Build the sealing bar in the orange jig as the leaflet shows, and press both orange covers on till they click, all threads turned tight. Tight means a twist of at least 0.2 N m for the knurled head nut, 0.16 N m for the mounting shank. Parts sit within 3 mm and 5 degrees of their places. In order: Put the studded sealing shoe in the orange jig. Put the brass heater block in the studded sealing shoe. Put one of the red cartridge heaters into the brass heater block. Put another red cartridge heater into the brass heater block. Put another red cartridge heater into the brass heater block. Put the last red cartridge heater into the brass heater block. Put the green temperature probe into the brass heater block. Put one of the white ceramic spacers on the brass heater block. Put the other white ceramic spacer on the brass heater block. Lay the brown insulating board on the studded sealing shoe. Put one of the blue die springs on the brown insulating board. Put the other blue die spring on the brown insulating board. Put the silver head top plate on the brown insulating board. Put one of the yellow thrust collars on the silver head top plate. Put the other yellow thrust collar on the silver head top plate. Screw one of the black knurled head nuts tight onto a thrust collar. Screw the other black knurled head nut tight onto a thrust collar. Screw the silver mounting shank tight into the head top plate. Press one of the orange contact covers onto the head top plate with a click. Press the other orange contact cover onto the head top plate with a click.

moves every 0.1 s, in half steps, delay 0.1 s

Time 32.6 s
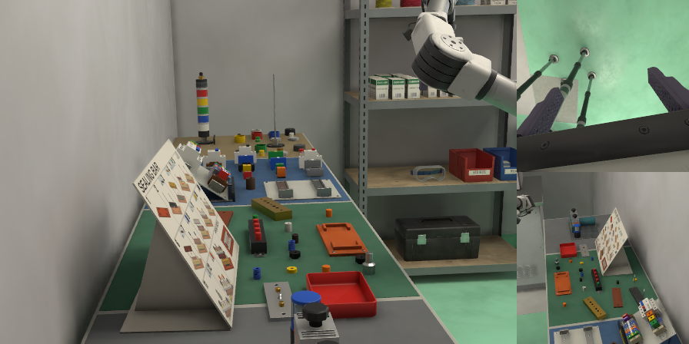C513 R609544652500600501458499591110e589520571

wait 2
B500497500
B501494500
B501490500
B501487500
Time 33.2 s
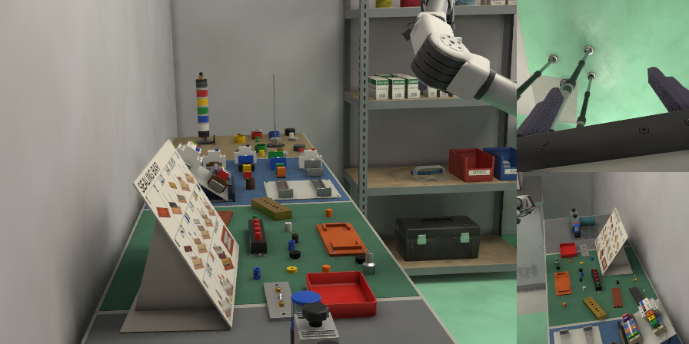C513 R608544654500600501458499591110e588520573

B502484500
B502481500
B502478499
B502475499
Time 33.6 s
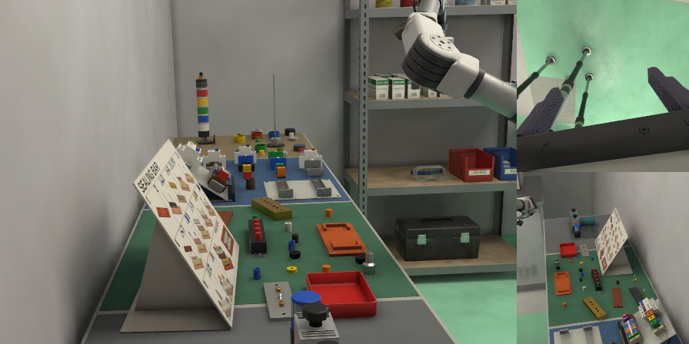C513 R605544659500600501458499591110e585520578

B503473500
B504470500
B504468500
B503466499
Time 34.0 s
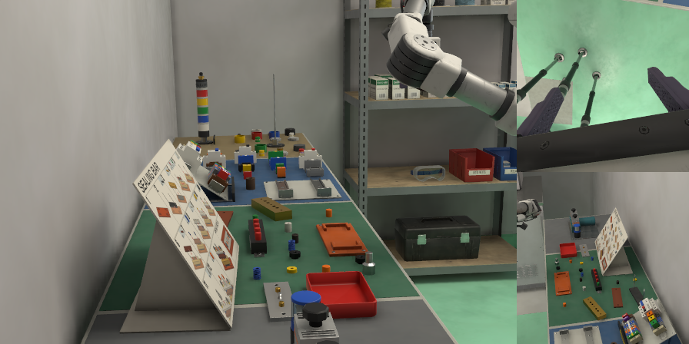C513 R598544671500600501459499591110e577520590

B503464499
B504461499
B505459500
B505458500
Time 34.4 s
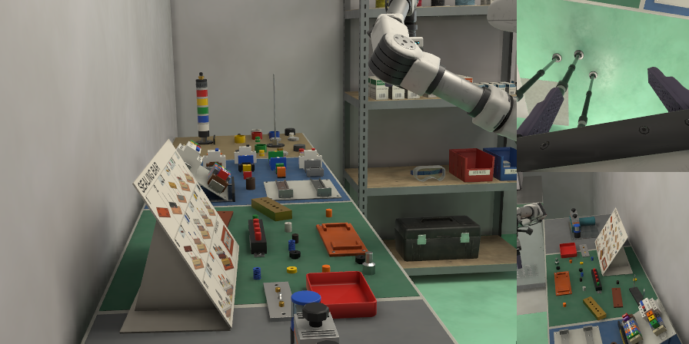C513 R590544685500600501459499591110e569520605

B504457500
B504455499
B505454499
B505454499
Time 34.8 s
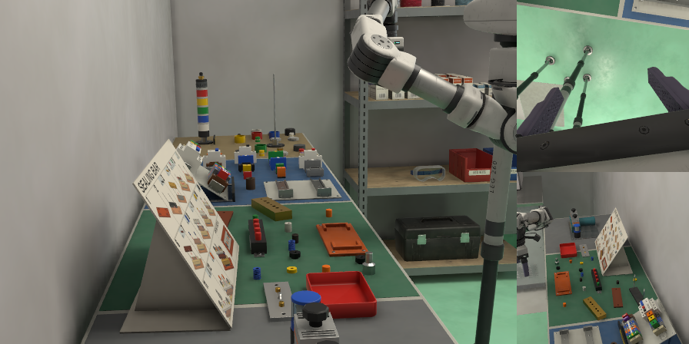C513 R581544702500600501459499591110e560520621

B505453500
B505453500
B505452499
B505453499
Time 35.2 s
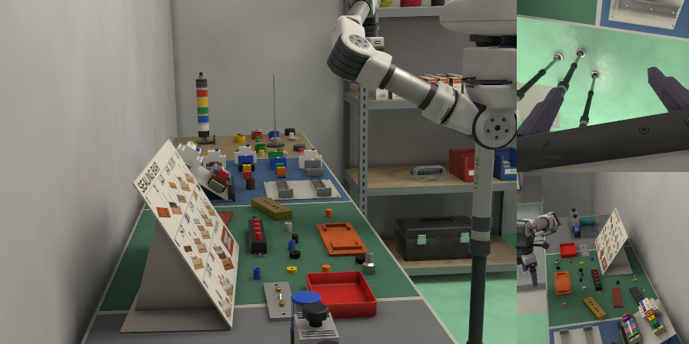C513 R571544719500600501459499591110e550520638

B505453499
B505454500
B505454500
B505455500
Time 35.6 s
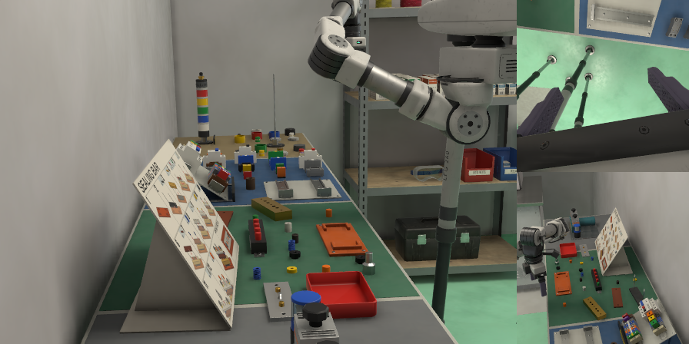C513 R563544734500600501459499591110e543520651

B504456499
B504458499
B504459499
B504461500
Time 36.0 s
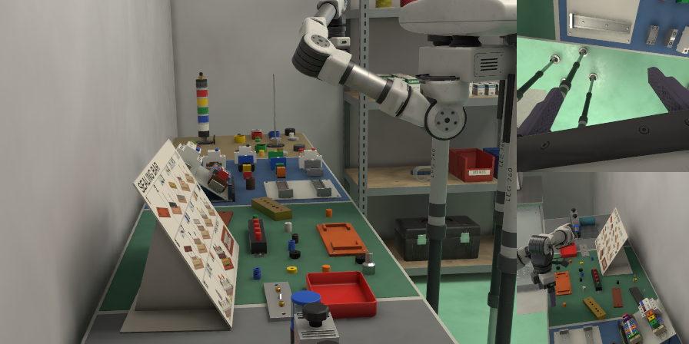C513 R553544752500600501459499591110e532520671

B504463500
B504465499
B504467499
B503470500
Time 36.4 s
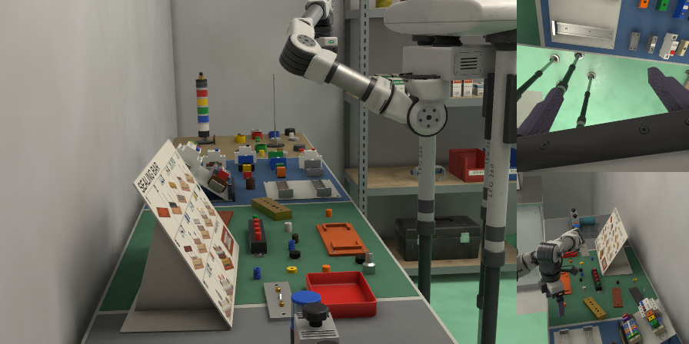C513 R545544765500600501460500591110e524520685

B503473500
B502475500
B502478499
B502480500
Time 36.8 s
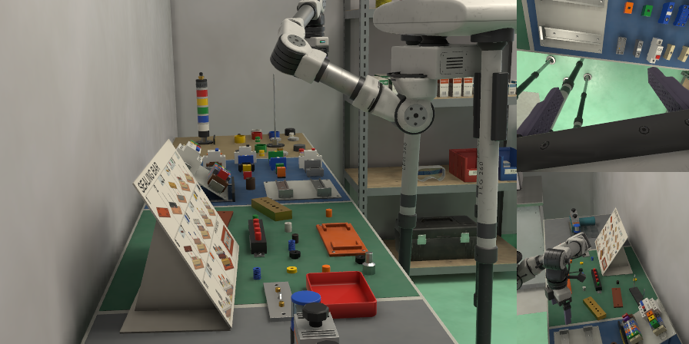C513 R540544775500600501460500591110e519520694

B502484500
B502487500
B501490499
B501493500
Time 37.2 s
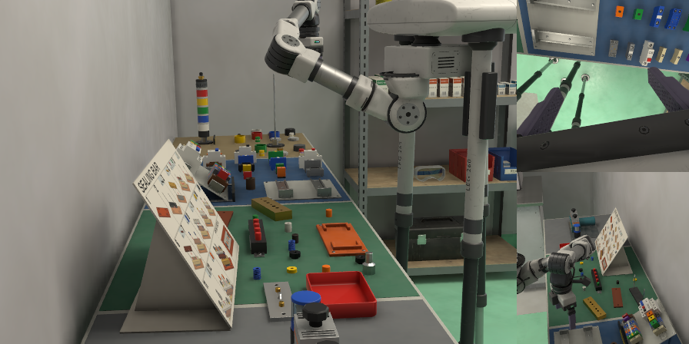C513 R537544780500600501460499591110e516520699

B500496500
hold
hold
hold
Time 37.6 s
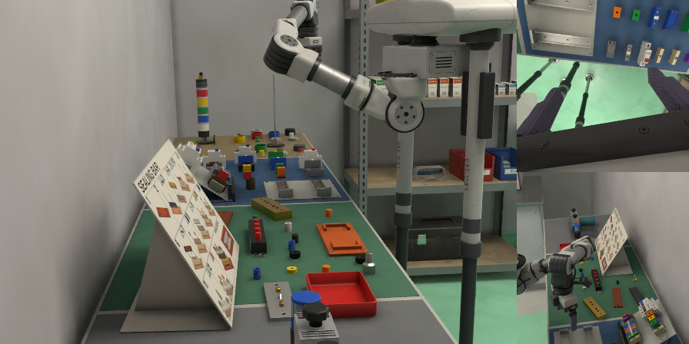C513 R537544781500600501460499591110e515520700

hold
R486508484500494500460
R470516464500488500460
R450526441500480500460
R436532427500474500500
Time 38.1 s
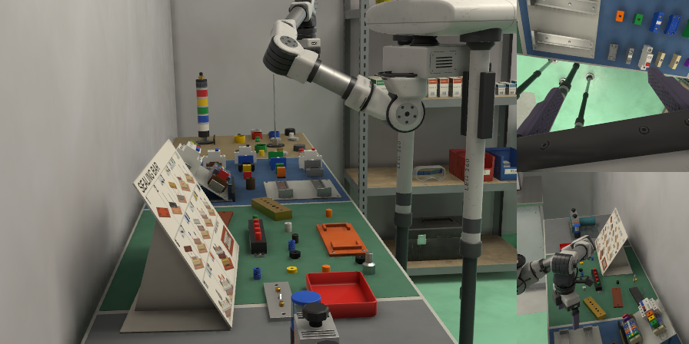C513 R533546776500600501455499589110e514523692

R429536419500470500500
R428536417500470500469e510514401
R428536417498470501500e522500399
R428536417498470501500e524508405
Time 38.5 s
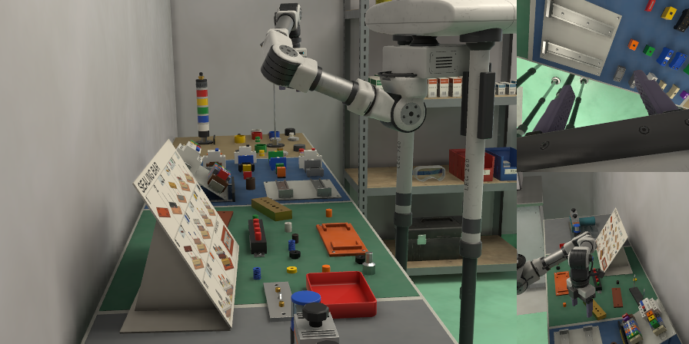C513 R518554759500600501437499577070e516526671

R428538417500470500500
R426538416499470498500
R427536418500470500500
R428536417500470500500e537498432
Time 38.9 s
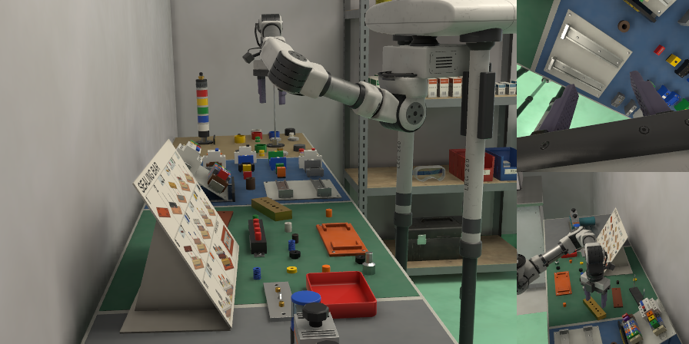C513 R505561744500600501423500564068e519530659

R428536417498470501500e539492437
R428536417498468501500e531504449
R428538417500470500500
R428538415500470500500
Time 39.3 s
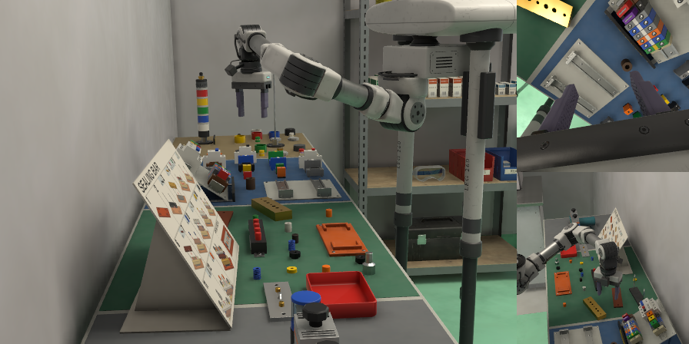C513 R488569724500600500410500543068e527533643

R428536417500470500500
R427536420498470501500
R427536418498470501500
R427536418499470503500
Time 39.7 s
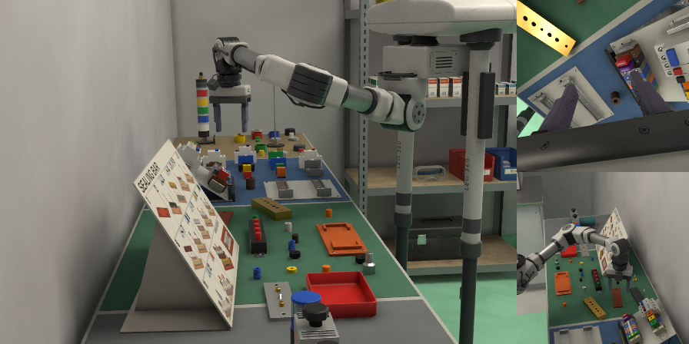C513 R473577706501600500403501522068e529538638

R428536417501470502500
R428538417500470500500
R427538418498470501500
R427536420499470503500
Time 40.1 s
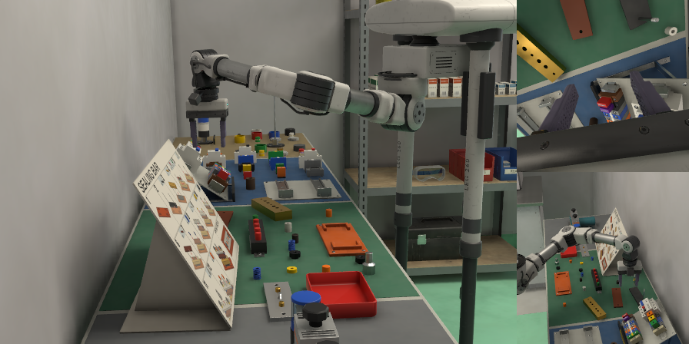C513 R460584691501600501400501503068e530541636

R429534419499474503500
R432534422500478500500
R445528441500488500500
R463518460
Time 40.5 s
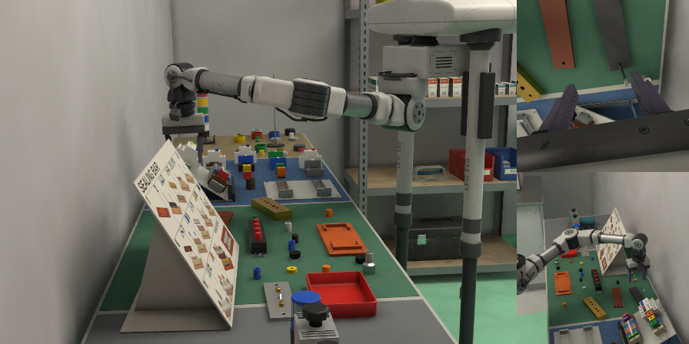C513 R444592672501600501402501483068e526546638

R481506481499500503500
hold
hold
hold
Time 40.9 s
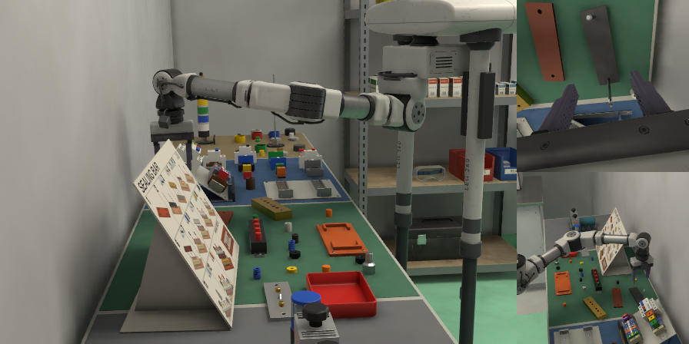C513 R441594668500600500402500482068e526546639

R500518500
R500540500
R498568501
R499582503
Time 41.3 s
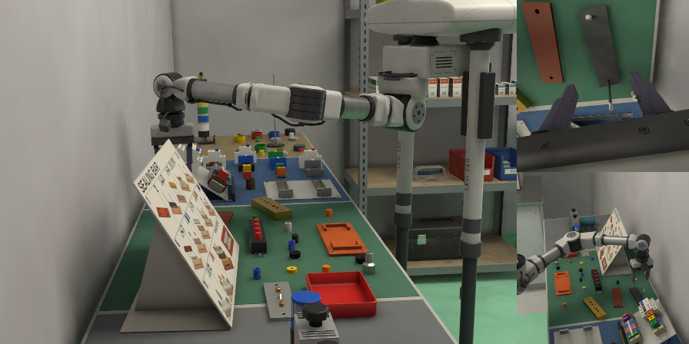C513 R441598668500600500402500482068e526548639

R501586502
R500584500
R500578500
R500570500
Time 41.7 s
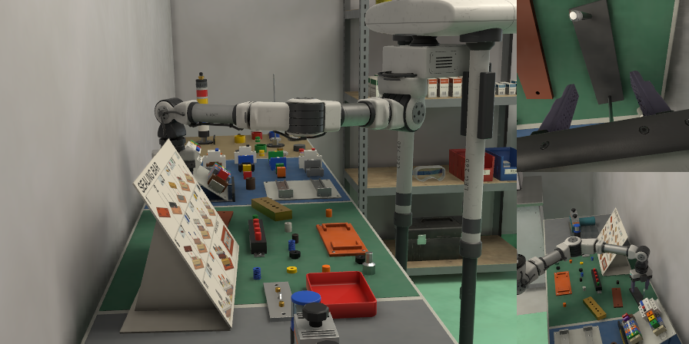C513 R441617668500600500402500482068e525559638

R500552500
R500536500
R500518500
hold
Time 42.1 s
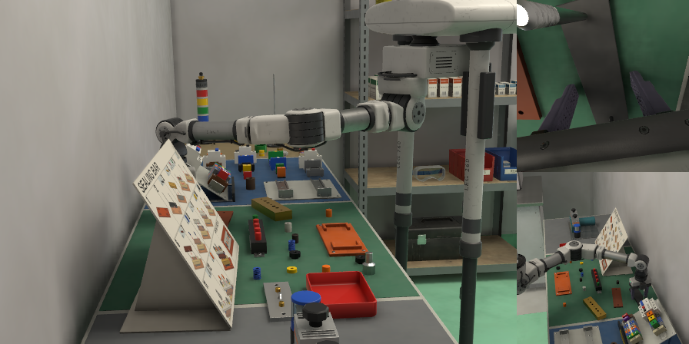C513 R441627668500600500402500482068e525563638

R500500500
hold
R500500500500500500460
R500500500500500500460
R500500500500500500460
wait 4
R500500500500500500460
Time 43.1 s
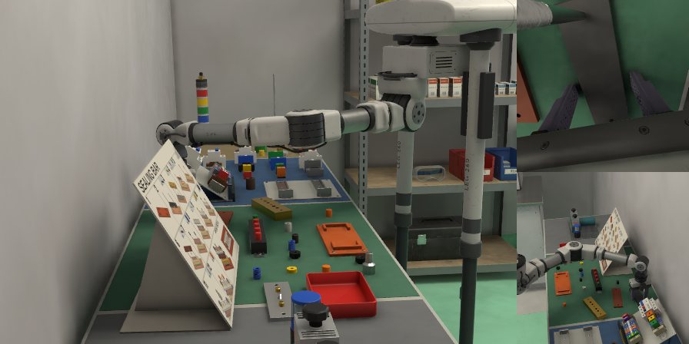C513 R441627668500600500402500482056e525563638

R500500500500500500460
R500500500500500500490
R500496500500500500490
R502478499500500500490
R508456499
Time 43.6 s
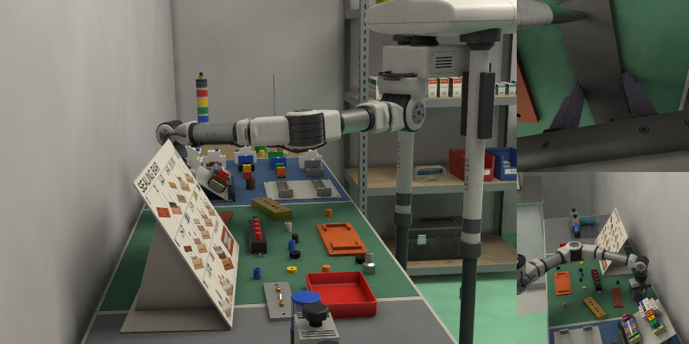C513 R441626668500600500402500482050e526562637

R532438495500502500500
R558430490500504500500
R586446487
R603466485500502500500
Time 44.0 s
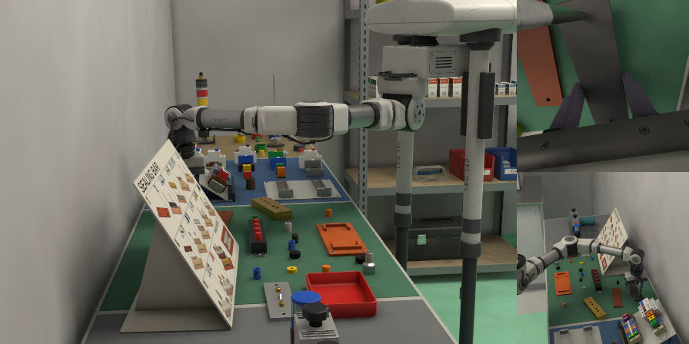C513 R451614667499600500401499484050e534555629

R610486482499504498500e580500434
R612492480e584502439
R611496478501504497500
R612496475
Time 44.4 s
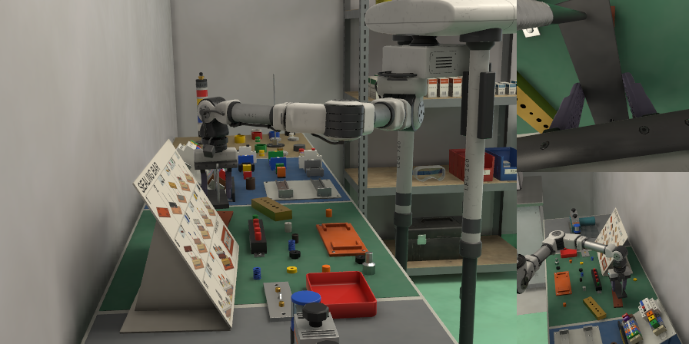C513 R471612663500600500401499486050e547555619

R611496472500502500500
R610496468500504500500
R608496464
R608496462501504497500
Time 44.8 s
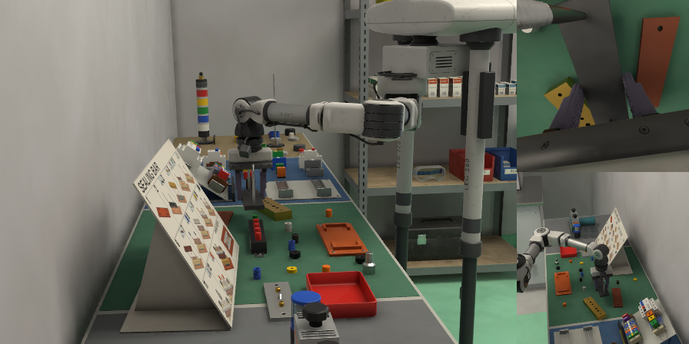C513 R494612657499600500401499489050e567554609

R604496457
R602496453499502498500
R601496450500502500500
R600496448500504500500
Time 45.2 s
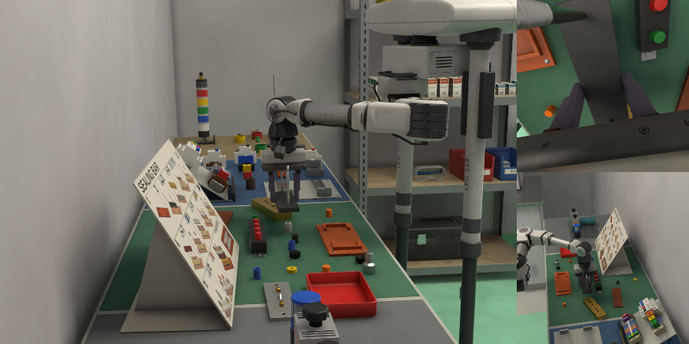C513 R515611649500600500400500490050e591554604

R597498445
R595504445499504498500
R590520447
R579534453e602530532
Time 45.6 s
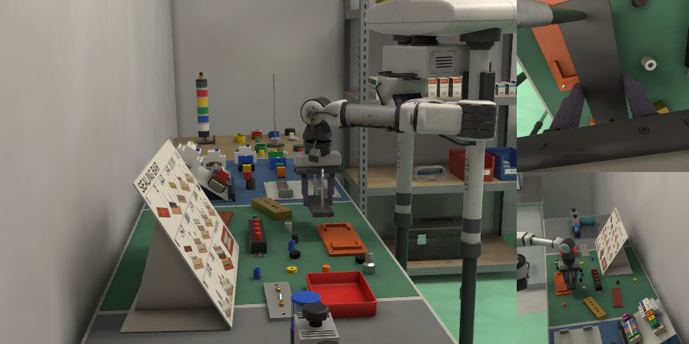C513 R538613636500600500400500493050e624556608

R551540469
R524538485500500500500
R507522495
hold
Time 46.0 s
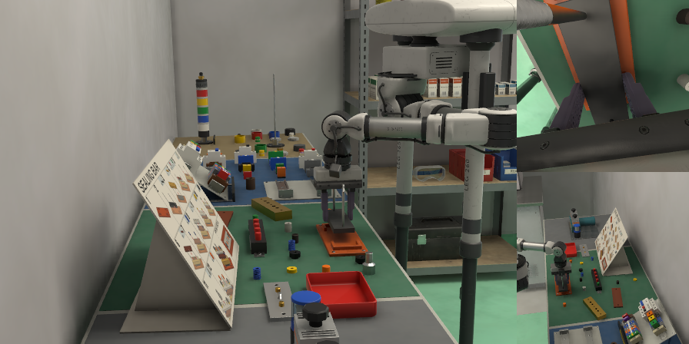C513 R545620632500600500400500493050e633562612

R500498500
hold
R499500496
R500502481
R499504462
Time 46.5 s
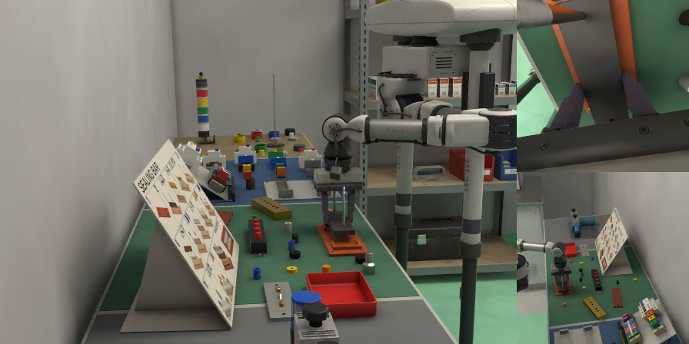C513 R545621630500600500400500494050e634562612

R501506455
R501508460
R500512477
R499514492
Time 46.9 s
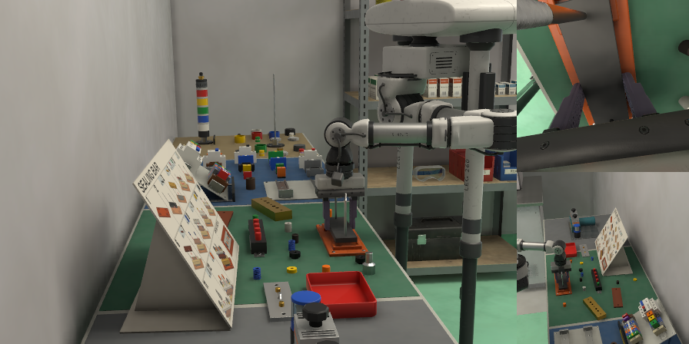C513 R545623622500600500400500493050e635563613

R500514500
R500512500
hold
hold
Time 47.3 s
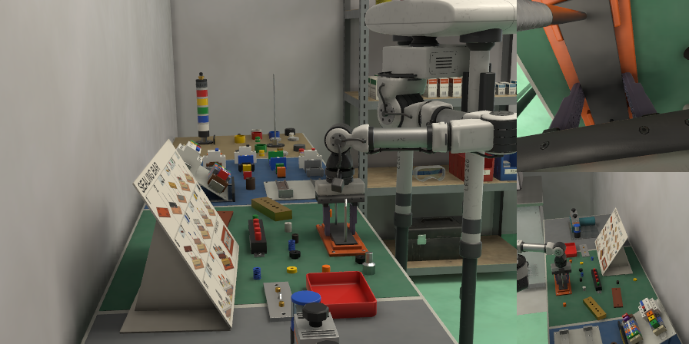C513 R545625622500600500400500493050e635564613

R500502500500500500518
hold
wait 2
R500502500
hold
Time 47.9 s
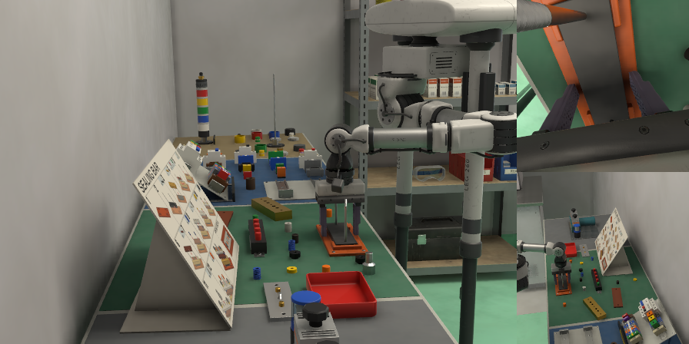C513 R545626622500600500400500493068e635564613

R500496500
R499480503500498500500
R498462507500496500500
R491448529500492500500
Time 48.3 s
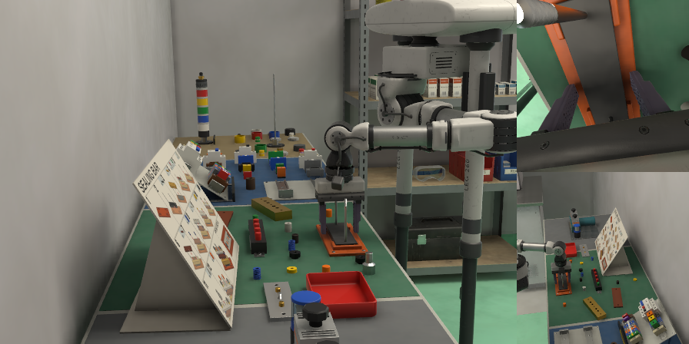C513 R545623623500600500400500492068e635563613

R483446553500490500500
R477462578499488498500
R471480593500486500500e439490477
R465494599500486500500e419498474
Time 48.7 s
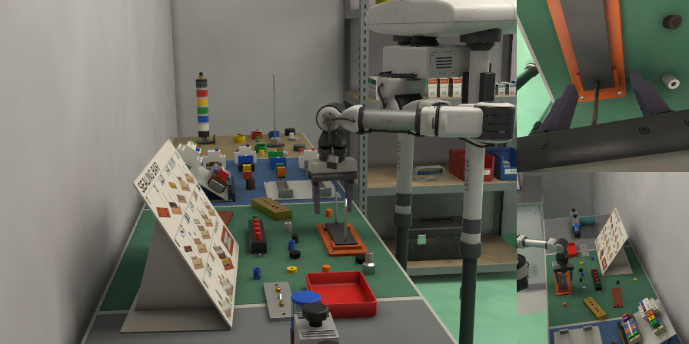C513 R541614635500600499401500485068e629557610

R458498597500486500500
R453498595500486500500
R447500591502486499500
R439498587502488499500
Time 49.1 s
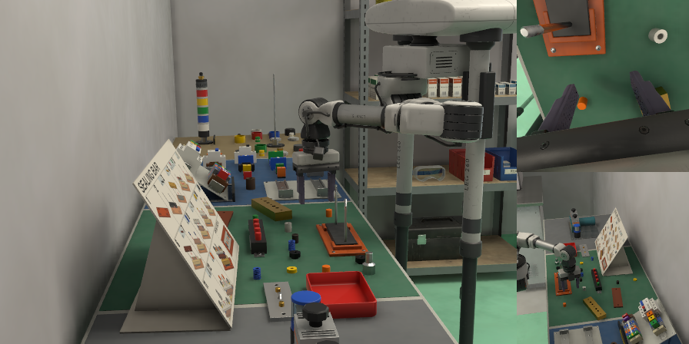C513 R530613657500600499404500474068e603555604

R434498585501486502500
R429498580501486502500
R425500575501486502500
R423500570500488500500
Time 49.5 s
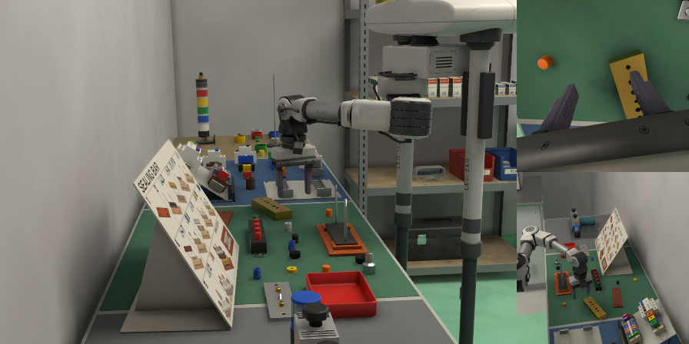C513 R518613672500600500406500465068e582553605

R426504562500488500500
R444510547
R464514530501496502500
R483510512
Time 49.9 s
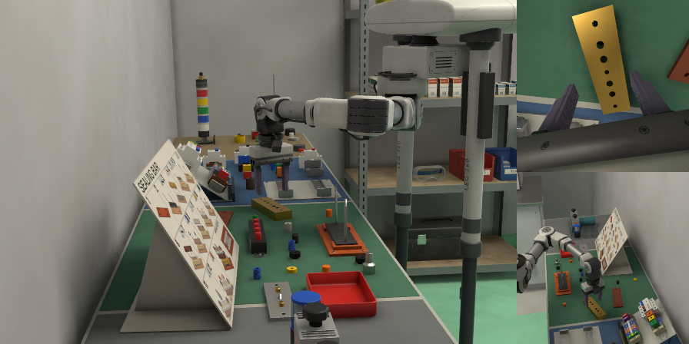C513 R504615685500600500409500459068e558552613

hold
hold
hold
hold
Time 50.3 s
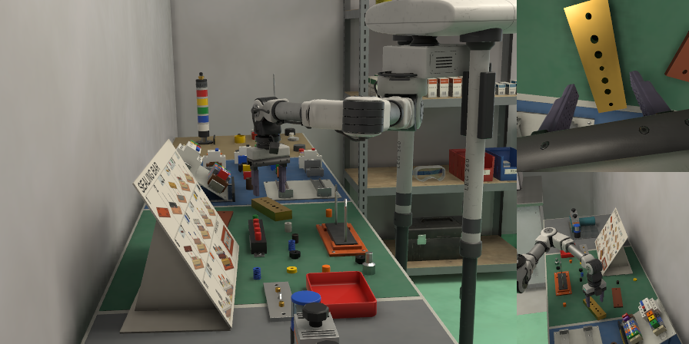C513 R503615685500600500409500459068e557552613

R502514493
R504530488e512524492
R504542488
R504546492
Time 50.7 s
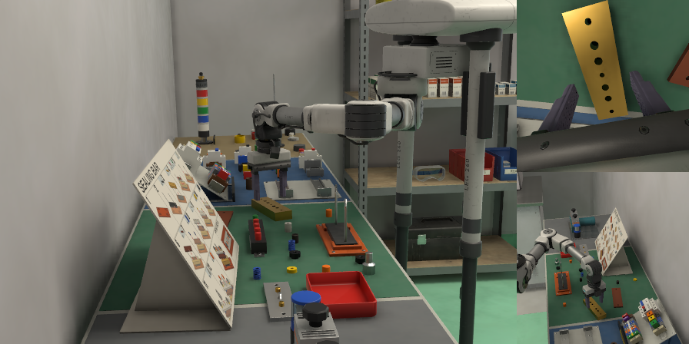C513 R504620683500600500409500459068e559556612

R501540496
R501530497
R500516500
hold
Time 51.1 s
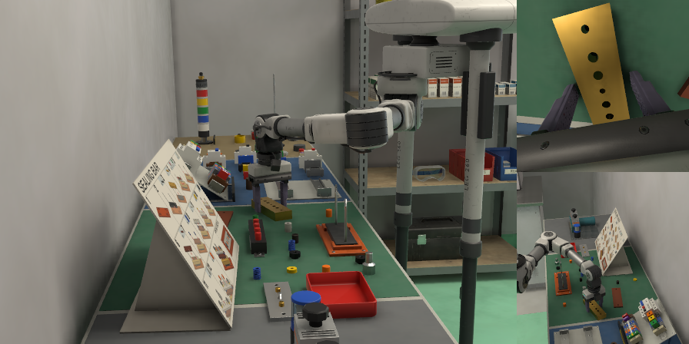C513 R504627682500600500409500459068e559559612

hold
hold
R500500500502498499460
R500500500502498499460
R500500500500500500460
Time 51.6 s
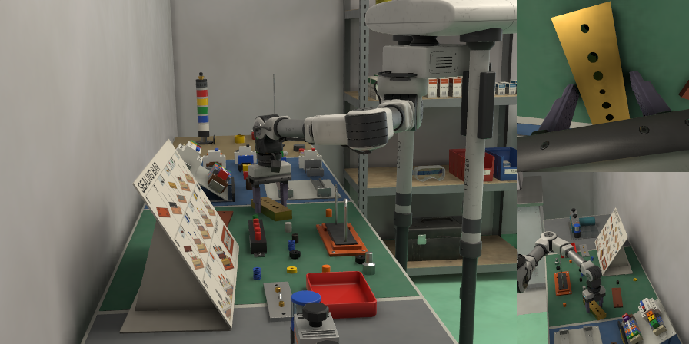C513 R504627683500600500409500458067e559559612

R500500500498500501460
R500500500500500500490
R500500500500500500490
R501490497500502500490
R504474492
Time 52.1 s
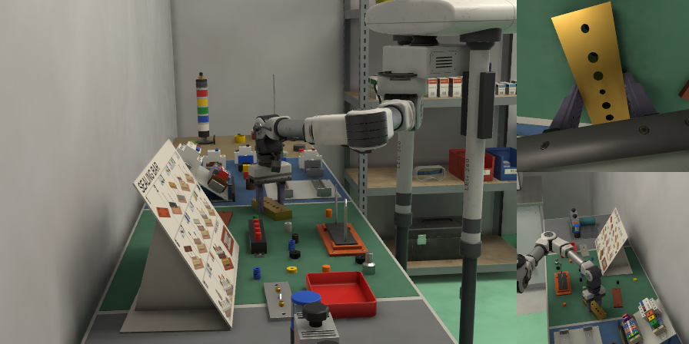C513 R504627683500600500409500458050e559559612

R513452476500506500500
R528434452500510500500
R541424430500514500500
R547430418500516500500
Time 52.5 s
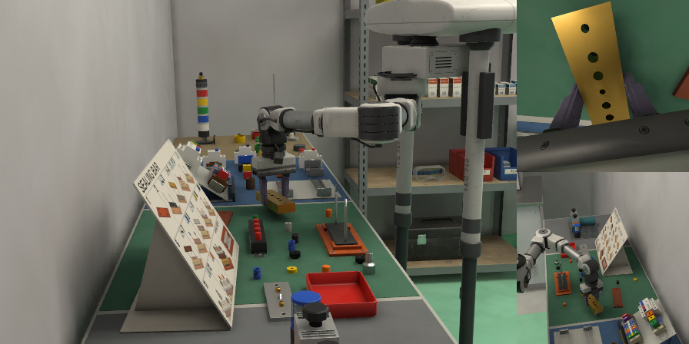C513 R509617674500600500406500465050e571554608

R549438415500516500500
R550446413500516500500
R550446413500516500500
R552446412498516501500
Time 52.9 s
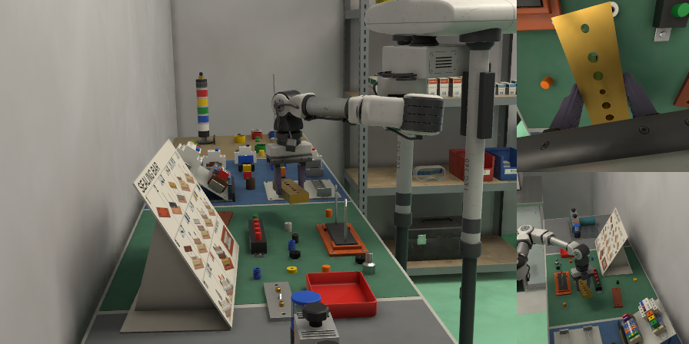C513 R519606656500600501403500476050e594550605

R552446412498516501500
R551448410500516500500
R550450413500516500500
R548452413500514500500
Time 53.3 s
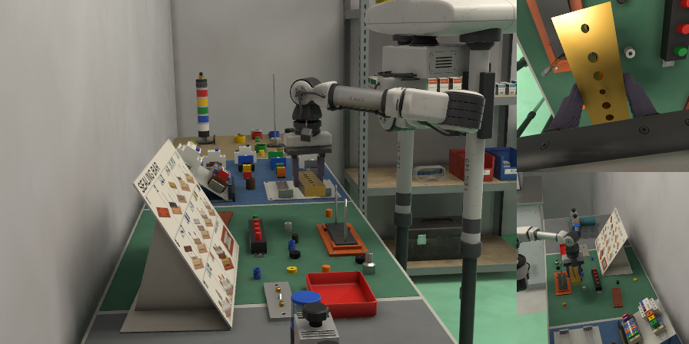C513 R529598639500600501401500487050e610550606

R541462428500510500500e566480519
R529478450e545470518
R515490471498502501500e526476512
R506492487e510492505
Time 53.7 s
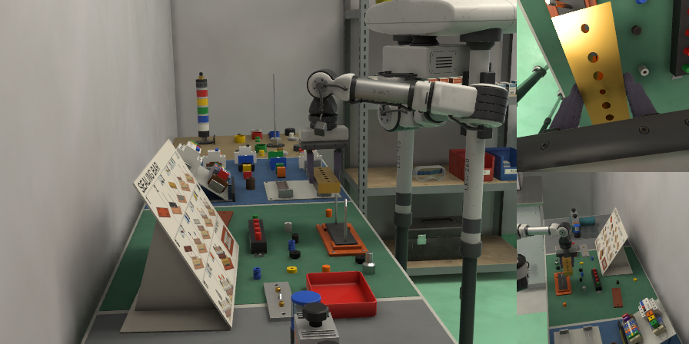C513 R537594626500600500400500493050e625547610

R502490495e503498501
Re500500500
hold
hold
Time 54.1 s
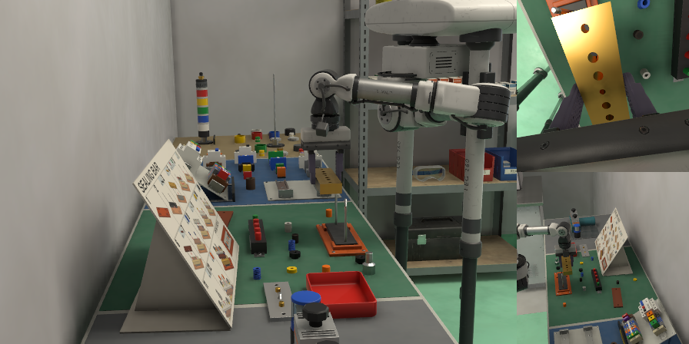C513 R537594625500600500400500494050e625548610

R516492492
R531494481
R542496475
R536498477e539504516
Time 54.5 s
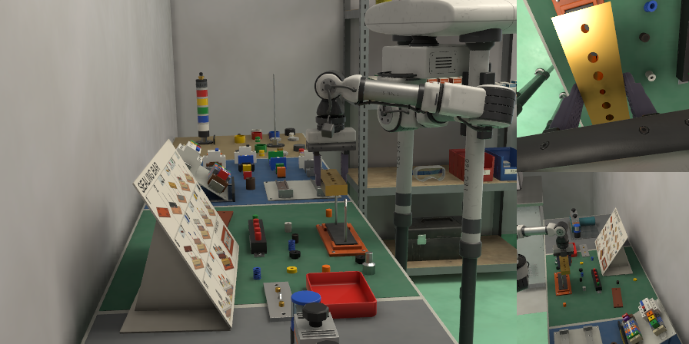C513 R542594622500600500400500494050e631549612

R524502485e526498512
R511506494499500498500
R504510501
R501512502
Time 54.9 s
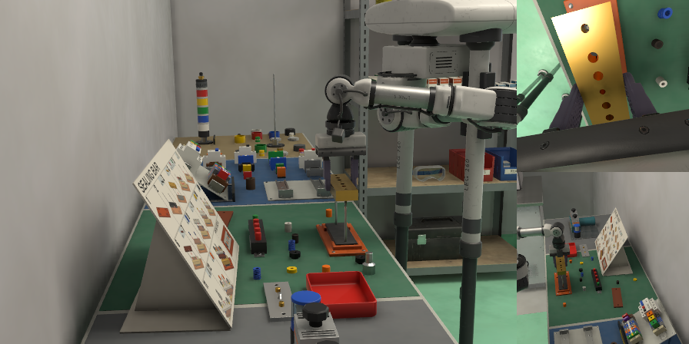C513 R545597620501600500400501494050e635550613

R501512502
R500512500
R500504500
hold
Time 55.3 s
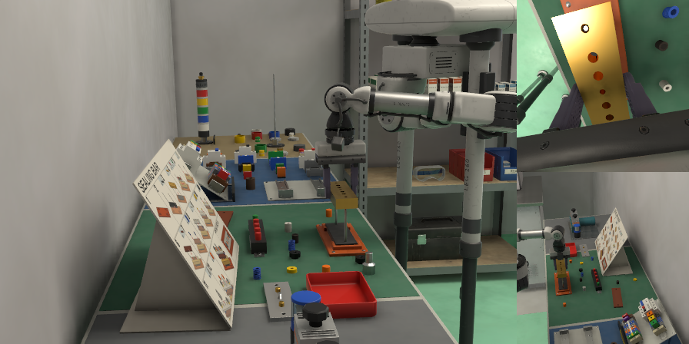C513 R545602620501600500400501494050e635552613

R501490502
hold
R501494502
R500508500
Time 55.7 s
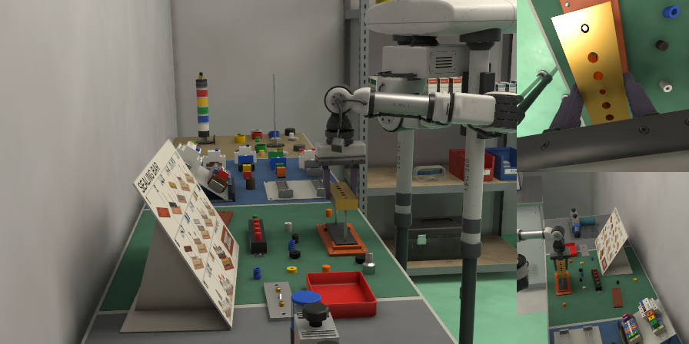C513 R545602620501600500400501494050e635552613

R500528500
R500546500
R500556500
R503556501
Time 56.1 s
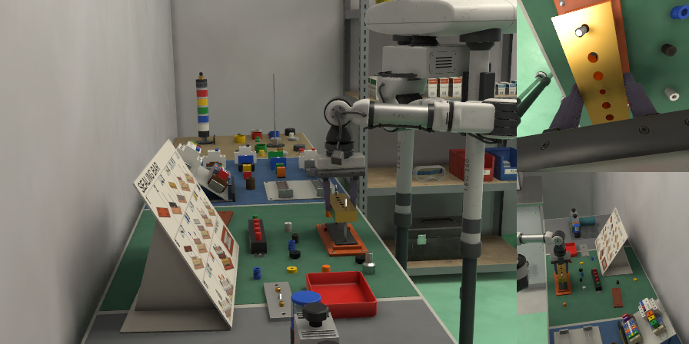C513 R545613620501600500400501493050e635557613

R501548502
R501532502
R501514502
R503500501
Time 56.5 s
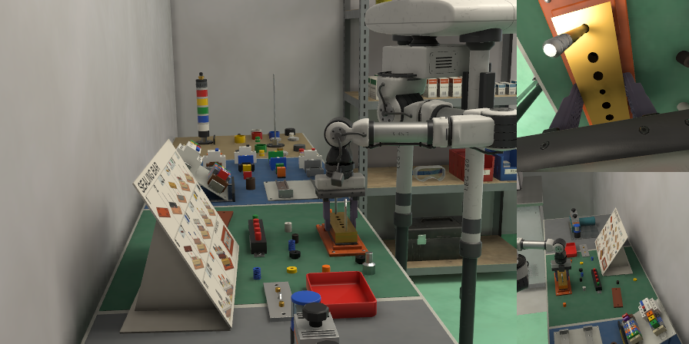C513 R545622620500600500400500494050e635562613

hold
hold
R501504502499500498514
hold
hold
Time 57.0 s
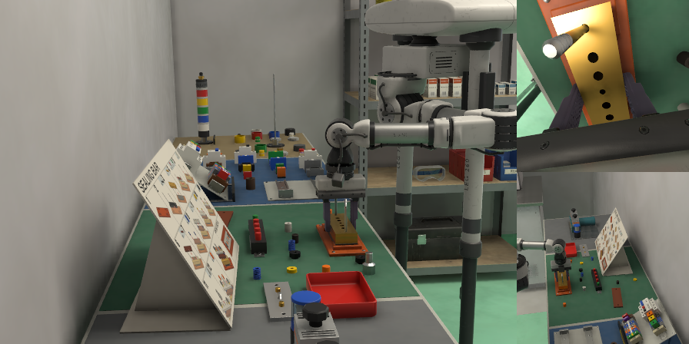C513 R545622620500600500400500494050e636562613

hold
hold
hold
R502488499
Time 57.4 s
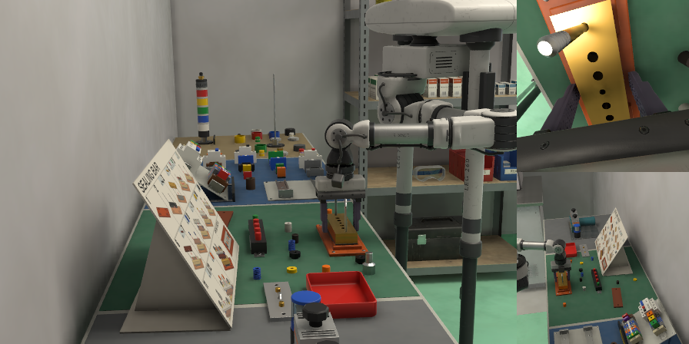C513 R545622620500600499400500494064e635562613

R502470499
R492448496
R478430493
R455432486
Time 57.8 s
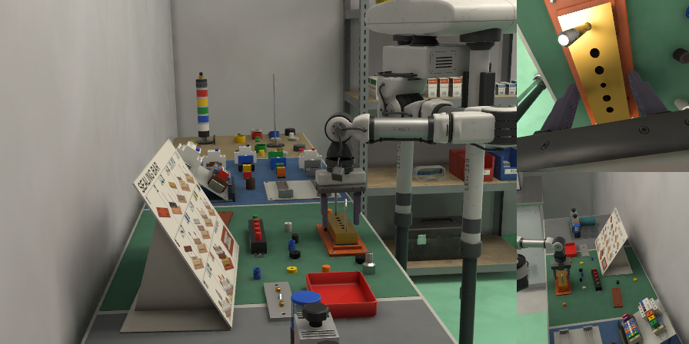C513 R545617620501600499400500493064e635559613

R428452477
R407476471
R400496468
R398510468501500502500
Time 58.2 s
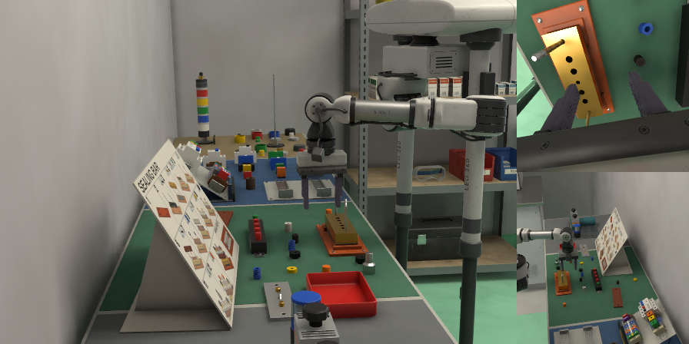C513 R529606615501600500400501494064e616553606

R397516466e401518484
R400518468e403518490
R402518469
R414516473
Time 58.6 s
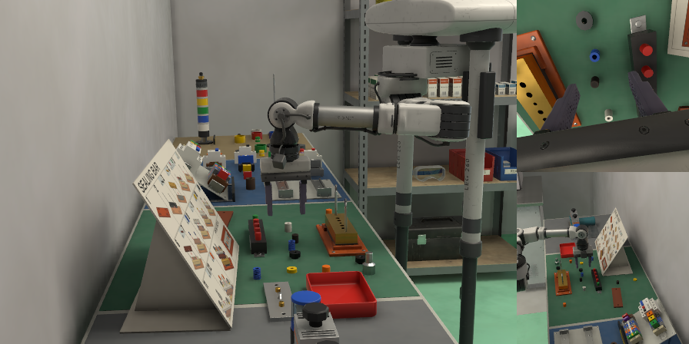C513 R508609608501600501400501493064e595555604

R438512480
R464508487
hold
hold
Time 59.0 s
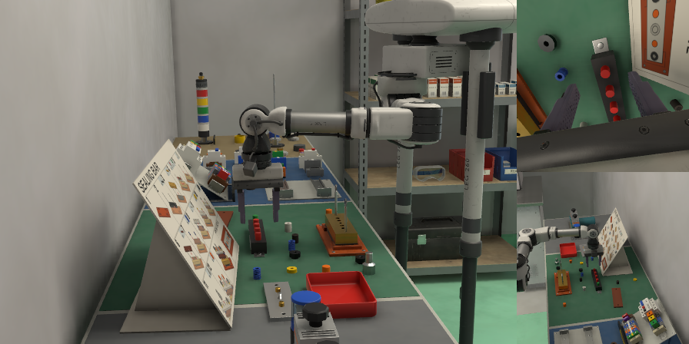C513 R496611604500600500400500494064e586556604

hold
hold
R499520498500500500466
R499540498
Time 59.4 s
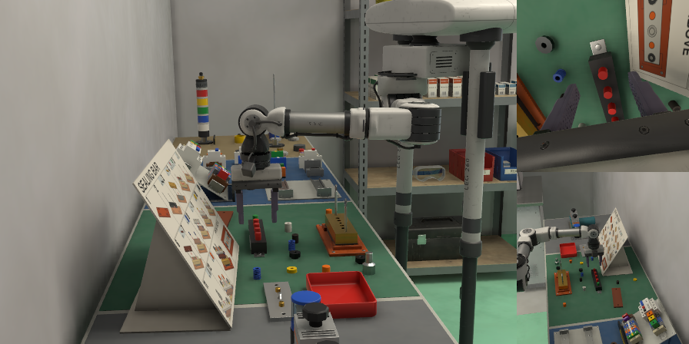C513 R496611604500600500400500493064e587556604

R500546500
R500536500
R500520500
hold
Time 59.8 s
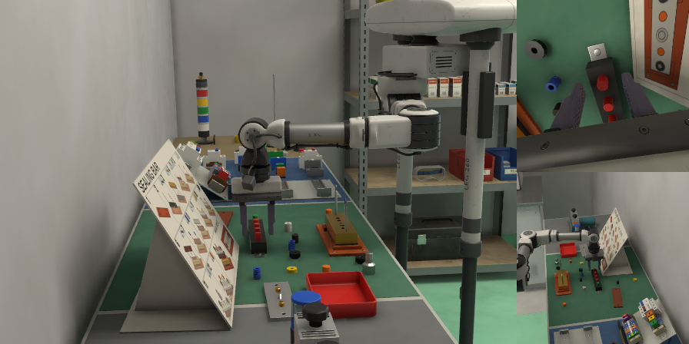C513 R496619604500600500400500493034e587560604

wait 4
R500500500500500500470
hold
hold
hold
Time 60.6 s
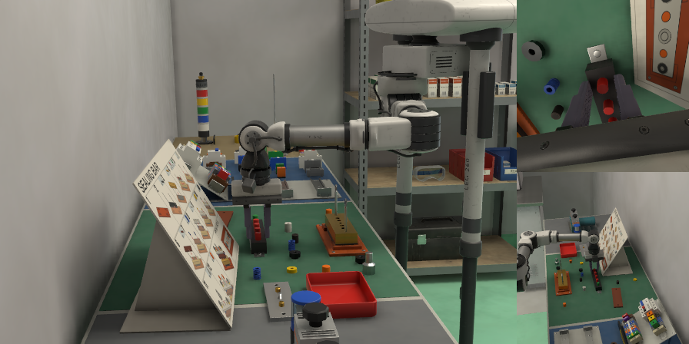C513 R496620604500600500400500494025e587560604

hold
hold
R500490500
R500472500
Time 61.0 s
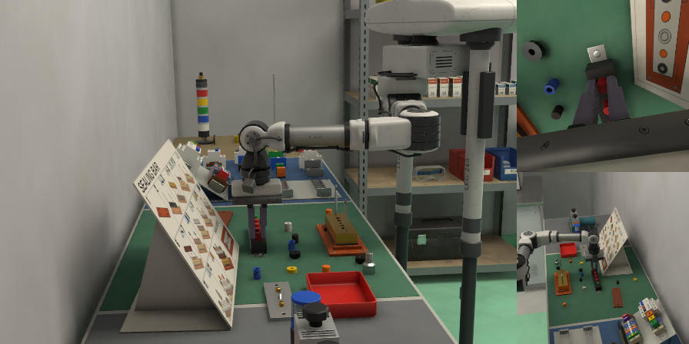C513 R496620604500600500400500493013e587560604

R502446499
R504420501
R514414510
R530426519
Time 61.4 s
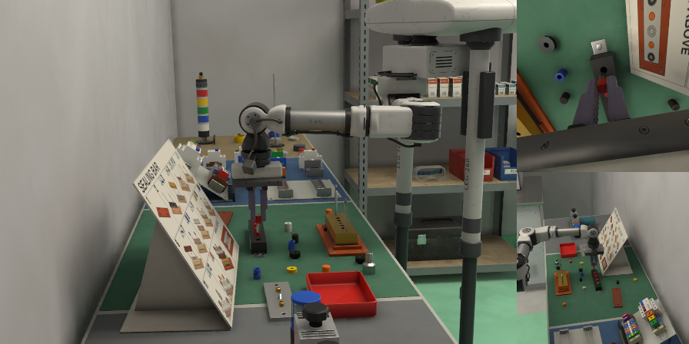C513 R497607604500600500400500493013e587555604

R552452528
R574482535
R589504536
R598512527
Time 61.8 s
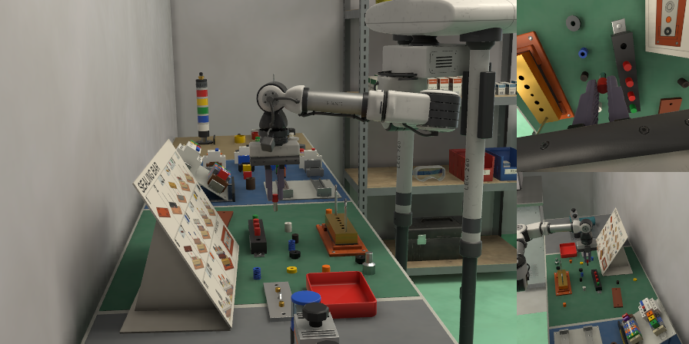C513 R509599611500600500400500493013e597549605

R601514515
R603514502
R601514492e602520524
R598514483e599524529
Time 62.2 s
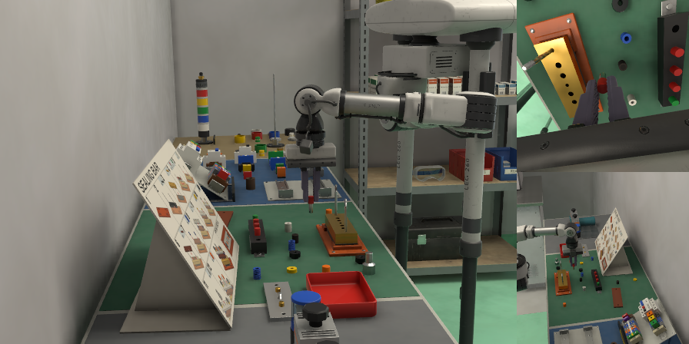C513 R530602613500600500400500493013e617551607

R581512482
R559508486
R533504491
R513502495
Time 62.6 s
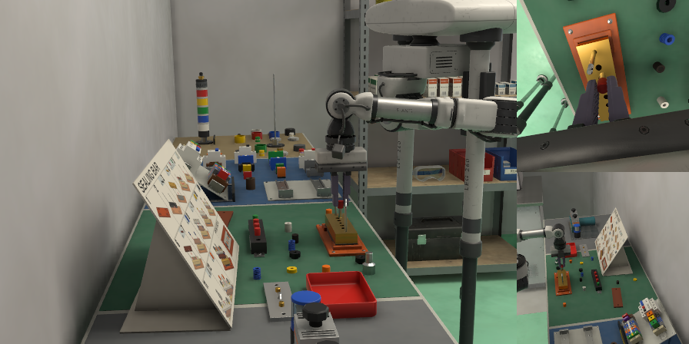C513 R546604610500600500400500493013e636555613

hold
R500500500
hold
R500510500
R498526501
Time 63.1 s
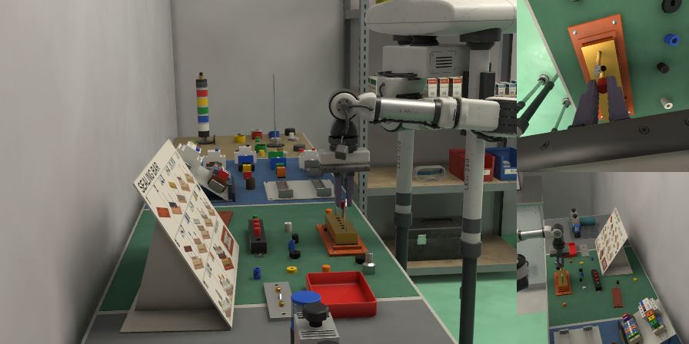C513 R546604610500600500400500494013e636555613

R498536501
R500530500
R500526500
R500526500
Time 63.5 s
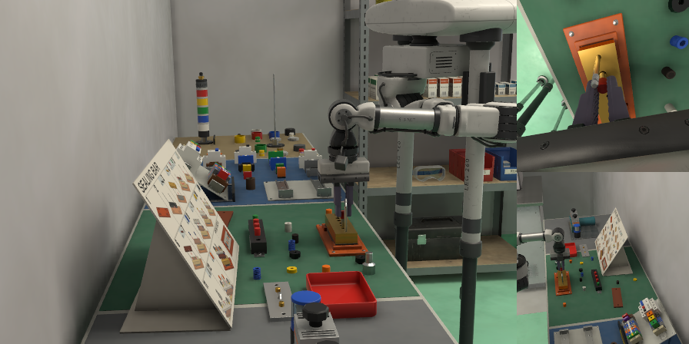C513 R546611610500600500400500493013e636558613

R500528500
R500524500
R500516500
R500508500
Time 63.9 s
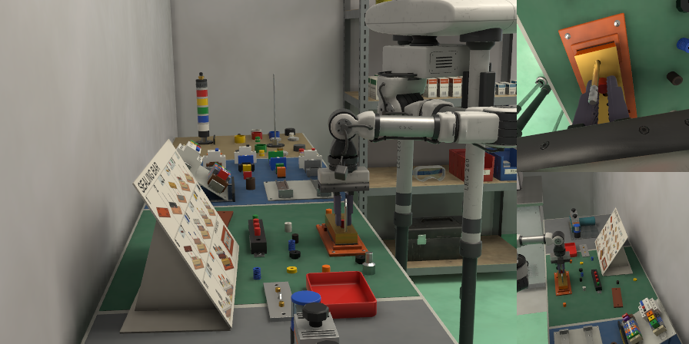C513 R546616610500600500400500493013e636561613

hold
hold
R500504500500500500517
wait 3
R500502500
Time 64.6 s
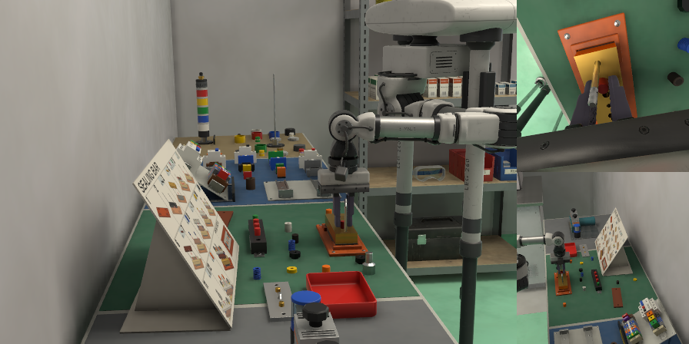C513 R546616610500600500400500494030e636561613

hold
R500488500
R498470501
R491450505
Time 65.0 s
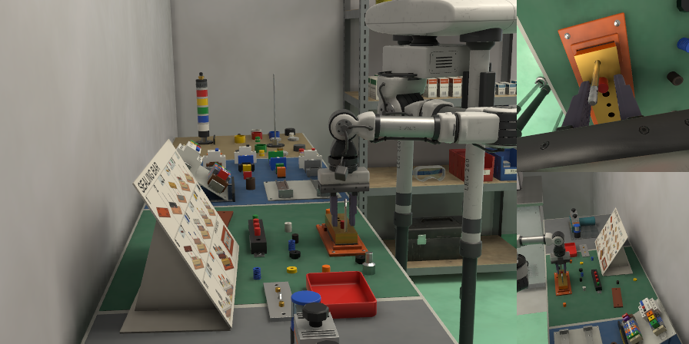C513 R546614610500600500400500493030e636560613

R477436512
R455448522
R429478533
R411504536
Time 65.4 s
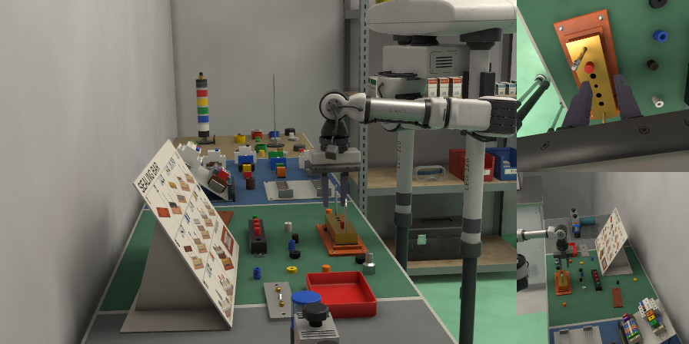C513 R537604614500600500400500493030e627554610

R400516529
R395518514
R394518501
R396518488
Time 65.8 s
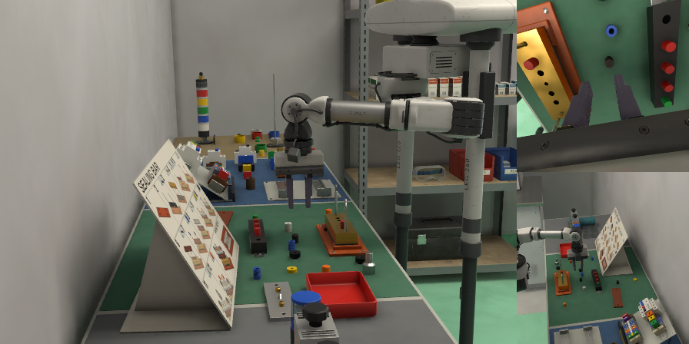C513 R518607618500600500400500493030e610553605

R398518481
R414516477
R438512481
R466508487
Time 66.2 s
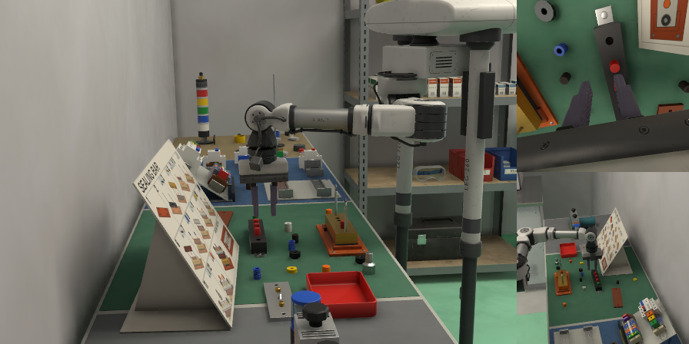C513 R498611614501600500400501493030e587555604

R485502495
hold
hold
hold
R499520498
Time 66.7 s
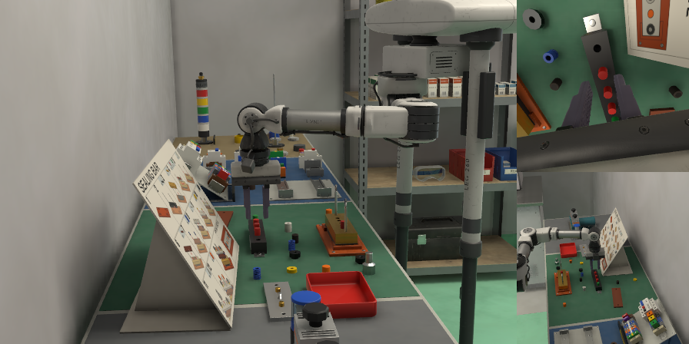C513 R496611613500600500400500494030e586555605

R499540498
R500546500
R500536500
R500520500e502518499
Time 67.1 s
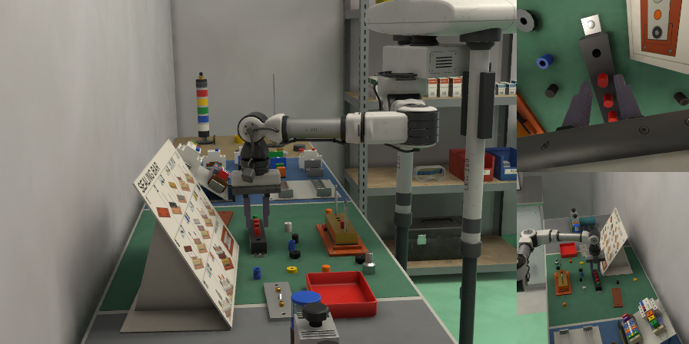C513 R496617613500600500400500494030e586558604

R500508500
hold
hold
R500500500500500500470
hold
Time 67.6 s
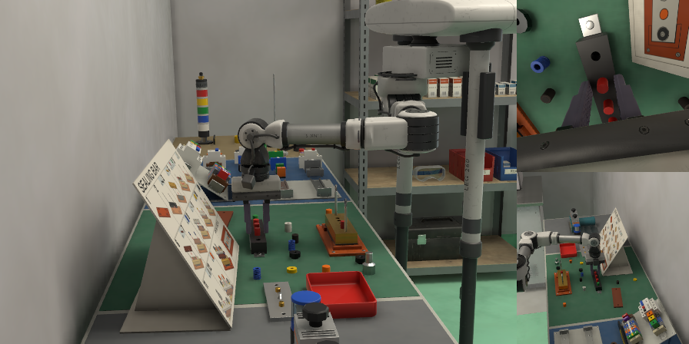C513 R496620613500600500400500494030e586560604

hold
hold
hold
hold
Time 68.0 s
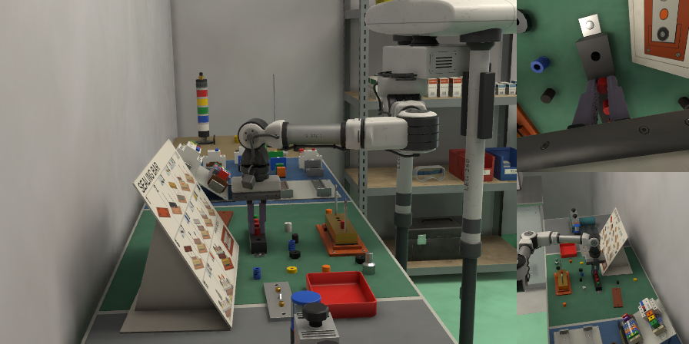C513 R496620613500600500400500493013e586560604

R500496500
R500482500
R502460499
R503432501
R508414504
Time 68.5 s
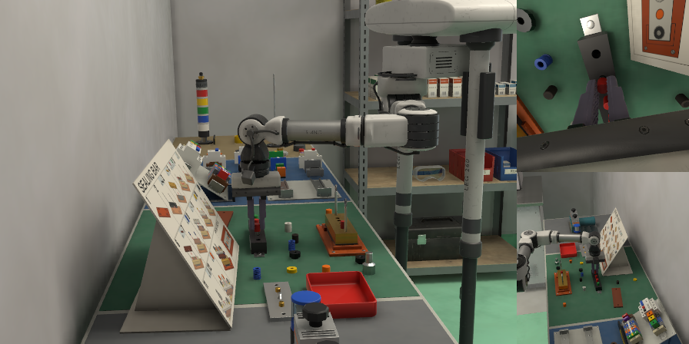C513 R496616613500600500400500493013e586558604

R523418511
R543438521
R568468529
R585494531
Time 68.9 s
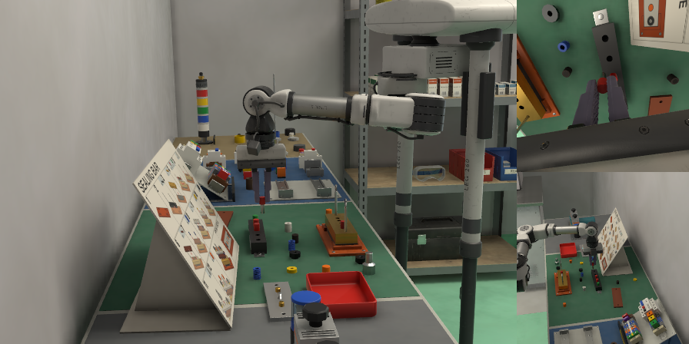C513 R502599616499600500400499493013e594549605

R595510524
R600514514
R602514500
R602514489
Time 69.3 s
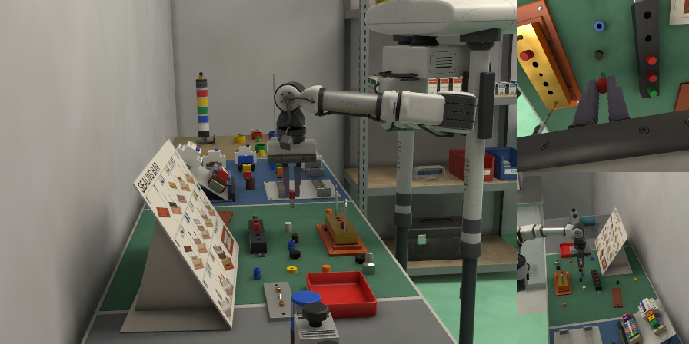C513 R522601620499600500400499493013e614551606

R597514481
R589512475
R569510478e566518525
R545506484
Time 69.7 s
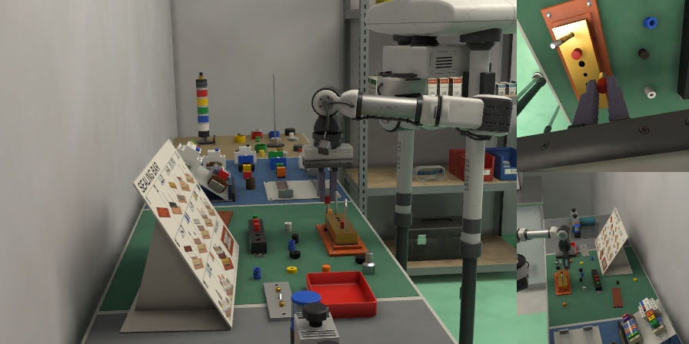C513 R542603616499600500400499493013e633555612

R520504491
R507500495
R500500500
hold
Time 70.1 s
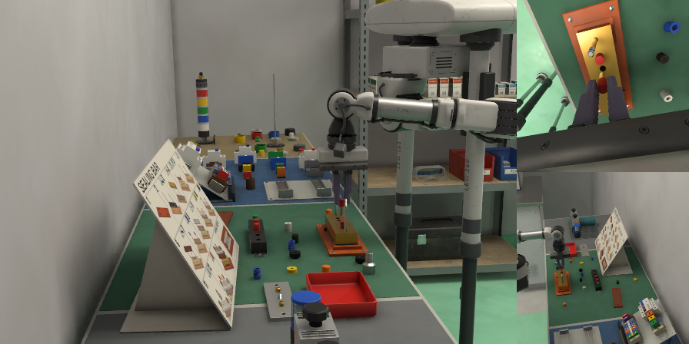C513 R546604615500600500400500494013e635556613

R500504500
R500518500
R501532502
R501532502
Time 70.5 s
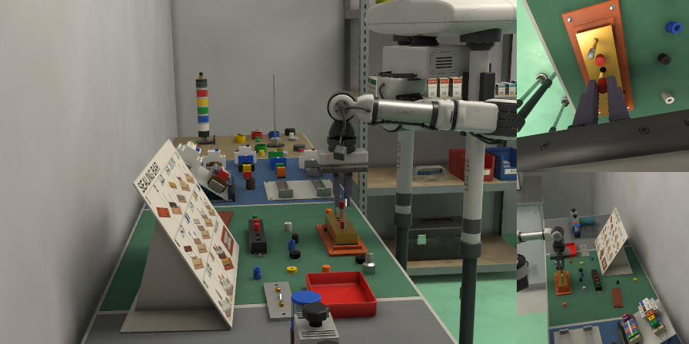C513 R546607615500600500400500493013e636557613

R500526500
R500526500
R500530500
R500526500
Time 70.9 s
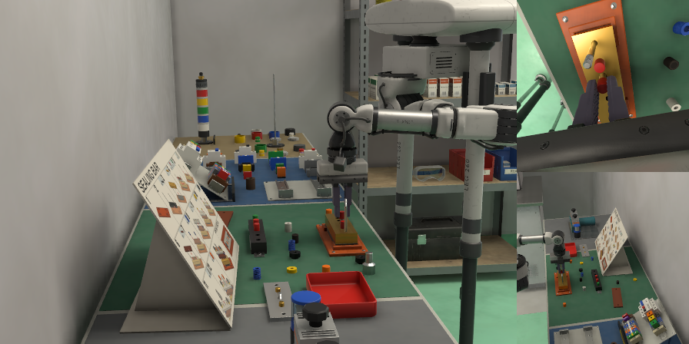C513 R546613615500600500400500494013e636560613

R500522500
R500512500
hold
hold
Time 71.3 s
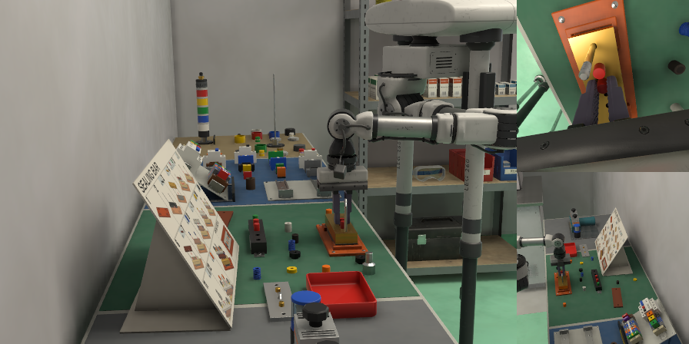C513 R546616615500600500400500493013e636561613

R500502500500500500517
hold
hold
hold
hold
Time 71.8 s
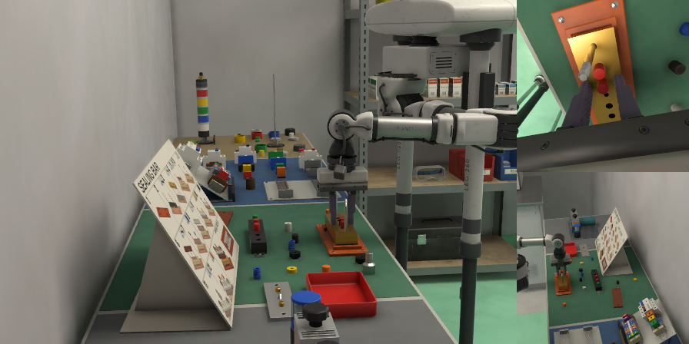C513 R546616615500600500400500494030e636561613

hold
R500490500
R497470499
R486454496
R468448492
R444460486
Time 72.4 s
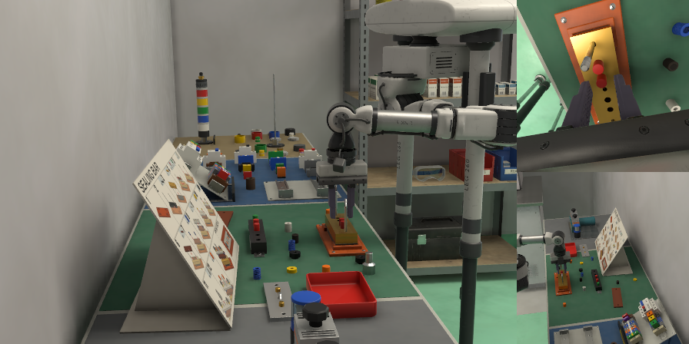C513 R544609614500600500400500493030e633557612

R419484480
R402502486
R395512497
R396514511
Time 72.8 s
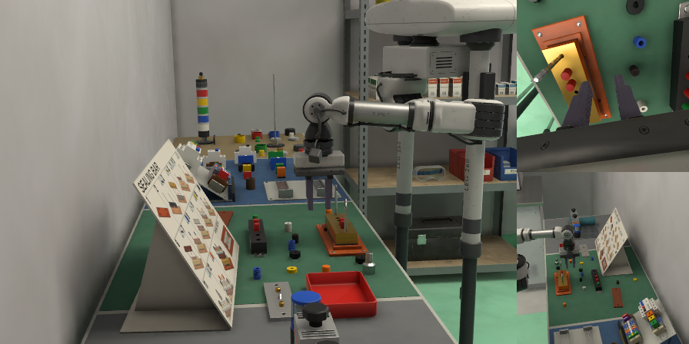C513 R527606611500600500400500494030e614555606

R398514523
R401514533
R408514539
R422512538e420510503
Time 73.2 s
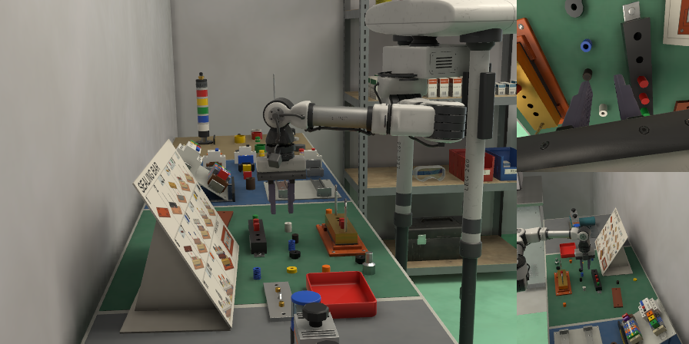C513 R506609616500600500400500493030e592555604

R445508530e440512504
R469504519e465506504
hold
R498500501500498500500
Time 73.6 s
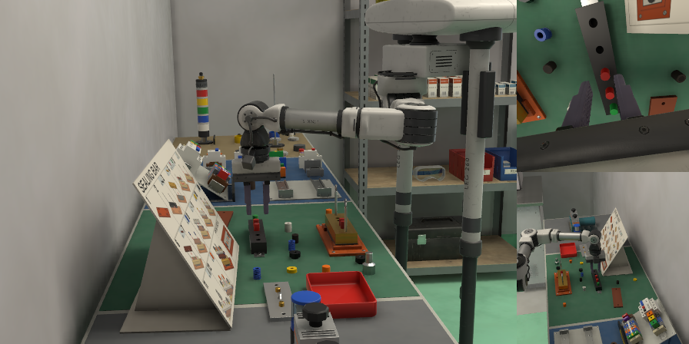C513 R495611622500600500400500493030e584557605

hold
hold
R500522500
R500540500
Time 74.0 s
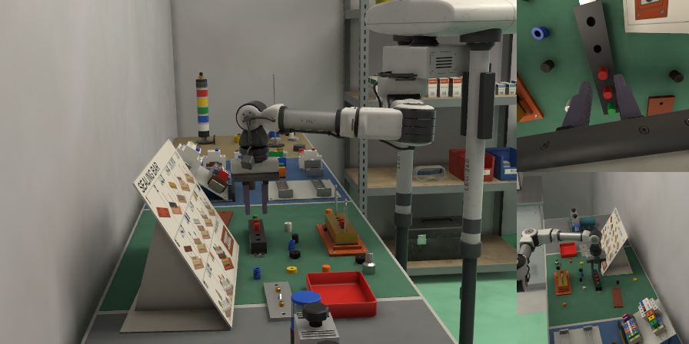C513 R495611622500600500400500493030e584557605

R500546500
R500536500
R500522500
hold
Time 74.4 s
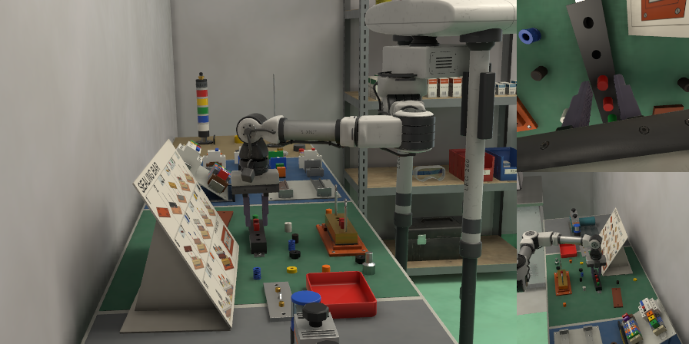C513 R495619622500600500400500493030e584561605

hold
hold
R500500500500500500470
hold
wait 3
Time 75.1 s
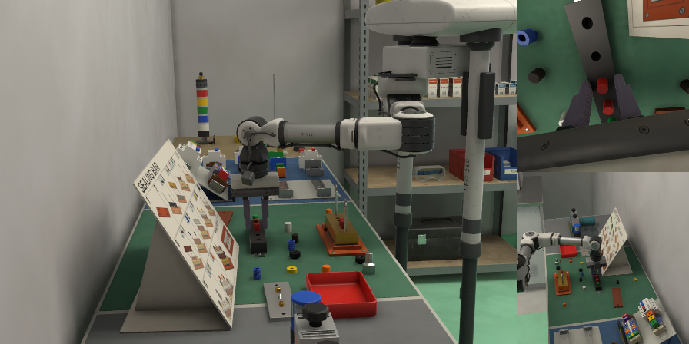C513 R495620622500600500400500493019e584561605

hold
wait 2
R500490500
R500472500
R503446501
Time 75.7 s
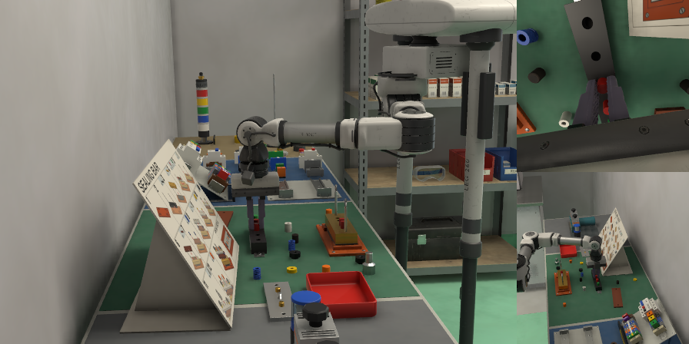C513 R495619622500600500400500493013e584561605

R505420502
R515414507
R531426517
R554452526
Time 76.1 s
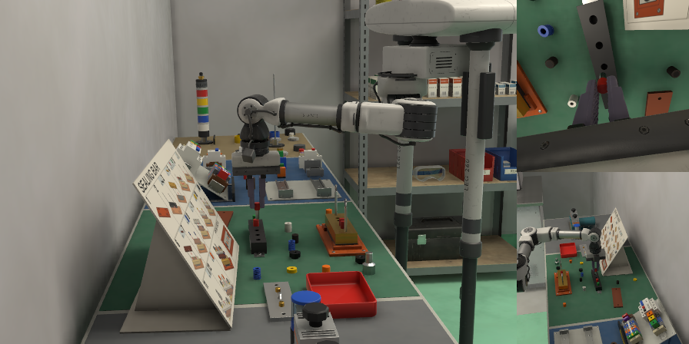C513 R497603623500600500400500493013e587551605

R575482533
R591504529
R599512522
R603514508e598522506
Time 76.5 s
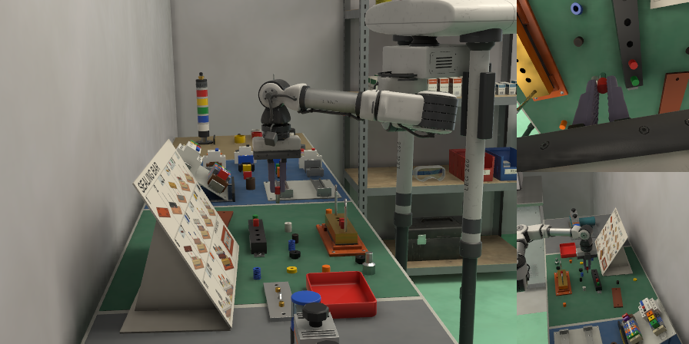C513 R513600629500600500400500493013e603551605

R603514498e602524513
R599516486e607522520
R596514479
R581510478
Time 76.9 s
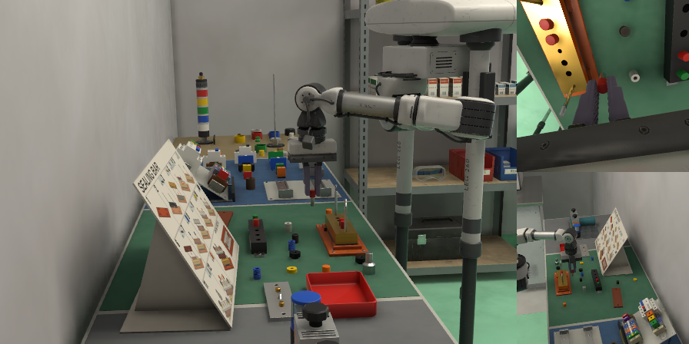C513 R534602628500600500400500493013e625555609

R557508482
R532504489
hold
hold
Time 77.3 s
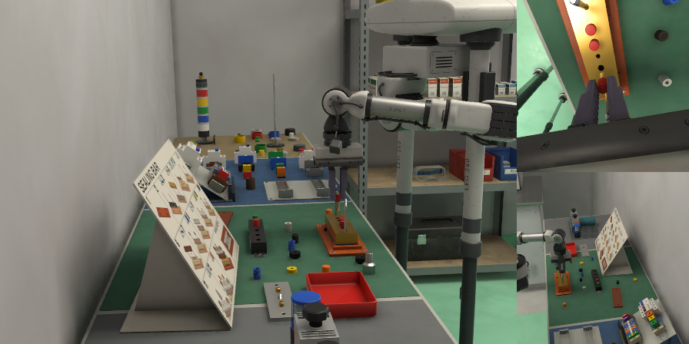C513 R545604625500600500400500493013e634557612

R500500500
hold
R500510500
R500528500
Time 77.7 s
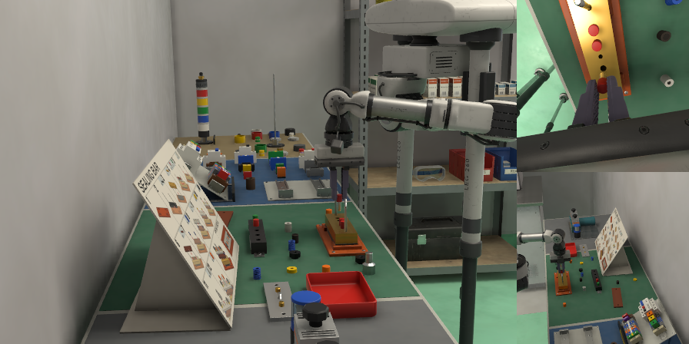C513 R545604625500600500400500493013e634557612

R498536501
R498530501
R500526500
R500526500
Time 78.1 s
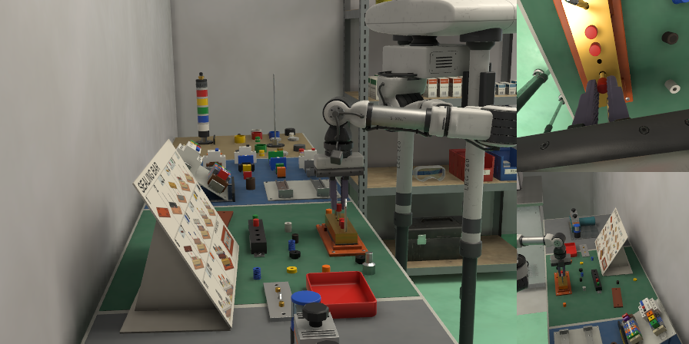C513 R545610625500600500400500493013e634560612

R500528500
R500524500
R500518500
hold
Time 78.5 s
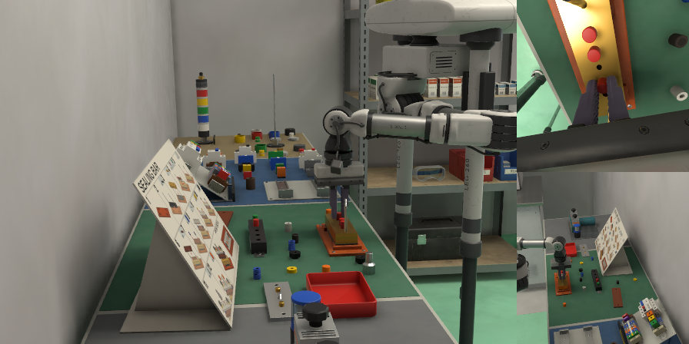C513 R545616625500600500400500493013e634562612

hold
R500504500500500500517
hold
hold
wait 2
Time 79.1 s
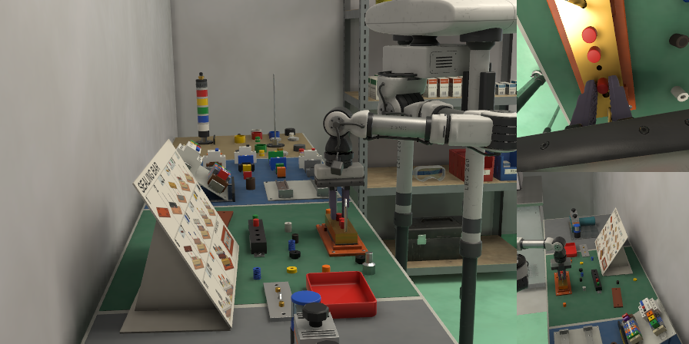C513 R545616625500600500400500493024e634563612

hold
R500496500
R500478500
R495458498
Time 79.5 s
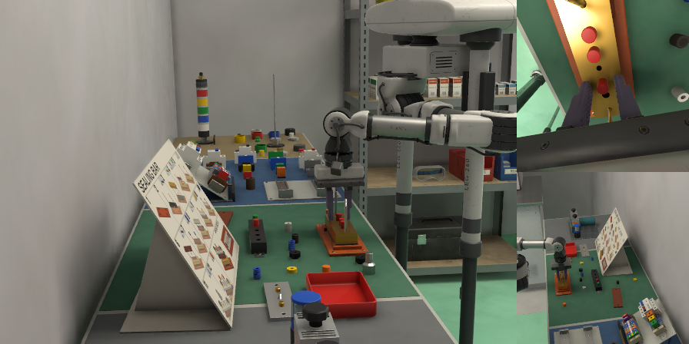C513 R545615625500600500400500493030e634562612

R481442494
R462440488
R436462482
R414490479
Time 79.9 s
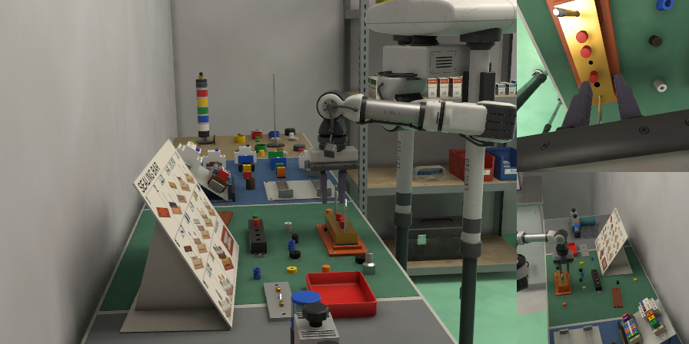C513 R540604623500600500400500492030e630557611

R400510486
R394518499
R395520514
R397520526
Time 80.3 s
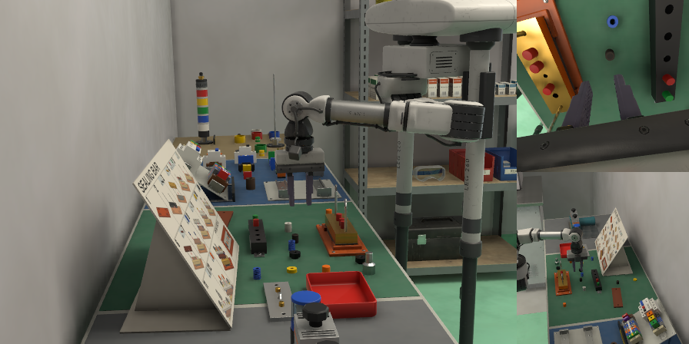C513 R516607622501600500400501493030e604555604

R400518535
R408518539e399514504
R431514533
R455510524
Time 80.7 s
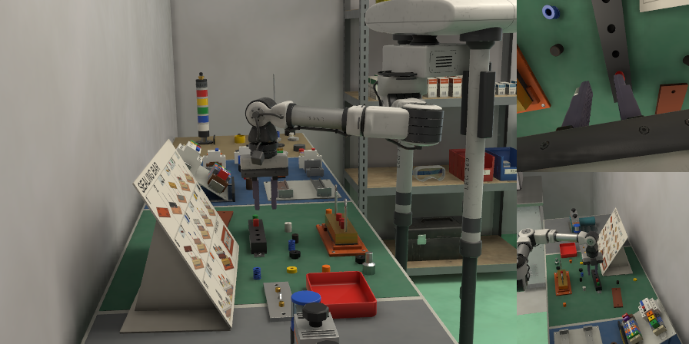C513 R498610629501600500400501493030e584557605

R479504512
R493500505
hold
hold
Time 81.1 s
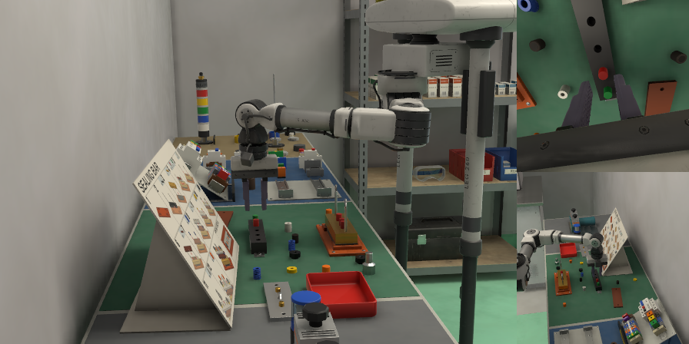C513 R495611630500600500400500493030e581557605

R500520500
R498540501
R500546500
R500538500
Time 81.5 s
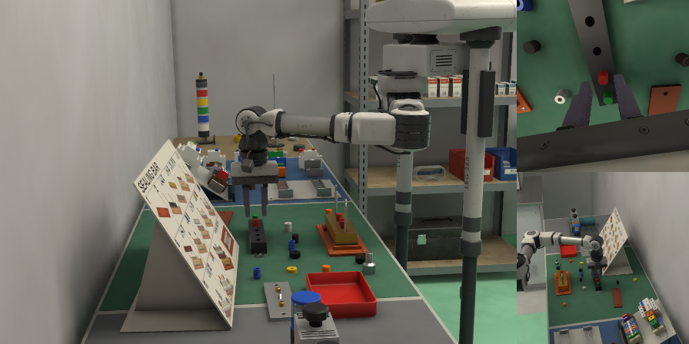C513 R495617630500600500400500493030e581560605

R500522500
R500508500
hold
hold
R500500500500502500470
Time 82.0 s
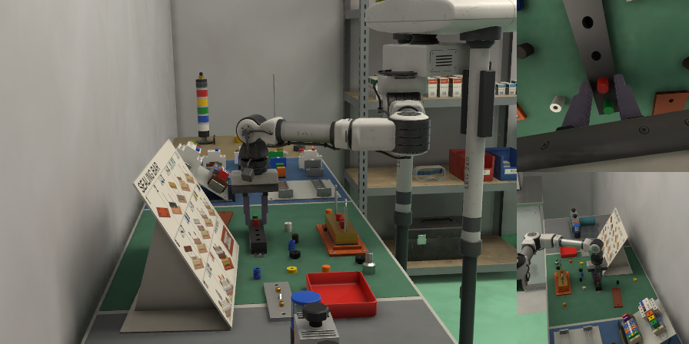C513 R495620630500600500400500493030e581562605

hold
R500500500500500500500
hold
hold
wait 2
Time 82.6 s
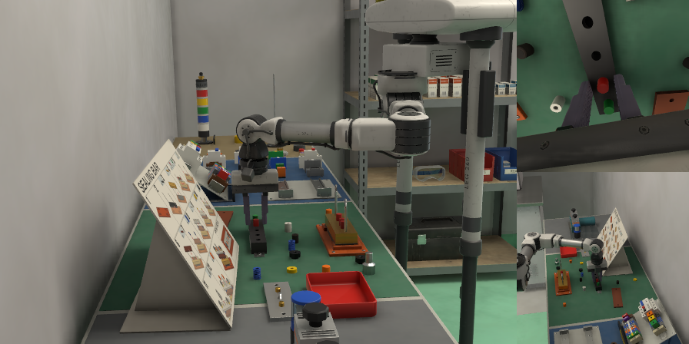C513 R495620630500600500400500493030e581562605

hold
hold
hold
R500490500
R500472500
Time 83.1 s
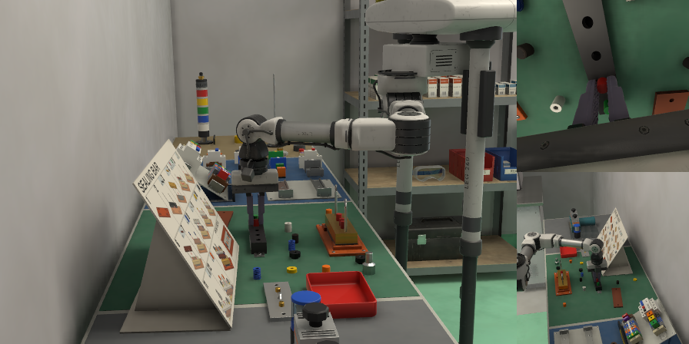C513 R495620630500600500400500493013e581562605

R502446499
R504420499
R514414493
R533426484
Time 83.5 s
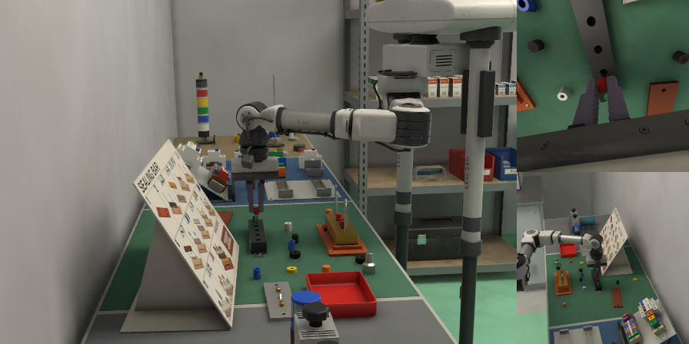C513 R495610630500600500400500493013e582556605

R555452474
R576482469
R592504472
R600512482e604518501
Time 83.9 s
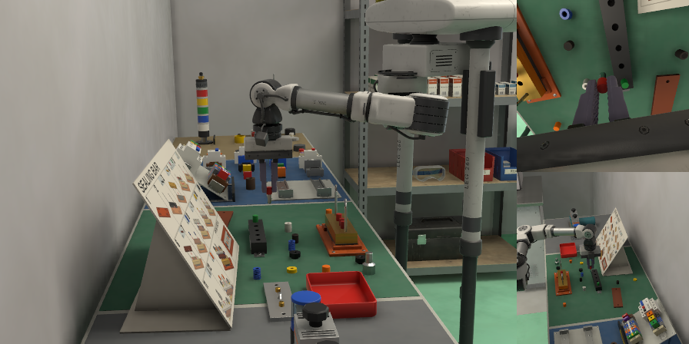C513 R506599626500600500400500493013e593551604

R602514494e604520508
R602514507e598522514
R599514516e594516520
R595512524
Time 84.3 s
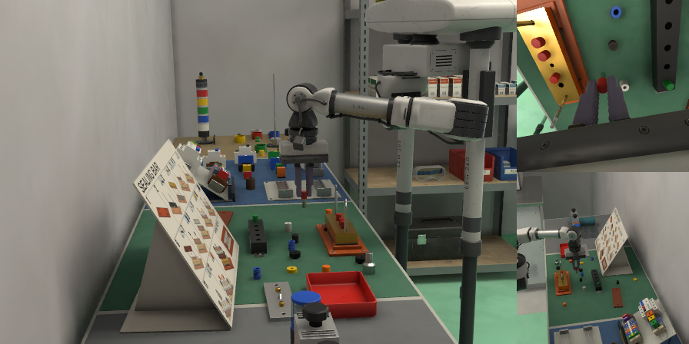C513 R529602625499600500400499493013e620556607

R579510525
R556508521
R532506512
R513502506
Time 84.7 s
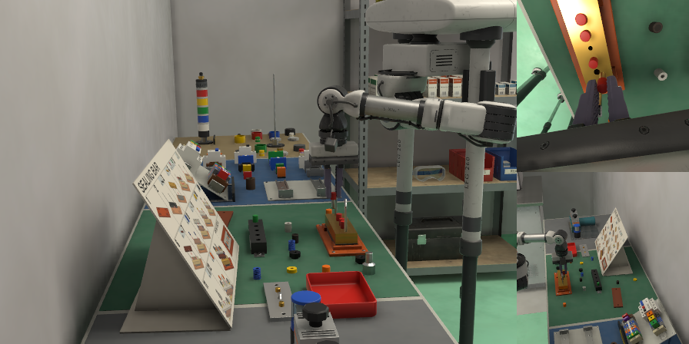C513 R544604629500600500400500493013e632558611

hold
hold
hold
R500518500
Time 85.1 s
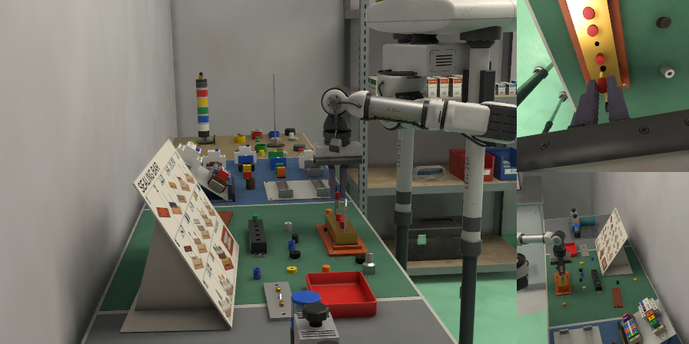C513 R545604630500600500400500493013e632558612

R501534502
R501536502
R500528500
R500526500
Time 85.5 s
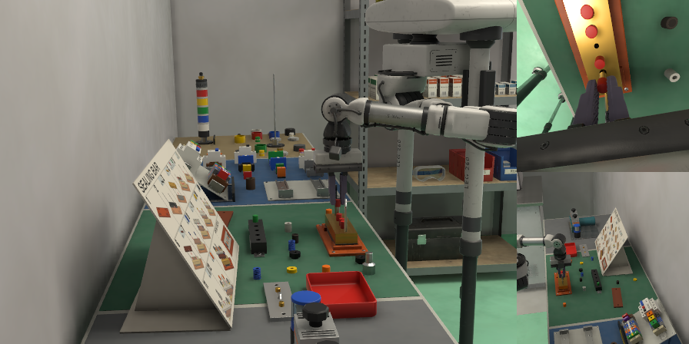C513 R545609630500600500400500493013e633560612

R500528500
R500526500
R500522500
R498512501
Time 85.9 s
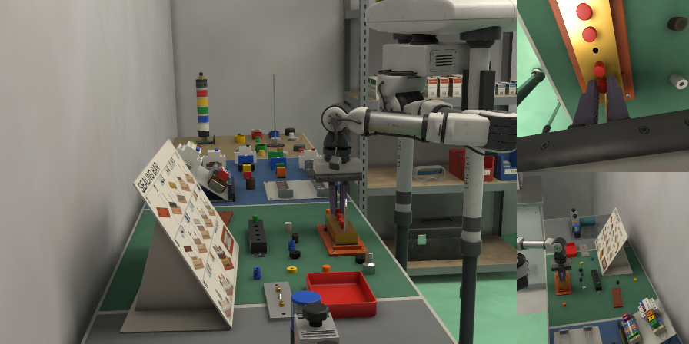C513 R545615630500600500400500493013e633564612

hold
hold
R500504500500500500517
hold
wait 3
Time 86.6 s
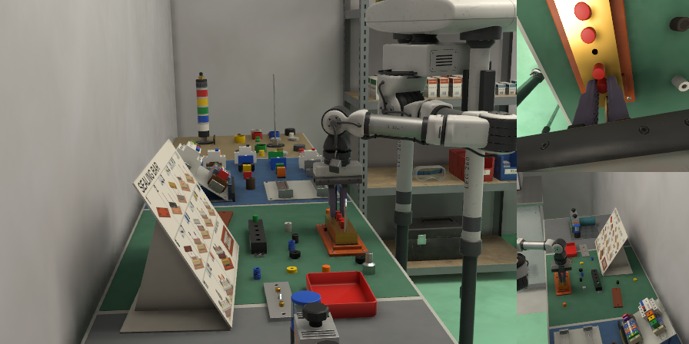C513 R545616630500600500400500493013e633564612

hold
hold
hold
R500488500
R500468500
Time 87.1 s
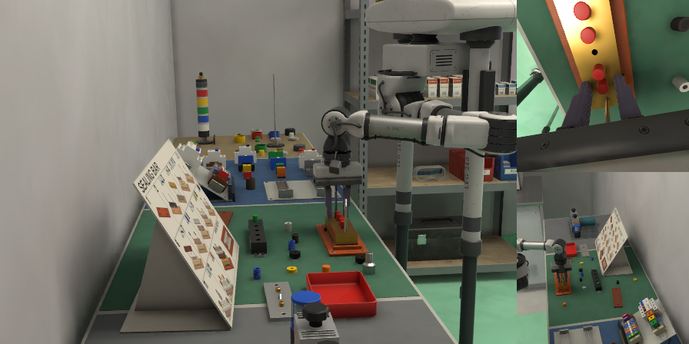C513 R545616630500600500400500493030e633563612

R489450498
R472438493
R447448489
R421476485
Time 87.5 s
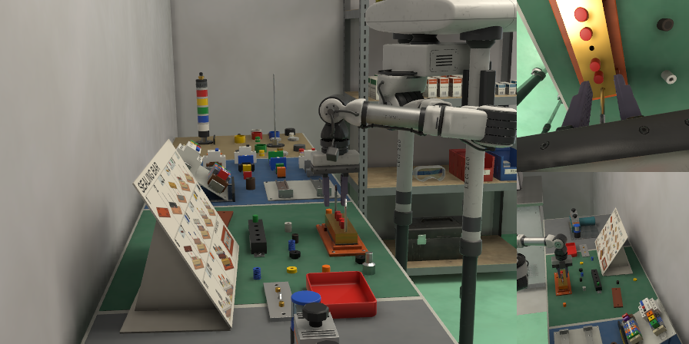C513 R541606629500600500400500493030e627557609

R400502488
R394516499e392504476
R393518514e390506483
R395520528e387508491
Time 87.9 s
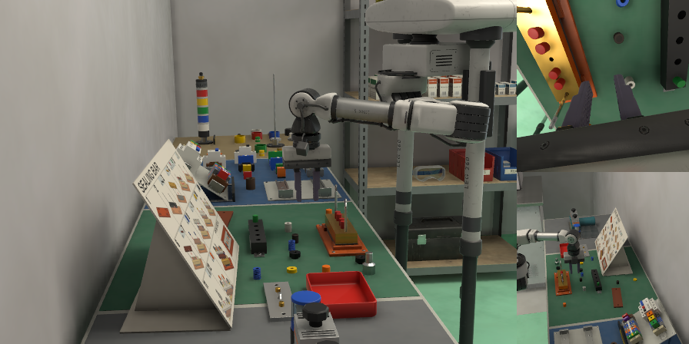C513 R523605627501600500400501493030e610556605

R399518538
R405518544
R422516542
R444512534
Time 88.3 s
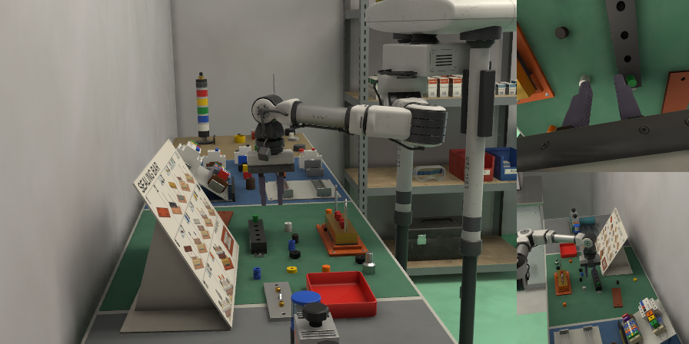C513 R500609636501600500400501493030e582557605

R469506521
R486502509
hold
hold
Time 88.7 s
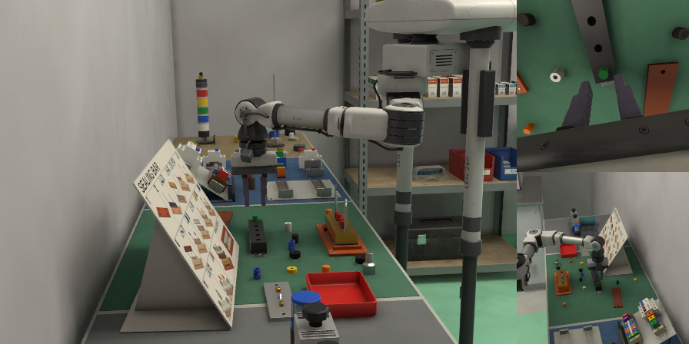C513 R494611639500600500400500493030e578557606

hold
R500522500
R500542500
R500546500500502500500
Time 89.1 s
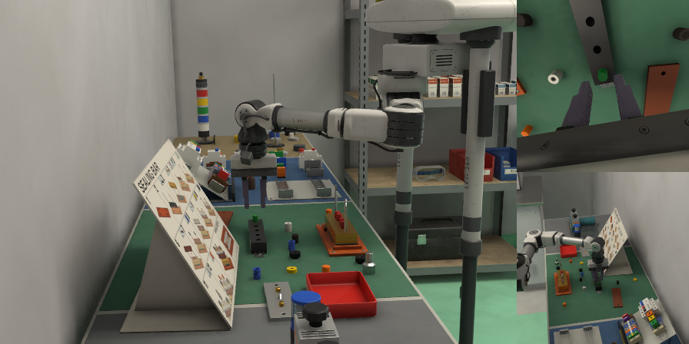C513 R494615639500600500400500493030e578559606

R500536500
R500520500
R500508500
hold
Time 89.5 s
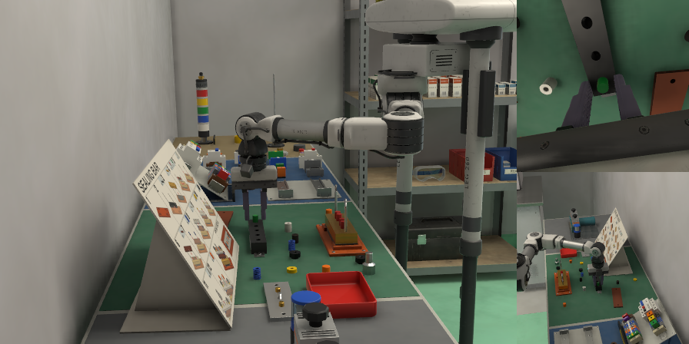C513 R494620639500600500400500494030e578562606

hold
R500498500500500500470
hold
R500500500
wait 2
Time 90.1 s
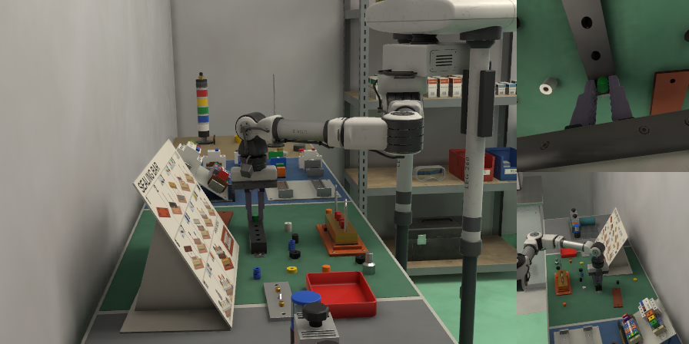C513 R494620639500600500400500494013e578562606

hold
R500498500
R500482500
R500460500
R504432499
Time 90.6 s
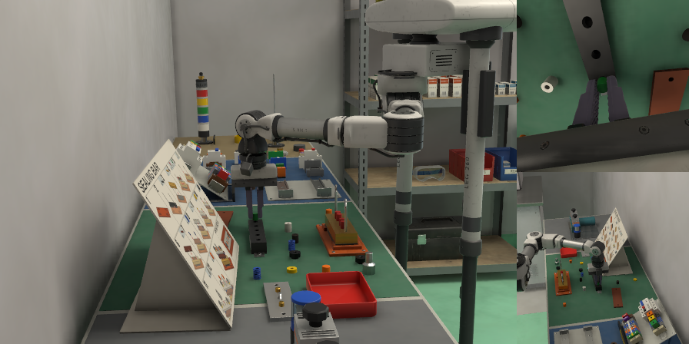C513 R494616639500600500400500494013e578560606

R509416497
R530418487e530468496
R556438478
R578464468
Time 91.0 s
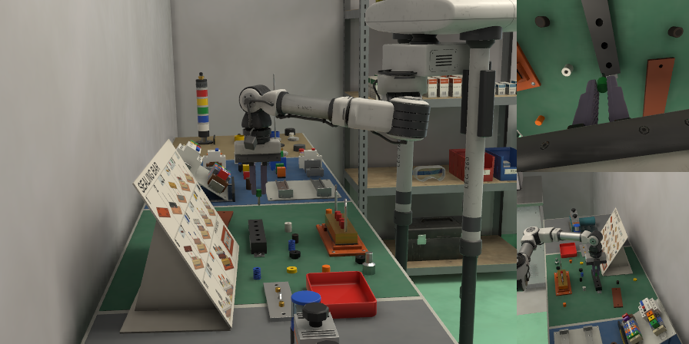C513 R498601638500600500400500494013e580554605

R591486464
R597504464
R597514464
R597516462
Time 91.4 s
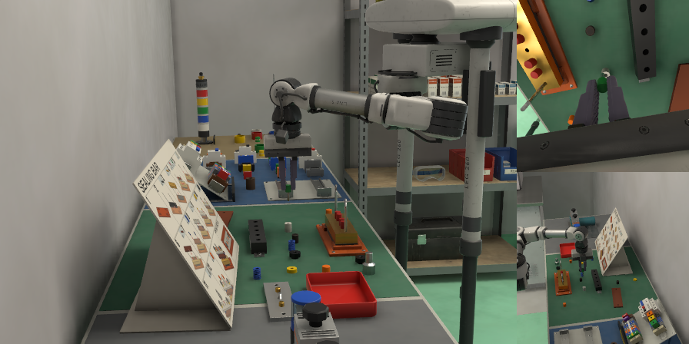C513 R520599629500600500400500494013e606554605

R595516462
R593516463e609498527
R588516467e603484534
R569512474e576484530
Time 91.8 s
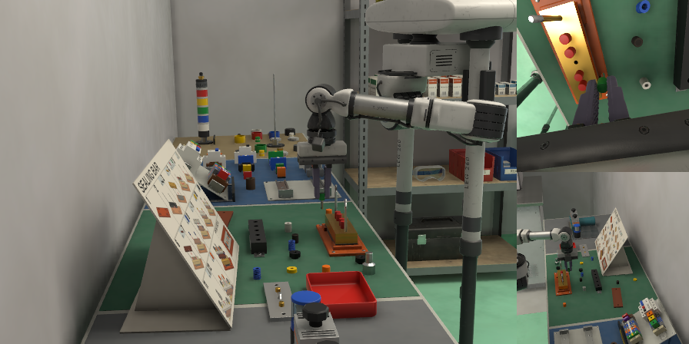C513 R539603622500600500400500494013e628555610

R545508482
R520504491
R508502497
hold
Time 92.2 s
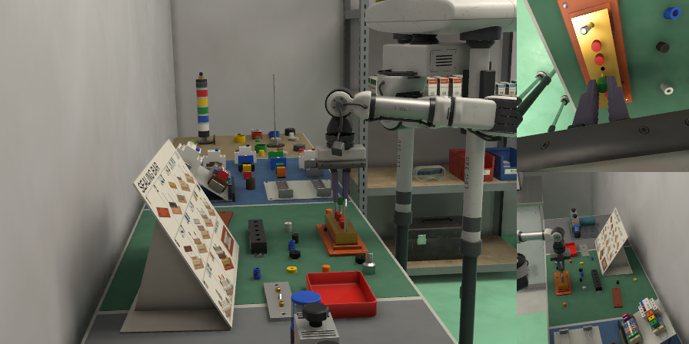C513 R545604620500600500400500494013e635554613

hold
R498518501
R498534501
R500536500
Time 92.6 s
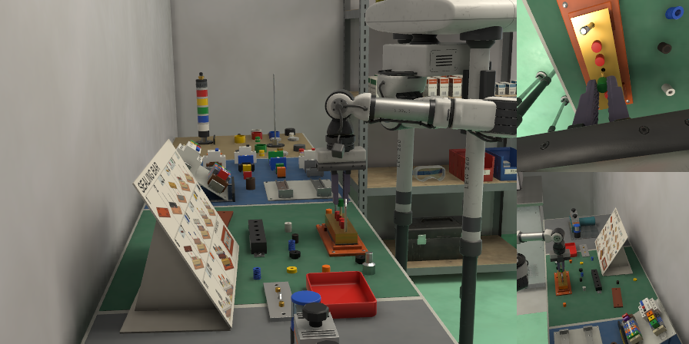C513 R545606620500600500400500494013e635555613

R500526500
R500526500
R500528500
R500526500
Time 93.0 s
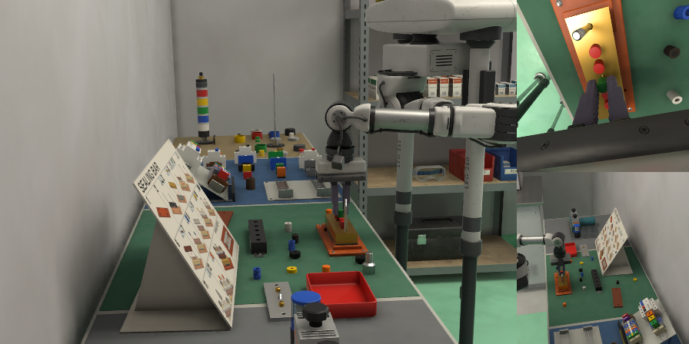C513 R545613620500600500400500494013e635559613

R500520500
R500512500
hold
R500504500
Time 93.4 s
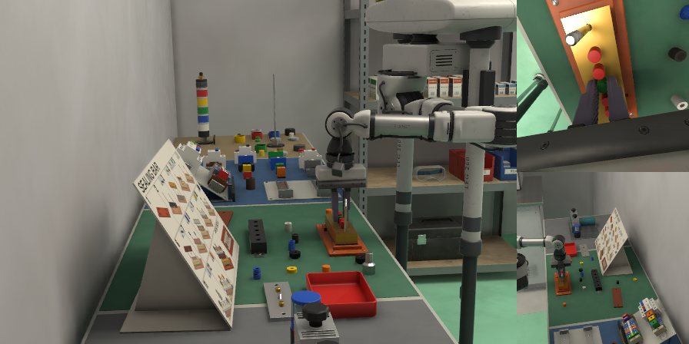C513 R545616620500600500400500494013e635560613

hold
R500504500500500500521
hold
hold
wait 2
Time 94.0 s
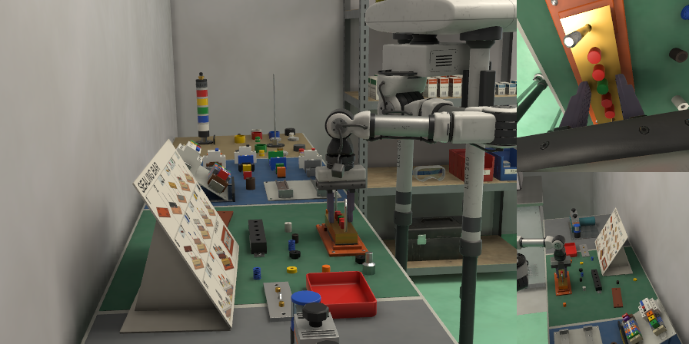C513 R545616620500600500400500494034e635560613

hold
R498496501
R498478501
R496456499
R483442500
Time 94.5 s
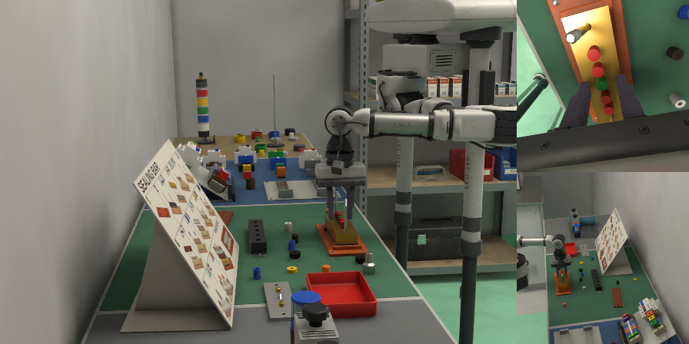C513 R545612620500600500400500494034e635558613

R465442502
R438470505
R417504512
R409528532
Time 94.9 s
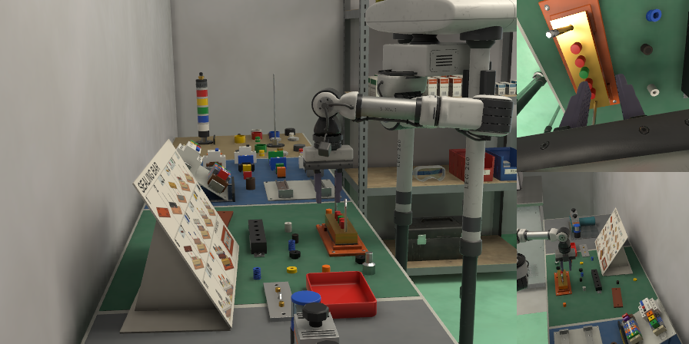C513 R533605621500600500400500494034e622553608

R412534552
R425536571
R443534579e416522489
R464532566e441522495
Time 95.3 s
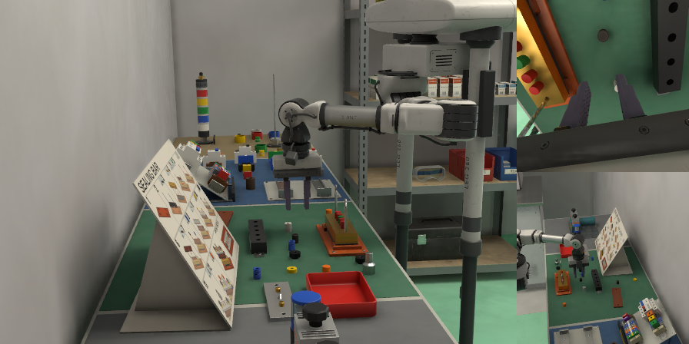C513 R519612632500600500400500494034e607555605

R480530541501498502500
R491518518
hold
hold
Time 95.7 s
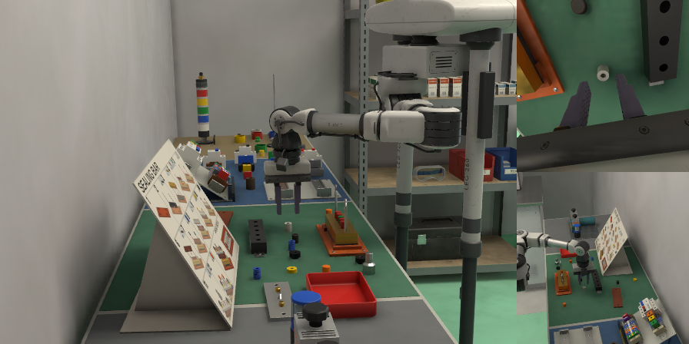C513 R515616640500600500400500493034e598558604

hold
R500514500
R500526500
R499538498
R499542498
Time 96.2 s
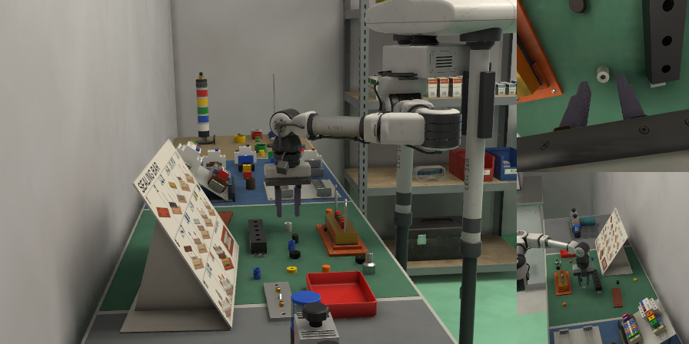C513 R515620640500600500400500493034e598560604

R500536500
R500524500
hold
hold
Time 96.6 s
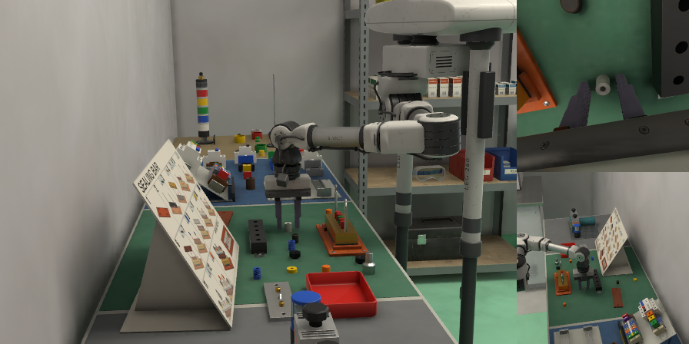C513 R515626639500600500400500493034e598563604

R500500500
hold
R500500500500500500466
hold
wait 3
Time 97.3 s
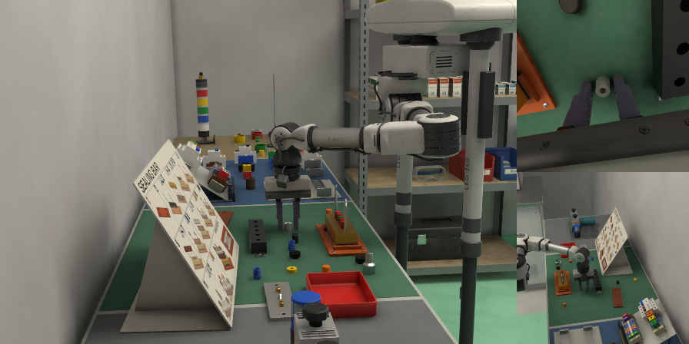C513 R515626639500600500400500493018e598563604

hold
R500498500
R503482497
R507464491
R522446473
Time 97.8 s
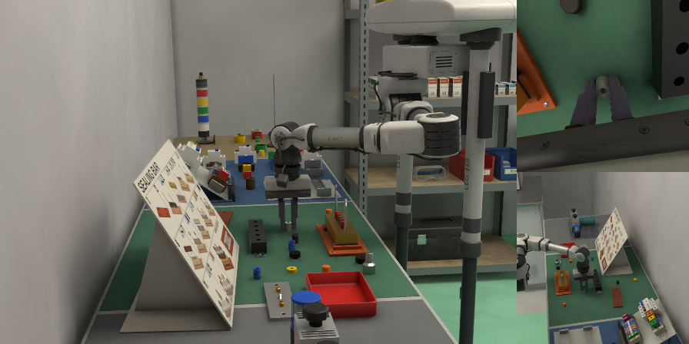C513 R515624639500600500400500493017e599561604

R540436456
R550434442
R556438436
R557442433
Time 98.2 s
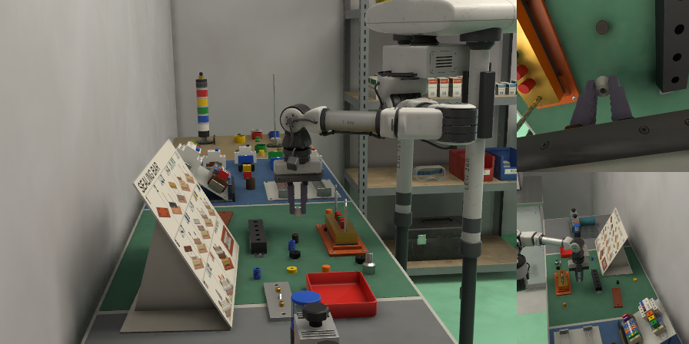C513 R523611629499600500400499493017e613554606

R559444433
R557444433
R557444433
R555446434
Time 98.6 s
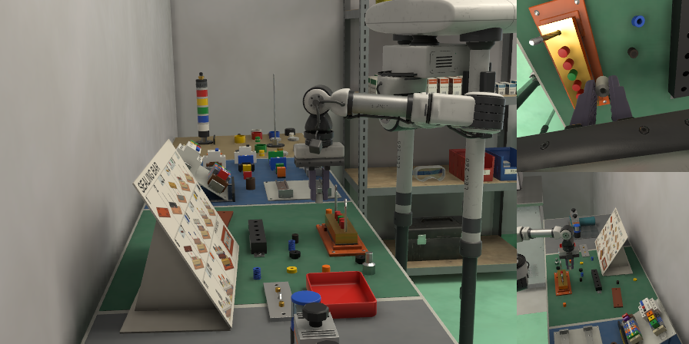C513 R536599616499600500400499493017e627550610

R554450436499500498500e546472522
R540462452e535456522
R525474470e525464517
R512488485
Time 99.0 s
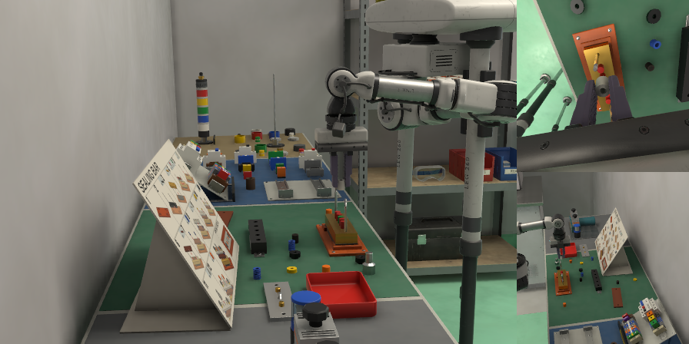C513 R545590604500600500400500493017e635543614

R504494494
hold
R500500500
hold
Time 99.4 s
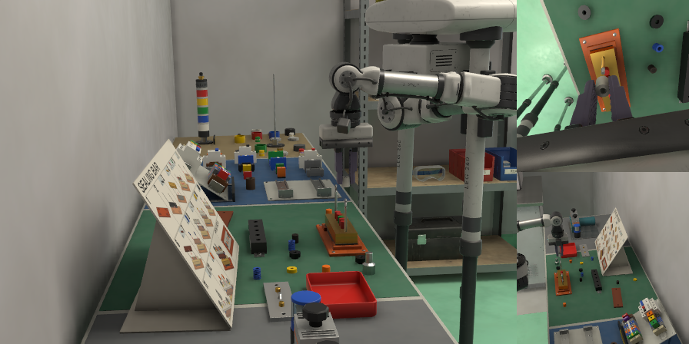C513 R547589603500600500400500493017e635543615

hold
R500516500
R500530500
R500534500
R501530502
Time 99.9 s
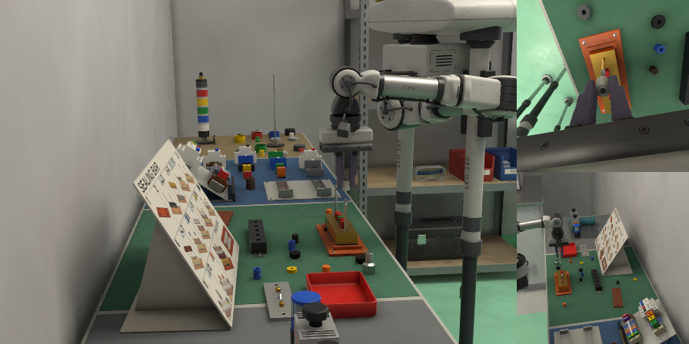C513 R546593603500600500400500493017e635545614

R501522502
R500516500
hold
hold
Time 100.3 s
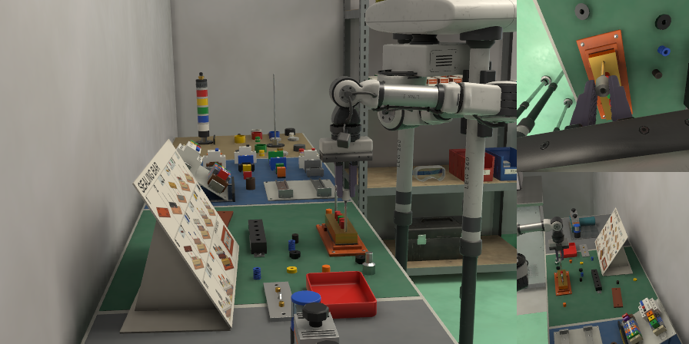C513 R547597603500600500400500493017e636547614

R500500500
hold
R500504500
R500516500
R500534500
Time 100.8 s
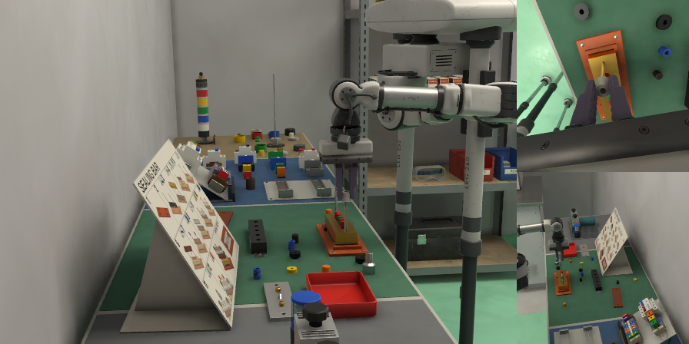C513 R547598603500600500400500493017e636548614

R500552500
R500562500
R500560500
R500552500
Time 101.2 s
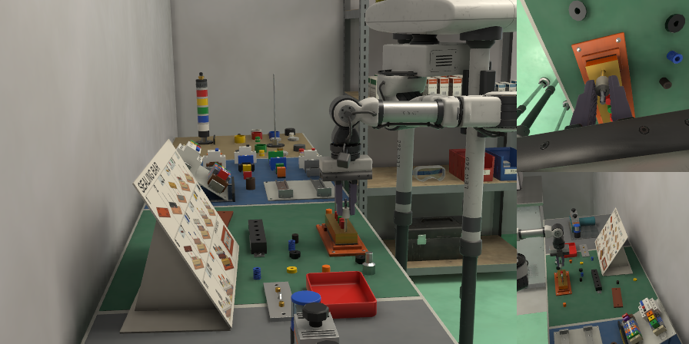C513 R546609603500600500400500493017e636552614

R500536500
R500522500
R500510500
hold
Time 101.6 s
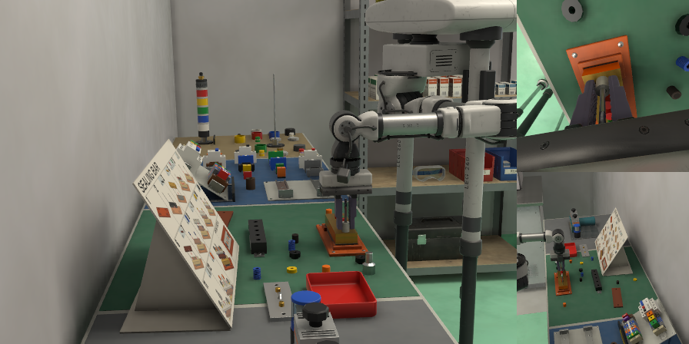C513 R546615603500600500400500493017e636556613

hold
R500502500500500500540
R500502500500500500540
R500502500500500500540
R500502500500500500540
R500500500500500500536
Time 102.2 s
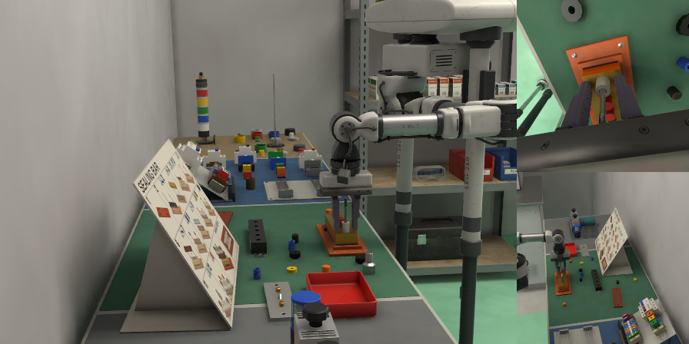C513 R546616603500600500400500493038e636556613

hold
hold
hold
R499490503
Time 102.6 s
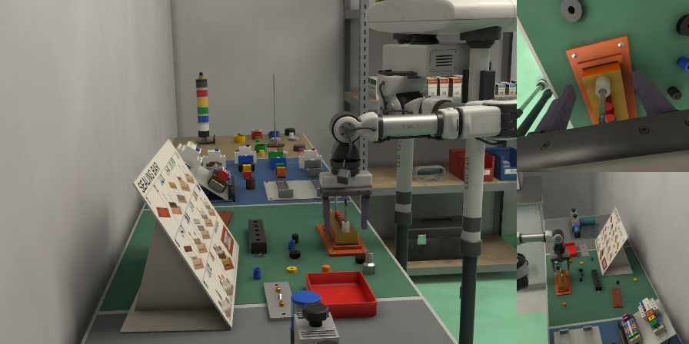C513 R546616603500600500400500493074e636556613

R494474506500502500500
R478466522500508500500
R453470546500514500500
R429480569500518500500
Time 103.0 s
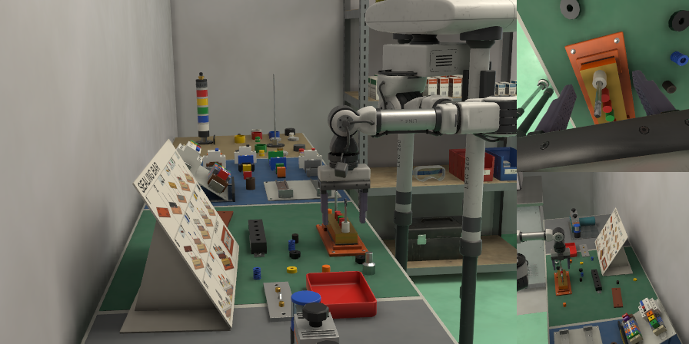C513 R543611606500600500400500497074e632553612

R420490579500520500500
R416496580500520500500
R416500580500520500500
R413502579500522500500
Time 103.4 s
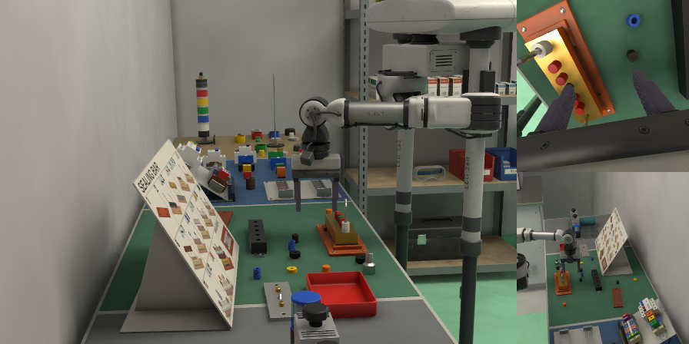C513 R526609622500600499401500511074e612551606

R413500577501522502500
R410500576501520502500
R410500576500520500500
R410500574500520500500
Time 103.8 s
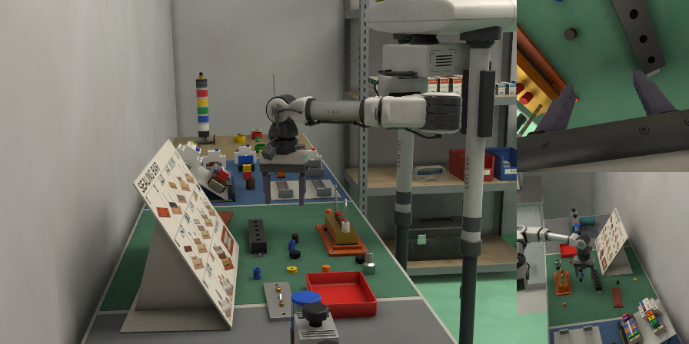C513 R510609636500600500403500524074e595550604

R408500570500522500500
R408500569501522502500
R406500569501520502500
R403500568501520502500e390510543
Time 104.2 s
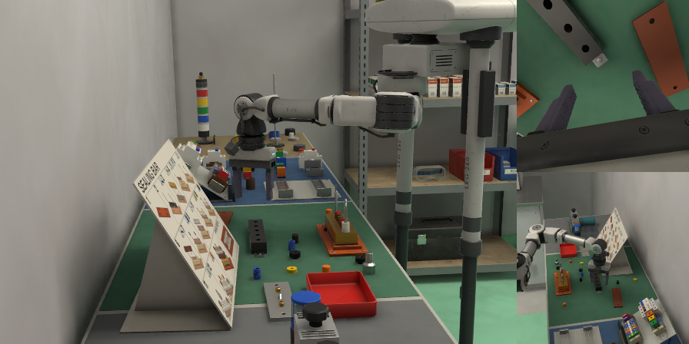C513 R491609651500600500408501539074e570550608

R402500564500520500500
R401502562500520500500
R400502560501520502500
R398500559501522502500
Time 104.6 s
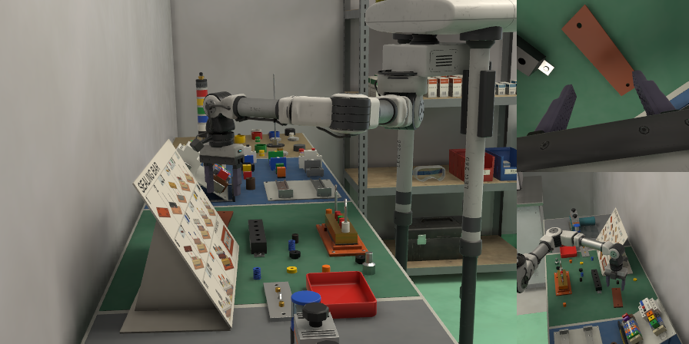C513 R468609667501600500415501553074e542551622

R397500557501522502500
R395502556501520502500
R394504554501520502500
R395508552501520502500
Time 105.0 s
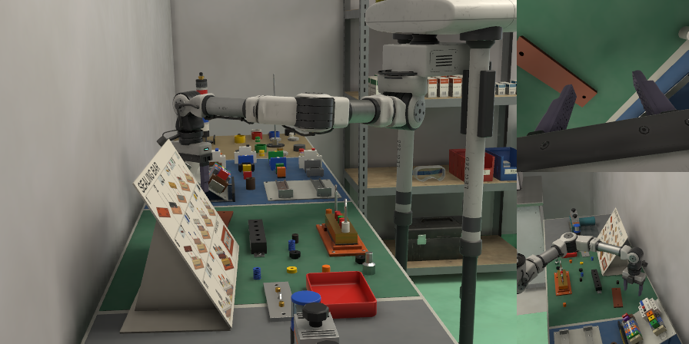C513 R446609679501600500424500565074e524553640

R398518548499518503500
R418530539499512503500
R449536524
R475530509
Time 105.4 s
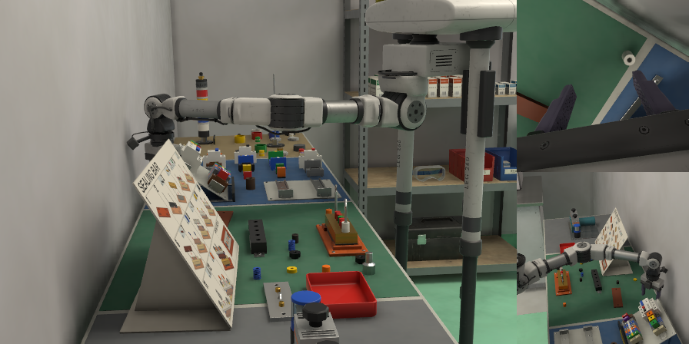C513 R429613688501600500432500573074e514555657

R489514500
R497504499
hold
hold
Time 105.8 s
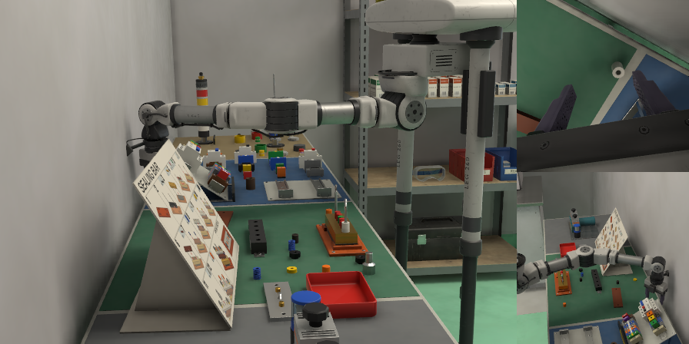C513 R426616689500600500432500573074e512557661

hold
R500512500
R500524500
R502538499
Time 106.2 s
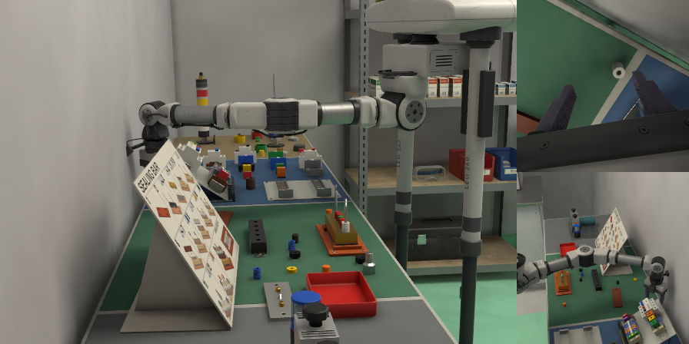C513 R426618689500600500432500573074e512558661

R502544499
R500536500
R500524500
R500512500
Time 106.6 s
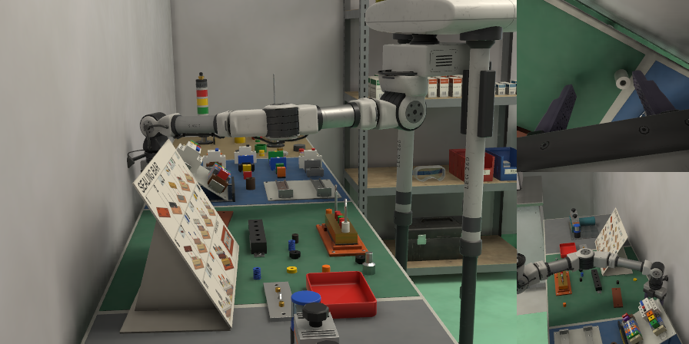C513 R426625689500600500432500573074e512562660

hold
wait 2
R500498500500500500460
R500498500500500500460
R500500500500500500460
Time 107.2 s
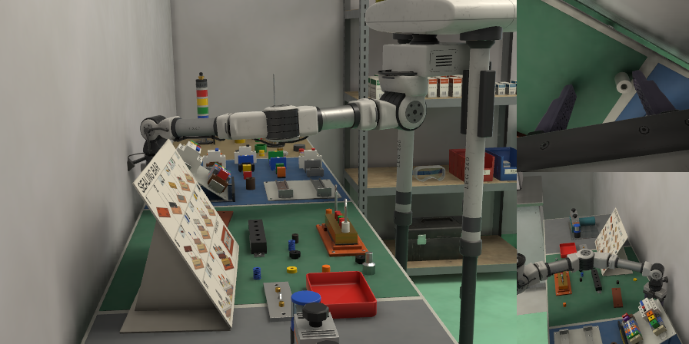C513 R426627689500600500432500573067e512562660

R500500500500500500460
R500500500500500500460
R500500500500500500462
hold
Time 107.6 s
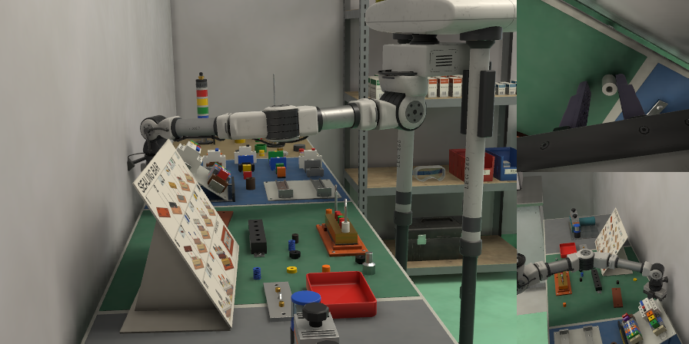C513 R426627689500600500432500573034e512562660

hold
hold
hold
R502490499
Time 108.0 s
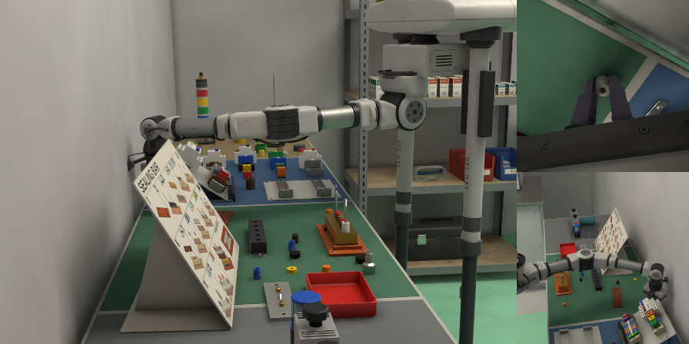C513 R426627689500600500432500573017e512562660

R506470498500496500500
R523448488500490500500
R553438475500484500500
R577440465500480500500
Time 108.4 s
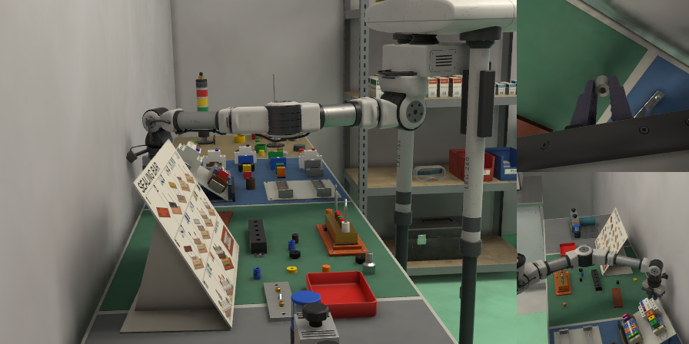C513 R430619687499600499429500570017e513559657

R592450459501478497500
R597460455501478497500
R600466454501478497500
R600468454501478497500
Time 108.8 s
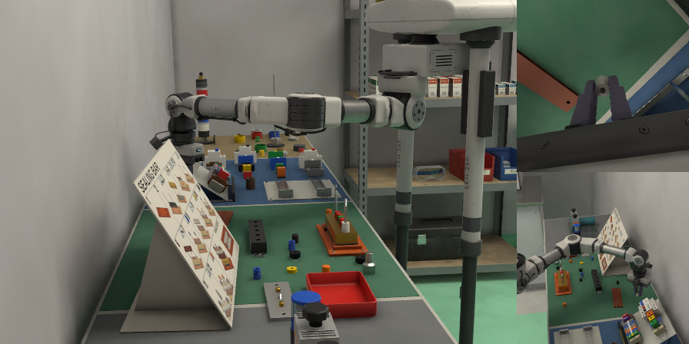C513 R451609678499600500418499557017e530551633

R602472453499476498500
R603476455499476498500e584490432
R603478455501478497500
R602478453501478497500
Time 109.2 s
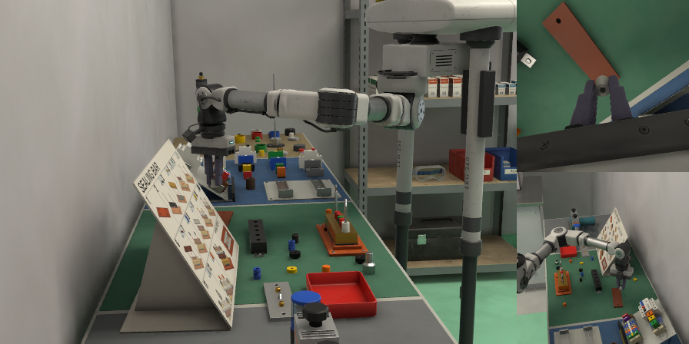C513 R472603668499600500409500542017e547548619

R602480453500478500500
R602480453500478500500
R602480453501478497500
R602480453501476497500
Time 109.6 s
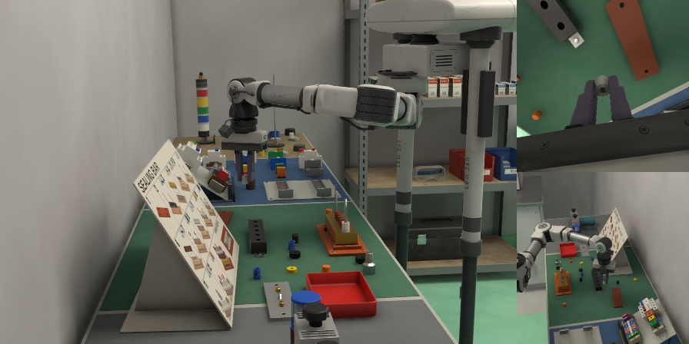C513 R493599659499600500404499528017e569546609

R602480453499476498500
R602480453500478500500
R602480453502478499500
R602480453501478497500
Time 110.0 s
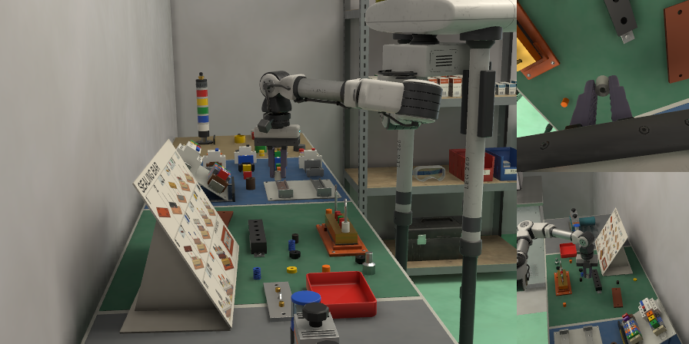C513 R514595649499600500401499512017e593544605

R602478453499478498500
R600480454500478500500
R599480455502480499500
R584484462501486497500
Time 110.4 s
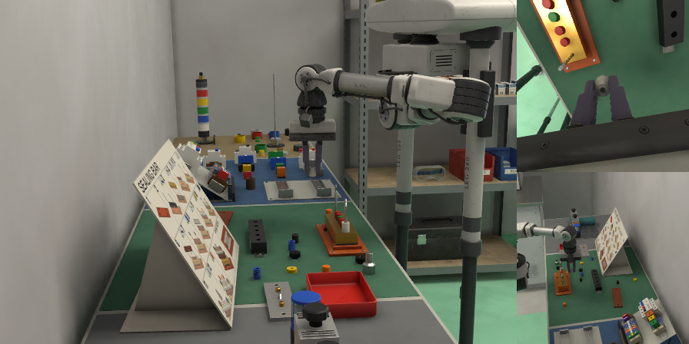C513 R535590640499600500400499496017e620545608

R558488473
R535492486499498498500
R516496492e523488511
Re511484507
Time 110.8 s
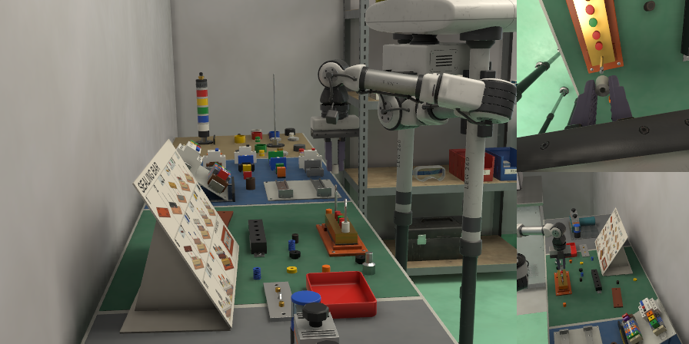C513 R544589636500600500400500493017e630545612

hold
hold
hold
R501520502
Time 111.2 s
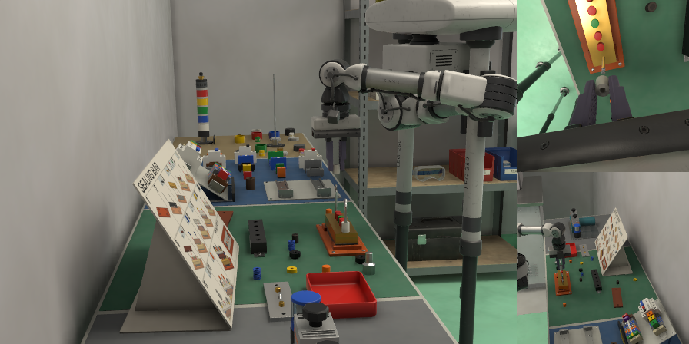C513 R544589636500600500400500493017e630543612

R499536503
R499540503
R501530502
R500526500
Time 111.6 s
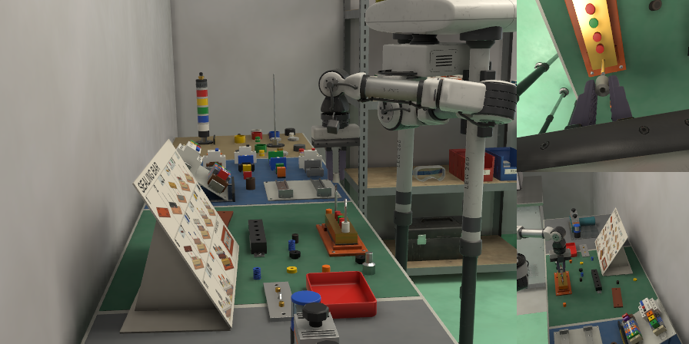C513 R544596636500600500400500493017e630547612

R500528500
R500546500
R500562500
R500568500
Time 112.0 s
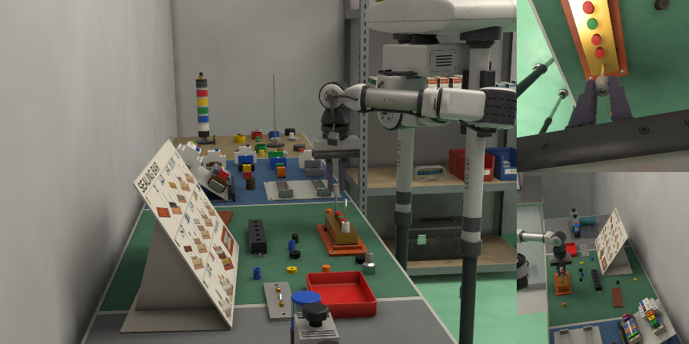C513 R544603636500600500400500493017e631550611

R500564500
R500548500
R500528500
R500512500
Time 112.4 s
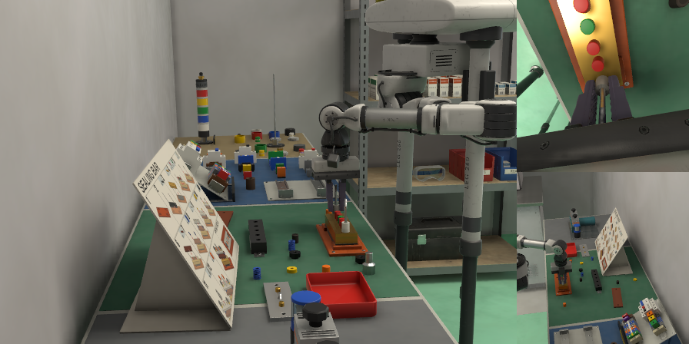C513 R544615636500600500400500493017e631556611

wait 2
R500502500500500500540
R500502500500500500540
R500502500500500500540
R500502500500500500540
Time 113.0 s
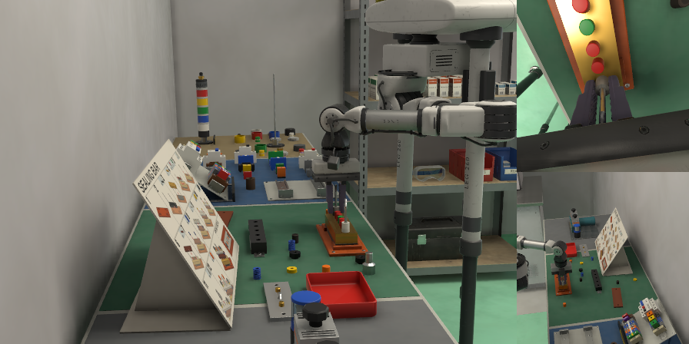C513 R544616636500600500400500493024e631557611

R500502500500500500540
R501500502500500500530
hold
R500498500
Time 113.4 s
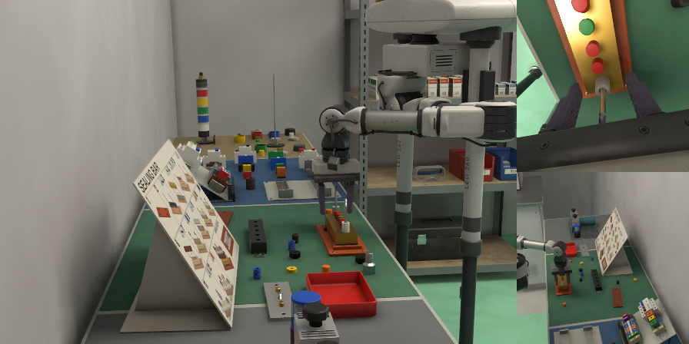C513 R544616636500600500400500493058e631557611

hold
hold
R498490501
R497472503
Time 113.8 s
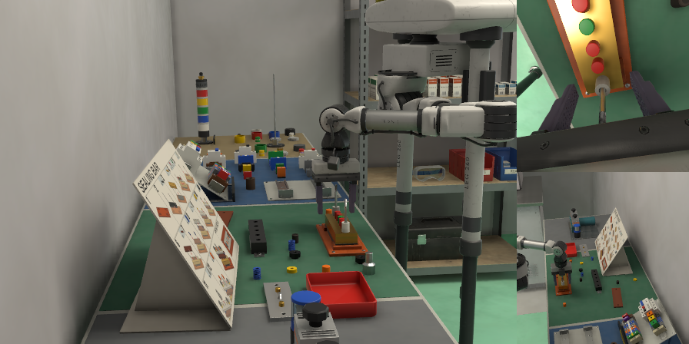C513 R544615636500600500400500493068e631556611

R480460516500502500500
R455460535500504500500
R431474552500506500500
R418490561500506500500
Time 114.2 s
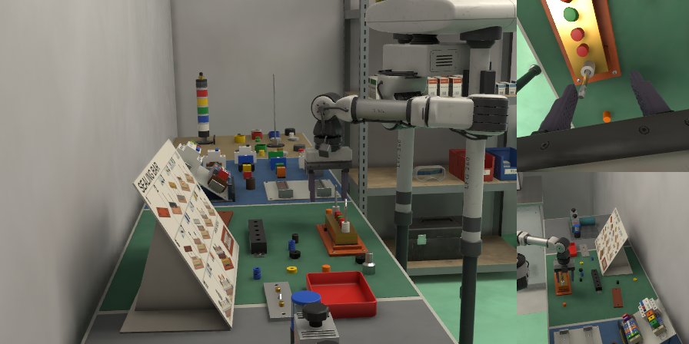C513 R538608641500600500400500495068e625553609

R410502563500506500500
R404506559500506500500
R400506554
R398506548501504502500
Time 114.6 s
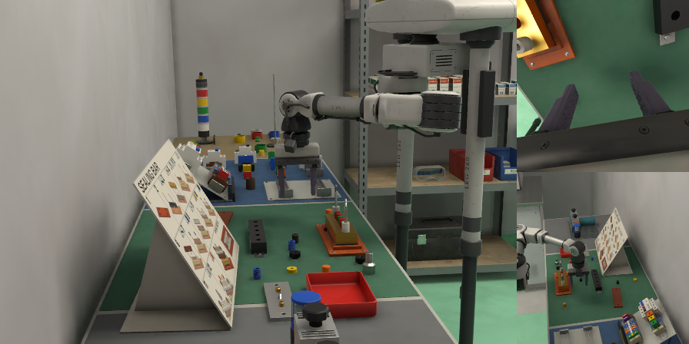C513 R516608655501600499400501499068e590549605

R396508541501506502500
R393508533501506502500
R390508526501506502500
R388506520501506502500
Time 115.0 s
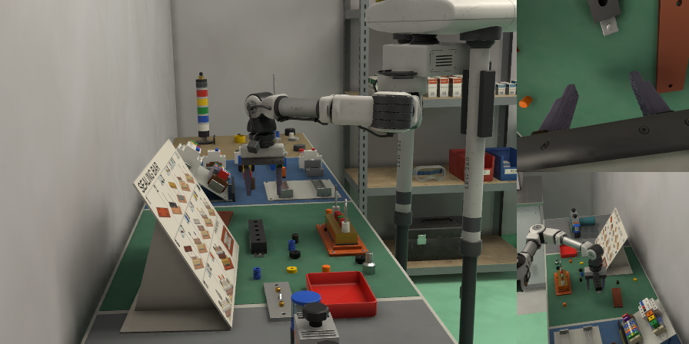C513 R497610662500600500400500503068e572550608

R391512515500506500500
R396526511500506500500
R418536508
R452540502
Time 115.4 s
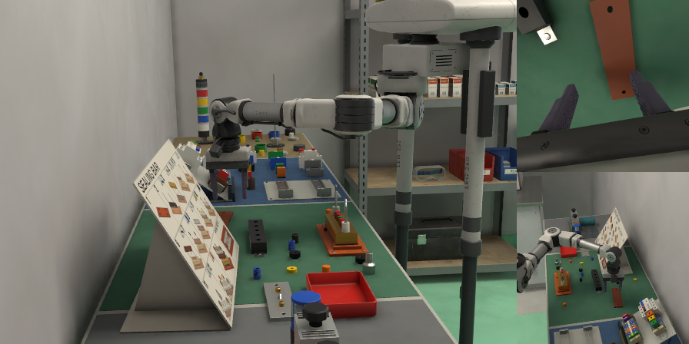C513 R473615665501600500400501507068e549553617

R480532498
hold
hold
hold
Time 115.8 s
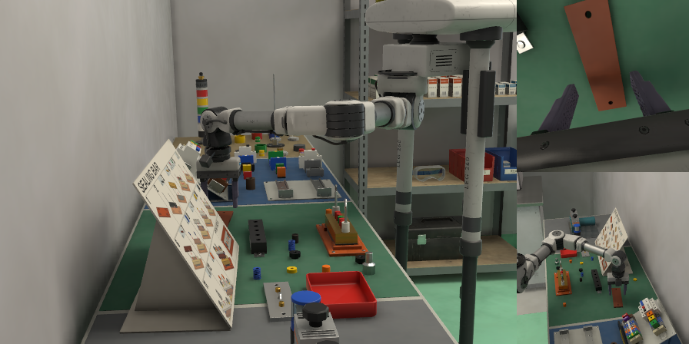C513 R471619665501600500400501507068e547555618

hold
hold
R499520490
R498540482
R498546484
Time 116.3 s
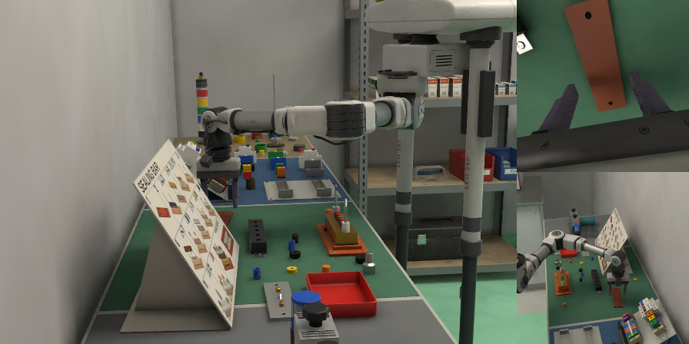C513 R470621664500600500400500507068e548557618

R499538492
R499522498
hold
hold
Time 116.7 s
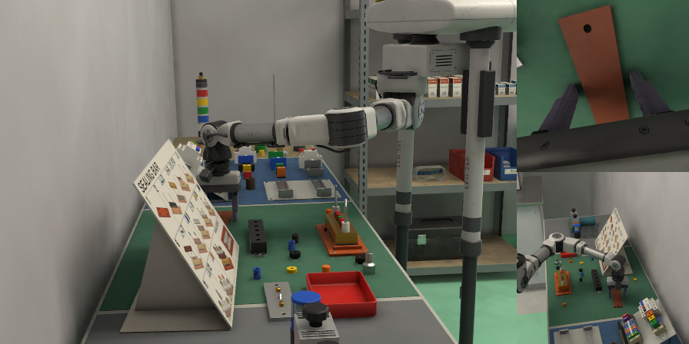C513 R470628662500600500400500507068e548559618

hold
R500500500500500500460
R500500500500500500460
R500500500500500500460
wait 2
R500500500500500500460
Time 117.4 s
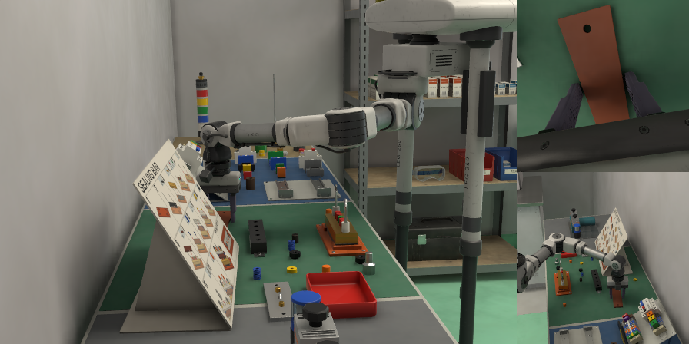C513 R470628662500600500400500507050e548559618

R500500500500500500490
R500500500500500500490
R502490499500500500490
R506472498500498500500
R521454488e526486484
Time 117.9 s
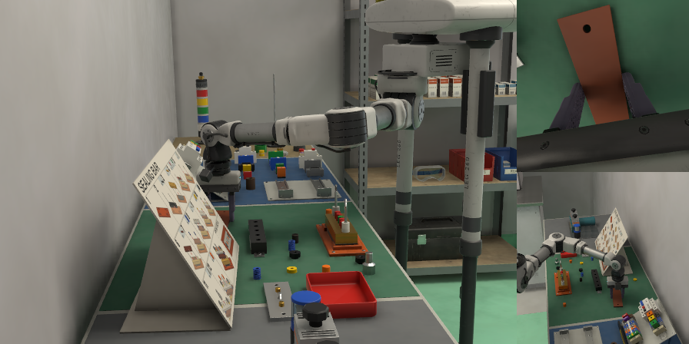C513 R471625662500600500400500507049e549558617

R546444473500496500500e551480471
R568444459500494500500e572474464
R581450454500494500500e585468464
R585458453500496500500e594476465
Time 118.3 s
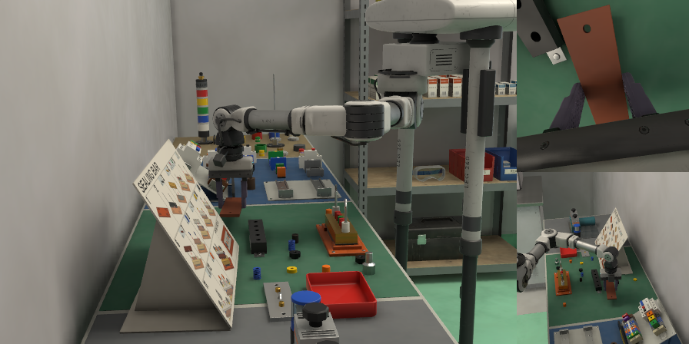C513 R483614655499600500400499503049e562553611

R586462450499496498500
R588464450501494497500
R591466451
R591466451500494500500
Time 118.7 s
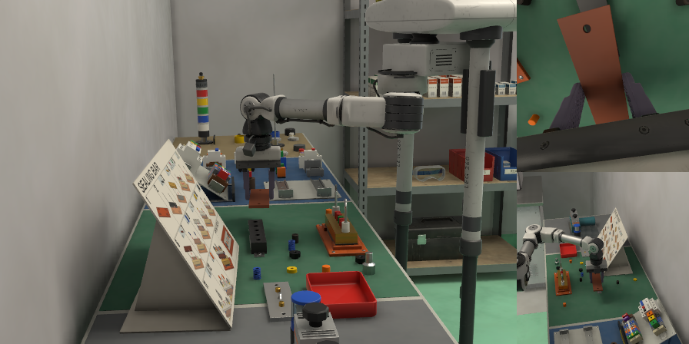C513 R502607645500600500400500500049e583549605

R588468450
R588468450499494498500
R588468450
R588468450502494499500
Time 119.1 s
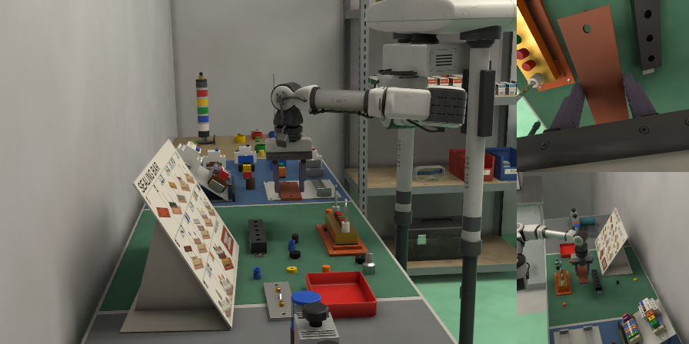C513 R520600635500600500400500496049e606547605

R585470451500494500500
R571474460
R550482472
R528490484
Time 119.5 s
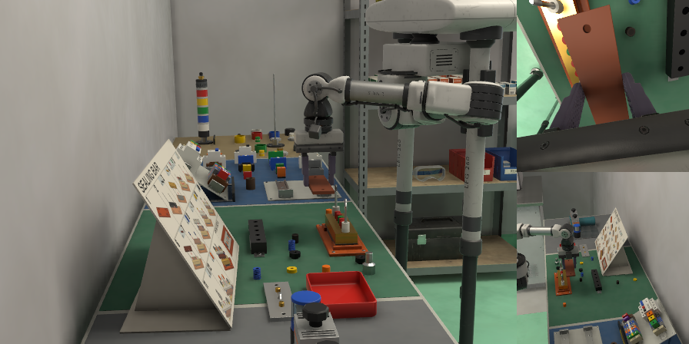C513 R535595626499600500400499494049e624546609

R514496491
hold
hold
R500498500
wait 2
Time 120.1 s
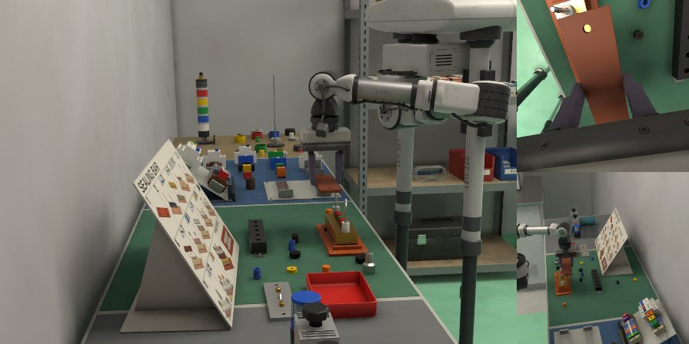C513 R537594625500600500400500494049e625546610

R516502490
R531504479
R539506473502500499500
R536508477
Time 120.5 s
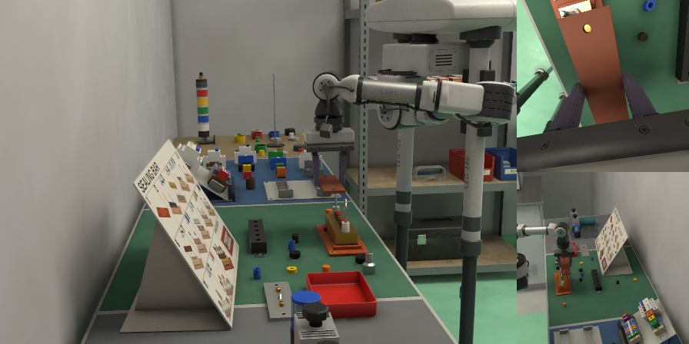C513 R541595622500600500400500494049e631548612

R524514483
R510516492
R502518499
R500520500
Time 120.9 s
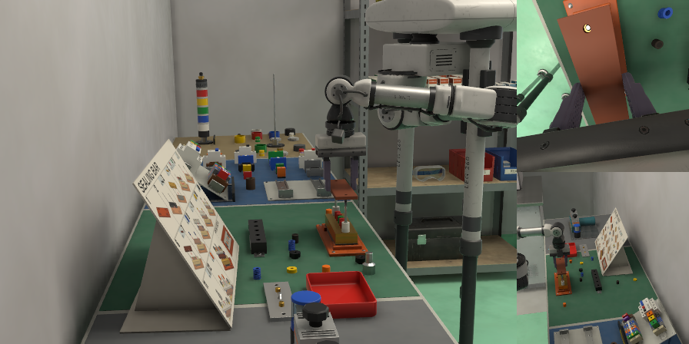C513 R545598620500600500400500494049e635550613

R500522500
R500522500
R500514500
hold
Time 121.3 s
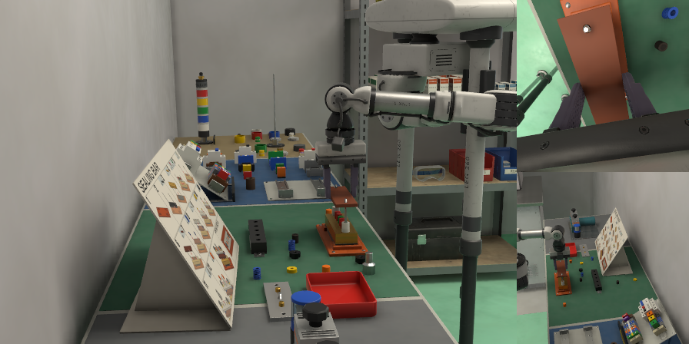C513 R545602620500600500400500494049e635552613

hold
R500512500
R500528500
R500536500
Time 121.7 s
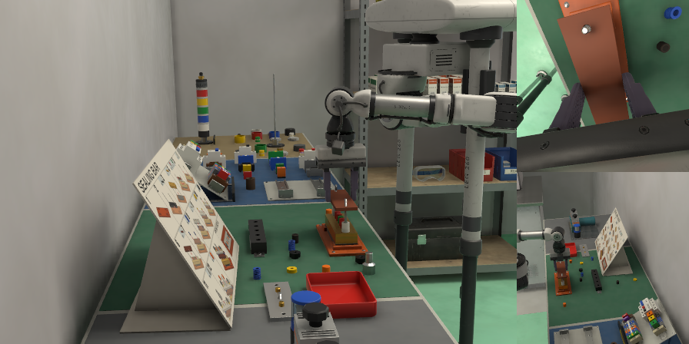C513 R545605620500600500400500494049e635553613

R501536502
R500528500
R500518500
R500508500
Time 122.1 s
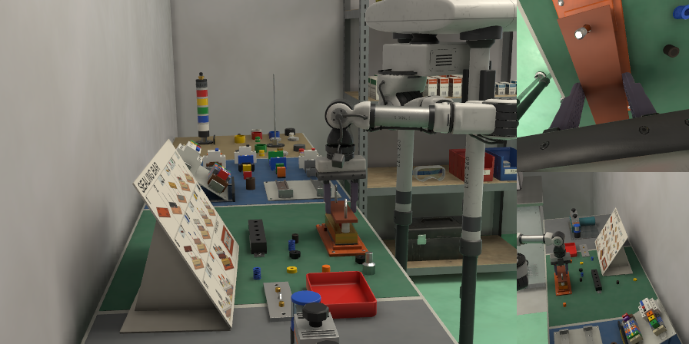C513 R545611620500600500400500494049e635556613

hold
hold
R501504502500500500515
hold
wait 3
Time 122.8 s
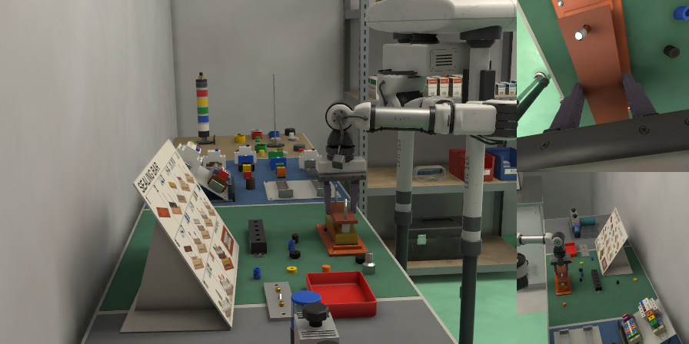C513 R546611620500600500400500494055e635556613

hold
R499488498500498500500
R497468499500496500500
R487450492500492500500
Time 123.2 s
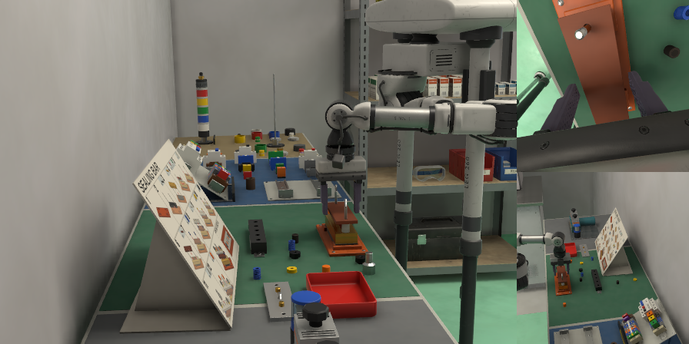C513 R545609620500600500400500492064e635555613

R467440480500486500500
R445454464500482500500
R421482451500478500500
R411506440500478500500
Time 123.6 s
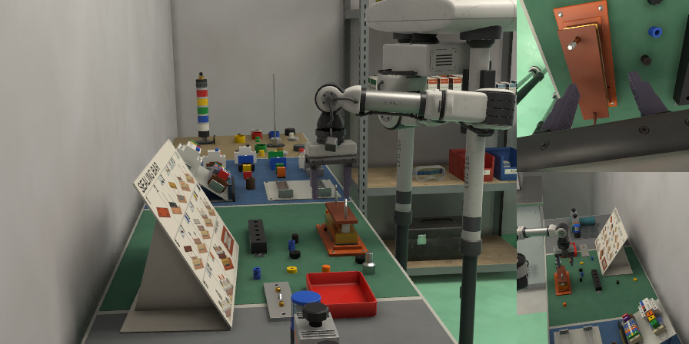C513 R535600613500600501402500480064e625549609

R409516434498478501500
R413520429498478501500
R420522424498476501500
R427522418498476501500e425516490
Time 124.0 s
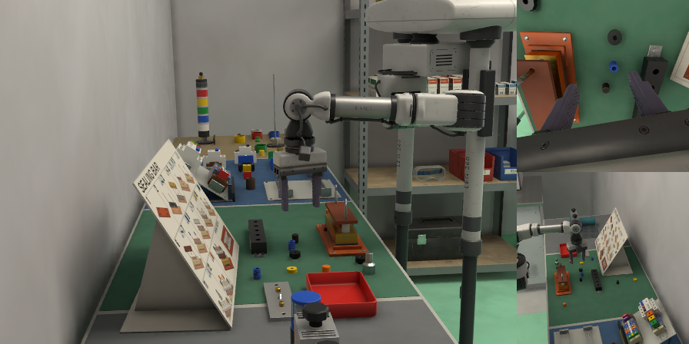C513 R517604598500600501407501464064e607550605

R431522412498478501500e421516494
R438522407498478501500e425518497
R443522404498478501500e424512501
R451526403499478503500e425518503
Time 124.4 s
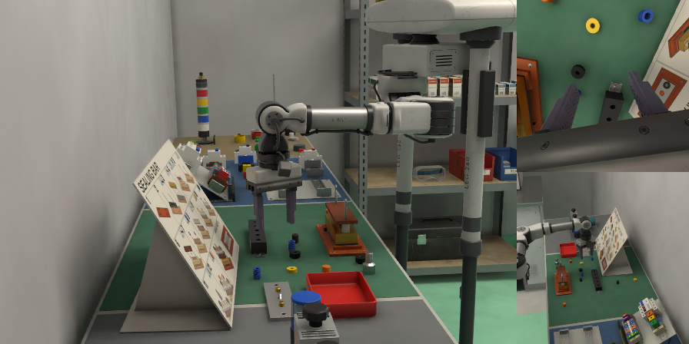C513 R504608580501600501414501450064e590553604

R454530404499478503500e422516508
R466536421498484501500e431520509
R478536449
R491530474498498501500
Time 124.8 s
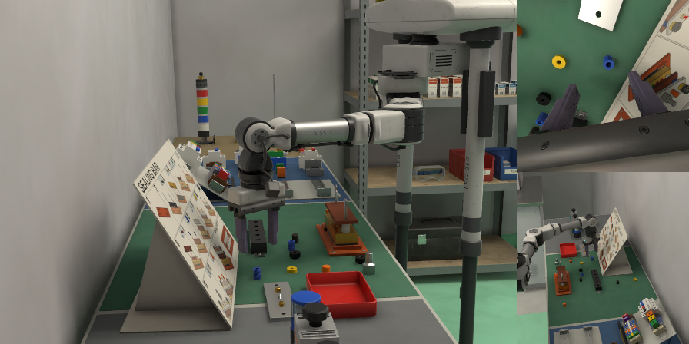C513 R496615564500600501420501440064e576557606

hold
hold
hold
R500500500500500500469
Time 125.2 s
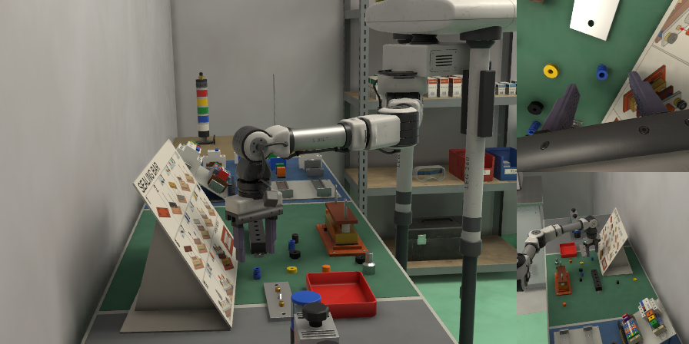C513 R496616563500600500420500440064e575558606

hold
hold
hold
hold
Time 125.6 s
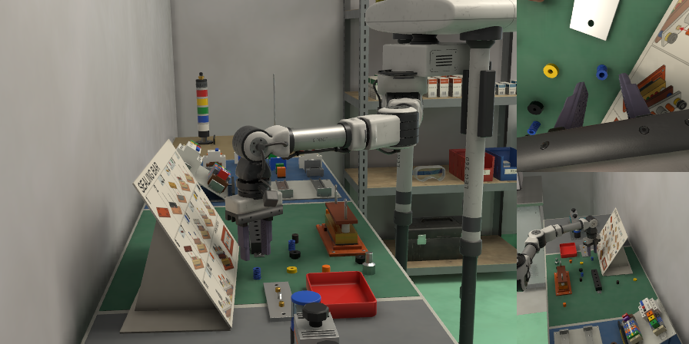C513 R496616563500600500420500440035e575558606

hold
R502502499
R502512499
R502526499
R502538499
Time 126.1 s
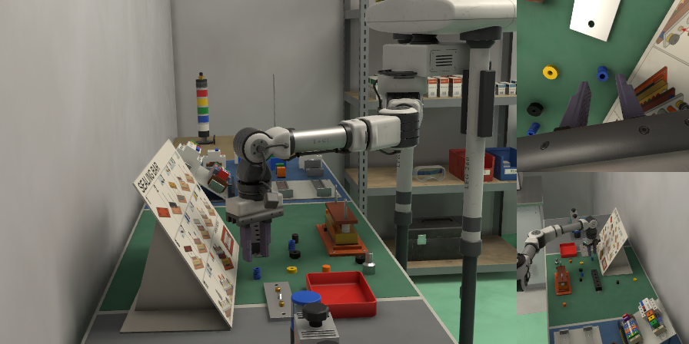C513 R496619563500600500420500440033e576559606

R502544499
R502536499
R500524500
R500510500
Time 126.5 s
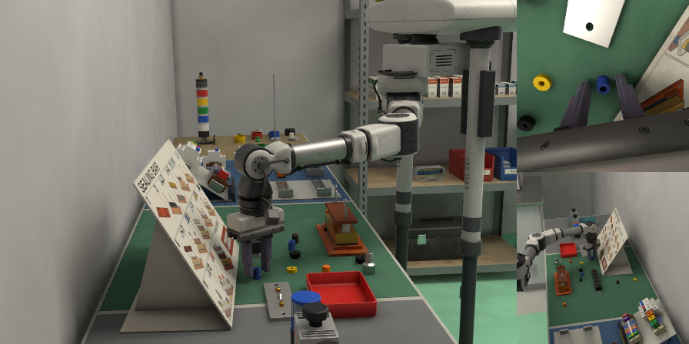C513 R497626563500600501420500440033e576563606

R500504500
hold
hold
R500500500498500501467
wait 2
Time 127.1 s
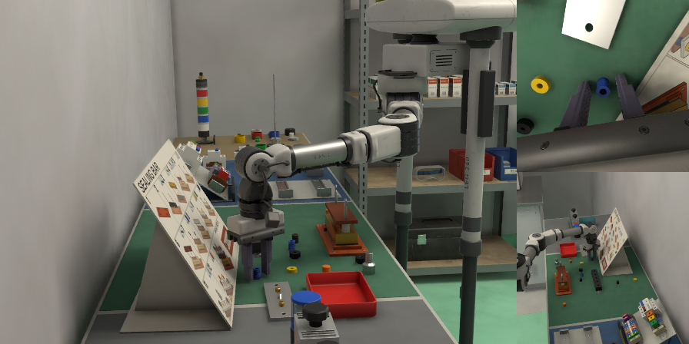C513 R497627563500600500420500440033e576563606

hold
hold
hold
R503490501
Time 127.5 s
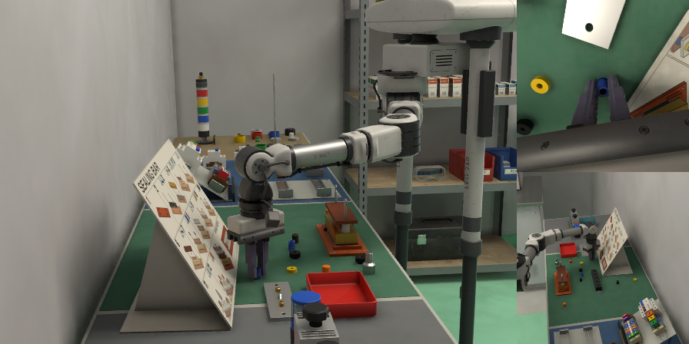C513 R497627563500600500420499440015e576563606

R506474504500504500500
R520456514500510500500
R542446534502518499500
R562442548502522499500
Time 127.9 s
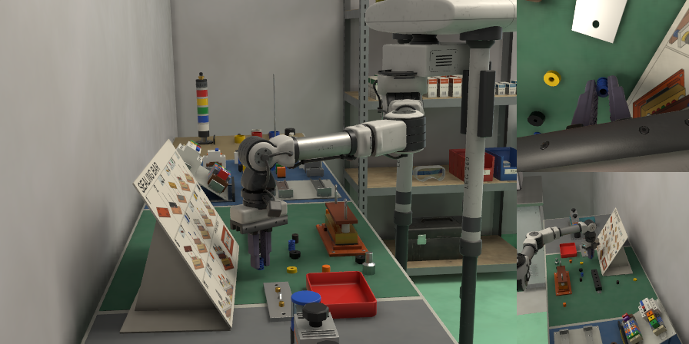C513 R501619566500600500416499446015e583559605

R571442558502524499500
R576446560501526497500
R577450562502526499500
R579452563502526499500
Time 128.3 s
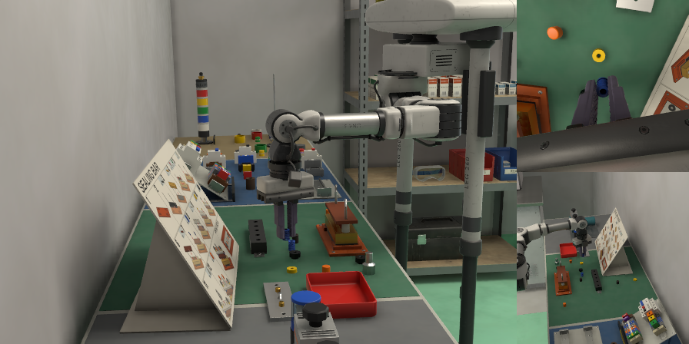C513 R514609577500600499409500460015e598554604

R579452563502526499500
R578452564502526499500
R578454564502526499500
R577454562501526497500
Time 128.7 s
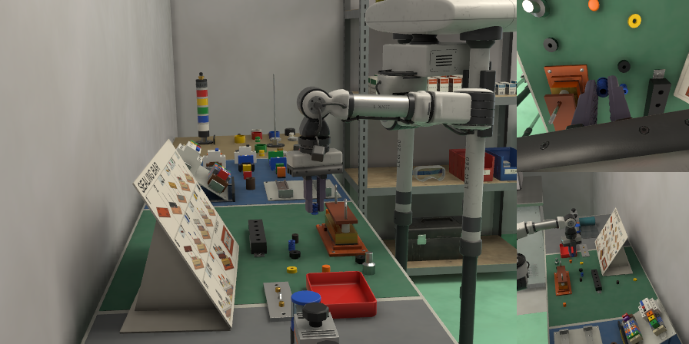C513 R532598591499600499402499479015e621548608

R576454560501526497500
R565460551502520499500
R547472537
R526484520502504499500
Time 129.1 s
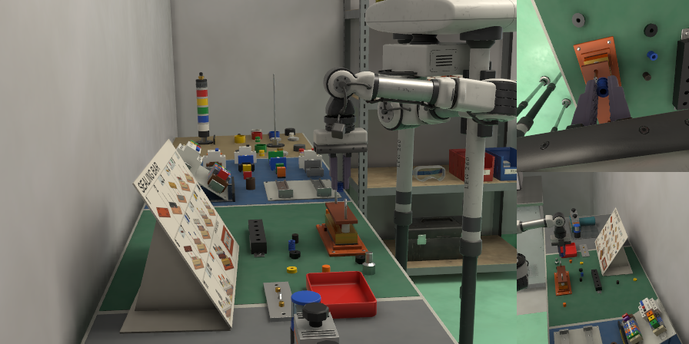C513 R544590601500600499400500492015e632545613

R512492511
hold
hold
hold
R499520498
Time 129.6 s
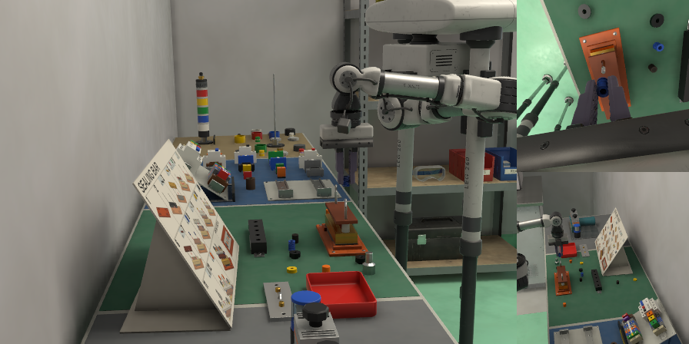C513 R547589603500600500400500493015e635545614

R499536498
R499538498
R500530500
R500528500
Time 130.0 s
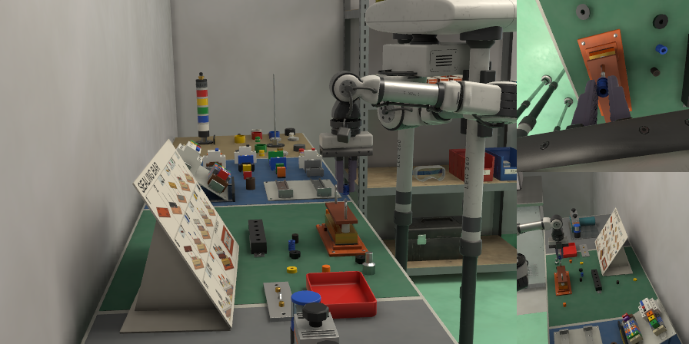C513 R547594603500600500400500493015e635547614

R500530500
R500542500
R500554500
R500546500
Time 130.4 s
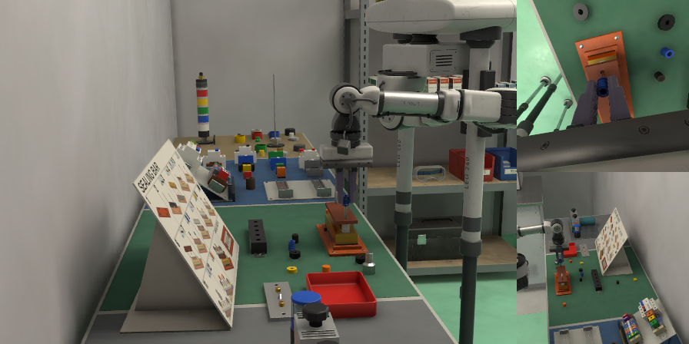C513 R547601603500600500400500493015e636551614

R500528500
R500512500
hold
R500502500
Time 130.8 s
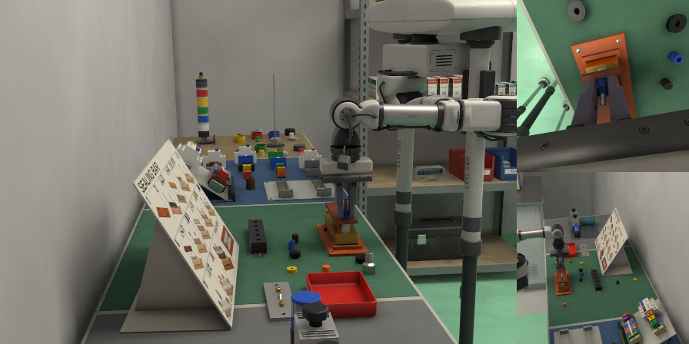C513 R547608603500600500400500493015e636554614

hold
R500502500500500500518
hold
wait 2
R500496500
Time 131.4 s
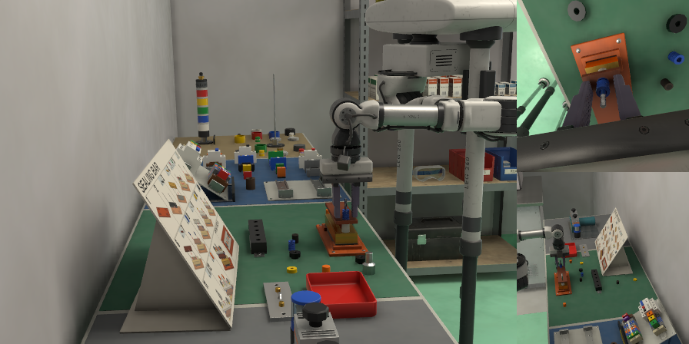C513 R547608603500600500400500493033e636554614

R500478500
R500456500
R495430504e491472499
R489420510
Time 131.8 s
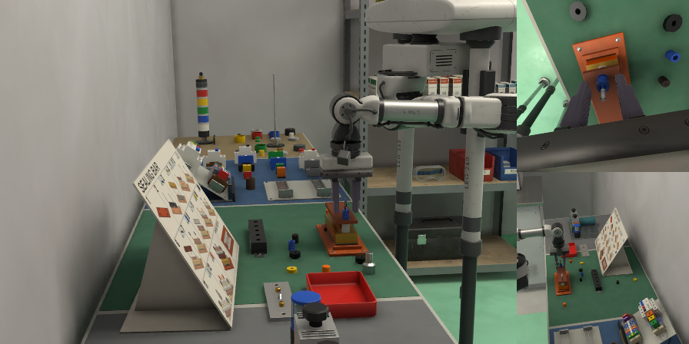C513 R547602603500600500400500493033e636551614

R477444519
R463482528
R442520533
R425544533
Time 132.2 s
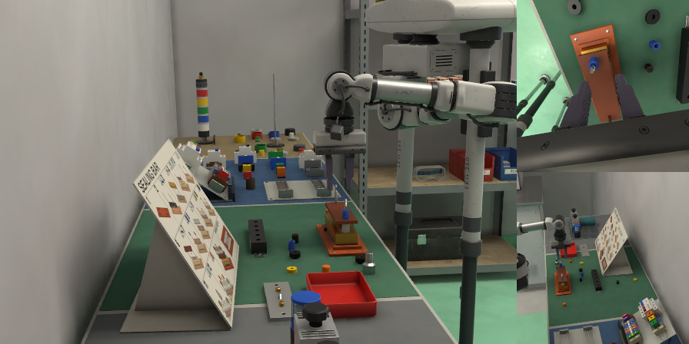C513 R541593608500600500400500493033e628547611

R412558514
R411560493
R419564475
R436566468
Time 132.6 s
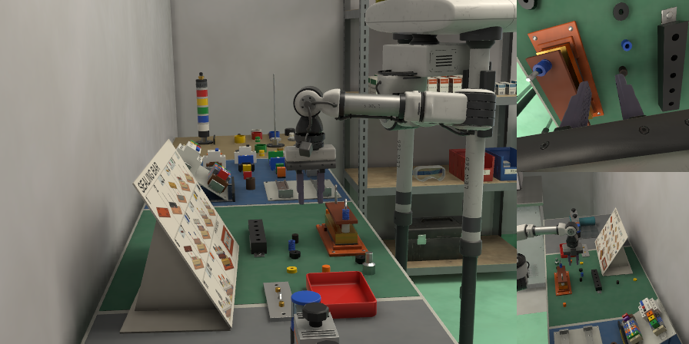C513 R523605609500600500400501493033e611552606

R462560475
R485546486
R497526497
hold
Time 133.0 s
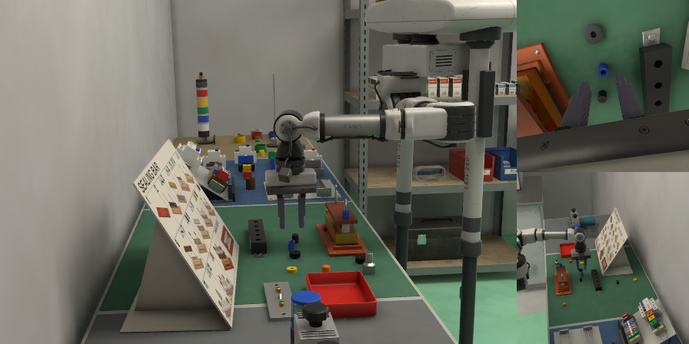C513 R516616605500600500400500493033e606557604

R500500500
hold
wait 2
R500512500
R500524500
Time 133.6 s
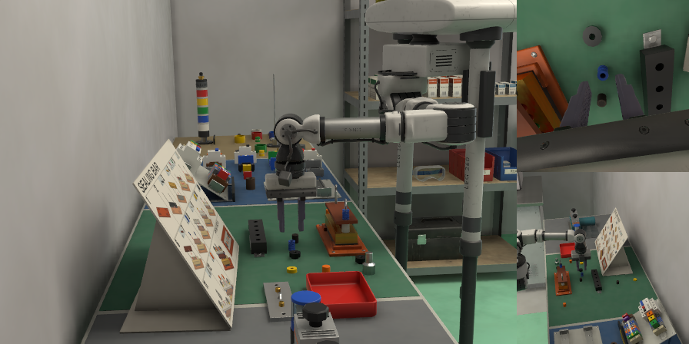C513 R516617605500600500400500493033e606557604

R499538498
R499542498
R500536500
R500524500
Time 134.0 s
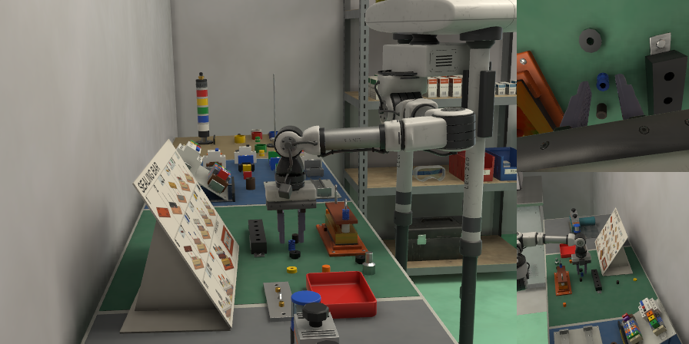C513 R516624605500600500400500493033e606560604

R500512500
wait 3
R500500500500500500467
hold
hold
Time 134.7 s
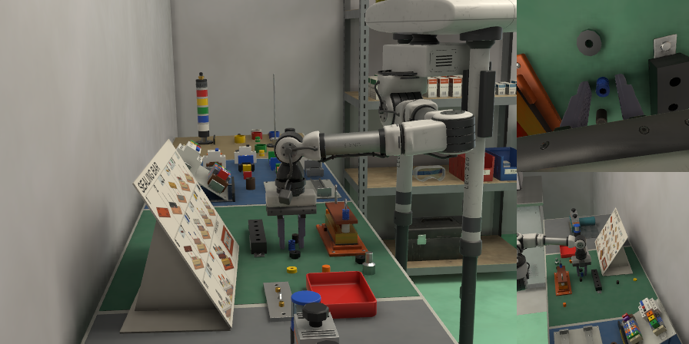C513 R516627605500600500400500493033e606561604

hold
hold
hold
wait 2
R503488501
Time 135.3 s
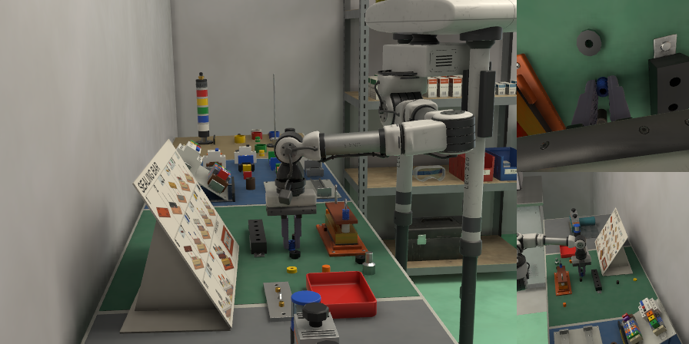C513 R516627605500600500400500493015e606561604

R506468504
R519446519
R537430540
R553424555e550466510
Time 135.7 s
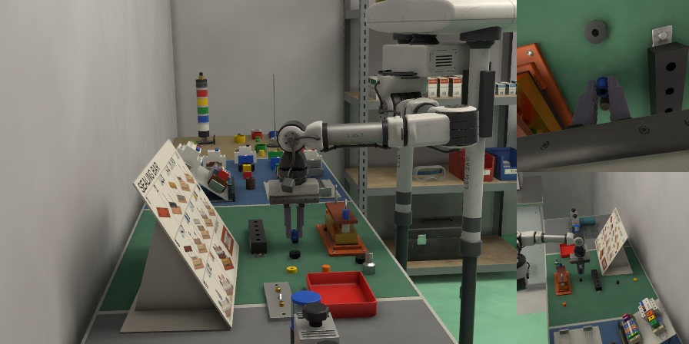C513 R518619607500600500400500493015e608558605

R561426564
R562430569
R565432570
R564432569
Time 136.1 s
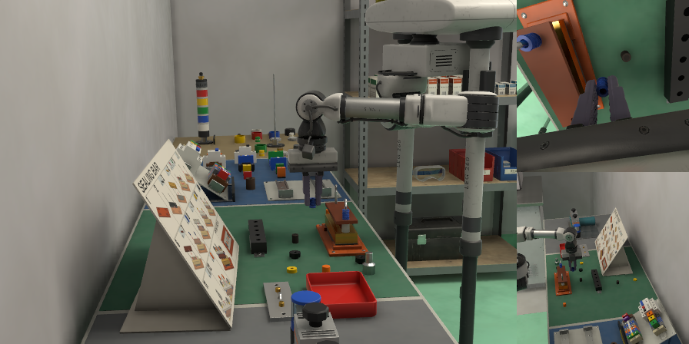C513 R532602623499600500400499494015e621549608

R564434567
R554444557
R538460542
R524476526
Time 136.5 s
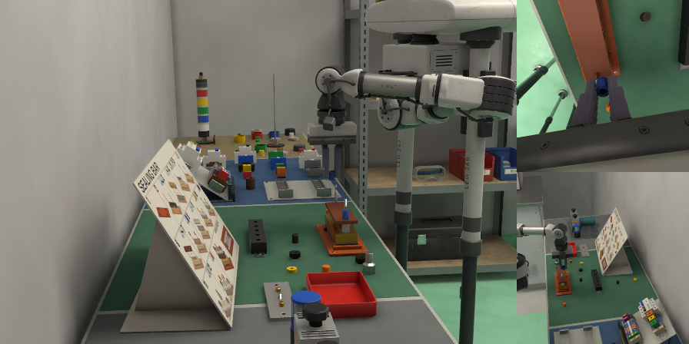C513 R542591634499600500400499494015e629544612

R511490513
R503496503
hold
hold
hold
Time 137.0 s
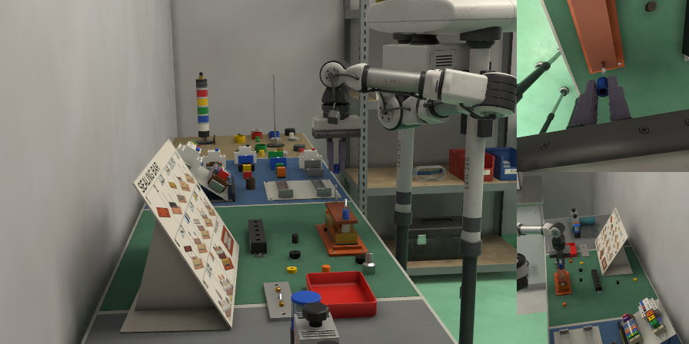C513 R544589636500600500400500493015e631542613

R498518501
R499536503
R499540503
R501532502
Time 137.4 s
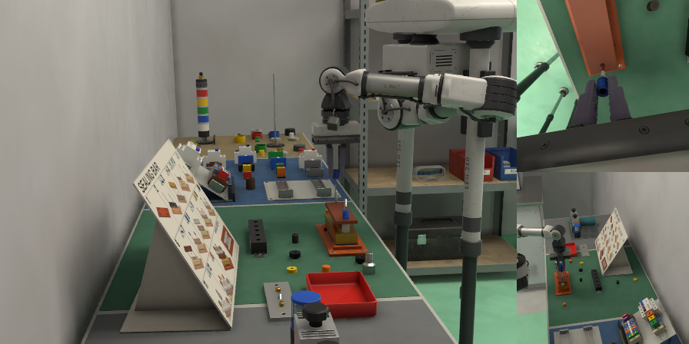C513 R544594636500600500400500493015e631545612

R500526500
R500528500
R499542498
R500554500
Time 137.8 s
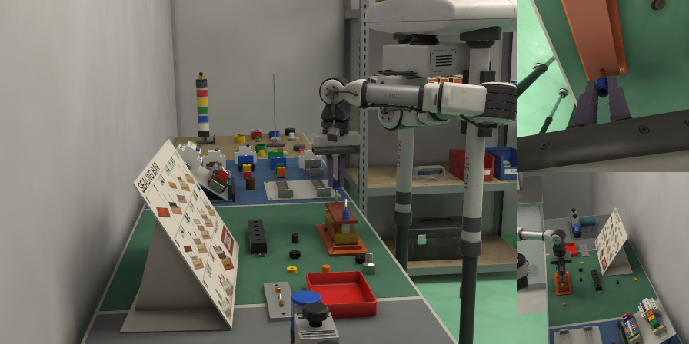C513 R544601636500600500400500493015e631548612

R500548500
R500530500
R500512500
hold
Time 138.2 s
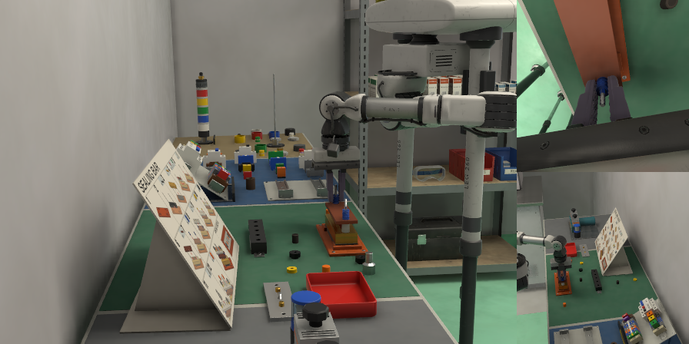C513 R544608636500600500400500493015e631552611

R500502500
hold
R500502500500500500540
R500502500500500500540
R500502500500500500540
R500502500500500500540
R500502500500500500540
R500500500500500500535
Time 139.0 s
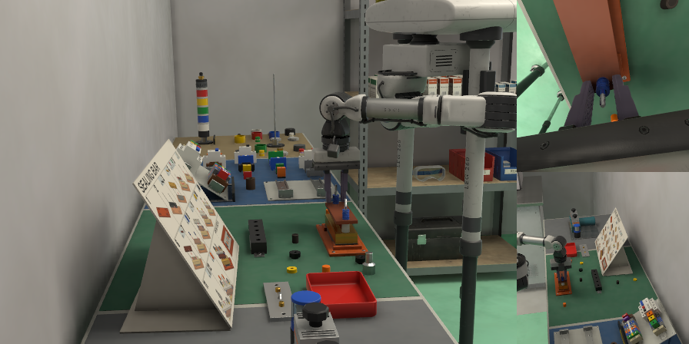C513 R544608636500600500400500494033e631552612

hold
hold
R500496500
R499484496
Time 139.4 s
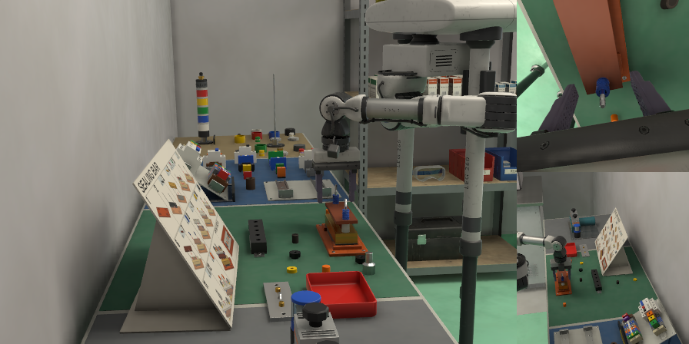C513 R544608636500600500400500494068e631552611

R493474487
R480476460
R463484432
R452496411
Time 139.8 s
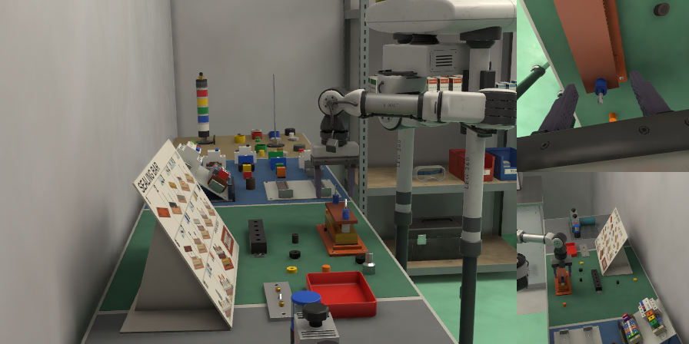C513 R541604631500600500400500493068e629550611

R447504404
R447510402498498501500
R446512400
R446514400
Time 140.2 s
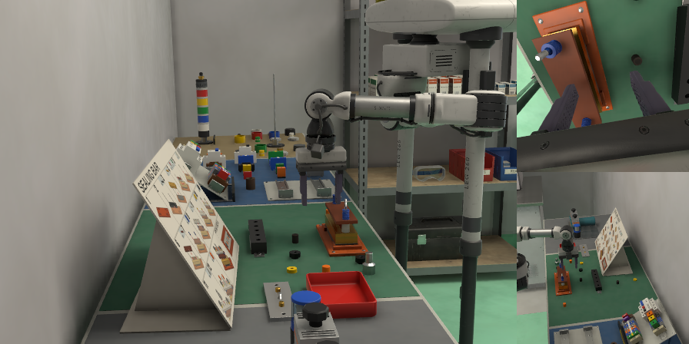C513 R531605611500600500400500493068e620551608

R446514400
R446514400
R446514400
R446514400
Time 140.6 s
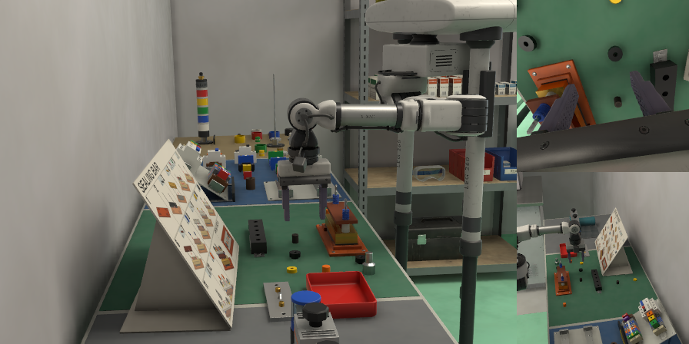C513 R520608590500600500400500492068e607553605

R446514400
R446514400
R446514400
R447514402
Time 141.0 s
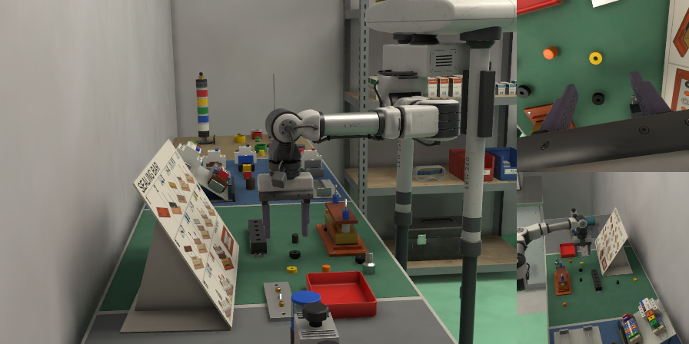C513 R511610572500600500400500492068e595554604

R449514408498498501500
R460512427
R472508450498500501500
R486502473
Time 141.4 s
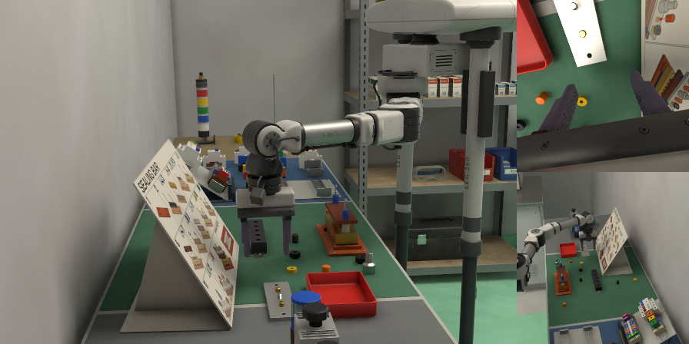C513 R500613552500600501400500492068e571557608

hold
hold
hold
B500503500
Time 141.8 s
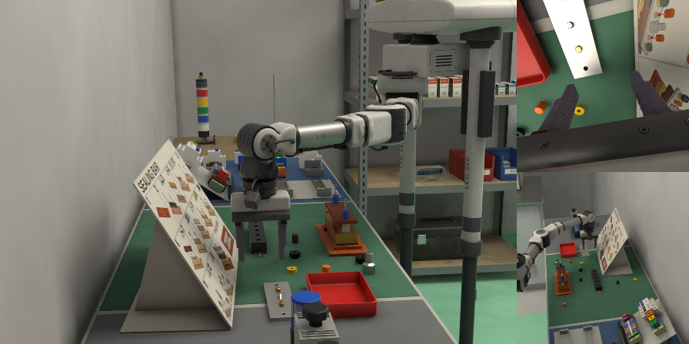C513 R499613550500600500400500492068e569557608

B500510500
B500520501
B500528501
B500531501
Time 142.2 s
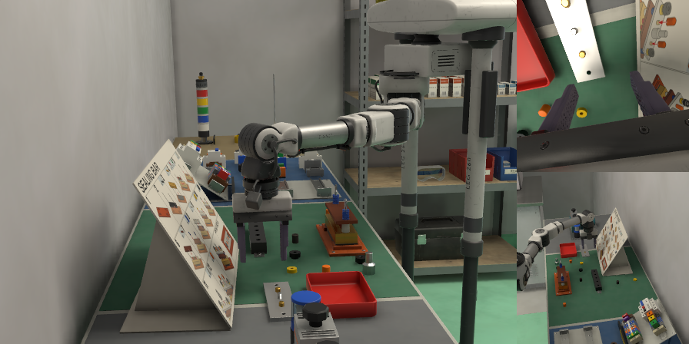C513 R502613545500600500400500492068e572556601

B500528500
B500521500
hold
hold
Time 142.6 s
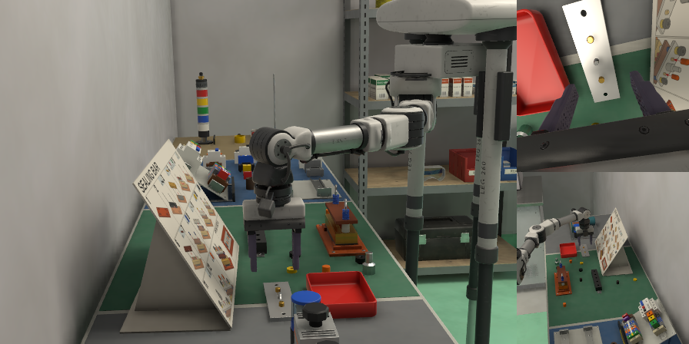C513 R506613536500600500400500492068e575557594

hold
hold
hold
hold
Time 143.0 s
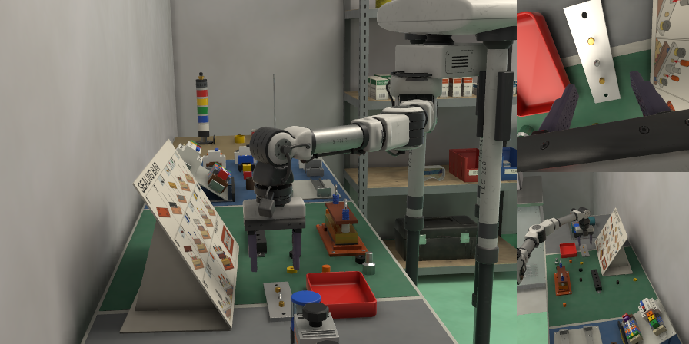C513 R506613536500600500400500492068e575557594

hold
R501516496
R503536490
R502556487
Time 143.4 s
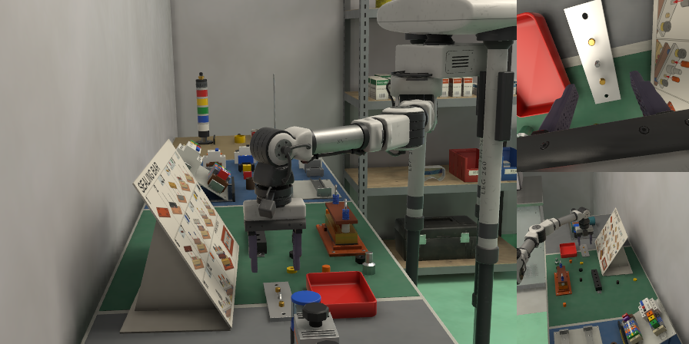C513 R506614535500600500400500492068e575557594

R502564487
R502554489
R502536495
R500516500
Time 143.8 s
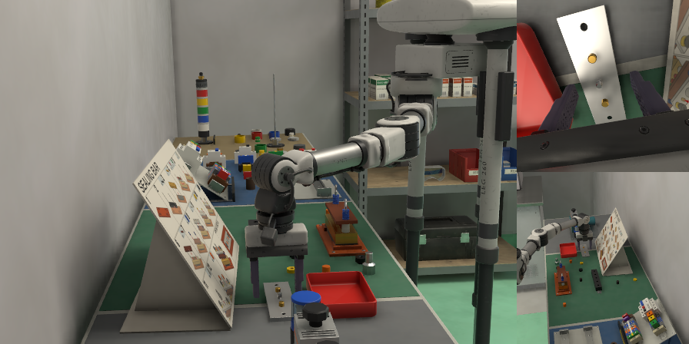C513 R507627533500600500400500492068e572564594

hold
hold
hold
R500498500500498500460
R500500500500498500460
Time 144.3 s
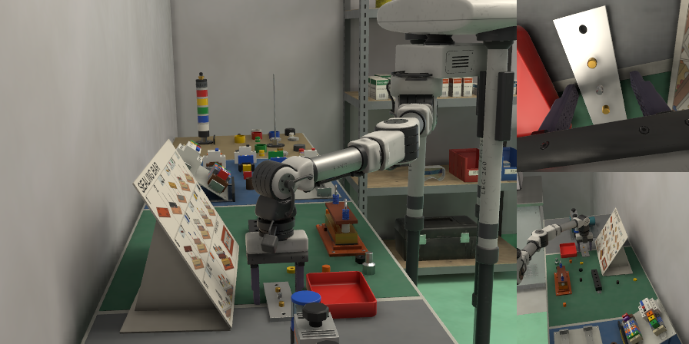C513 R507628533500600500400500491068e573564594

R500500500500500500460
hold
R500500500500500500460
R498500501500500500460
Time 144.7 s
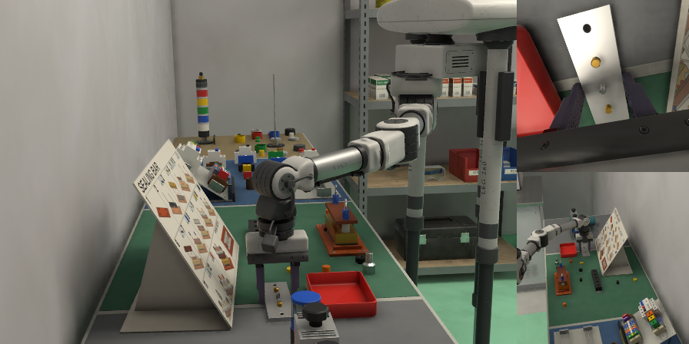C513 R507628533500600500400500491050e573564594

R498500501500500500490
R500500500500500500490
R501488502500500500490
R503468508
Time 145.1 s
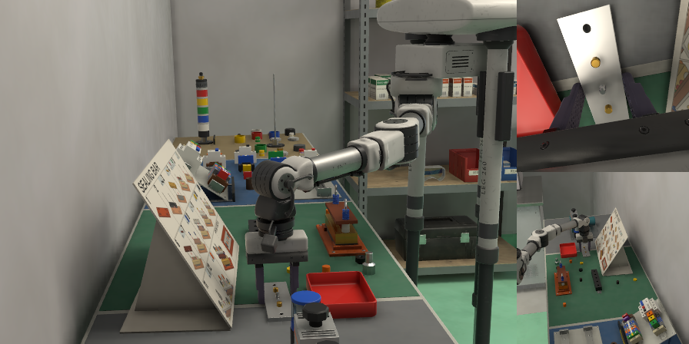C513 R507628533500600500400500491050e572564595

R509448526
R521436558
R530438585
R535448598
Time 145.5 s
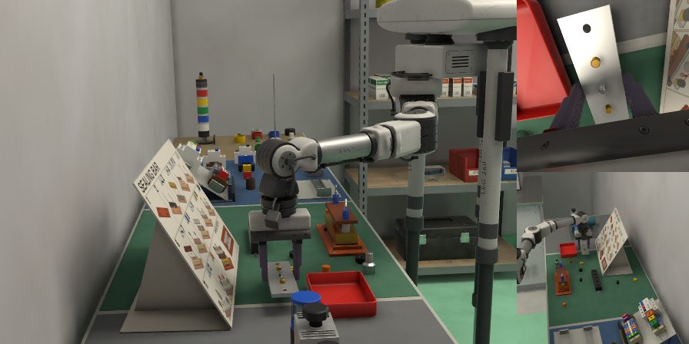C513 R510616543500600499400500491050e587557591

R537458604
R538464608502502499500
R537468610
R536470608
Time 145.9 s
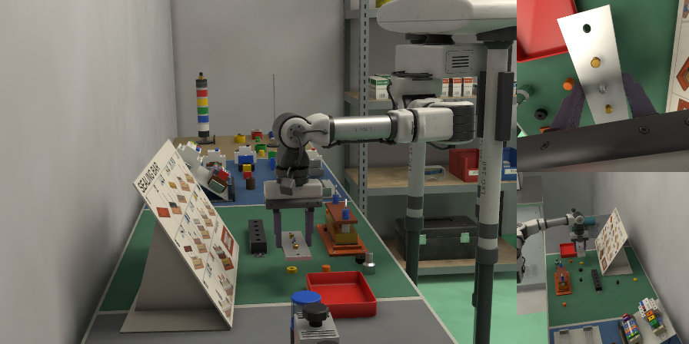C513 R516609562500600499400500492050e601553590

R536472608
R537474610
R537472610
R537472610
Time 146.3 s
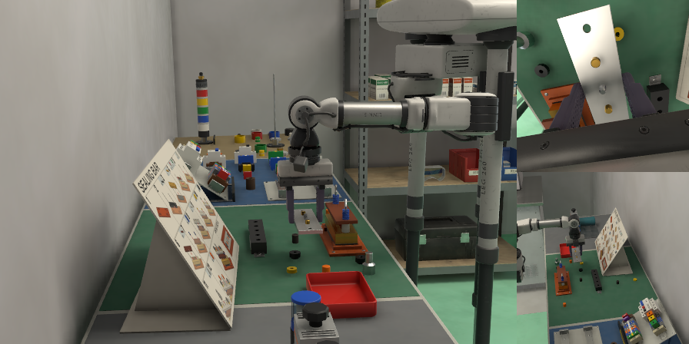C513 R524603588500600499400500492050e615548591

R536472608
R536474608e525488506
R536474608502502499500
R535474606
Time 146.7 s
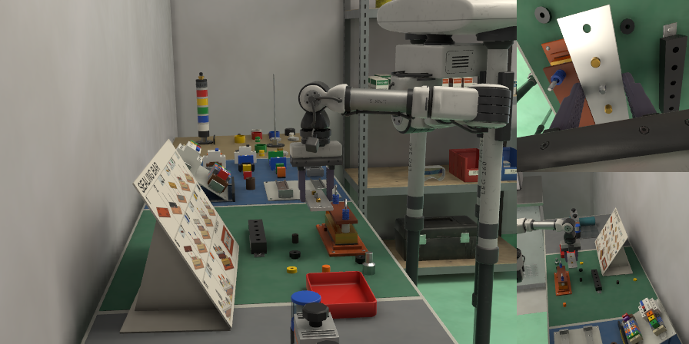C513 R532598610500600499400500493050e620545593

R530478591
R523484564
R513490538
R505494520
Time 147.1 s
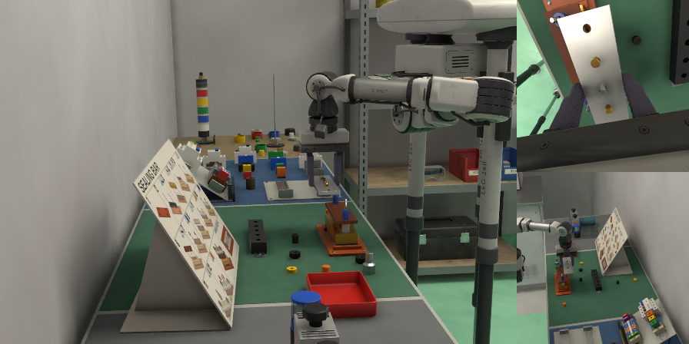C513 R536594624500600500400500493050e621542593

hold
hold
R500498500
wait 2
R514502491
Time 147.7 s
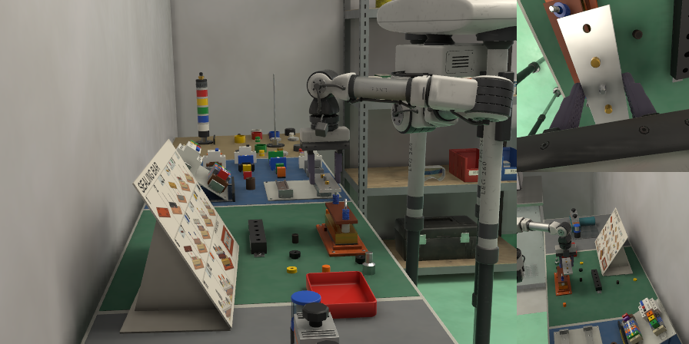C513 R536594625500600500400500493050e621542593

R529504481
R538504476
R536506477
R526510482
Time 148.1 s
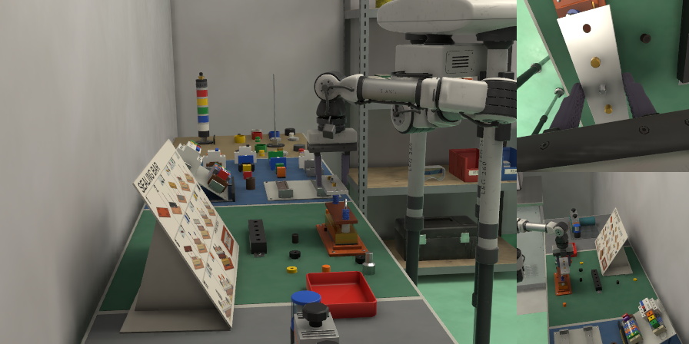C513 R541595622500600500400500493050e627544595

R516514490
R505516496
R502516499
R500518500
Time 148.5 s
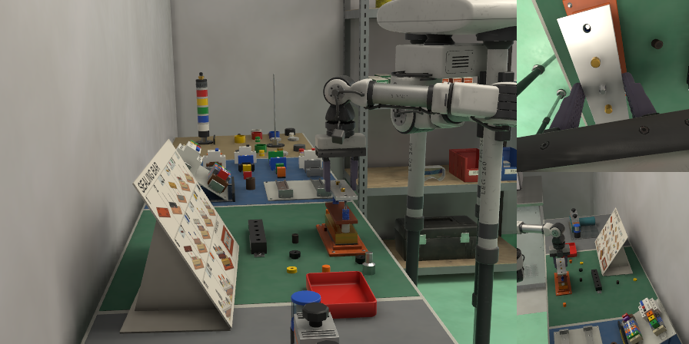C513 R545598620500600500400500493050e632546596

R500522500
R500524500
R500522500
R500512500
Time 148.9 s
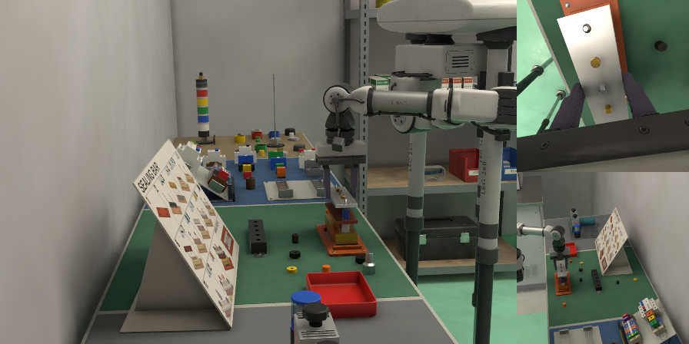C513 R545603620500600500400500493050e632549595

hold
hold
R500502500500500500514
hold
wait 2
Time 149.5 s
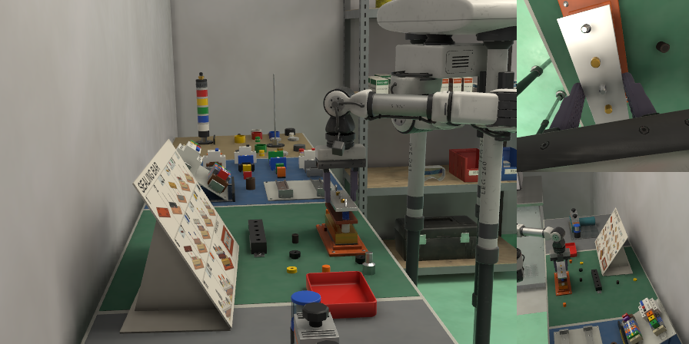C513 R545604620500600500400500493052e632549595

hold
hold
R500488500
R497468499
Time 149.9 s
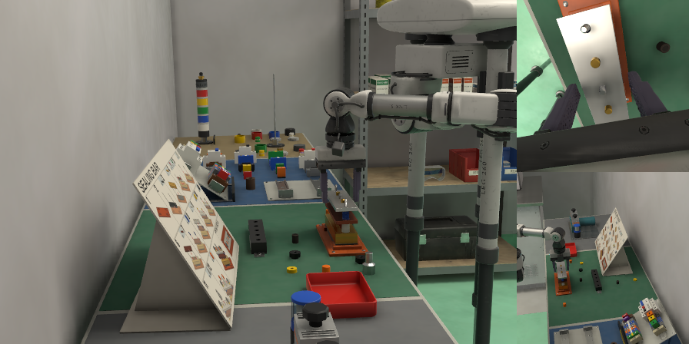C513 R545604620500600500400500493064e632549595

R486456490
R469456477
R446474460
R428502445
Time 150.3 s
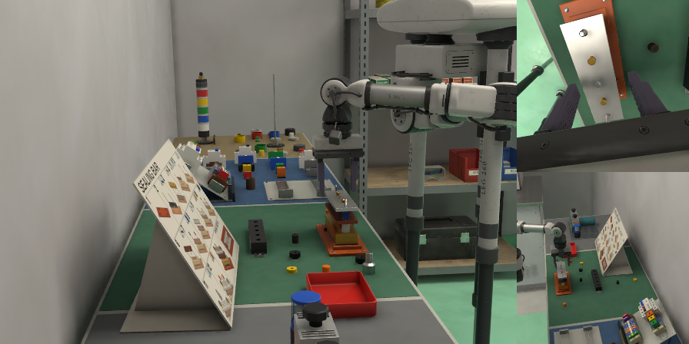C513 R542596618500600500400500493064e629545595

R421524432
R424532423
R434534415
R443534410
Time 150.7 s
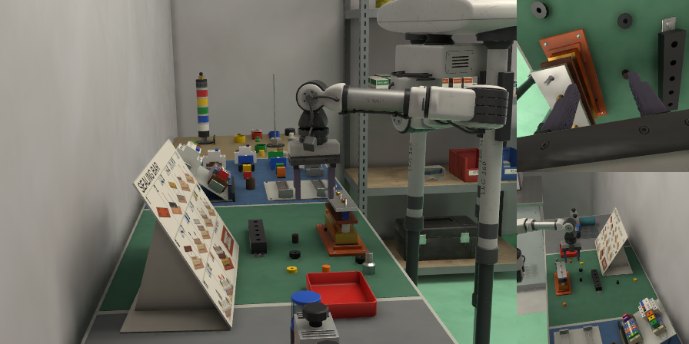C513 R527599604500600501400500493064e616547592

R453534402
R464534398
R474544403
R480560414
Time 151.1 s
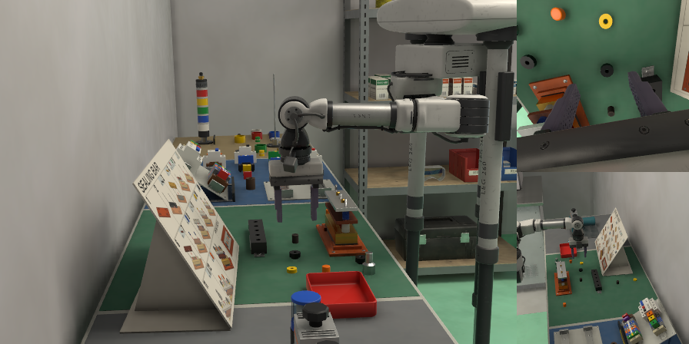C513 R517606585500600501400501493064e607551590

R487566439
R494558466
R498538488
R499516498
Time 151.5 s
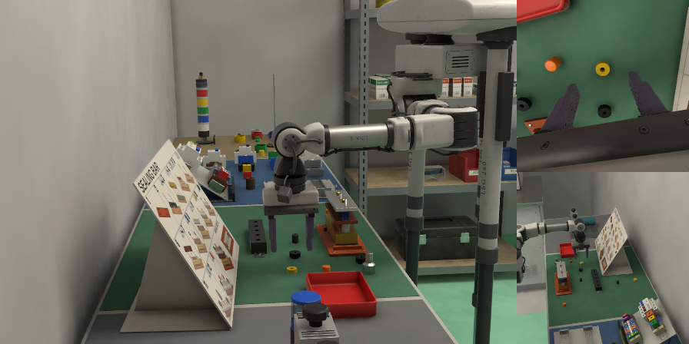C513 R514619571500600501400500493064e603558589

R500504500
hold
hold
R500518500500500500474
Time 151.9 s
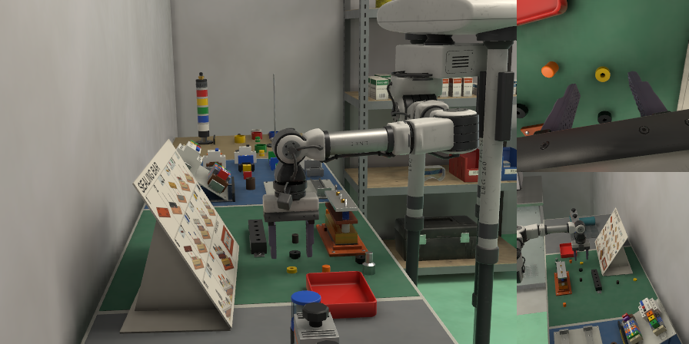C513 R514620571500600500400500493064e603558589

R500536500
R500540500
R499532498
R500518500
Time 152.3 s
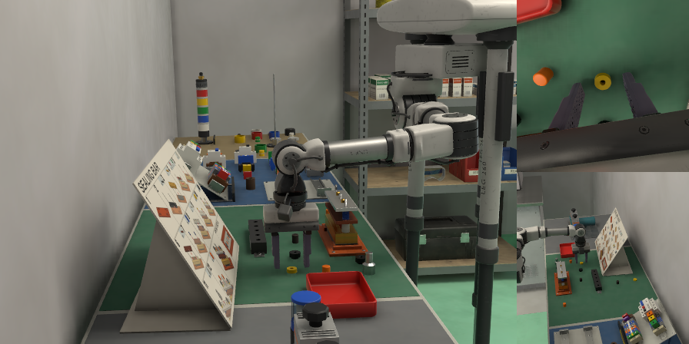C513 R514626571500600500400500493044e603561589

hold
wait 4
R500500500500500500462
hold
hold
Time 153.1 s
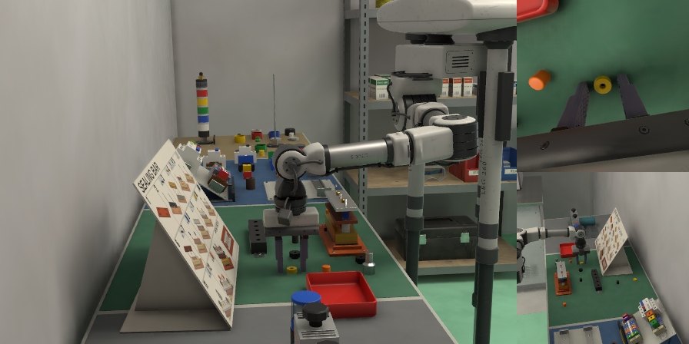C513 R514628571500600500400500493037e603562589

hold
hold
hold
R500490500
R503474503
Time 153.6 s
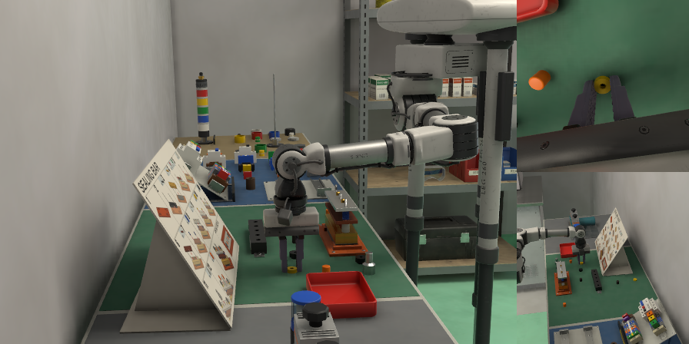C513 R514628571500600500400500493020e603562589

R515454514
R532440531
R546432545
R555434555e560472507
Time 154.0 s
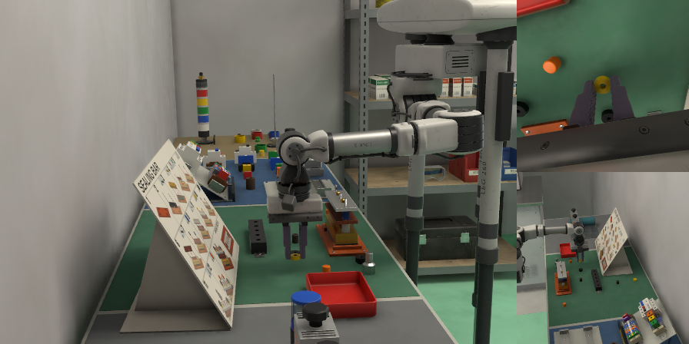C513 R519618575500600500400500493020e610555590

R559436558
R561440559
R562442561
R562442561
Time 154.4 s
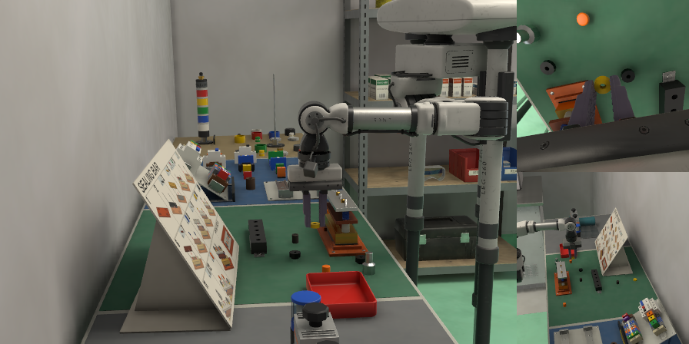C513 R531604587500600499400500493020e623550592

R559442560
R557444559
R549452549
R535466534
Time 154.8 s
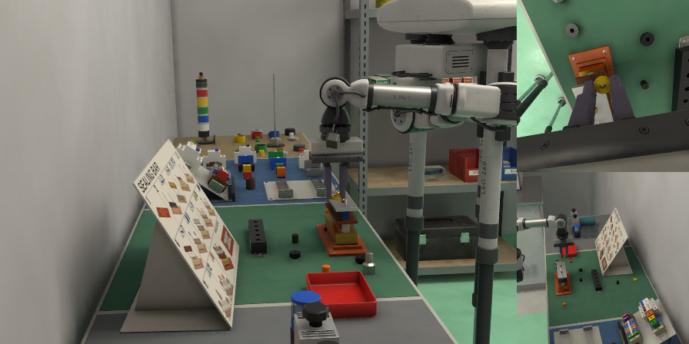C513 R543593600500600499400499493020e634544597

R520480521
R508492510
hold
R500500500
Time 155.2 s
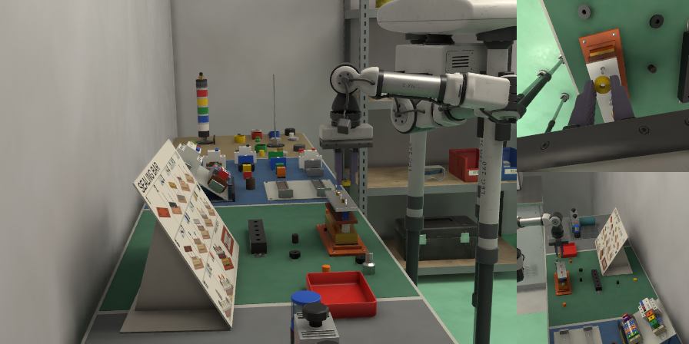C513 R546589603500600500400500493020e636542598

hold
R500510500
R500530500
R499542498
R499538498
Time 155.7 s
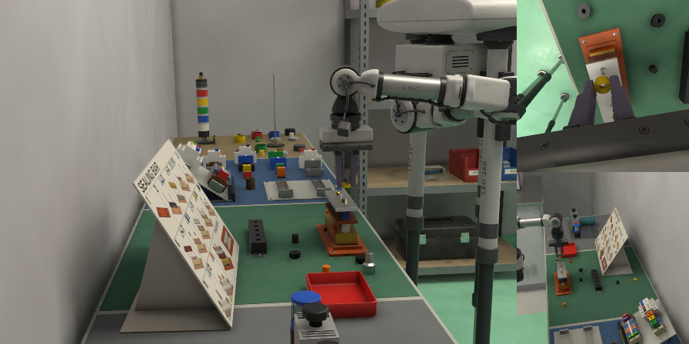C513 R546593603500600500400500493020e636545597

R500530500
R501526502
R500524500
R500522500
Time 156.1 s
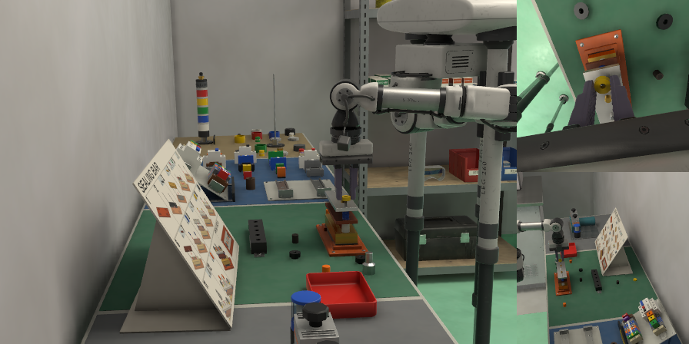C513 R546599603500600500400500493020e636548597

R500516500
R500508500
hold
hold
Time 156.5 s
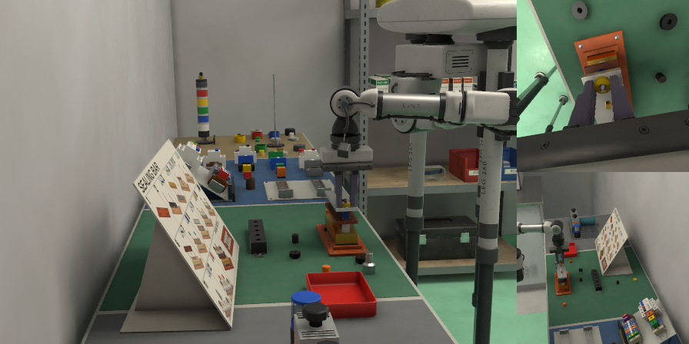C513 R546602603500600500400500493020e636549597

R500502500500500500518
hold
hold
hold
hold
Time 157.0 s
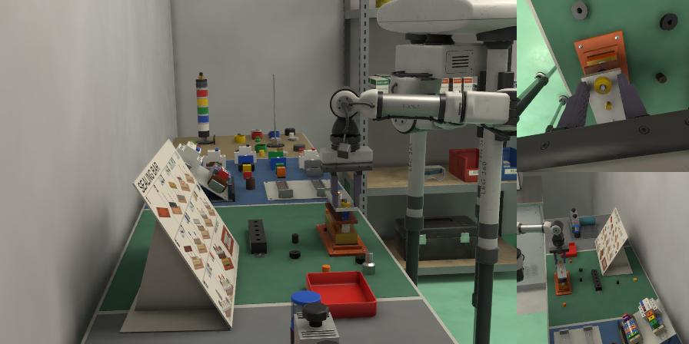C513 R546602603500600500400500493038e636549597

hold
R500488500
R498468501
R487448505
R465438514
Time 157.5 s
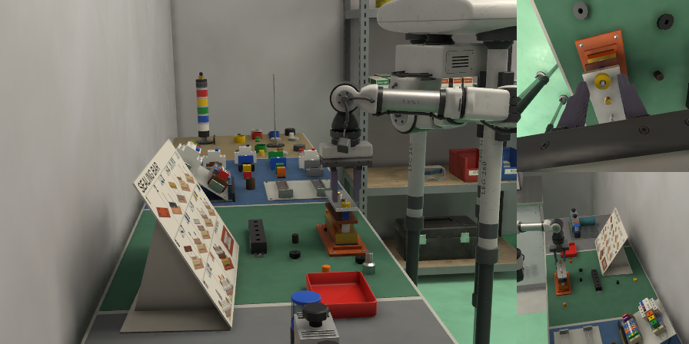C513 R546596604500600500400500493038e635546597

R437450526
R413478537
R400504542
R396520543
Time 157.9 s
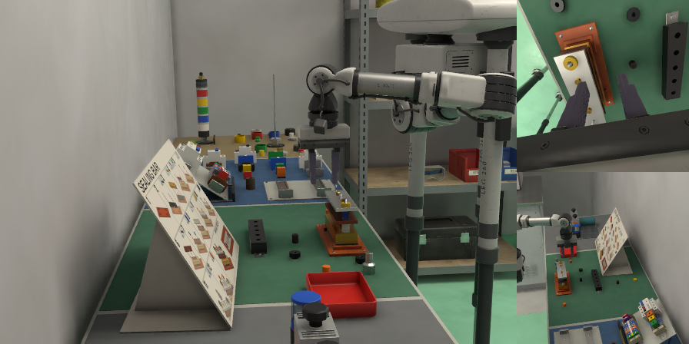C513 R532590609500600500400500493038e623541594

R396528541
R395530539
R396530535
R394530529
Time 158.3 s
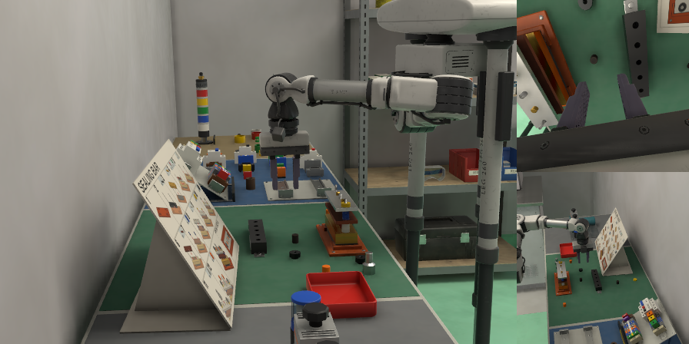C513 R510595618500600500400500493038e599541592

R392530525
R390530524
R390530520
R389530516
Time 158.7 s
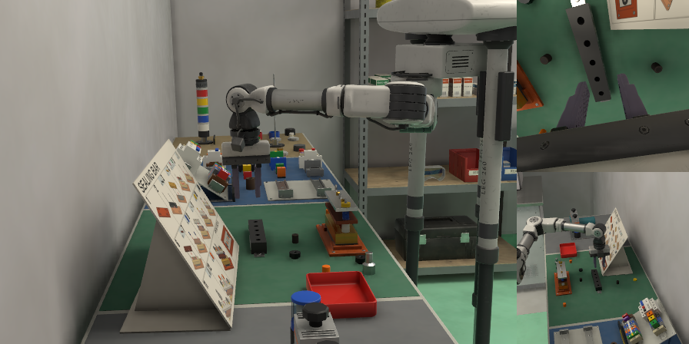C513 R485602623501600500400501493038e571544597

R389530511
R389530509
R389532505
R388530501
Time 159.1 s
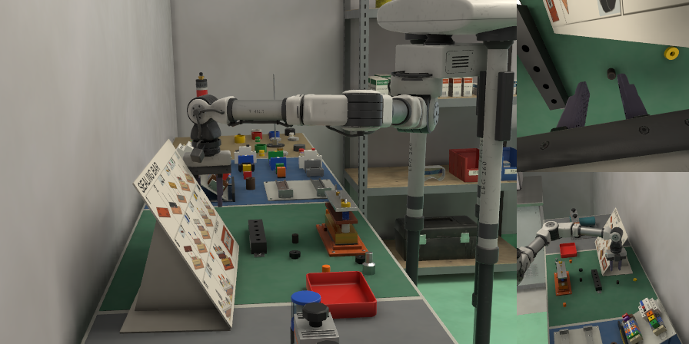C513 R461608626501600500400501493038e550549607

R390534501
R392540500
R413542499
R446540498
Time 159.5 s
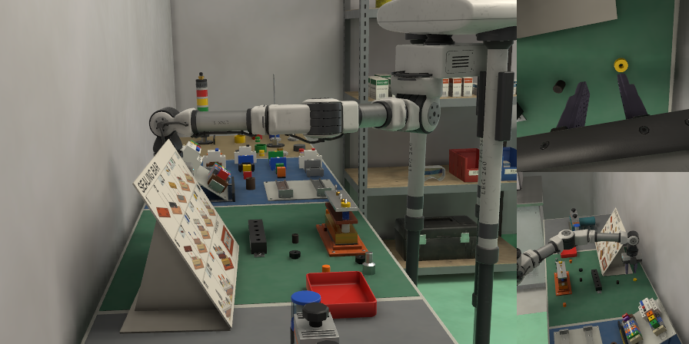C513 R440616626501600501400501493038e530556625

R473530497
hold
hold
hold
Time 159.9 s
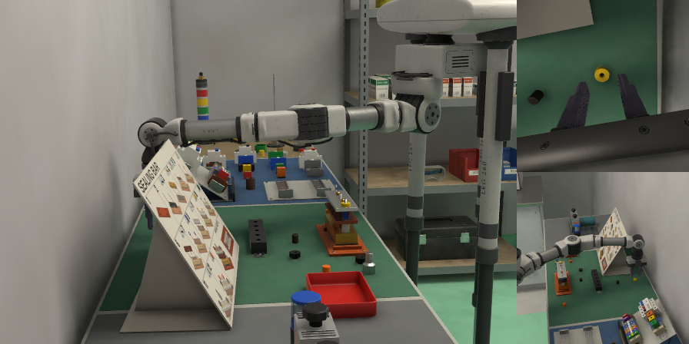C513 R437620626500600500400500493038e527558629

hold
R501520497
R502536499
R500542500
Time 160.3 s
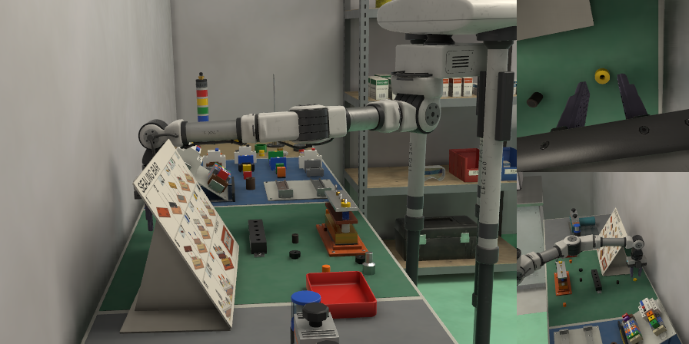C513 R437623626500600500400500493038e527560629

R500532500
R500518500
hold
hold
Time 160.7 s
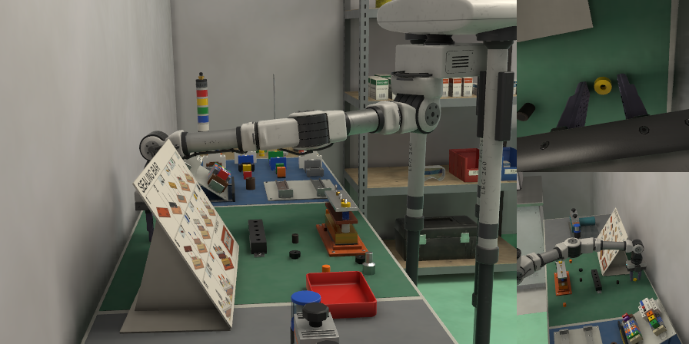C513 R437628626500600500400500493038e527562629

hold
R500500500500500500462
hold
hold
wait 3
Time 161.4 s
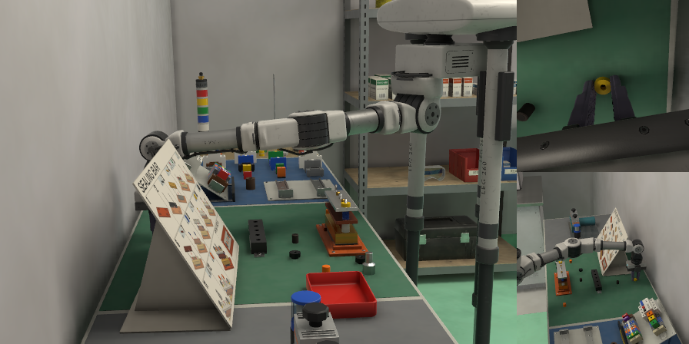C513 R437628626500600500400500493020e527562629

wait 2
R503488501
R509468501
R529450503
R561440504
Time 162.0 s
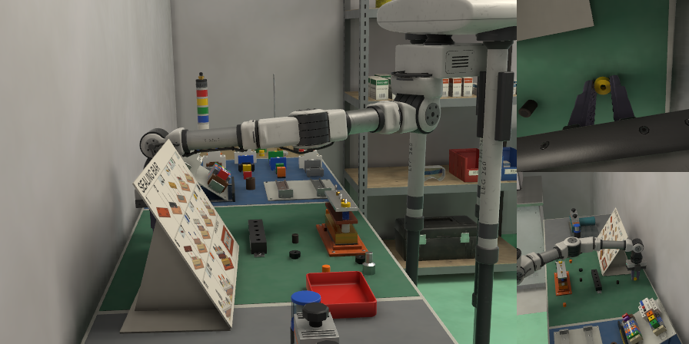C513 R438624626500600500400500493020e530559626

R589442507
R604448508
R610456510
R610462510
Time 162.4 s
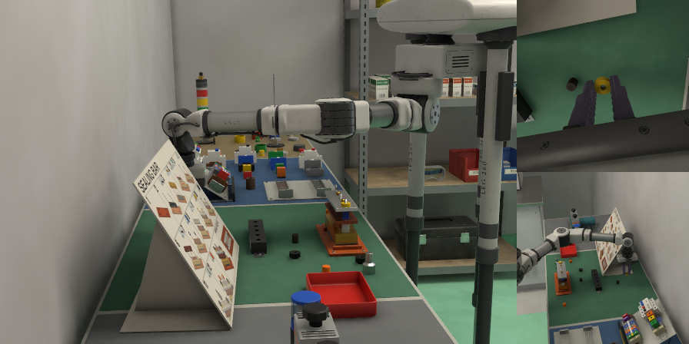C513 R456612627499600499400499493020e548550608

R611466510
R611470510
R614470511
R612472511
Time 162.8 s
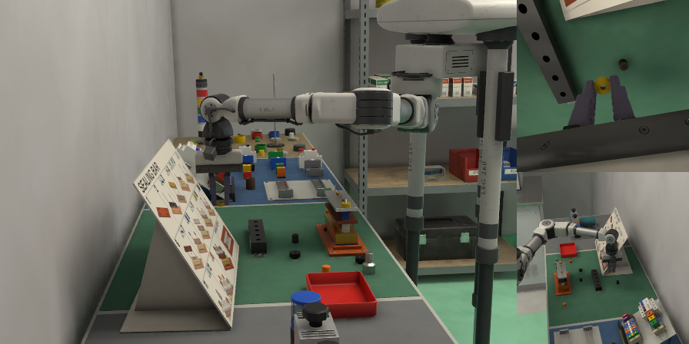C513 R479605630499600500400499493020e567545598

R613472509e593486469
R611472510
R611472510
R612472511
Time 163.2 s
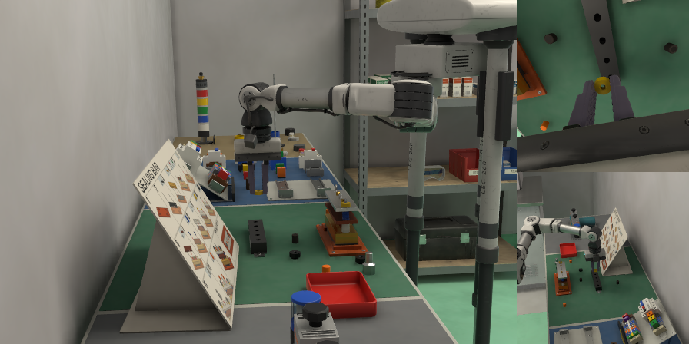C513 R499600632499600500400499493020e582542594

R614472511
R614472511
R611474510
R607474509
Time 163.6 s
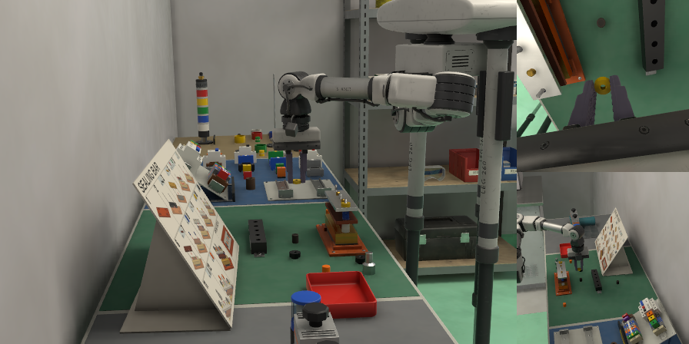C513 R526594634499600500400499493020e609539592

R594476509
R570482507
R542490504
hold
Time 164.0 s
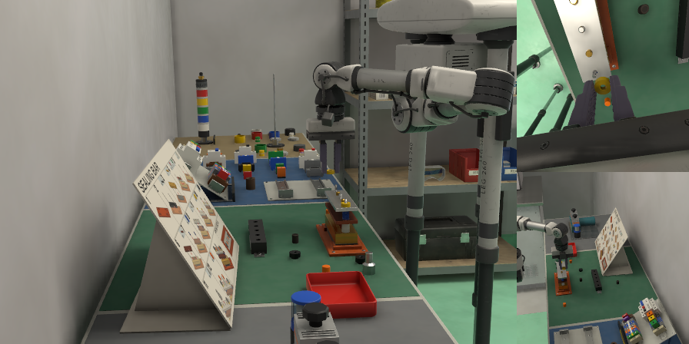C513 R543589636499600500400499493020e624539595

hold
hold
hold
R500518500
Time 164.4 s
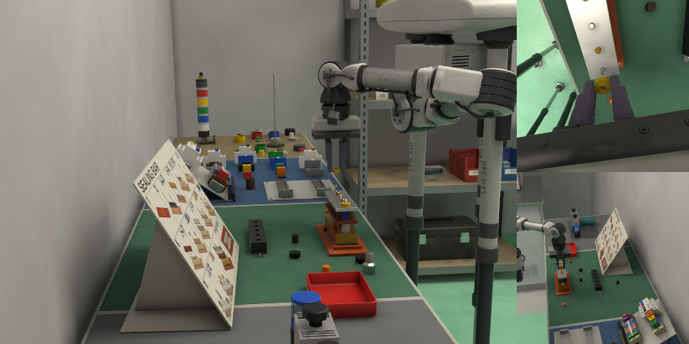C513 R544589636500600500400500493020e624539595

R500538500
R500542500
R501534502
R500528500
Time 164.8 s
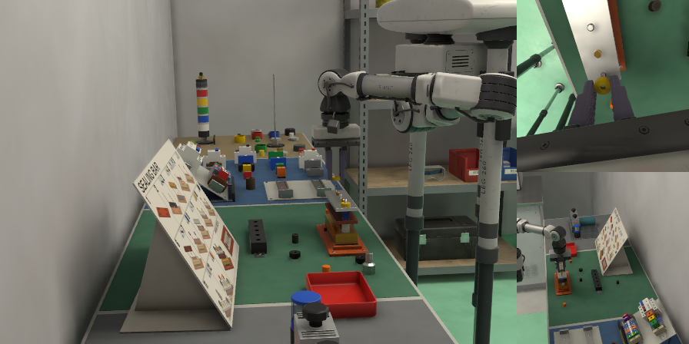C513 R544596636500600500400500493020e624542594

R500524500
R500522500
R500520500
hold
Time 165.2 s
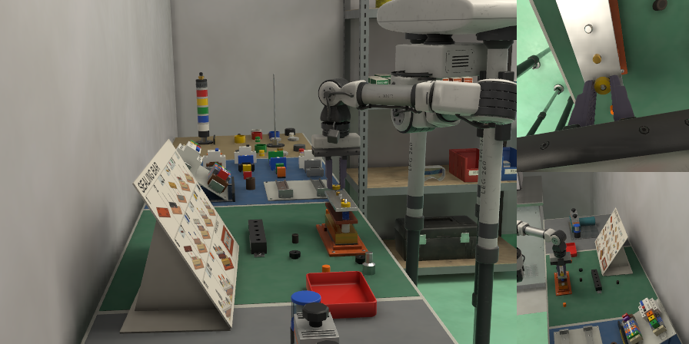C513 R544600636500600500400500493020e624544594

R500504500
hold
hold
R500502500500500500521
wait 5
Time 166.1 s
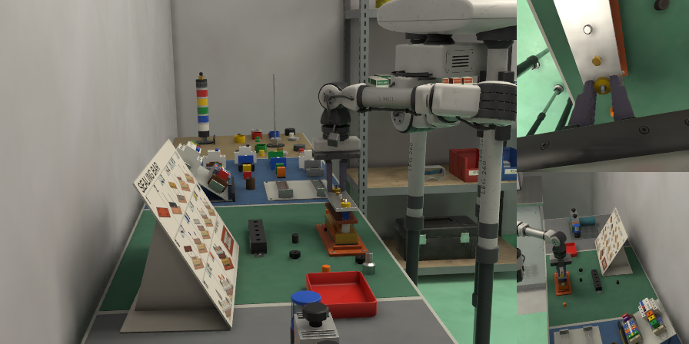C513 R544602636500600500400500493021e624545593

hold
hold
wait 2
R501492497500494500500
R502478493500484500500
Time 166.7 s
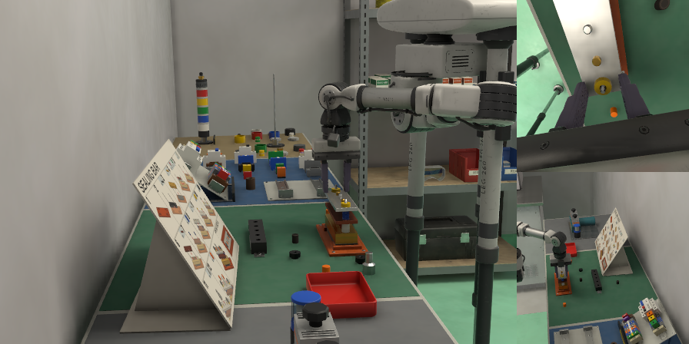C513 R544602636500600500400500493041e624545593

R503468473500460500500
R507470447500430500500
R509478423500408500500
R512486413500400500500
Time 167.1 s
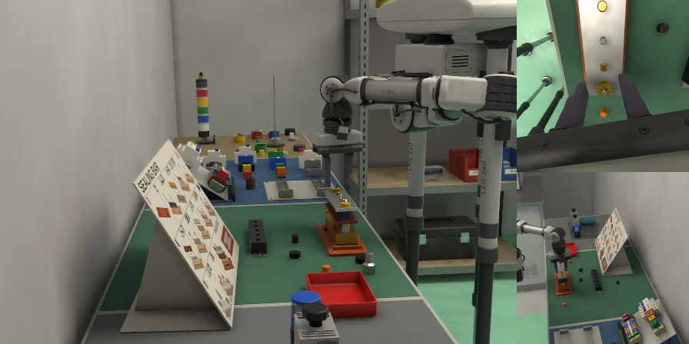C513 R545596629500600500409500458041e631540597

R513492411499398498500
R513494411499396498500
R513498411498396501500
R513500411498396501500
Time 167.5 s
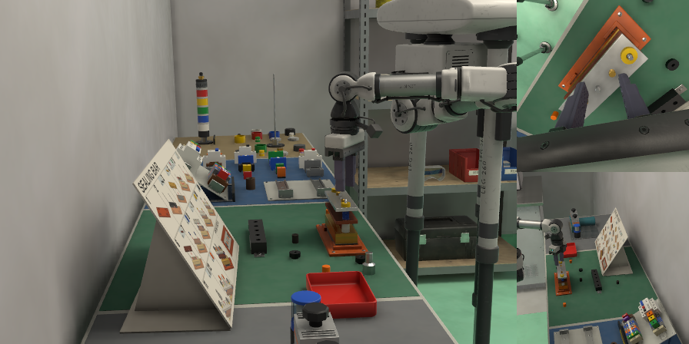C513 R548594610500600501462501407041e639534601

R513506411497398499500
R513514411499398498500
R511528418500398500500
R511546428498396501500
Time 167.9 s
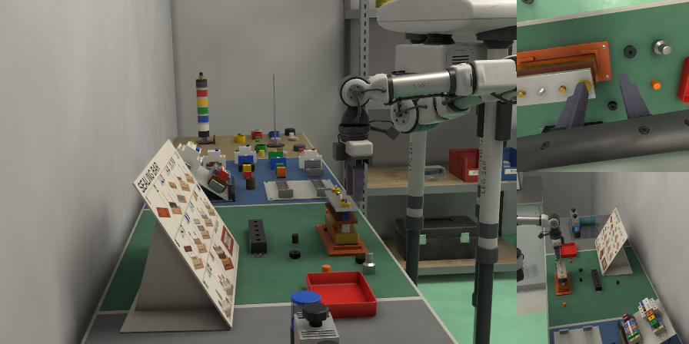C513 R551596593500600500526500403041e640531603

R507566449498418501500
R503586471498458501500
R501586491498488501500
R500568500
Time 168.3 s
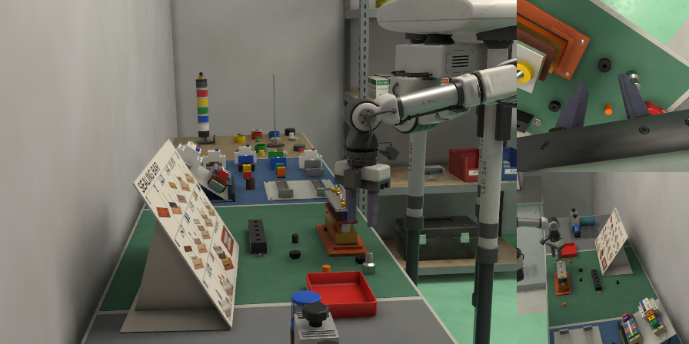C513 R553611582500600500574500432041e639536601

R500540500500500500500
R500516500
hold
hold
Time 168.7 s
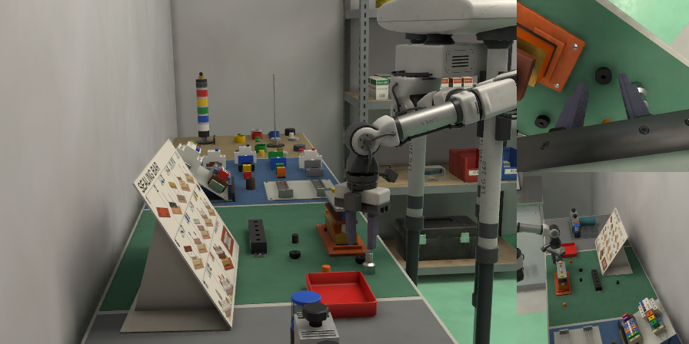C513 R553619582500600500574500433041e639539600

hold
R499510498500490500500
R499522498500478500500
R497528499500474500500
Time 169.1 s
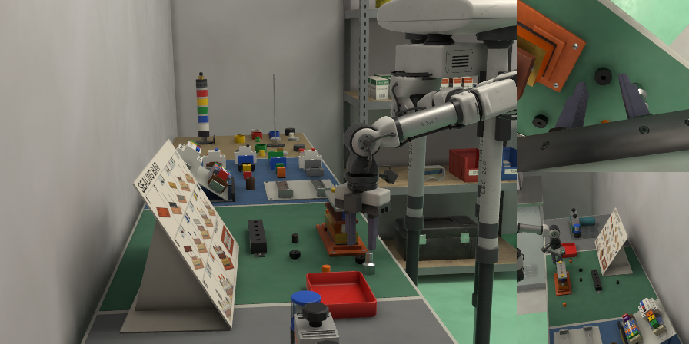C513 R552620582500600500577500436041e639539600

R497530499500478500500
R499528498
R500524500499496498500
R500512500
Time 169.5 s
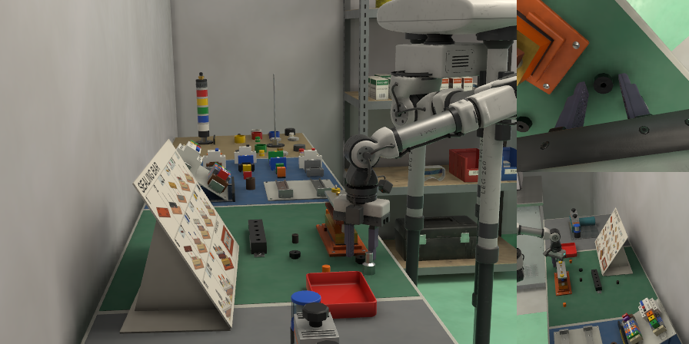C513 R552626581500600500584500446041e637542598

R500504500
hold
hold
R500500500500500500460
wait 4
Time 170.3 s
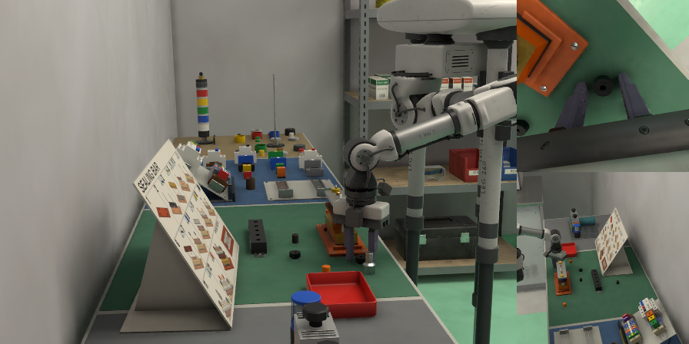C513 R552627581501600500585500447035e637542598

hold
hold
hold
R500490500500494500500
R500472500500484500500
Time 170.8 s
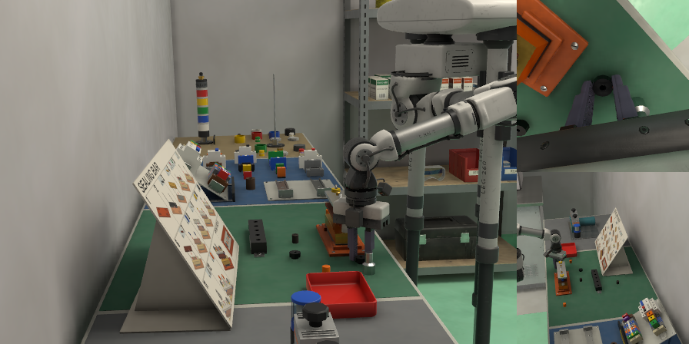C513 R552626581500600500585500448025e637541598

R499450504500462500500e510478509
R498428511500434500500e507458514
R493418524500414500500e506452517
R492416537500406500500e503466514
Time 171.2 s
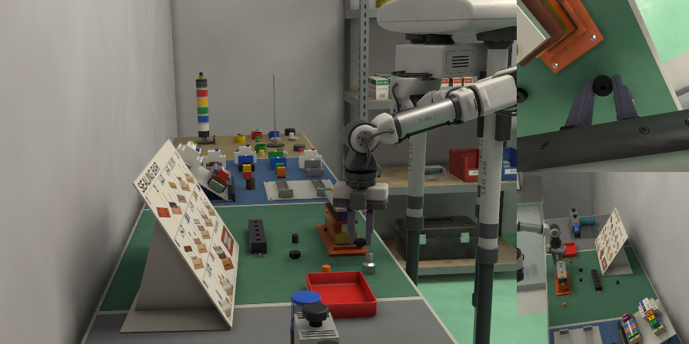C513 R552613584500600500599500487024e638534601

R489422548500406500500e507488508
R488428555499404498500e501490504
R485432558499406498500e497496499
R483434559500408500500e491482503
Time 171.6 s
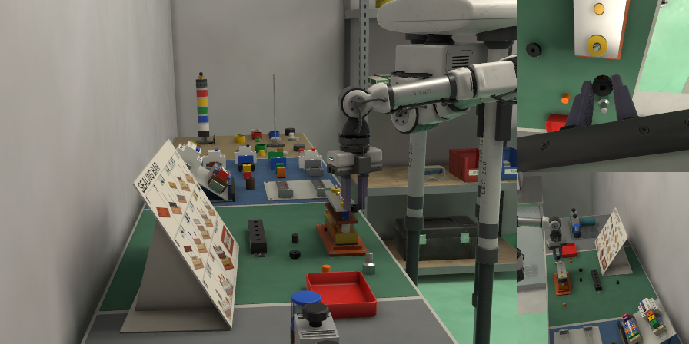C513 R549597595500600499585500553024e639531602

R486444551502422499500e494488500
R492458539502448499500e490498497
R495476523502474499500
hold
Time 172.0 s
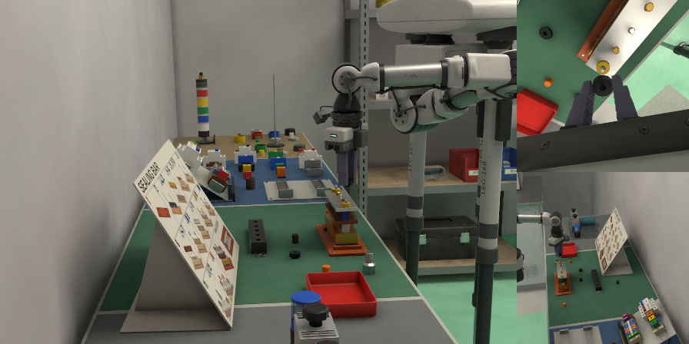C513 R547588603500600500558500582024e637530602

hold
hold
R499514498
R497528499
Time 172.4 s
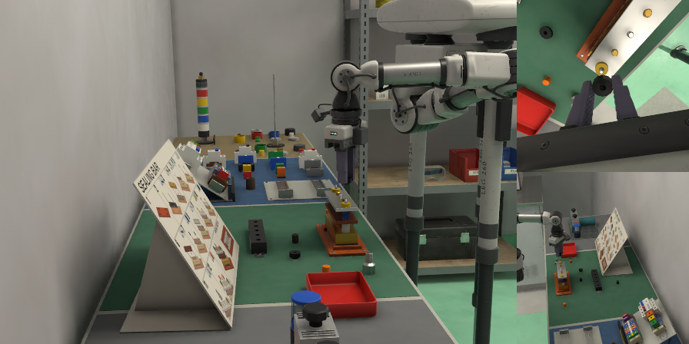C513 R547589603500600500557500582024e637530602

R497536499
R499536498
R499528498
R500520500
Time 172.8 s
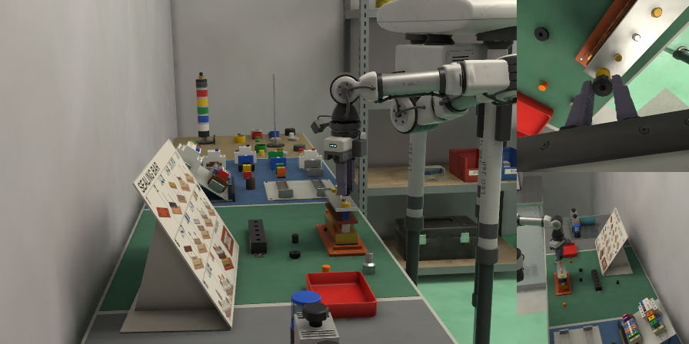C513 R546595603500600500557500582024e636532601

R500514500
R500512500498508501500
R500508500498546501500
R500504500500588500500
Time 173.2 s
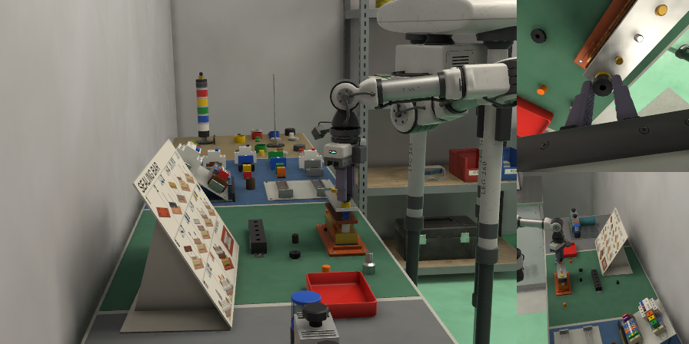C513 R546598603500600499567500574025e636534600

R500504500500610500500
R500504500501616502500e499542490
R499504498502616499500
R499504498502616499500
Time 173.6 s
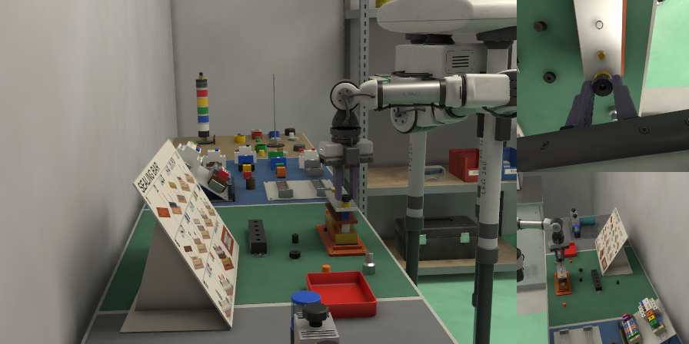C513 R546598603500600500600500504025e636541598

R500504500500616500500
R500504500500616500500
R498504501500618500500
R498504501502618499500e497536492
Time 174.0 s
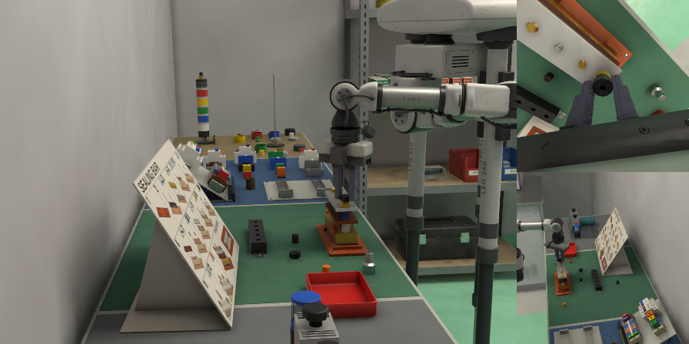C513 R546598603500600499578500437025e636545597

R500504500502616499500
R500504500502616499500
R500504500500616500500
R498504501500618500500e497506499
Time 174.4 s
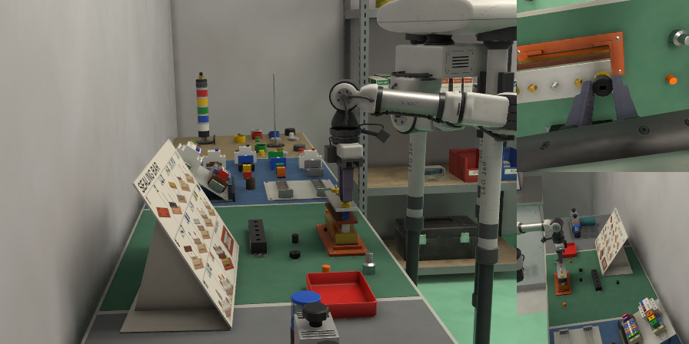C513 R546598603500600499496499400025e635552596

R500504500502618499500e501488502
R500504500502616499500
R500504500502616499500
R500504500502616499500e501518497
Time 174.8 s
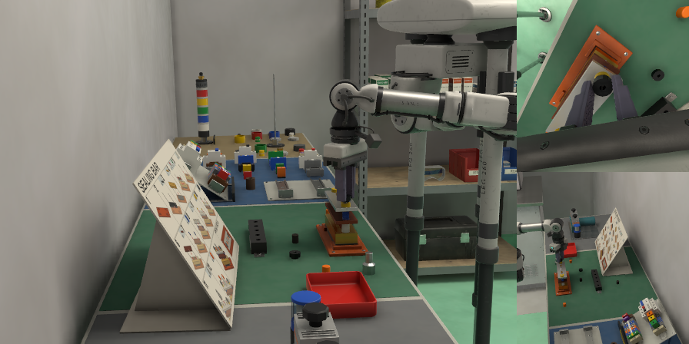C513 R546598603500600499431500428025e635551596

R500504500502616499500e501488502
R500504500500616500500
R500504500500618500500
R500504500502618499500
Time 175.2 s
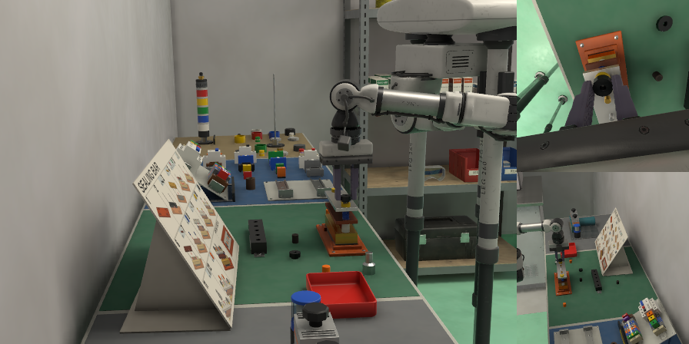C513 R546598603500600499401500513025e635553596

R500504500502616499500e501488502
R500504500500616500500
R500504500500616500500e498498501
R500504500500610500500
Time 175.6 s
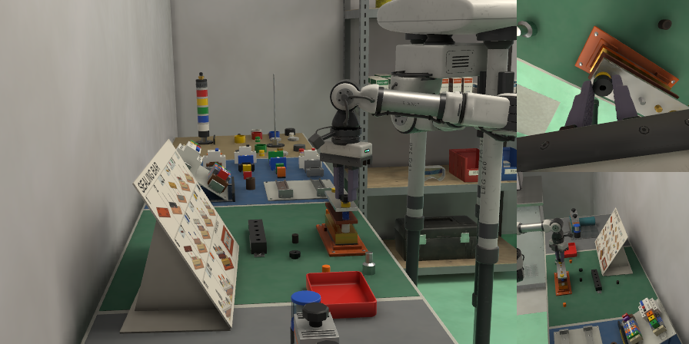C513 R546598603500600500442500582025e636552596

R500504500500570500500
R500504500500528500500
hold
hold
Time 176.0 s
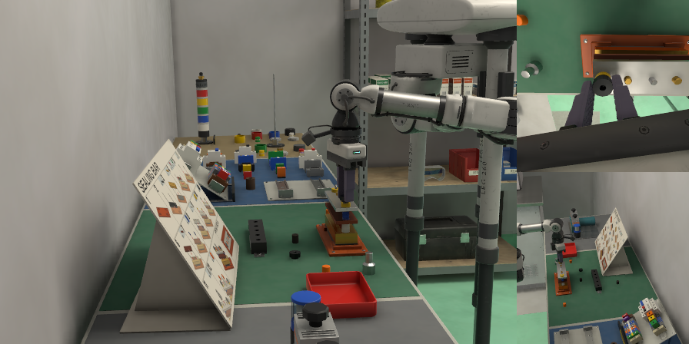C513 R546598603500600500470500595024e635554596

R500504500500500500511
hold
hold
hold
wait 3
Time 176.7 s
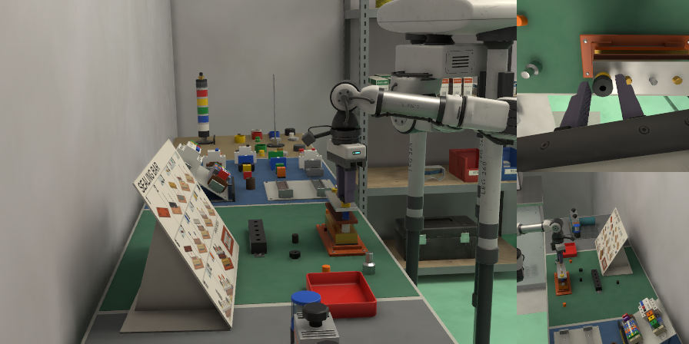C513 R546599603500600500471500596035e636554596

hold
R500498500500492500500
R500500500500452500500
R500500500500408500500
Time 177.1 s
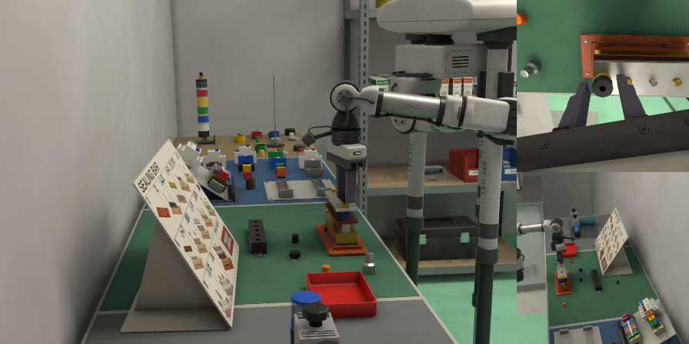C513 R546599603500600500458500591036e636553596

R500500500500384500500
R500500500500378500500
R498500501500378500500
R500500500500378500500
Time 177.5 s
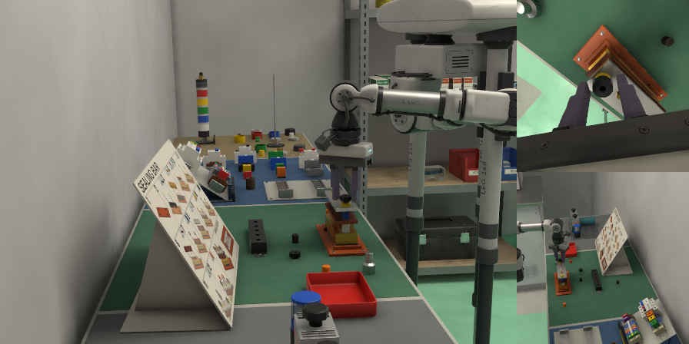C513 R546599603500600500408500539036e636549597

R500500500500378500500
R500498500500378500500
R498498501500378500500
R500500500500378500500
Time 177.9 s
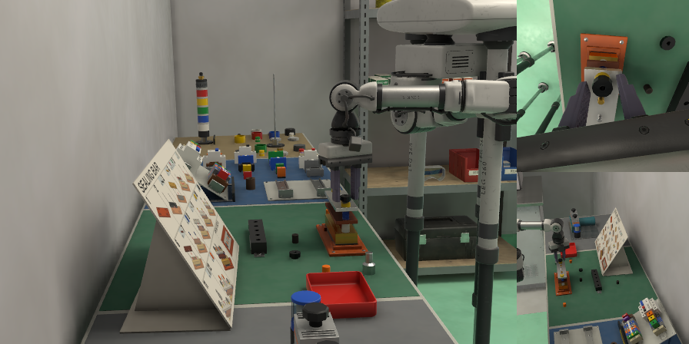C513 R546598603500600500417500445036e636541598

R500500500500378500500
R500500500500378500500
R500500500500378500500
R501500497498380501500
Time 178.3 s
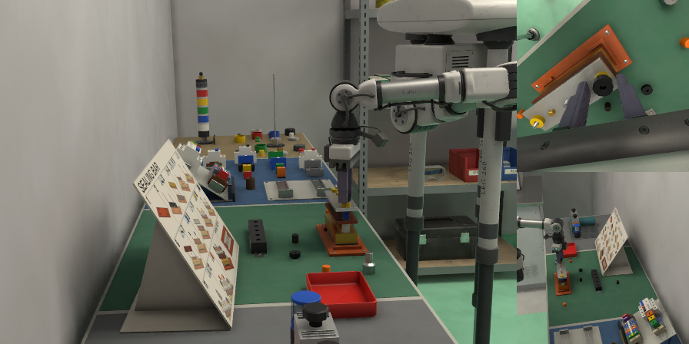C513 R546598603500600500489500401036e636533600

R500500500498380501500e503492503
R500500500500378500500e502502499
R500500500500378500500e498496501
R500500500500378500500e500502500
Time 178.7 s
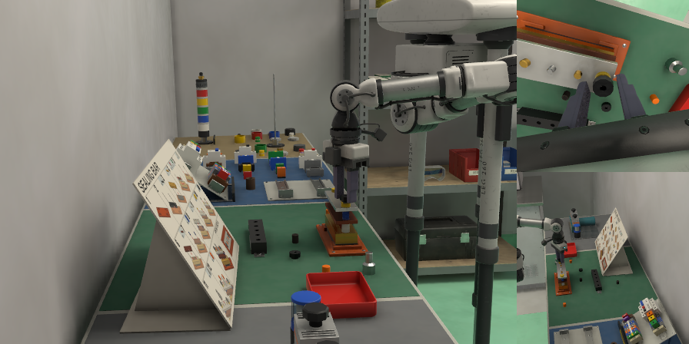C513 R546598603500600500561500420036e636532601

R500500500500378500500e501498502
R500500500500378500500e500502500
R502500499499378498500e502500499
R500500500499380498500e499500498
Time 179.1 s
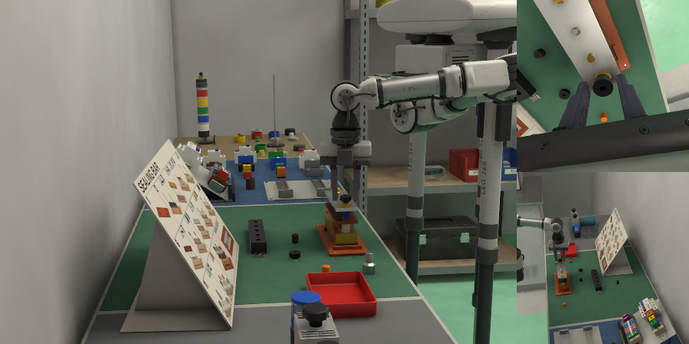C513 R546598603500600500600500506036e636532601

R500500500500380500500e499506498
R500500500500386500500
R500500500500426500500e499494503
R500500500500470500500
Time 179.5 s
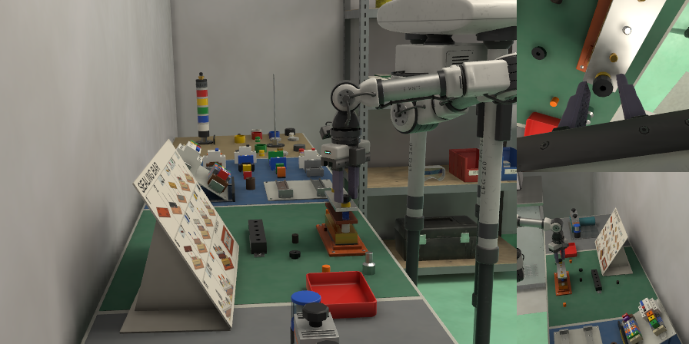C513 R546598603500600500569500572035e636531602

R500500500
hold
R500500500499502498465
R500500500
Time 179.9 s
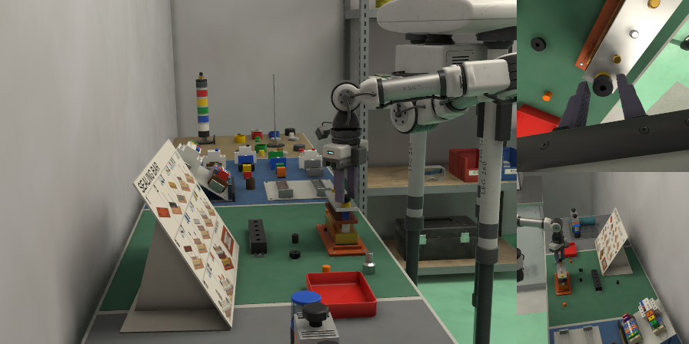C513 R546598603500600500568500573035e636531601

R500500500500500500500
hold
hold
hold
R500500500500508500500
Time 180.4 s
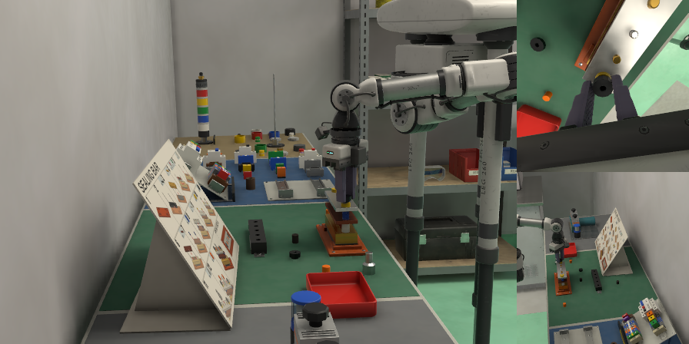C513 R546598603500600500568500573025e636531601

R500500500500546500500
R500500500500588500500
R500500500500610500500
R500500500501614502500
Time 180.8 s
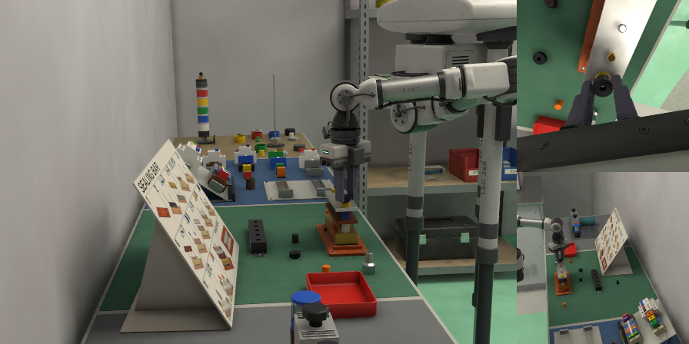C513 R546598603500600500587500549025e636533601

R500500500501616502500
R500500500500616500500
R500500500500614500500
R500500500501614502500
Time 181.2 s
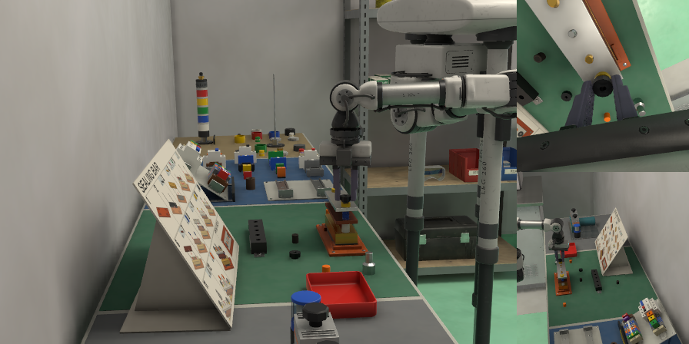C513 R546598603500600500595500469025e636540599

R500500500500616500500e497534492
R500500500500616500500
R498500501502614499500
R498500501502614499500
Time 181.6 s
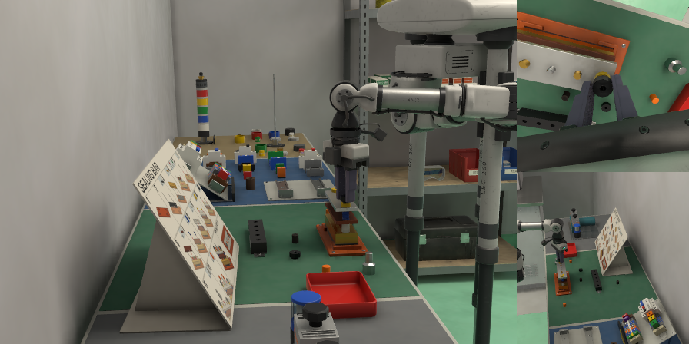C513 R546598603500600499532499405025e636548597

R500500500502616499500
R500500500501616502500
R500500500501616502500
R500500500502614499500e500496500
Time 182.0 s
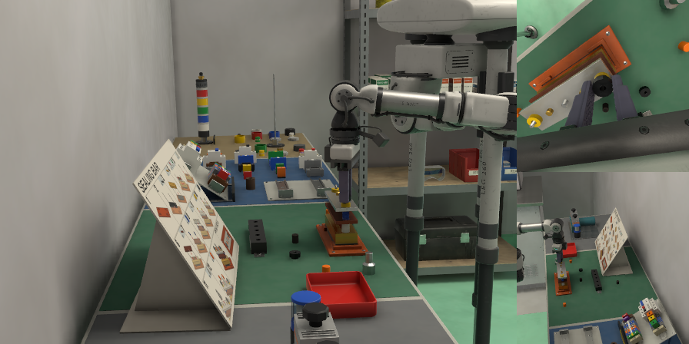C513 R546599603500600500452499412025e636553596

R500500500502614499500e501484502
R500500500500616500500
R500500500500616500500
R500500500500616500500e500502500
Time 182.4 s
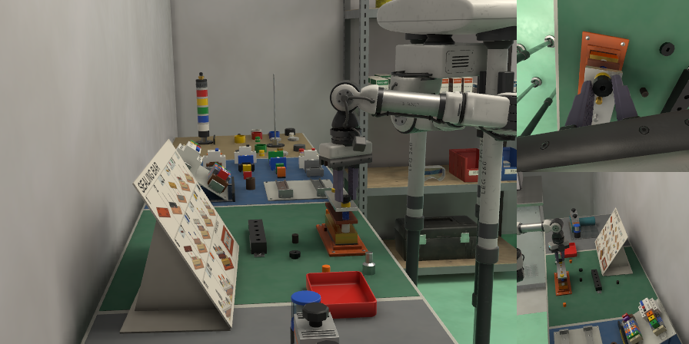C513 R546599603500600500403500475025e636553596

R500500500500614500500e501488502
R500500500500614500500
R500500500500616500500
R500500500500616500500
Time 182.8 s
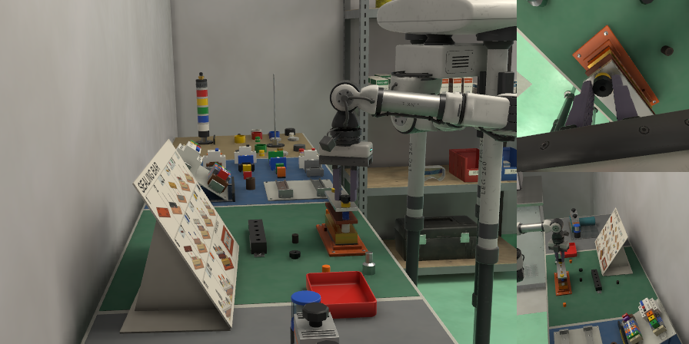C513 R546599603500600500411500545025e636552596

R500500500500616500500
R500500500500608500500
R500500500500570500500
hold
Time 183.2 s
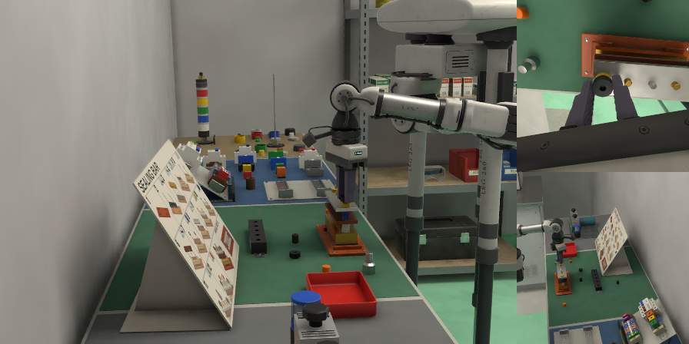C513 R546599603500600500478500598025e635557596

hold
hold
R500500500500500500511
hold
hold
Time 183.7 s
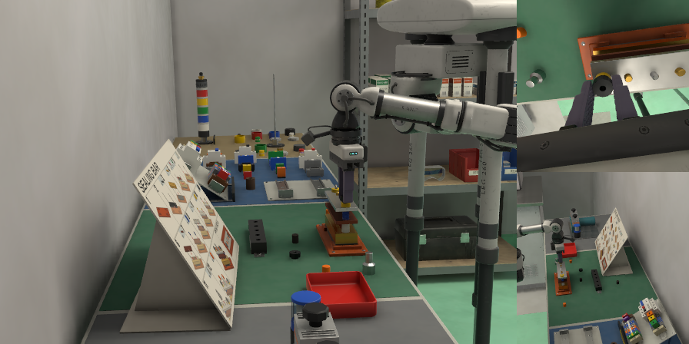C513 R546599603500600500483500599025e635557596

hold
R500500500500474500500
R500500500500428500500
R500500500500392500500
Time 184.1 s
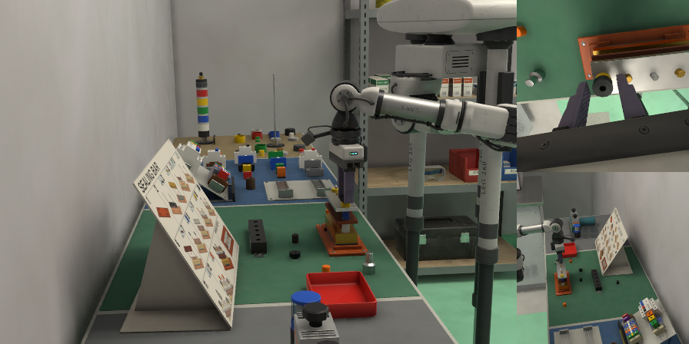C513 R546599603500600500477500597036e635557596

R500500500500380500500
R500500500500378500500
R500500500500378500500
R498500501500378500500
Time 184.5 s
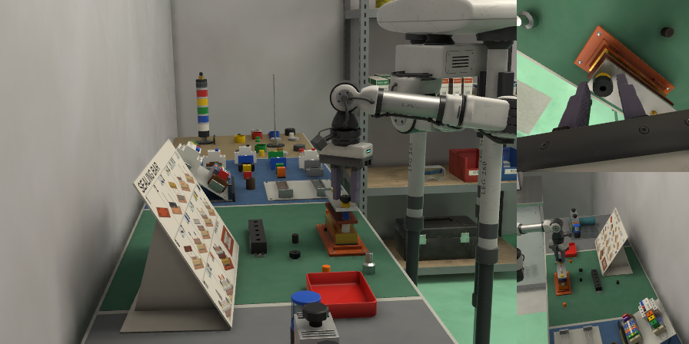C513 R546599603500600500409500541036e636551596

R498498501500378500500
R500498500500378500500
R500500500500378500500
R500500500500378500500
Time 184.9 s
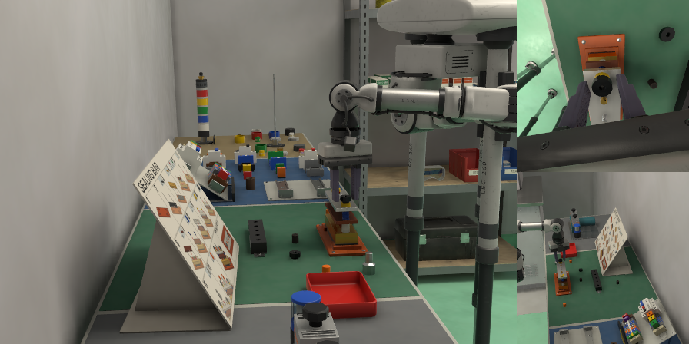C513 R546598603500600500406500466036e636546597

R500500500500380500500
R500500500500380500500
R500500500498378501500
R500500500498378501500
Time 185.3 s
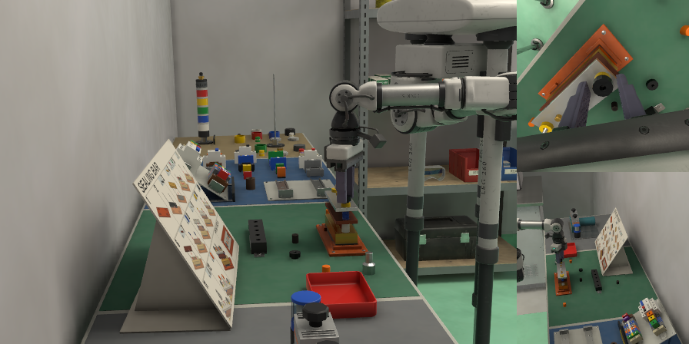C513 R546599603500600500476500403036e636538599

R500500500500378500500
R500500500500378500500
R500498500500378500500e501488504
R500500500500378500500e502502499
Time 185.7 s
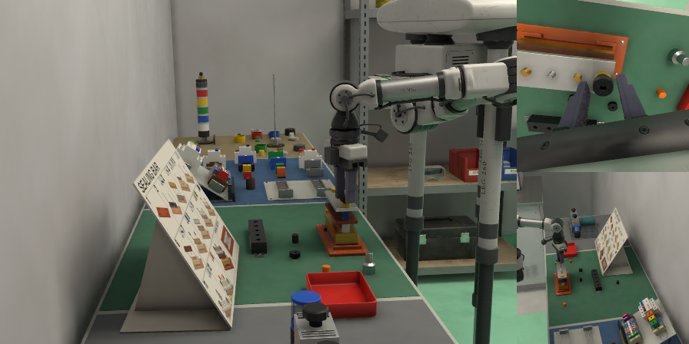C513 R546598603500600500559500419036e636531601

R499500498500378500500e501494502
R500500500500378500500e500502500
R502498499498380501500e501498502
R502500499499380498500e501508497
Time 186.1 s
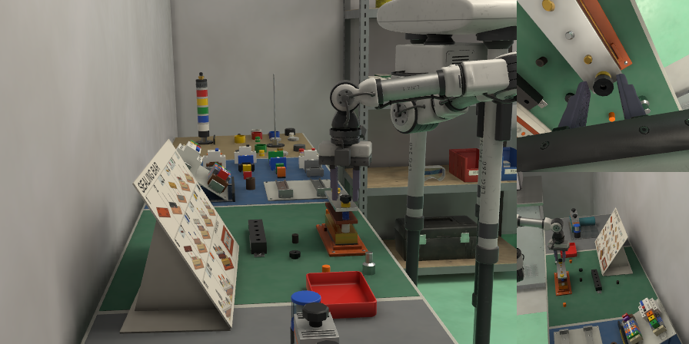C513 R546598603500600500600500493036e636532601

R500500500499378498500e499502498
R499500503500404500500
R500500500500450500500
hold
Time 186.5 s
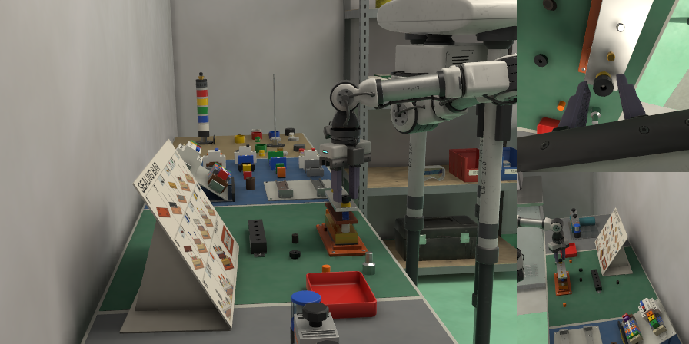C513 R546598603500600500581500559036e636531601

hold
hold
R501500502500500500465
hold
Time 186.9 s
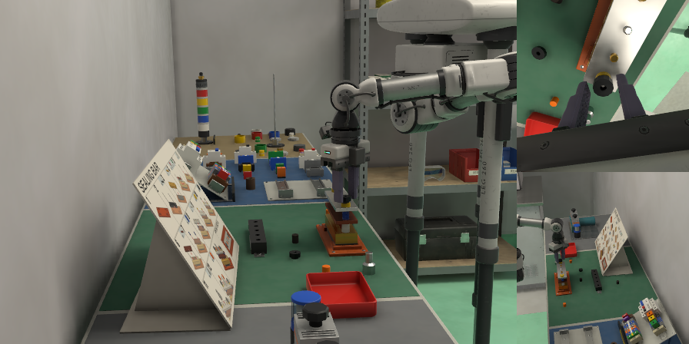C513 R546598603500600500577500564036e636531601

R500500500
hold
hold
hold
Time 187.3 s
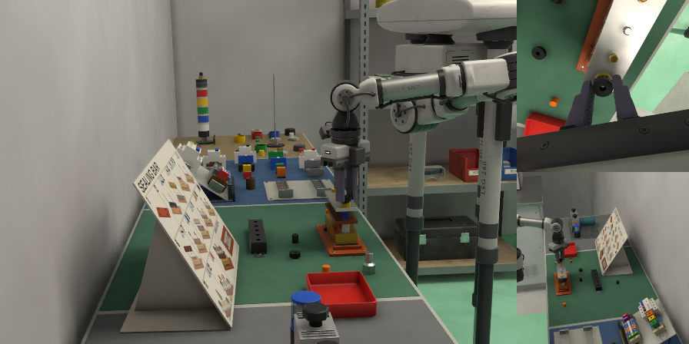C513 R546598603500600500577500564025e636531601

R500500500500528500500
R500500500500574500500
R500500500500608500500
R500500500500620500500
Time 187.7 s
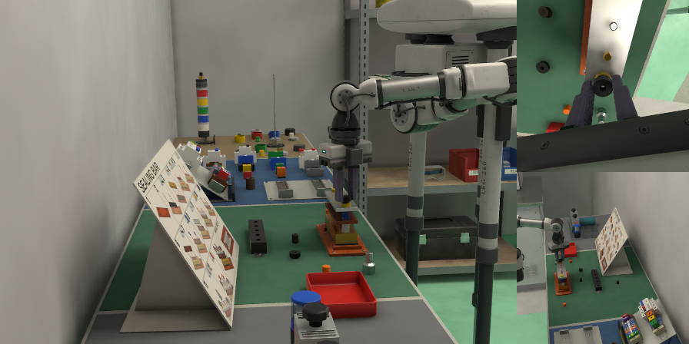C513 R546598603500600500597500525025e636534600

R498500501501622502500
R498500501501622502500
R498500501501620502500e497540491
R498500501501622502500
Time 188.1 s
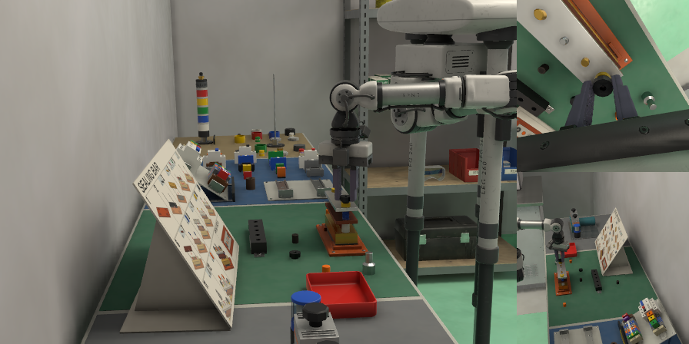C513 R546598603500600500582500442025e636542598

R498500501501622502500
R498500501500622500500
R498500501502622499500
R498500501502622499500
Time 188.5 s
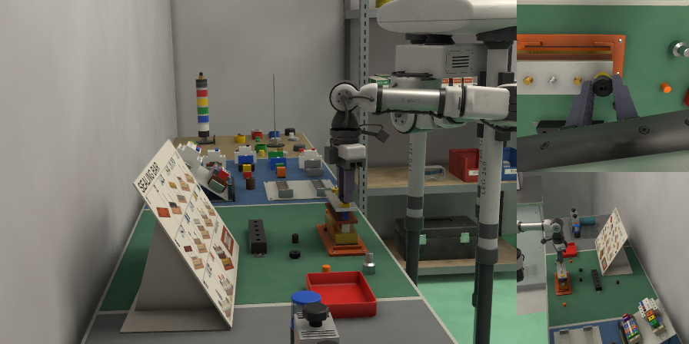C513 R546599603500600499519499402025e636547597

R498500501503622501500
R498500501503622501500
R499500503503622501500e497510499
R499500503500622500500e503492501
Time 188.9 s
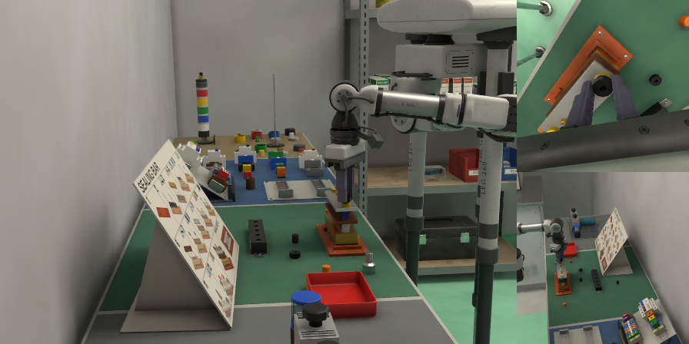C513 R546599603500600500429500430025e635552596

R499500503500622500500
R501500502502622499500
R501500502502622499500e500502500
R501500502502622499500e505484502
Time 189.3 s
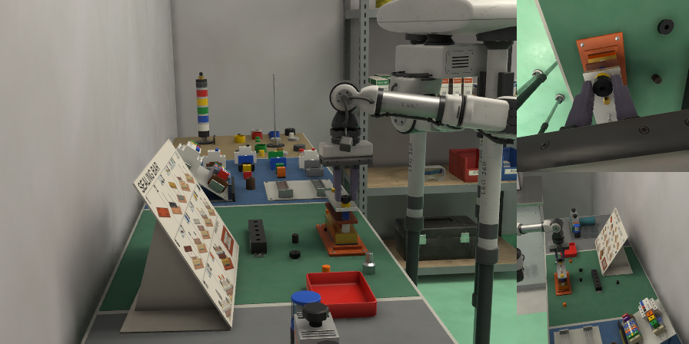C513 R546599603500600499400500509025e636553596

R501500502502622499500
R500500500502622499500
R500500500502622499500
R500500500500622500500
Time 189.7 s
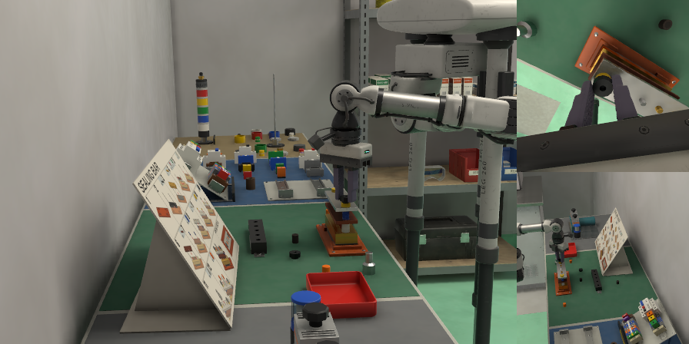C513 R546599603500600500435500576025e636553596

R500500500500596500500
R500500500500550500500
hold
hold
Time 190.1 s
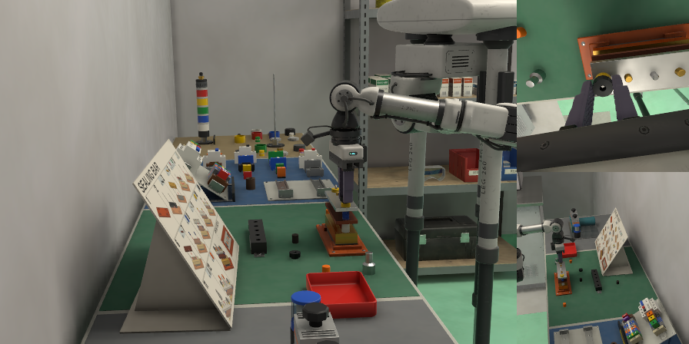C513 R546599603500600500484500599024e635557596

hold
R500500500500500500511
hold
hold
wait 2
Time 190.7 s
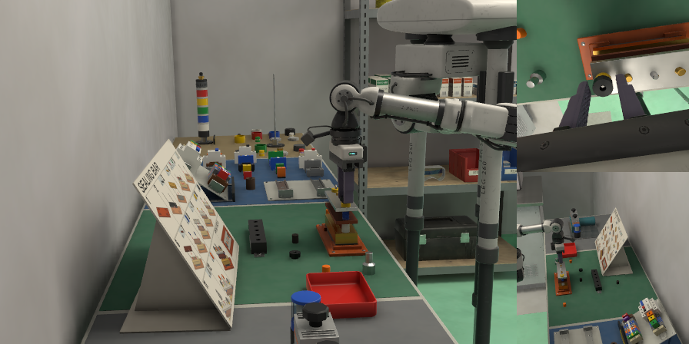C513 R546599603500600500484500599035e635557596

hold
R500500500500474500500
R500500500500426500500
R500500500500392500500
R500500500500380500500
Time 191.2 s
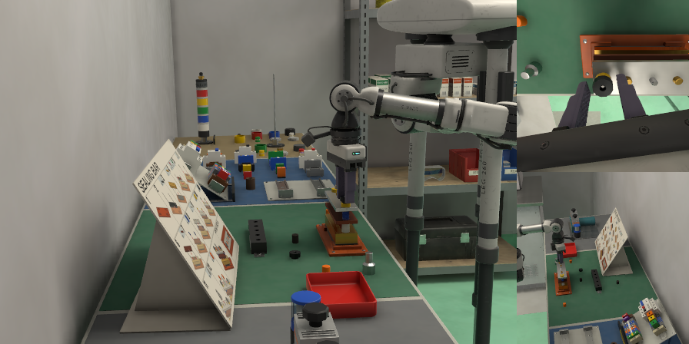C513 R546599603500600500452500588035e635554596

R500500500500378500500
R500500500500378500500
R500500500500378500500
R498500501500378500500
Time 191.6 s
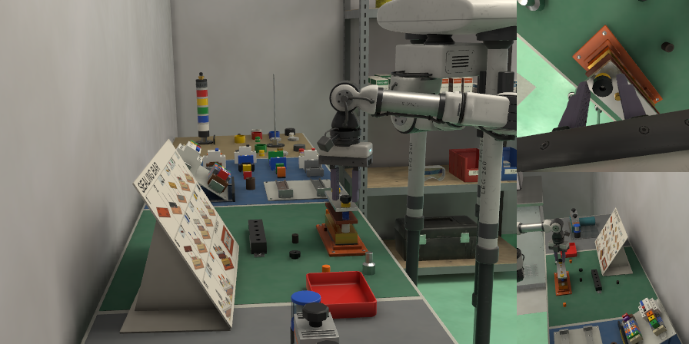C513 R546599603500600500405500531035e636550596

R498500501500378500500
R500500500500380500500
R500500500500380500500
R500500500500378500500
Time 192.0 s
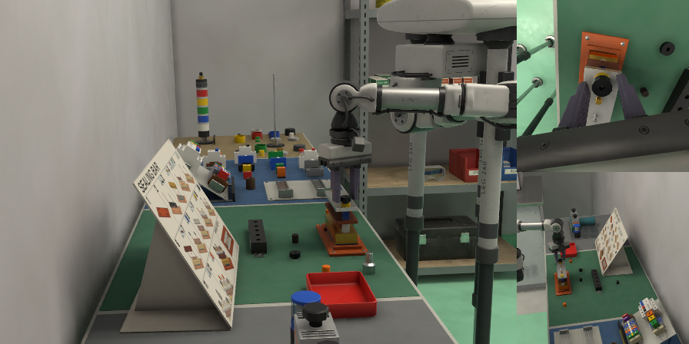C513 R546599603500600500421500438035e636543598

R500500500500378500500
R500500500500378500500
R500500500498378501500
R502500499500378500500
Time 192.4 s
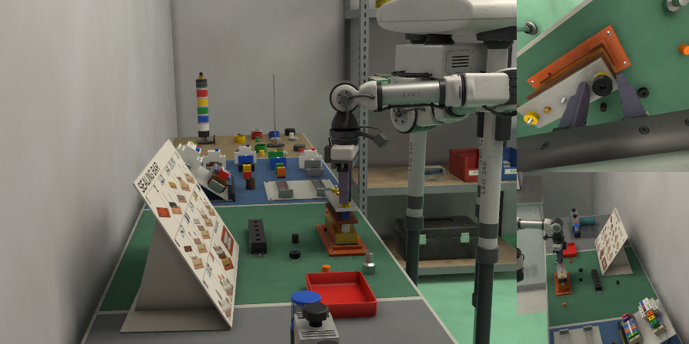C513 R546599603500600500486500401035e636537599

R502498499500378500500
R500498500500378500500e499492503
R500500500499380498500e497500499
R500502500500380500500e498500501
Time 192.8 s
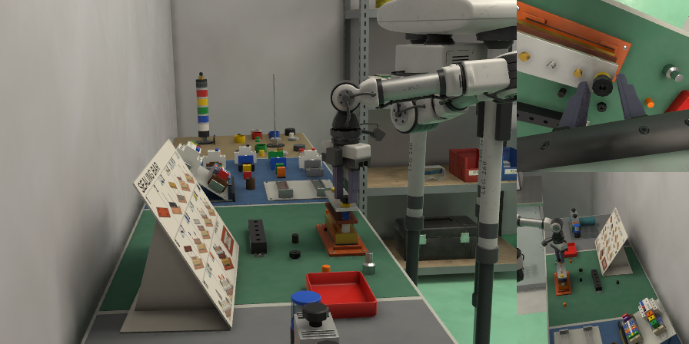C513 R546598603500600500567500426035e636531601

R500500500500378500500e500502500
R500500500500378500500e501498502
R500500500499378498500e499508496
R500500500499378498500
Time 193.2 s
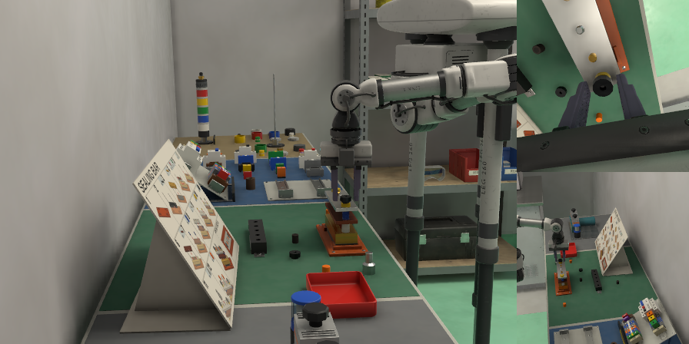C513 R546599603500600500599500514035e636532601

R500500500500404500500e499488504
R502500499498450501500
hold
R500500500500500500500
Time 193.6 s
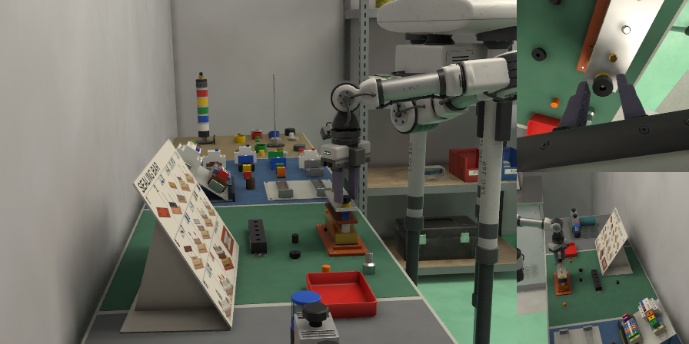C513 R546599603500600500577500564035e636530602

hold
R500500500500500500465
hold
hold
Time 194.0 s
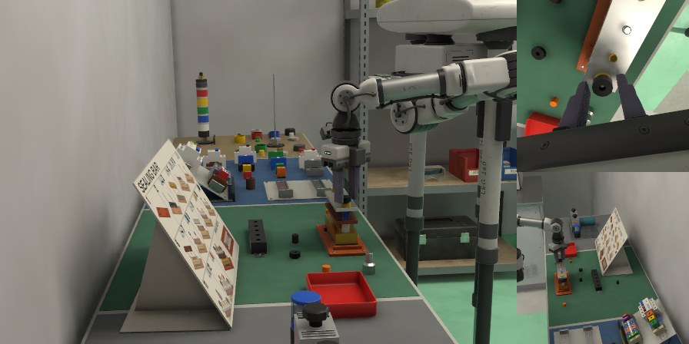C513 R546599603500600500577500564035e636530602

hold
hold
hold
R500500500500526500500
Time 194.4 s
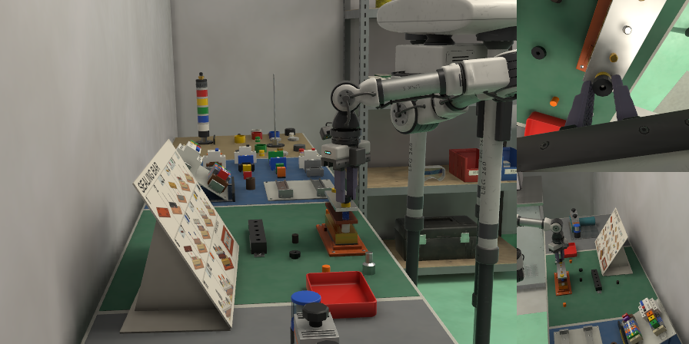C513 R546599603500600500577501564025e636530602

R498500501500574500500
R498500501502608499500
R498500501502620499500
R500500500500622500500
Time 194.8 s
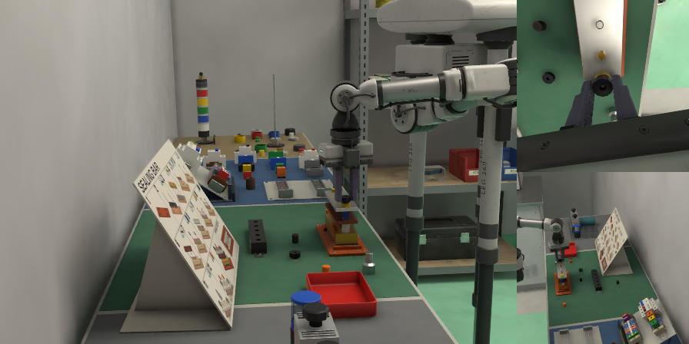C513 R546599603500600500600500504025e636535600

R500500500500622500500e502542489
R498500501500622500500
R498500501502622499500
R501500502503622501500
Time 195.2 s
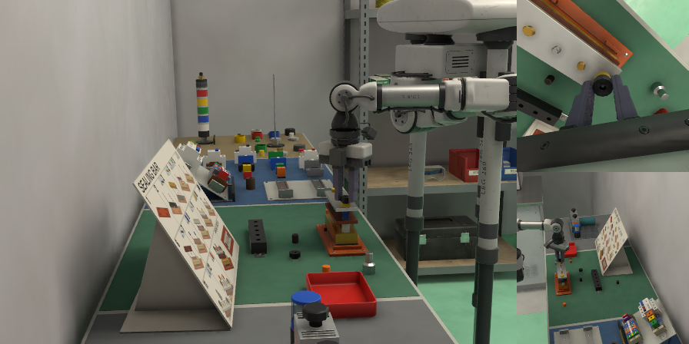C513 R546599603500600500567499426025e636543598

R501500502503620501500
R501500502501622502500
R501500502500622500500
R500500500500622500500
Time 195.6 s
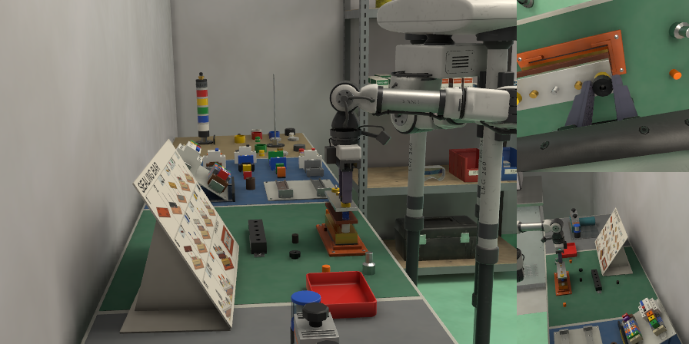C513 R546599603500600500497500400025e636548597

R500500500502622499500
R500500500502622499500
R500500500500622500500e498496501
R500500500500622500500e501488502
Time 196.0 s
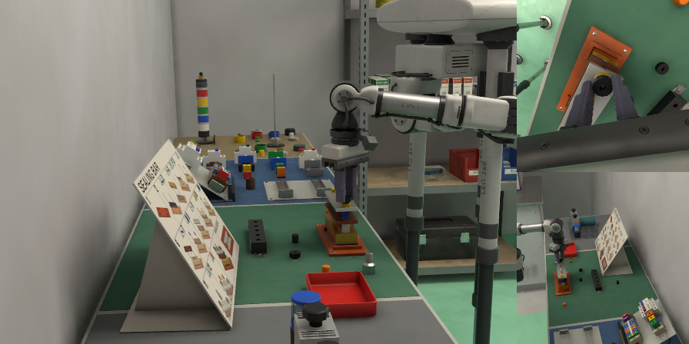C513 R546599603500600500421500438025e635553596

R500500500500620500500
R500500500500620500500
R500500500500622500500e500500500
R500500500500622500500e499482503
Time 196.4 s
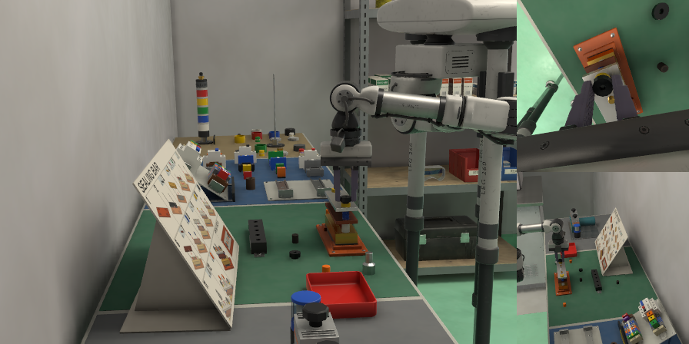C513 R546599603500600500405500531024e636553596

R500500500500622500500
R500500500500622500500
R500500500500622500500
R500500500500596500500
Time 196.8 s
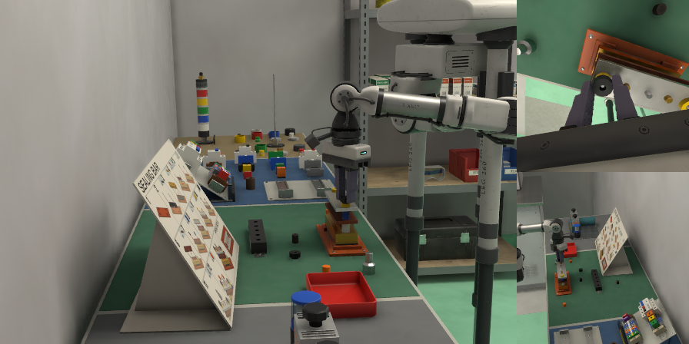C513 R546599603500600500452500588024e636553596

R500500500500550500500
hold
hold
hold
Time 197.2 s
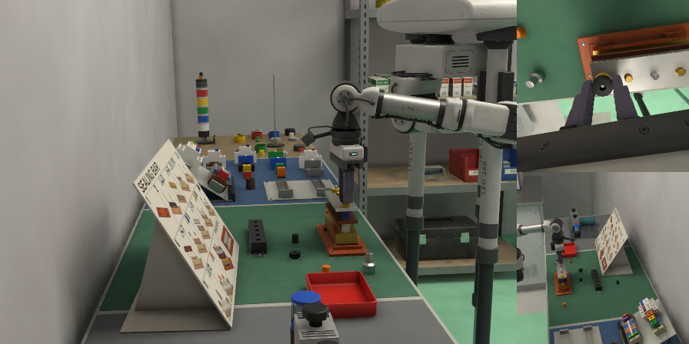C513 R547599603500600500483500599024e635556596

R500500500500500500511
hold
hold
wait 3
R500500500500474500500
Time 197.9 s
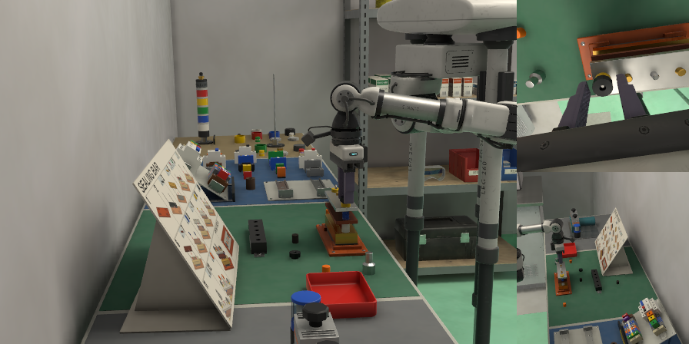C513 R546599603500600500483500599035e635556596

R500500500500428500500
R500500500500394500500
R501500502500382500500
R501500502500382500500
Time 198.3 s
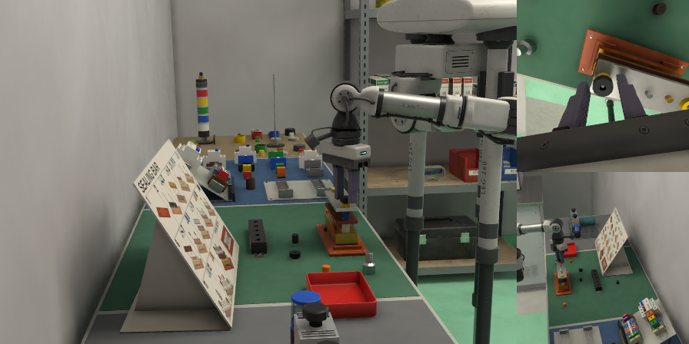C513 R546599603500600500427500569035e636552596

R500500500500382500500
R498500501500380500500
R498500501500380500500
R500500500500380500500
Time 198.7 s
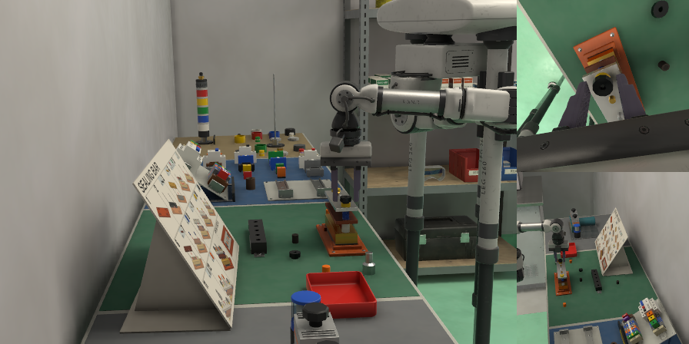C513 R546599603500600499400500490035e636546597

R500498500500380500500
R500498500500380500500
R500500500500380500500
R500500500500380500500
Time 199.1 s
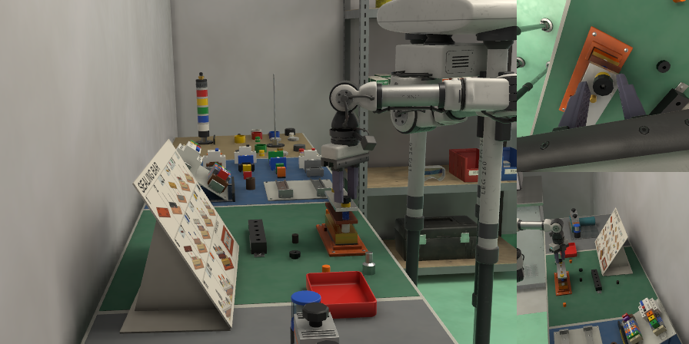C513 R546599603500600500442500418035e636540599

R499500498500382500500
R500500500500382500500
R500500500498380501500
R500500500498380501500e501472510
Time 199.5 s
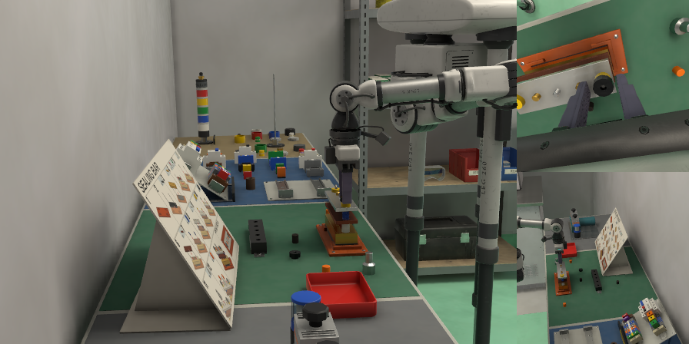C513 R546599603500600500524500403035e636532601

R500500500500380500500e504500501
R500500500500382500500
R499500498500382500500e499504498
R502498499500380500500e502504499
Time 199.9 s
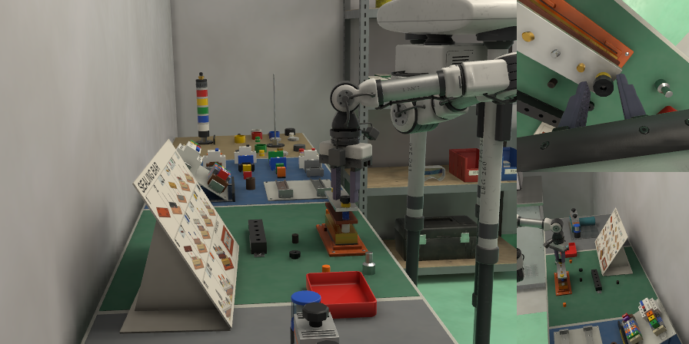C513 R546599603500600500589500454035e636531601

R500500500500380500500e502506499
R500500500499406498500e502514495
R500500500499452498500
R500500500500486500500
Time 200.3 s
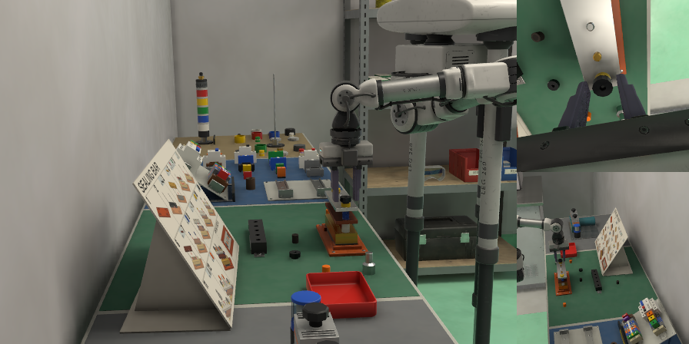C513 R546599603500600500599500516035e636533601

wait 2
R500500500500502500465
hold
R500500500500500500500
hold
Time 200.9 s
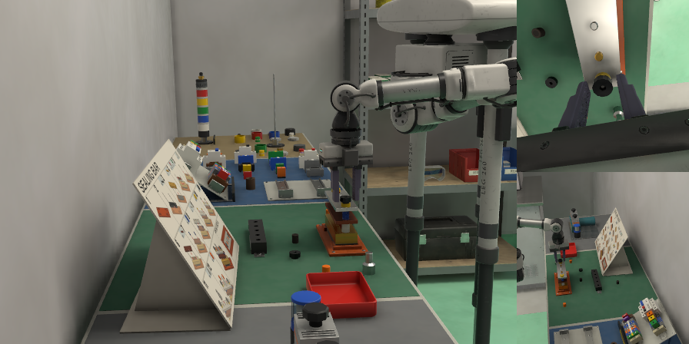C513 R546599603500600500599500517027e637533601

hold
hold
R500500500500524500500
R500500500500568500500
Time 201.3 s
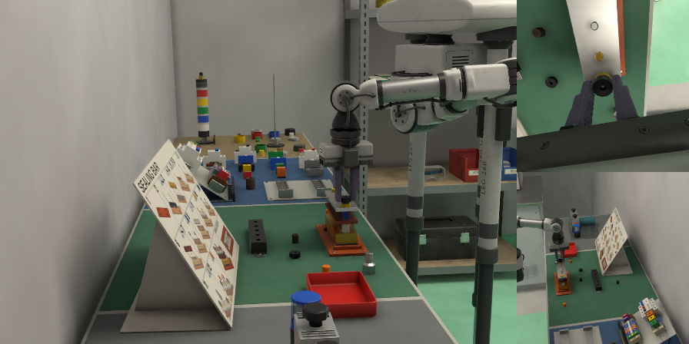C513 R546599603500600500599500516025e637533601

R500500500500602500500
R500500500500614500500
R500500500500614500500
R498500501500614500500e499538490
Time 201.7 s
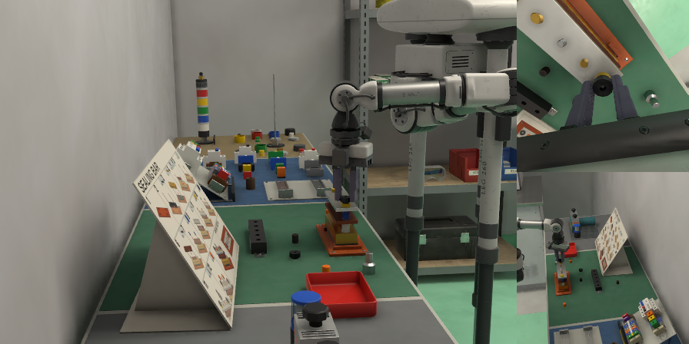C513 R546599603500600500585500447024e637538599

R498500501500614500500
R498500501500614500500
R498500501503616501500
R498500501502616499500
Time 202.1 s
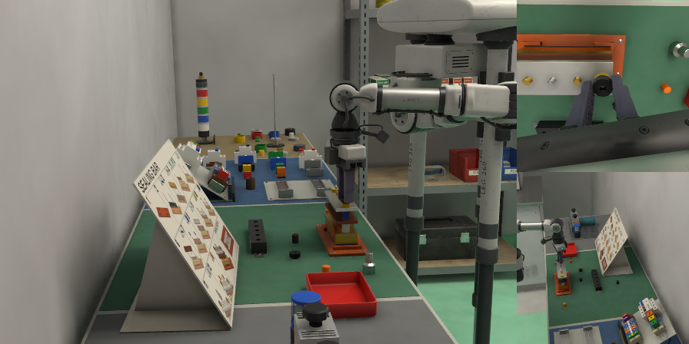C513 R546599603500600500510500400025e636547597

R498500501500614500500
R498500501501614502500
R498500501503616501500
R499500503502616499500
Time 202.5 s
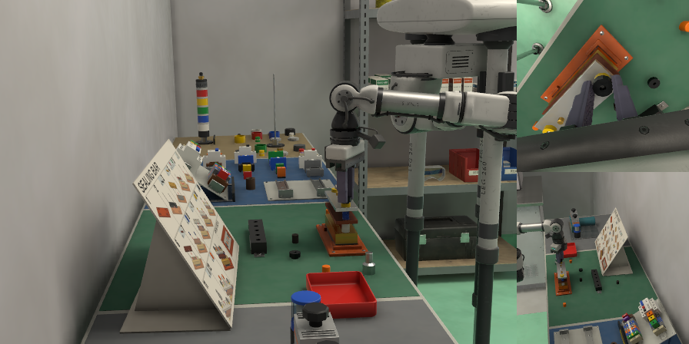C513 R546599603500600500442500419025e636551596

R499500503500614500500e500498500
R499500503500614500500e501486502
R501500502502616499500
R501500502502616499500
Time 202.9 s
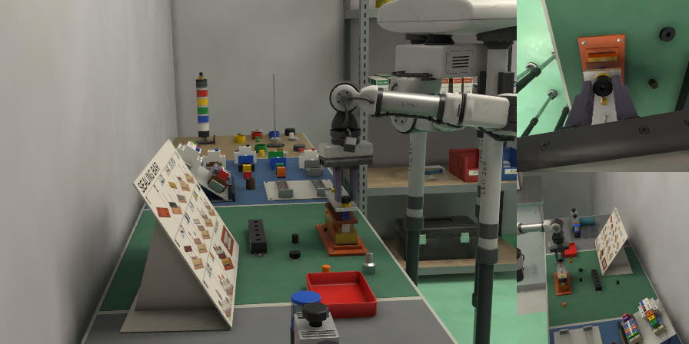C513 R546599603500600499401500488025e636552596

R501500502502614499500e502504499
R501500502502614499500e505484502
R501500502502616499500
R501500502500616500500
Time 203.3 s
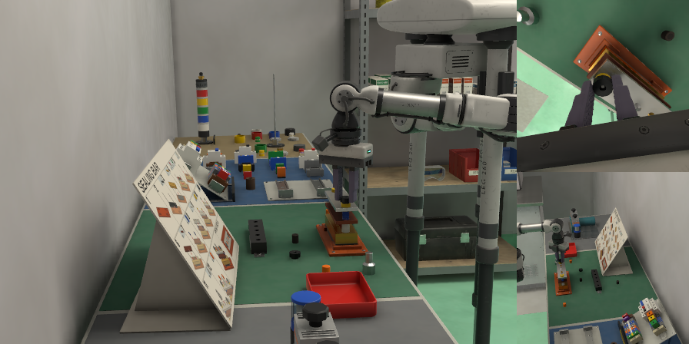C513 R546599603500600500430500572025e636552596

R501500502500592500500
R500500500500548500500
R498500501
hold
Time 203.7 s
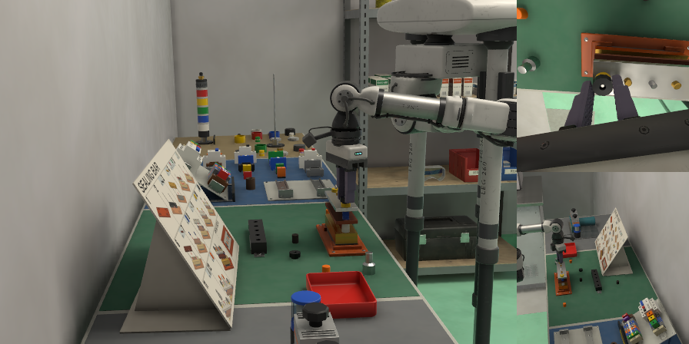C513 R547599603500600500465500594025e635555596

hold
R498500501500502500516
hold
hold
hold
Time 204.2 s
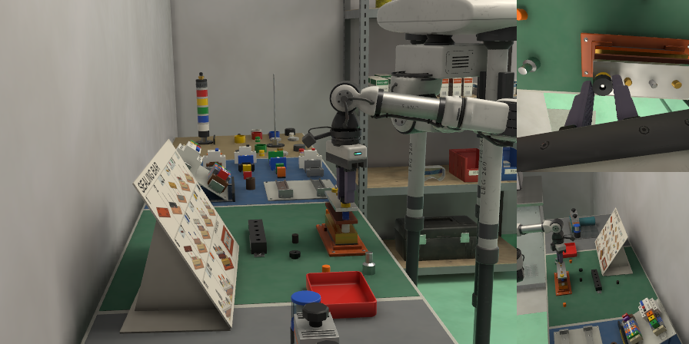C513 R547599603500600500465500594026e635554596

R500500500
hold
R502490499500490500500
R499472498500474500500
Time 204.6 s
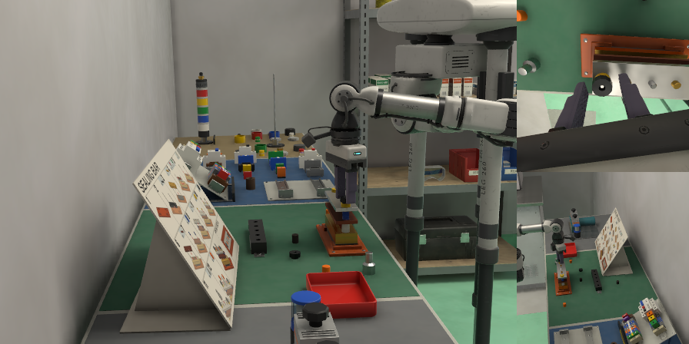C513 R546598603500600500463500593041e635554596

R494466489500454500500
R484474478500436500500
R476498468500420500500
R470522462500408500500
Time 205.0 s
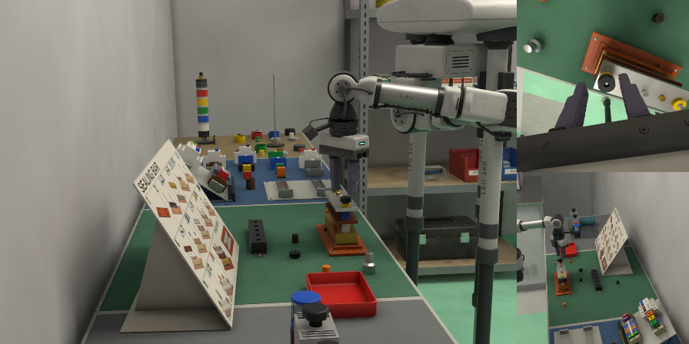C513 R544593600500600500433500575041e634550596

R466538463500402500500
R461544467500400500500
R457546475498398501500
R453546481498398501500
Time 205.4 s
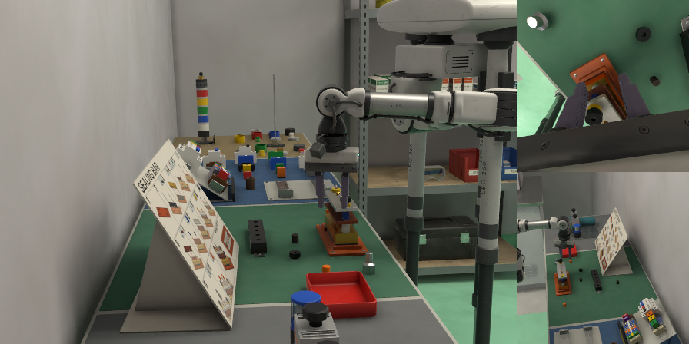C513 R537601593500600500401500514041e628548594

R451544488498398501500
R451544494500398500500
R451544498500398500500
R448544503498400501500
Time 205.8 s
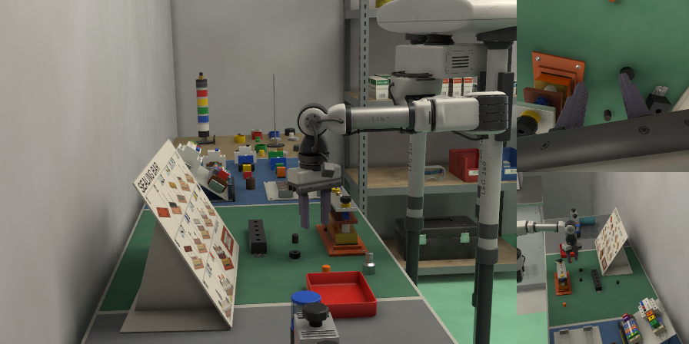C513 R526612591501600500423501437041e615550591

R451538506498412501500
R460530508499434503500
R474520505501460502500
hold
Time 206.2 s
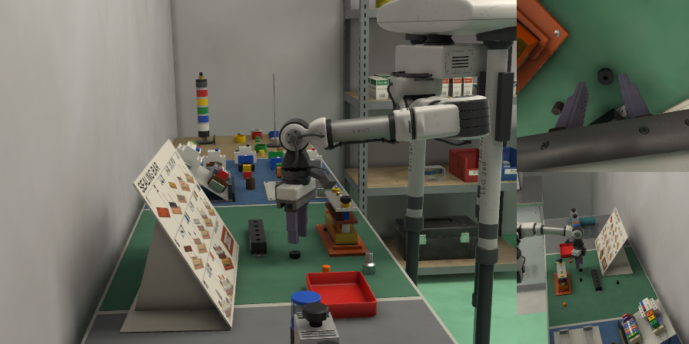C513 R517618592500600500462500408041e607552590

R498502501500496500500
hold
hold
R500520500
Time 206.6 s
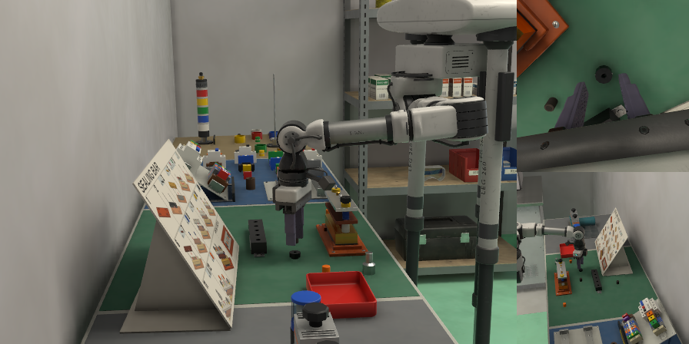C513 R517619592500600500464500407041e607552590

R497538499500498500500
R497542499
R499534498
R500520500
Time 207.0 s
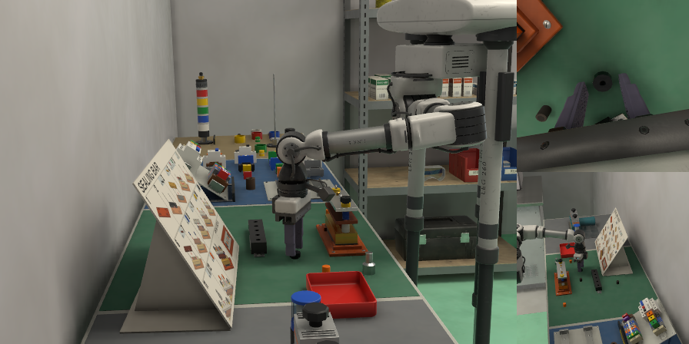C513 R517625592500600500465500407041e606555590

hold
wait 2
R500500500500500500460
hold
hold
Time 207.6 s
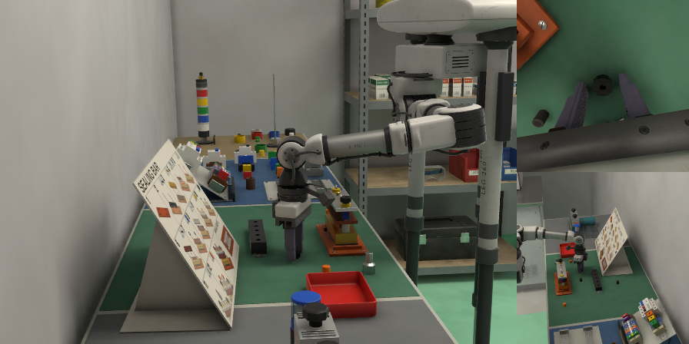C513 R517627592500600500464500407037e606556590

hold
hold
hold
R503488501500492500500
R503468503500476500500
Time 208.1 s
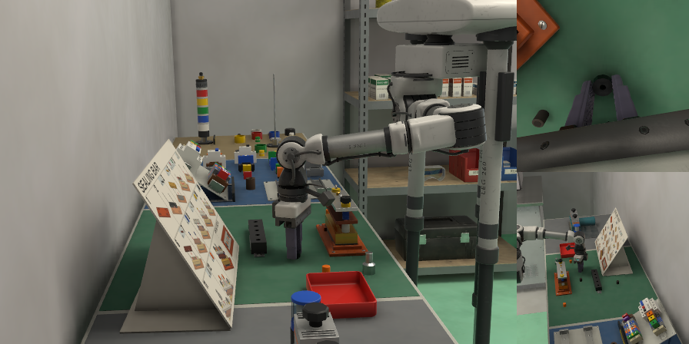C513 R517627592500600500465500406025e606556590

R508444510500452500500
R515428524500422500500e518464504
R525426542500404500500
R534434554499396498500
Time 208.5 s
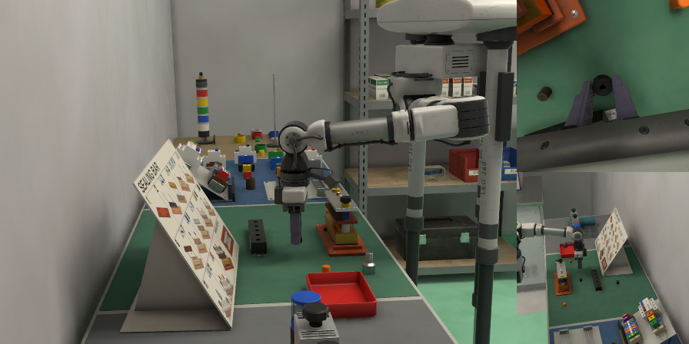C513 R518617594500600500497500400024e608551590

R539444563499396498500
R542450566500394500500
R544456569500394500500
R544458571502394499500
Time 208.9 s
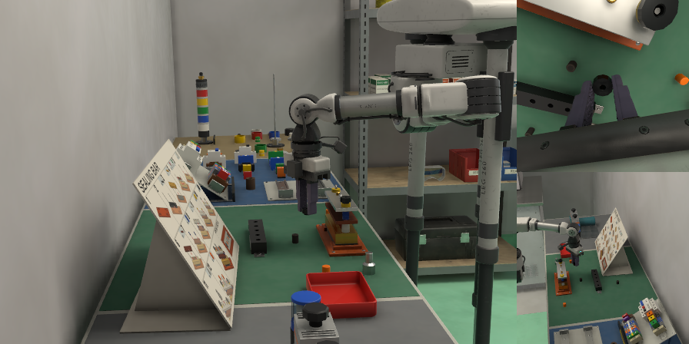C513 R526604606500600499566500425024e615540593

R545460573502396499500e531450521
R547460573502396499500e531476515
R547462573500396500500e527488512
R544462571500394500500e523490511
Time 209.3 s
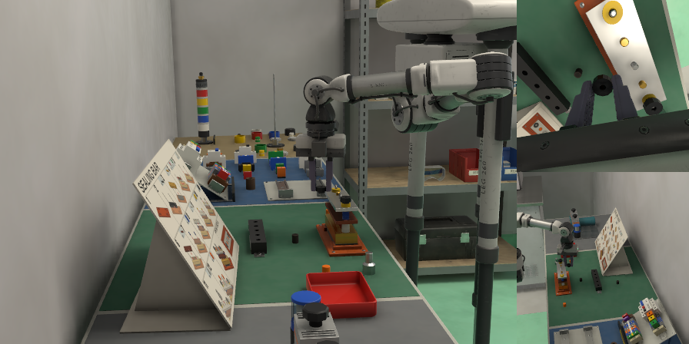C513 R535596621500600499599500490024e622530597

R539466563500414500500e520478514
R530472549502446499500e515476514
R519482529502474499500
R508492512
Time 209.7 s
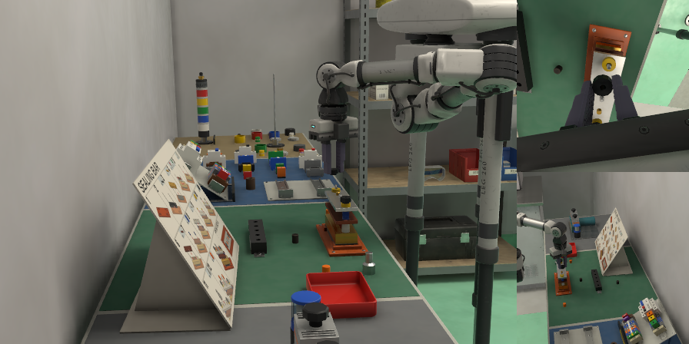C513 R544588635499600499587501549024e627526600

hold
hold
R498500501
R498508501
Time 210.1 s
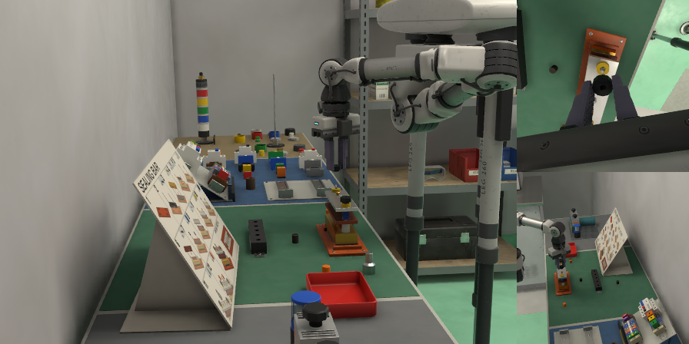C513 R544588636500600500586500551024e627526600

R500522500
R502532499
R502538499
R500534500
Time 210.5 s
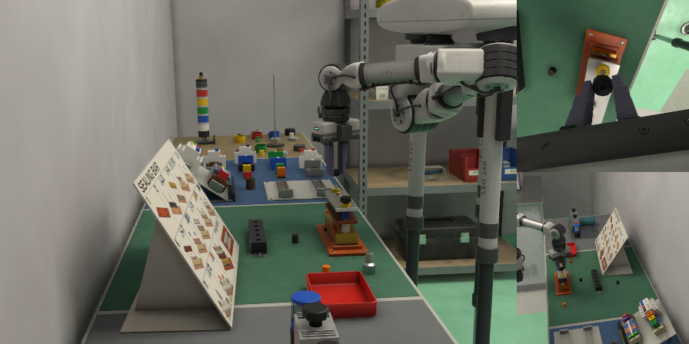C513 R544592636500600500586500551024e627527600

R498524501
R500516500
R500514500
R500510500500524500500
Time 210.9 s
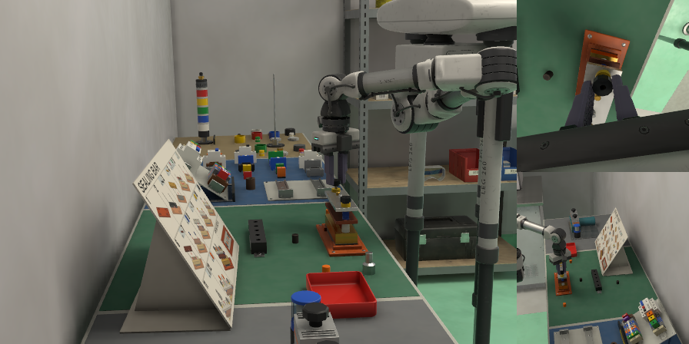C513 R544598636500600500586500550025e626529599

R498504501500568500500
R498504501500602500500
R498504501502614499500e491554482
R498504501502616499500
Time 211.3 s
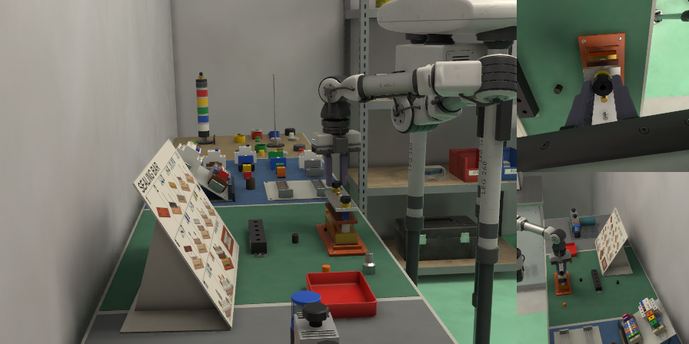C513 R544598636500600499600500502025e625536596

R498504501500616500500
R498504501500616500500
R498504501500616500500
R498504501502616499500
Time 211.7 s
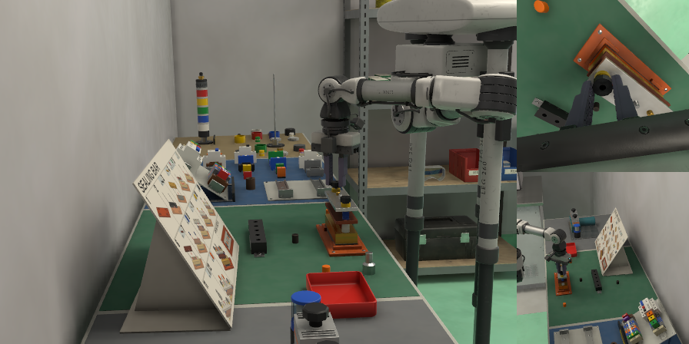C513 R544598636500600499577500436025e624542594

R498504501502616499500
R498504501500616500500e487546492
R498504501500616500500
R498504501500616500500e499508498
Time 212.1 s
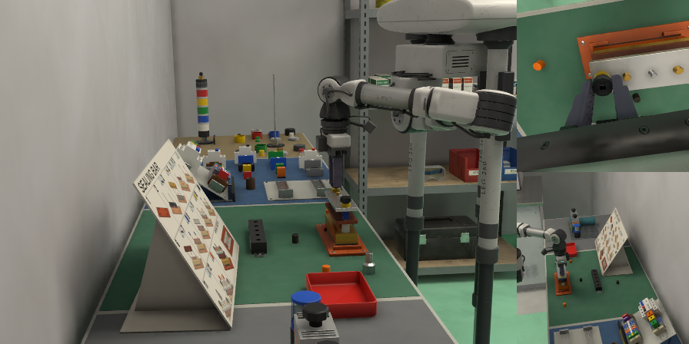C513 R544598636500600500495500400025e621553592

R499504503500616500500
R501504502500616500500e498508501
R500504500502616499500e501496502
R500504500502616499500
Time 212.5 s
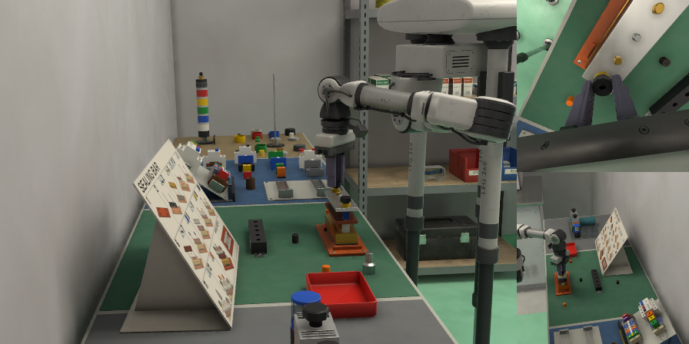C513 R544598636500600499431499428025e621553592

R500506500500616500500e501496502
R500506500500616500500e505490502
R500504500501616497500
R500506500501616497500e497512497
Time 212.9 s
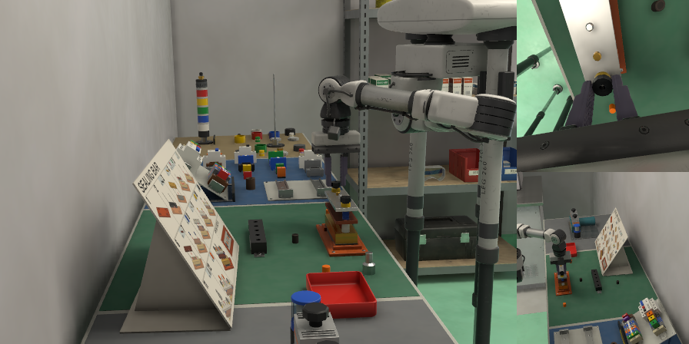C513 R544598636499600500401500512025e622552592

R500506500502616499500e503498501
R500504500500616500500
R500504500500616500500e502506499
R500506500502616499500e503496501
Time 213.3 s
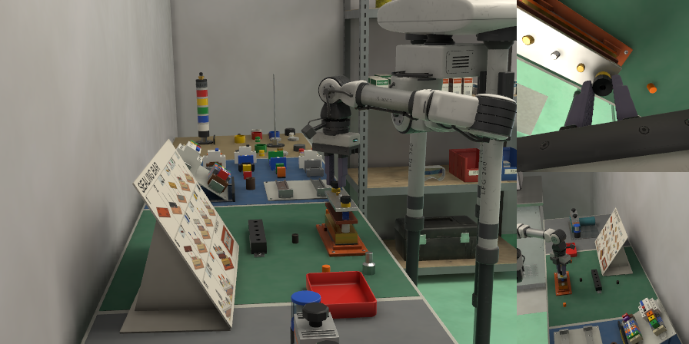C513 R544598636500600499441500581025e622553592

R500504500500616500500
R499504498500592500500
R500504500502548499500
hold
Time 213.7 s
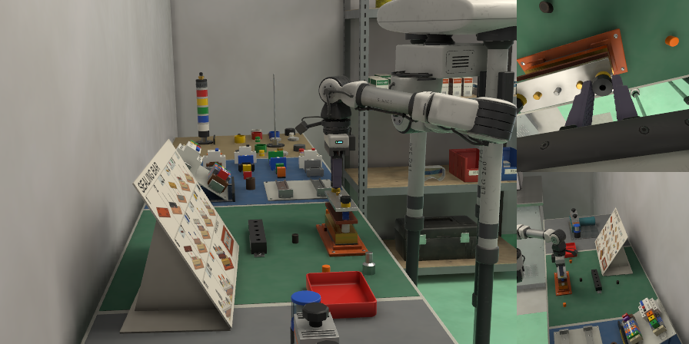C513 R544598636500600500508500600025e622555592

hold
R500504500500500500511
hold
hold
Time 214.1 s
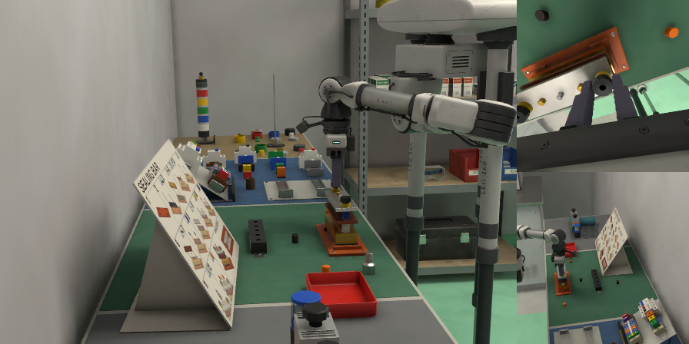C513 R544598636500600500510500600030e622555592

hold
R500500500500492500500
R500500500500452500500
R500500500500408500500
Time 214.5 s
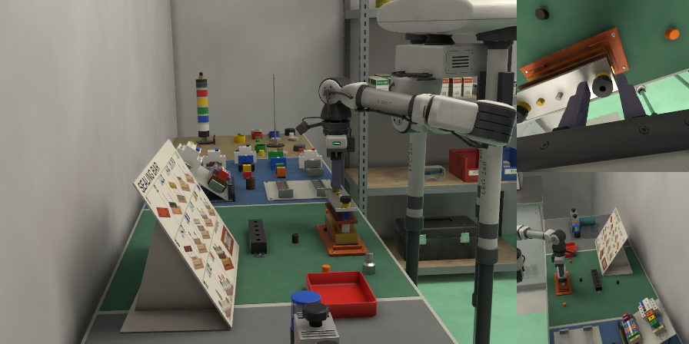C513 R544599636500600500497500600036e622554592

R501500502500384500500
R499500503500378500500
R498500501500378500500
R498498501500378500500e506450511
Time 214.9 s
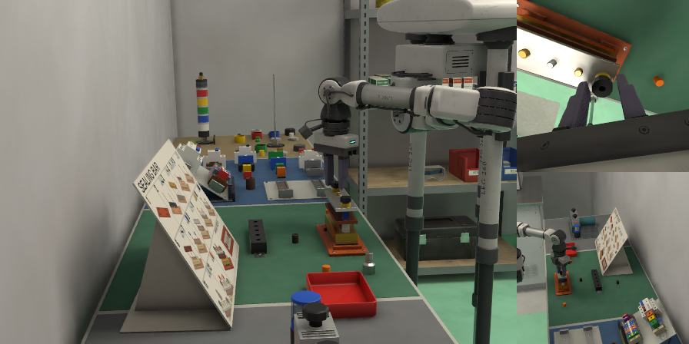C513 R544599636500600500423500563036e623546593

R500498500500378500500
R500500500500378500500
R500500500500378500500
R498500501498378501500
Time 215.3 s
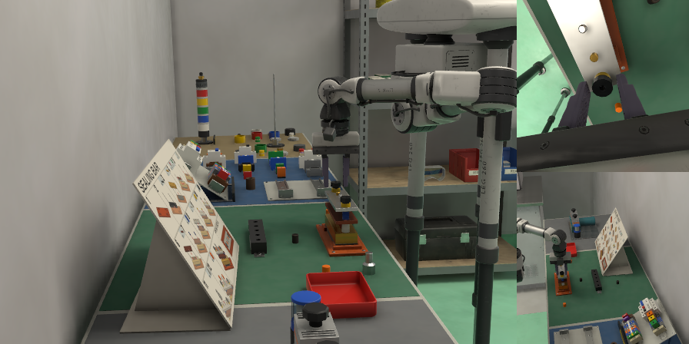C513 R544599637500600500400500492036e624538595

R498500501498378501500e502464512
R500500500500380500500e502488506
R499500498500380500500e502502499
R499498498498378501500e501504497
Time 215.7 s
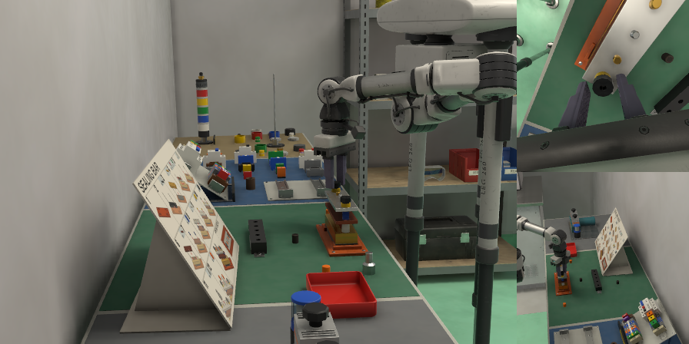C513 R544599636500600500451500413036e625531597

R499498498498378501500e501504497
R500500500500378500500e502502499
R499500498500378500500e503490503
R499500498498378501500e502502499
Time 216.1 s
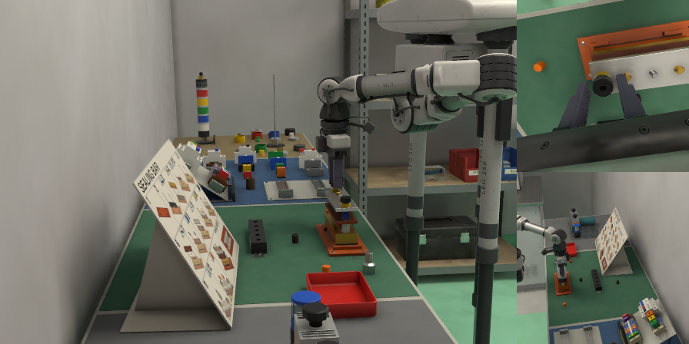C513 R544598636500600500535500406036e625531597

R500500500498378501500e503496501
R500500500498380501500e501506497
R502498499498378501500e503496501
R502500499500378500500e502506499
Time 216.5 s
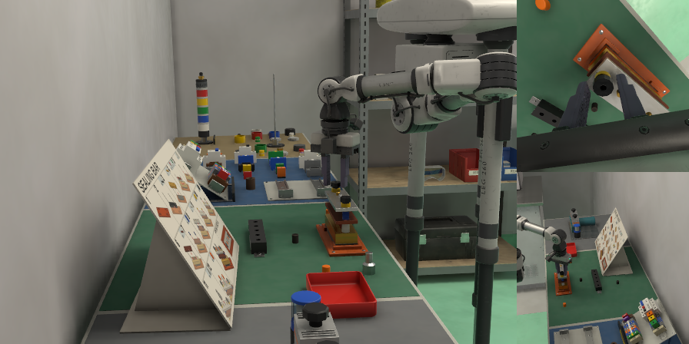C513 R544598636500600499590500457036e625531597

R502500499500378500500e504490505
R500500500500386500500e502488506
R500500500500426500500
R500500500500472500500e500498500
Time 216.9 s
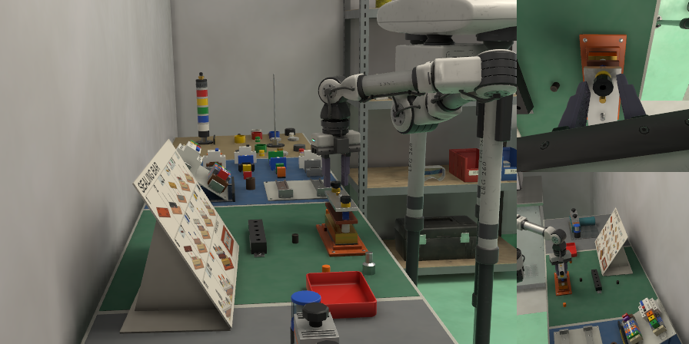C513 R544598636500600500592500540036e626529598

hold
hold
R501500502500500500465
hold
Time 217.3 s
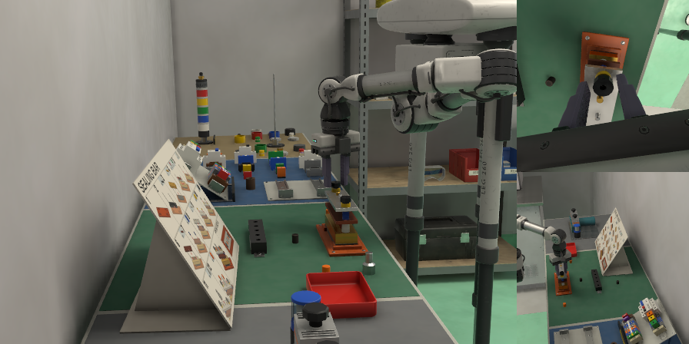C513 R544598636500600500591500541036e625529598

R500500500
hold
hold
hold
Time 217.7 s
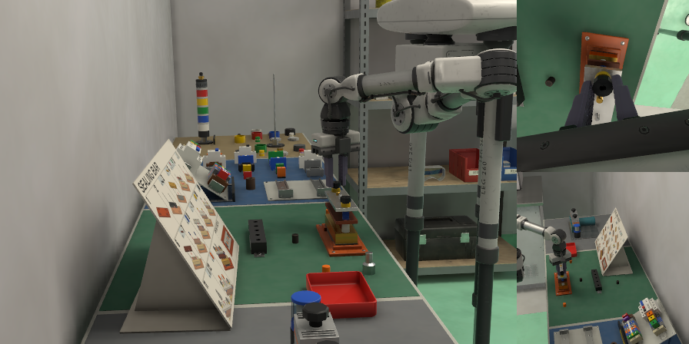C513 R544598636500600500591500541025e625529598

R500500500500508500500
R500500500500546500500
R499500498500588500500
R497500499500612500500e493552481
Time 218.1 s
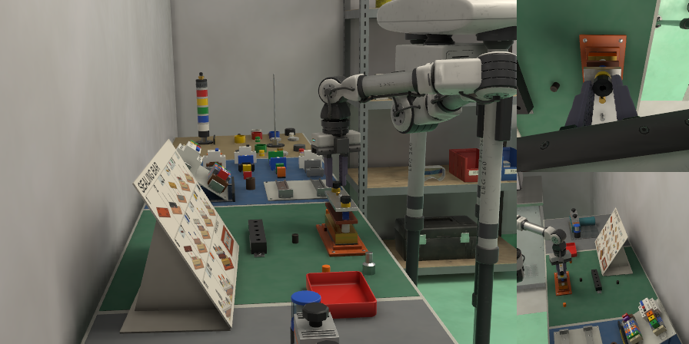C513 R544598636500600500598500521025e625530598

R497500499500616500500
R498500501500616500500
R498500501500616500500
R498500501502616499500
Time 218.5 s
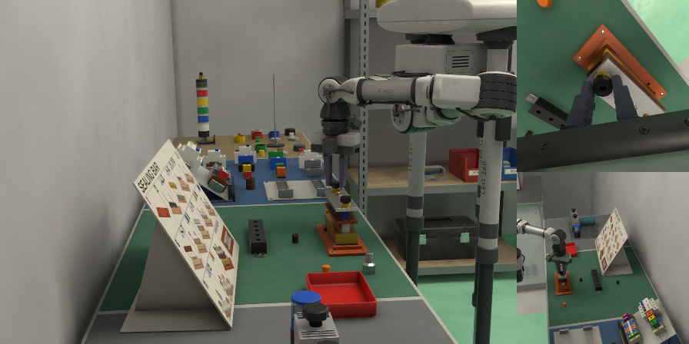C513 R544598636500600499575500434025e624542594

R498500501502616499500
R498500501500616500500
R498500501500616500500e488544491
R498500501502616499500e490532495
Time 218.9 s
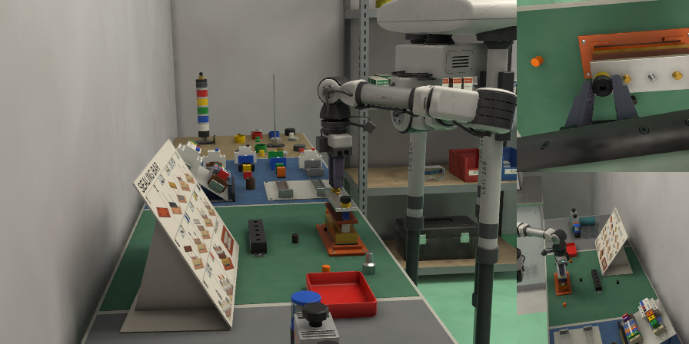C513 R544598636500600499502499400025e622551592

R498500501502616499500e496504499
R498500501500616500500
R499500503500616500500e497512497
R499500503502616499500e502496499
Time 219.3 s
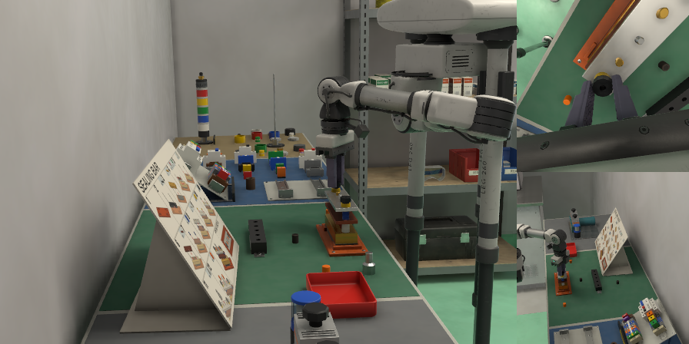C513 R544598636500600499435499424025e621552592

R499500503502616499500
R501500502502616499500e501494502
R501500502502616499500e503488503
R501500502502616499500
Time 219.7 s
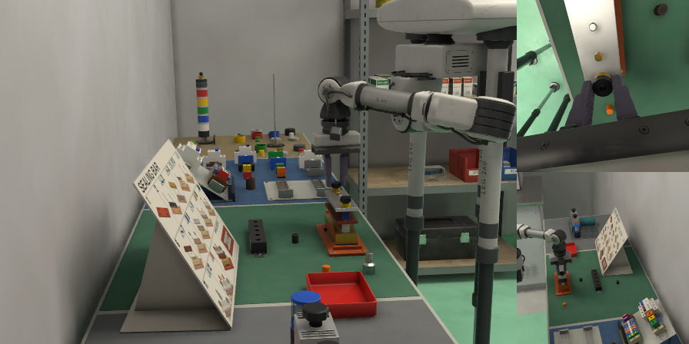C513 R544598636500600499400500497025e621553592

R501500502502616499500e500502500
R500500500502618499500e501492502
R500500500500616500500
R500500500500616500500e501494502
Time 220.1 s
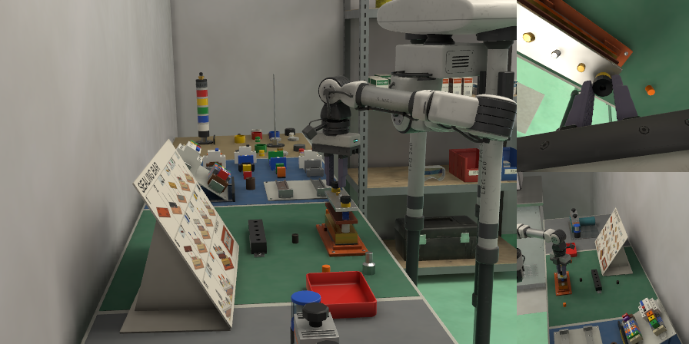C513 R544598636500600500438500579025e622553592

R500500500499616498500e499498498
R500500500499616498500
R500500500500608500500
R500500500500570500500
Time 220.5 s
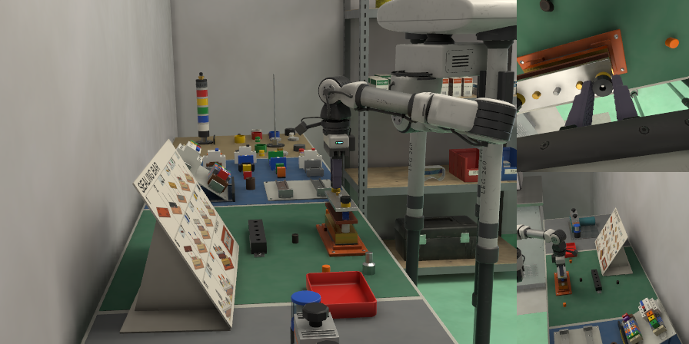C513 R544599636500600499514501599025e621555592

R500500500500528500500
hold
hold
R500500500500500500511
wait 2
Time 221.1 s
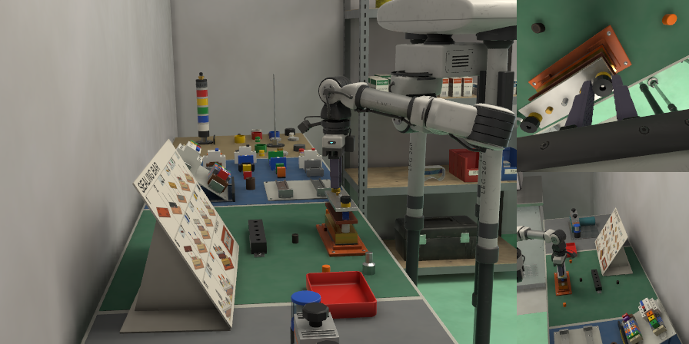C513 R544599636500600499527501596025e621557591

hold
hold
hold
R500500500500492500500
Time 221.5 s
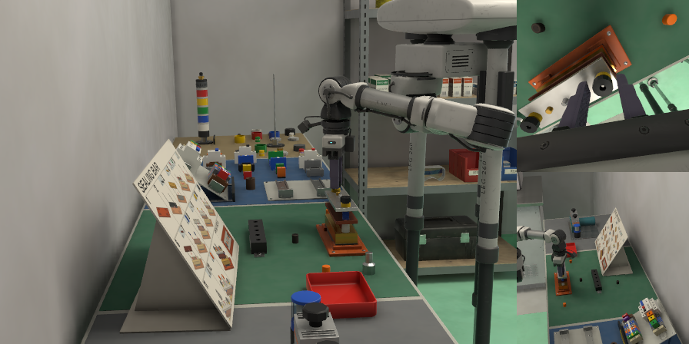C513 R544599636500600499527501596036e621557591

R500500500500452500500
R501500502500408500500e506466504
R501500502500384500500
R501500502500378500500
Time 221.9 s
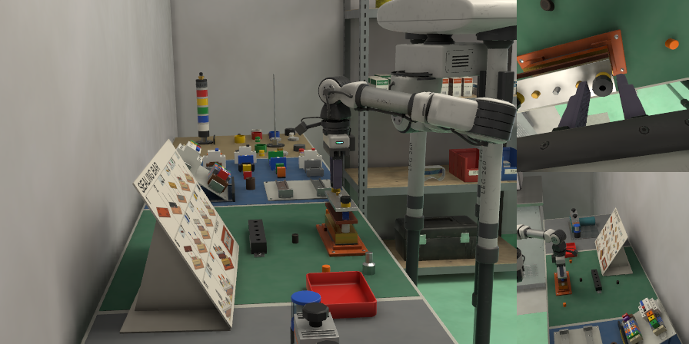C513 R544599636500600499473501596036e622551592

R500500500500378500500
R500500500500378500500
R498500501500378500500
R498500501500378500500e507450513
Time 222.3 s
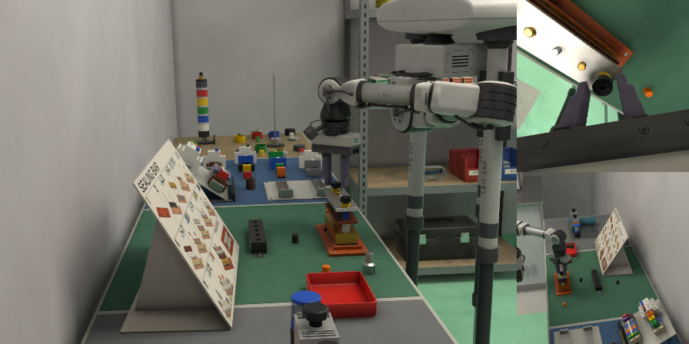C513 R544599637500600500409500541036e623543594

R498500501498378501500
R500500500498378501500
R500500500501380502500
R499500498501380502500e506478511
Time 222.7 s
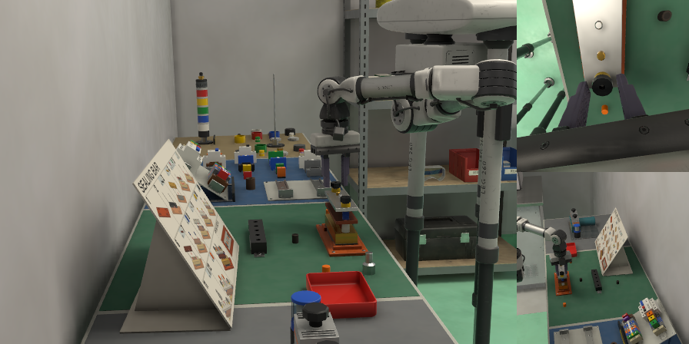C513 R544599637500600499406500466036e624534596

R497500499500378500500e499488504
R497500499500378500500e497502499
R500500500498378501500e500500500
R500500500498378501500e499506498
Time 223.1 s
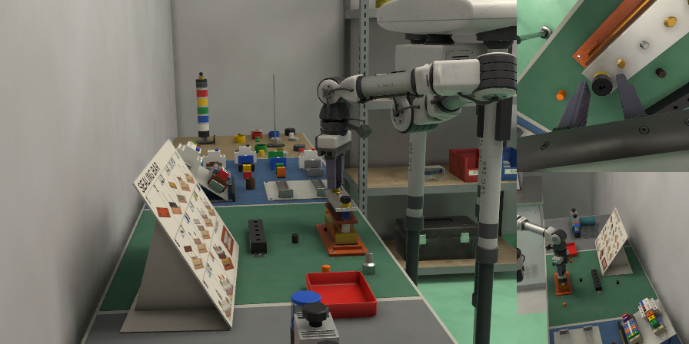C513 R544599636500600500475500403036e625531597

R499500498500378500500e501498502
R499500498500378500500e501494502
R502500499498378501500e502500499
R502500499498380501500e503500501
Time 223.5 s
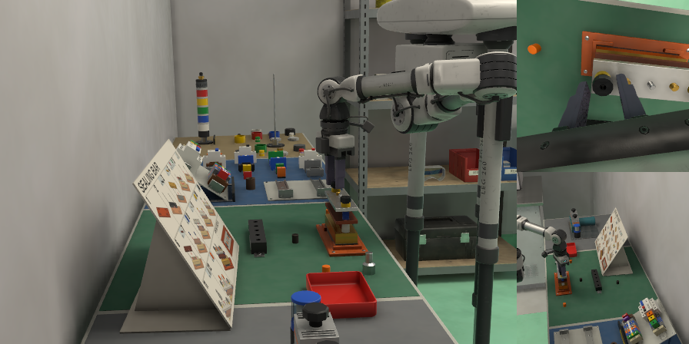C513 R544599636500600500559500419036e625531597

R502500499500380500500e502506499
R502500499500378500500e501500502
R500500500500378500500e499504498
R500500500500386500500
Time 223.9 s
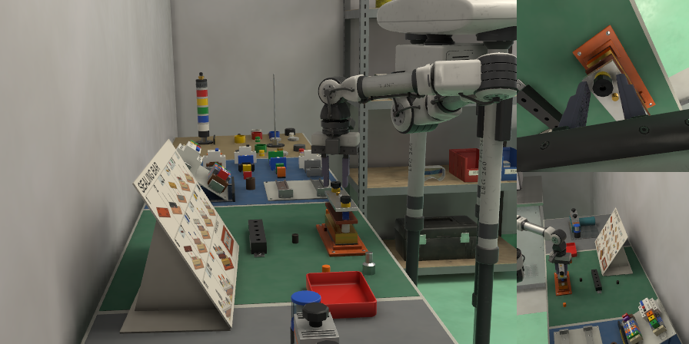C513 R544599636500600500600500492036e625531597

R500500500500426500500e500486506
hold
R500500500500496500500
hold
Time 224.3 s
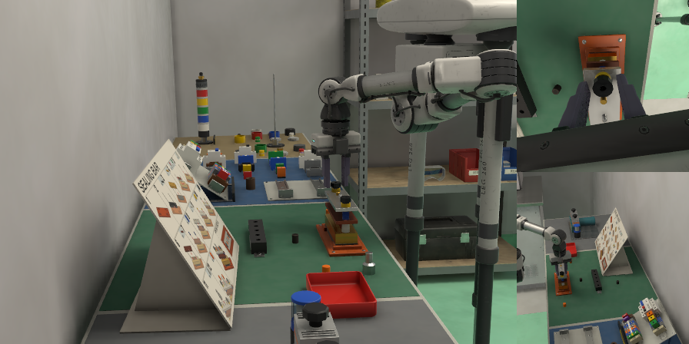C513 R544599636500600500597500525036e625529598

R500500500500500500465
hold
hold
hold
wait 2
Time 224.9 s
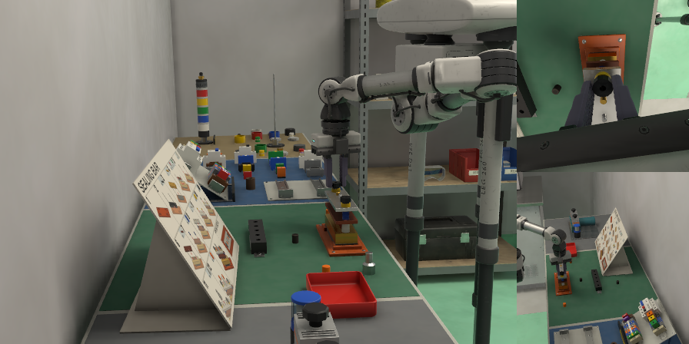C513 R544599636500600500597500525025e625529598

R500500500500508500500
R500500500500548500500
R498500501500594500500
R498500501500616500500
R498500501500620500500
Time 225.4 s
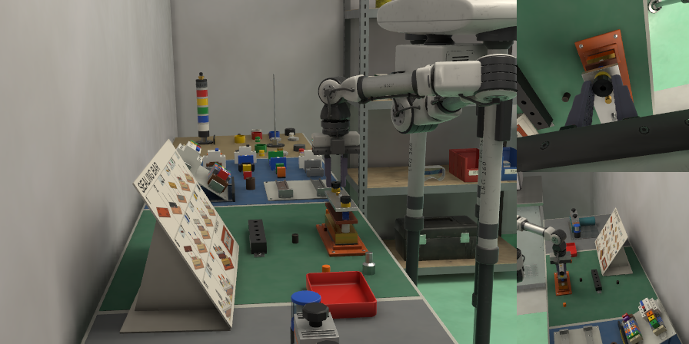C513 R544599636500600500598500481025e625535596

R498500501500622500500e492552484
R498500501502624499500
R498500501502622499500
R498500501500622500500
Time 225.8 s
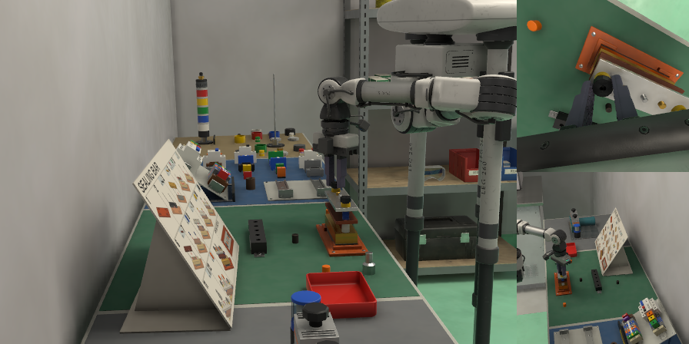C513 R544599636500600500558500419025e623543594

R498500501500622500500
R498500501502622499500
R498500501502622499500e494524496
R499500503502622499500e499506498
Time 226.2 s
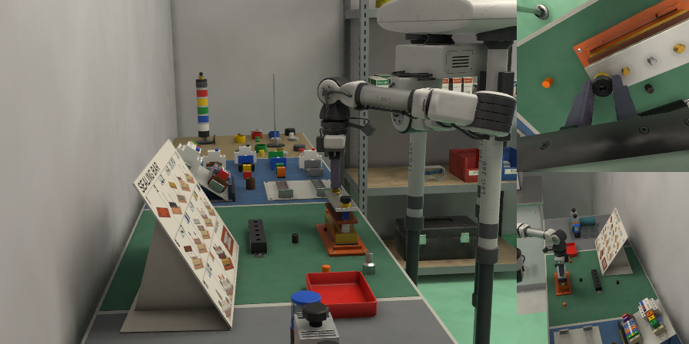C513 R544599636500600499475499403025e621551592

R499500503502622499500
R499500503502622499500e504500499
R501500502502622499500e506496500
R501500502502622499500
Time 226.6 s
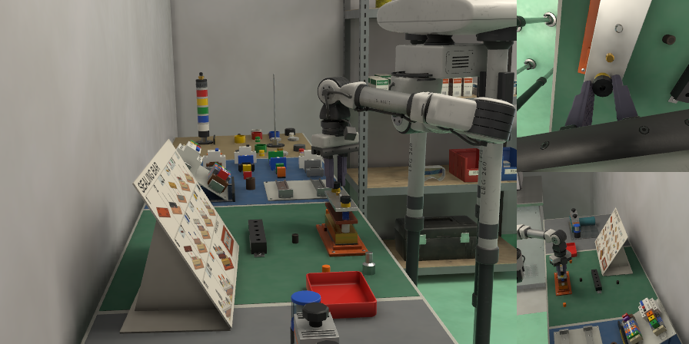C513 R544599636500600499406500467025e622552592

R501500502502622499500e503494501
R501500502502622499500
R500500500502622499500e498504501
R500500500501622497500e500492500
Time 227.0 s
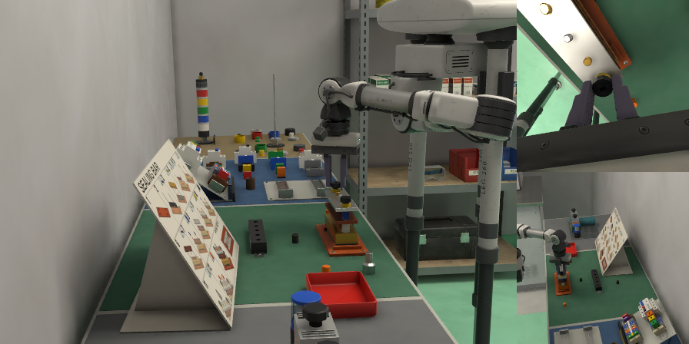C513 R544599636500600499414500551025e622554592

R500500500500622500500
R500500500500622500500e495520498
R500500500500622500500
R500500500500614500500
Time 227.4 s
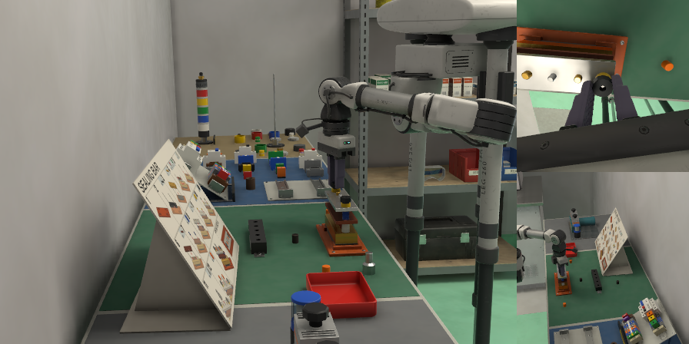C513 R544599636500600500484500599025e621556592

R500500500500574500500
R500500500500530500500
hold
hold
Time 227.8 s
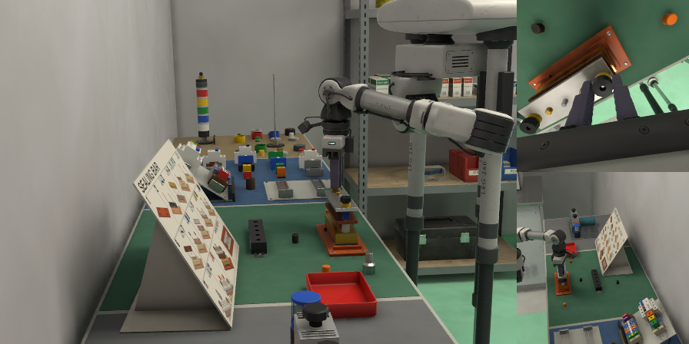C513 R544599636500600500527500596024e620559591

R500500500500500500511
hold
hold
hold
hold
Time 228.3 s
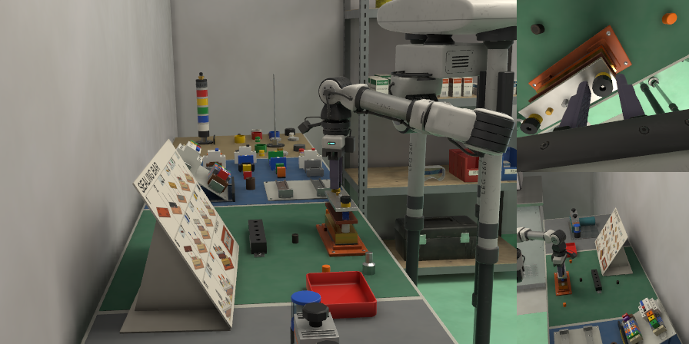C513 R544599636500600500528500596035e620559591

hold
R500500500500492500500
R500500500500452500500
R500500500500406500500
R501500502500382500500
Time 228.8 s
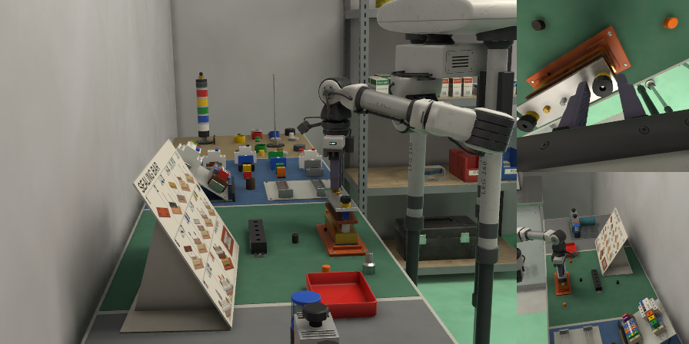C513 R544599636500600500506500600036e621556592

R501500502500380500500
R501500502500380500500
R498500501500378500500
R498498501500378500500
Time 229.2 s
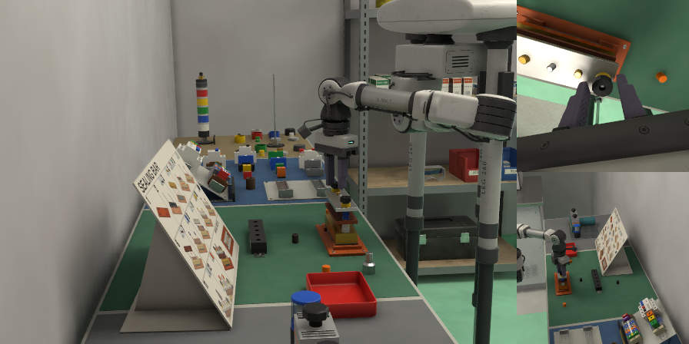C513 R544599637500600500428500569036e622548593

R498498501500378500500
R500500500500378500500
R500500500498378501500
R500500500498378501500e507450514
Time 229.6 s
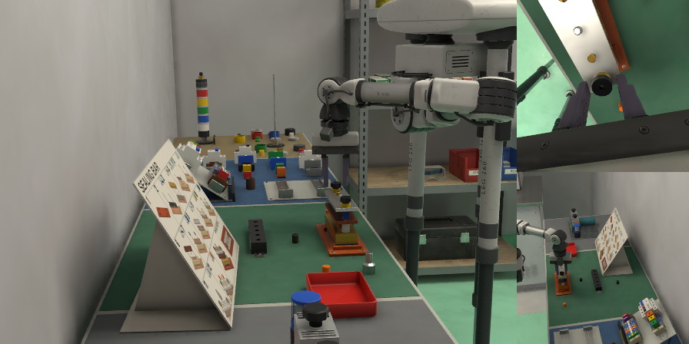C513 R544599637500600500400500500036e623542594

R498500501500378500500
R497500499501378502500
R499500498499378503500e505484507
R499500498498378501500
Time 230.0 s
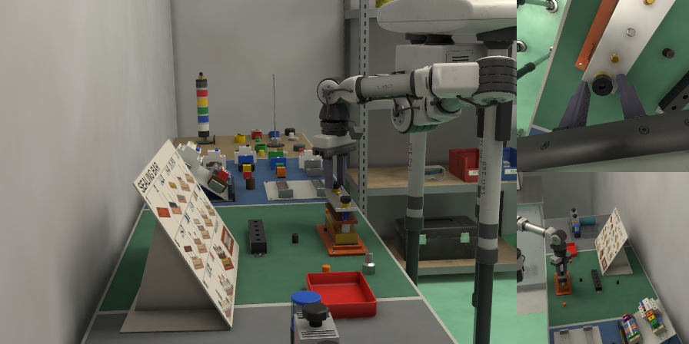C513 R544599636500600500445500416036e625531597

R500500500500380500500e499504498
R500498500500380500500e502502499
R500500500500378500500e501512496
R501500497498378501500e503498501
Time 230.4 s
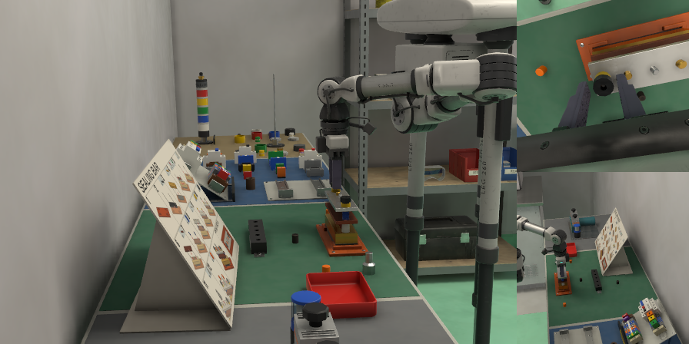C513 R544599636500600500528500404036e625531597

R499500498498378501500e501508497
R502500499498378501500e503496501
R500500500500378500500e502500499
R502500499500378500500e503494503
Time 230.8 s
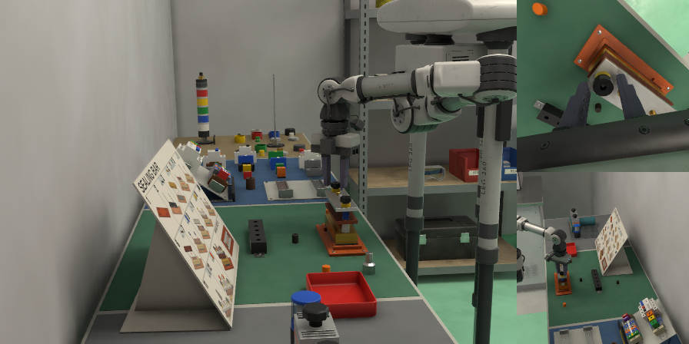C513 R544599636500600499592500460036e625531597

R502500499500386500500e503500501
R502498499500428500500
R500500500500472500500
hold
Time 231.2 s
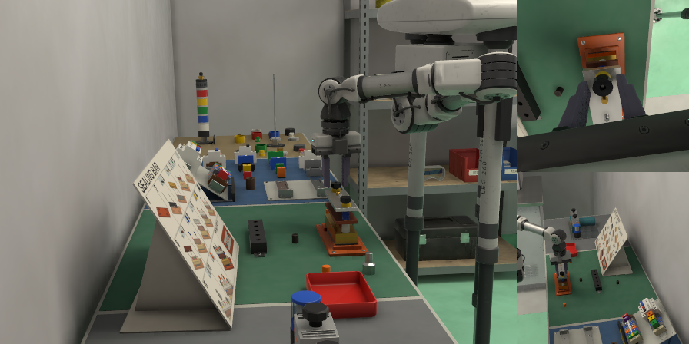C513 R544599636500600500597500524035e626530598

hold
R500500500500500500465
hold
hold
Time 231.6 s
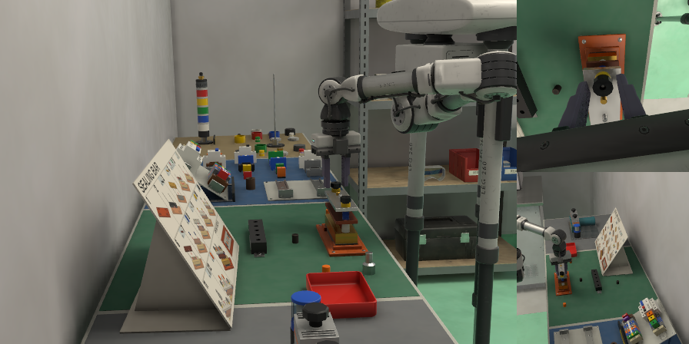C513 R544599636500600500597500524033e625530598

hold
hold
hold
R500500500500508500500
R500500500500548500500
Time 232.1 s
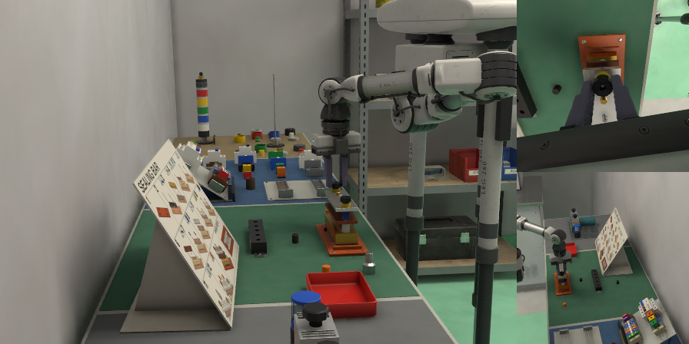C513 R544599636500600500597500523025e625530598

R498500501500594500500e494546483
R498500501500618500500
R498500501500622500500
R498500501500622500500
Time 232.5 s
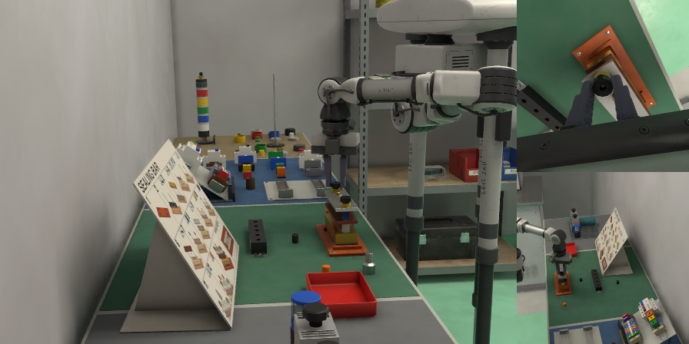C513 R544599636500600500592500460025e624537595

R498500501502622499500
R498500501502622499500
R498500501500622500500
R498500501500622500500
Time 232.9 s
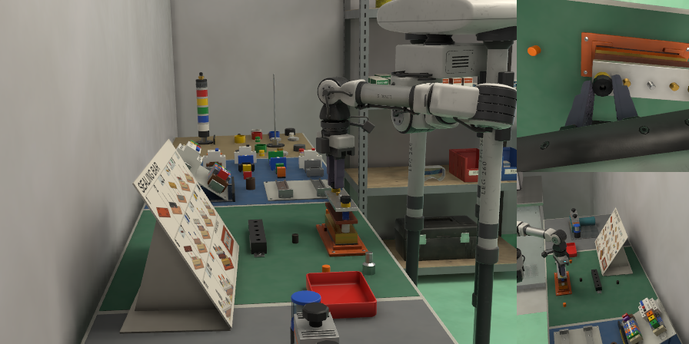C513 R544599636500600499517499402025e622548593

R498500501502620499500
R499500503502620499500e497512497
R499500503502622499500e497504499
R499500503502622499500
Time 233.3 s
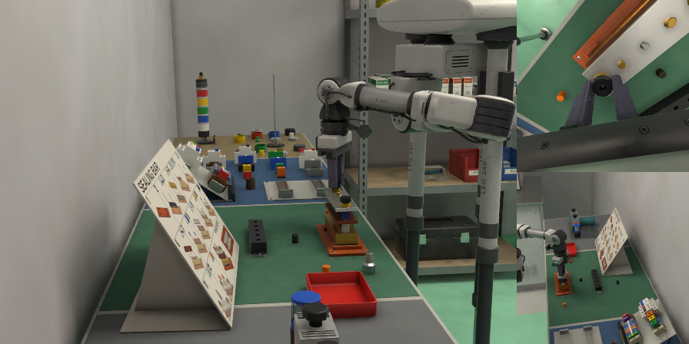C513 R544599636500600499436500423025e621552592

R501500502502622499500e504496501
R501500502502622499500
R501500502502622499500e504494501
R500500500502622499500e503496501
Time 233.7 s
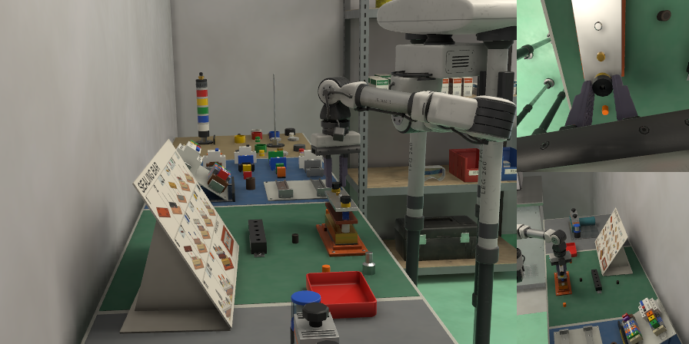C513 R544599636500600499400500499025e621553592

R500500500502622499500
R500500500500622500500e501494502
R500500500500622500500e501492502
R500500500500622500500
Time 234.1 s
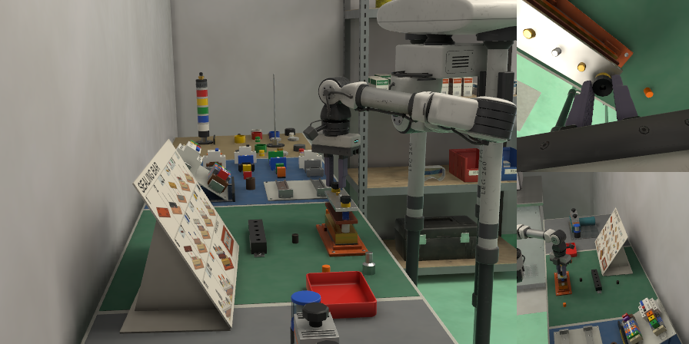C513 R544599636500600500435500576025e622552592

R500500500499622498500e499500498
R500500500499622498500e502490499
R500500500500614500500
R500500500500574500500
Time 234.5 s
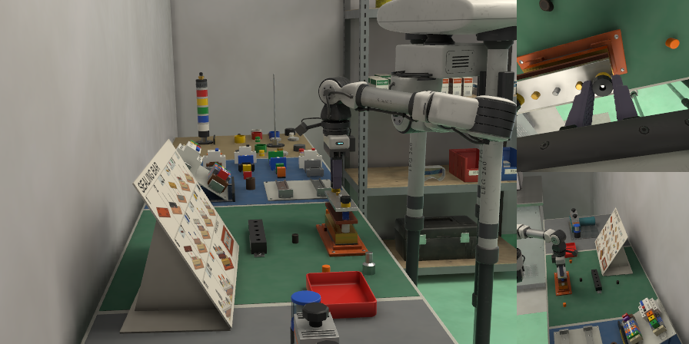C513 R544599636500600499515501599025e622554592

R500500500500530500500
hold
hold
R500500500500500500511
hold
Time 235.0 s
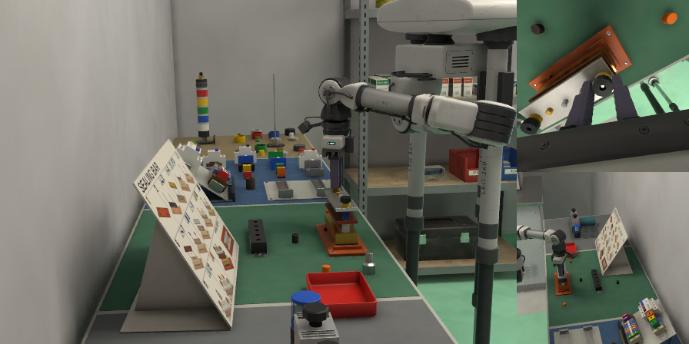C513 R544599636500600499528501596024e622555592

hold
hold
R500500500500492500500
R500500500500452500500
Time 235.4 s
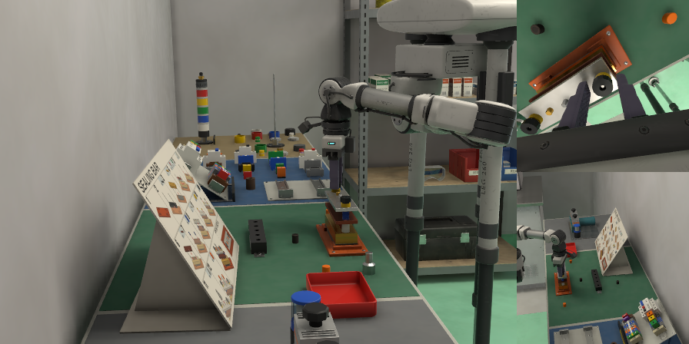C513 R544599636500600499526501596035e622555592

R501500502500408500500
R501500502500386500500
R500500500500382500500
R498500501500380500500
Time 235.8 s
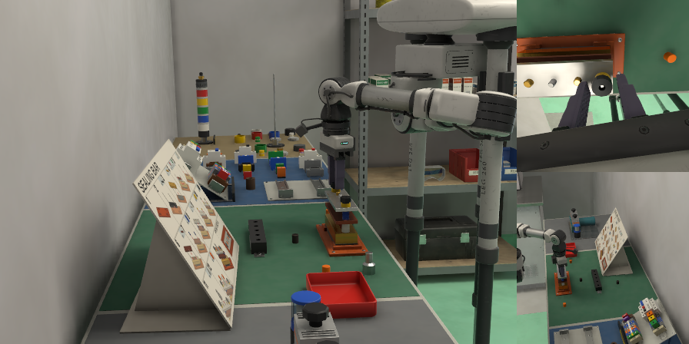C513 R544599636500600500455500589036e623548593

R498500501500380500500
R498500501500380500500
R500500500500380500500
R500498500500380500500e507450514
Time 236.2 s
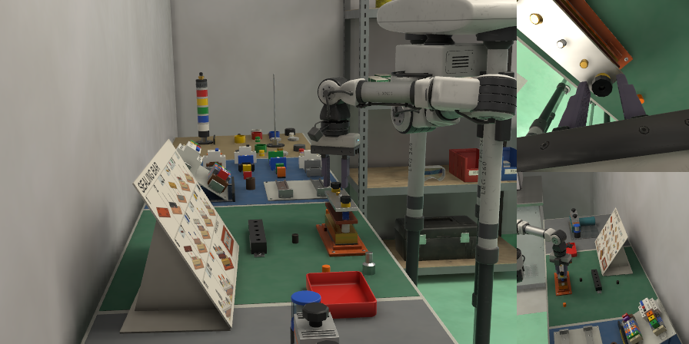C513 R544599636500600500403500524036e624539595

R500500500498380501500
R498500501498380501500
R498500501500382500500e501488504
R500500500500382500500
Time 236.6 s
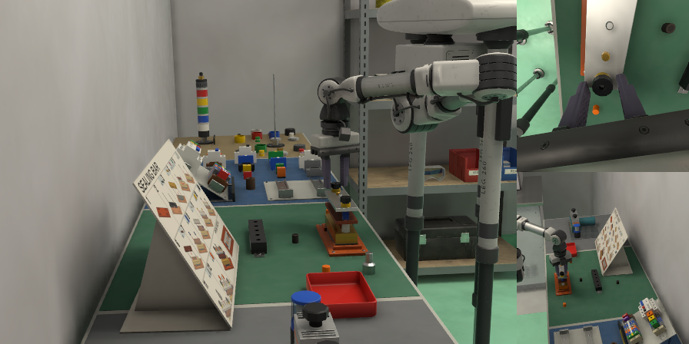C513 R544599637500600500418500442036e624531597

R499500498498382501500e501508497
R499500498498380501500e502500499
R497500499499380503500e501514496
R499500498500380500500e503498501
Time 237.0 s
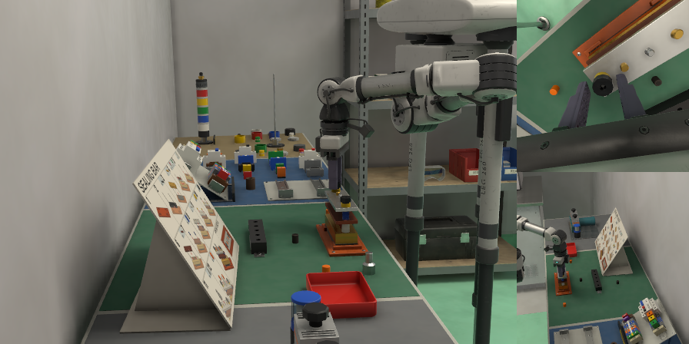C513 R544599636500600499490499401036e624531597

R500500500500380500500e502502499
R502498499498380501500e501496502
R502500499498382501500e501492504
R502500499500382500500e503498501
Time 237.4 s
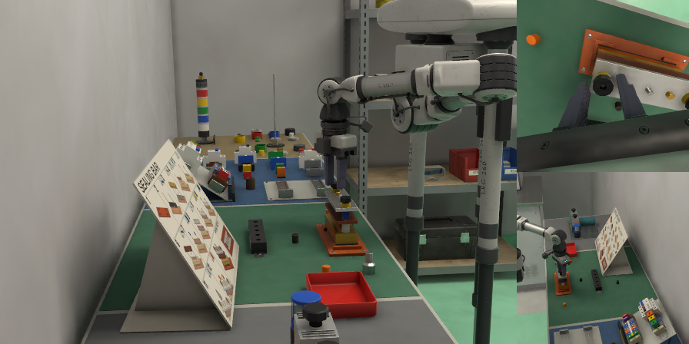C513 R544599636500600499560500420036e625531597

R500500500500388500500
R499500498500428500500e501488504
R500500500500470500500
R500500500
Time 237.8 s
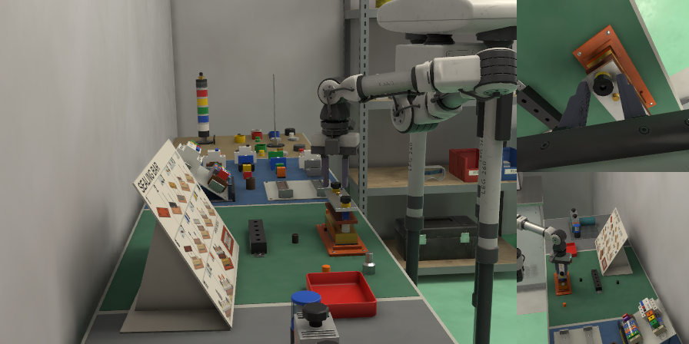C513 R544599636500600500596500473035e625529598

hold
R500500500500502500465
hold
hold
hold
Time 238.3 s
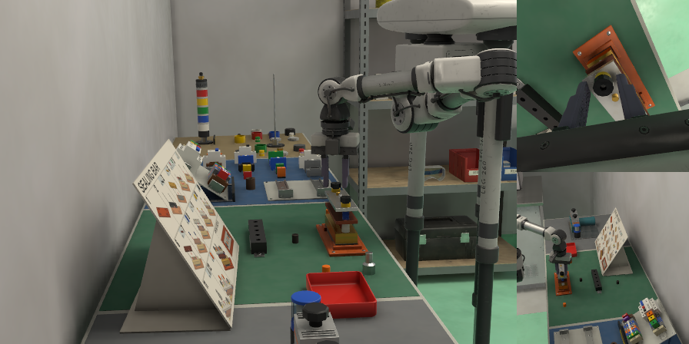C513 R544599636500600500596500472025e625529598

hold
hold
R500500500500508500500
R498500501500546500500
R498500501500588500500
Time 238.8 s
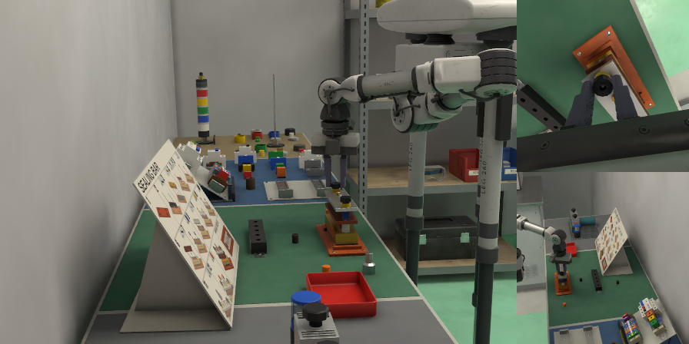C513 R544599636500600500595500467025e625530598

R498500501500610500500
R498500501500614500500
R498500501500614500500
R498500501502614499500
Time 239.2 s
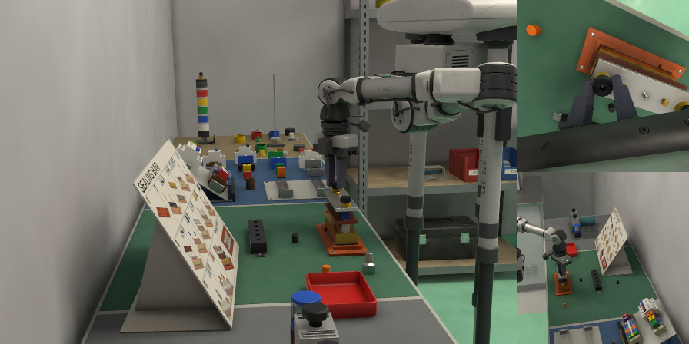C513 R544599636500600499545499411025e624539595

R498500501502614499500
R499500503500614500500e492548488
R499500503501614502500
R499500503502616499500
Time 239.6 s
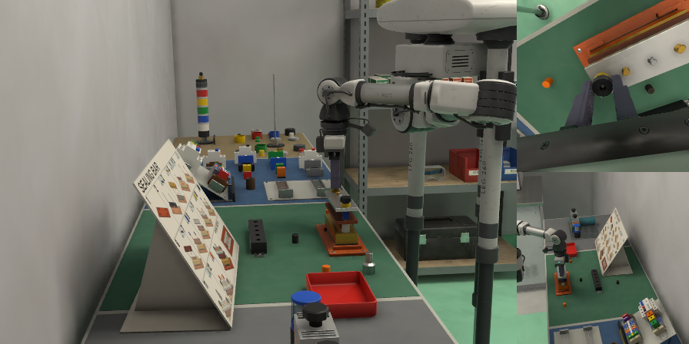C513 R544599636500600499476499403025e623545593

R499500503502616499500
R499500503502614499500e494526496
R501500502502614499500e503498501
R501500502502614499500
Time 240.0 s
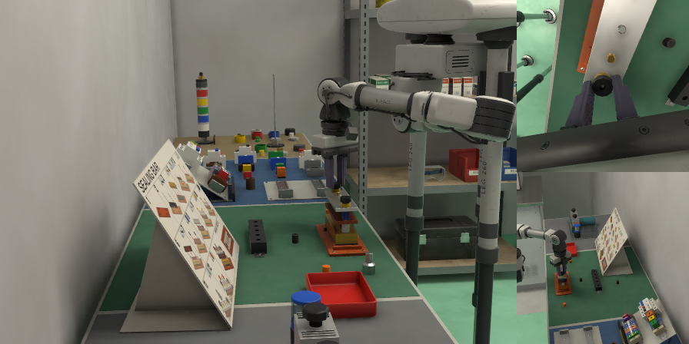C513 R544599636500600499408500461025e621552592

R501500502502614499500e497512499
R500500500502616499500e503494501
R500500500502616499500
R500500500499614498500e499506498
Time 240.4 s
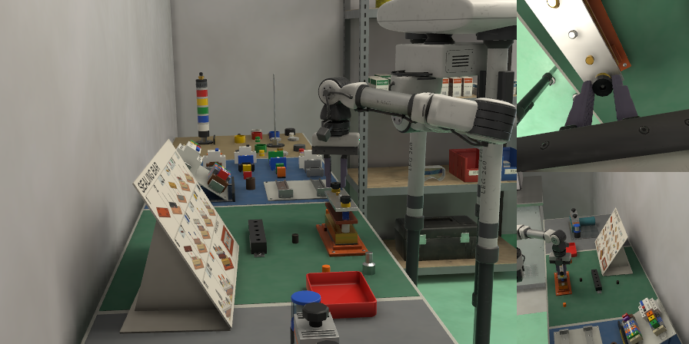C513 R544599636500600500409500541025e622553592

R500500500499614498500e502490499
R500500500500614500500
R500500500500616500500
R500500500500610500500
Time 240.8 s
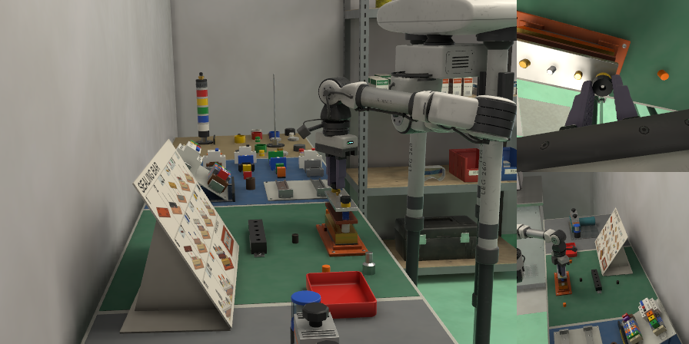C513 R544599636500600500467500594025e622555592

R500500500500572500500
hold
hold
hold
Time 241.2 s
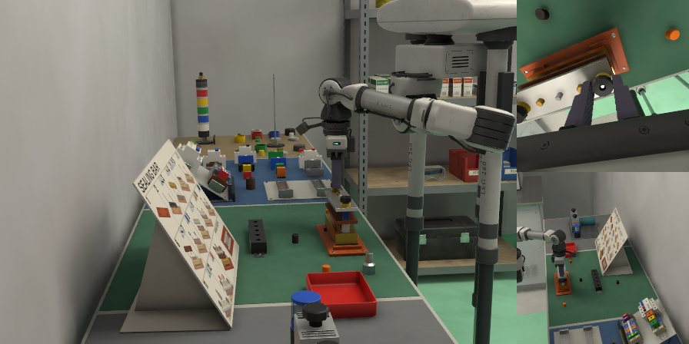C513 R544599636499600500508500600025e621558591

R500500500499500498517
hold
hold
hold
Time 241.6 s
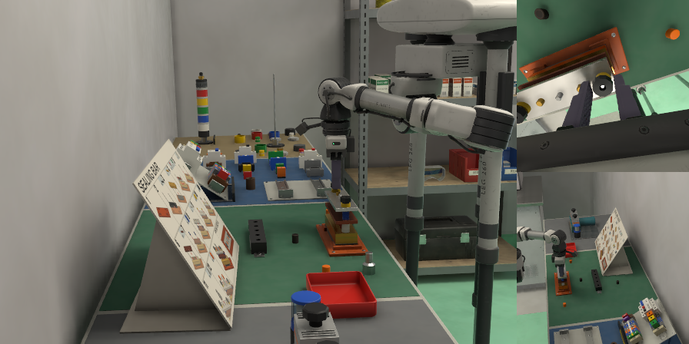C513 R544599636500600499508501600036e620558591

hold
hold
R500490500500494500500e509474501
R499472498500482500500e515440505
R497456484500462500500e519428510
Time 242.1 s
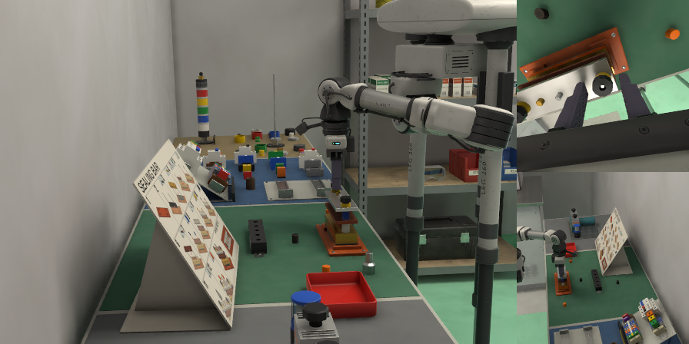C513 R544598636500600499505501600042e621552592

R493452462500438500500e524442513
R489466438500418500500e528458513
R485488422501406502500e528472513
R486506412500402500500
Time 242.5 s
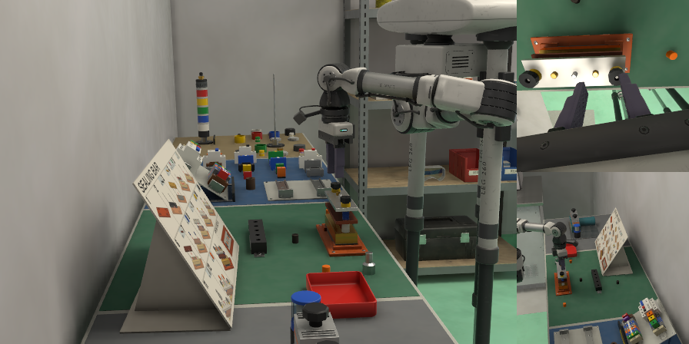C513 R543590629500600500466501594042e625543594

R489514408500402500500
R495518406498402501500
R501518406498404501500
R508518408498404501500
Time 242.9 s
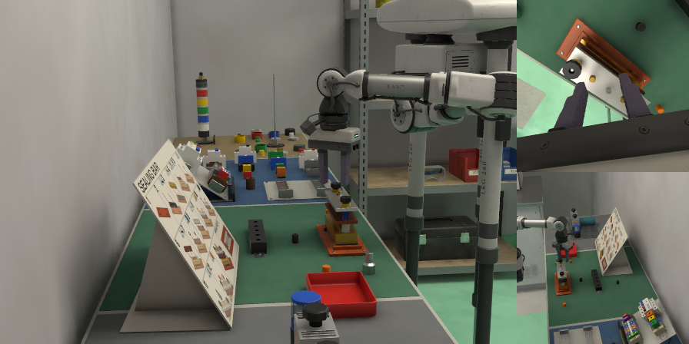C513 R541593608500600500409500542042e631540597

R512516409498402501500
R519518410498402501500
R524518413500402500500e517508505
R531518415500402500500e521512505
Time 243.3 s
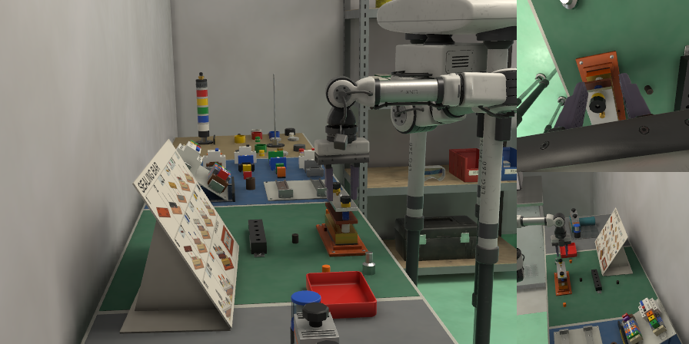C513 R544596589500600500404500473042e635539598

R534520416498402501500
R534530422498412501500
R532546434498428501500
R523554452500450500500
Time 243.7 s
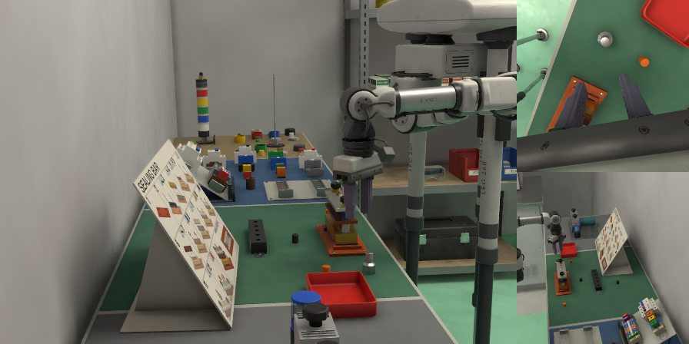C513 R552602572500600500441500419042e638541599

R510550475
R503532490
R499514498498500501500
hold
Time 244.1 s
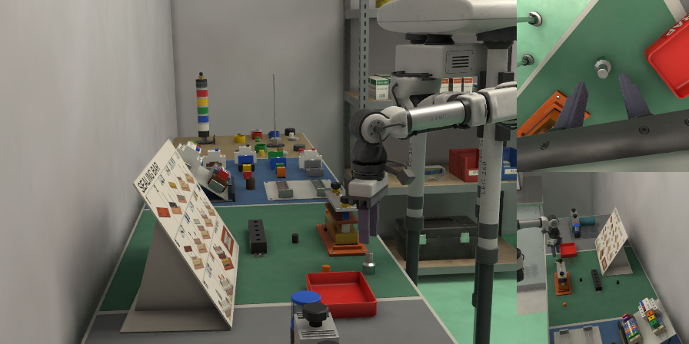C513 R554611567500600500454500411042e638545598

R501500502
hold
R500506500500508500500
R500516500500520500500
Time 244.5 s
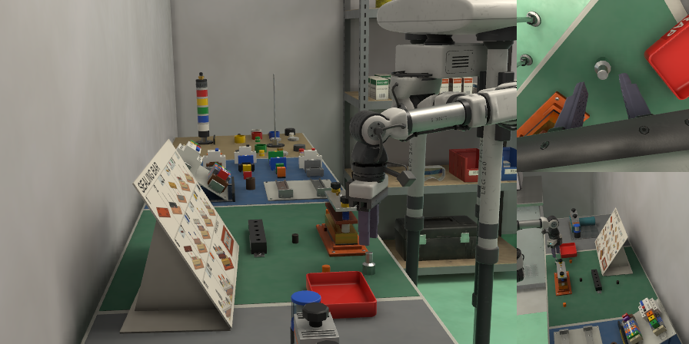C513 R554611567500600500454499411042e639545599

R502524499500530500500
R502526499499536498500
R502534499500528500500
R500546500500514500500
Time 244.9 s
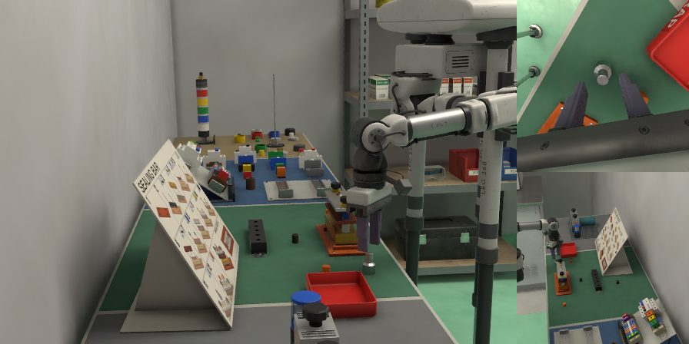C513 R554616567500600499436500423042e639548598

R500548500500504500500
R498540501
R500526500
hold
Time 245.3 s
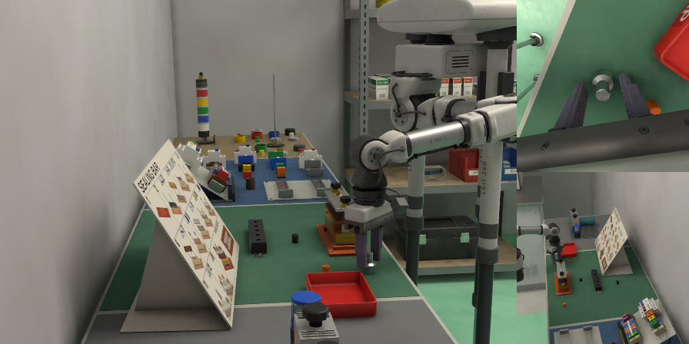C513 R554625567500600500434500425042e638553597

hold
R500500500
hold
R500500500500500500460
R500500500502500499460
R500500500502500499460
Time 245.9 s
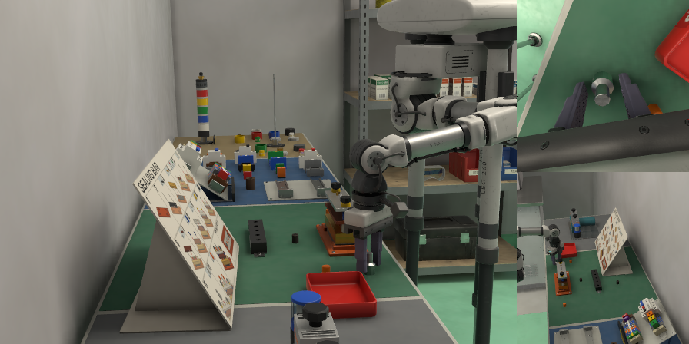C513 R554625567500600500434500425042e638553597

R500500500500500500500
hold
R500500500500500500473
hold
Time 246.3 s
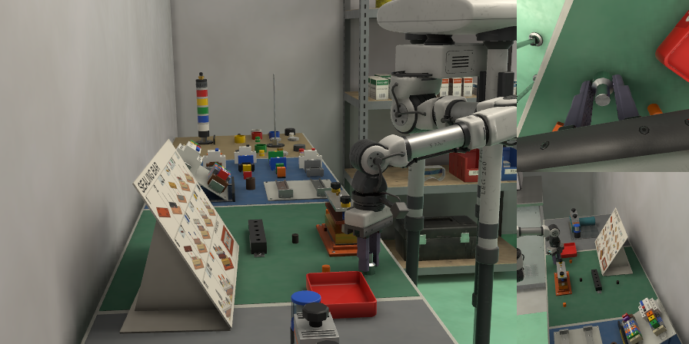C513 R554625567500600500434500425026e638553597

hold
R500488500
R500468500
R500442500
R500418500
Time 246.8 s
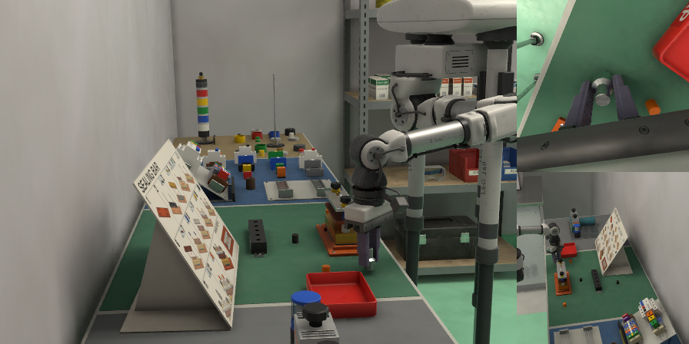C513 R554619567500600500434500425026e638550598

R499412504500478500500
R499420509500440500500
R497434522499410498500
R494444536499398498500
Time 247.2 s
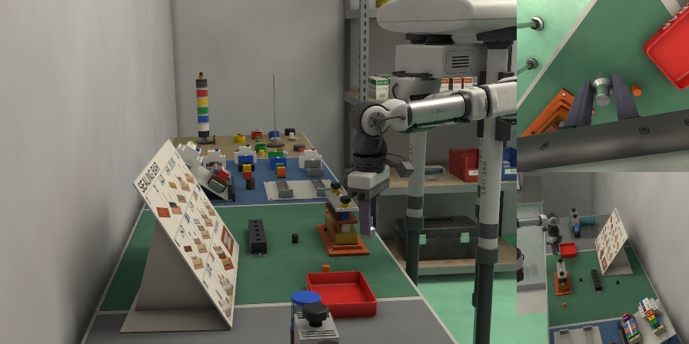C513 R554603569500600500465500406026e639539600

R492454549499398498500
R492462556500398500500e503460516
R492472560500396500500e507486508
R489478565500396500500e506494504
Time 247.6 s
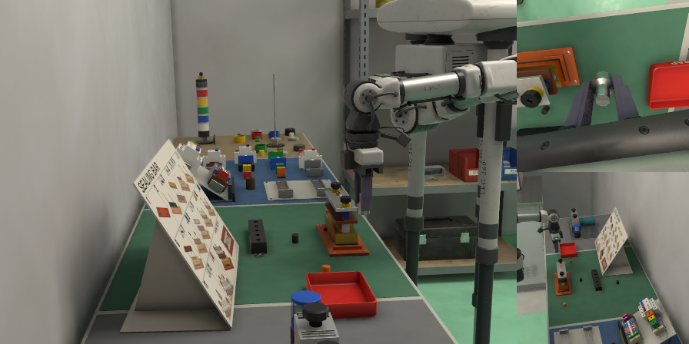C513 R552595579501600500528500404026e639532602

R490482567500396500500e500502500
R490486567499396498500e499492503
R490488567499396498500e497502497
R488488568500396500500e494492500
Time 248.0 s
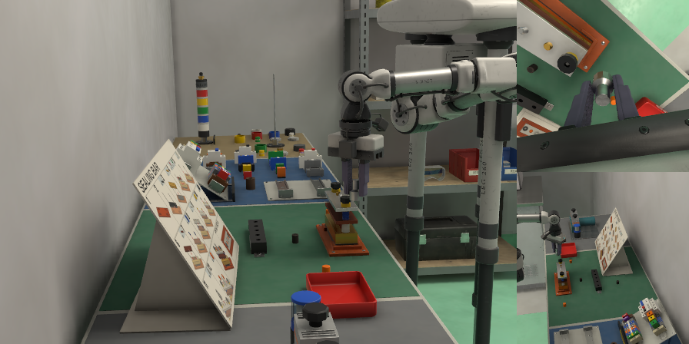C513 R550591594501600500590499457026e639531603

R488490568500396500500e492500496
R490490567500396500500e490500495
R490488567500398500500e485500495
R490488567499396498500e482500491
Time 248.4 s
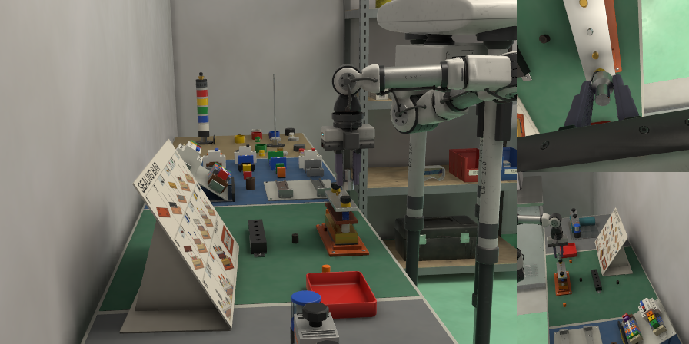C513 R547590607500600500598500520026e638531602

R490490563499414498500e478500491
R491492552500444500500
R495494534500470500500
hold
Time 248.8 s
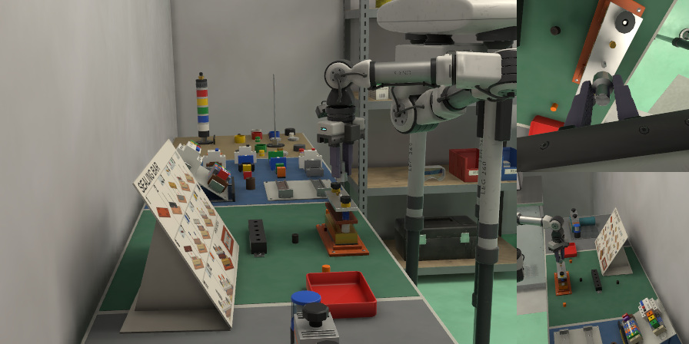C513 R545588619500600500575500566026e634529601

hold
R500500500
hold
R500508500
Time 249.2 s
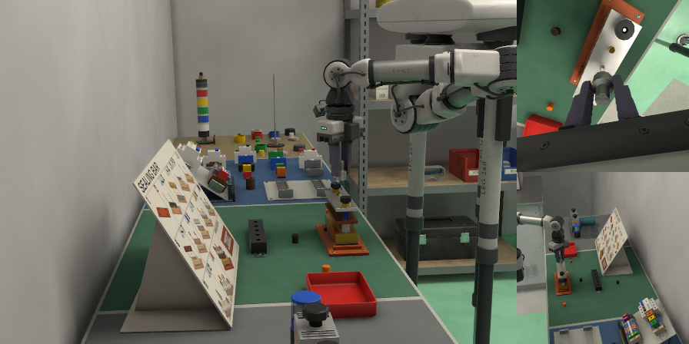C513 R545587620500600500573500568026e633528601

R500522500
R500534500
R500538500
R500534500
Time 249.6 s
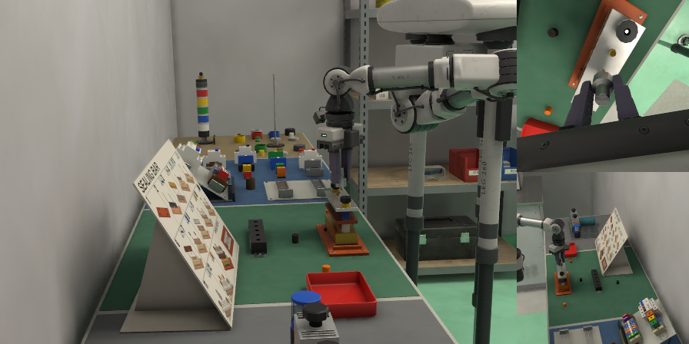C513 R545594620501600500573499568026e633530600

R500524500
R500516500
R500512500
R500510500500524500500
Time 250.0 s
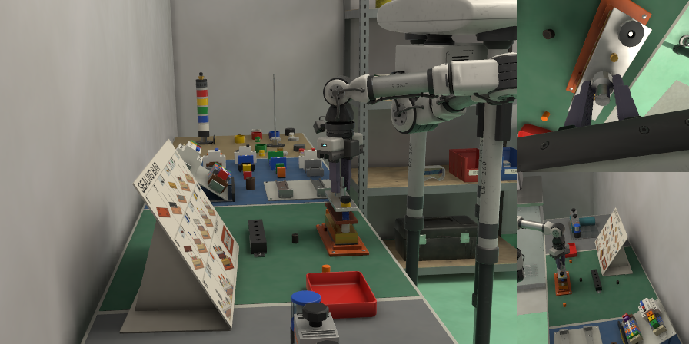C513 R545598620500600500573500568026e633532600

R500504500501568502500
R500504500502602499500e499544485
R500504500502614499500
R500504500500616500500
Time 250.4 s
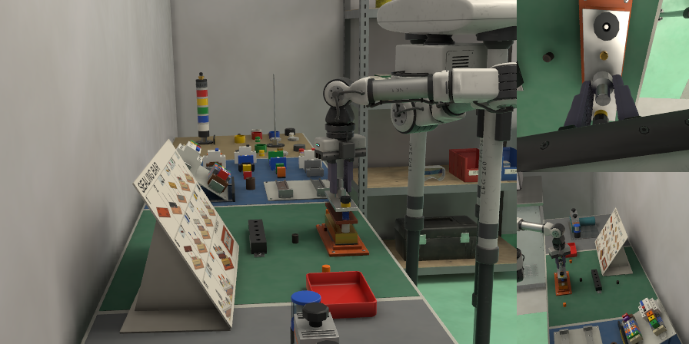C513 R545598620500600500599500514026e633538598

R500504500500618500500
R500504500502618499500
R500504500502616499500
R500504500502616499500e497542491
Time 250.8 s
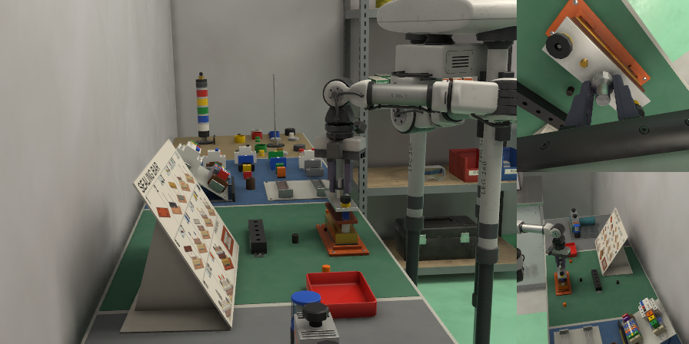C513 R545598620500600500577500437026e632545596

R500504500502616499500
R500504500502616499500
R500504500503616501500
R500504500503618501500e503502501
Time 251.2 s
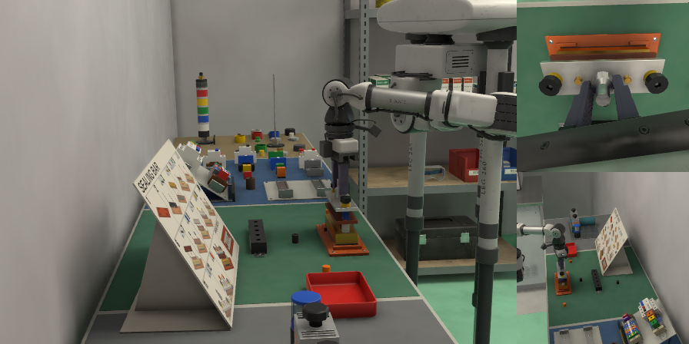C513 R545598620500600500507500400026e631553594

R500504500502618499500
R500504500500616500500
R500504500500616500500e504496501
R500504500502616499500e501486502
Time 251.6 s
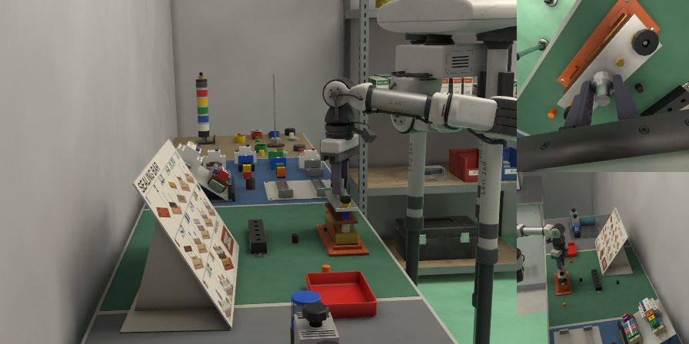C513 R545598620500600500431500428026e631552594

R500504500502616499500
R500504500502616499500
R500504500500618500500e503494501
R500504500500618500500
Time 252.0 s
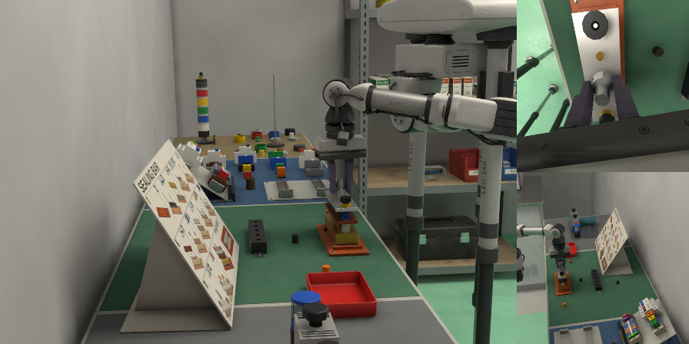C513 R545598620500600500400500491026e630554594

R500504500500616500500
R500504500502616499500e504494501
R500504500502616499500e505484502
R500504500500616500500
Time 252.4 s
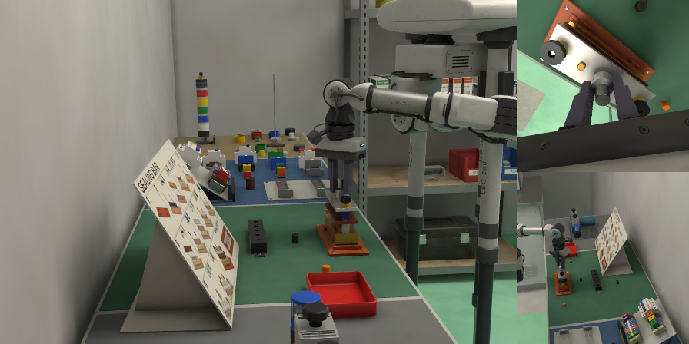C513 R545598620500600500433500574026e631551595

R500504500500616500500
R500504500500592500500
R500504500500550500500
hold
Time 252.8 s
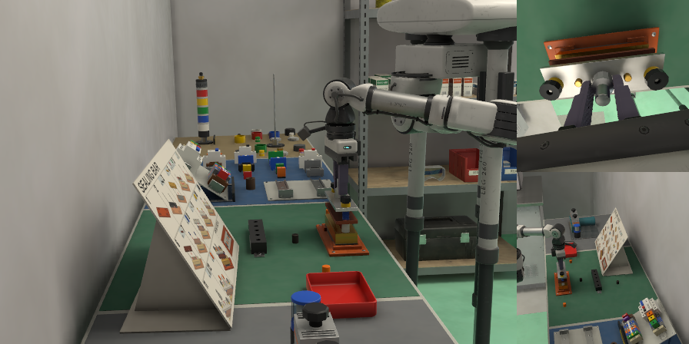C513 R545598620500600500487500599026e630555594

hold
hold
R500504500500500500510
hold
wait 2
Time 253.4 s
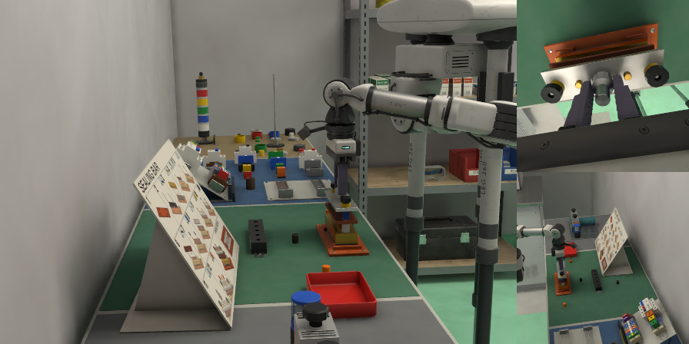C513 R545599620500600500489500599033e630556594

hold
hold
R500500500500474500500
R500500500500428500500
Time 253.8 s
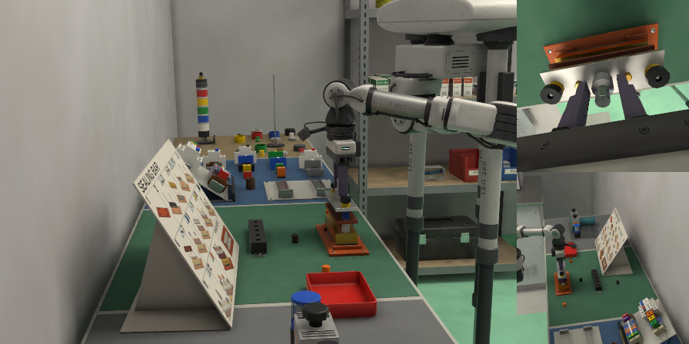C513 R545599620500600500483500599036e630555594

R500500500500392500500
R500500500500380500500
R500500500500378500500
R500498500500378500500
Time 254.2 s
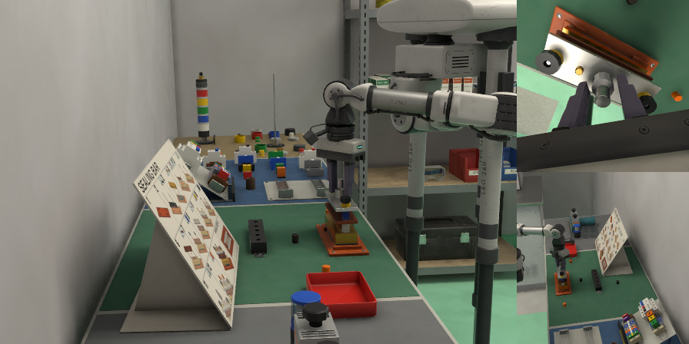C513 R545599620500600500417500556036e632549595

R500498500500378500500
R500500500500378500500
R498500501500378500500
R500500500499380498500
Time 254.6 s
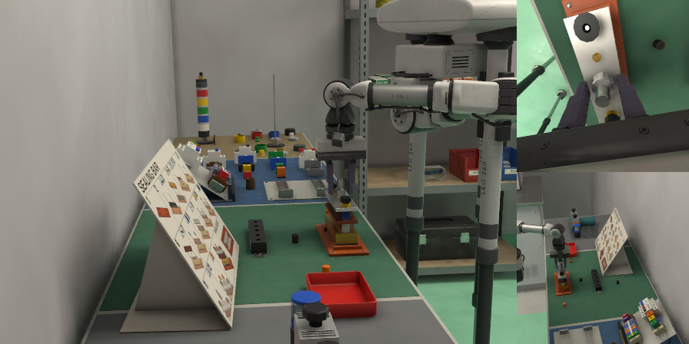C513 R545599620500600500402500483036e632543596

R500500500499380498500
R500500500498378501500
R500498500498378501500
R500498500500378500500e501476508
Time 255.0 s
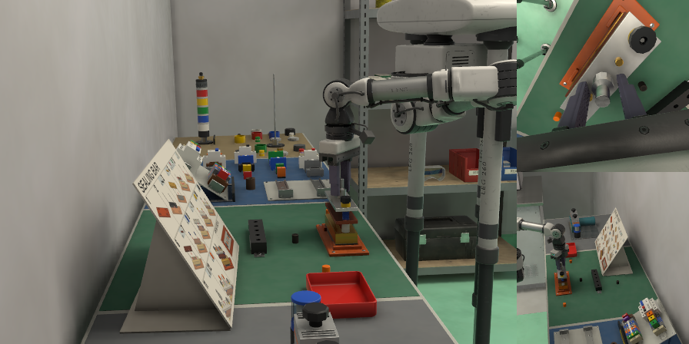C513 R545599620500600500459500409036e633532600

R500500500500378500500e501490504
R500500500500378500500e501496502
R500500500498378501500e500502500
R500500500497378499500e499502498
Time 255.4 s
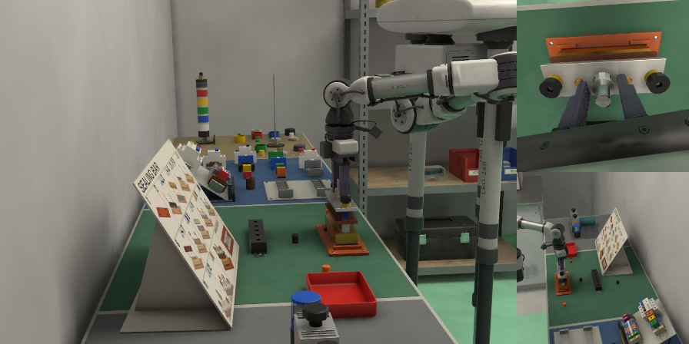C513 R545599620500600500534500406036e633531600

R500500500499380498500e499508496
R499500498500380500500e501496502
R500500500498378501500e504504499
R500498500497378499500e503492501
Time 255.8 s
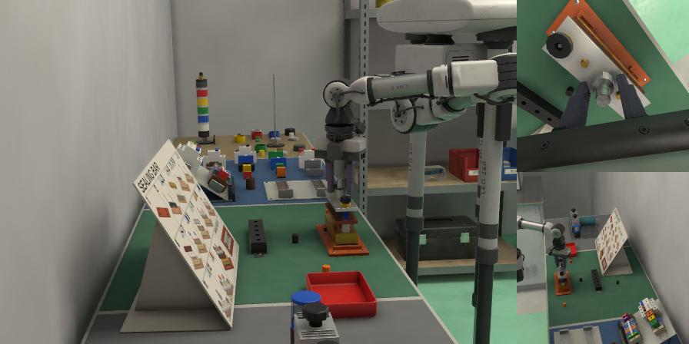C513 R545599620500600500597500476036e633531600

R500498500500378500500e499508498
R500500500500378500500e501498502
R500500500500404500500
R500500500499450498500
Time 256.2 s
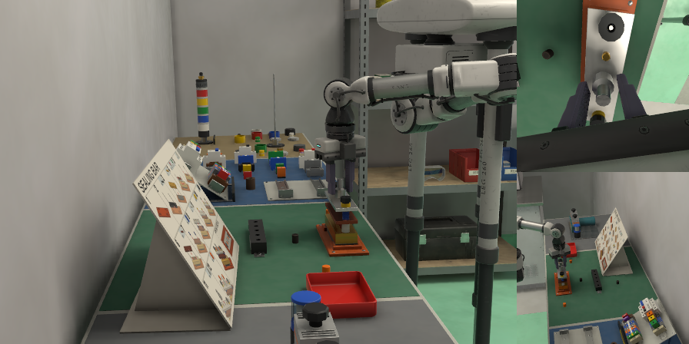C513 R545598620500600500584500554036e633530600

hold
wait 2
R500500500500500500464
hold
hold
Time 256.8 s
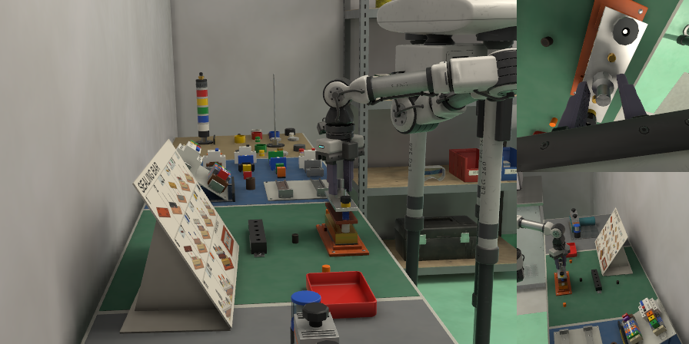C513 R545598620501600500581499559036e632529601

hold
hold
hold
R500500500500526500500
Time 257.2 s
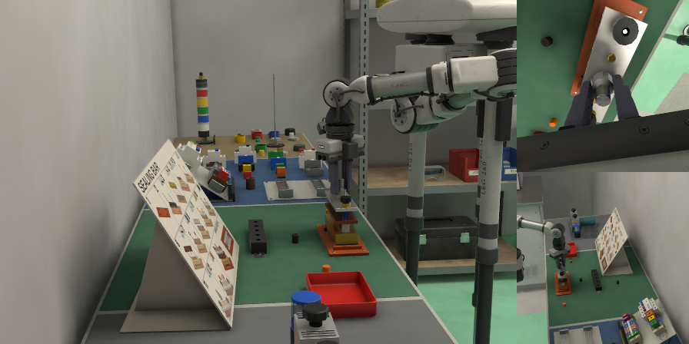C513 R545598620501600500581499559026e632529601

R500500500501570502500
R500500500501602502500e503548484
R500500500501614502500
R500500500501616502500
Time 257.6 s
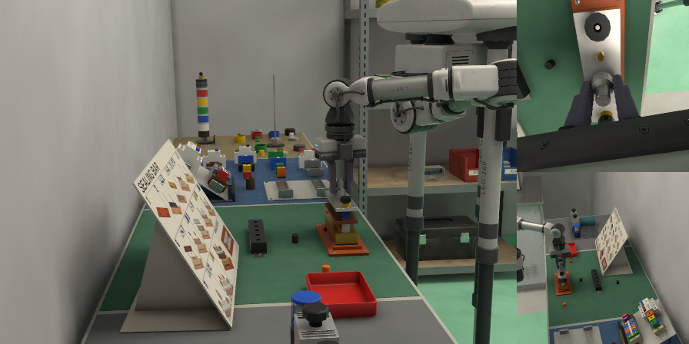C513 R545598620500600500600500501026e633537598

R500500500500616500500
R500500500500616500500
R500500500503616501500
R500500500503614501500
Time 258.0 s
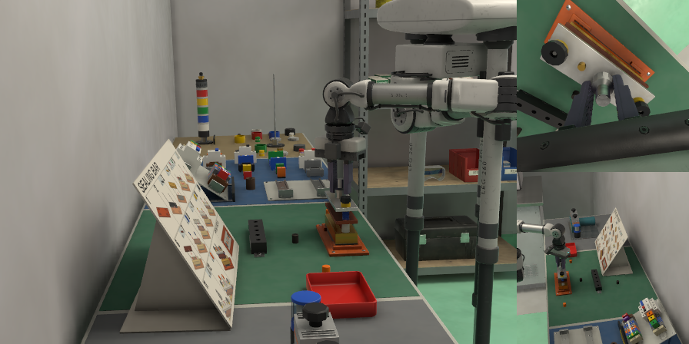C513 R545599620500600500568500427026e632544596

R498500501502614499500
R498500501500616500500
R498500501503616501500e495540493
R500500500503616501500
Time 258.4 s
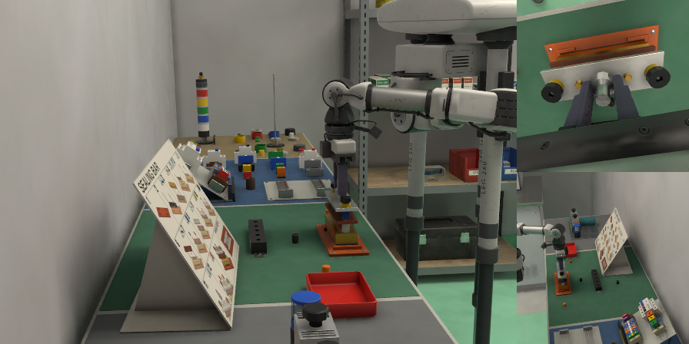C513 R545599620501600500492500400026e631551595

R500500500503616501500e503500501
R498500501502616499500
R500500500500616500500
R500500500502616499500e500498500
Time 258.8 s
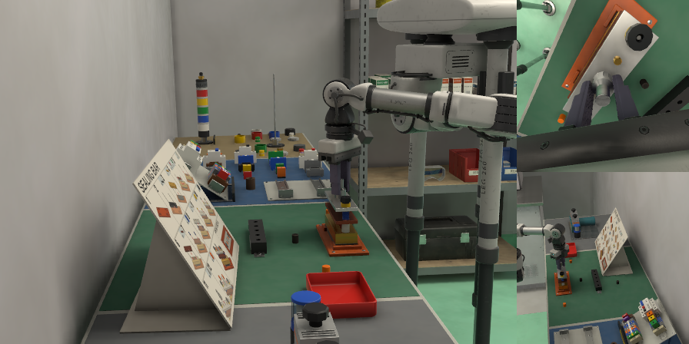C513 R545599620500600500421500439026e631553594

R500500500502616499500e505484502
R500500500502616499500
R500500500502616499500e497506499
R500500500500614500500e504492501
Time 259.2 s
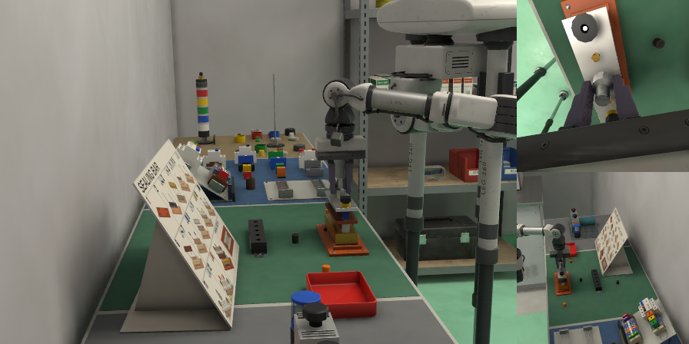C513 R545599620500600500400500506026e631552594

R500500500500614500500
R500500500500616500500e499510498
R500500500502616499500e504492501
R500500500502616499500e504490501
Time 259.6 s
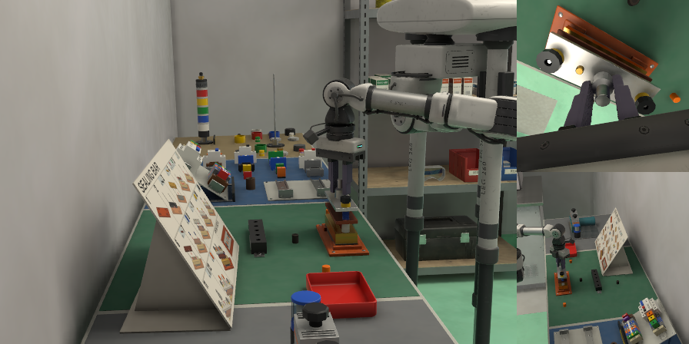C513 R545599620500600500445500584026e631552595

R500500500502616499500
R500500500501592502500
R500500500501546502500
hold
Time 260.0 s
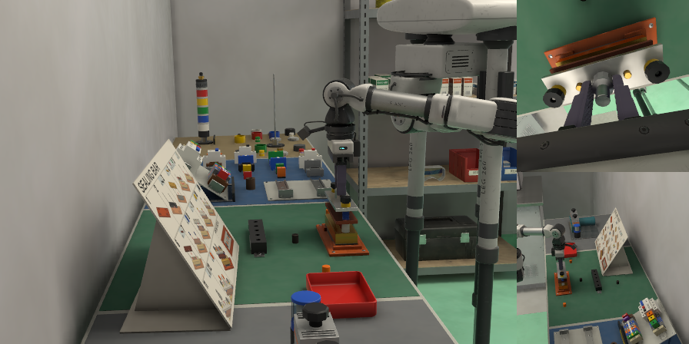C513 R545599620500600500503500600026e631554594

R500500500502502499500
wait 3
R500500500500500500510
hold
hold
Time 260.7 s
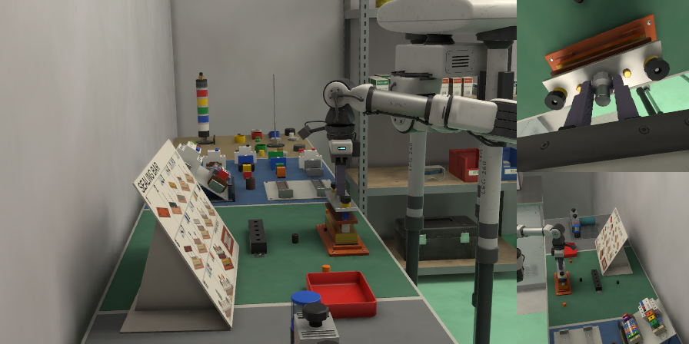C513 R545599620500600500505500600026e631554594

hold
hold
hold
R500500500500474500500
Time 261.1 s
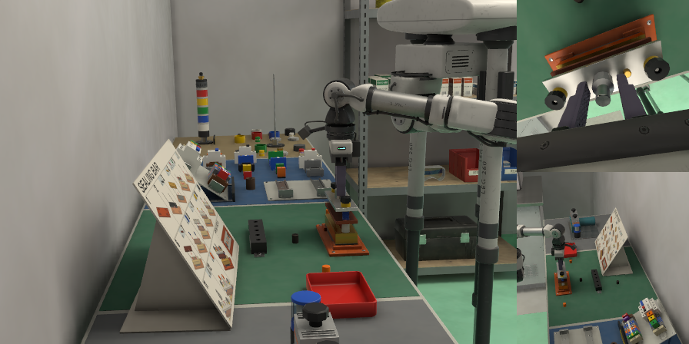C513 R545599620500600500505500600036e631554594

R500500500500426500500
R500500500500392500500
R501500502499380498500
R500500500499378498500
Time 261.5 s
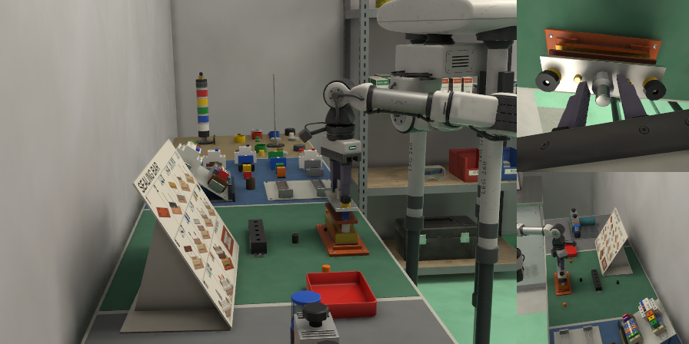C513 R545599620500600500443500582036e631549595

R500500500500378500500
R500500500498378501500
R500500500498378501500
R500500500500378500500
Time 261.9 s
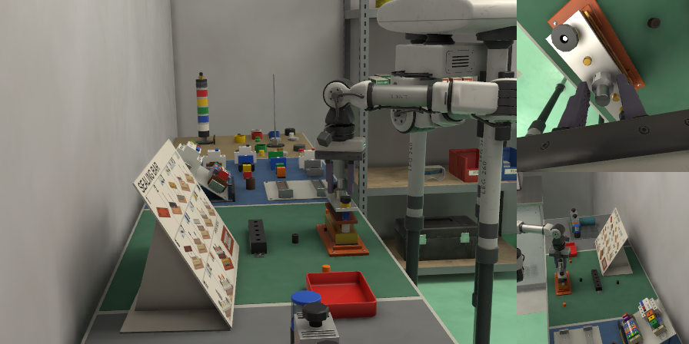C513 R545599620500600500400500508036e632542597

R500500500500380500500
R500500500500380500500
R498498501500378500500
R500500500500378500500e500470511
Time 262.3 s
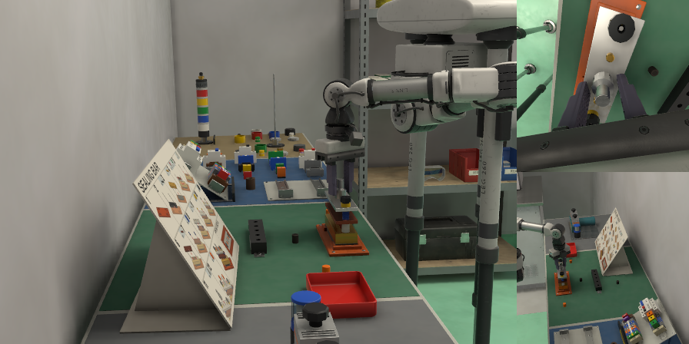C513 R545599620500600500429500429036e633533599

R500500500497378499500e499486504
R500500500498378501500e499492504
R498500501500378500500e497504499
R500500500500378500500e501494502
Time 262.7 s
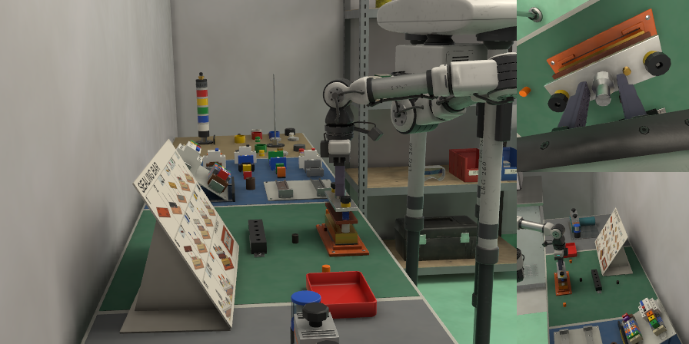C513 R545599620500600500509500400036e633531600

R500500500500378500500e499508498
R502500499497380499500e498498501
R500500500497380499500e499502498
R500500500498378501500e501498502
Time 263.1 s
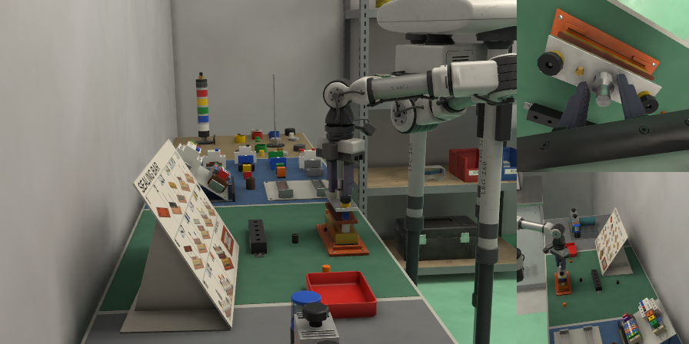C513 R545599620501600500582499442036e632531600

R500500500500378500500e503500501
R501500497500378500500e502502499
R500500500500378500500e501494502
R500500500500404500500e501496502
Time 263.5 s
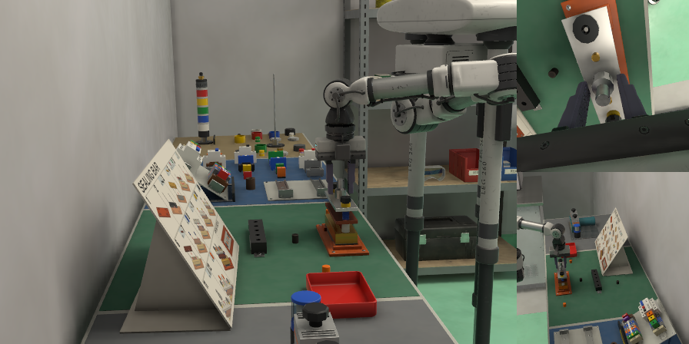C513 R545599620500600500597500526036e633531600

R500500500499450498500
hold
hold
hold
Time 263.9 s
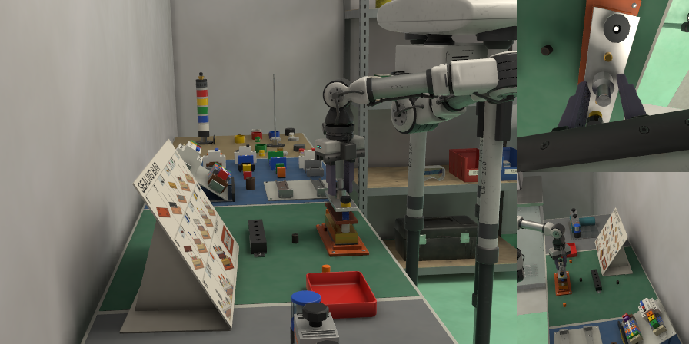C513 R545599620501600500589499546036e632530600

R500500500500502500464
hold
hold
hold
hold
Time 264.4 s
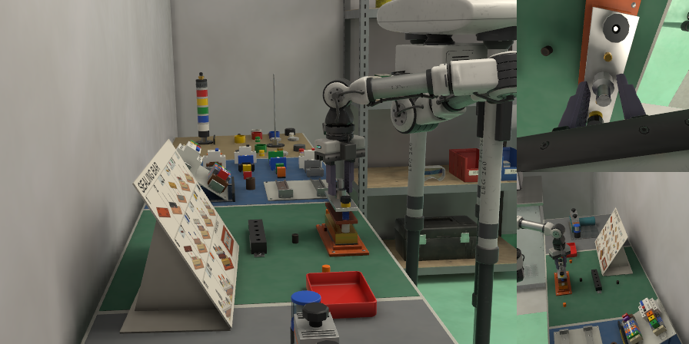C513 R545599620501600500589499546027e632530600

hold
R500500500500526500500
R500500500501572502500
R500500500501606502500e502546487
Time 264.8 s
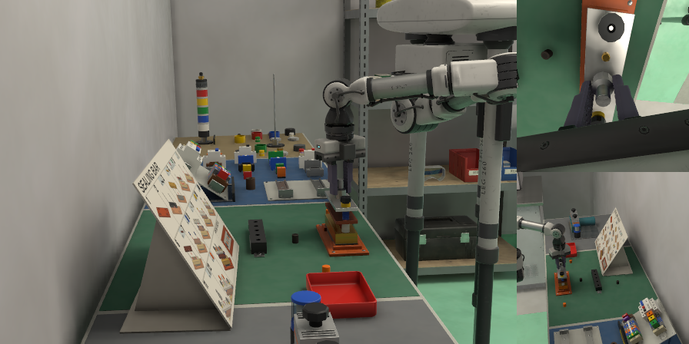C513 R545599620500600500597500525026e633533599

R500500500501618502500
R500500500501622502500
R498500501500622500500
R498500501500622500500
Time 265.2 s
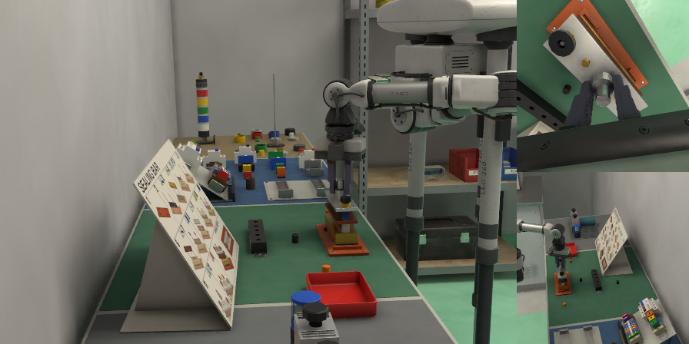C513 R545599620500600500588500452026e633540597

R498500501503622501500
R498500501503622501500
R498500501503622501500
R498500501503622501500
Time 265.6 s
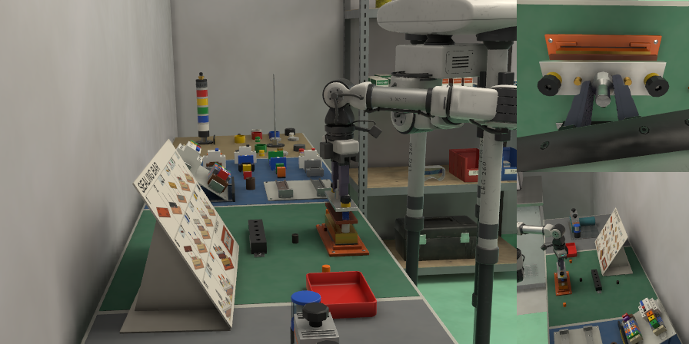C513 R545599620500600500520500402026e631547595

R498500501503620501500
R498500501503620501500e500502500
R498500501502622499500
R498500501502622499500
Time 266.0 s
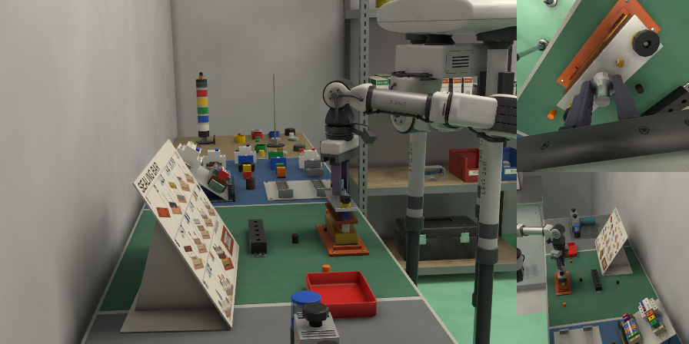C513 R545599620500600500438500422026e631552595

R498500501502622499500e497502499
R500500500503622501500e501488504
R500500500503622501500
R500500500502622499500e500498500
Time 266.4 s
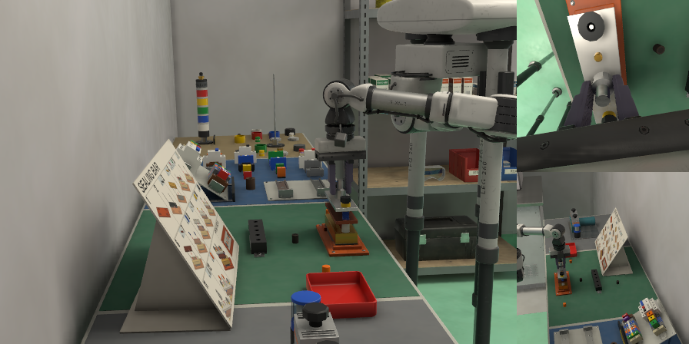C513 R545599620500600500400500508026e631553594

R500500500500622500500e503490501
R500500500500620500500
R500500500500622500500e495516498
R500500500502622499500e498492501
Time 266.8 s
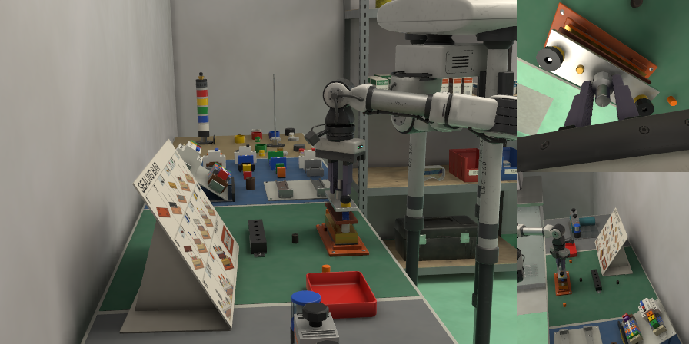C513 R545599620500600500442500582026e631554594

R500500500502622499500
R500500500501596502500e503504501
R500500500501550502500
hold
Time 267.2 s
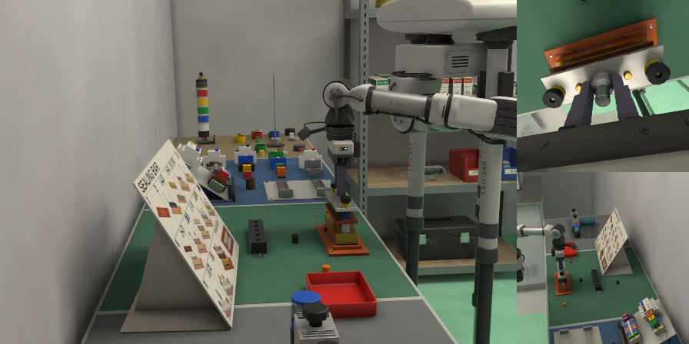C513 R545599620500600500503500600026e631553594

hold
R500500500500500500510
hold
hold
hold
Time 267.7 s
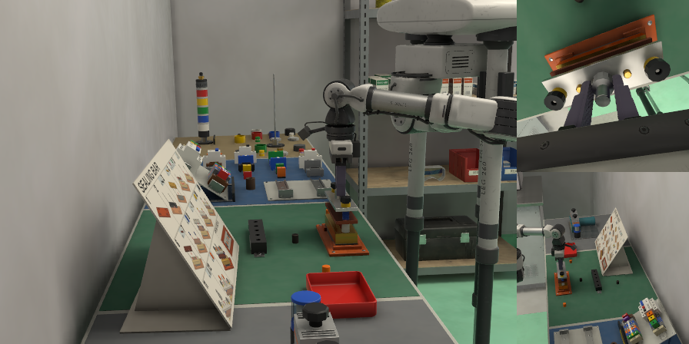C513 R545599620500600500504500600035e631553594

hold
hold
R500500500500492500500
R500500500500450500500
R500500500500406500500
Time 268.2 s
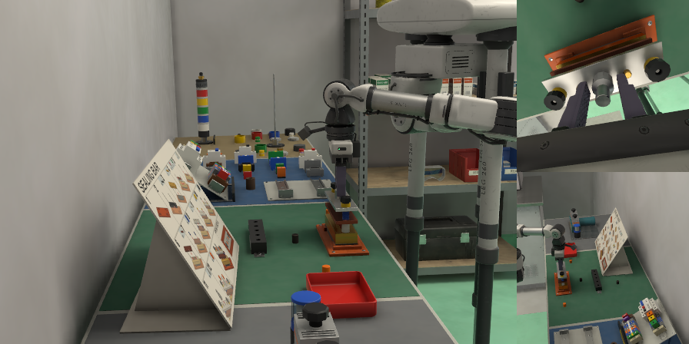C513 R545599620500600500502500600036e631553594

R500498500500384500500
R500498500500380500500
R501500502500378500500
R501502502499378498500
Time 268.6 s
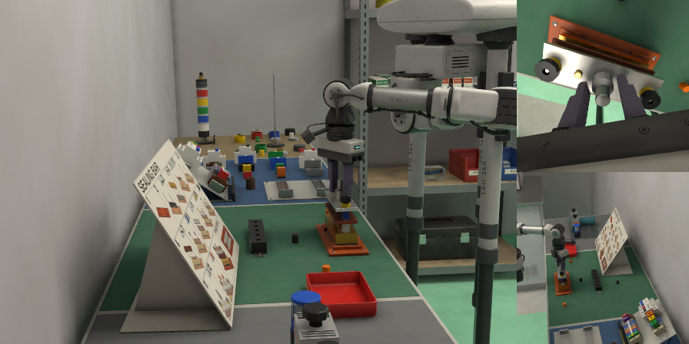C513 R545599620500600500434500575036e632547595

R500500500500378500500
R500500500500378500500
R500500500500378500500
R498500501500378500500
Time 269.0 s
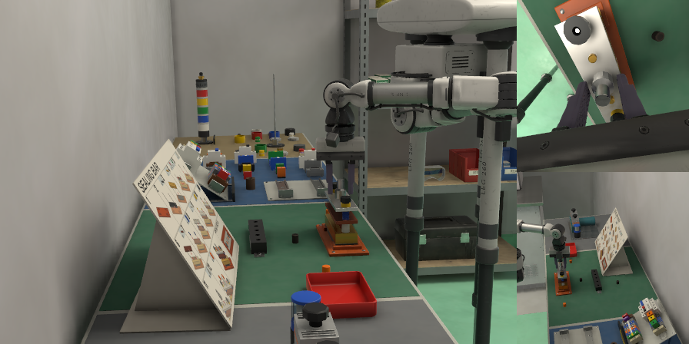C513 R545599620500600500400500497036e633539597

R498500501498378501500
R500500500499378498500e498476507
R500500500499380498500e498492501
R499500498500380500500e501496502
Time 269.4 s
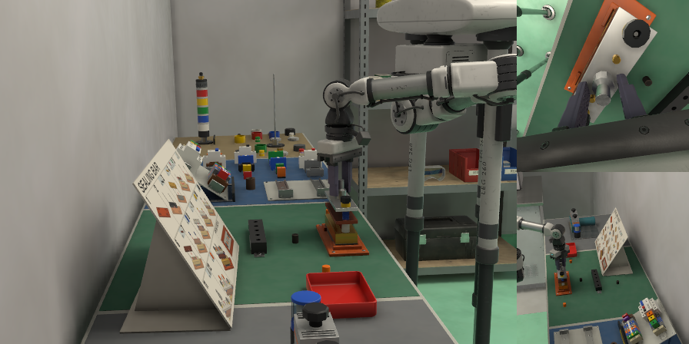C513 R545599620501600500447501415036e632532599

R499500498498378501500e502502499
R500500500498378501500e499496503
R500500500498378501500e499508498
R500500500500378500500
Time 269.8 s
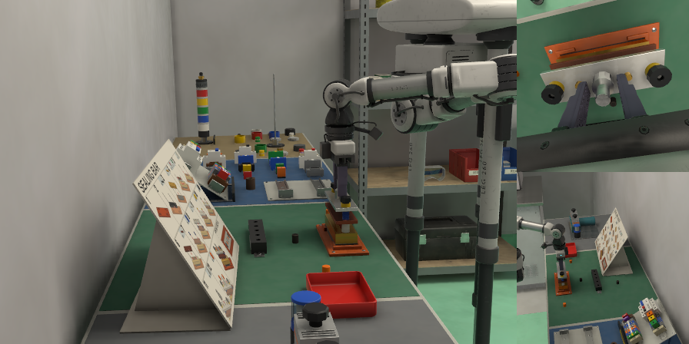C513 R545599620500600500520500402036e632531600

R500500500500378500500e499506498
R502498499499378498500e500500500
R500500500499378498500e499502498
R499500498497378499500e502498499
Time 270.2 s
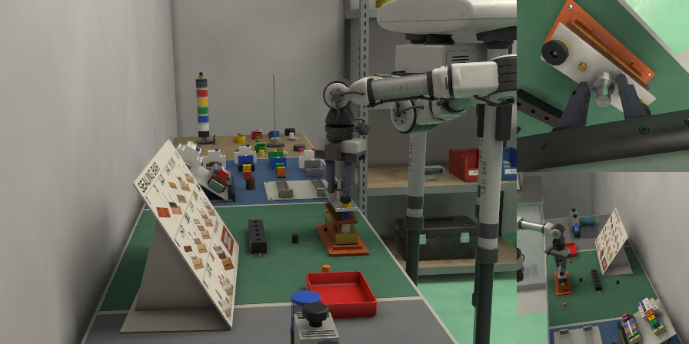C513 R545599620500600500588500453036e633532600

R500500500498380501500
R500500500498388501500e502504499
R502500499500426500500e502518495
R500500500
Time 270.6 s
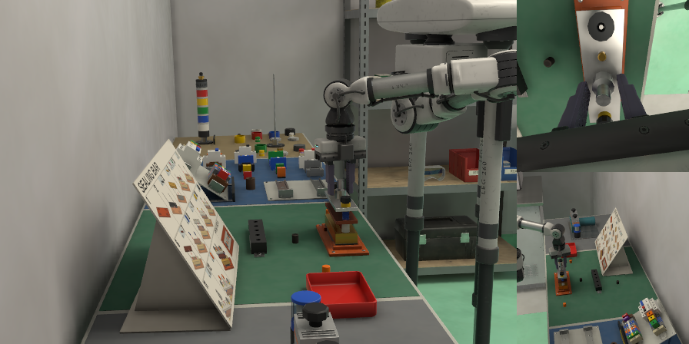C513 R545599620500600500594500535036e633531600

hold
hold
R500500500499500498464
hold
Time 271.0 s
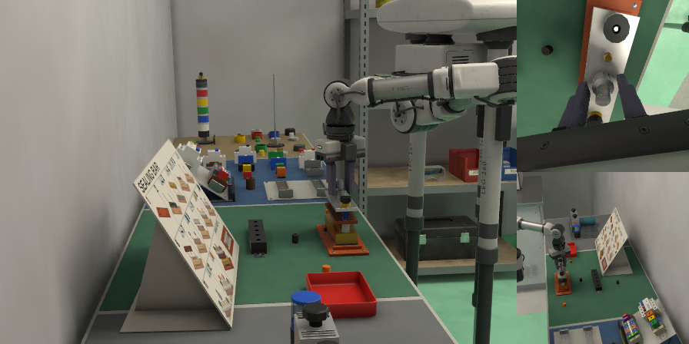C513 R545599620500600500588500547036e633533599

R500500500500500500500
hold
hold
hold
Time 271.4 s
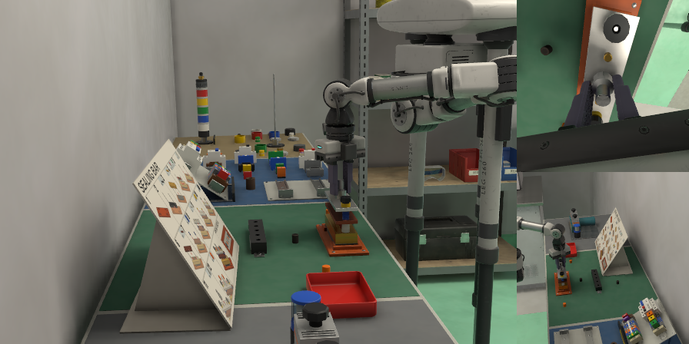C513 R545599620500600500588500547026e633532599

R500500500500508500500
R500500500500548500500
R500500500501592502500
R500500500501616502500
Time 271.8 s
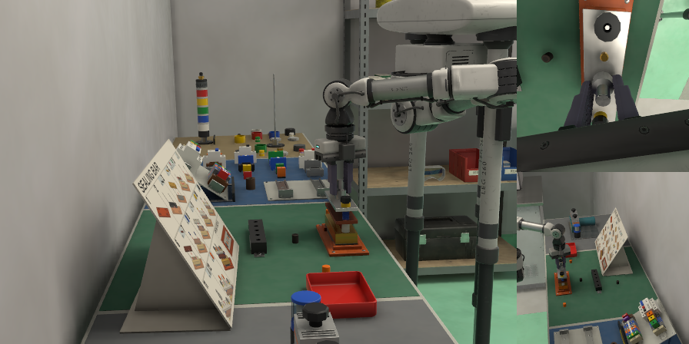C513 R545599620500600500599500516026e633536598

R498500501502622499500e497548484
R498500501500622500500
R498500501503622501500
R498500501503622501500
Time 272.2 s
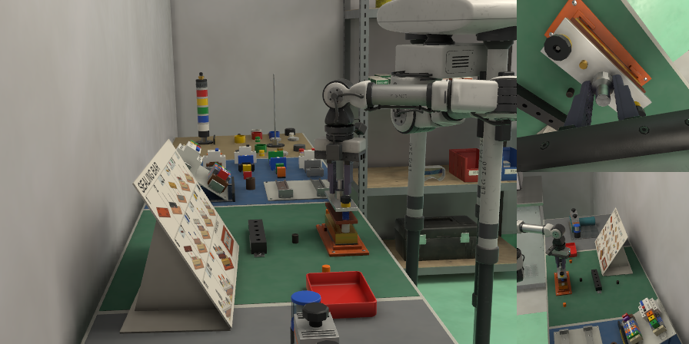C513 R545599620500600500582499443026e632543596

R498500501503622501500
R498500501501622502500
R498500501503622501500
R498500501503622501500
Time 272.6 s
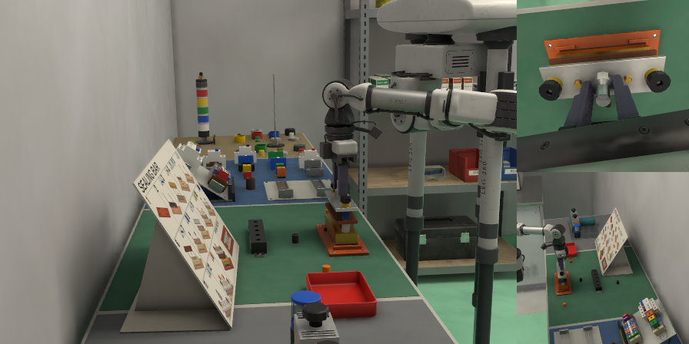C513 R545599620501600500509499400026e631550595

R498500501503622501500e498500501
R498500501503620501500
R498500501503620501500
R498500501502622499500e502496499
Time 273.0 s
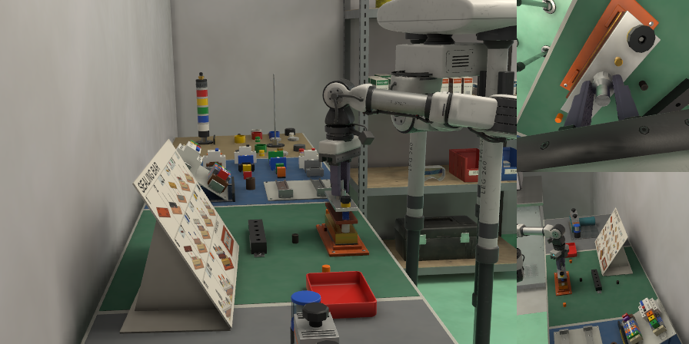C513 R545599620500600500423500436026e631554594

R498500501502622499500e504484501
R500500500500622500500
R500500500500622500500e499512498
R500500500502622499500e503490501
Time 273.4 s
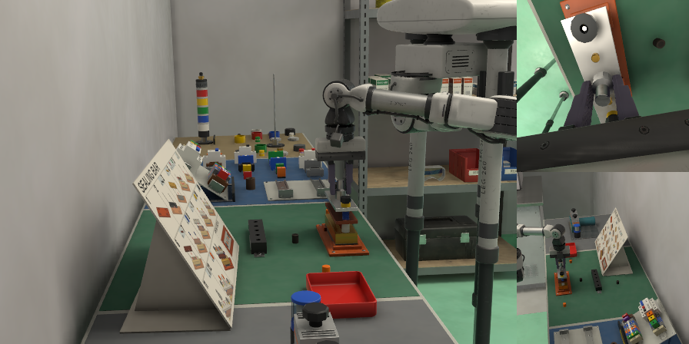C513 R545599620500600500400500508026e631553594

R500500500502622499500
R500500500502622499500e499508498
R500500500500622500500e503490501
R500500500501622502500
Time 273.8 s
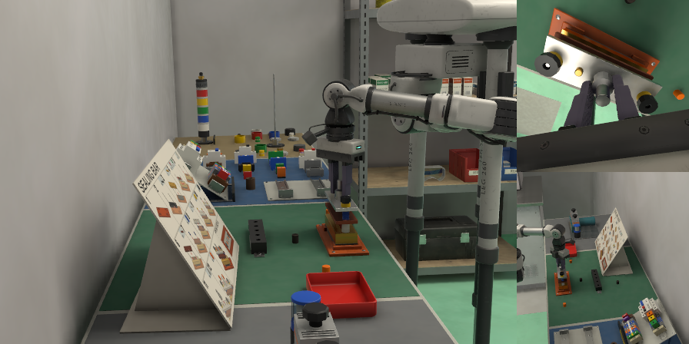C513 R545599620500600500451500587026e631552594

R500500500503614501500
R500500500502574499500
hold
R500500500500504500500
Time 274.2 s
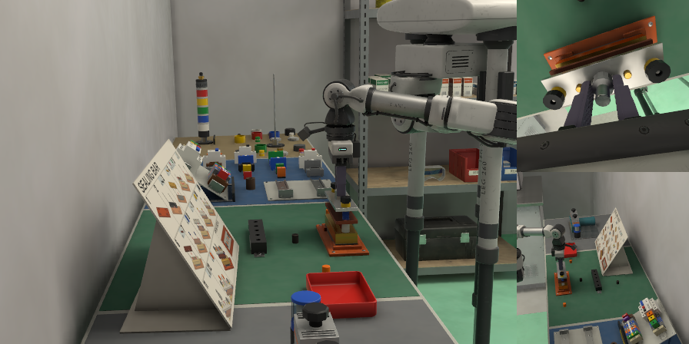C513 R545599620500600500503500600026e630555594

hold
R500500500500500500510
hold
hold
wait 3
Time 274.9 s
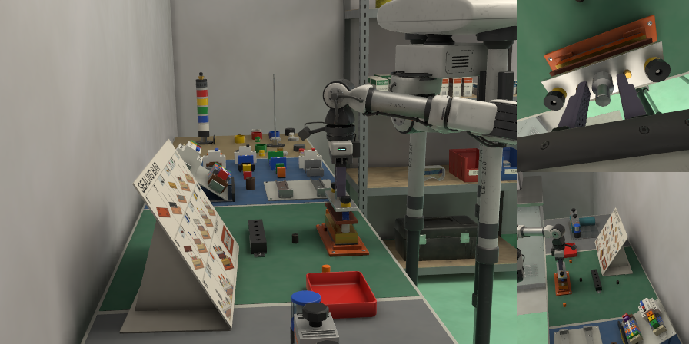C513 R545599620500600500503500600036e630555594

R500500500500492500500
R500500500500452500500
R500500500500408500500
R500500500500386500500
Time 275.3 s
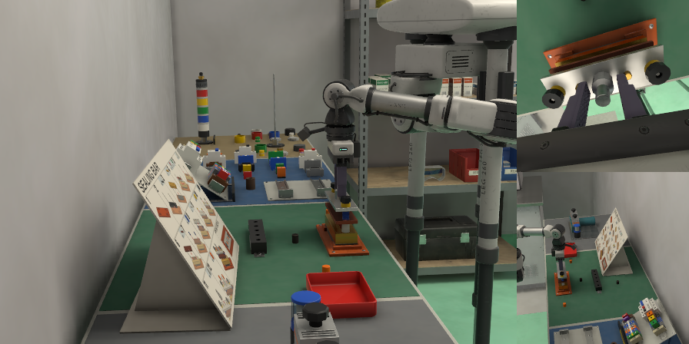C513 R545599620500600500481500598036e631552594

R501500502500382500500e507460508
R498500501498380501500
R500500500499380498500
R500500500500380500500
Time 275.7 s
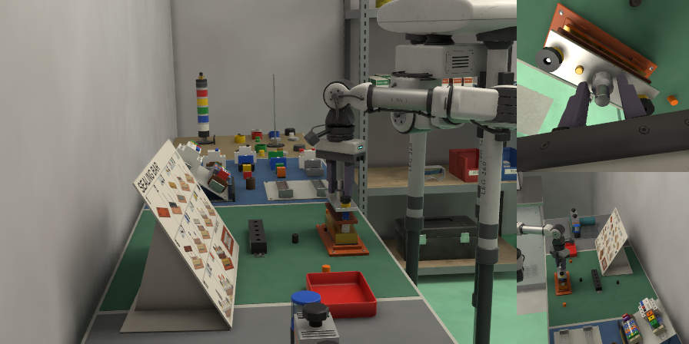C513 R545599620500600500420500559036e632546596

R500500500500380500500
R501500502500382500500
R500500500500382500500
R500500500498380501500
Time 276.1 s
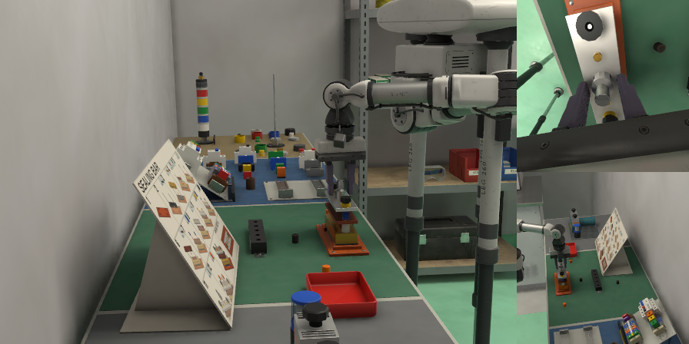C513 R545599620500600500405500468036e633537598

R498500501497380499500
R498500501499380498500e497484503
R499500498500382500500e500500500
R499500498500382500500e503492503
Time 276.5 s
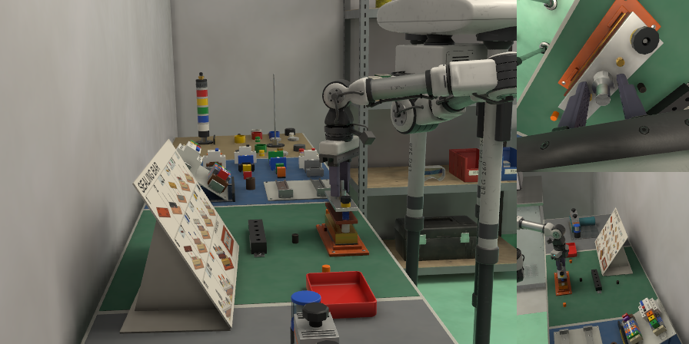C513 R545599620501600500462500407036e632532599

R500500500498380501500e502500499
R500500500498380501500
R500500500498380501500e501508497
R502500499499380498500e500502500
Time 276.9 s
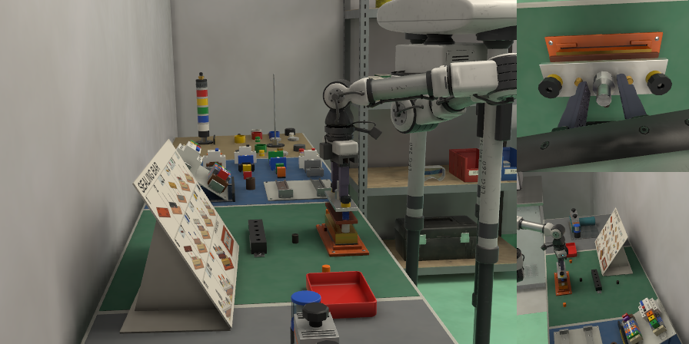C513 R545599620500600500545500411036e632531600

R500500500500380500500e499508498
R499500498500380500500e500502500
R500500500500390500500
R500500500499428498500
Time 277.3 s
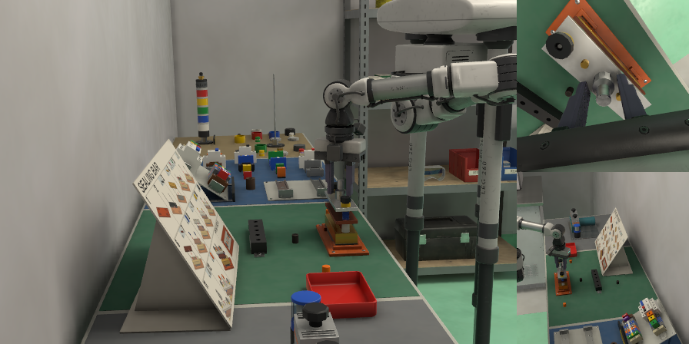C513 R545599620500600500594500466036e633532600

hold
hold
hold
R500500500500500500464
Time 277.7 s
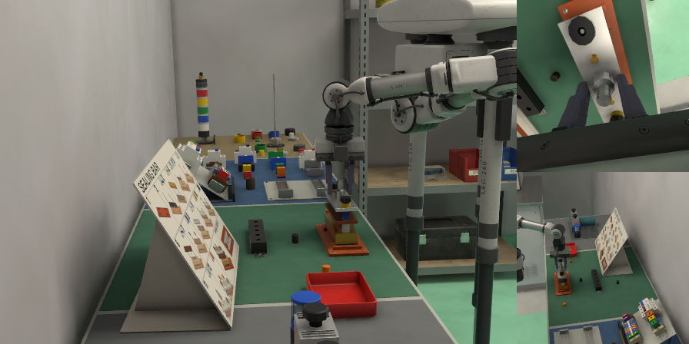C513 R545599620501600500600499497036e632529601

hold
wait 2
R500500500
hold
R500500500500526500500
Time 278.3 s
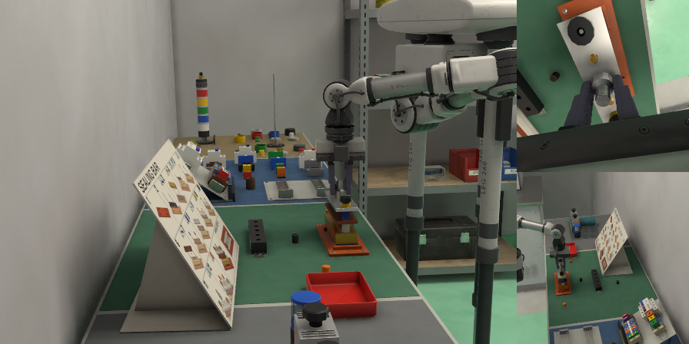C513 R545599620501600500600499497026e632529601

R498500501501572502500
R498500501501606502500
R498500501501616502500
R498500501501618502500e497550486
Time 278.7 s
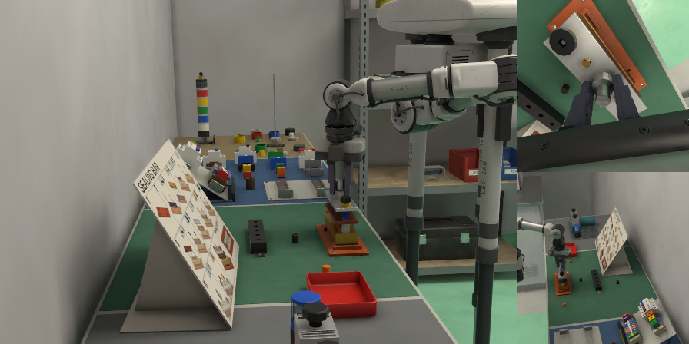C513 R545599620501600500584499446026e632535598

R498500501503620501500
R498500501503620501500
R498500501503618501500
R498500501503618501500
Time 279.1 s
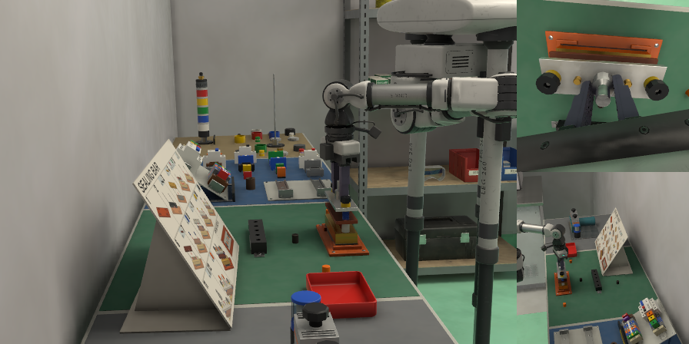C513 R545599620501600500515500401026e632544596

R498500501503620501500
R498500501503620501500
R498500501503618501500
R498500501502618499500
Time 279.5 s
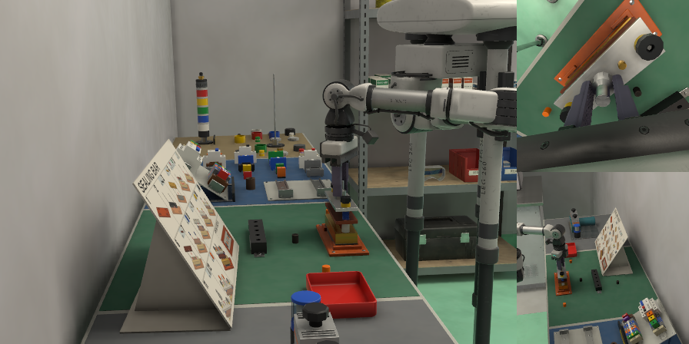C513 R545599620500600500444500417026e631549595

R498500501502620499500e494520496
R499500503502620499500e500492500
R499500503502618499500
R498500501502618499500
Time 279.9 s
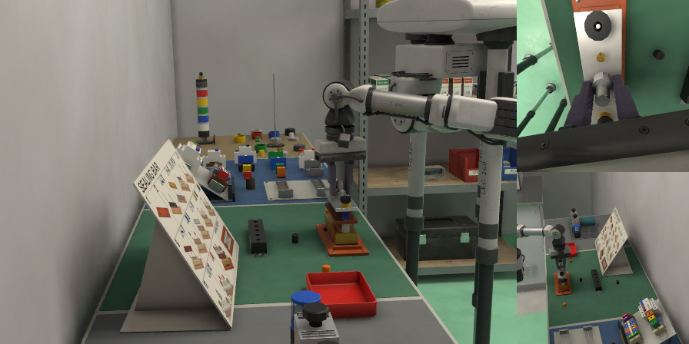C513 R545600620500600500400500498026e631553594

R498500501502620499500e500494500
R500500500502620499500e503488501
R500500500501620502500
R498500501501594502500
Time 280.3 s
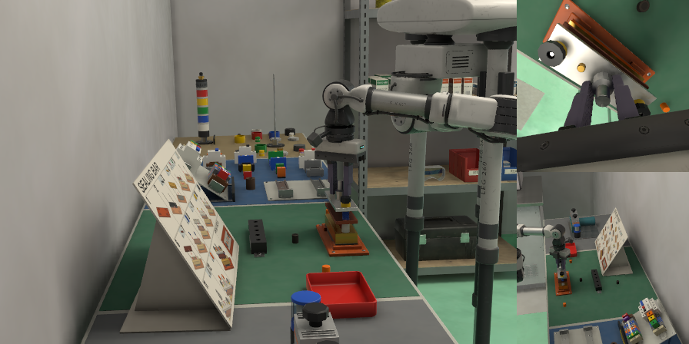C513 R545600620501600500425500566026e631552594

R498500501500550500500
hold
R501500502
hold
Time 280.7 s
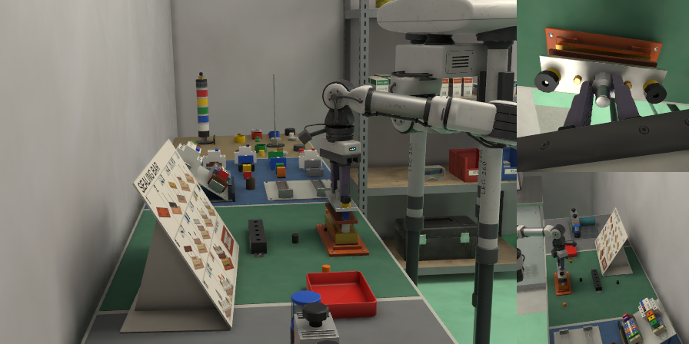C513 R545600620500600500459500591027e630555594

R501500502500500500515
hold
hold
hold
hold
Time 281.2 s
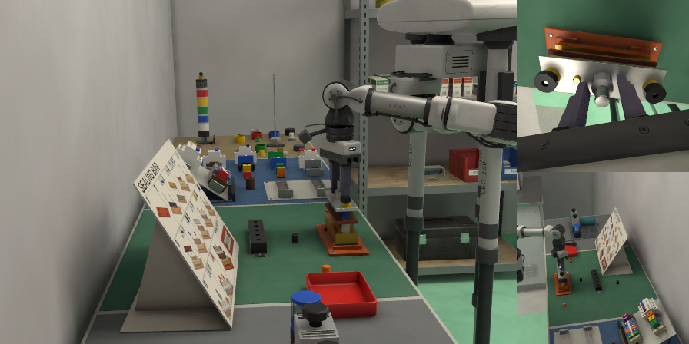C513 R545600620500600500459500591042e630555594

hold
R499492498
R495476498500496500500e498474501
R478472486500490500500e488442502
R453482468500484500500e465444497
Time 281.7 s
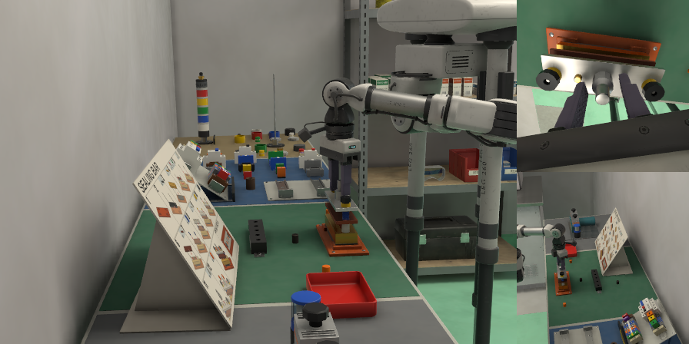C513 R544597620500600500458500591042e629549594

R430500452500478500500e447472489
R417518440500476500500
R422528430500474500500
R434532420501472502500
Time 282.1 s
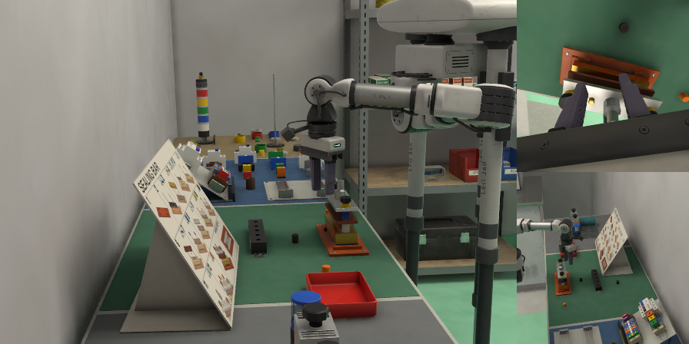C513 R530597609501600500444500583042e616547592

R453534408499472503500
R475536399498472501500
R499536394498472501500
R520534395499472503500
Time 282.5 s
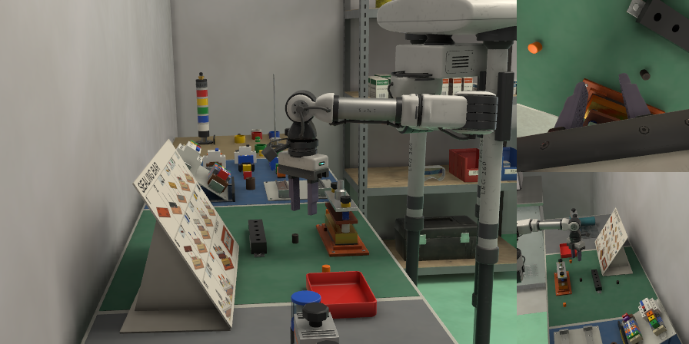C513 R522605590501600501429500570042e612550591

R537534400499472503500
R546538408498474501500
R539540429498482501500
R525540455500490500500
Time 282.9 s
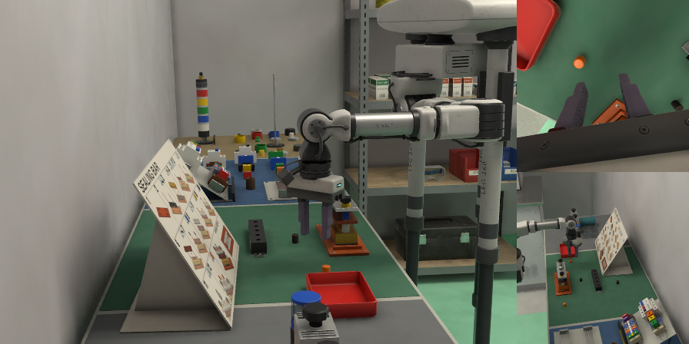C513 R528611572500600500418500557042e617553591

R512530479
hold
hold
hold
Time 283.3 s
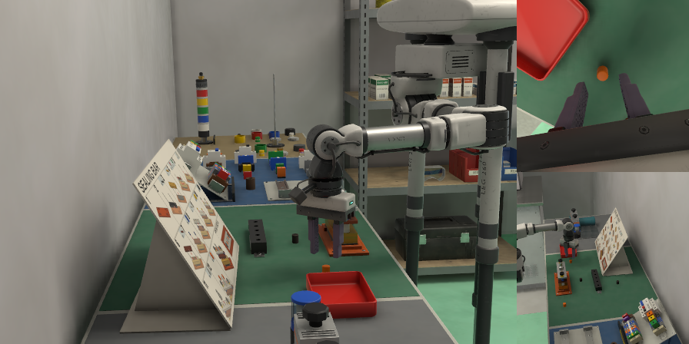C513 R532617565500600500415500553042e619557591

hold
R500522500500500500492
R500542500
R500548500
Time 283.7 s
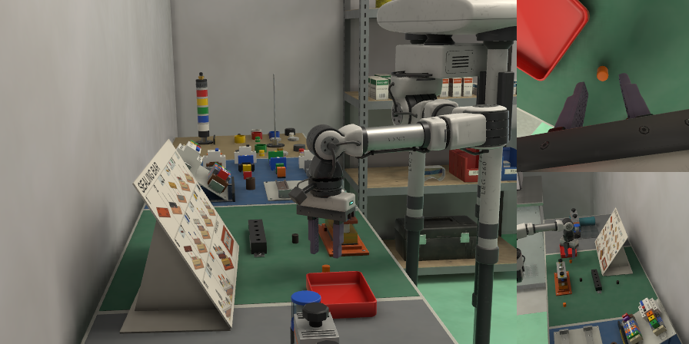C513 R532618566500600500415500553042e619557591

R500538500
R500522500
hold
hold
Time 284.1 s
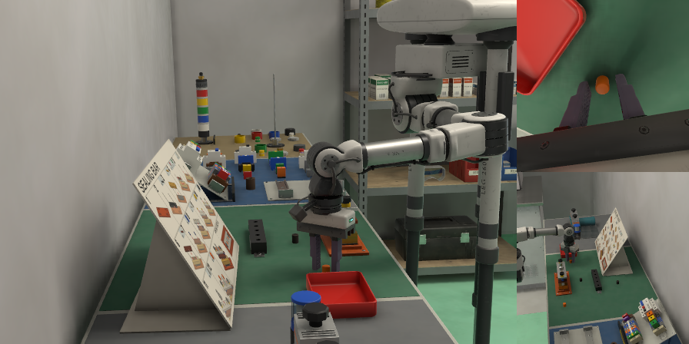C513 R532626566500600500415500553034e619561591

R500500500
hold
hold
R500500500500500500467
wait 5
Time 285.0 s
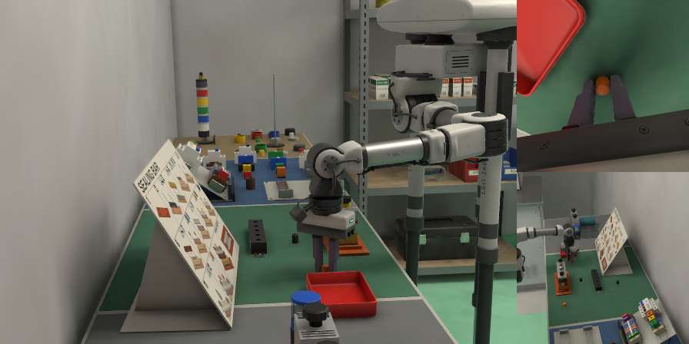C513 R532626565500600500415500553017e619561591

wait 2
R500490500
R500472500500496500500
R499448509498488501500
R497426520500480500500
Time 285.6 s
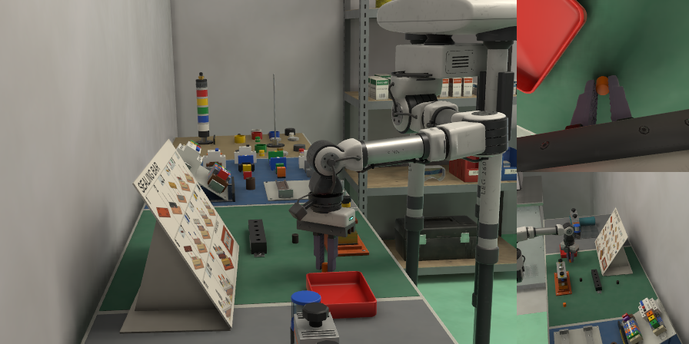C513 R532623566500600500414500551016e619558591

R495420540499474498500
R493430564499472498500
R495444582500472500500
R500450589502472499500
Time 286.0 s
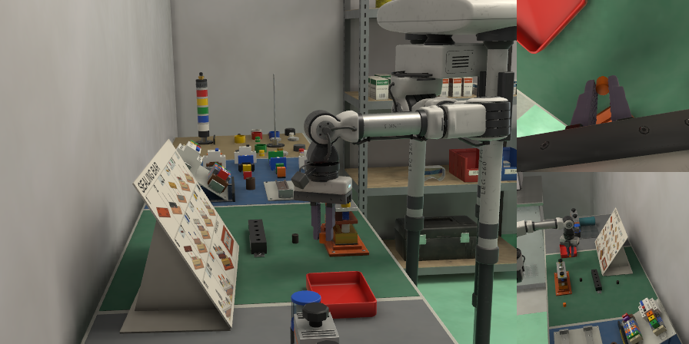C513 R531609574500600499407500537016e619551592

R510452590502470499500
R520454588502470499500e524476508
R534454585500472500500
R543454580500472500500
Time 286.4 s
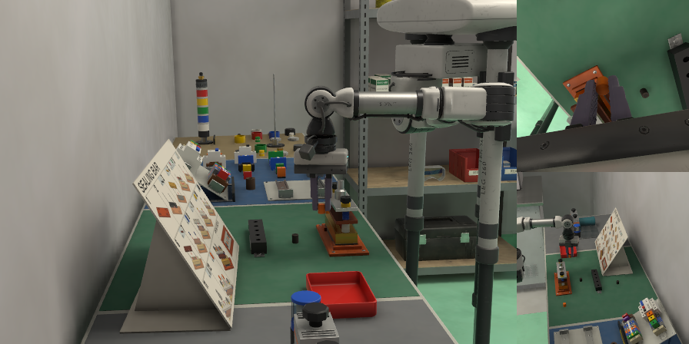C513 R533598594500600499401500514016e624543594

R551460573502472499500
R553472566502474499500
R543488551502482499500
R527508529
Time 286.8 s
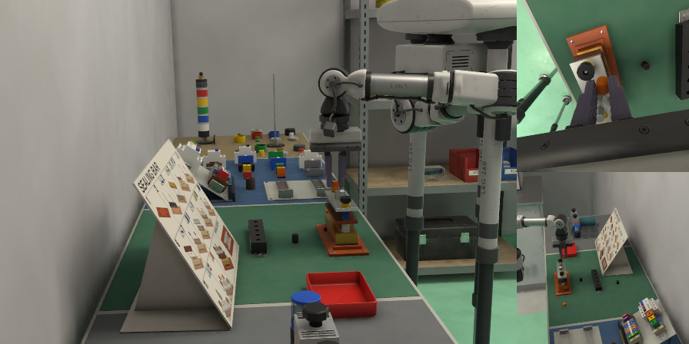C513 R542591608500600499400500497016e631539597

R511516513
hold
R501502502
hold
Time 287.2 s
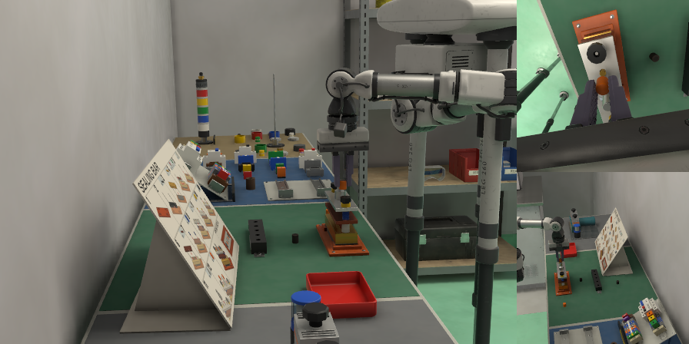C513 R546592612500600500400500494016e635539598

hold
R499516498
R500530500
R500532500
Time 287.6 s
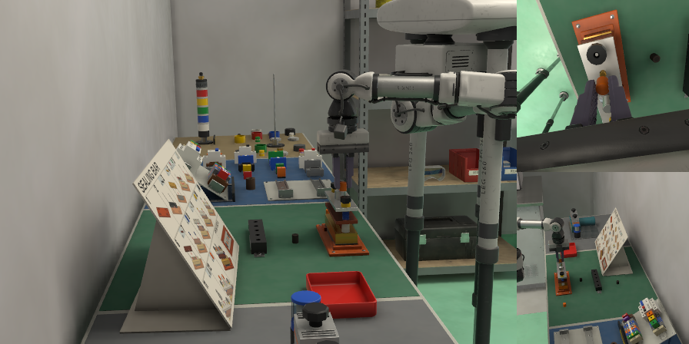C513 R546595612500600500400500494016e635541598

R500526500
R500520500
R500518500
R500516500
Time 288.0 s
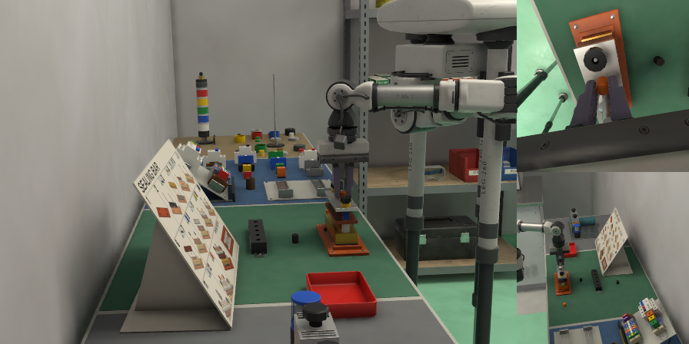C513 R546600612500600500400500494016e635543597

R500516500
R500520500
R501524502
hold
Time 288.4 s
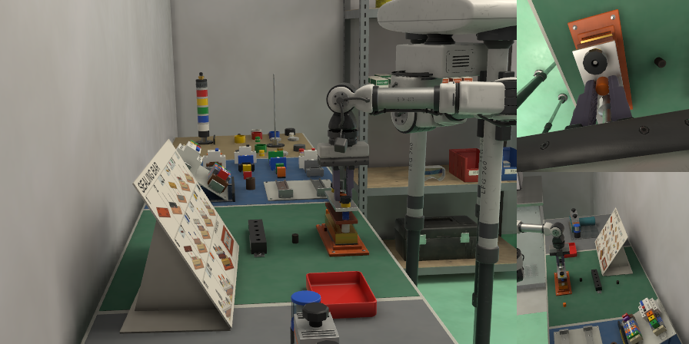C513 R546601612500600499400500494017e635544597

hold
R500514500
hold
R500512500
R500504500
R500498500
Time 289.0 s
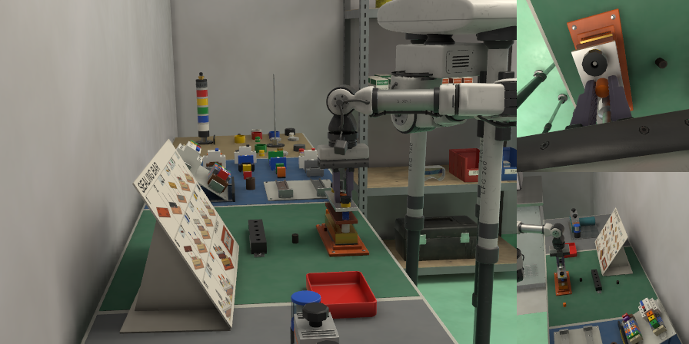C513 R546602612500600499400500494016e635544597

R500496500
hold
hold
R500496500500500500517
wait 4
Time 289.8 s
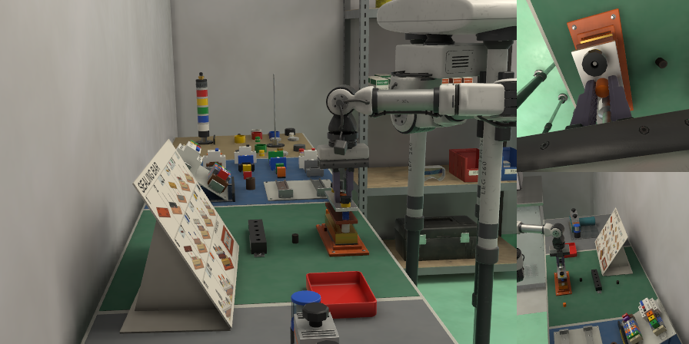C513 R546602612500600500400500494016e635544597

hold
hold
hold
R501490502
R501470502
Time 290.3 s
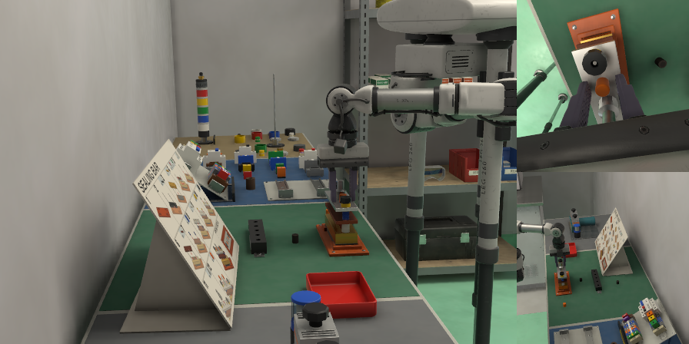C513 R546601612500600500400500494033e635543597

R499442503
R496418506
R486424520
R471454538
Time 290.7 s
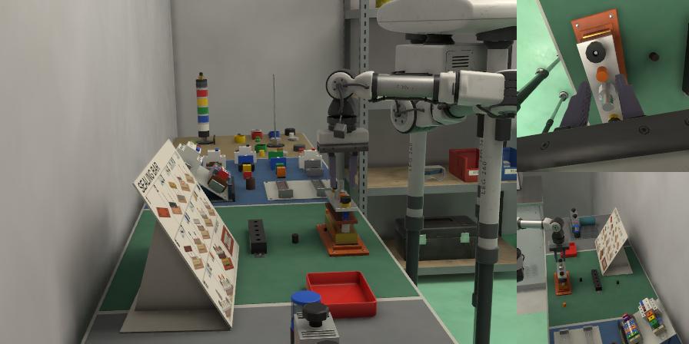C513 R545590612500600499400500494033e634538598

R459492557
R449526571
R450546581
R454552586
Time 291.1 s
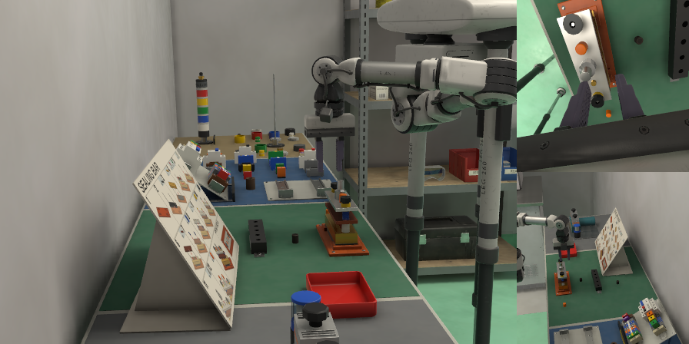C513 R538587623500600499400500494033e623533596

R462552590
R471554593501498502500
R481554596
R490552597
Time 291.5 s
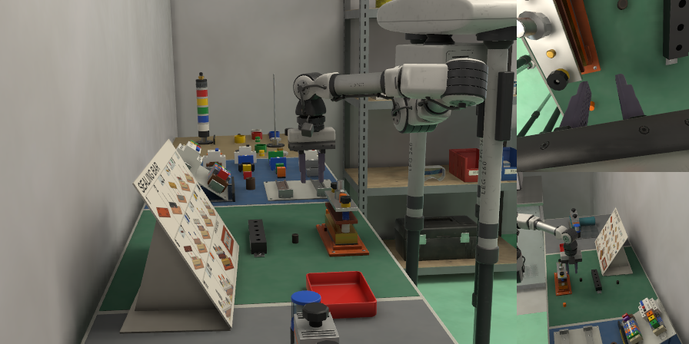C513 R529599644500600499400500493033e600533594

R496550597
R501552593
R504548577
R505540551
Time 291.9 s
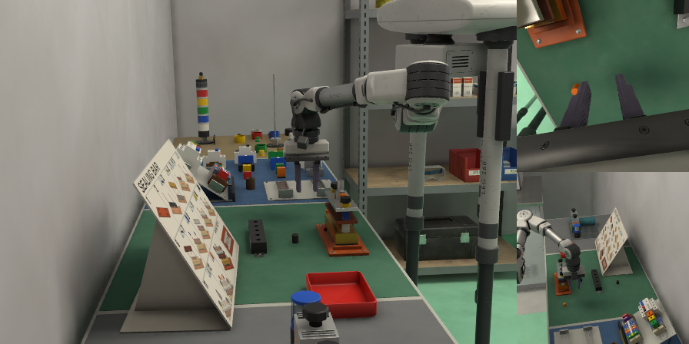C513 R528610664500600499400500493033e582534596

R503526527
hold
hold
hold
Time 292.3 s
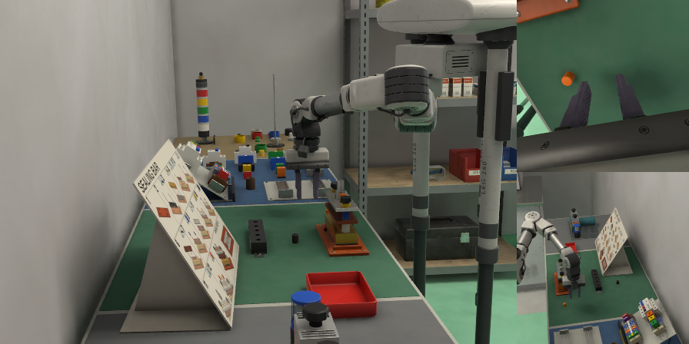C513 R528615669500600500400500493033e578536596

R500500500 B496501500
B485506500
B471511501
B464513501
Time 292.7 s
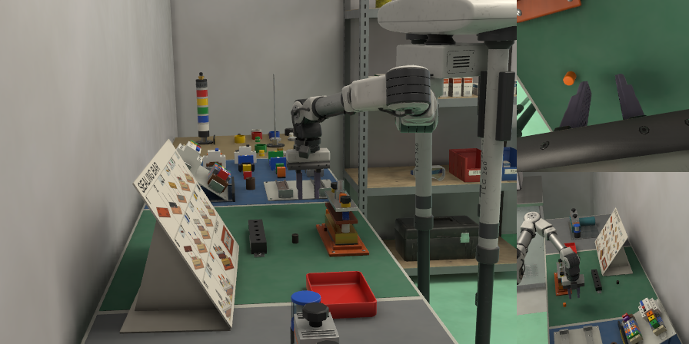C513 R532615669500600500400500493033e584536597

B469512501
B483507500
hold
hold
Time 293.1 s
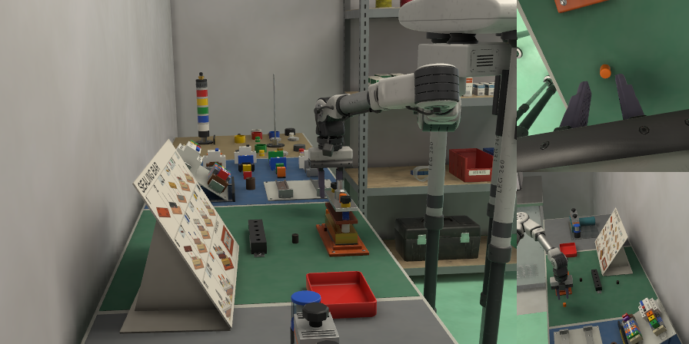C513 R544614670499600500400499493033e594536597

hold
hold
hold
hold
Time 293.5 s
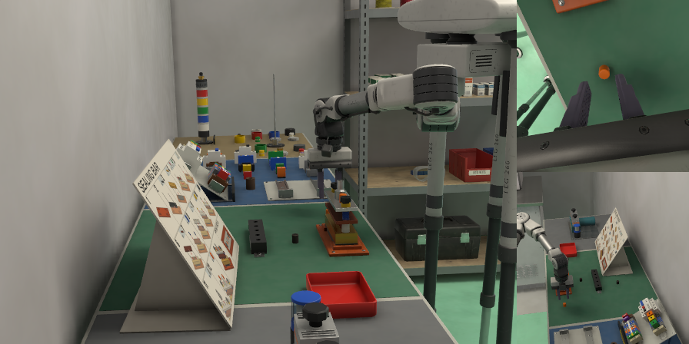C513 R543615670500600500400500493033e593536597

R498514501
R499528503
R499544503
R499550503
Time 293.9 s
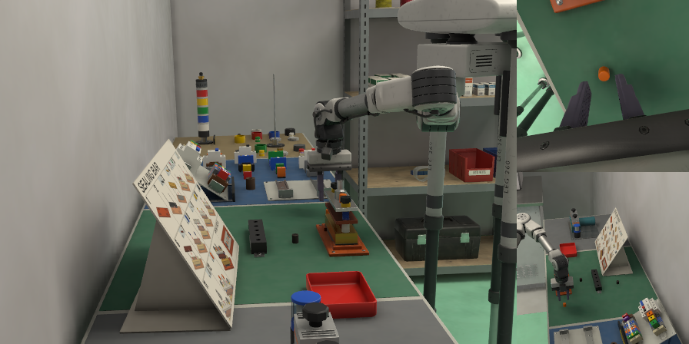C513 R543618670500600500400500493033e592537597

R499542503
R499526503
R500512500
hold
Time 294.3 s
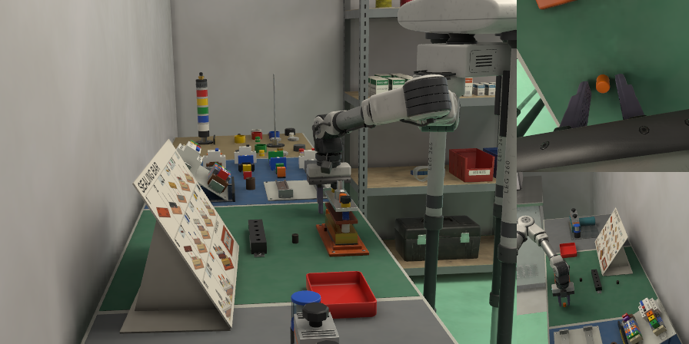C513 R543626670500600500400500493033e588541597

hold
hold
R500500500500500500467
hold
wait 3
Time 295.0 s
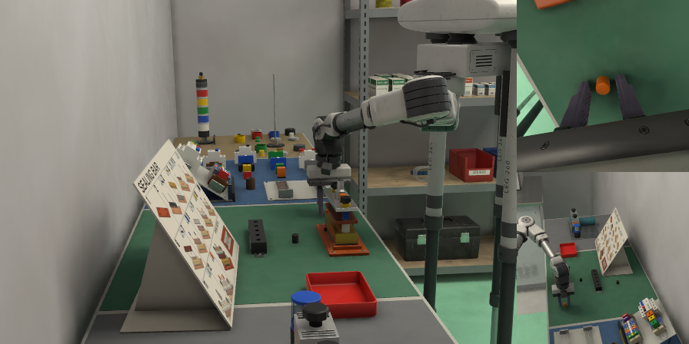C513 R543626670500600500400500493028e588542597

hold
hold
hold
R500488500
R500468500
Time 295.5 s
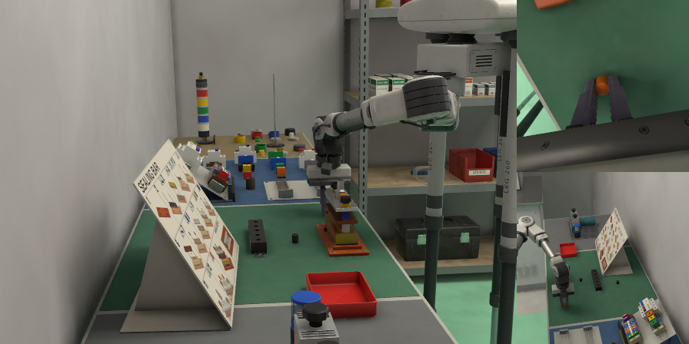C513 R543626670500600500400500493016e589541597

R499440498
R499414498
R500400489
R501398472
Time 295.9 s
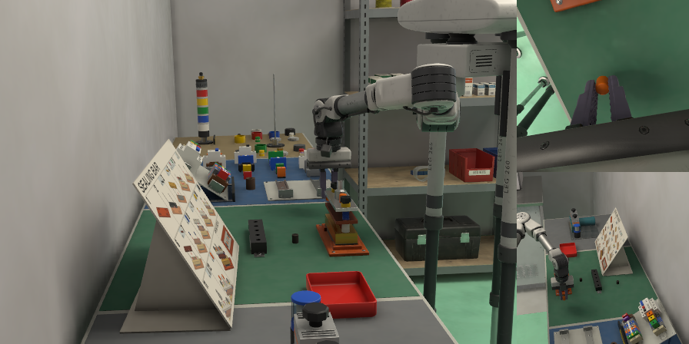C513 R543612670499600500400499493016e592535597

R502412446
R502434421
R503454401
R504470391499500498500
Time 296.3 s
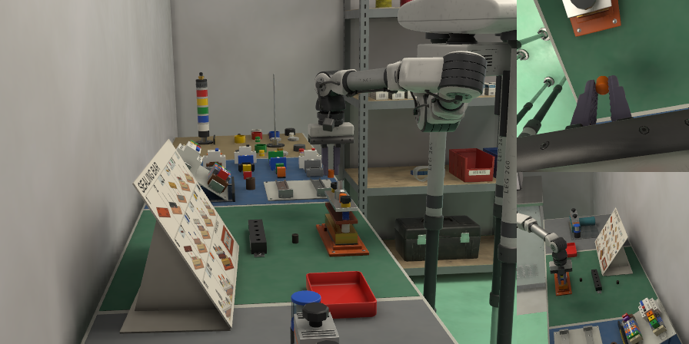C513 R543594655499600500400499493016e612530595

R504480391
R503486393
R504492408500500500500
R502502434
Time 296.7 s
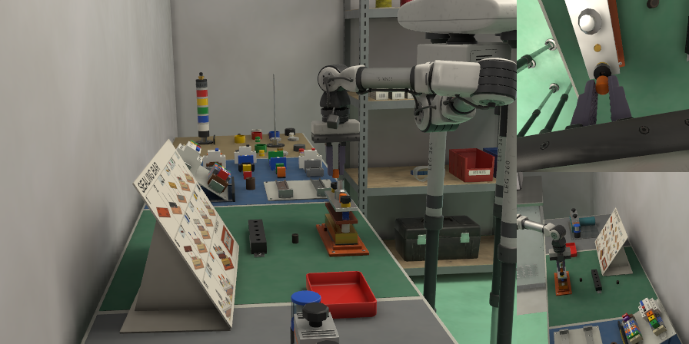C513 R544591633500600501400500493016e626535594

R501508461
hold
hold
hold
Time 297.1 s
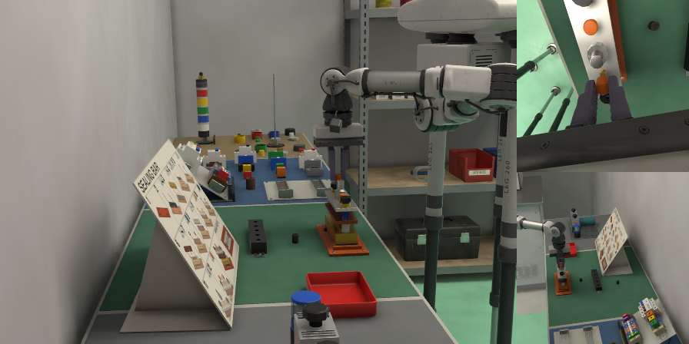C513 R545592628500600500400500493016e628536594

hold
R499516503
R499530503
R499532503
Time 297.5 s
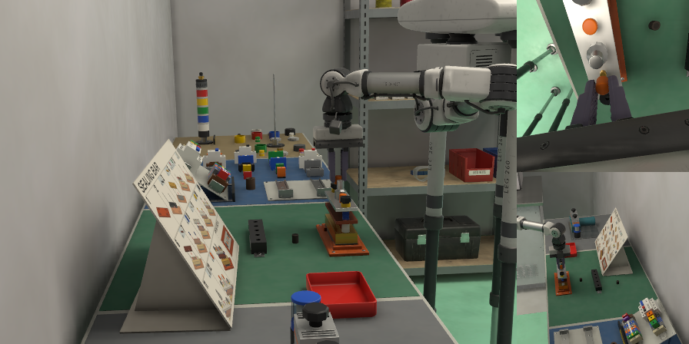C513 R544595628500600500400500493016e628537594

R501526502
R500520500
R500516500
R500516500
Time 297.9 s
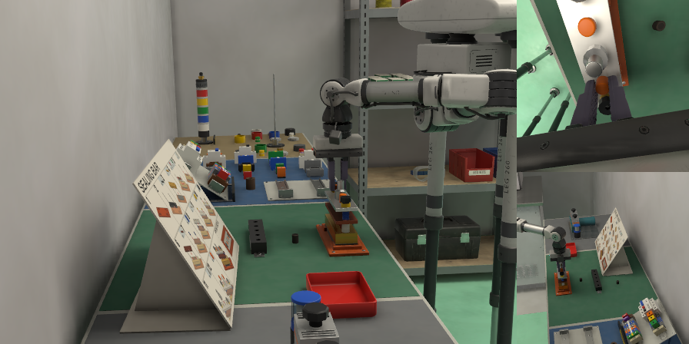C513 R544600628500600500400500493016e628539593

R500516500
R500520500
R500524500
R500522500
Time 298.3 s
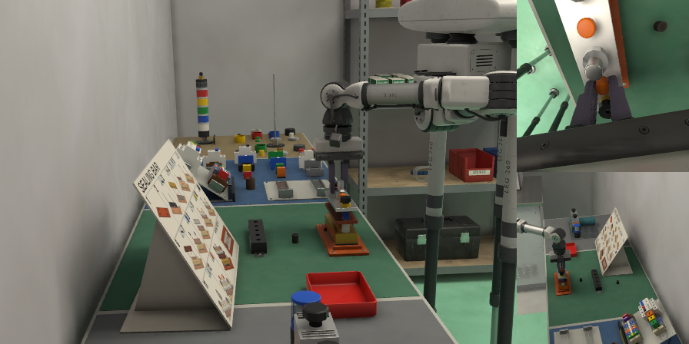C513 R545601628500600500400500493017e628540593

hold
hold
hold
R500504500
R500498500
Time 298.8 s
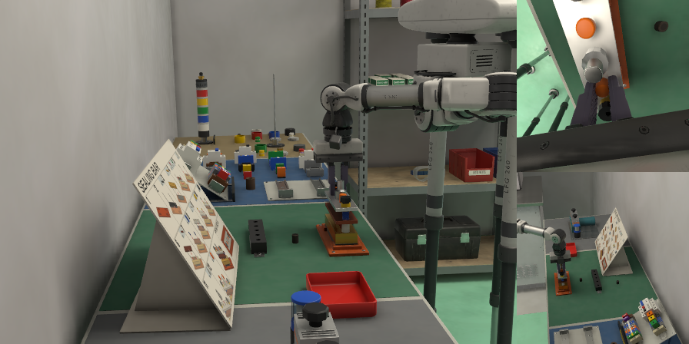C513 R544602628500600500400500493016e627540593

R500496500
hold
hold
R500496500500500500526
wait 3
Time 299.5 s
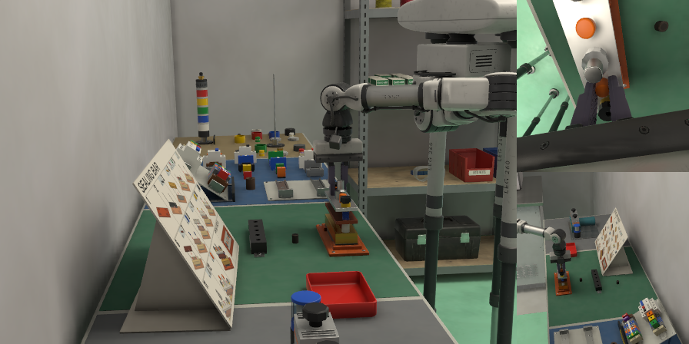C513 R544601628500600500400500493027e628540593

hold
hold
R500490500
R500474500
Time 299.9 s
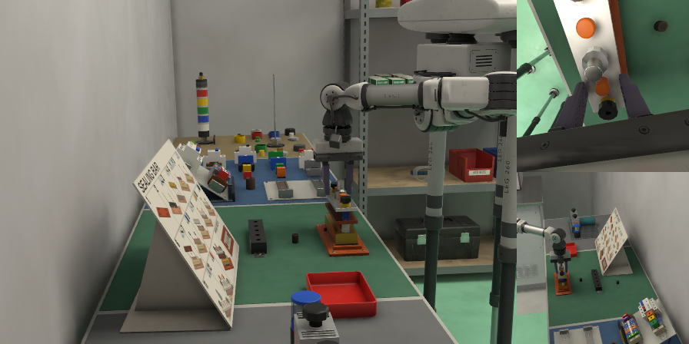C513 R544601628500600500400500493042e628540593

R500450500
R500426500
R500410500
R500406500
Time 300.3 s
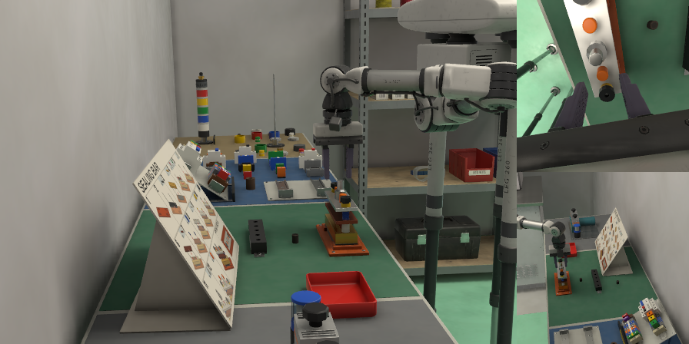C513 R544586628500600500400500493042e628533595

R500420500
R500442500
R500468500
hold
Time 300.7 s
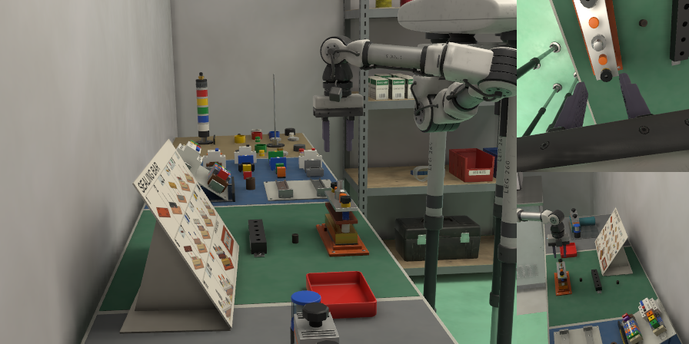C513 R545574628500600500400500493042e628529596

R498498501
hold
R500500500
hold
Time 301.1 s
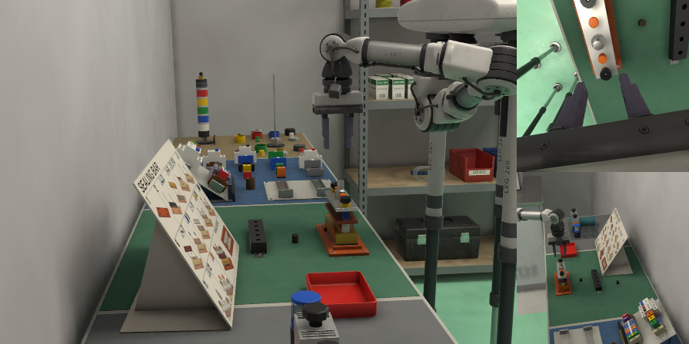C513 R544573628500600500400500493042e628528597

hold
hold
hold
hold
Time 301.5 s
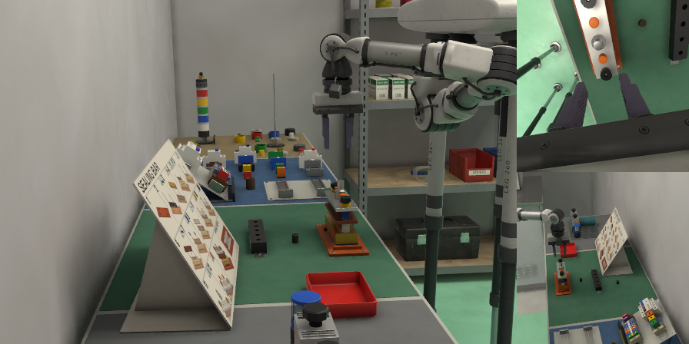C513 R544573628500600500400500493042e628528597

hold
hold
hold
hold
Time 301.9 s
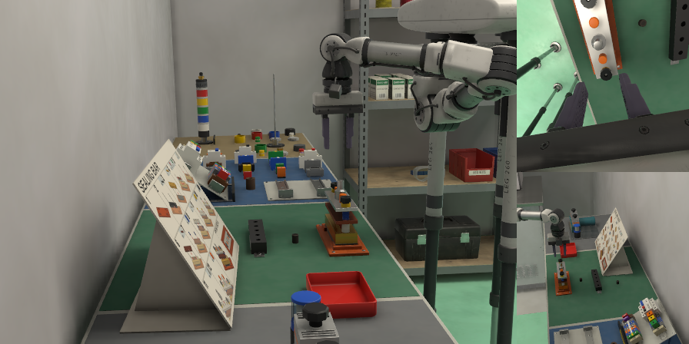C513 R544573628500600500400500493042e628528597

done
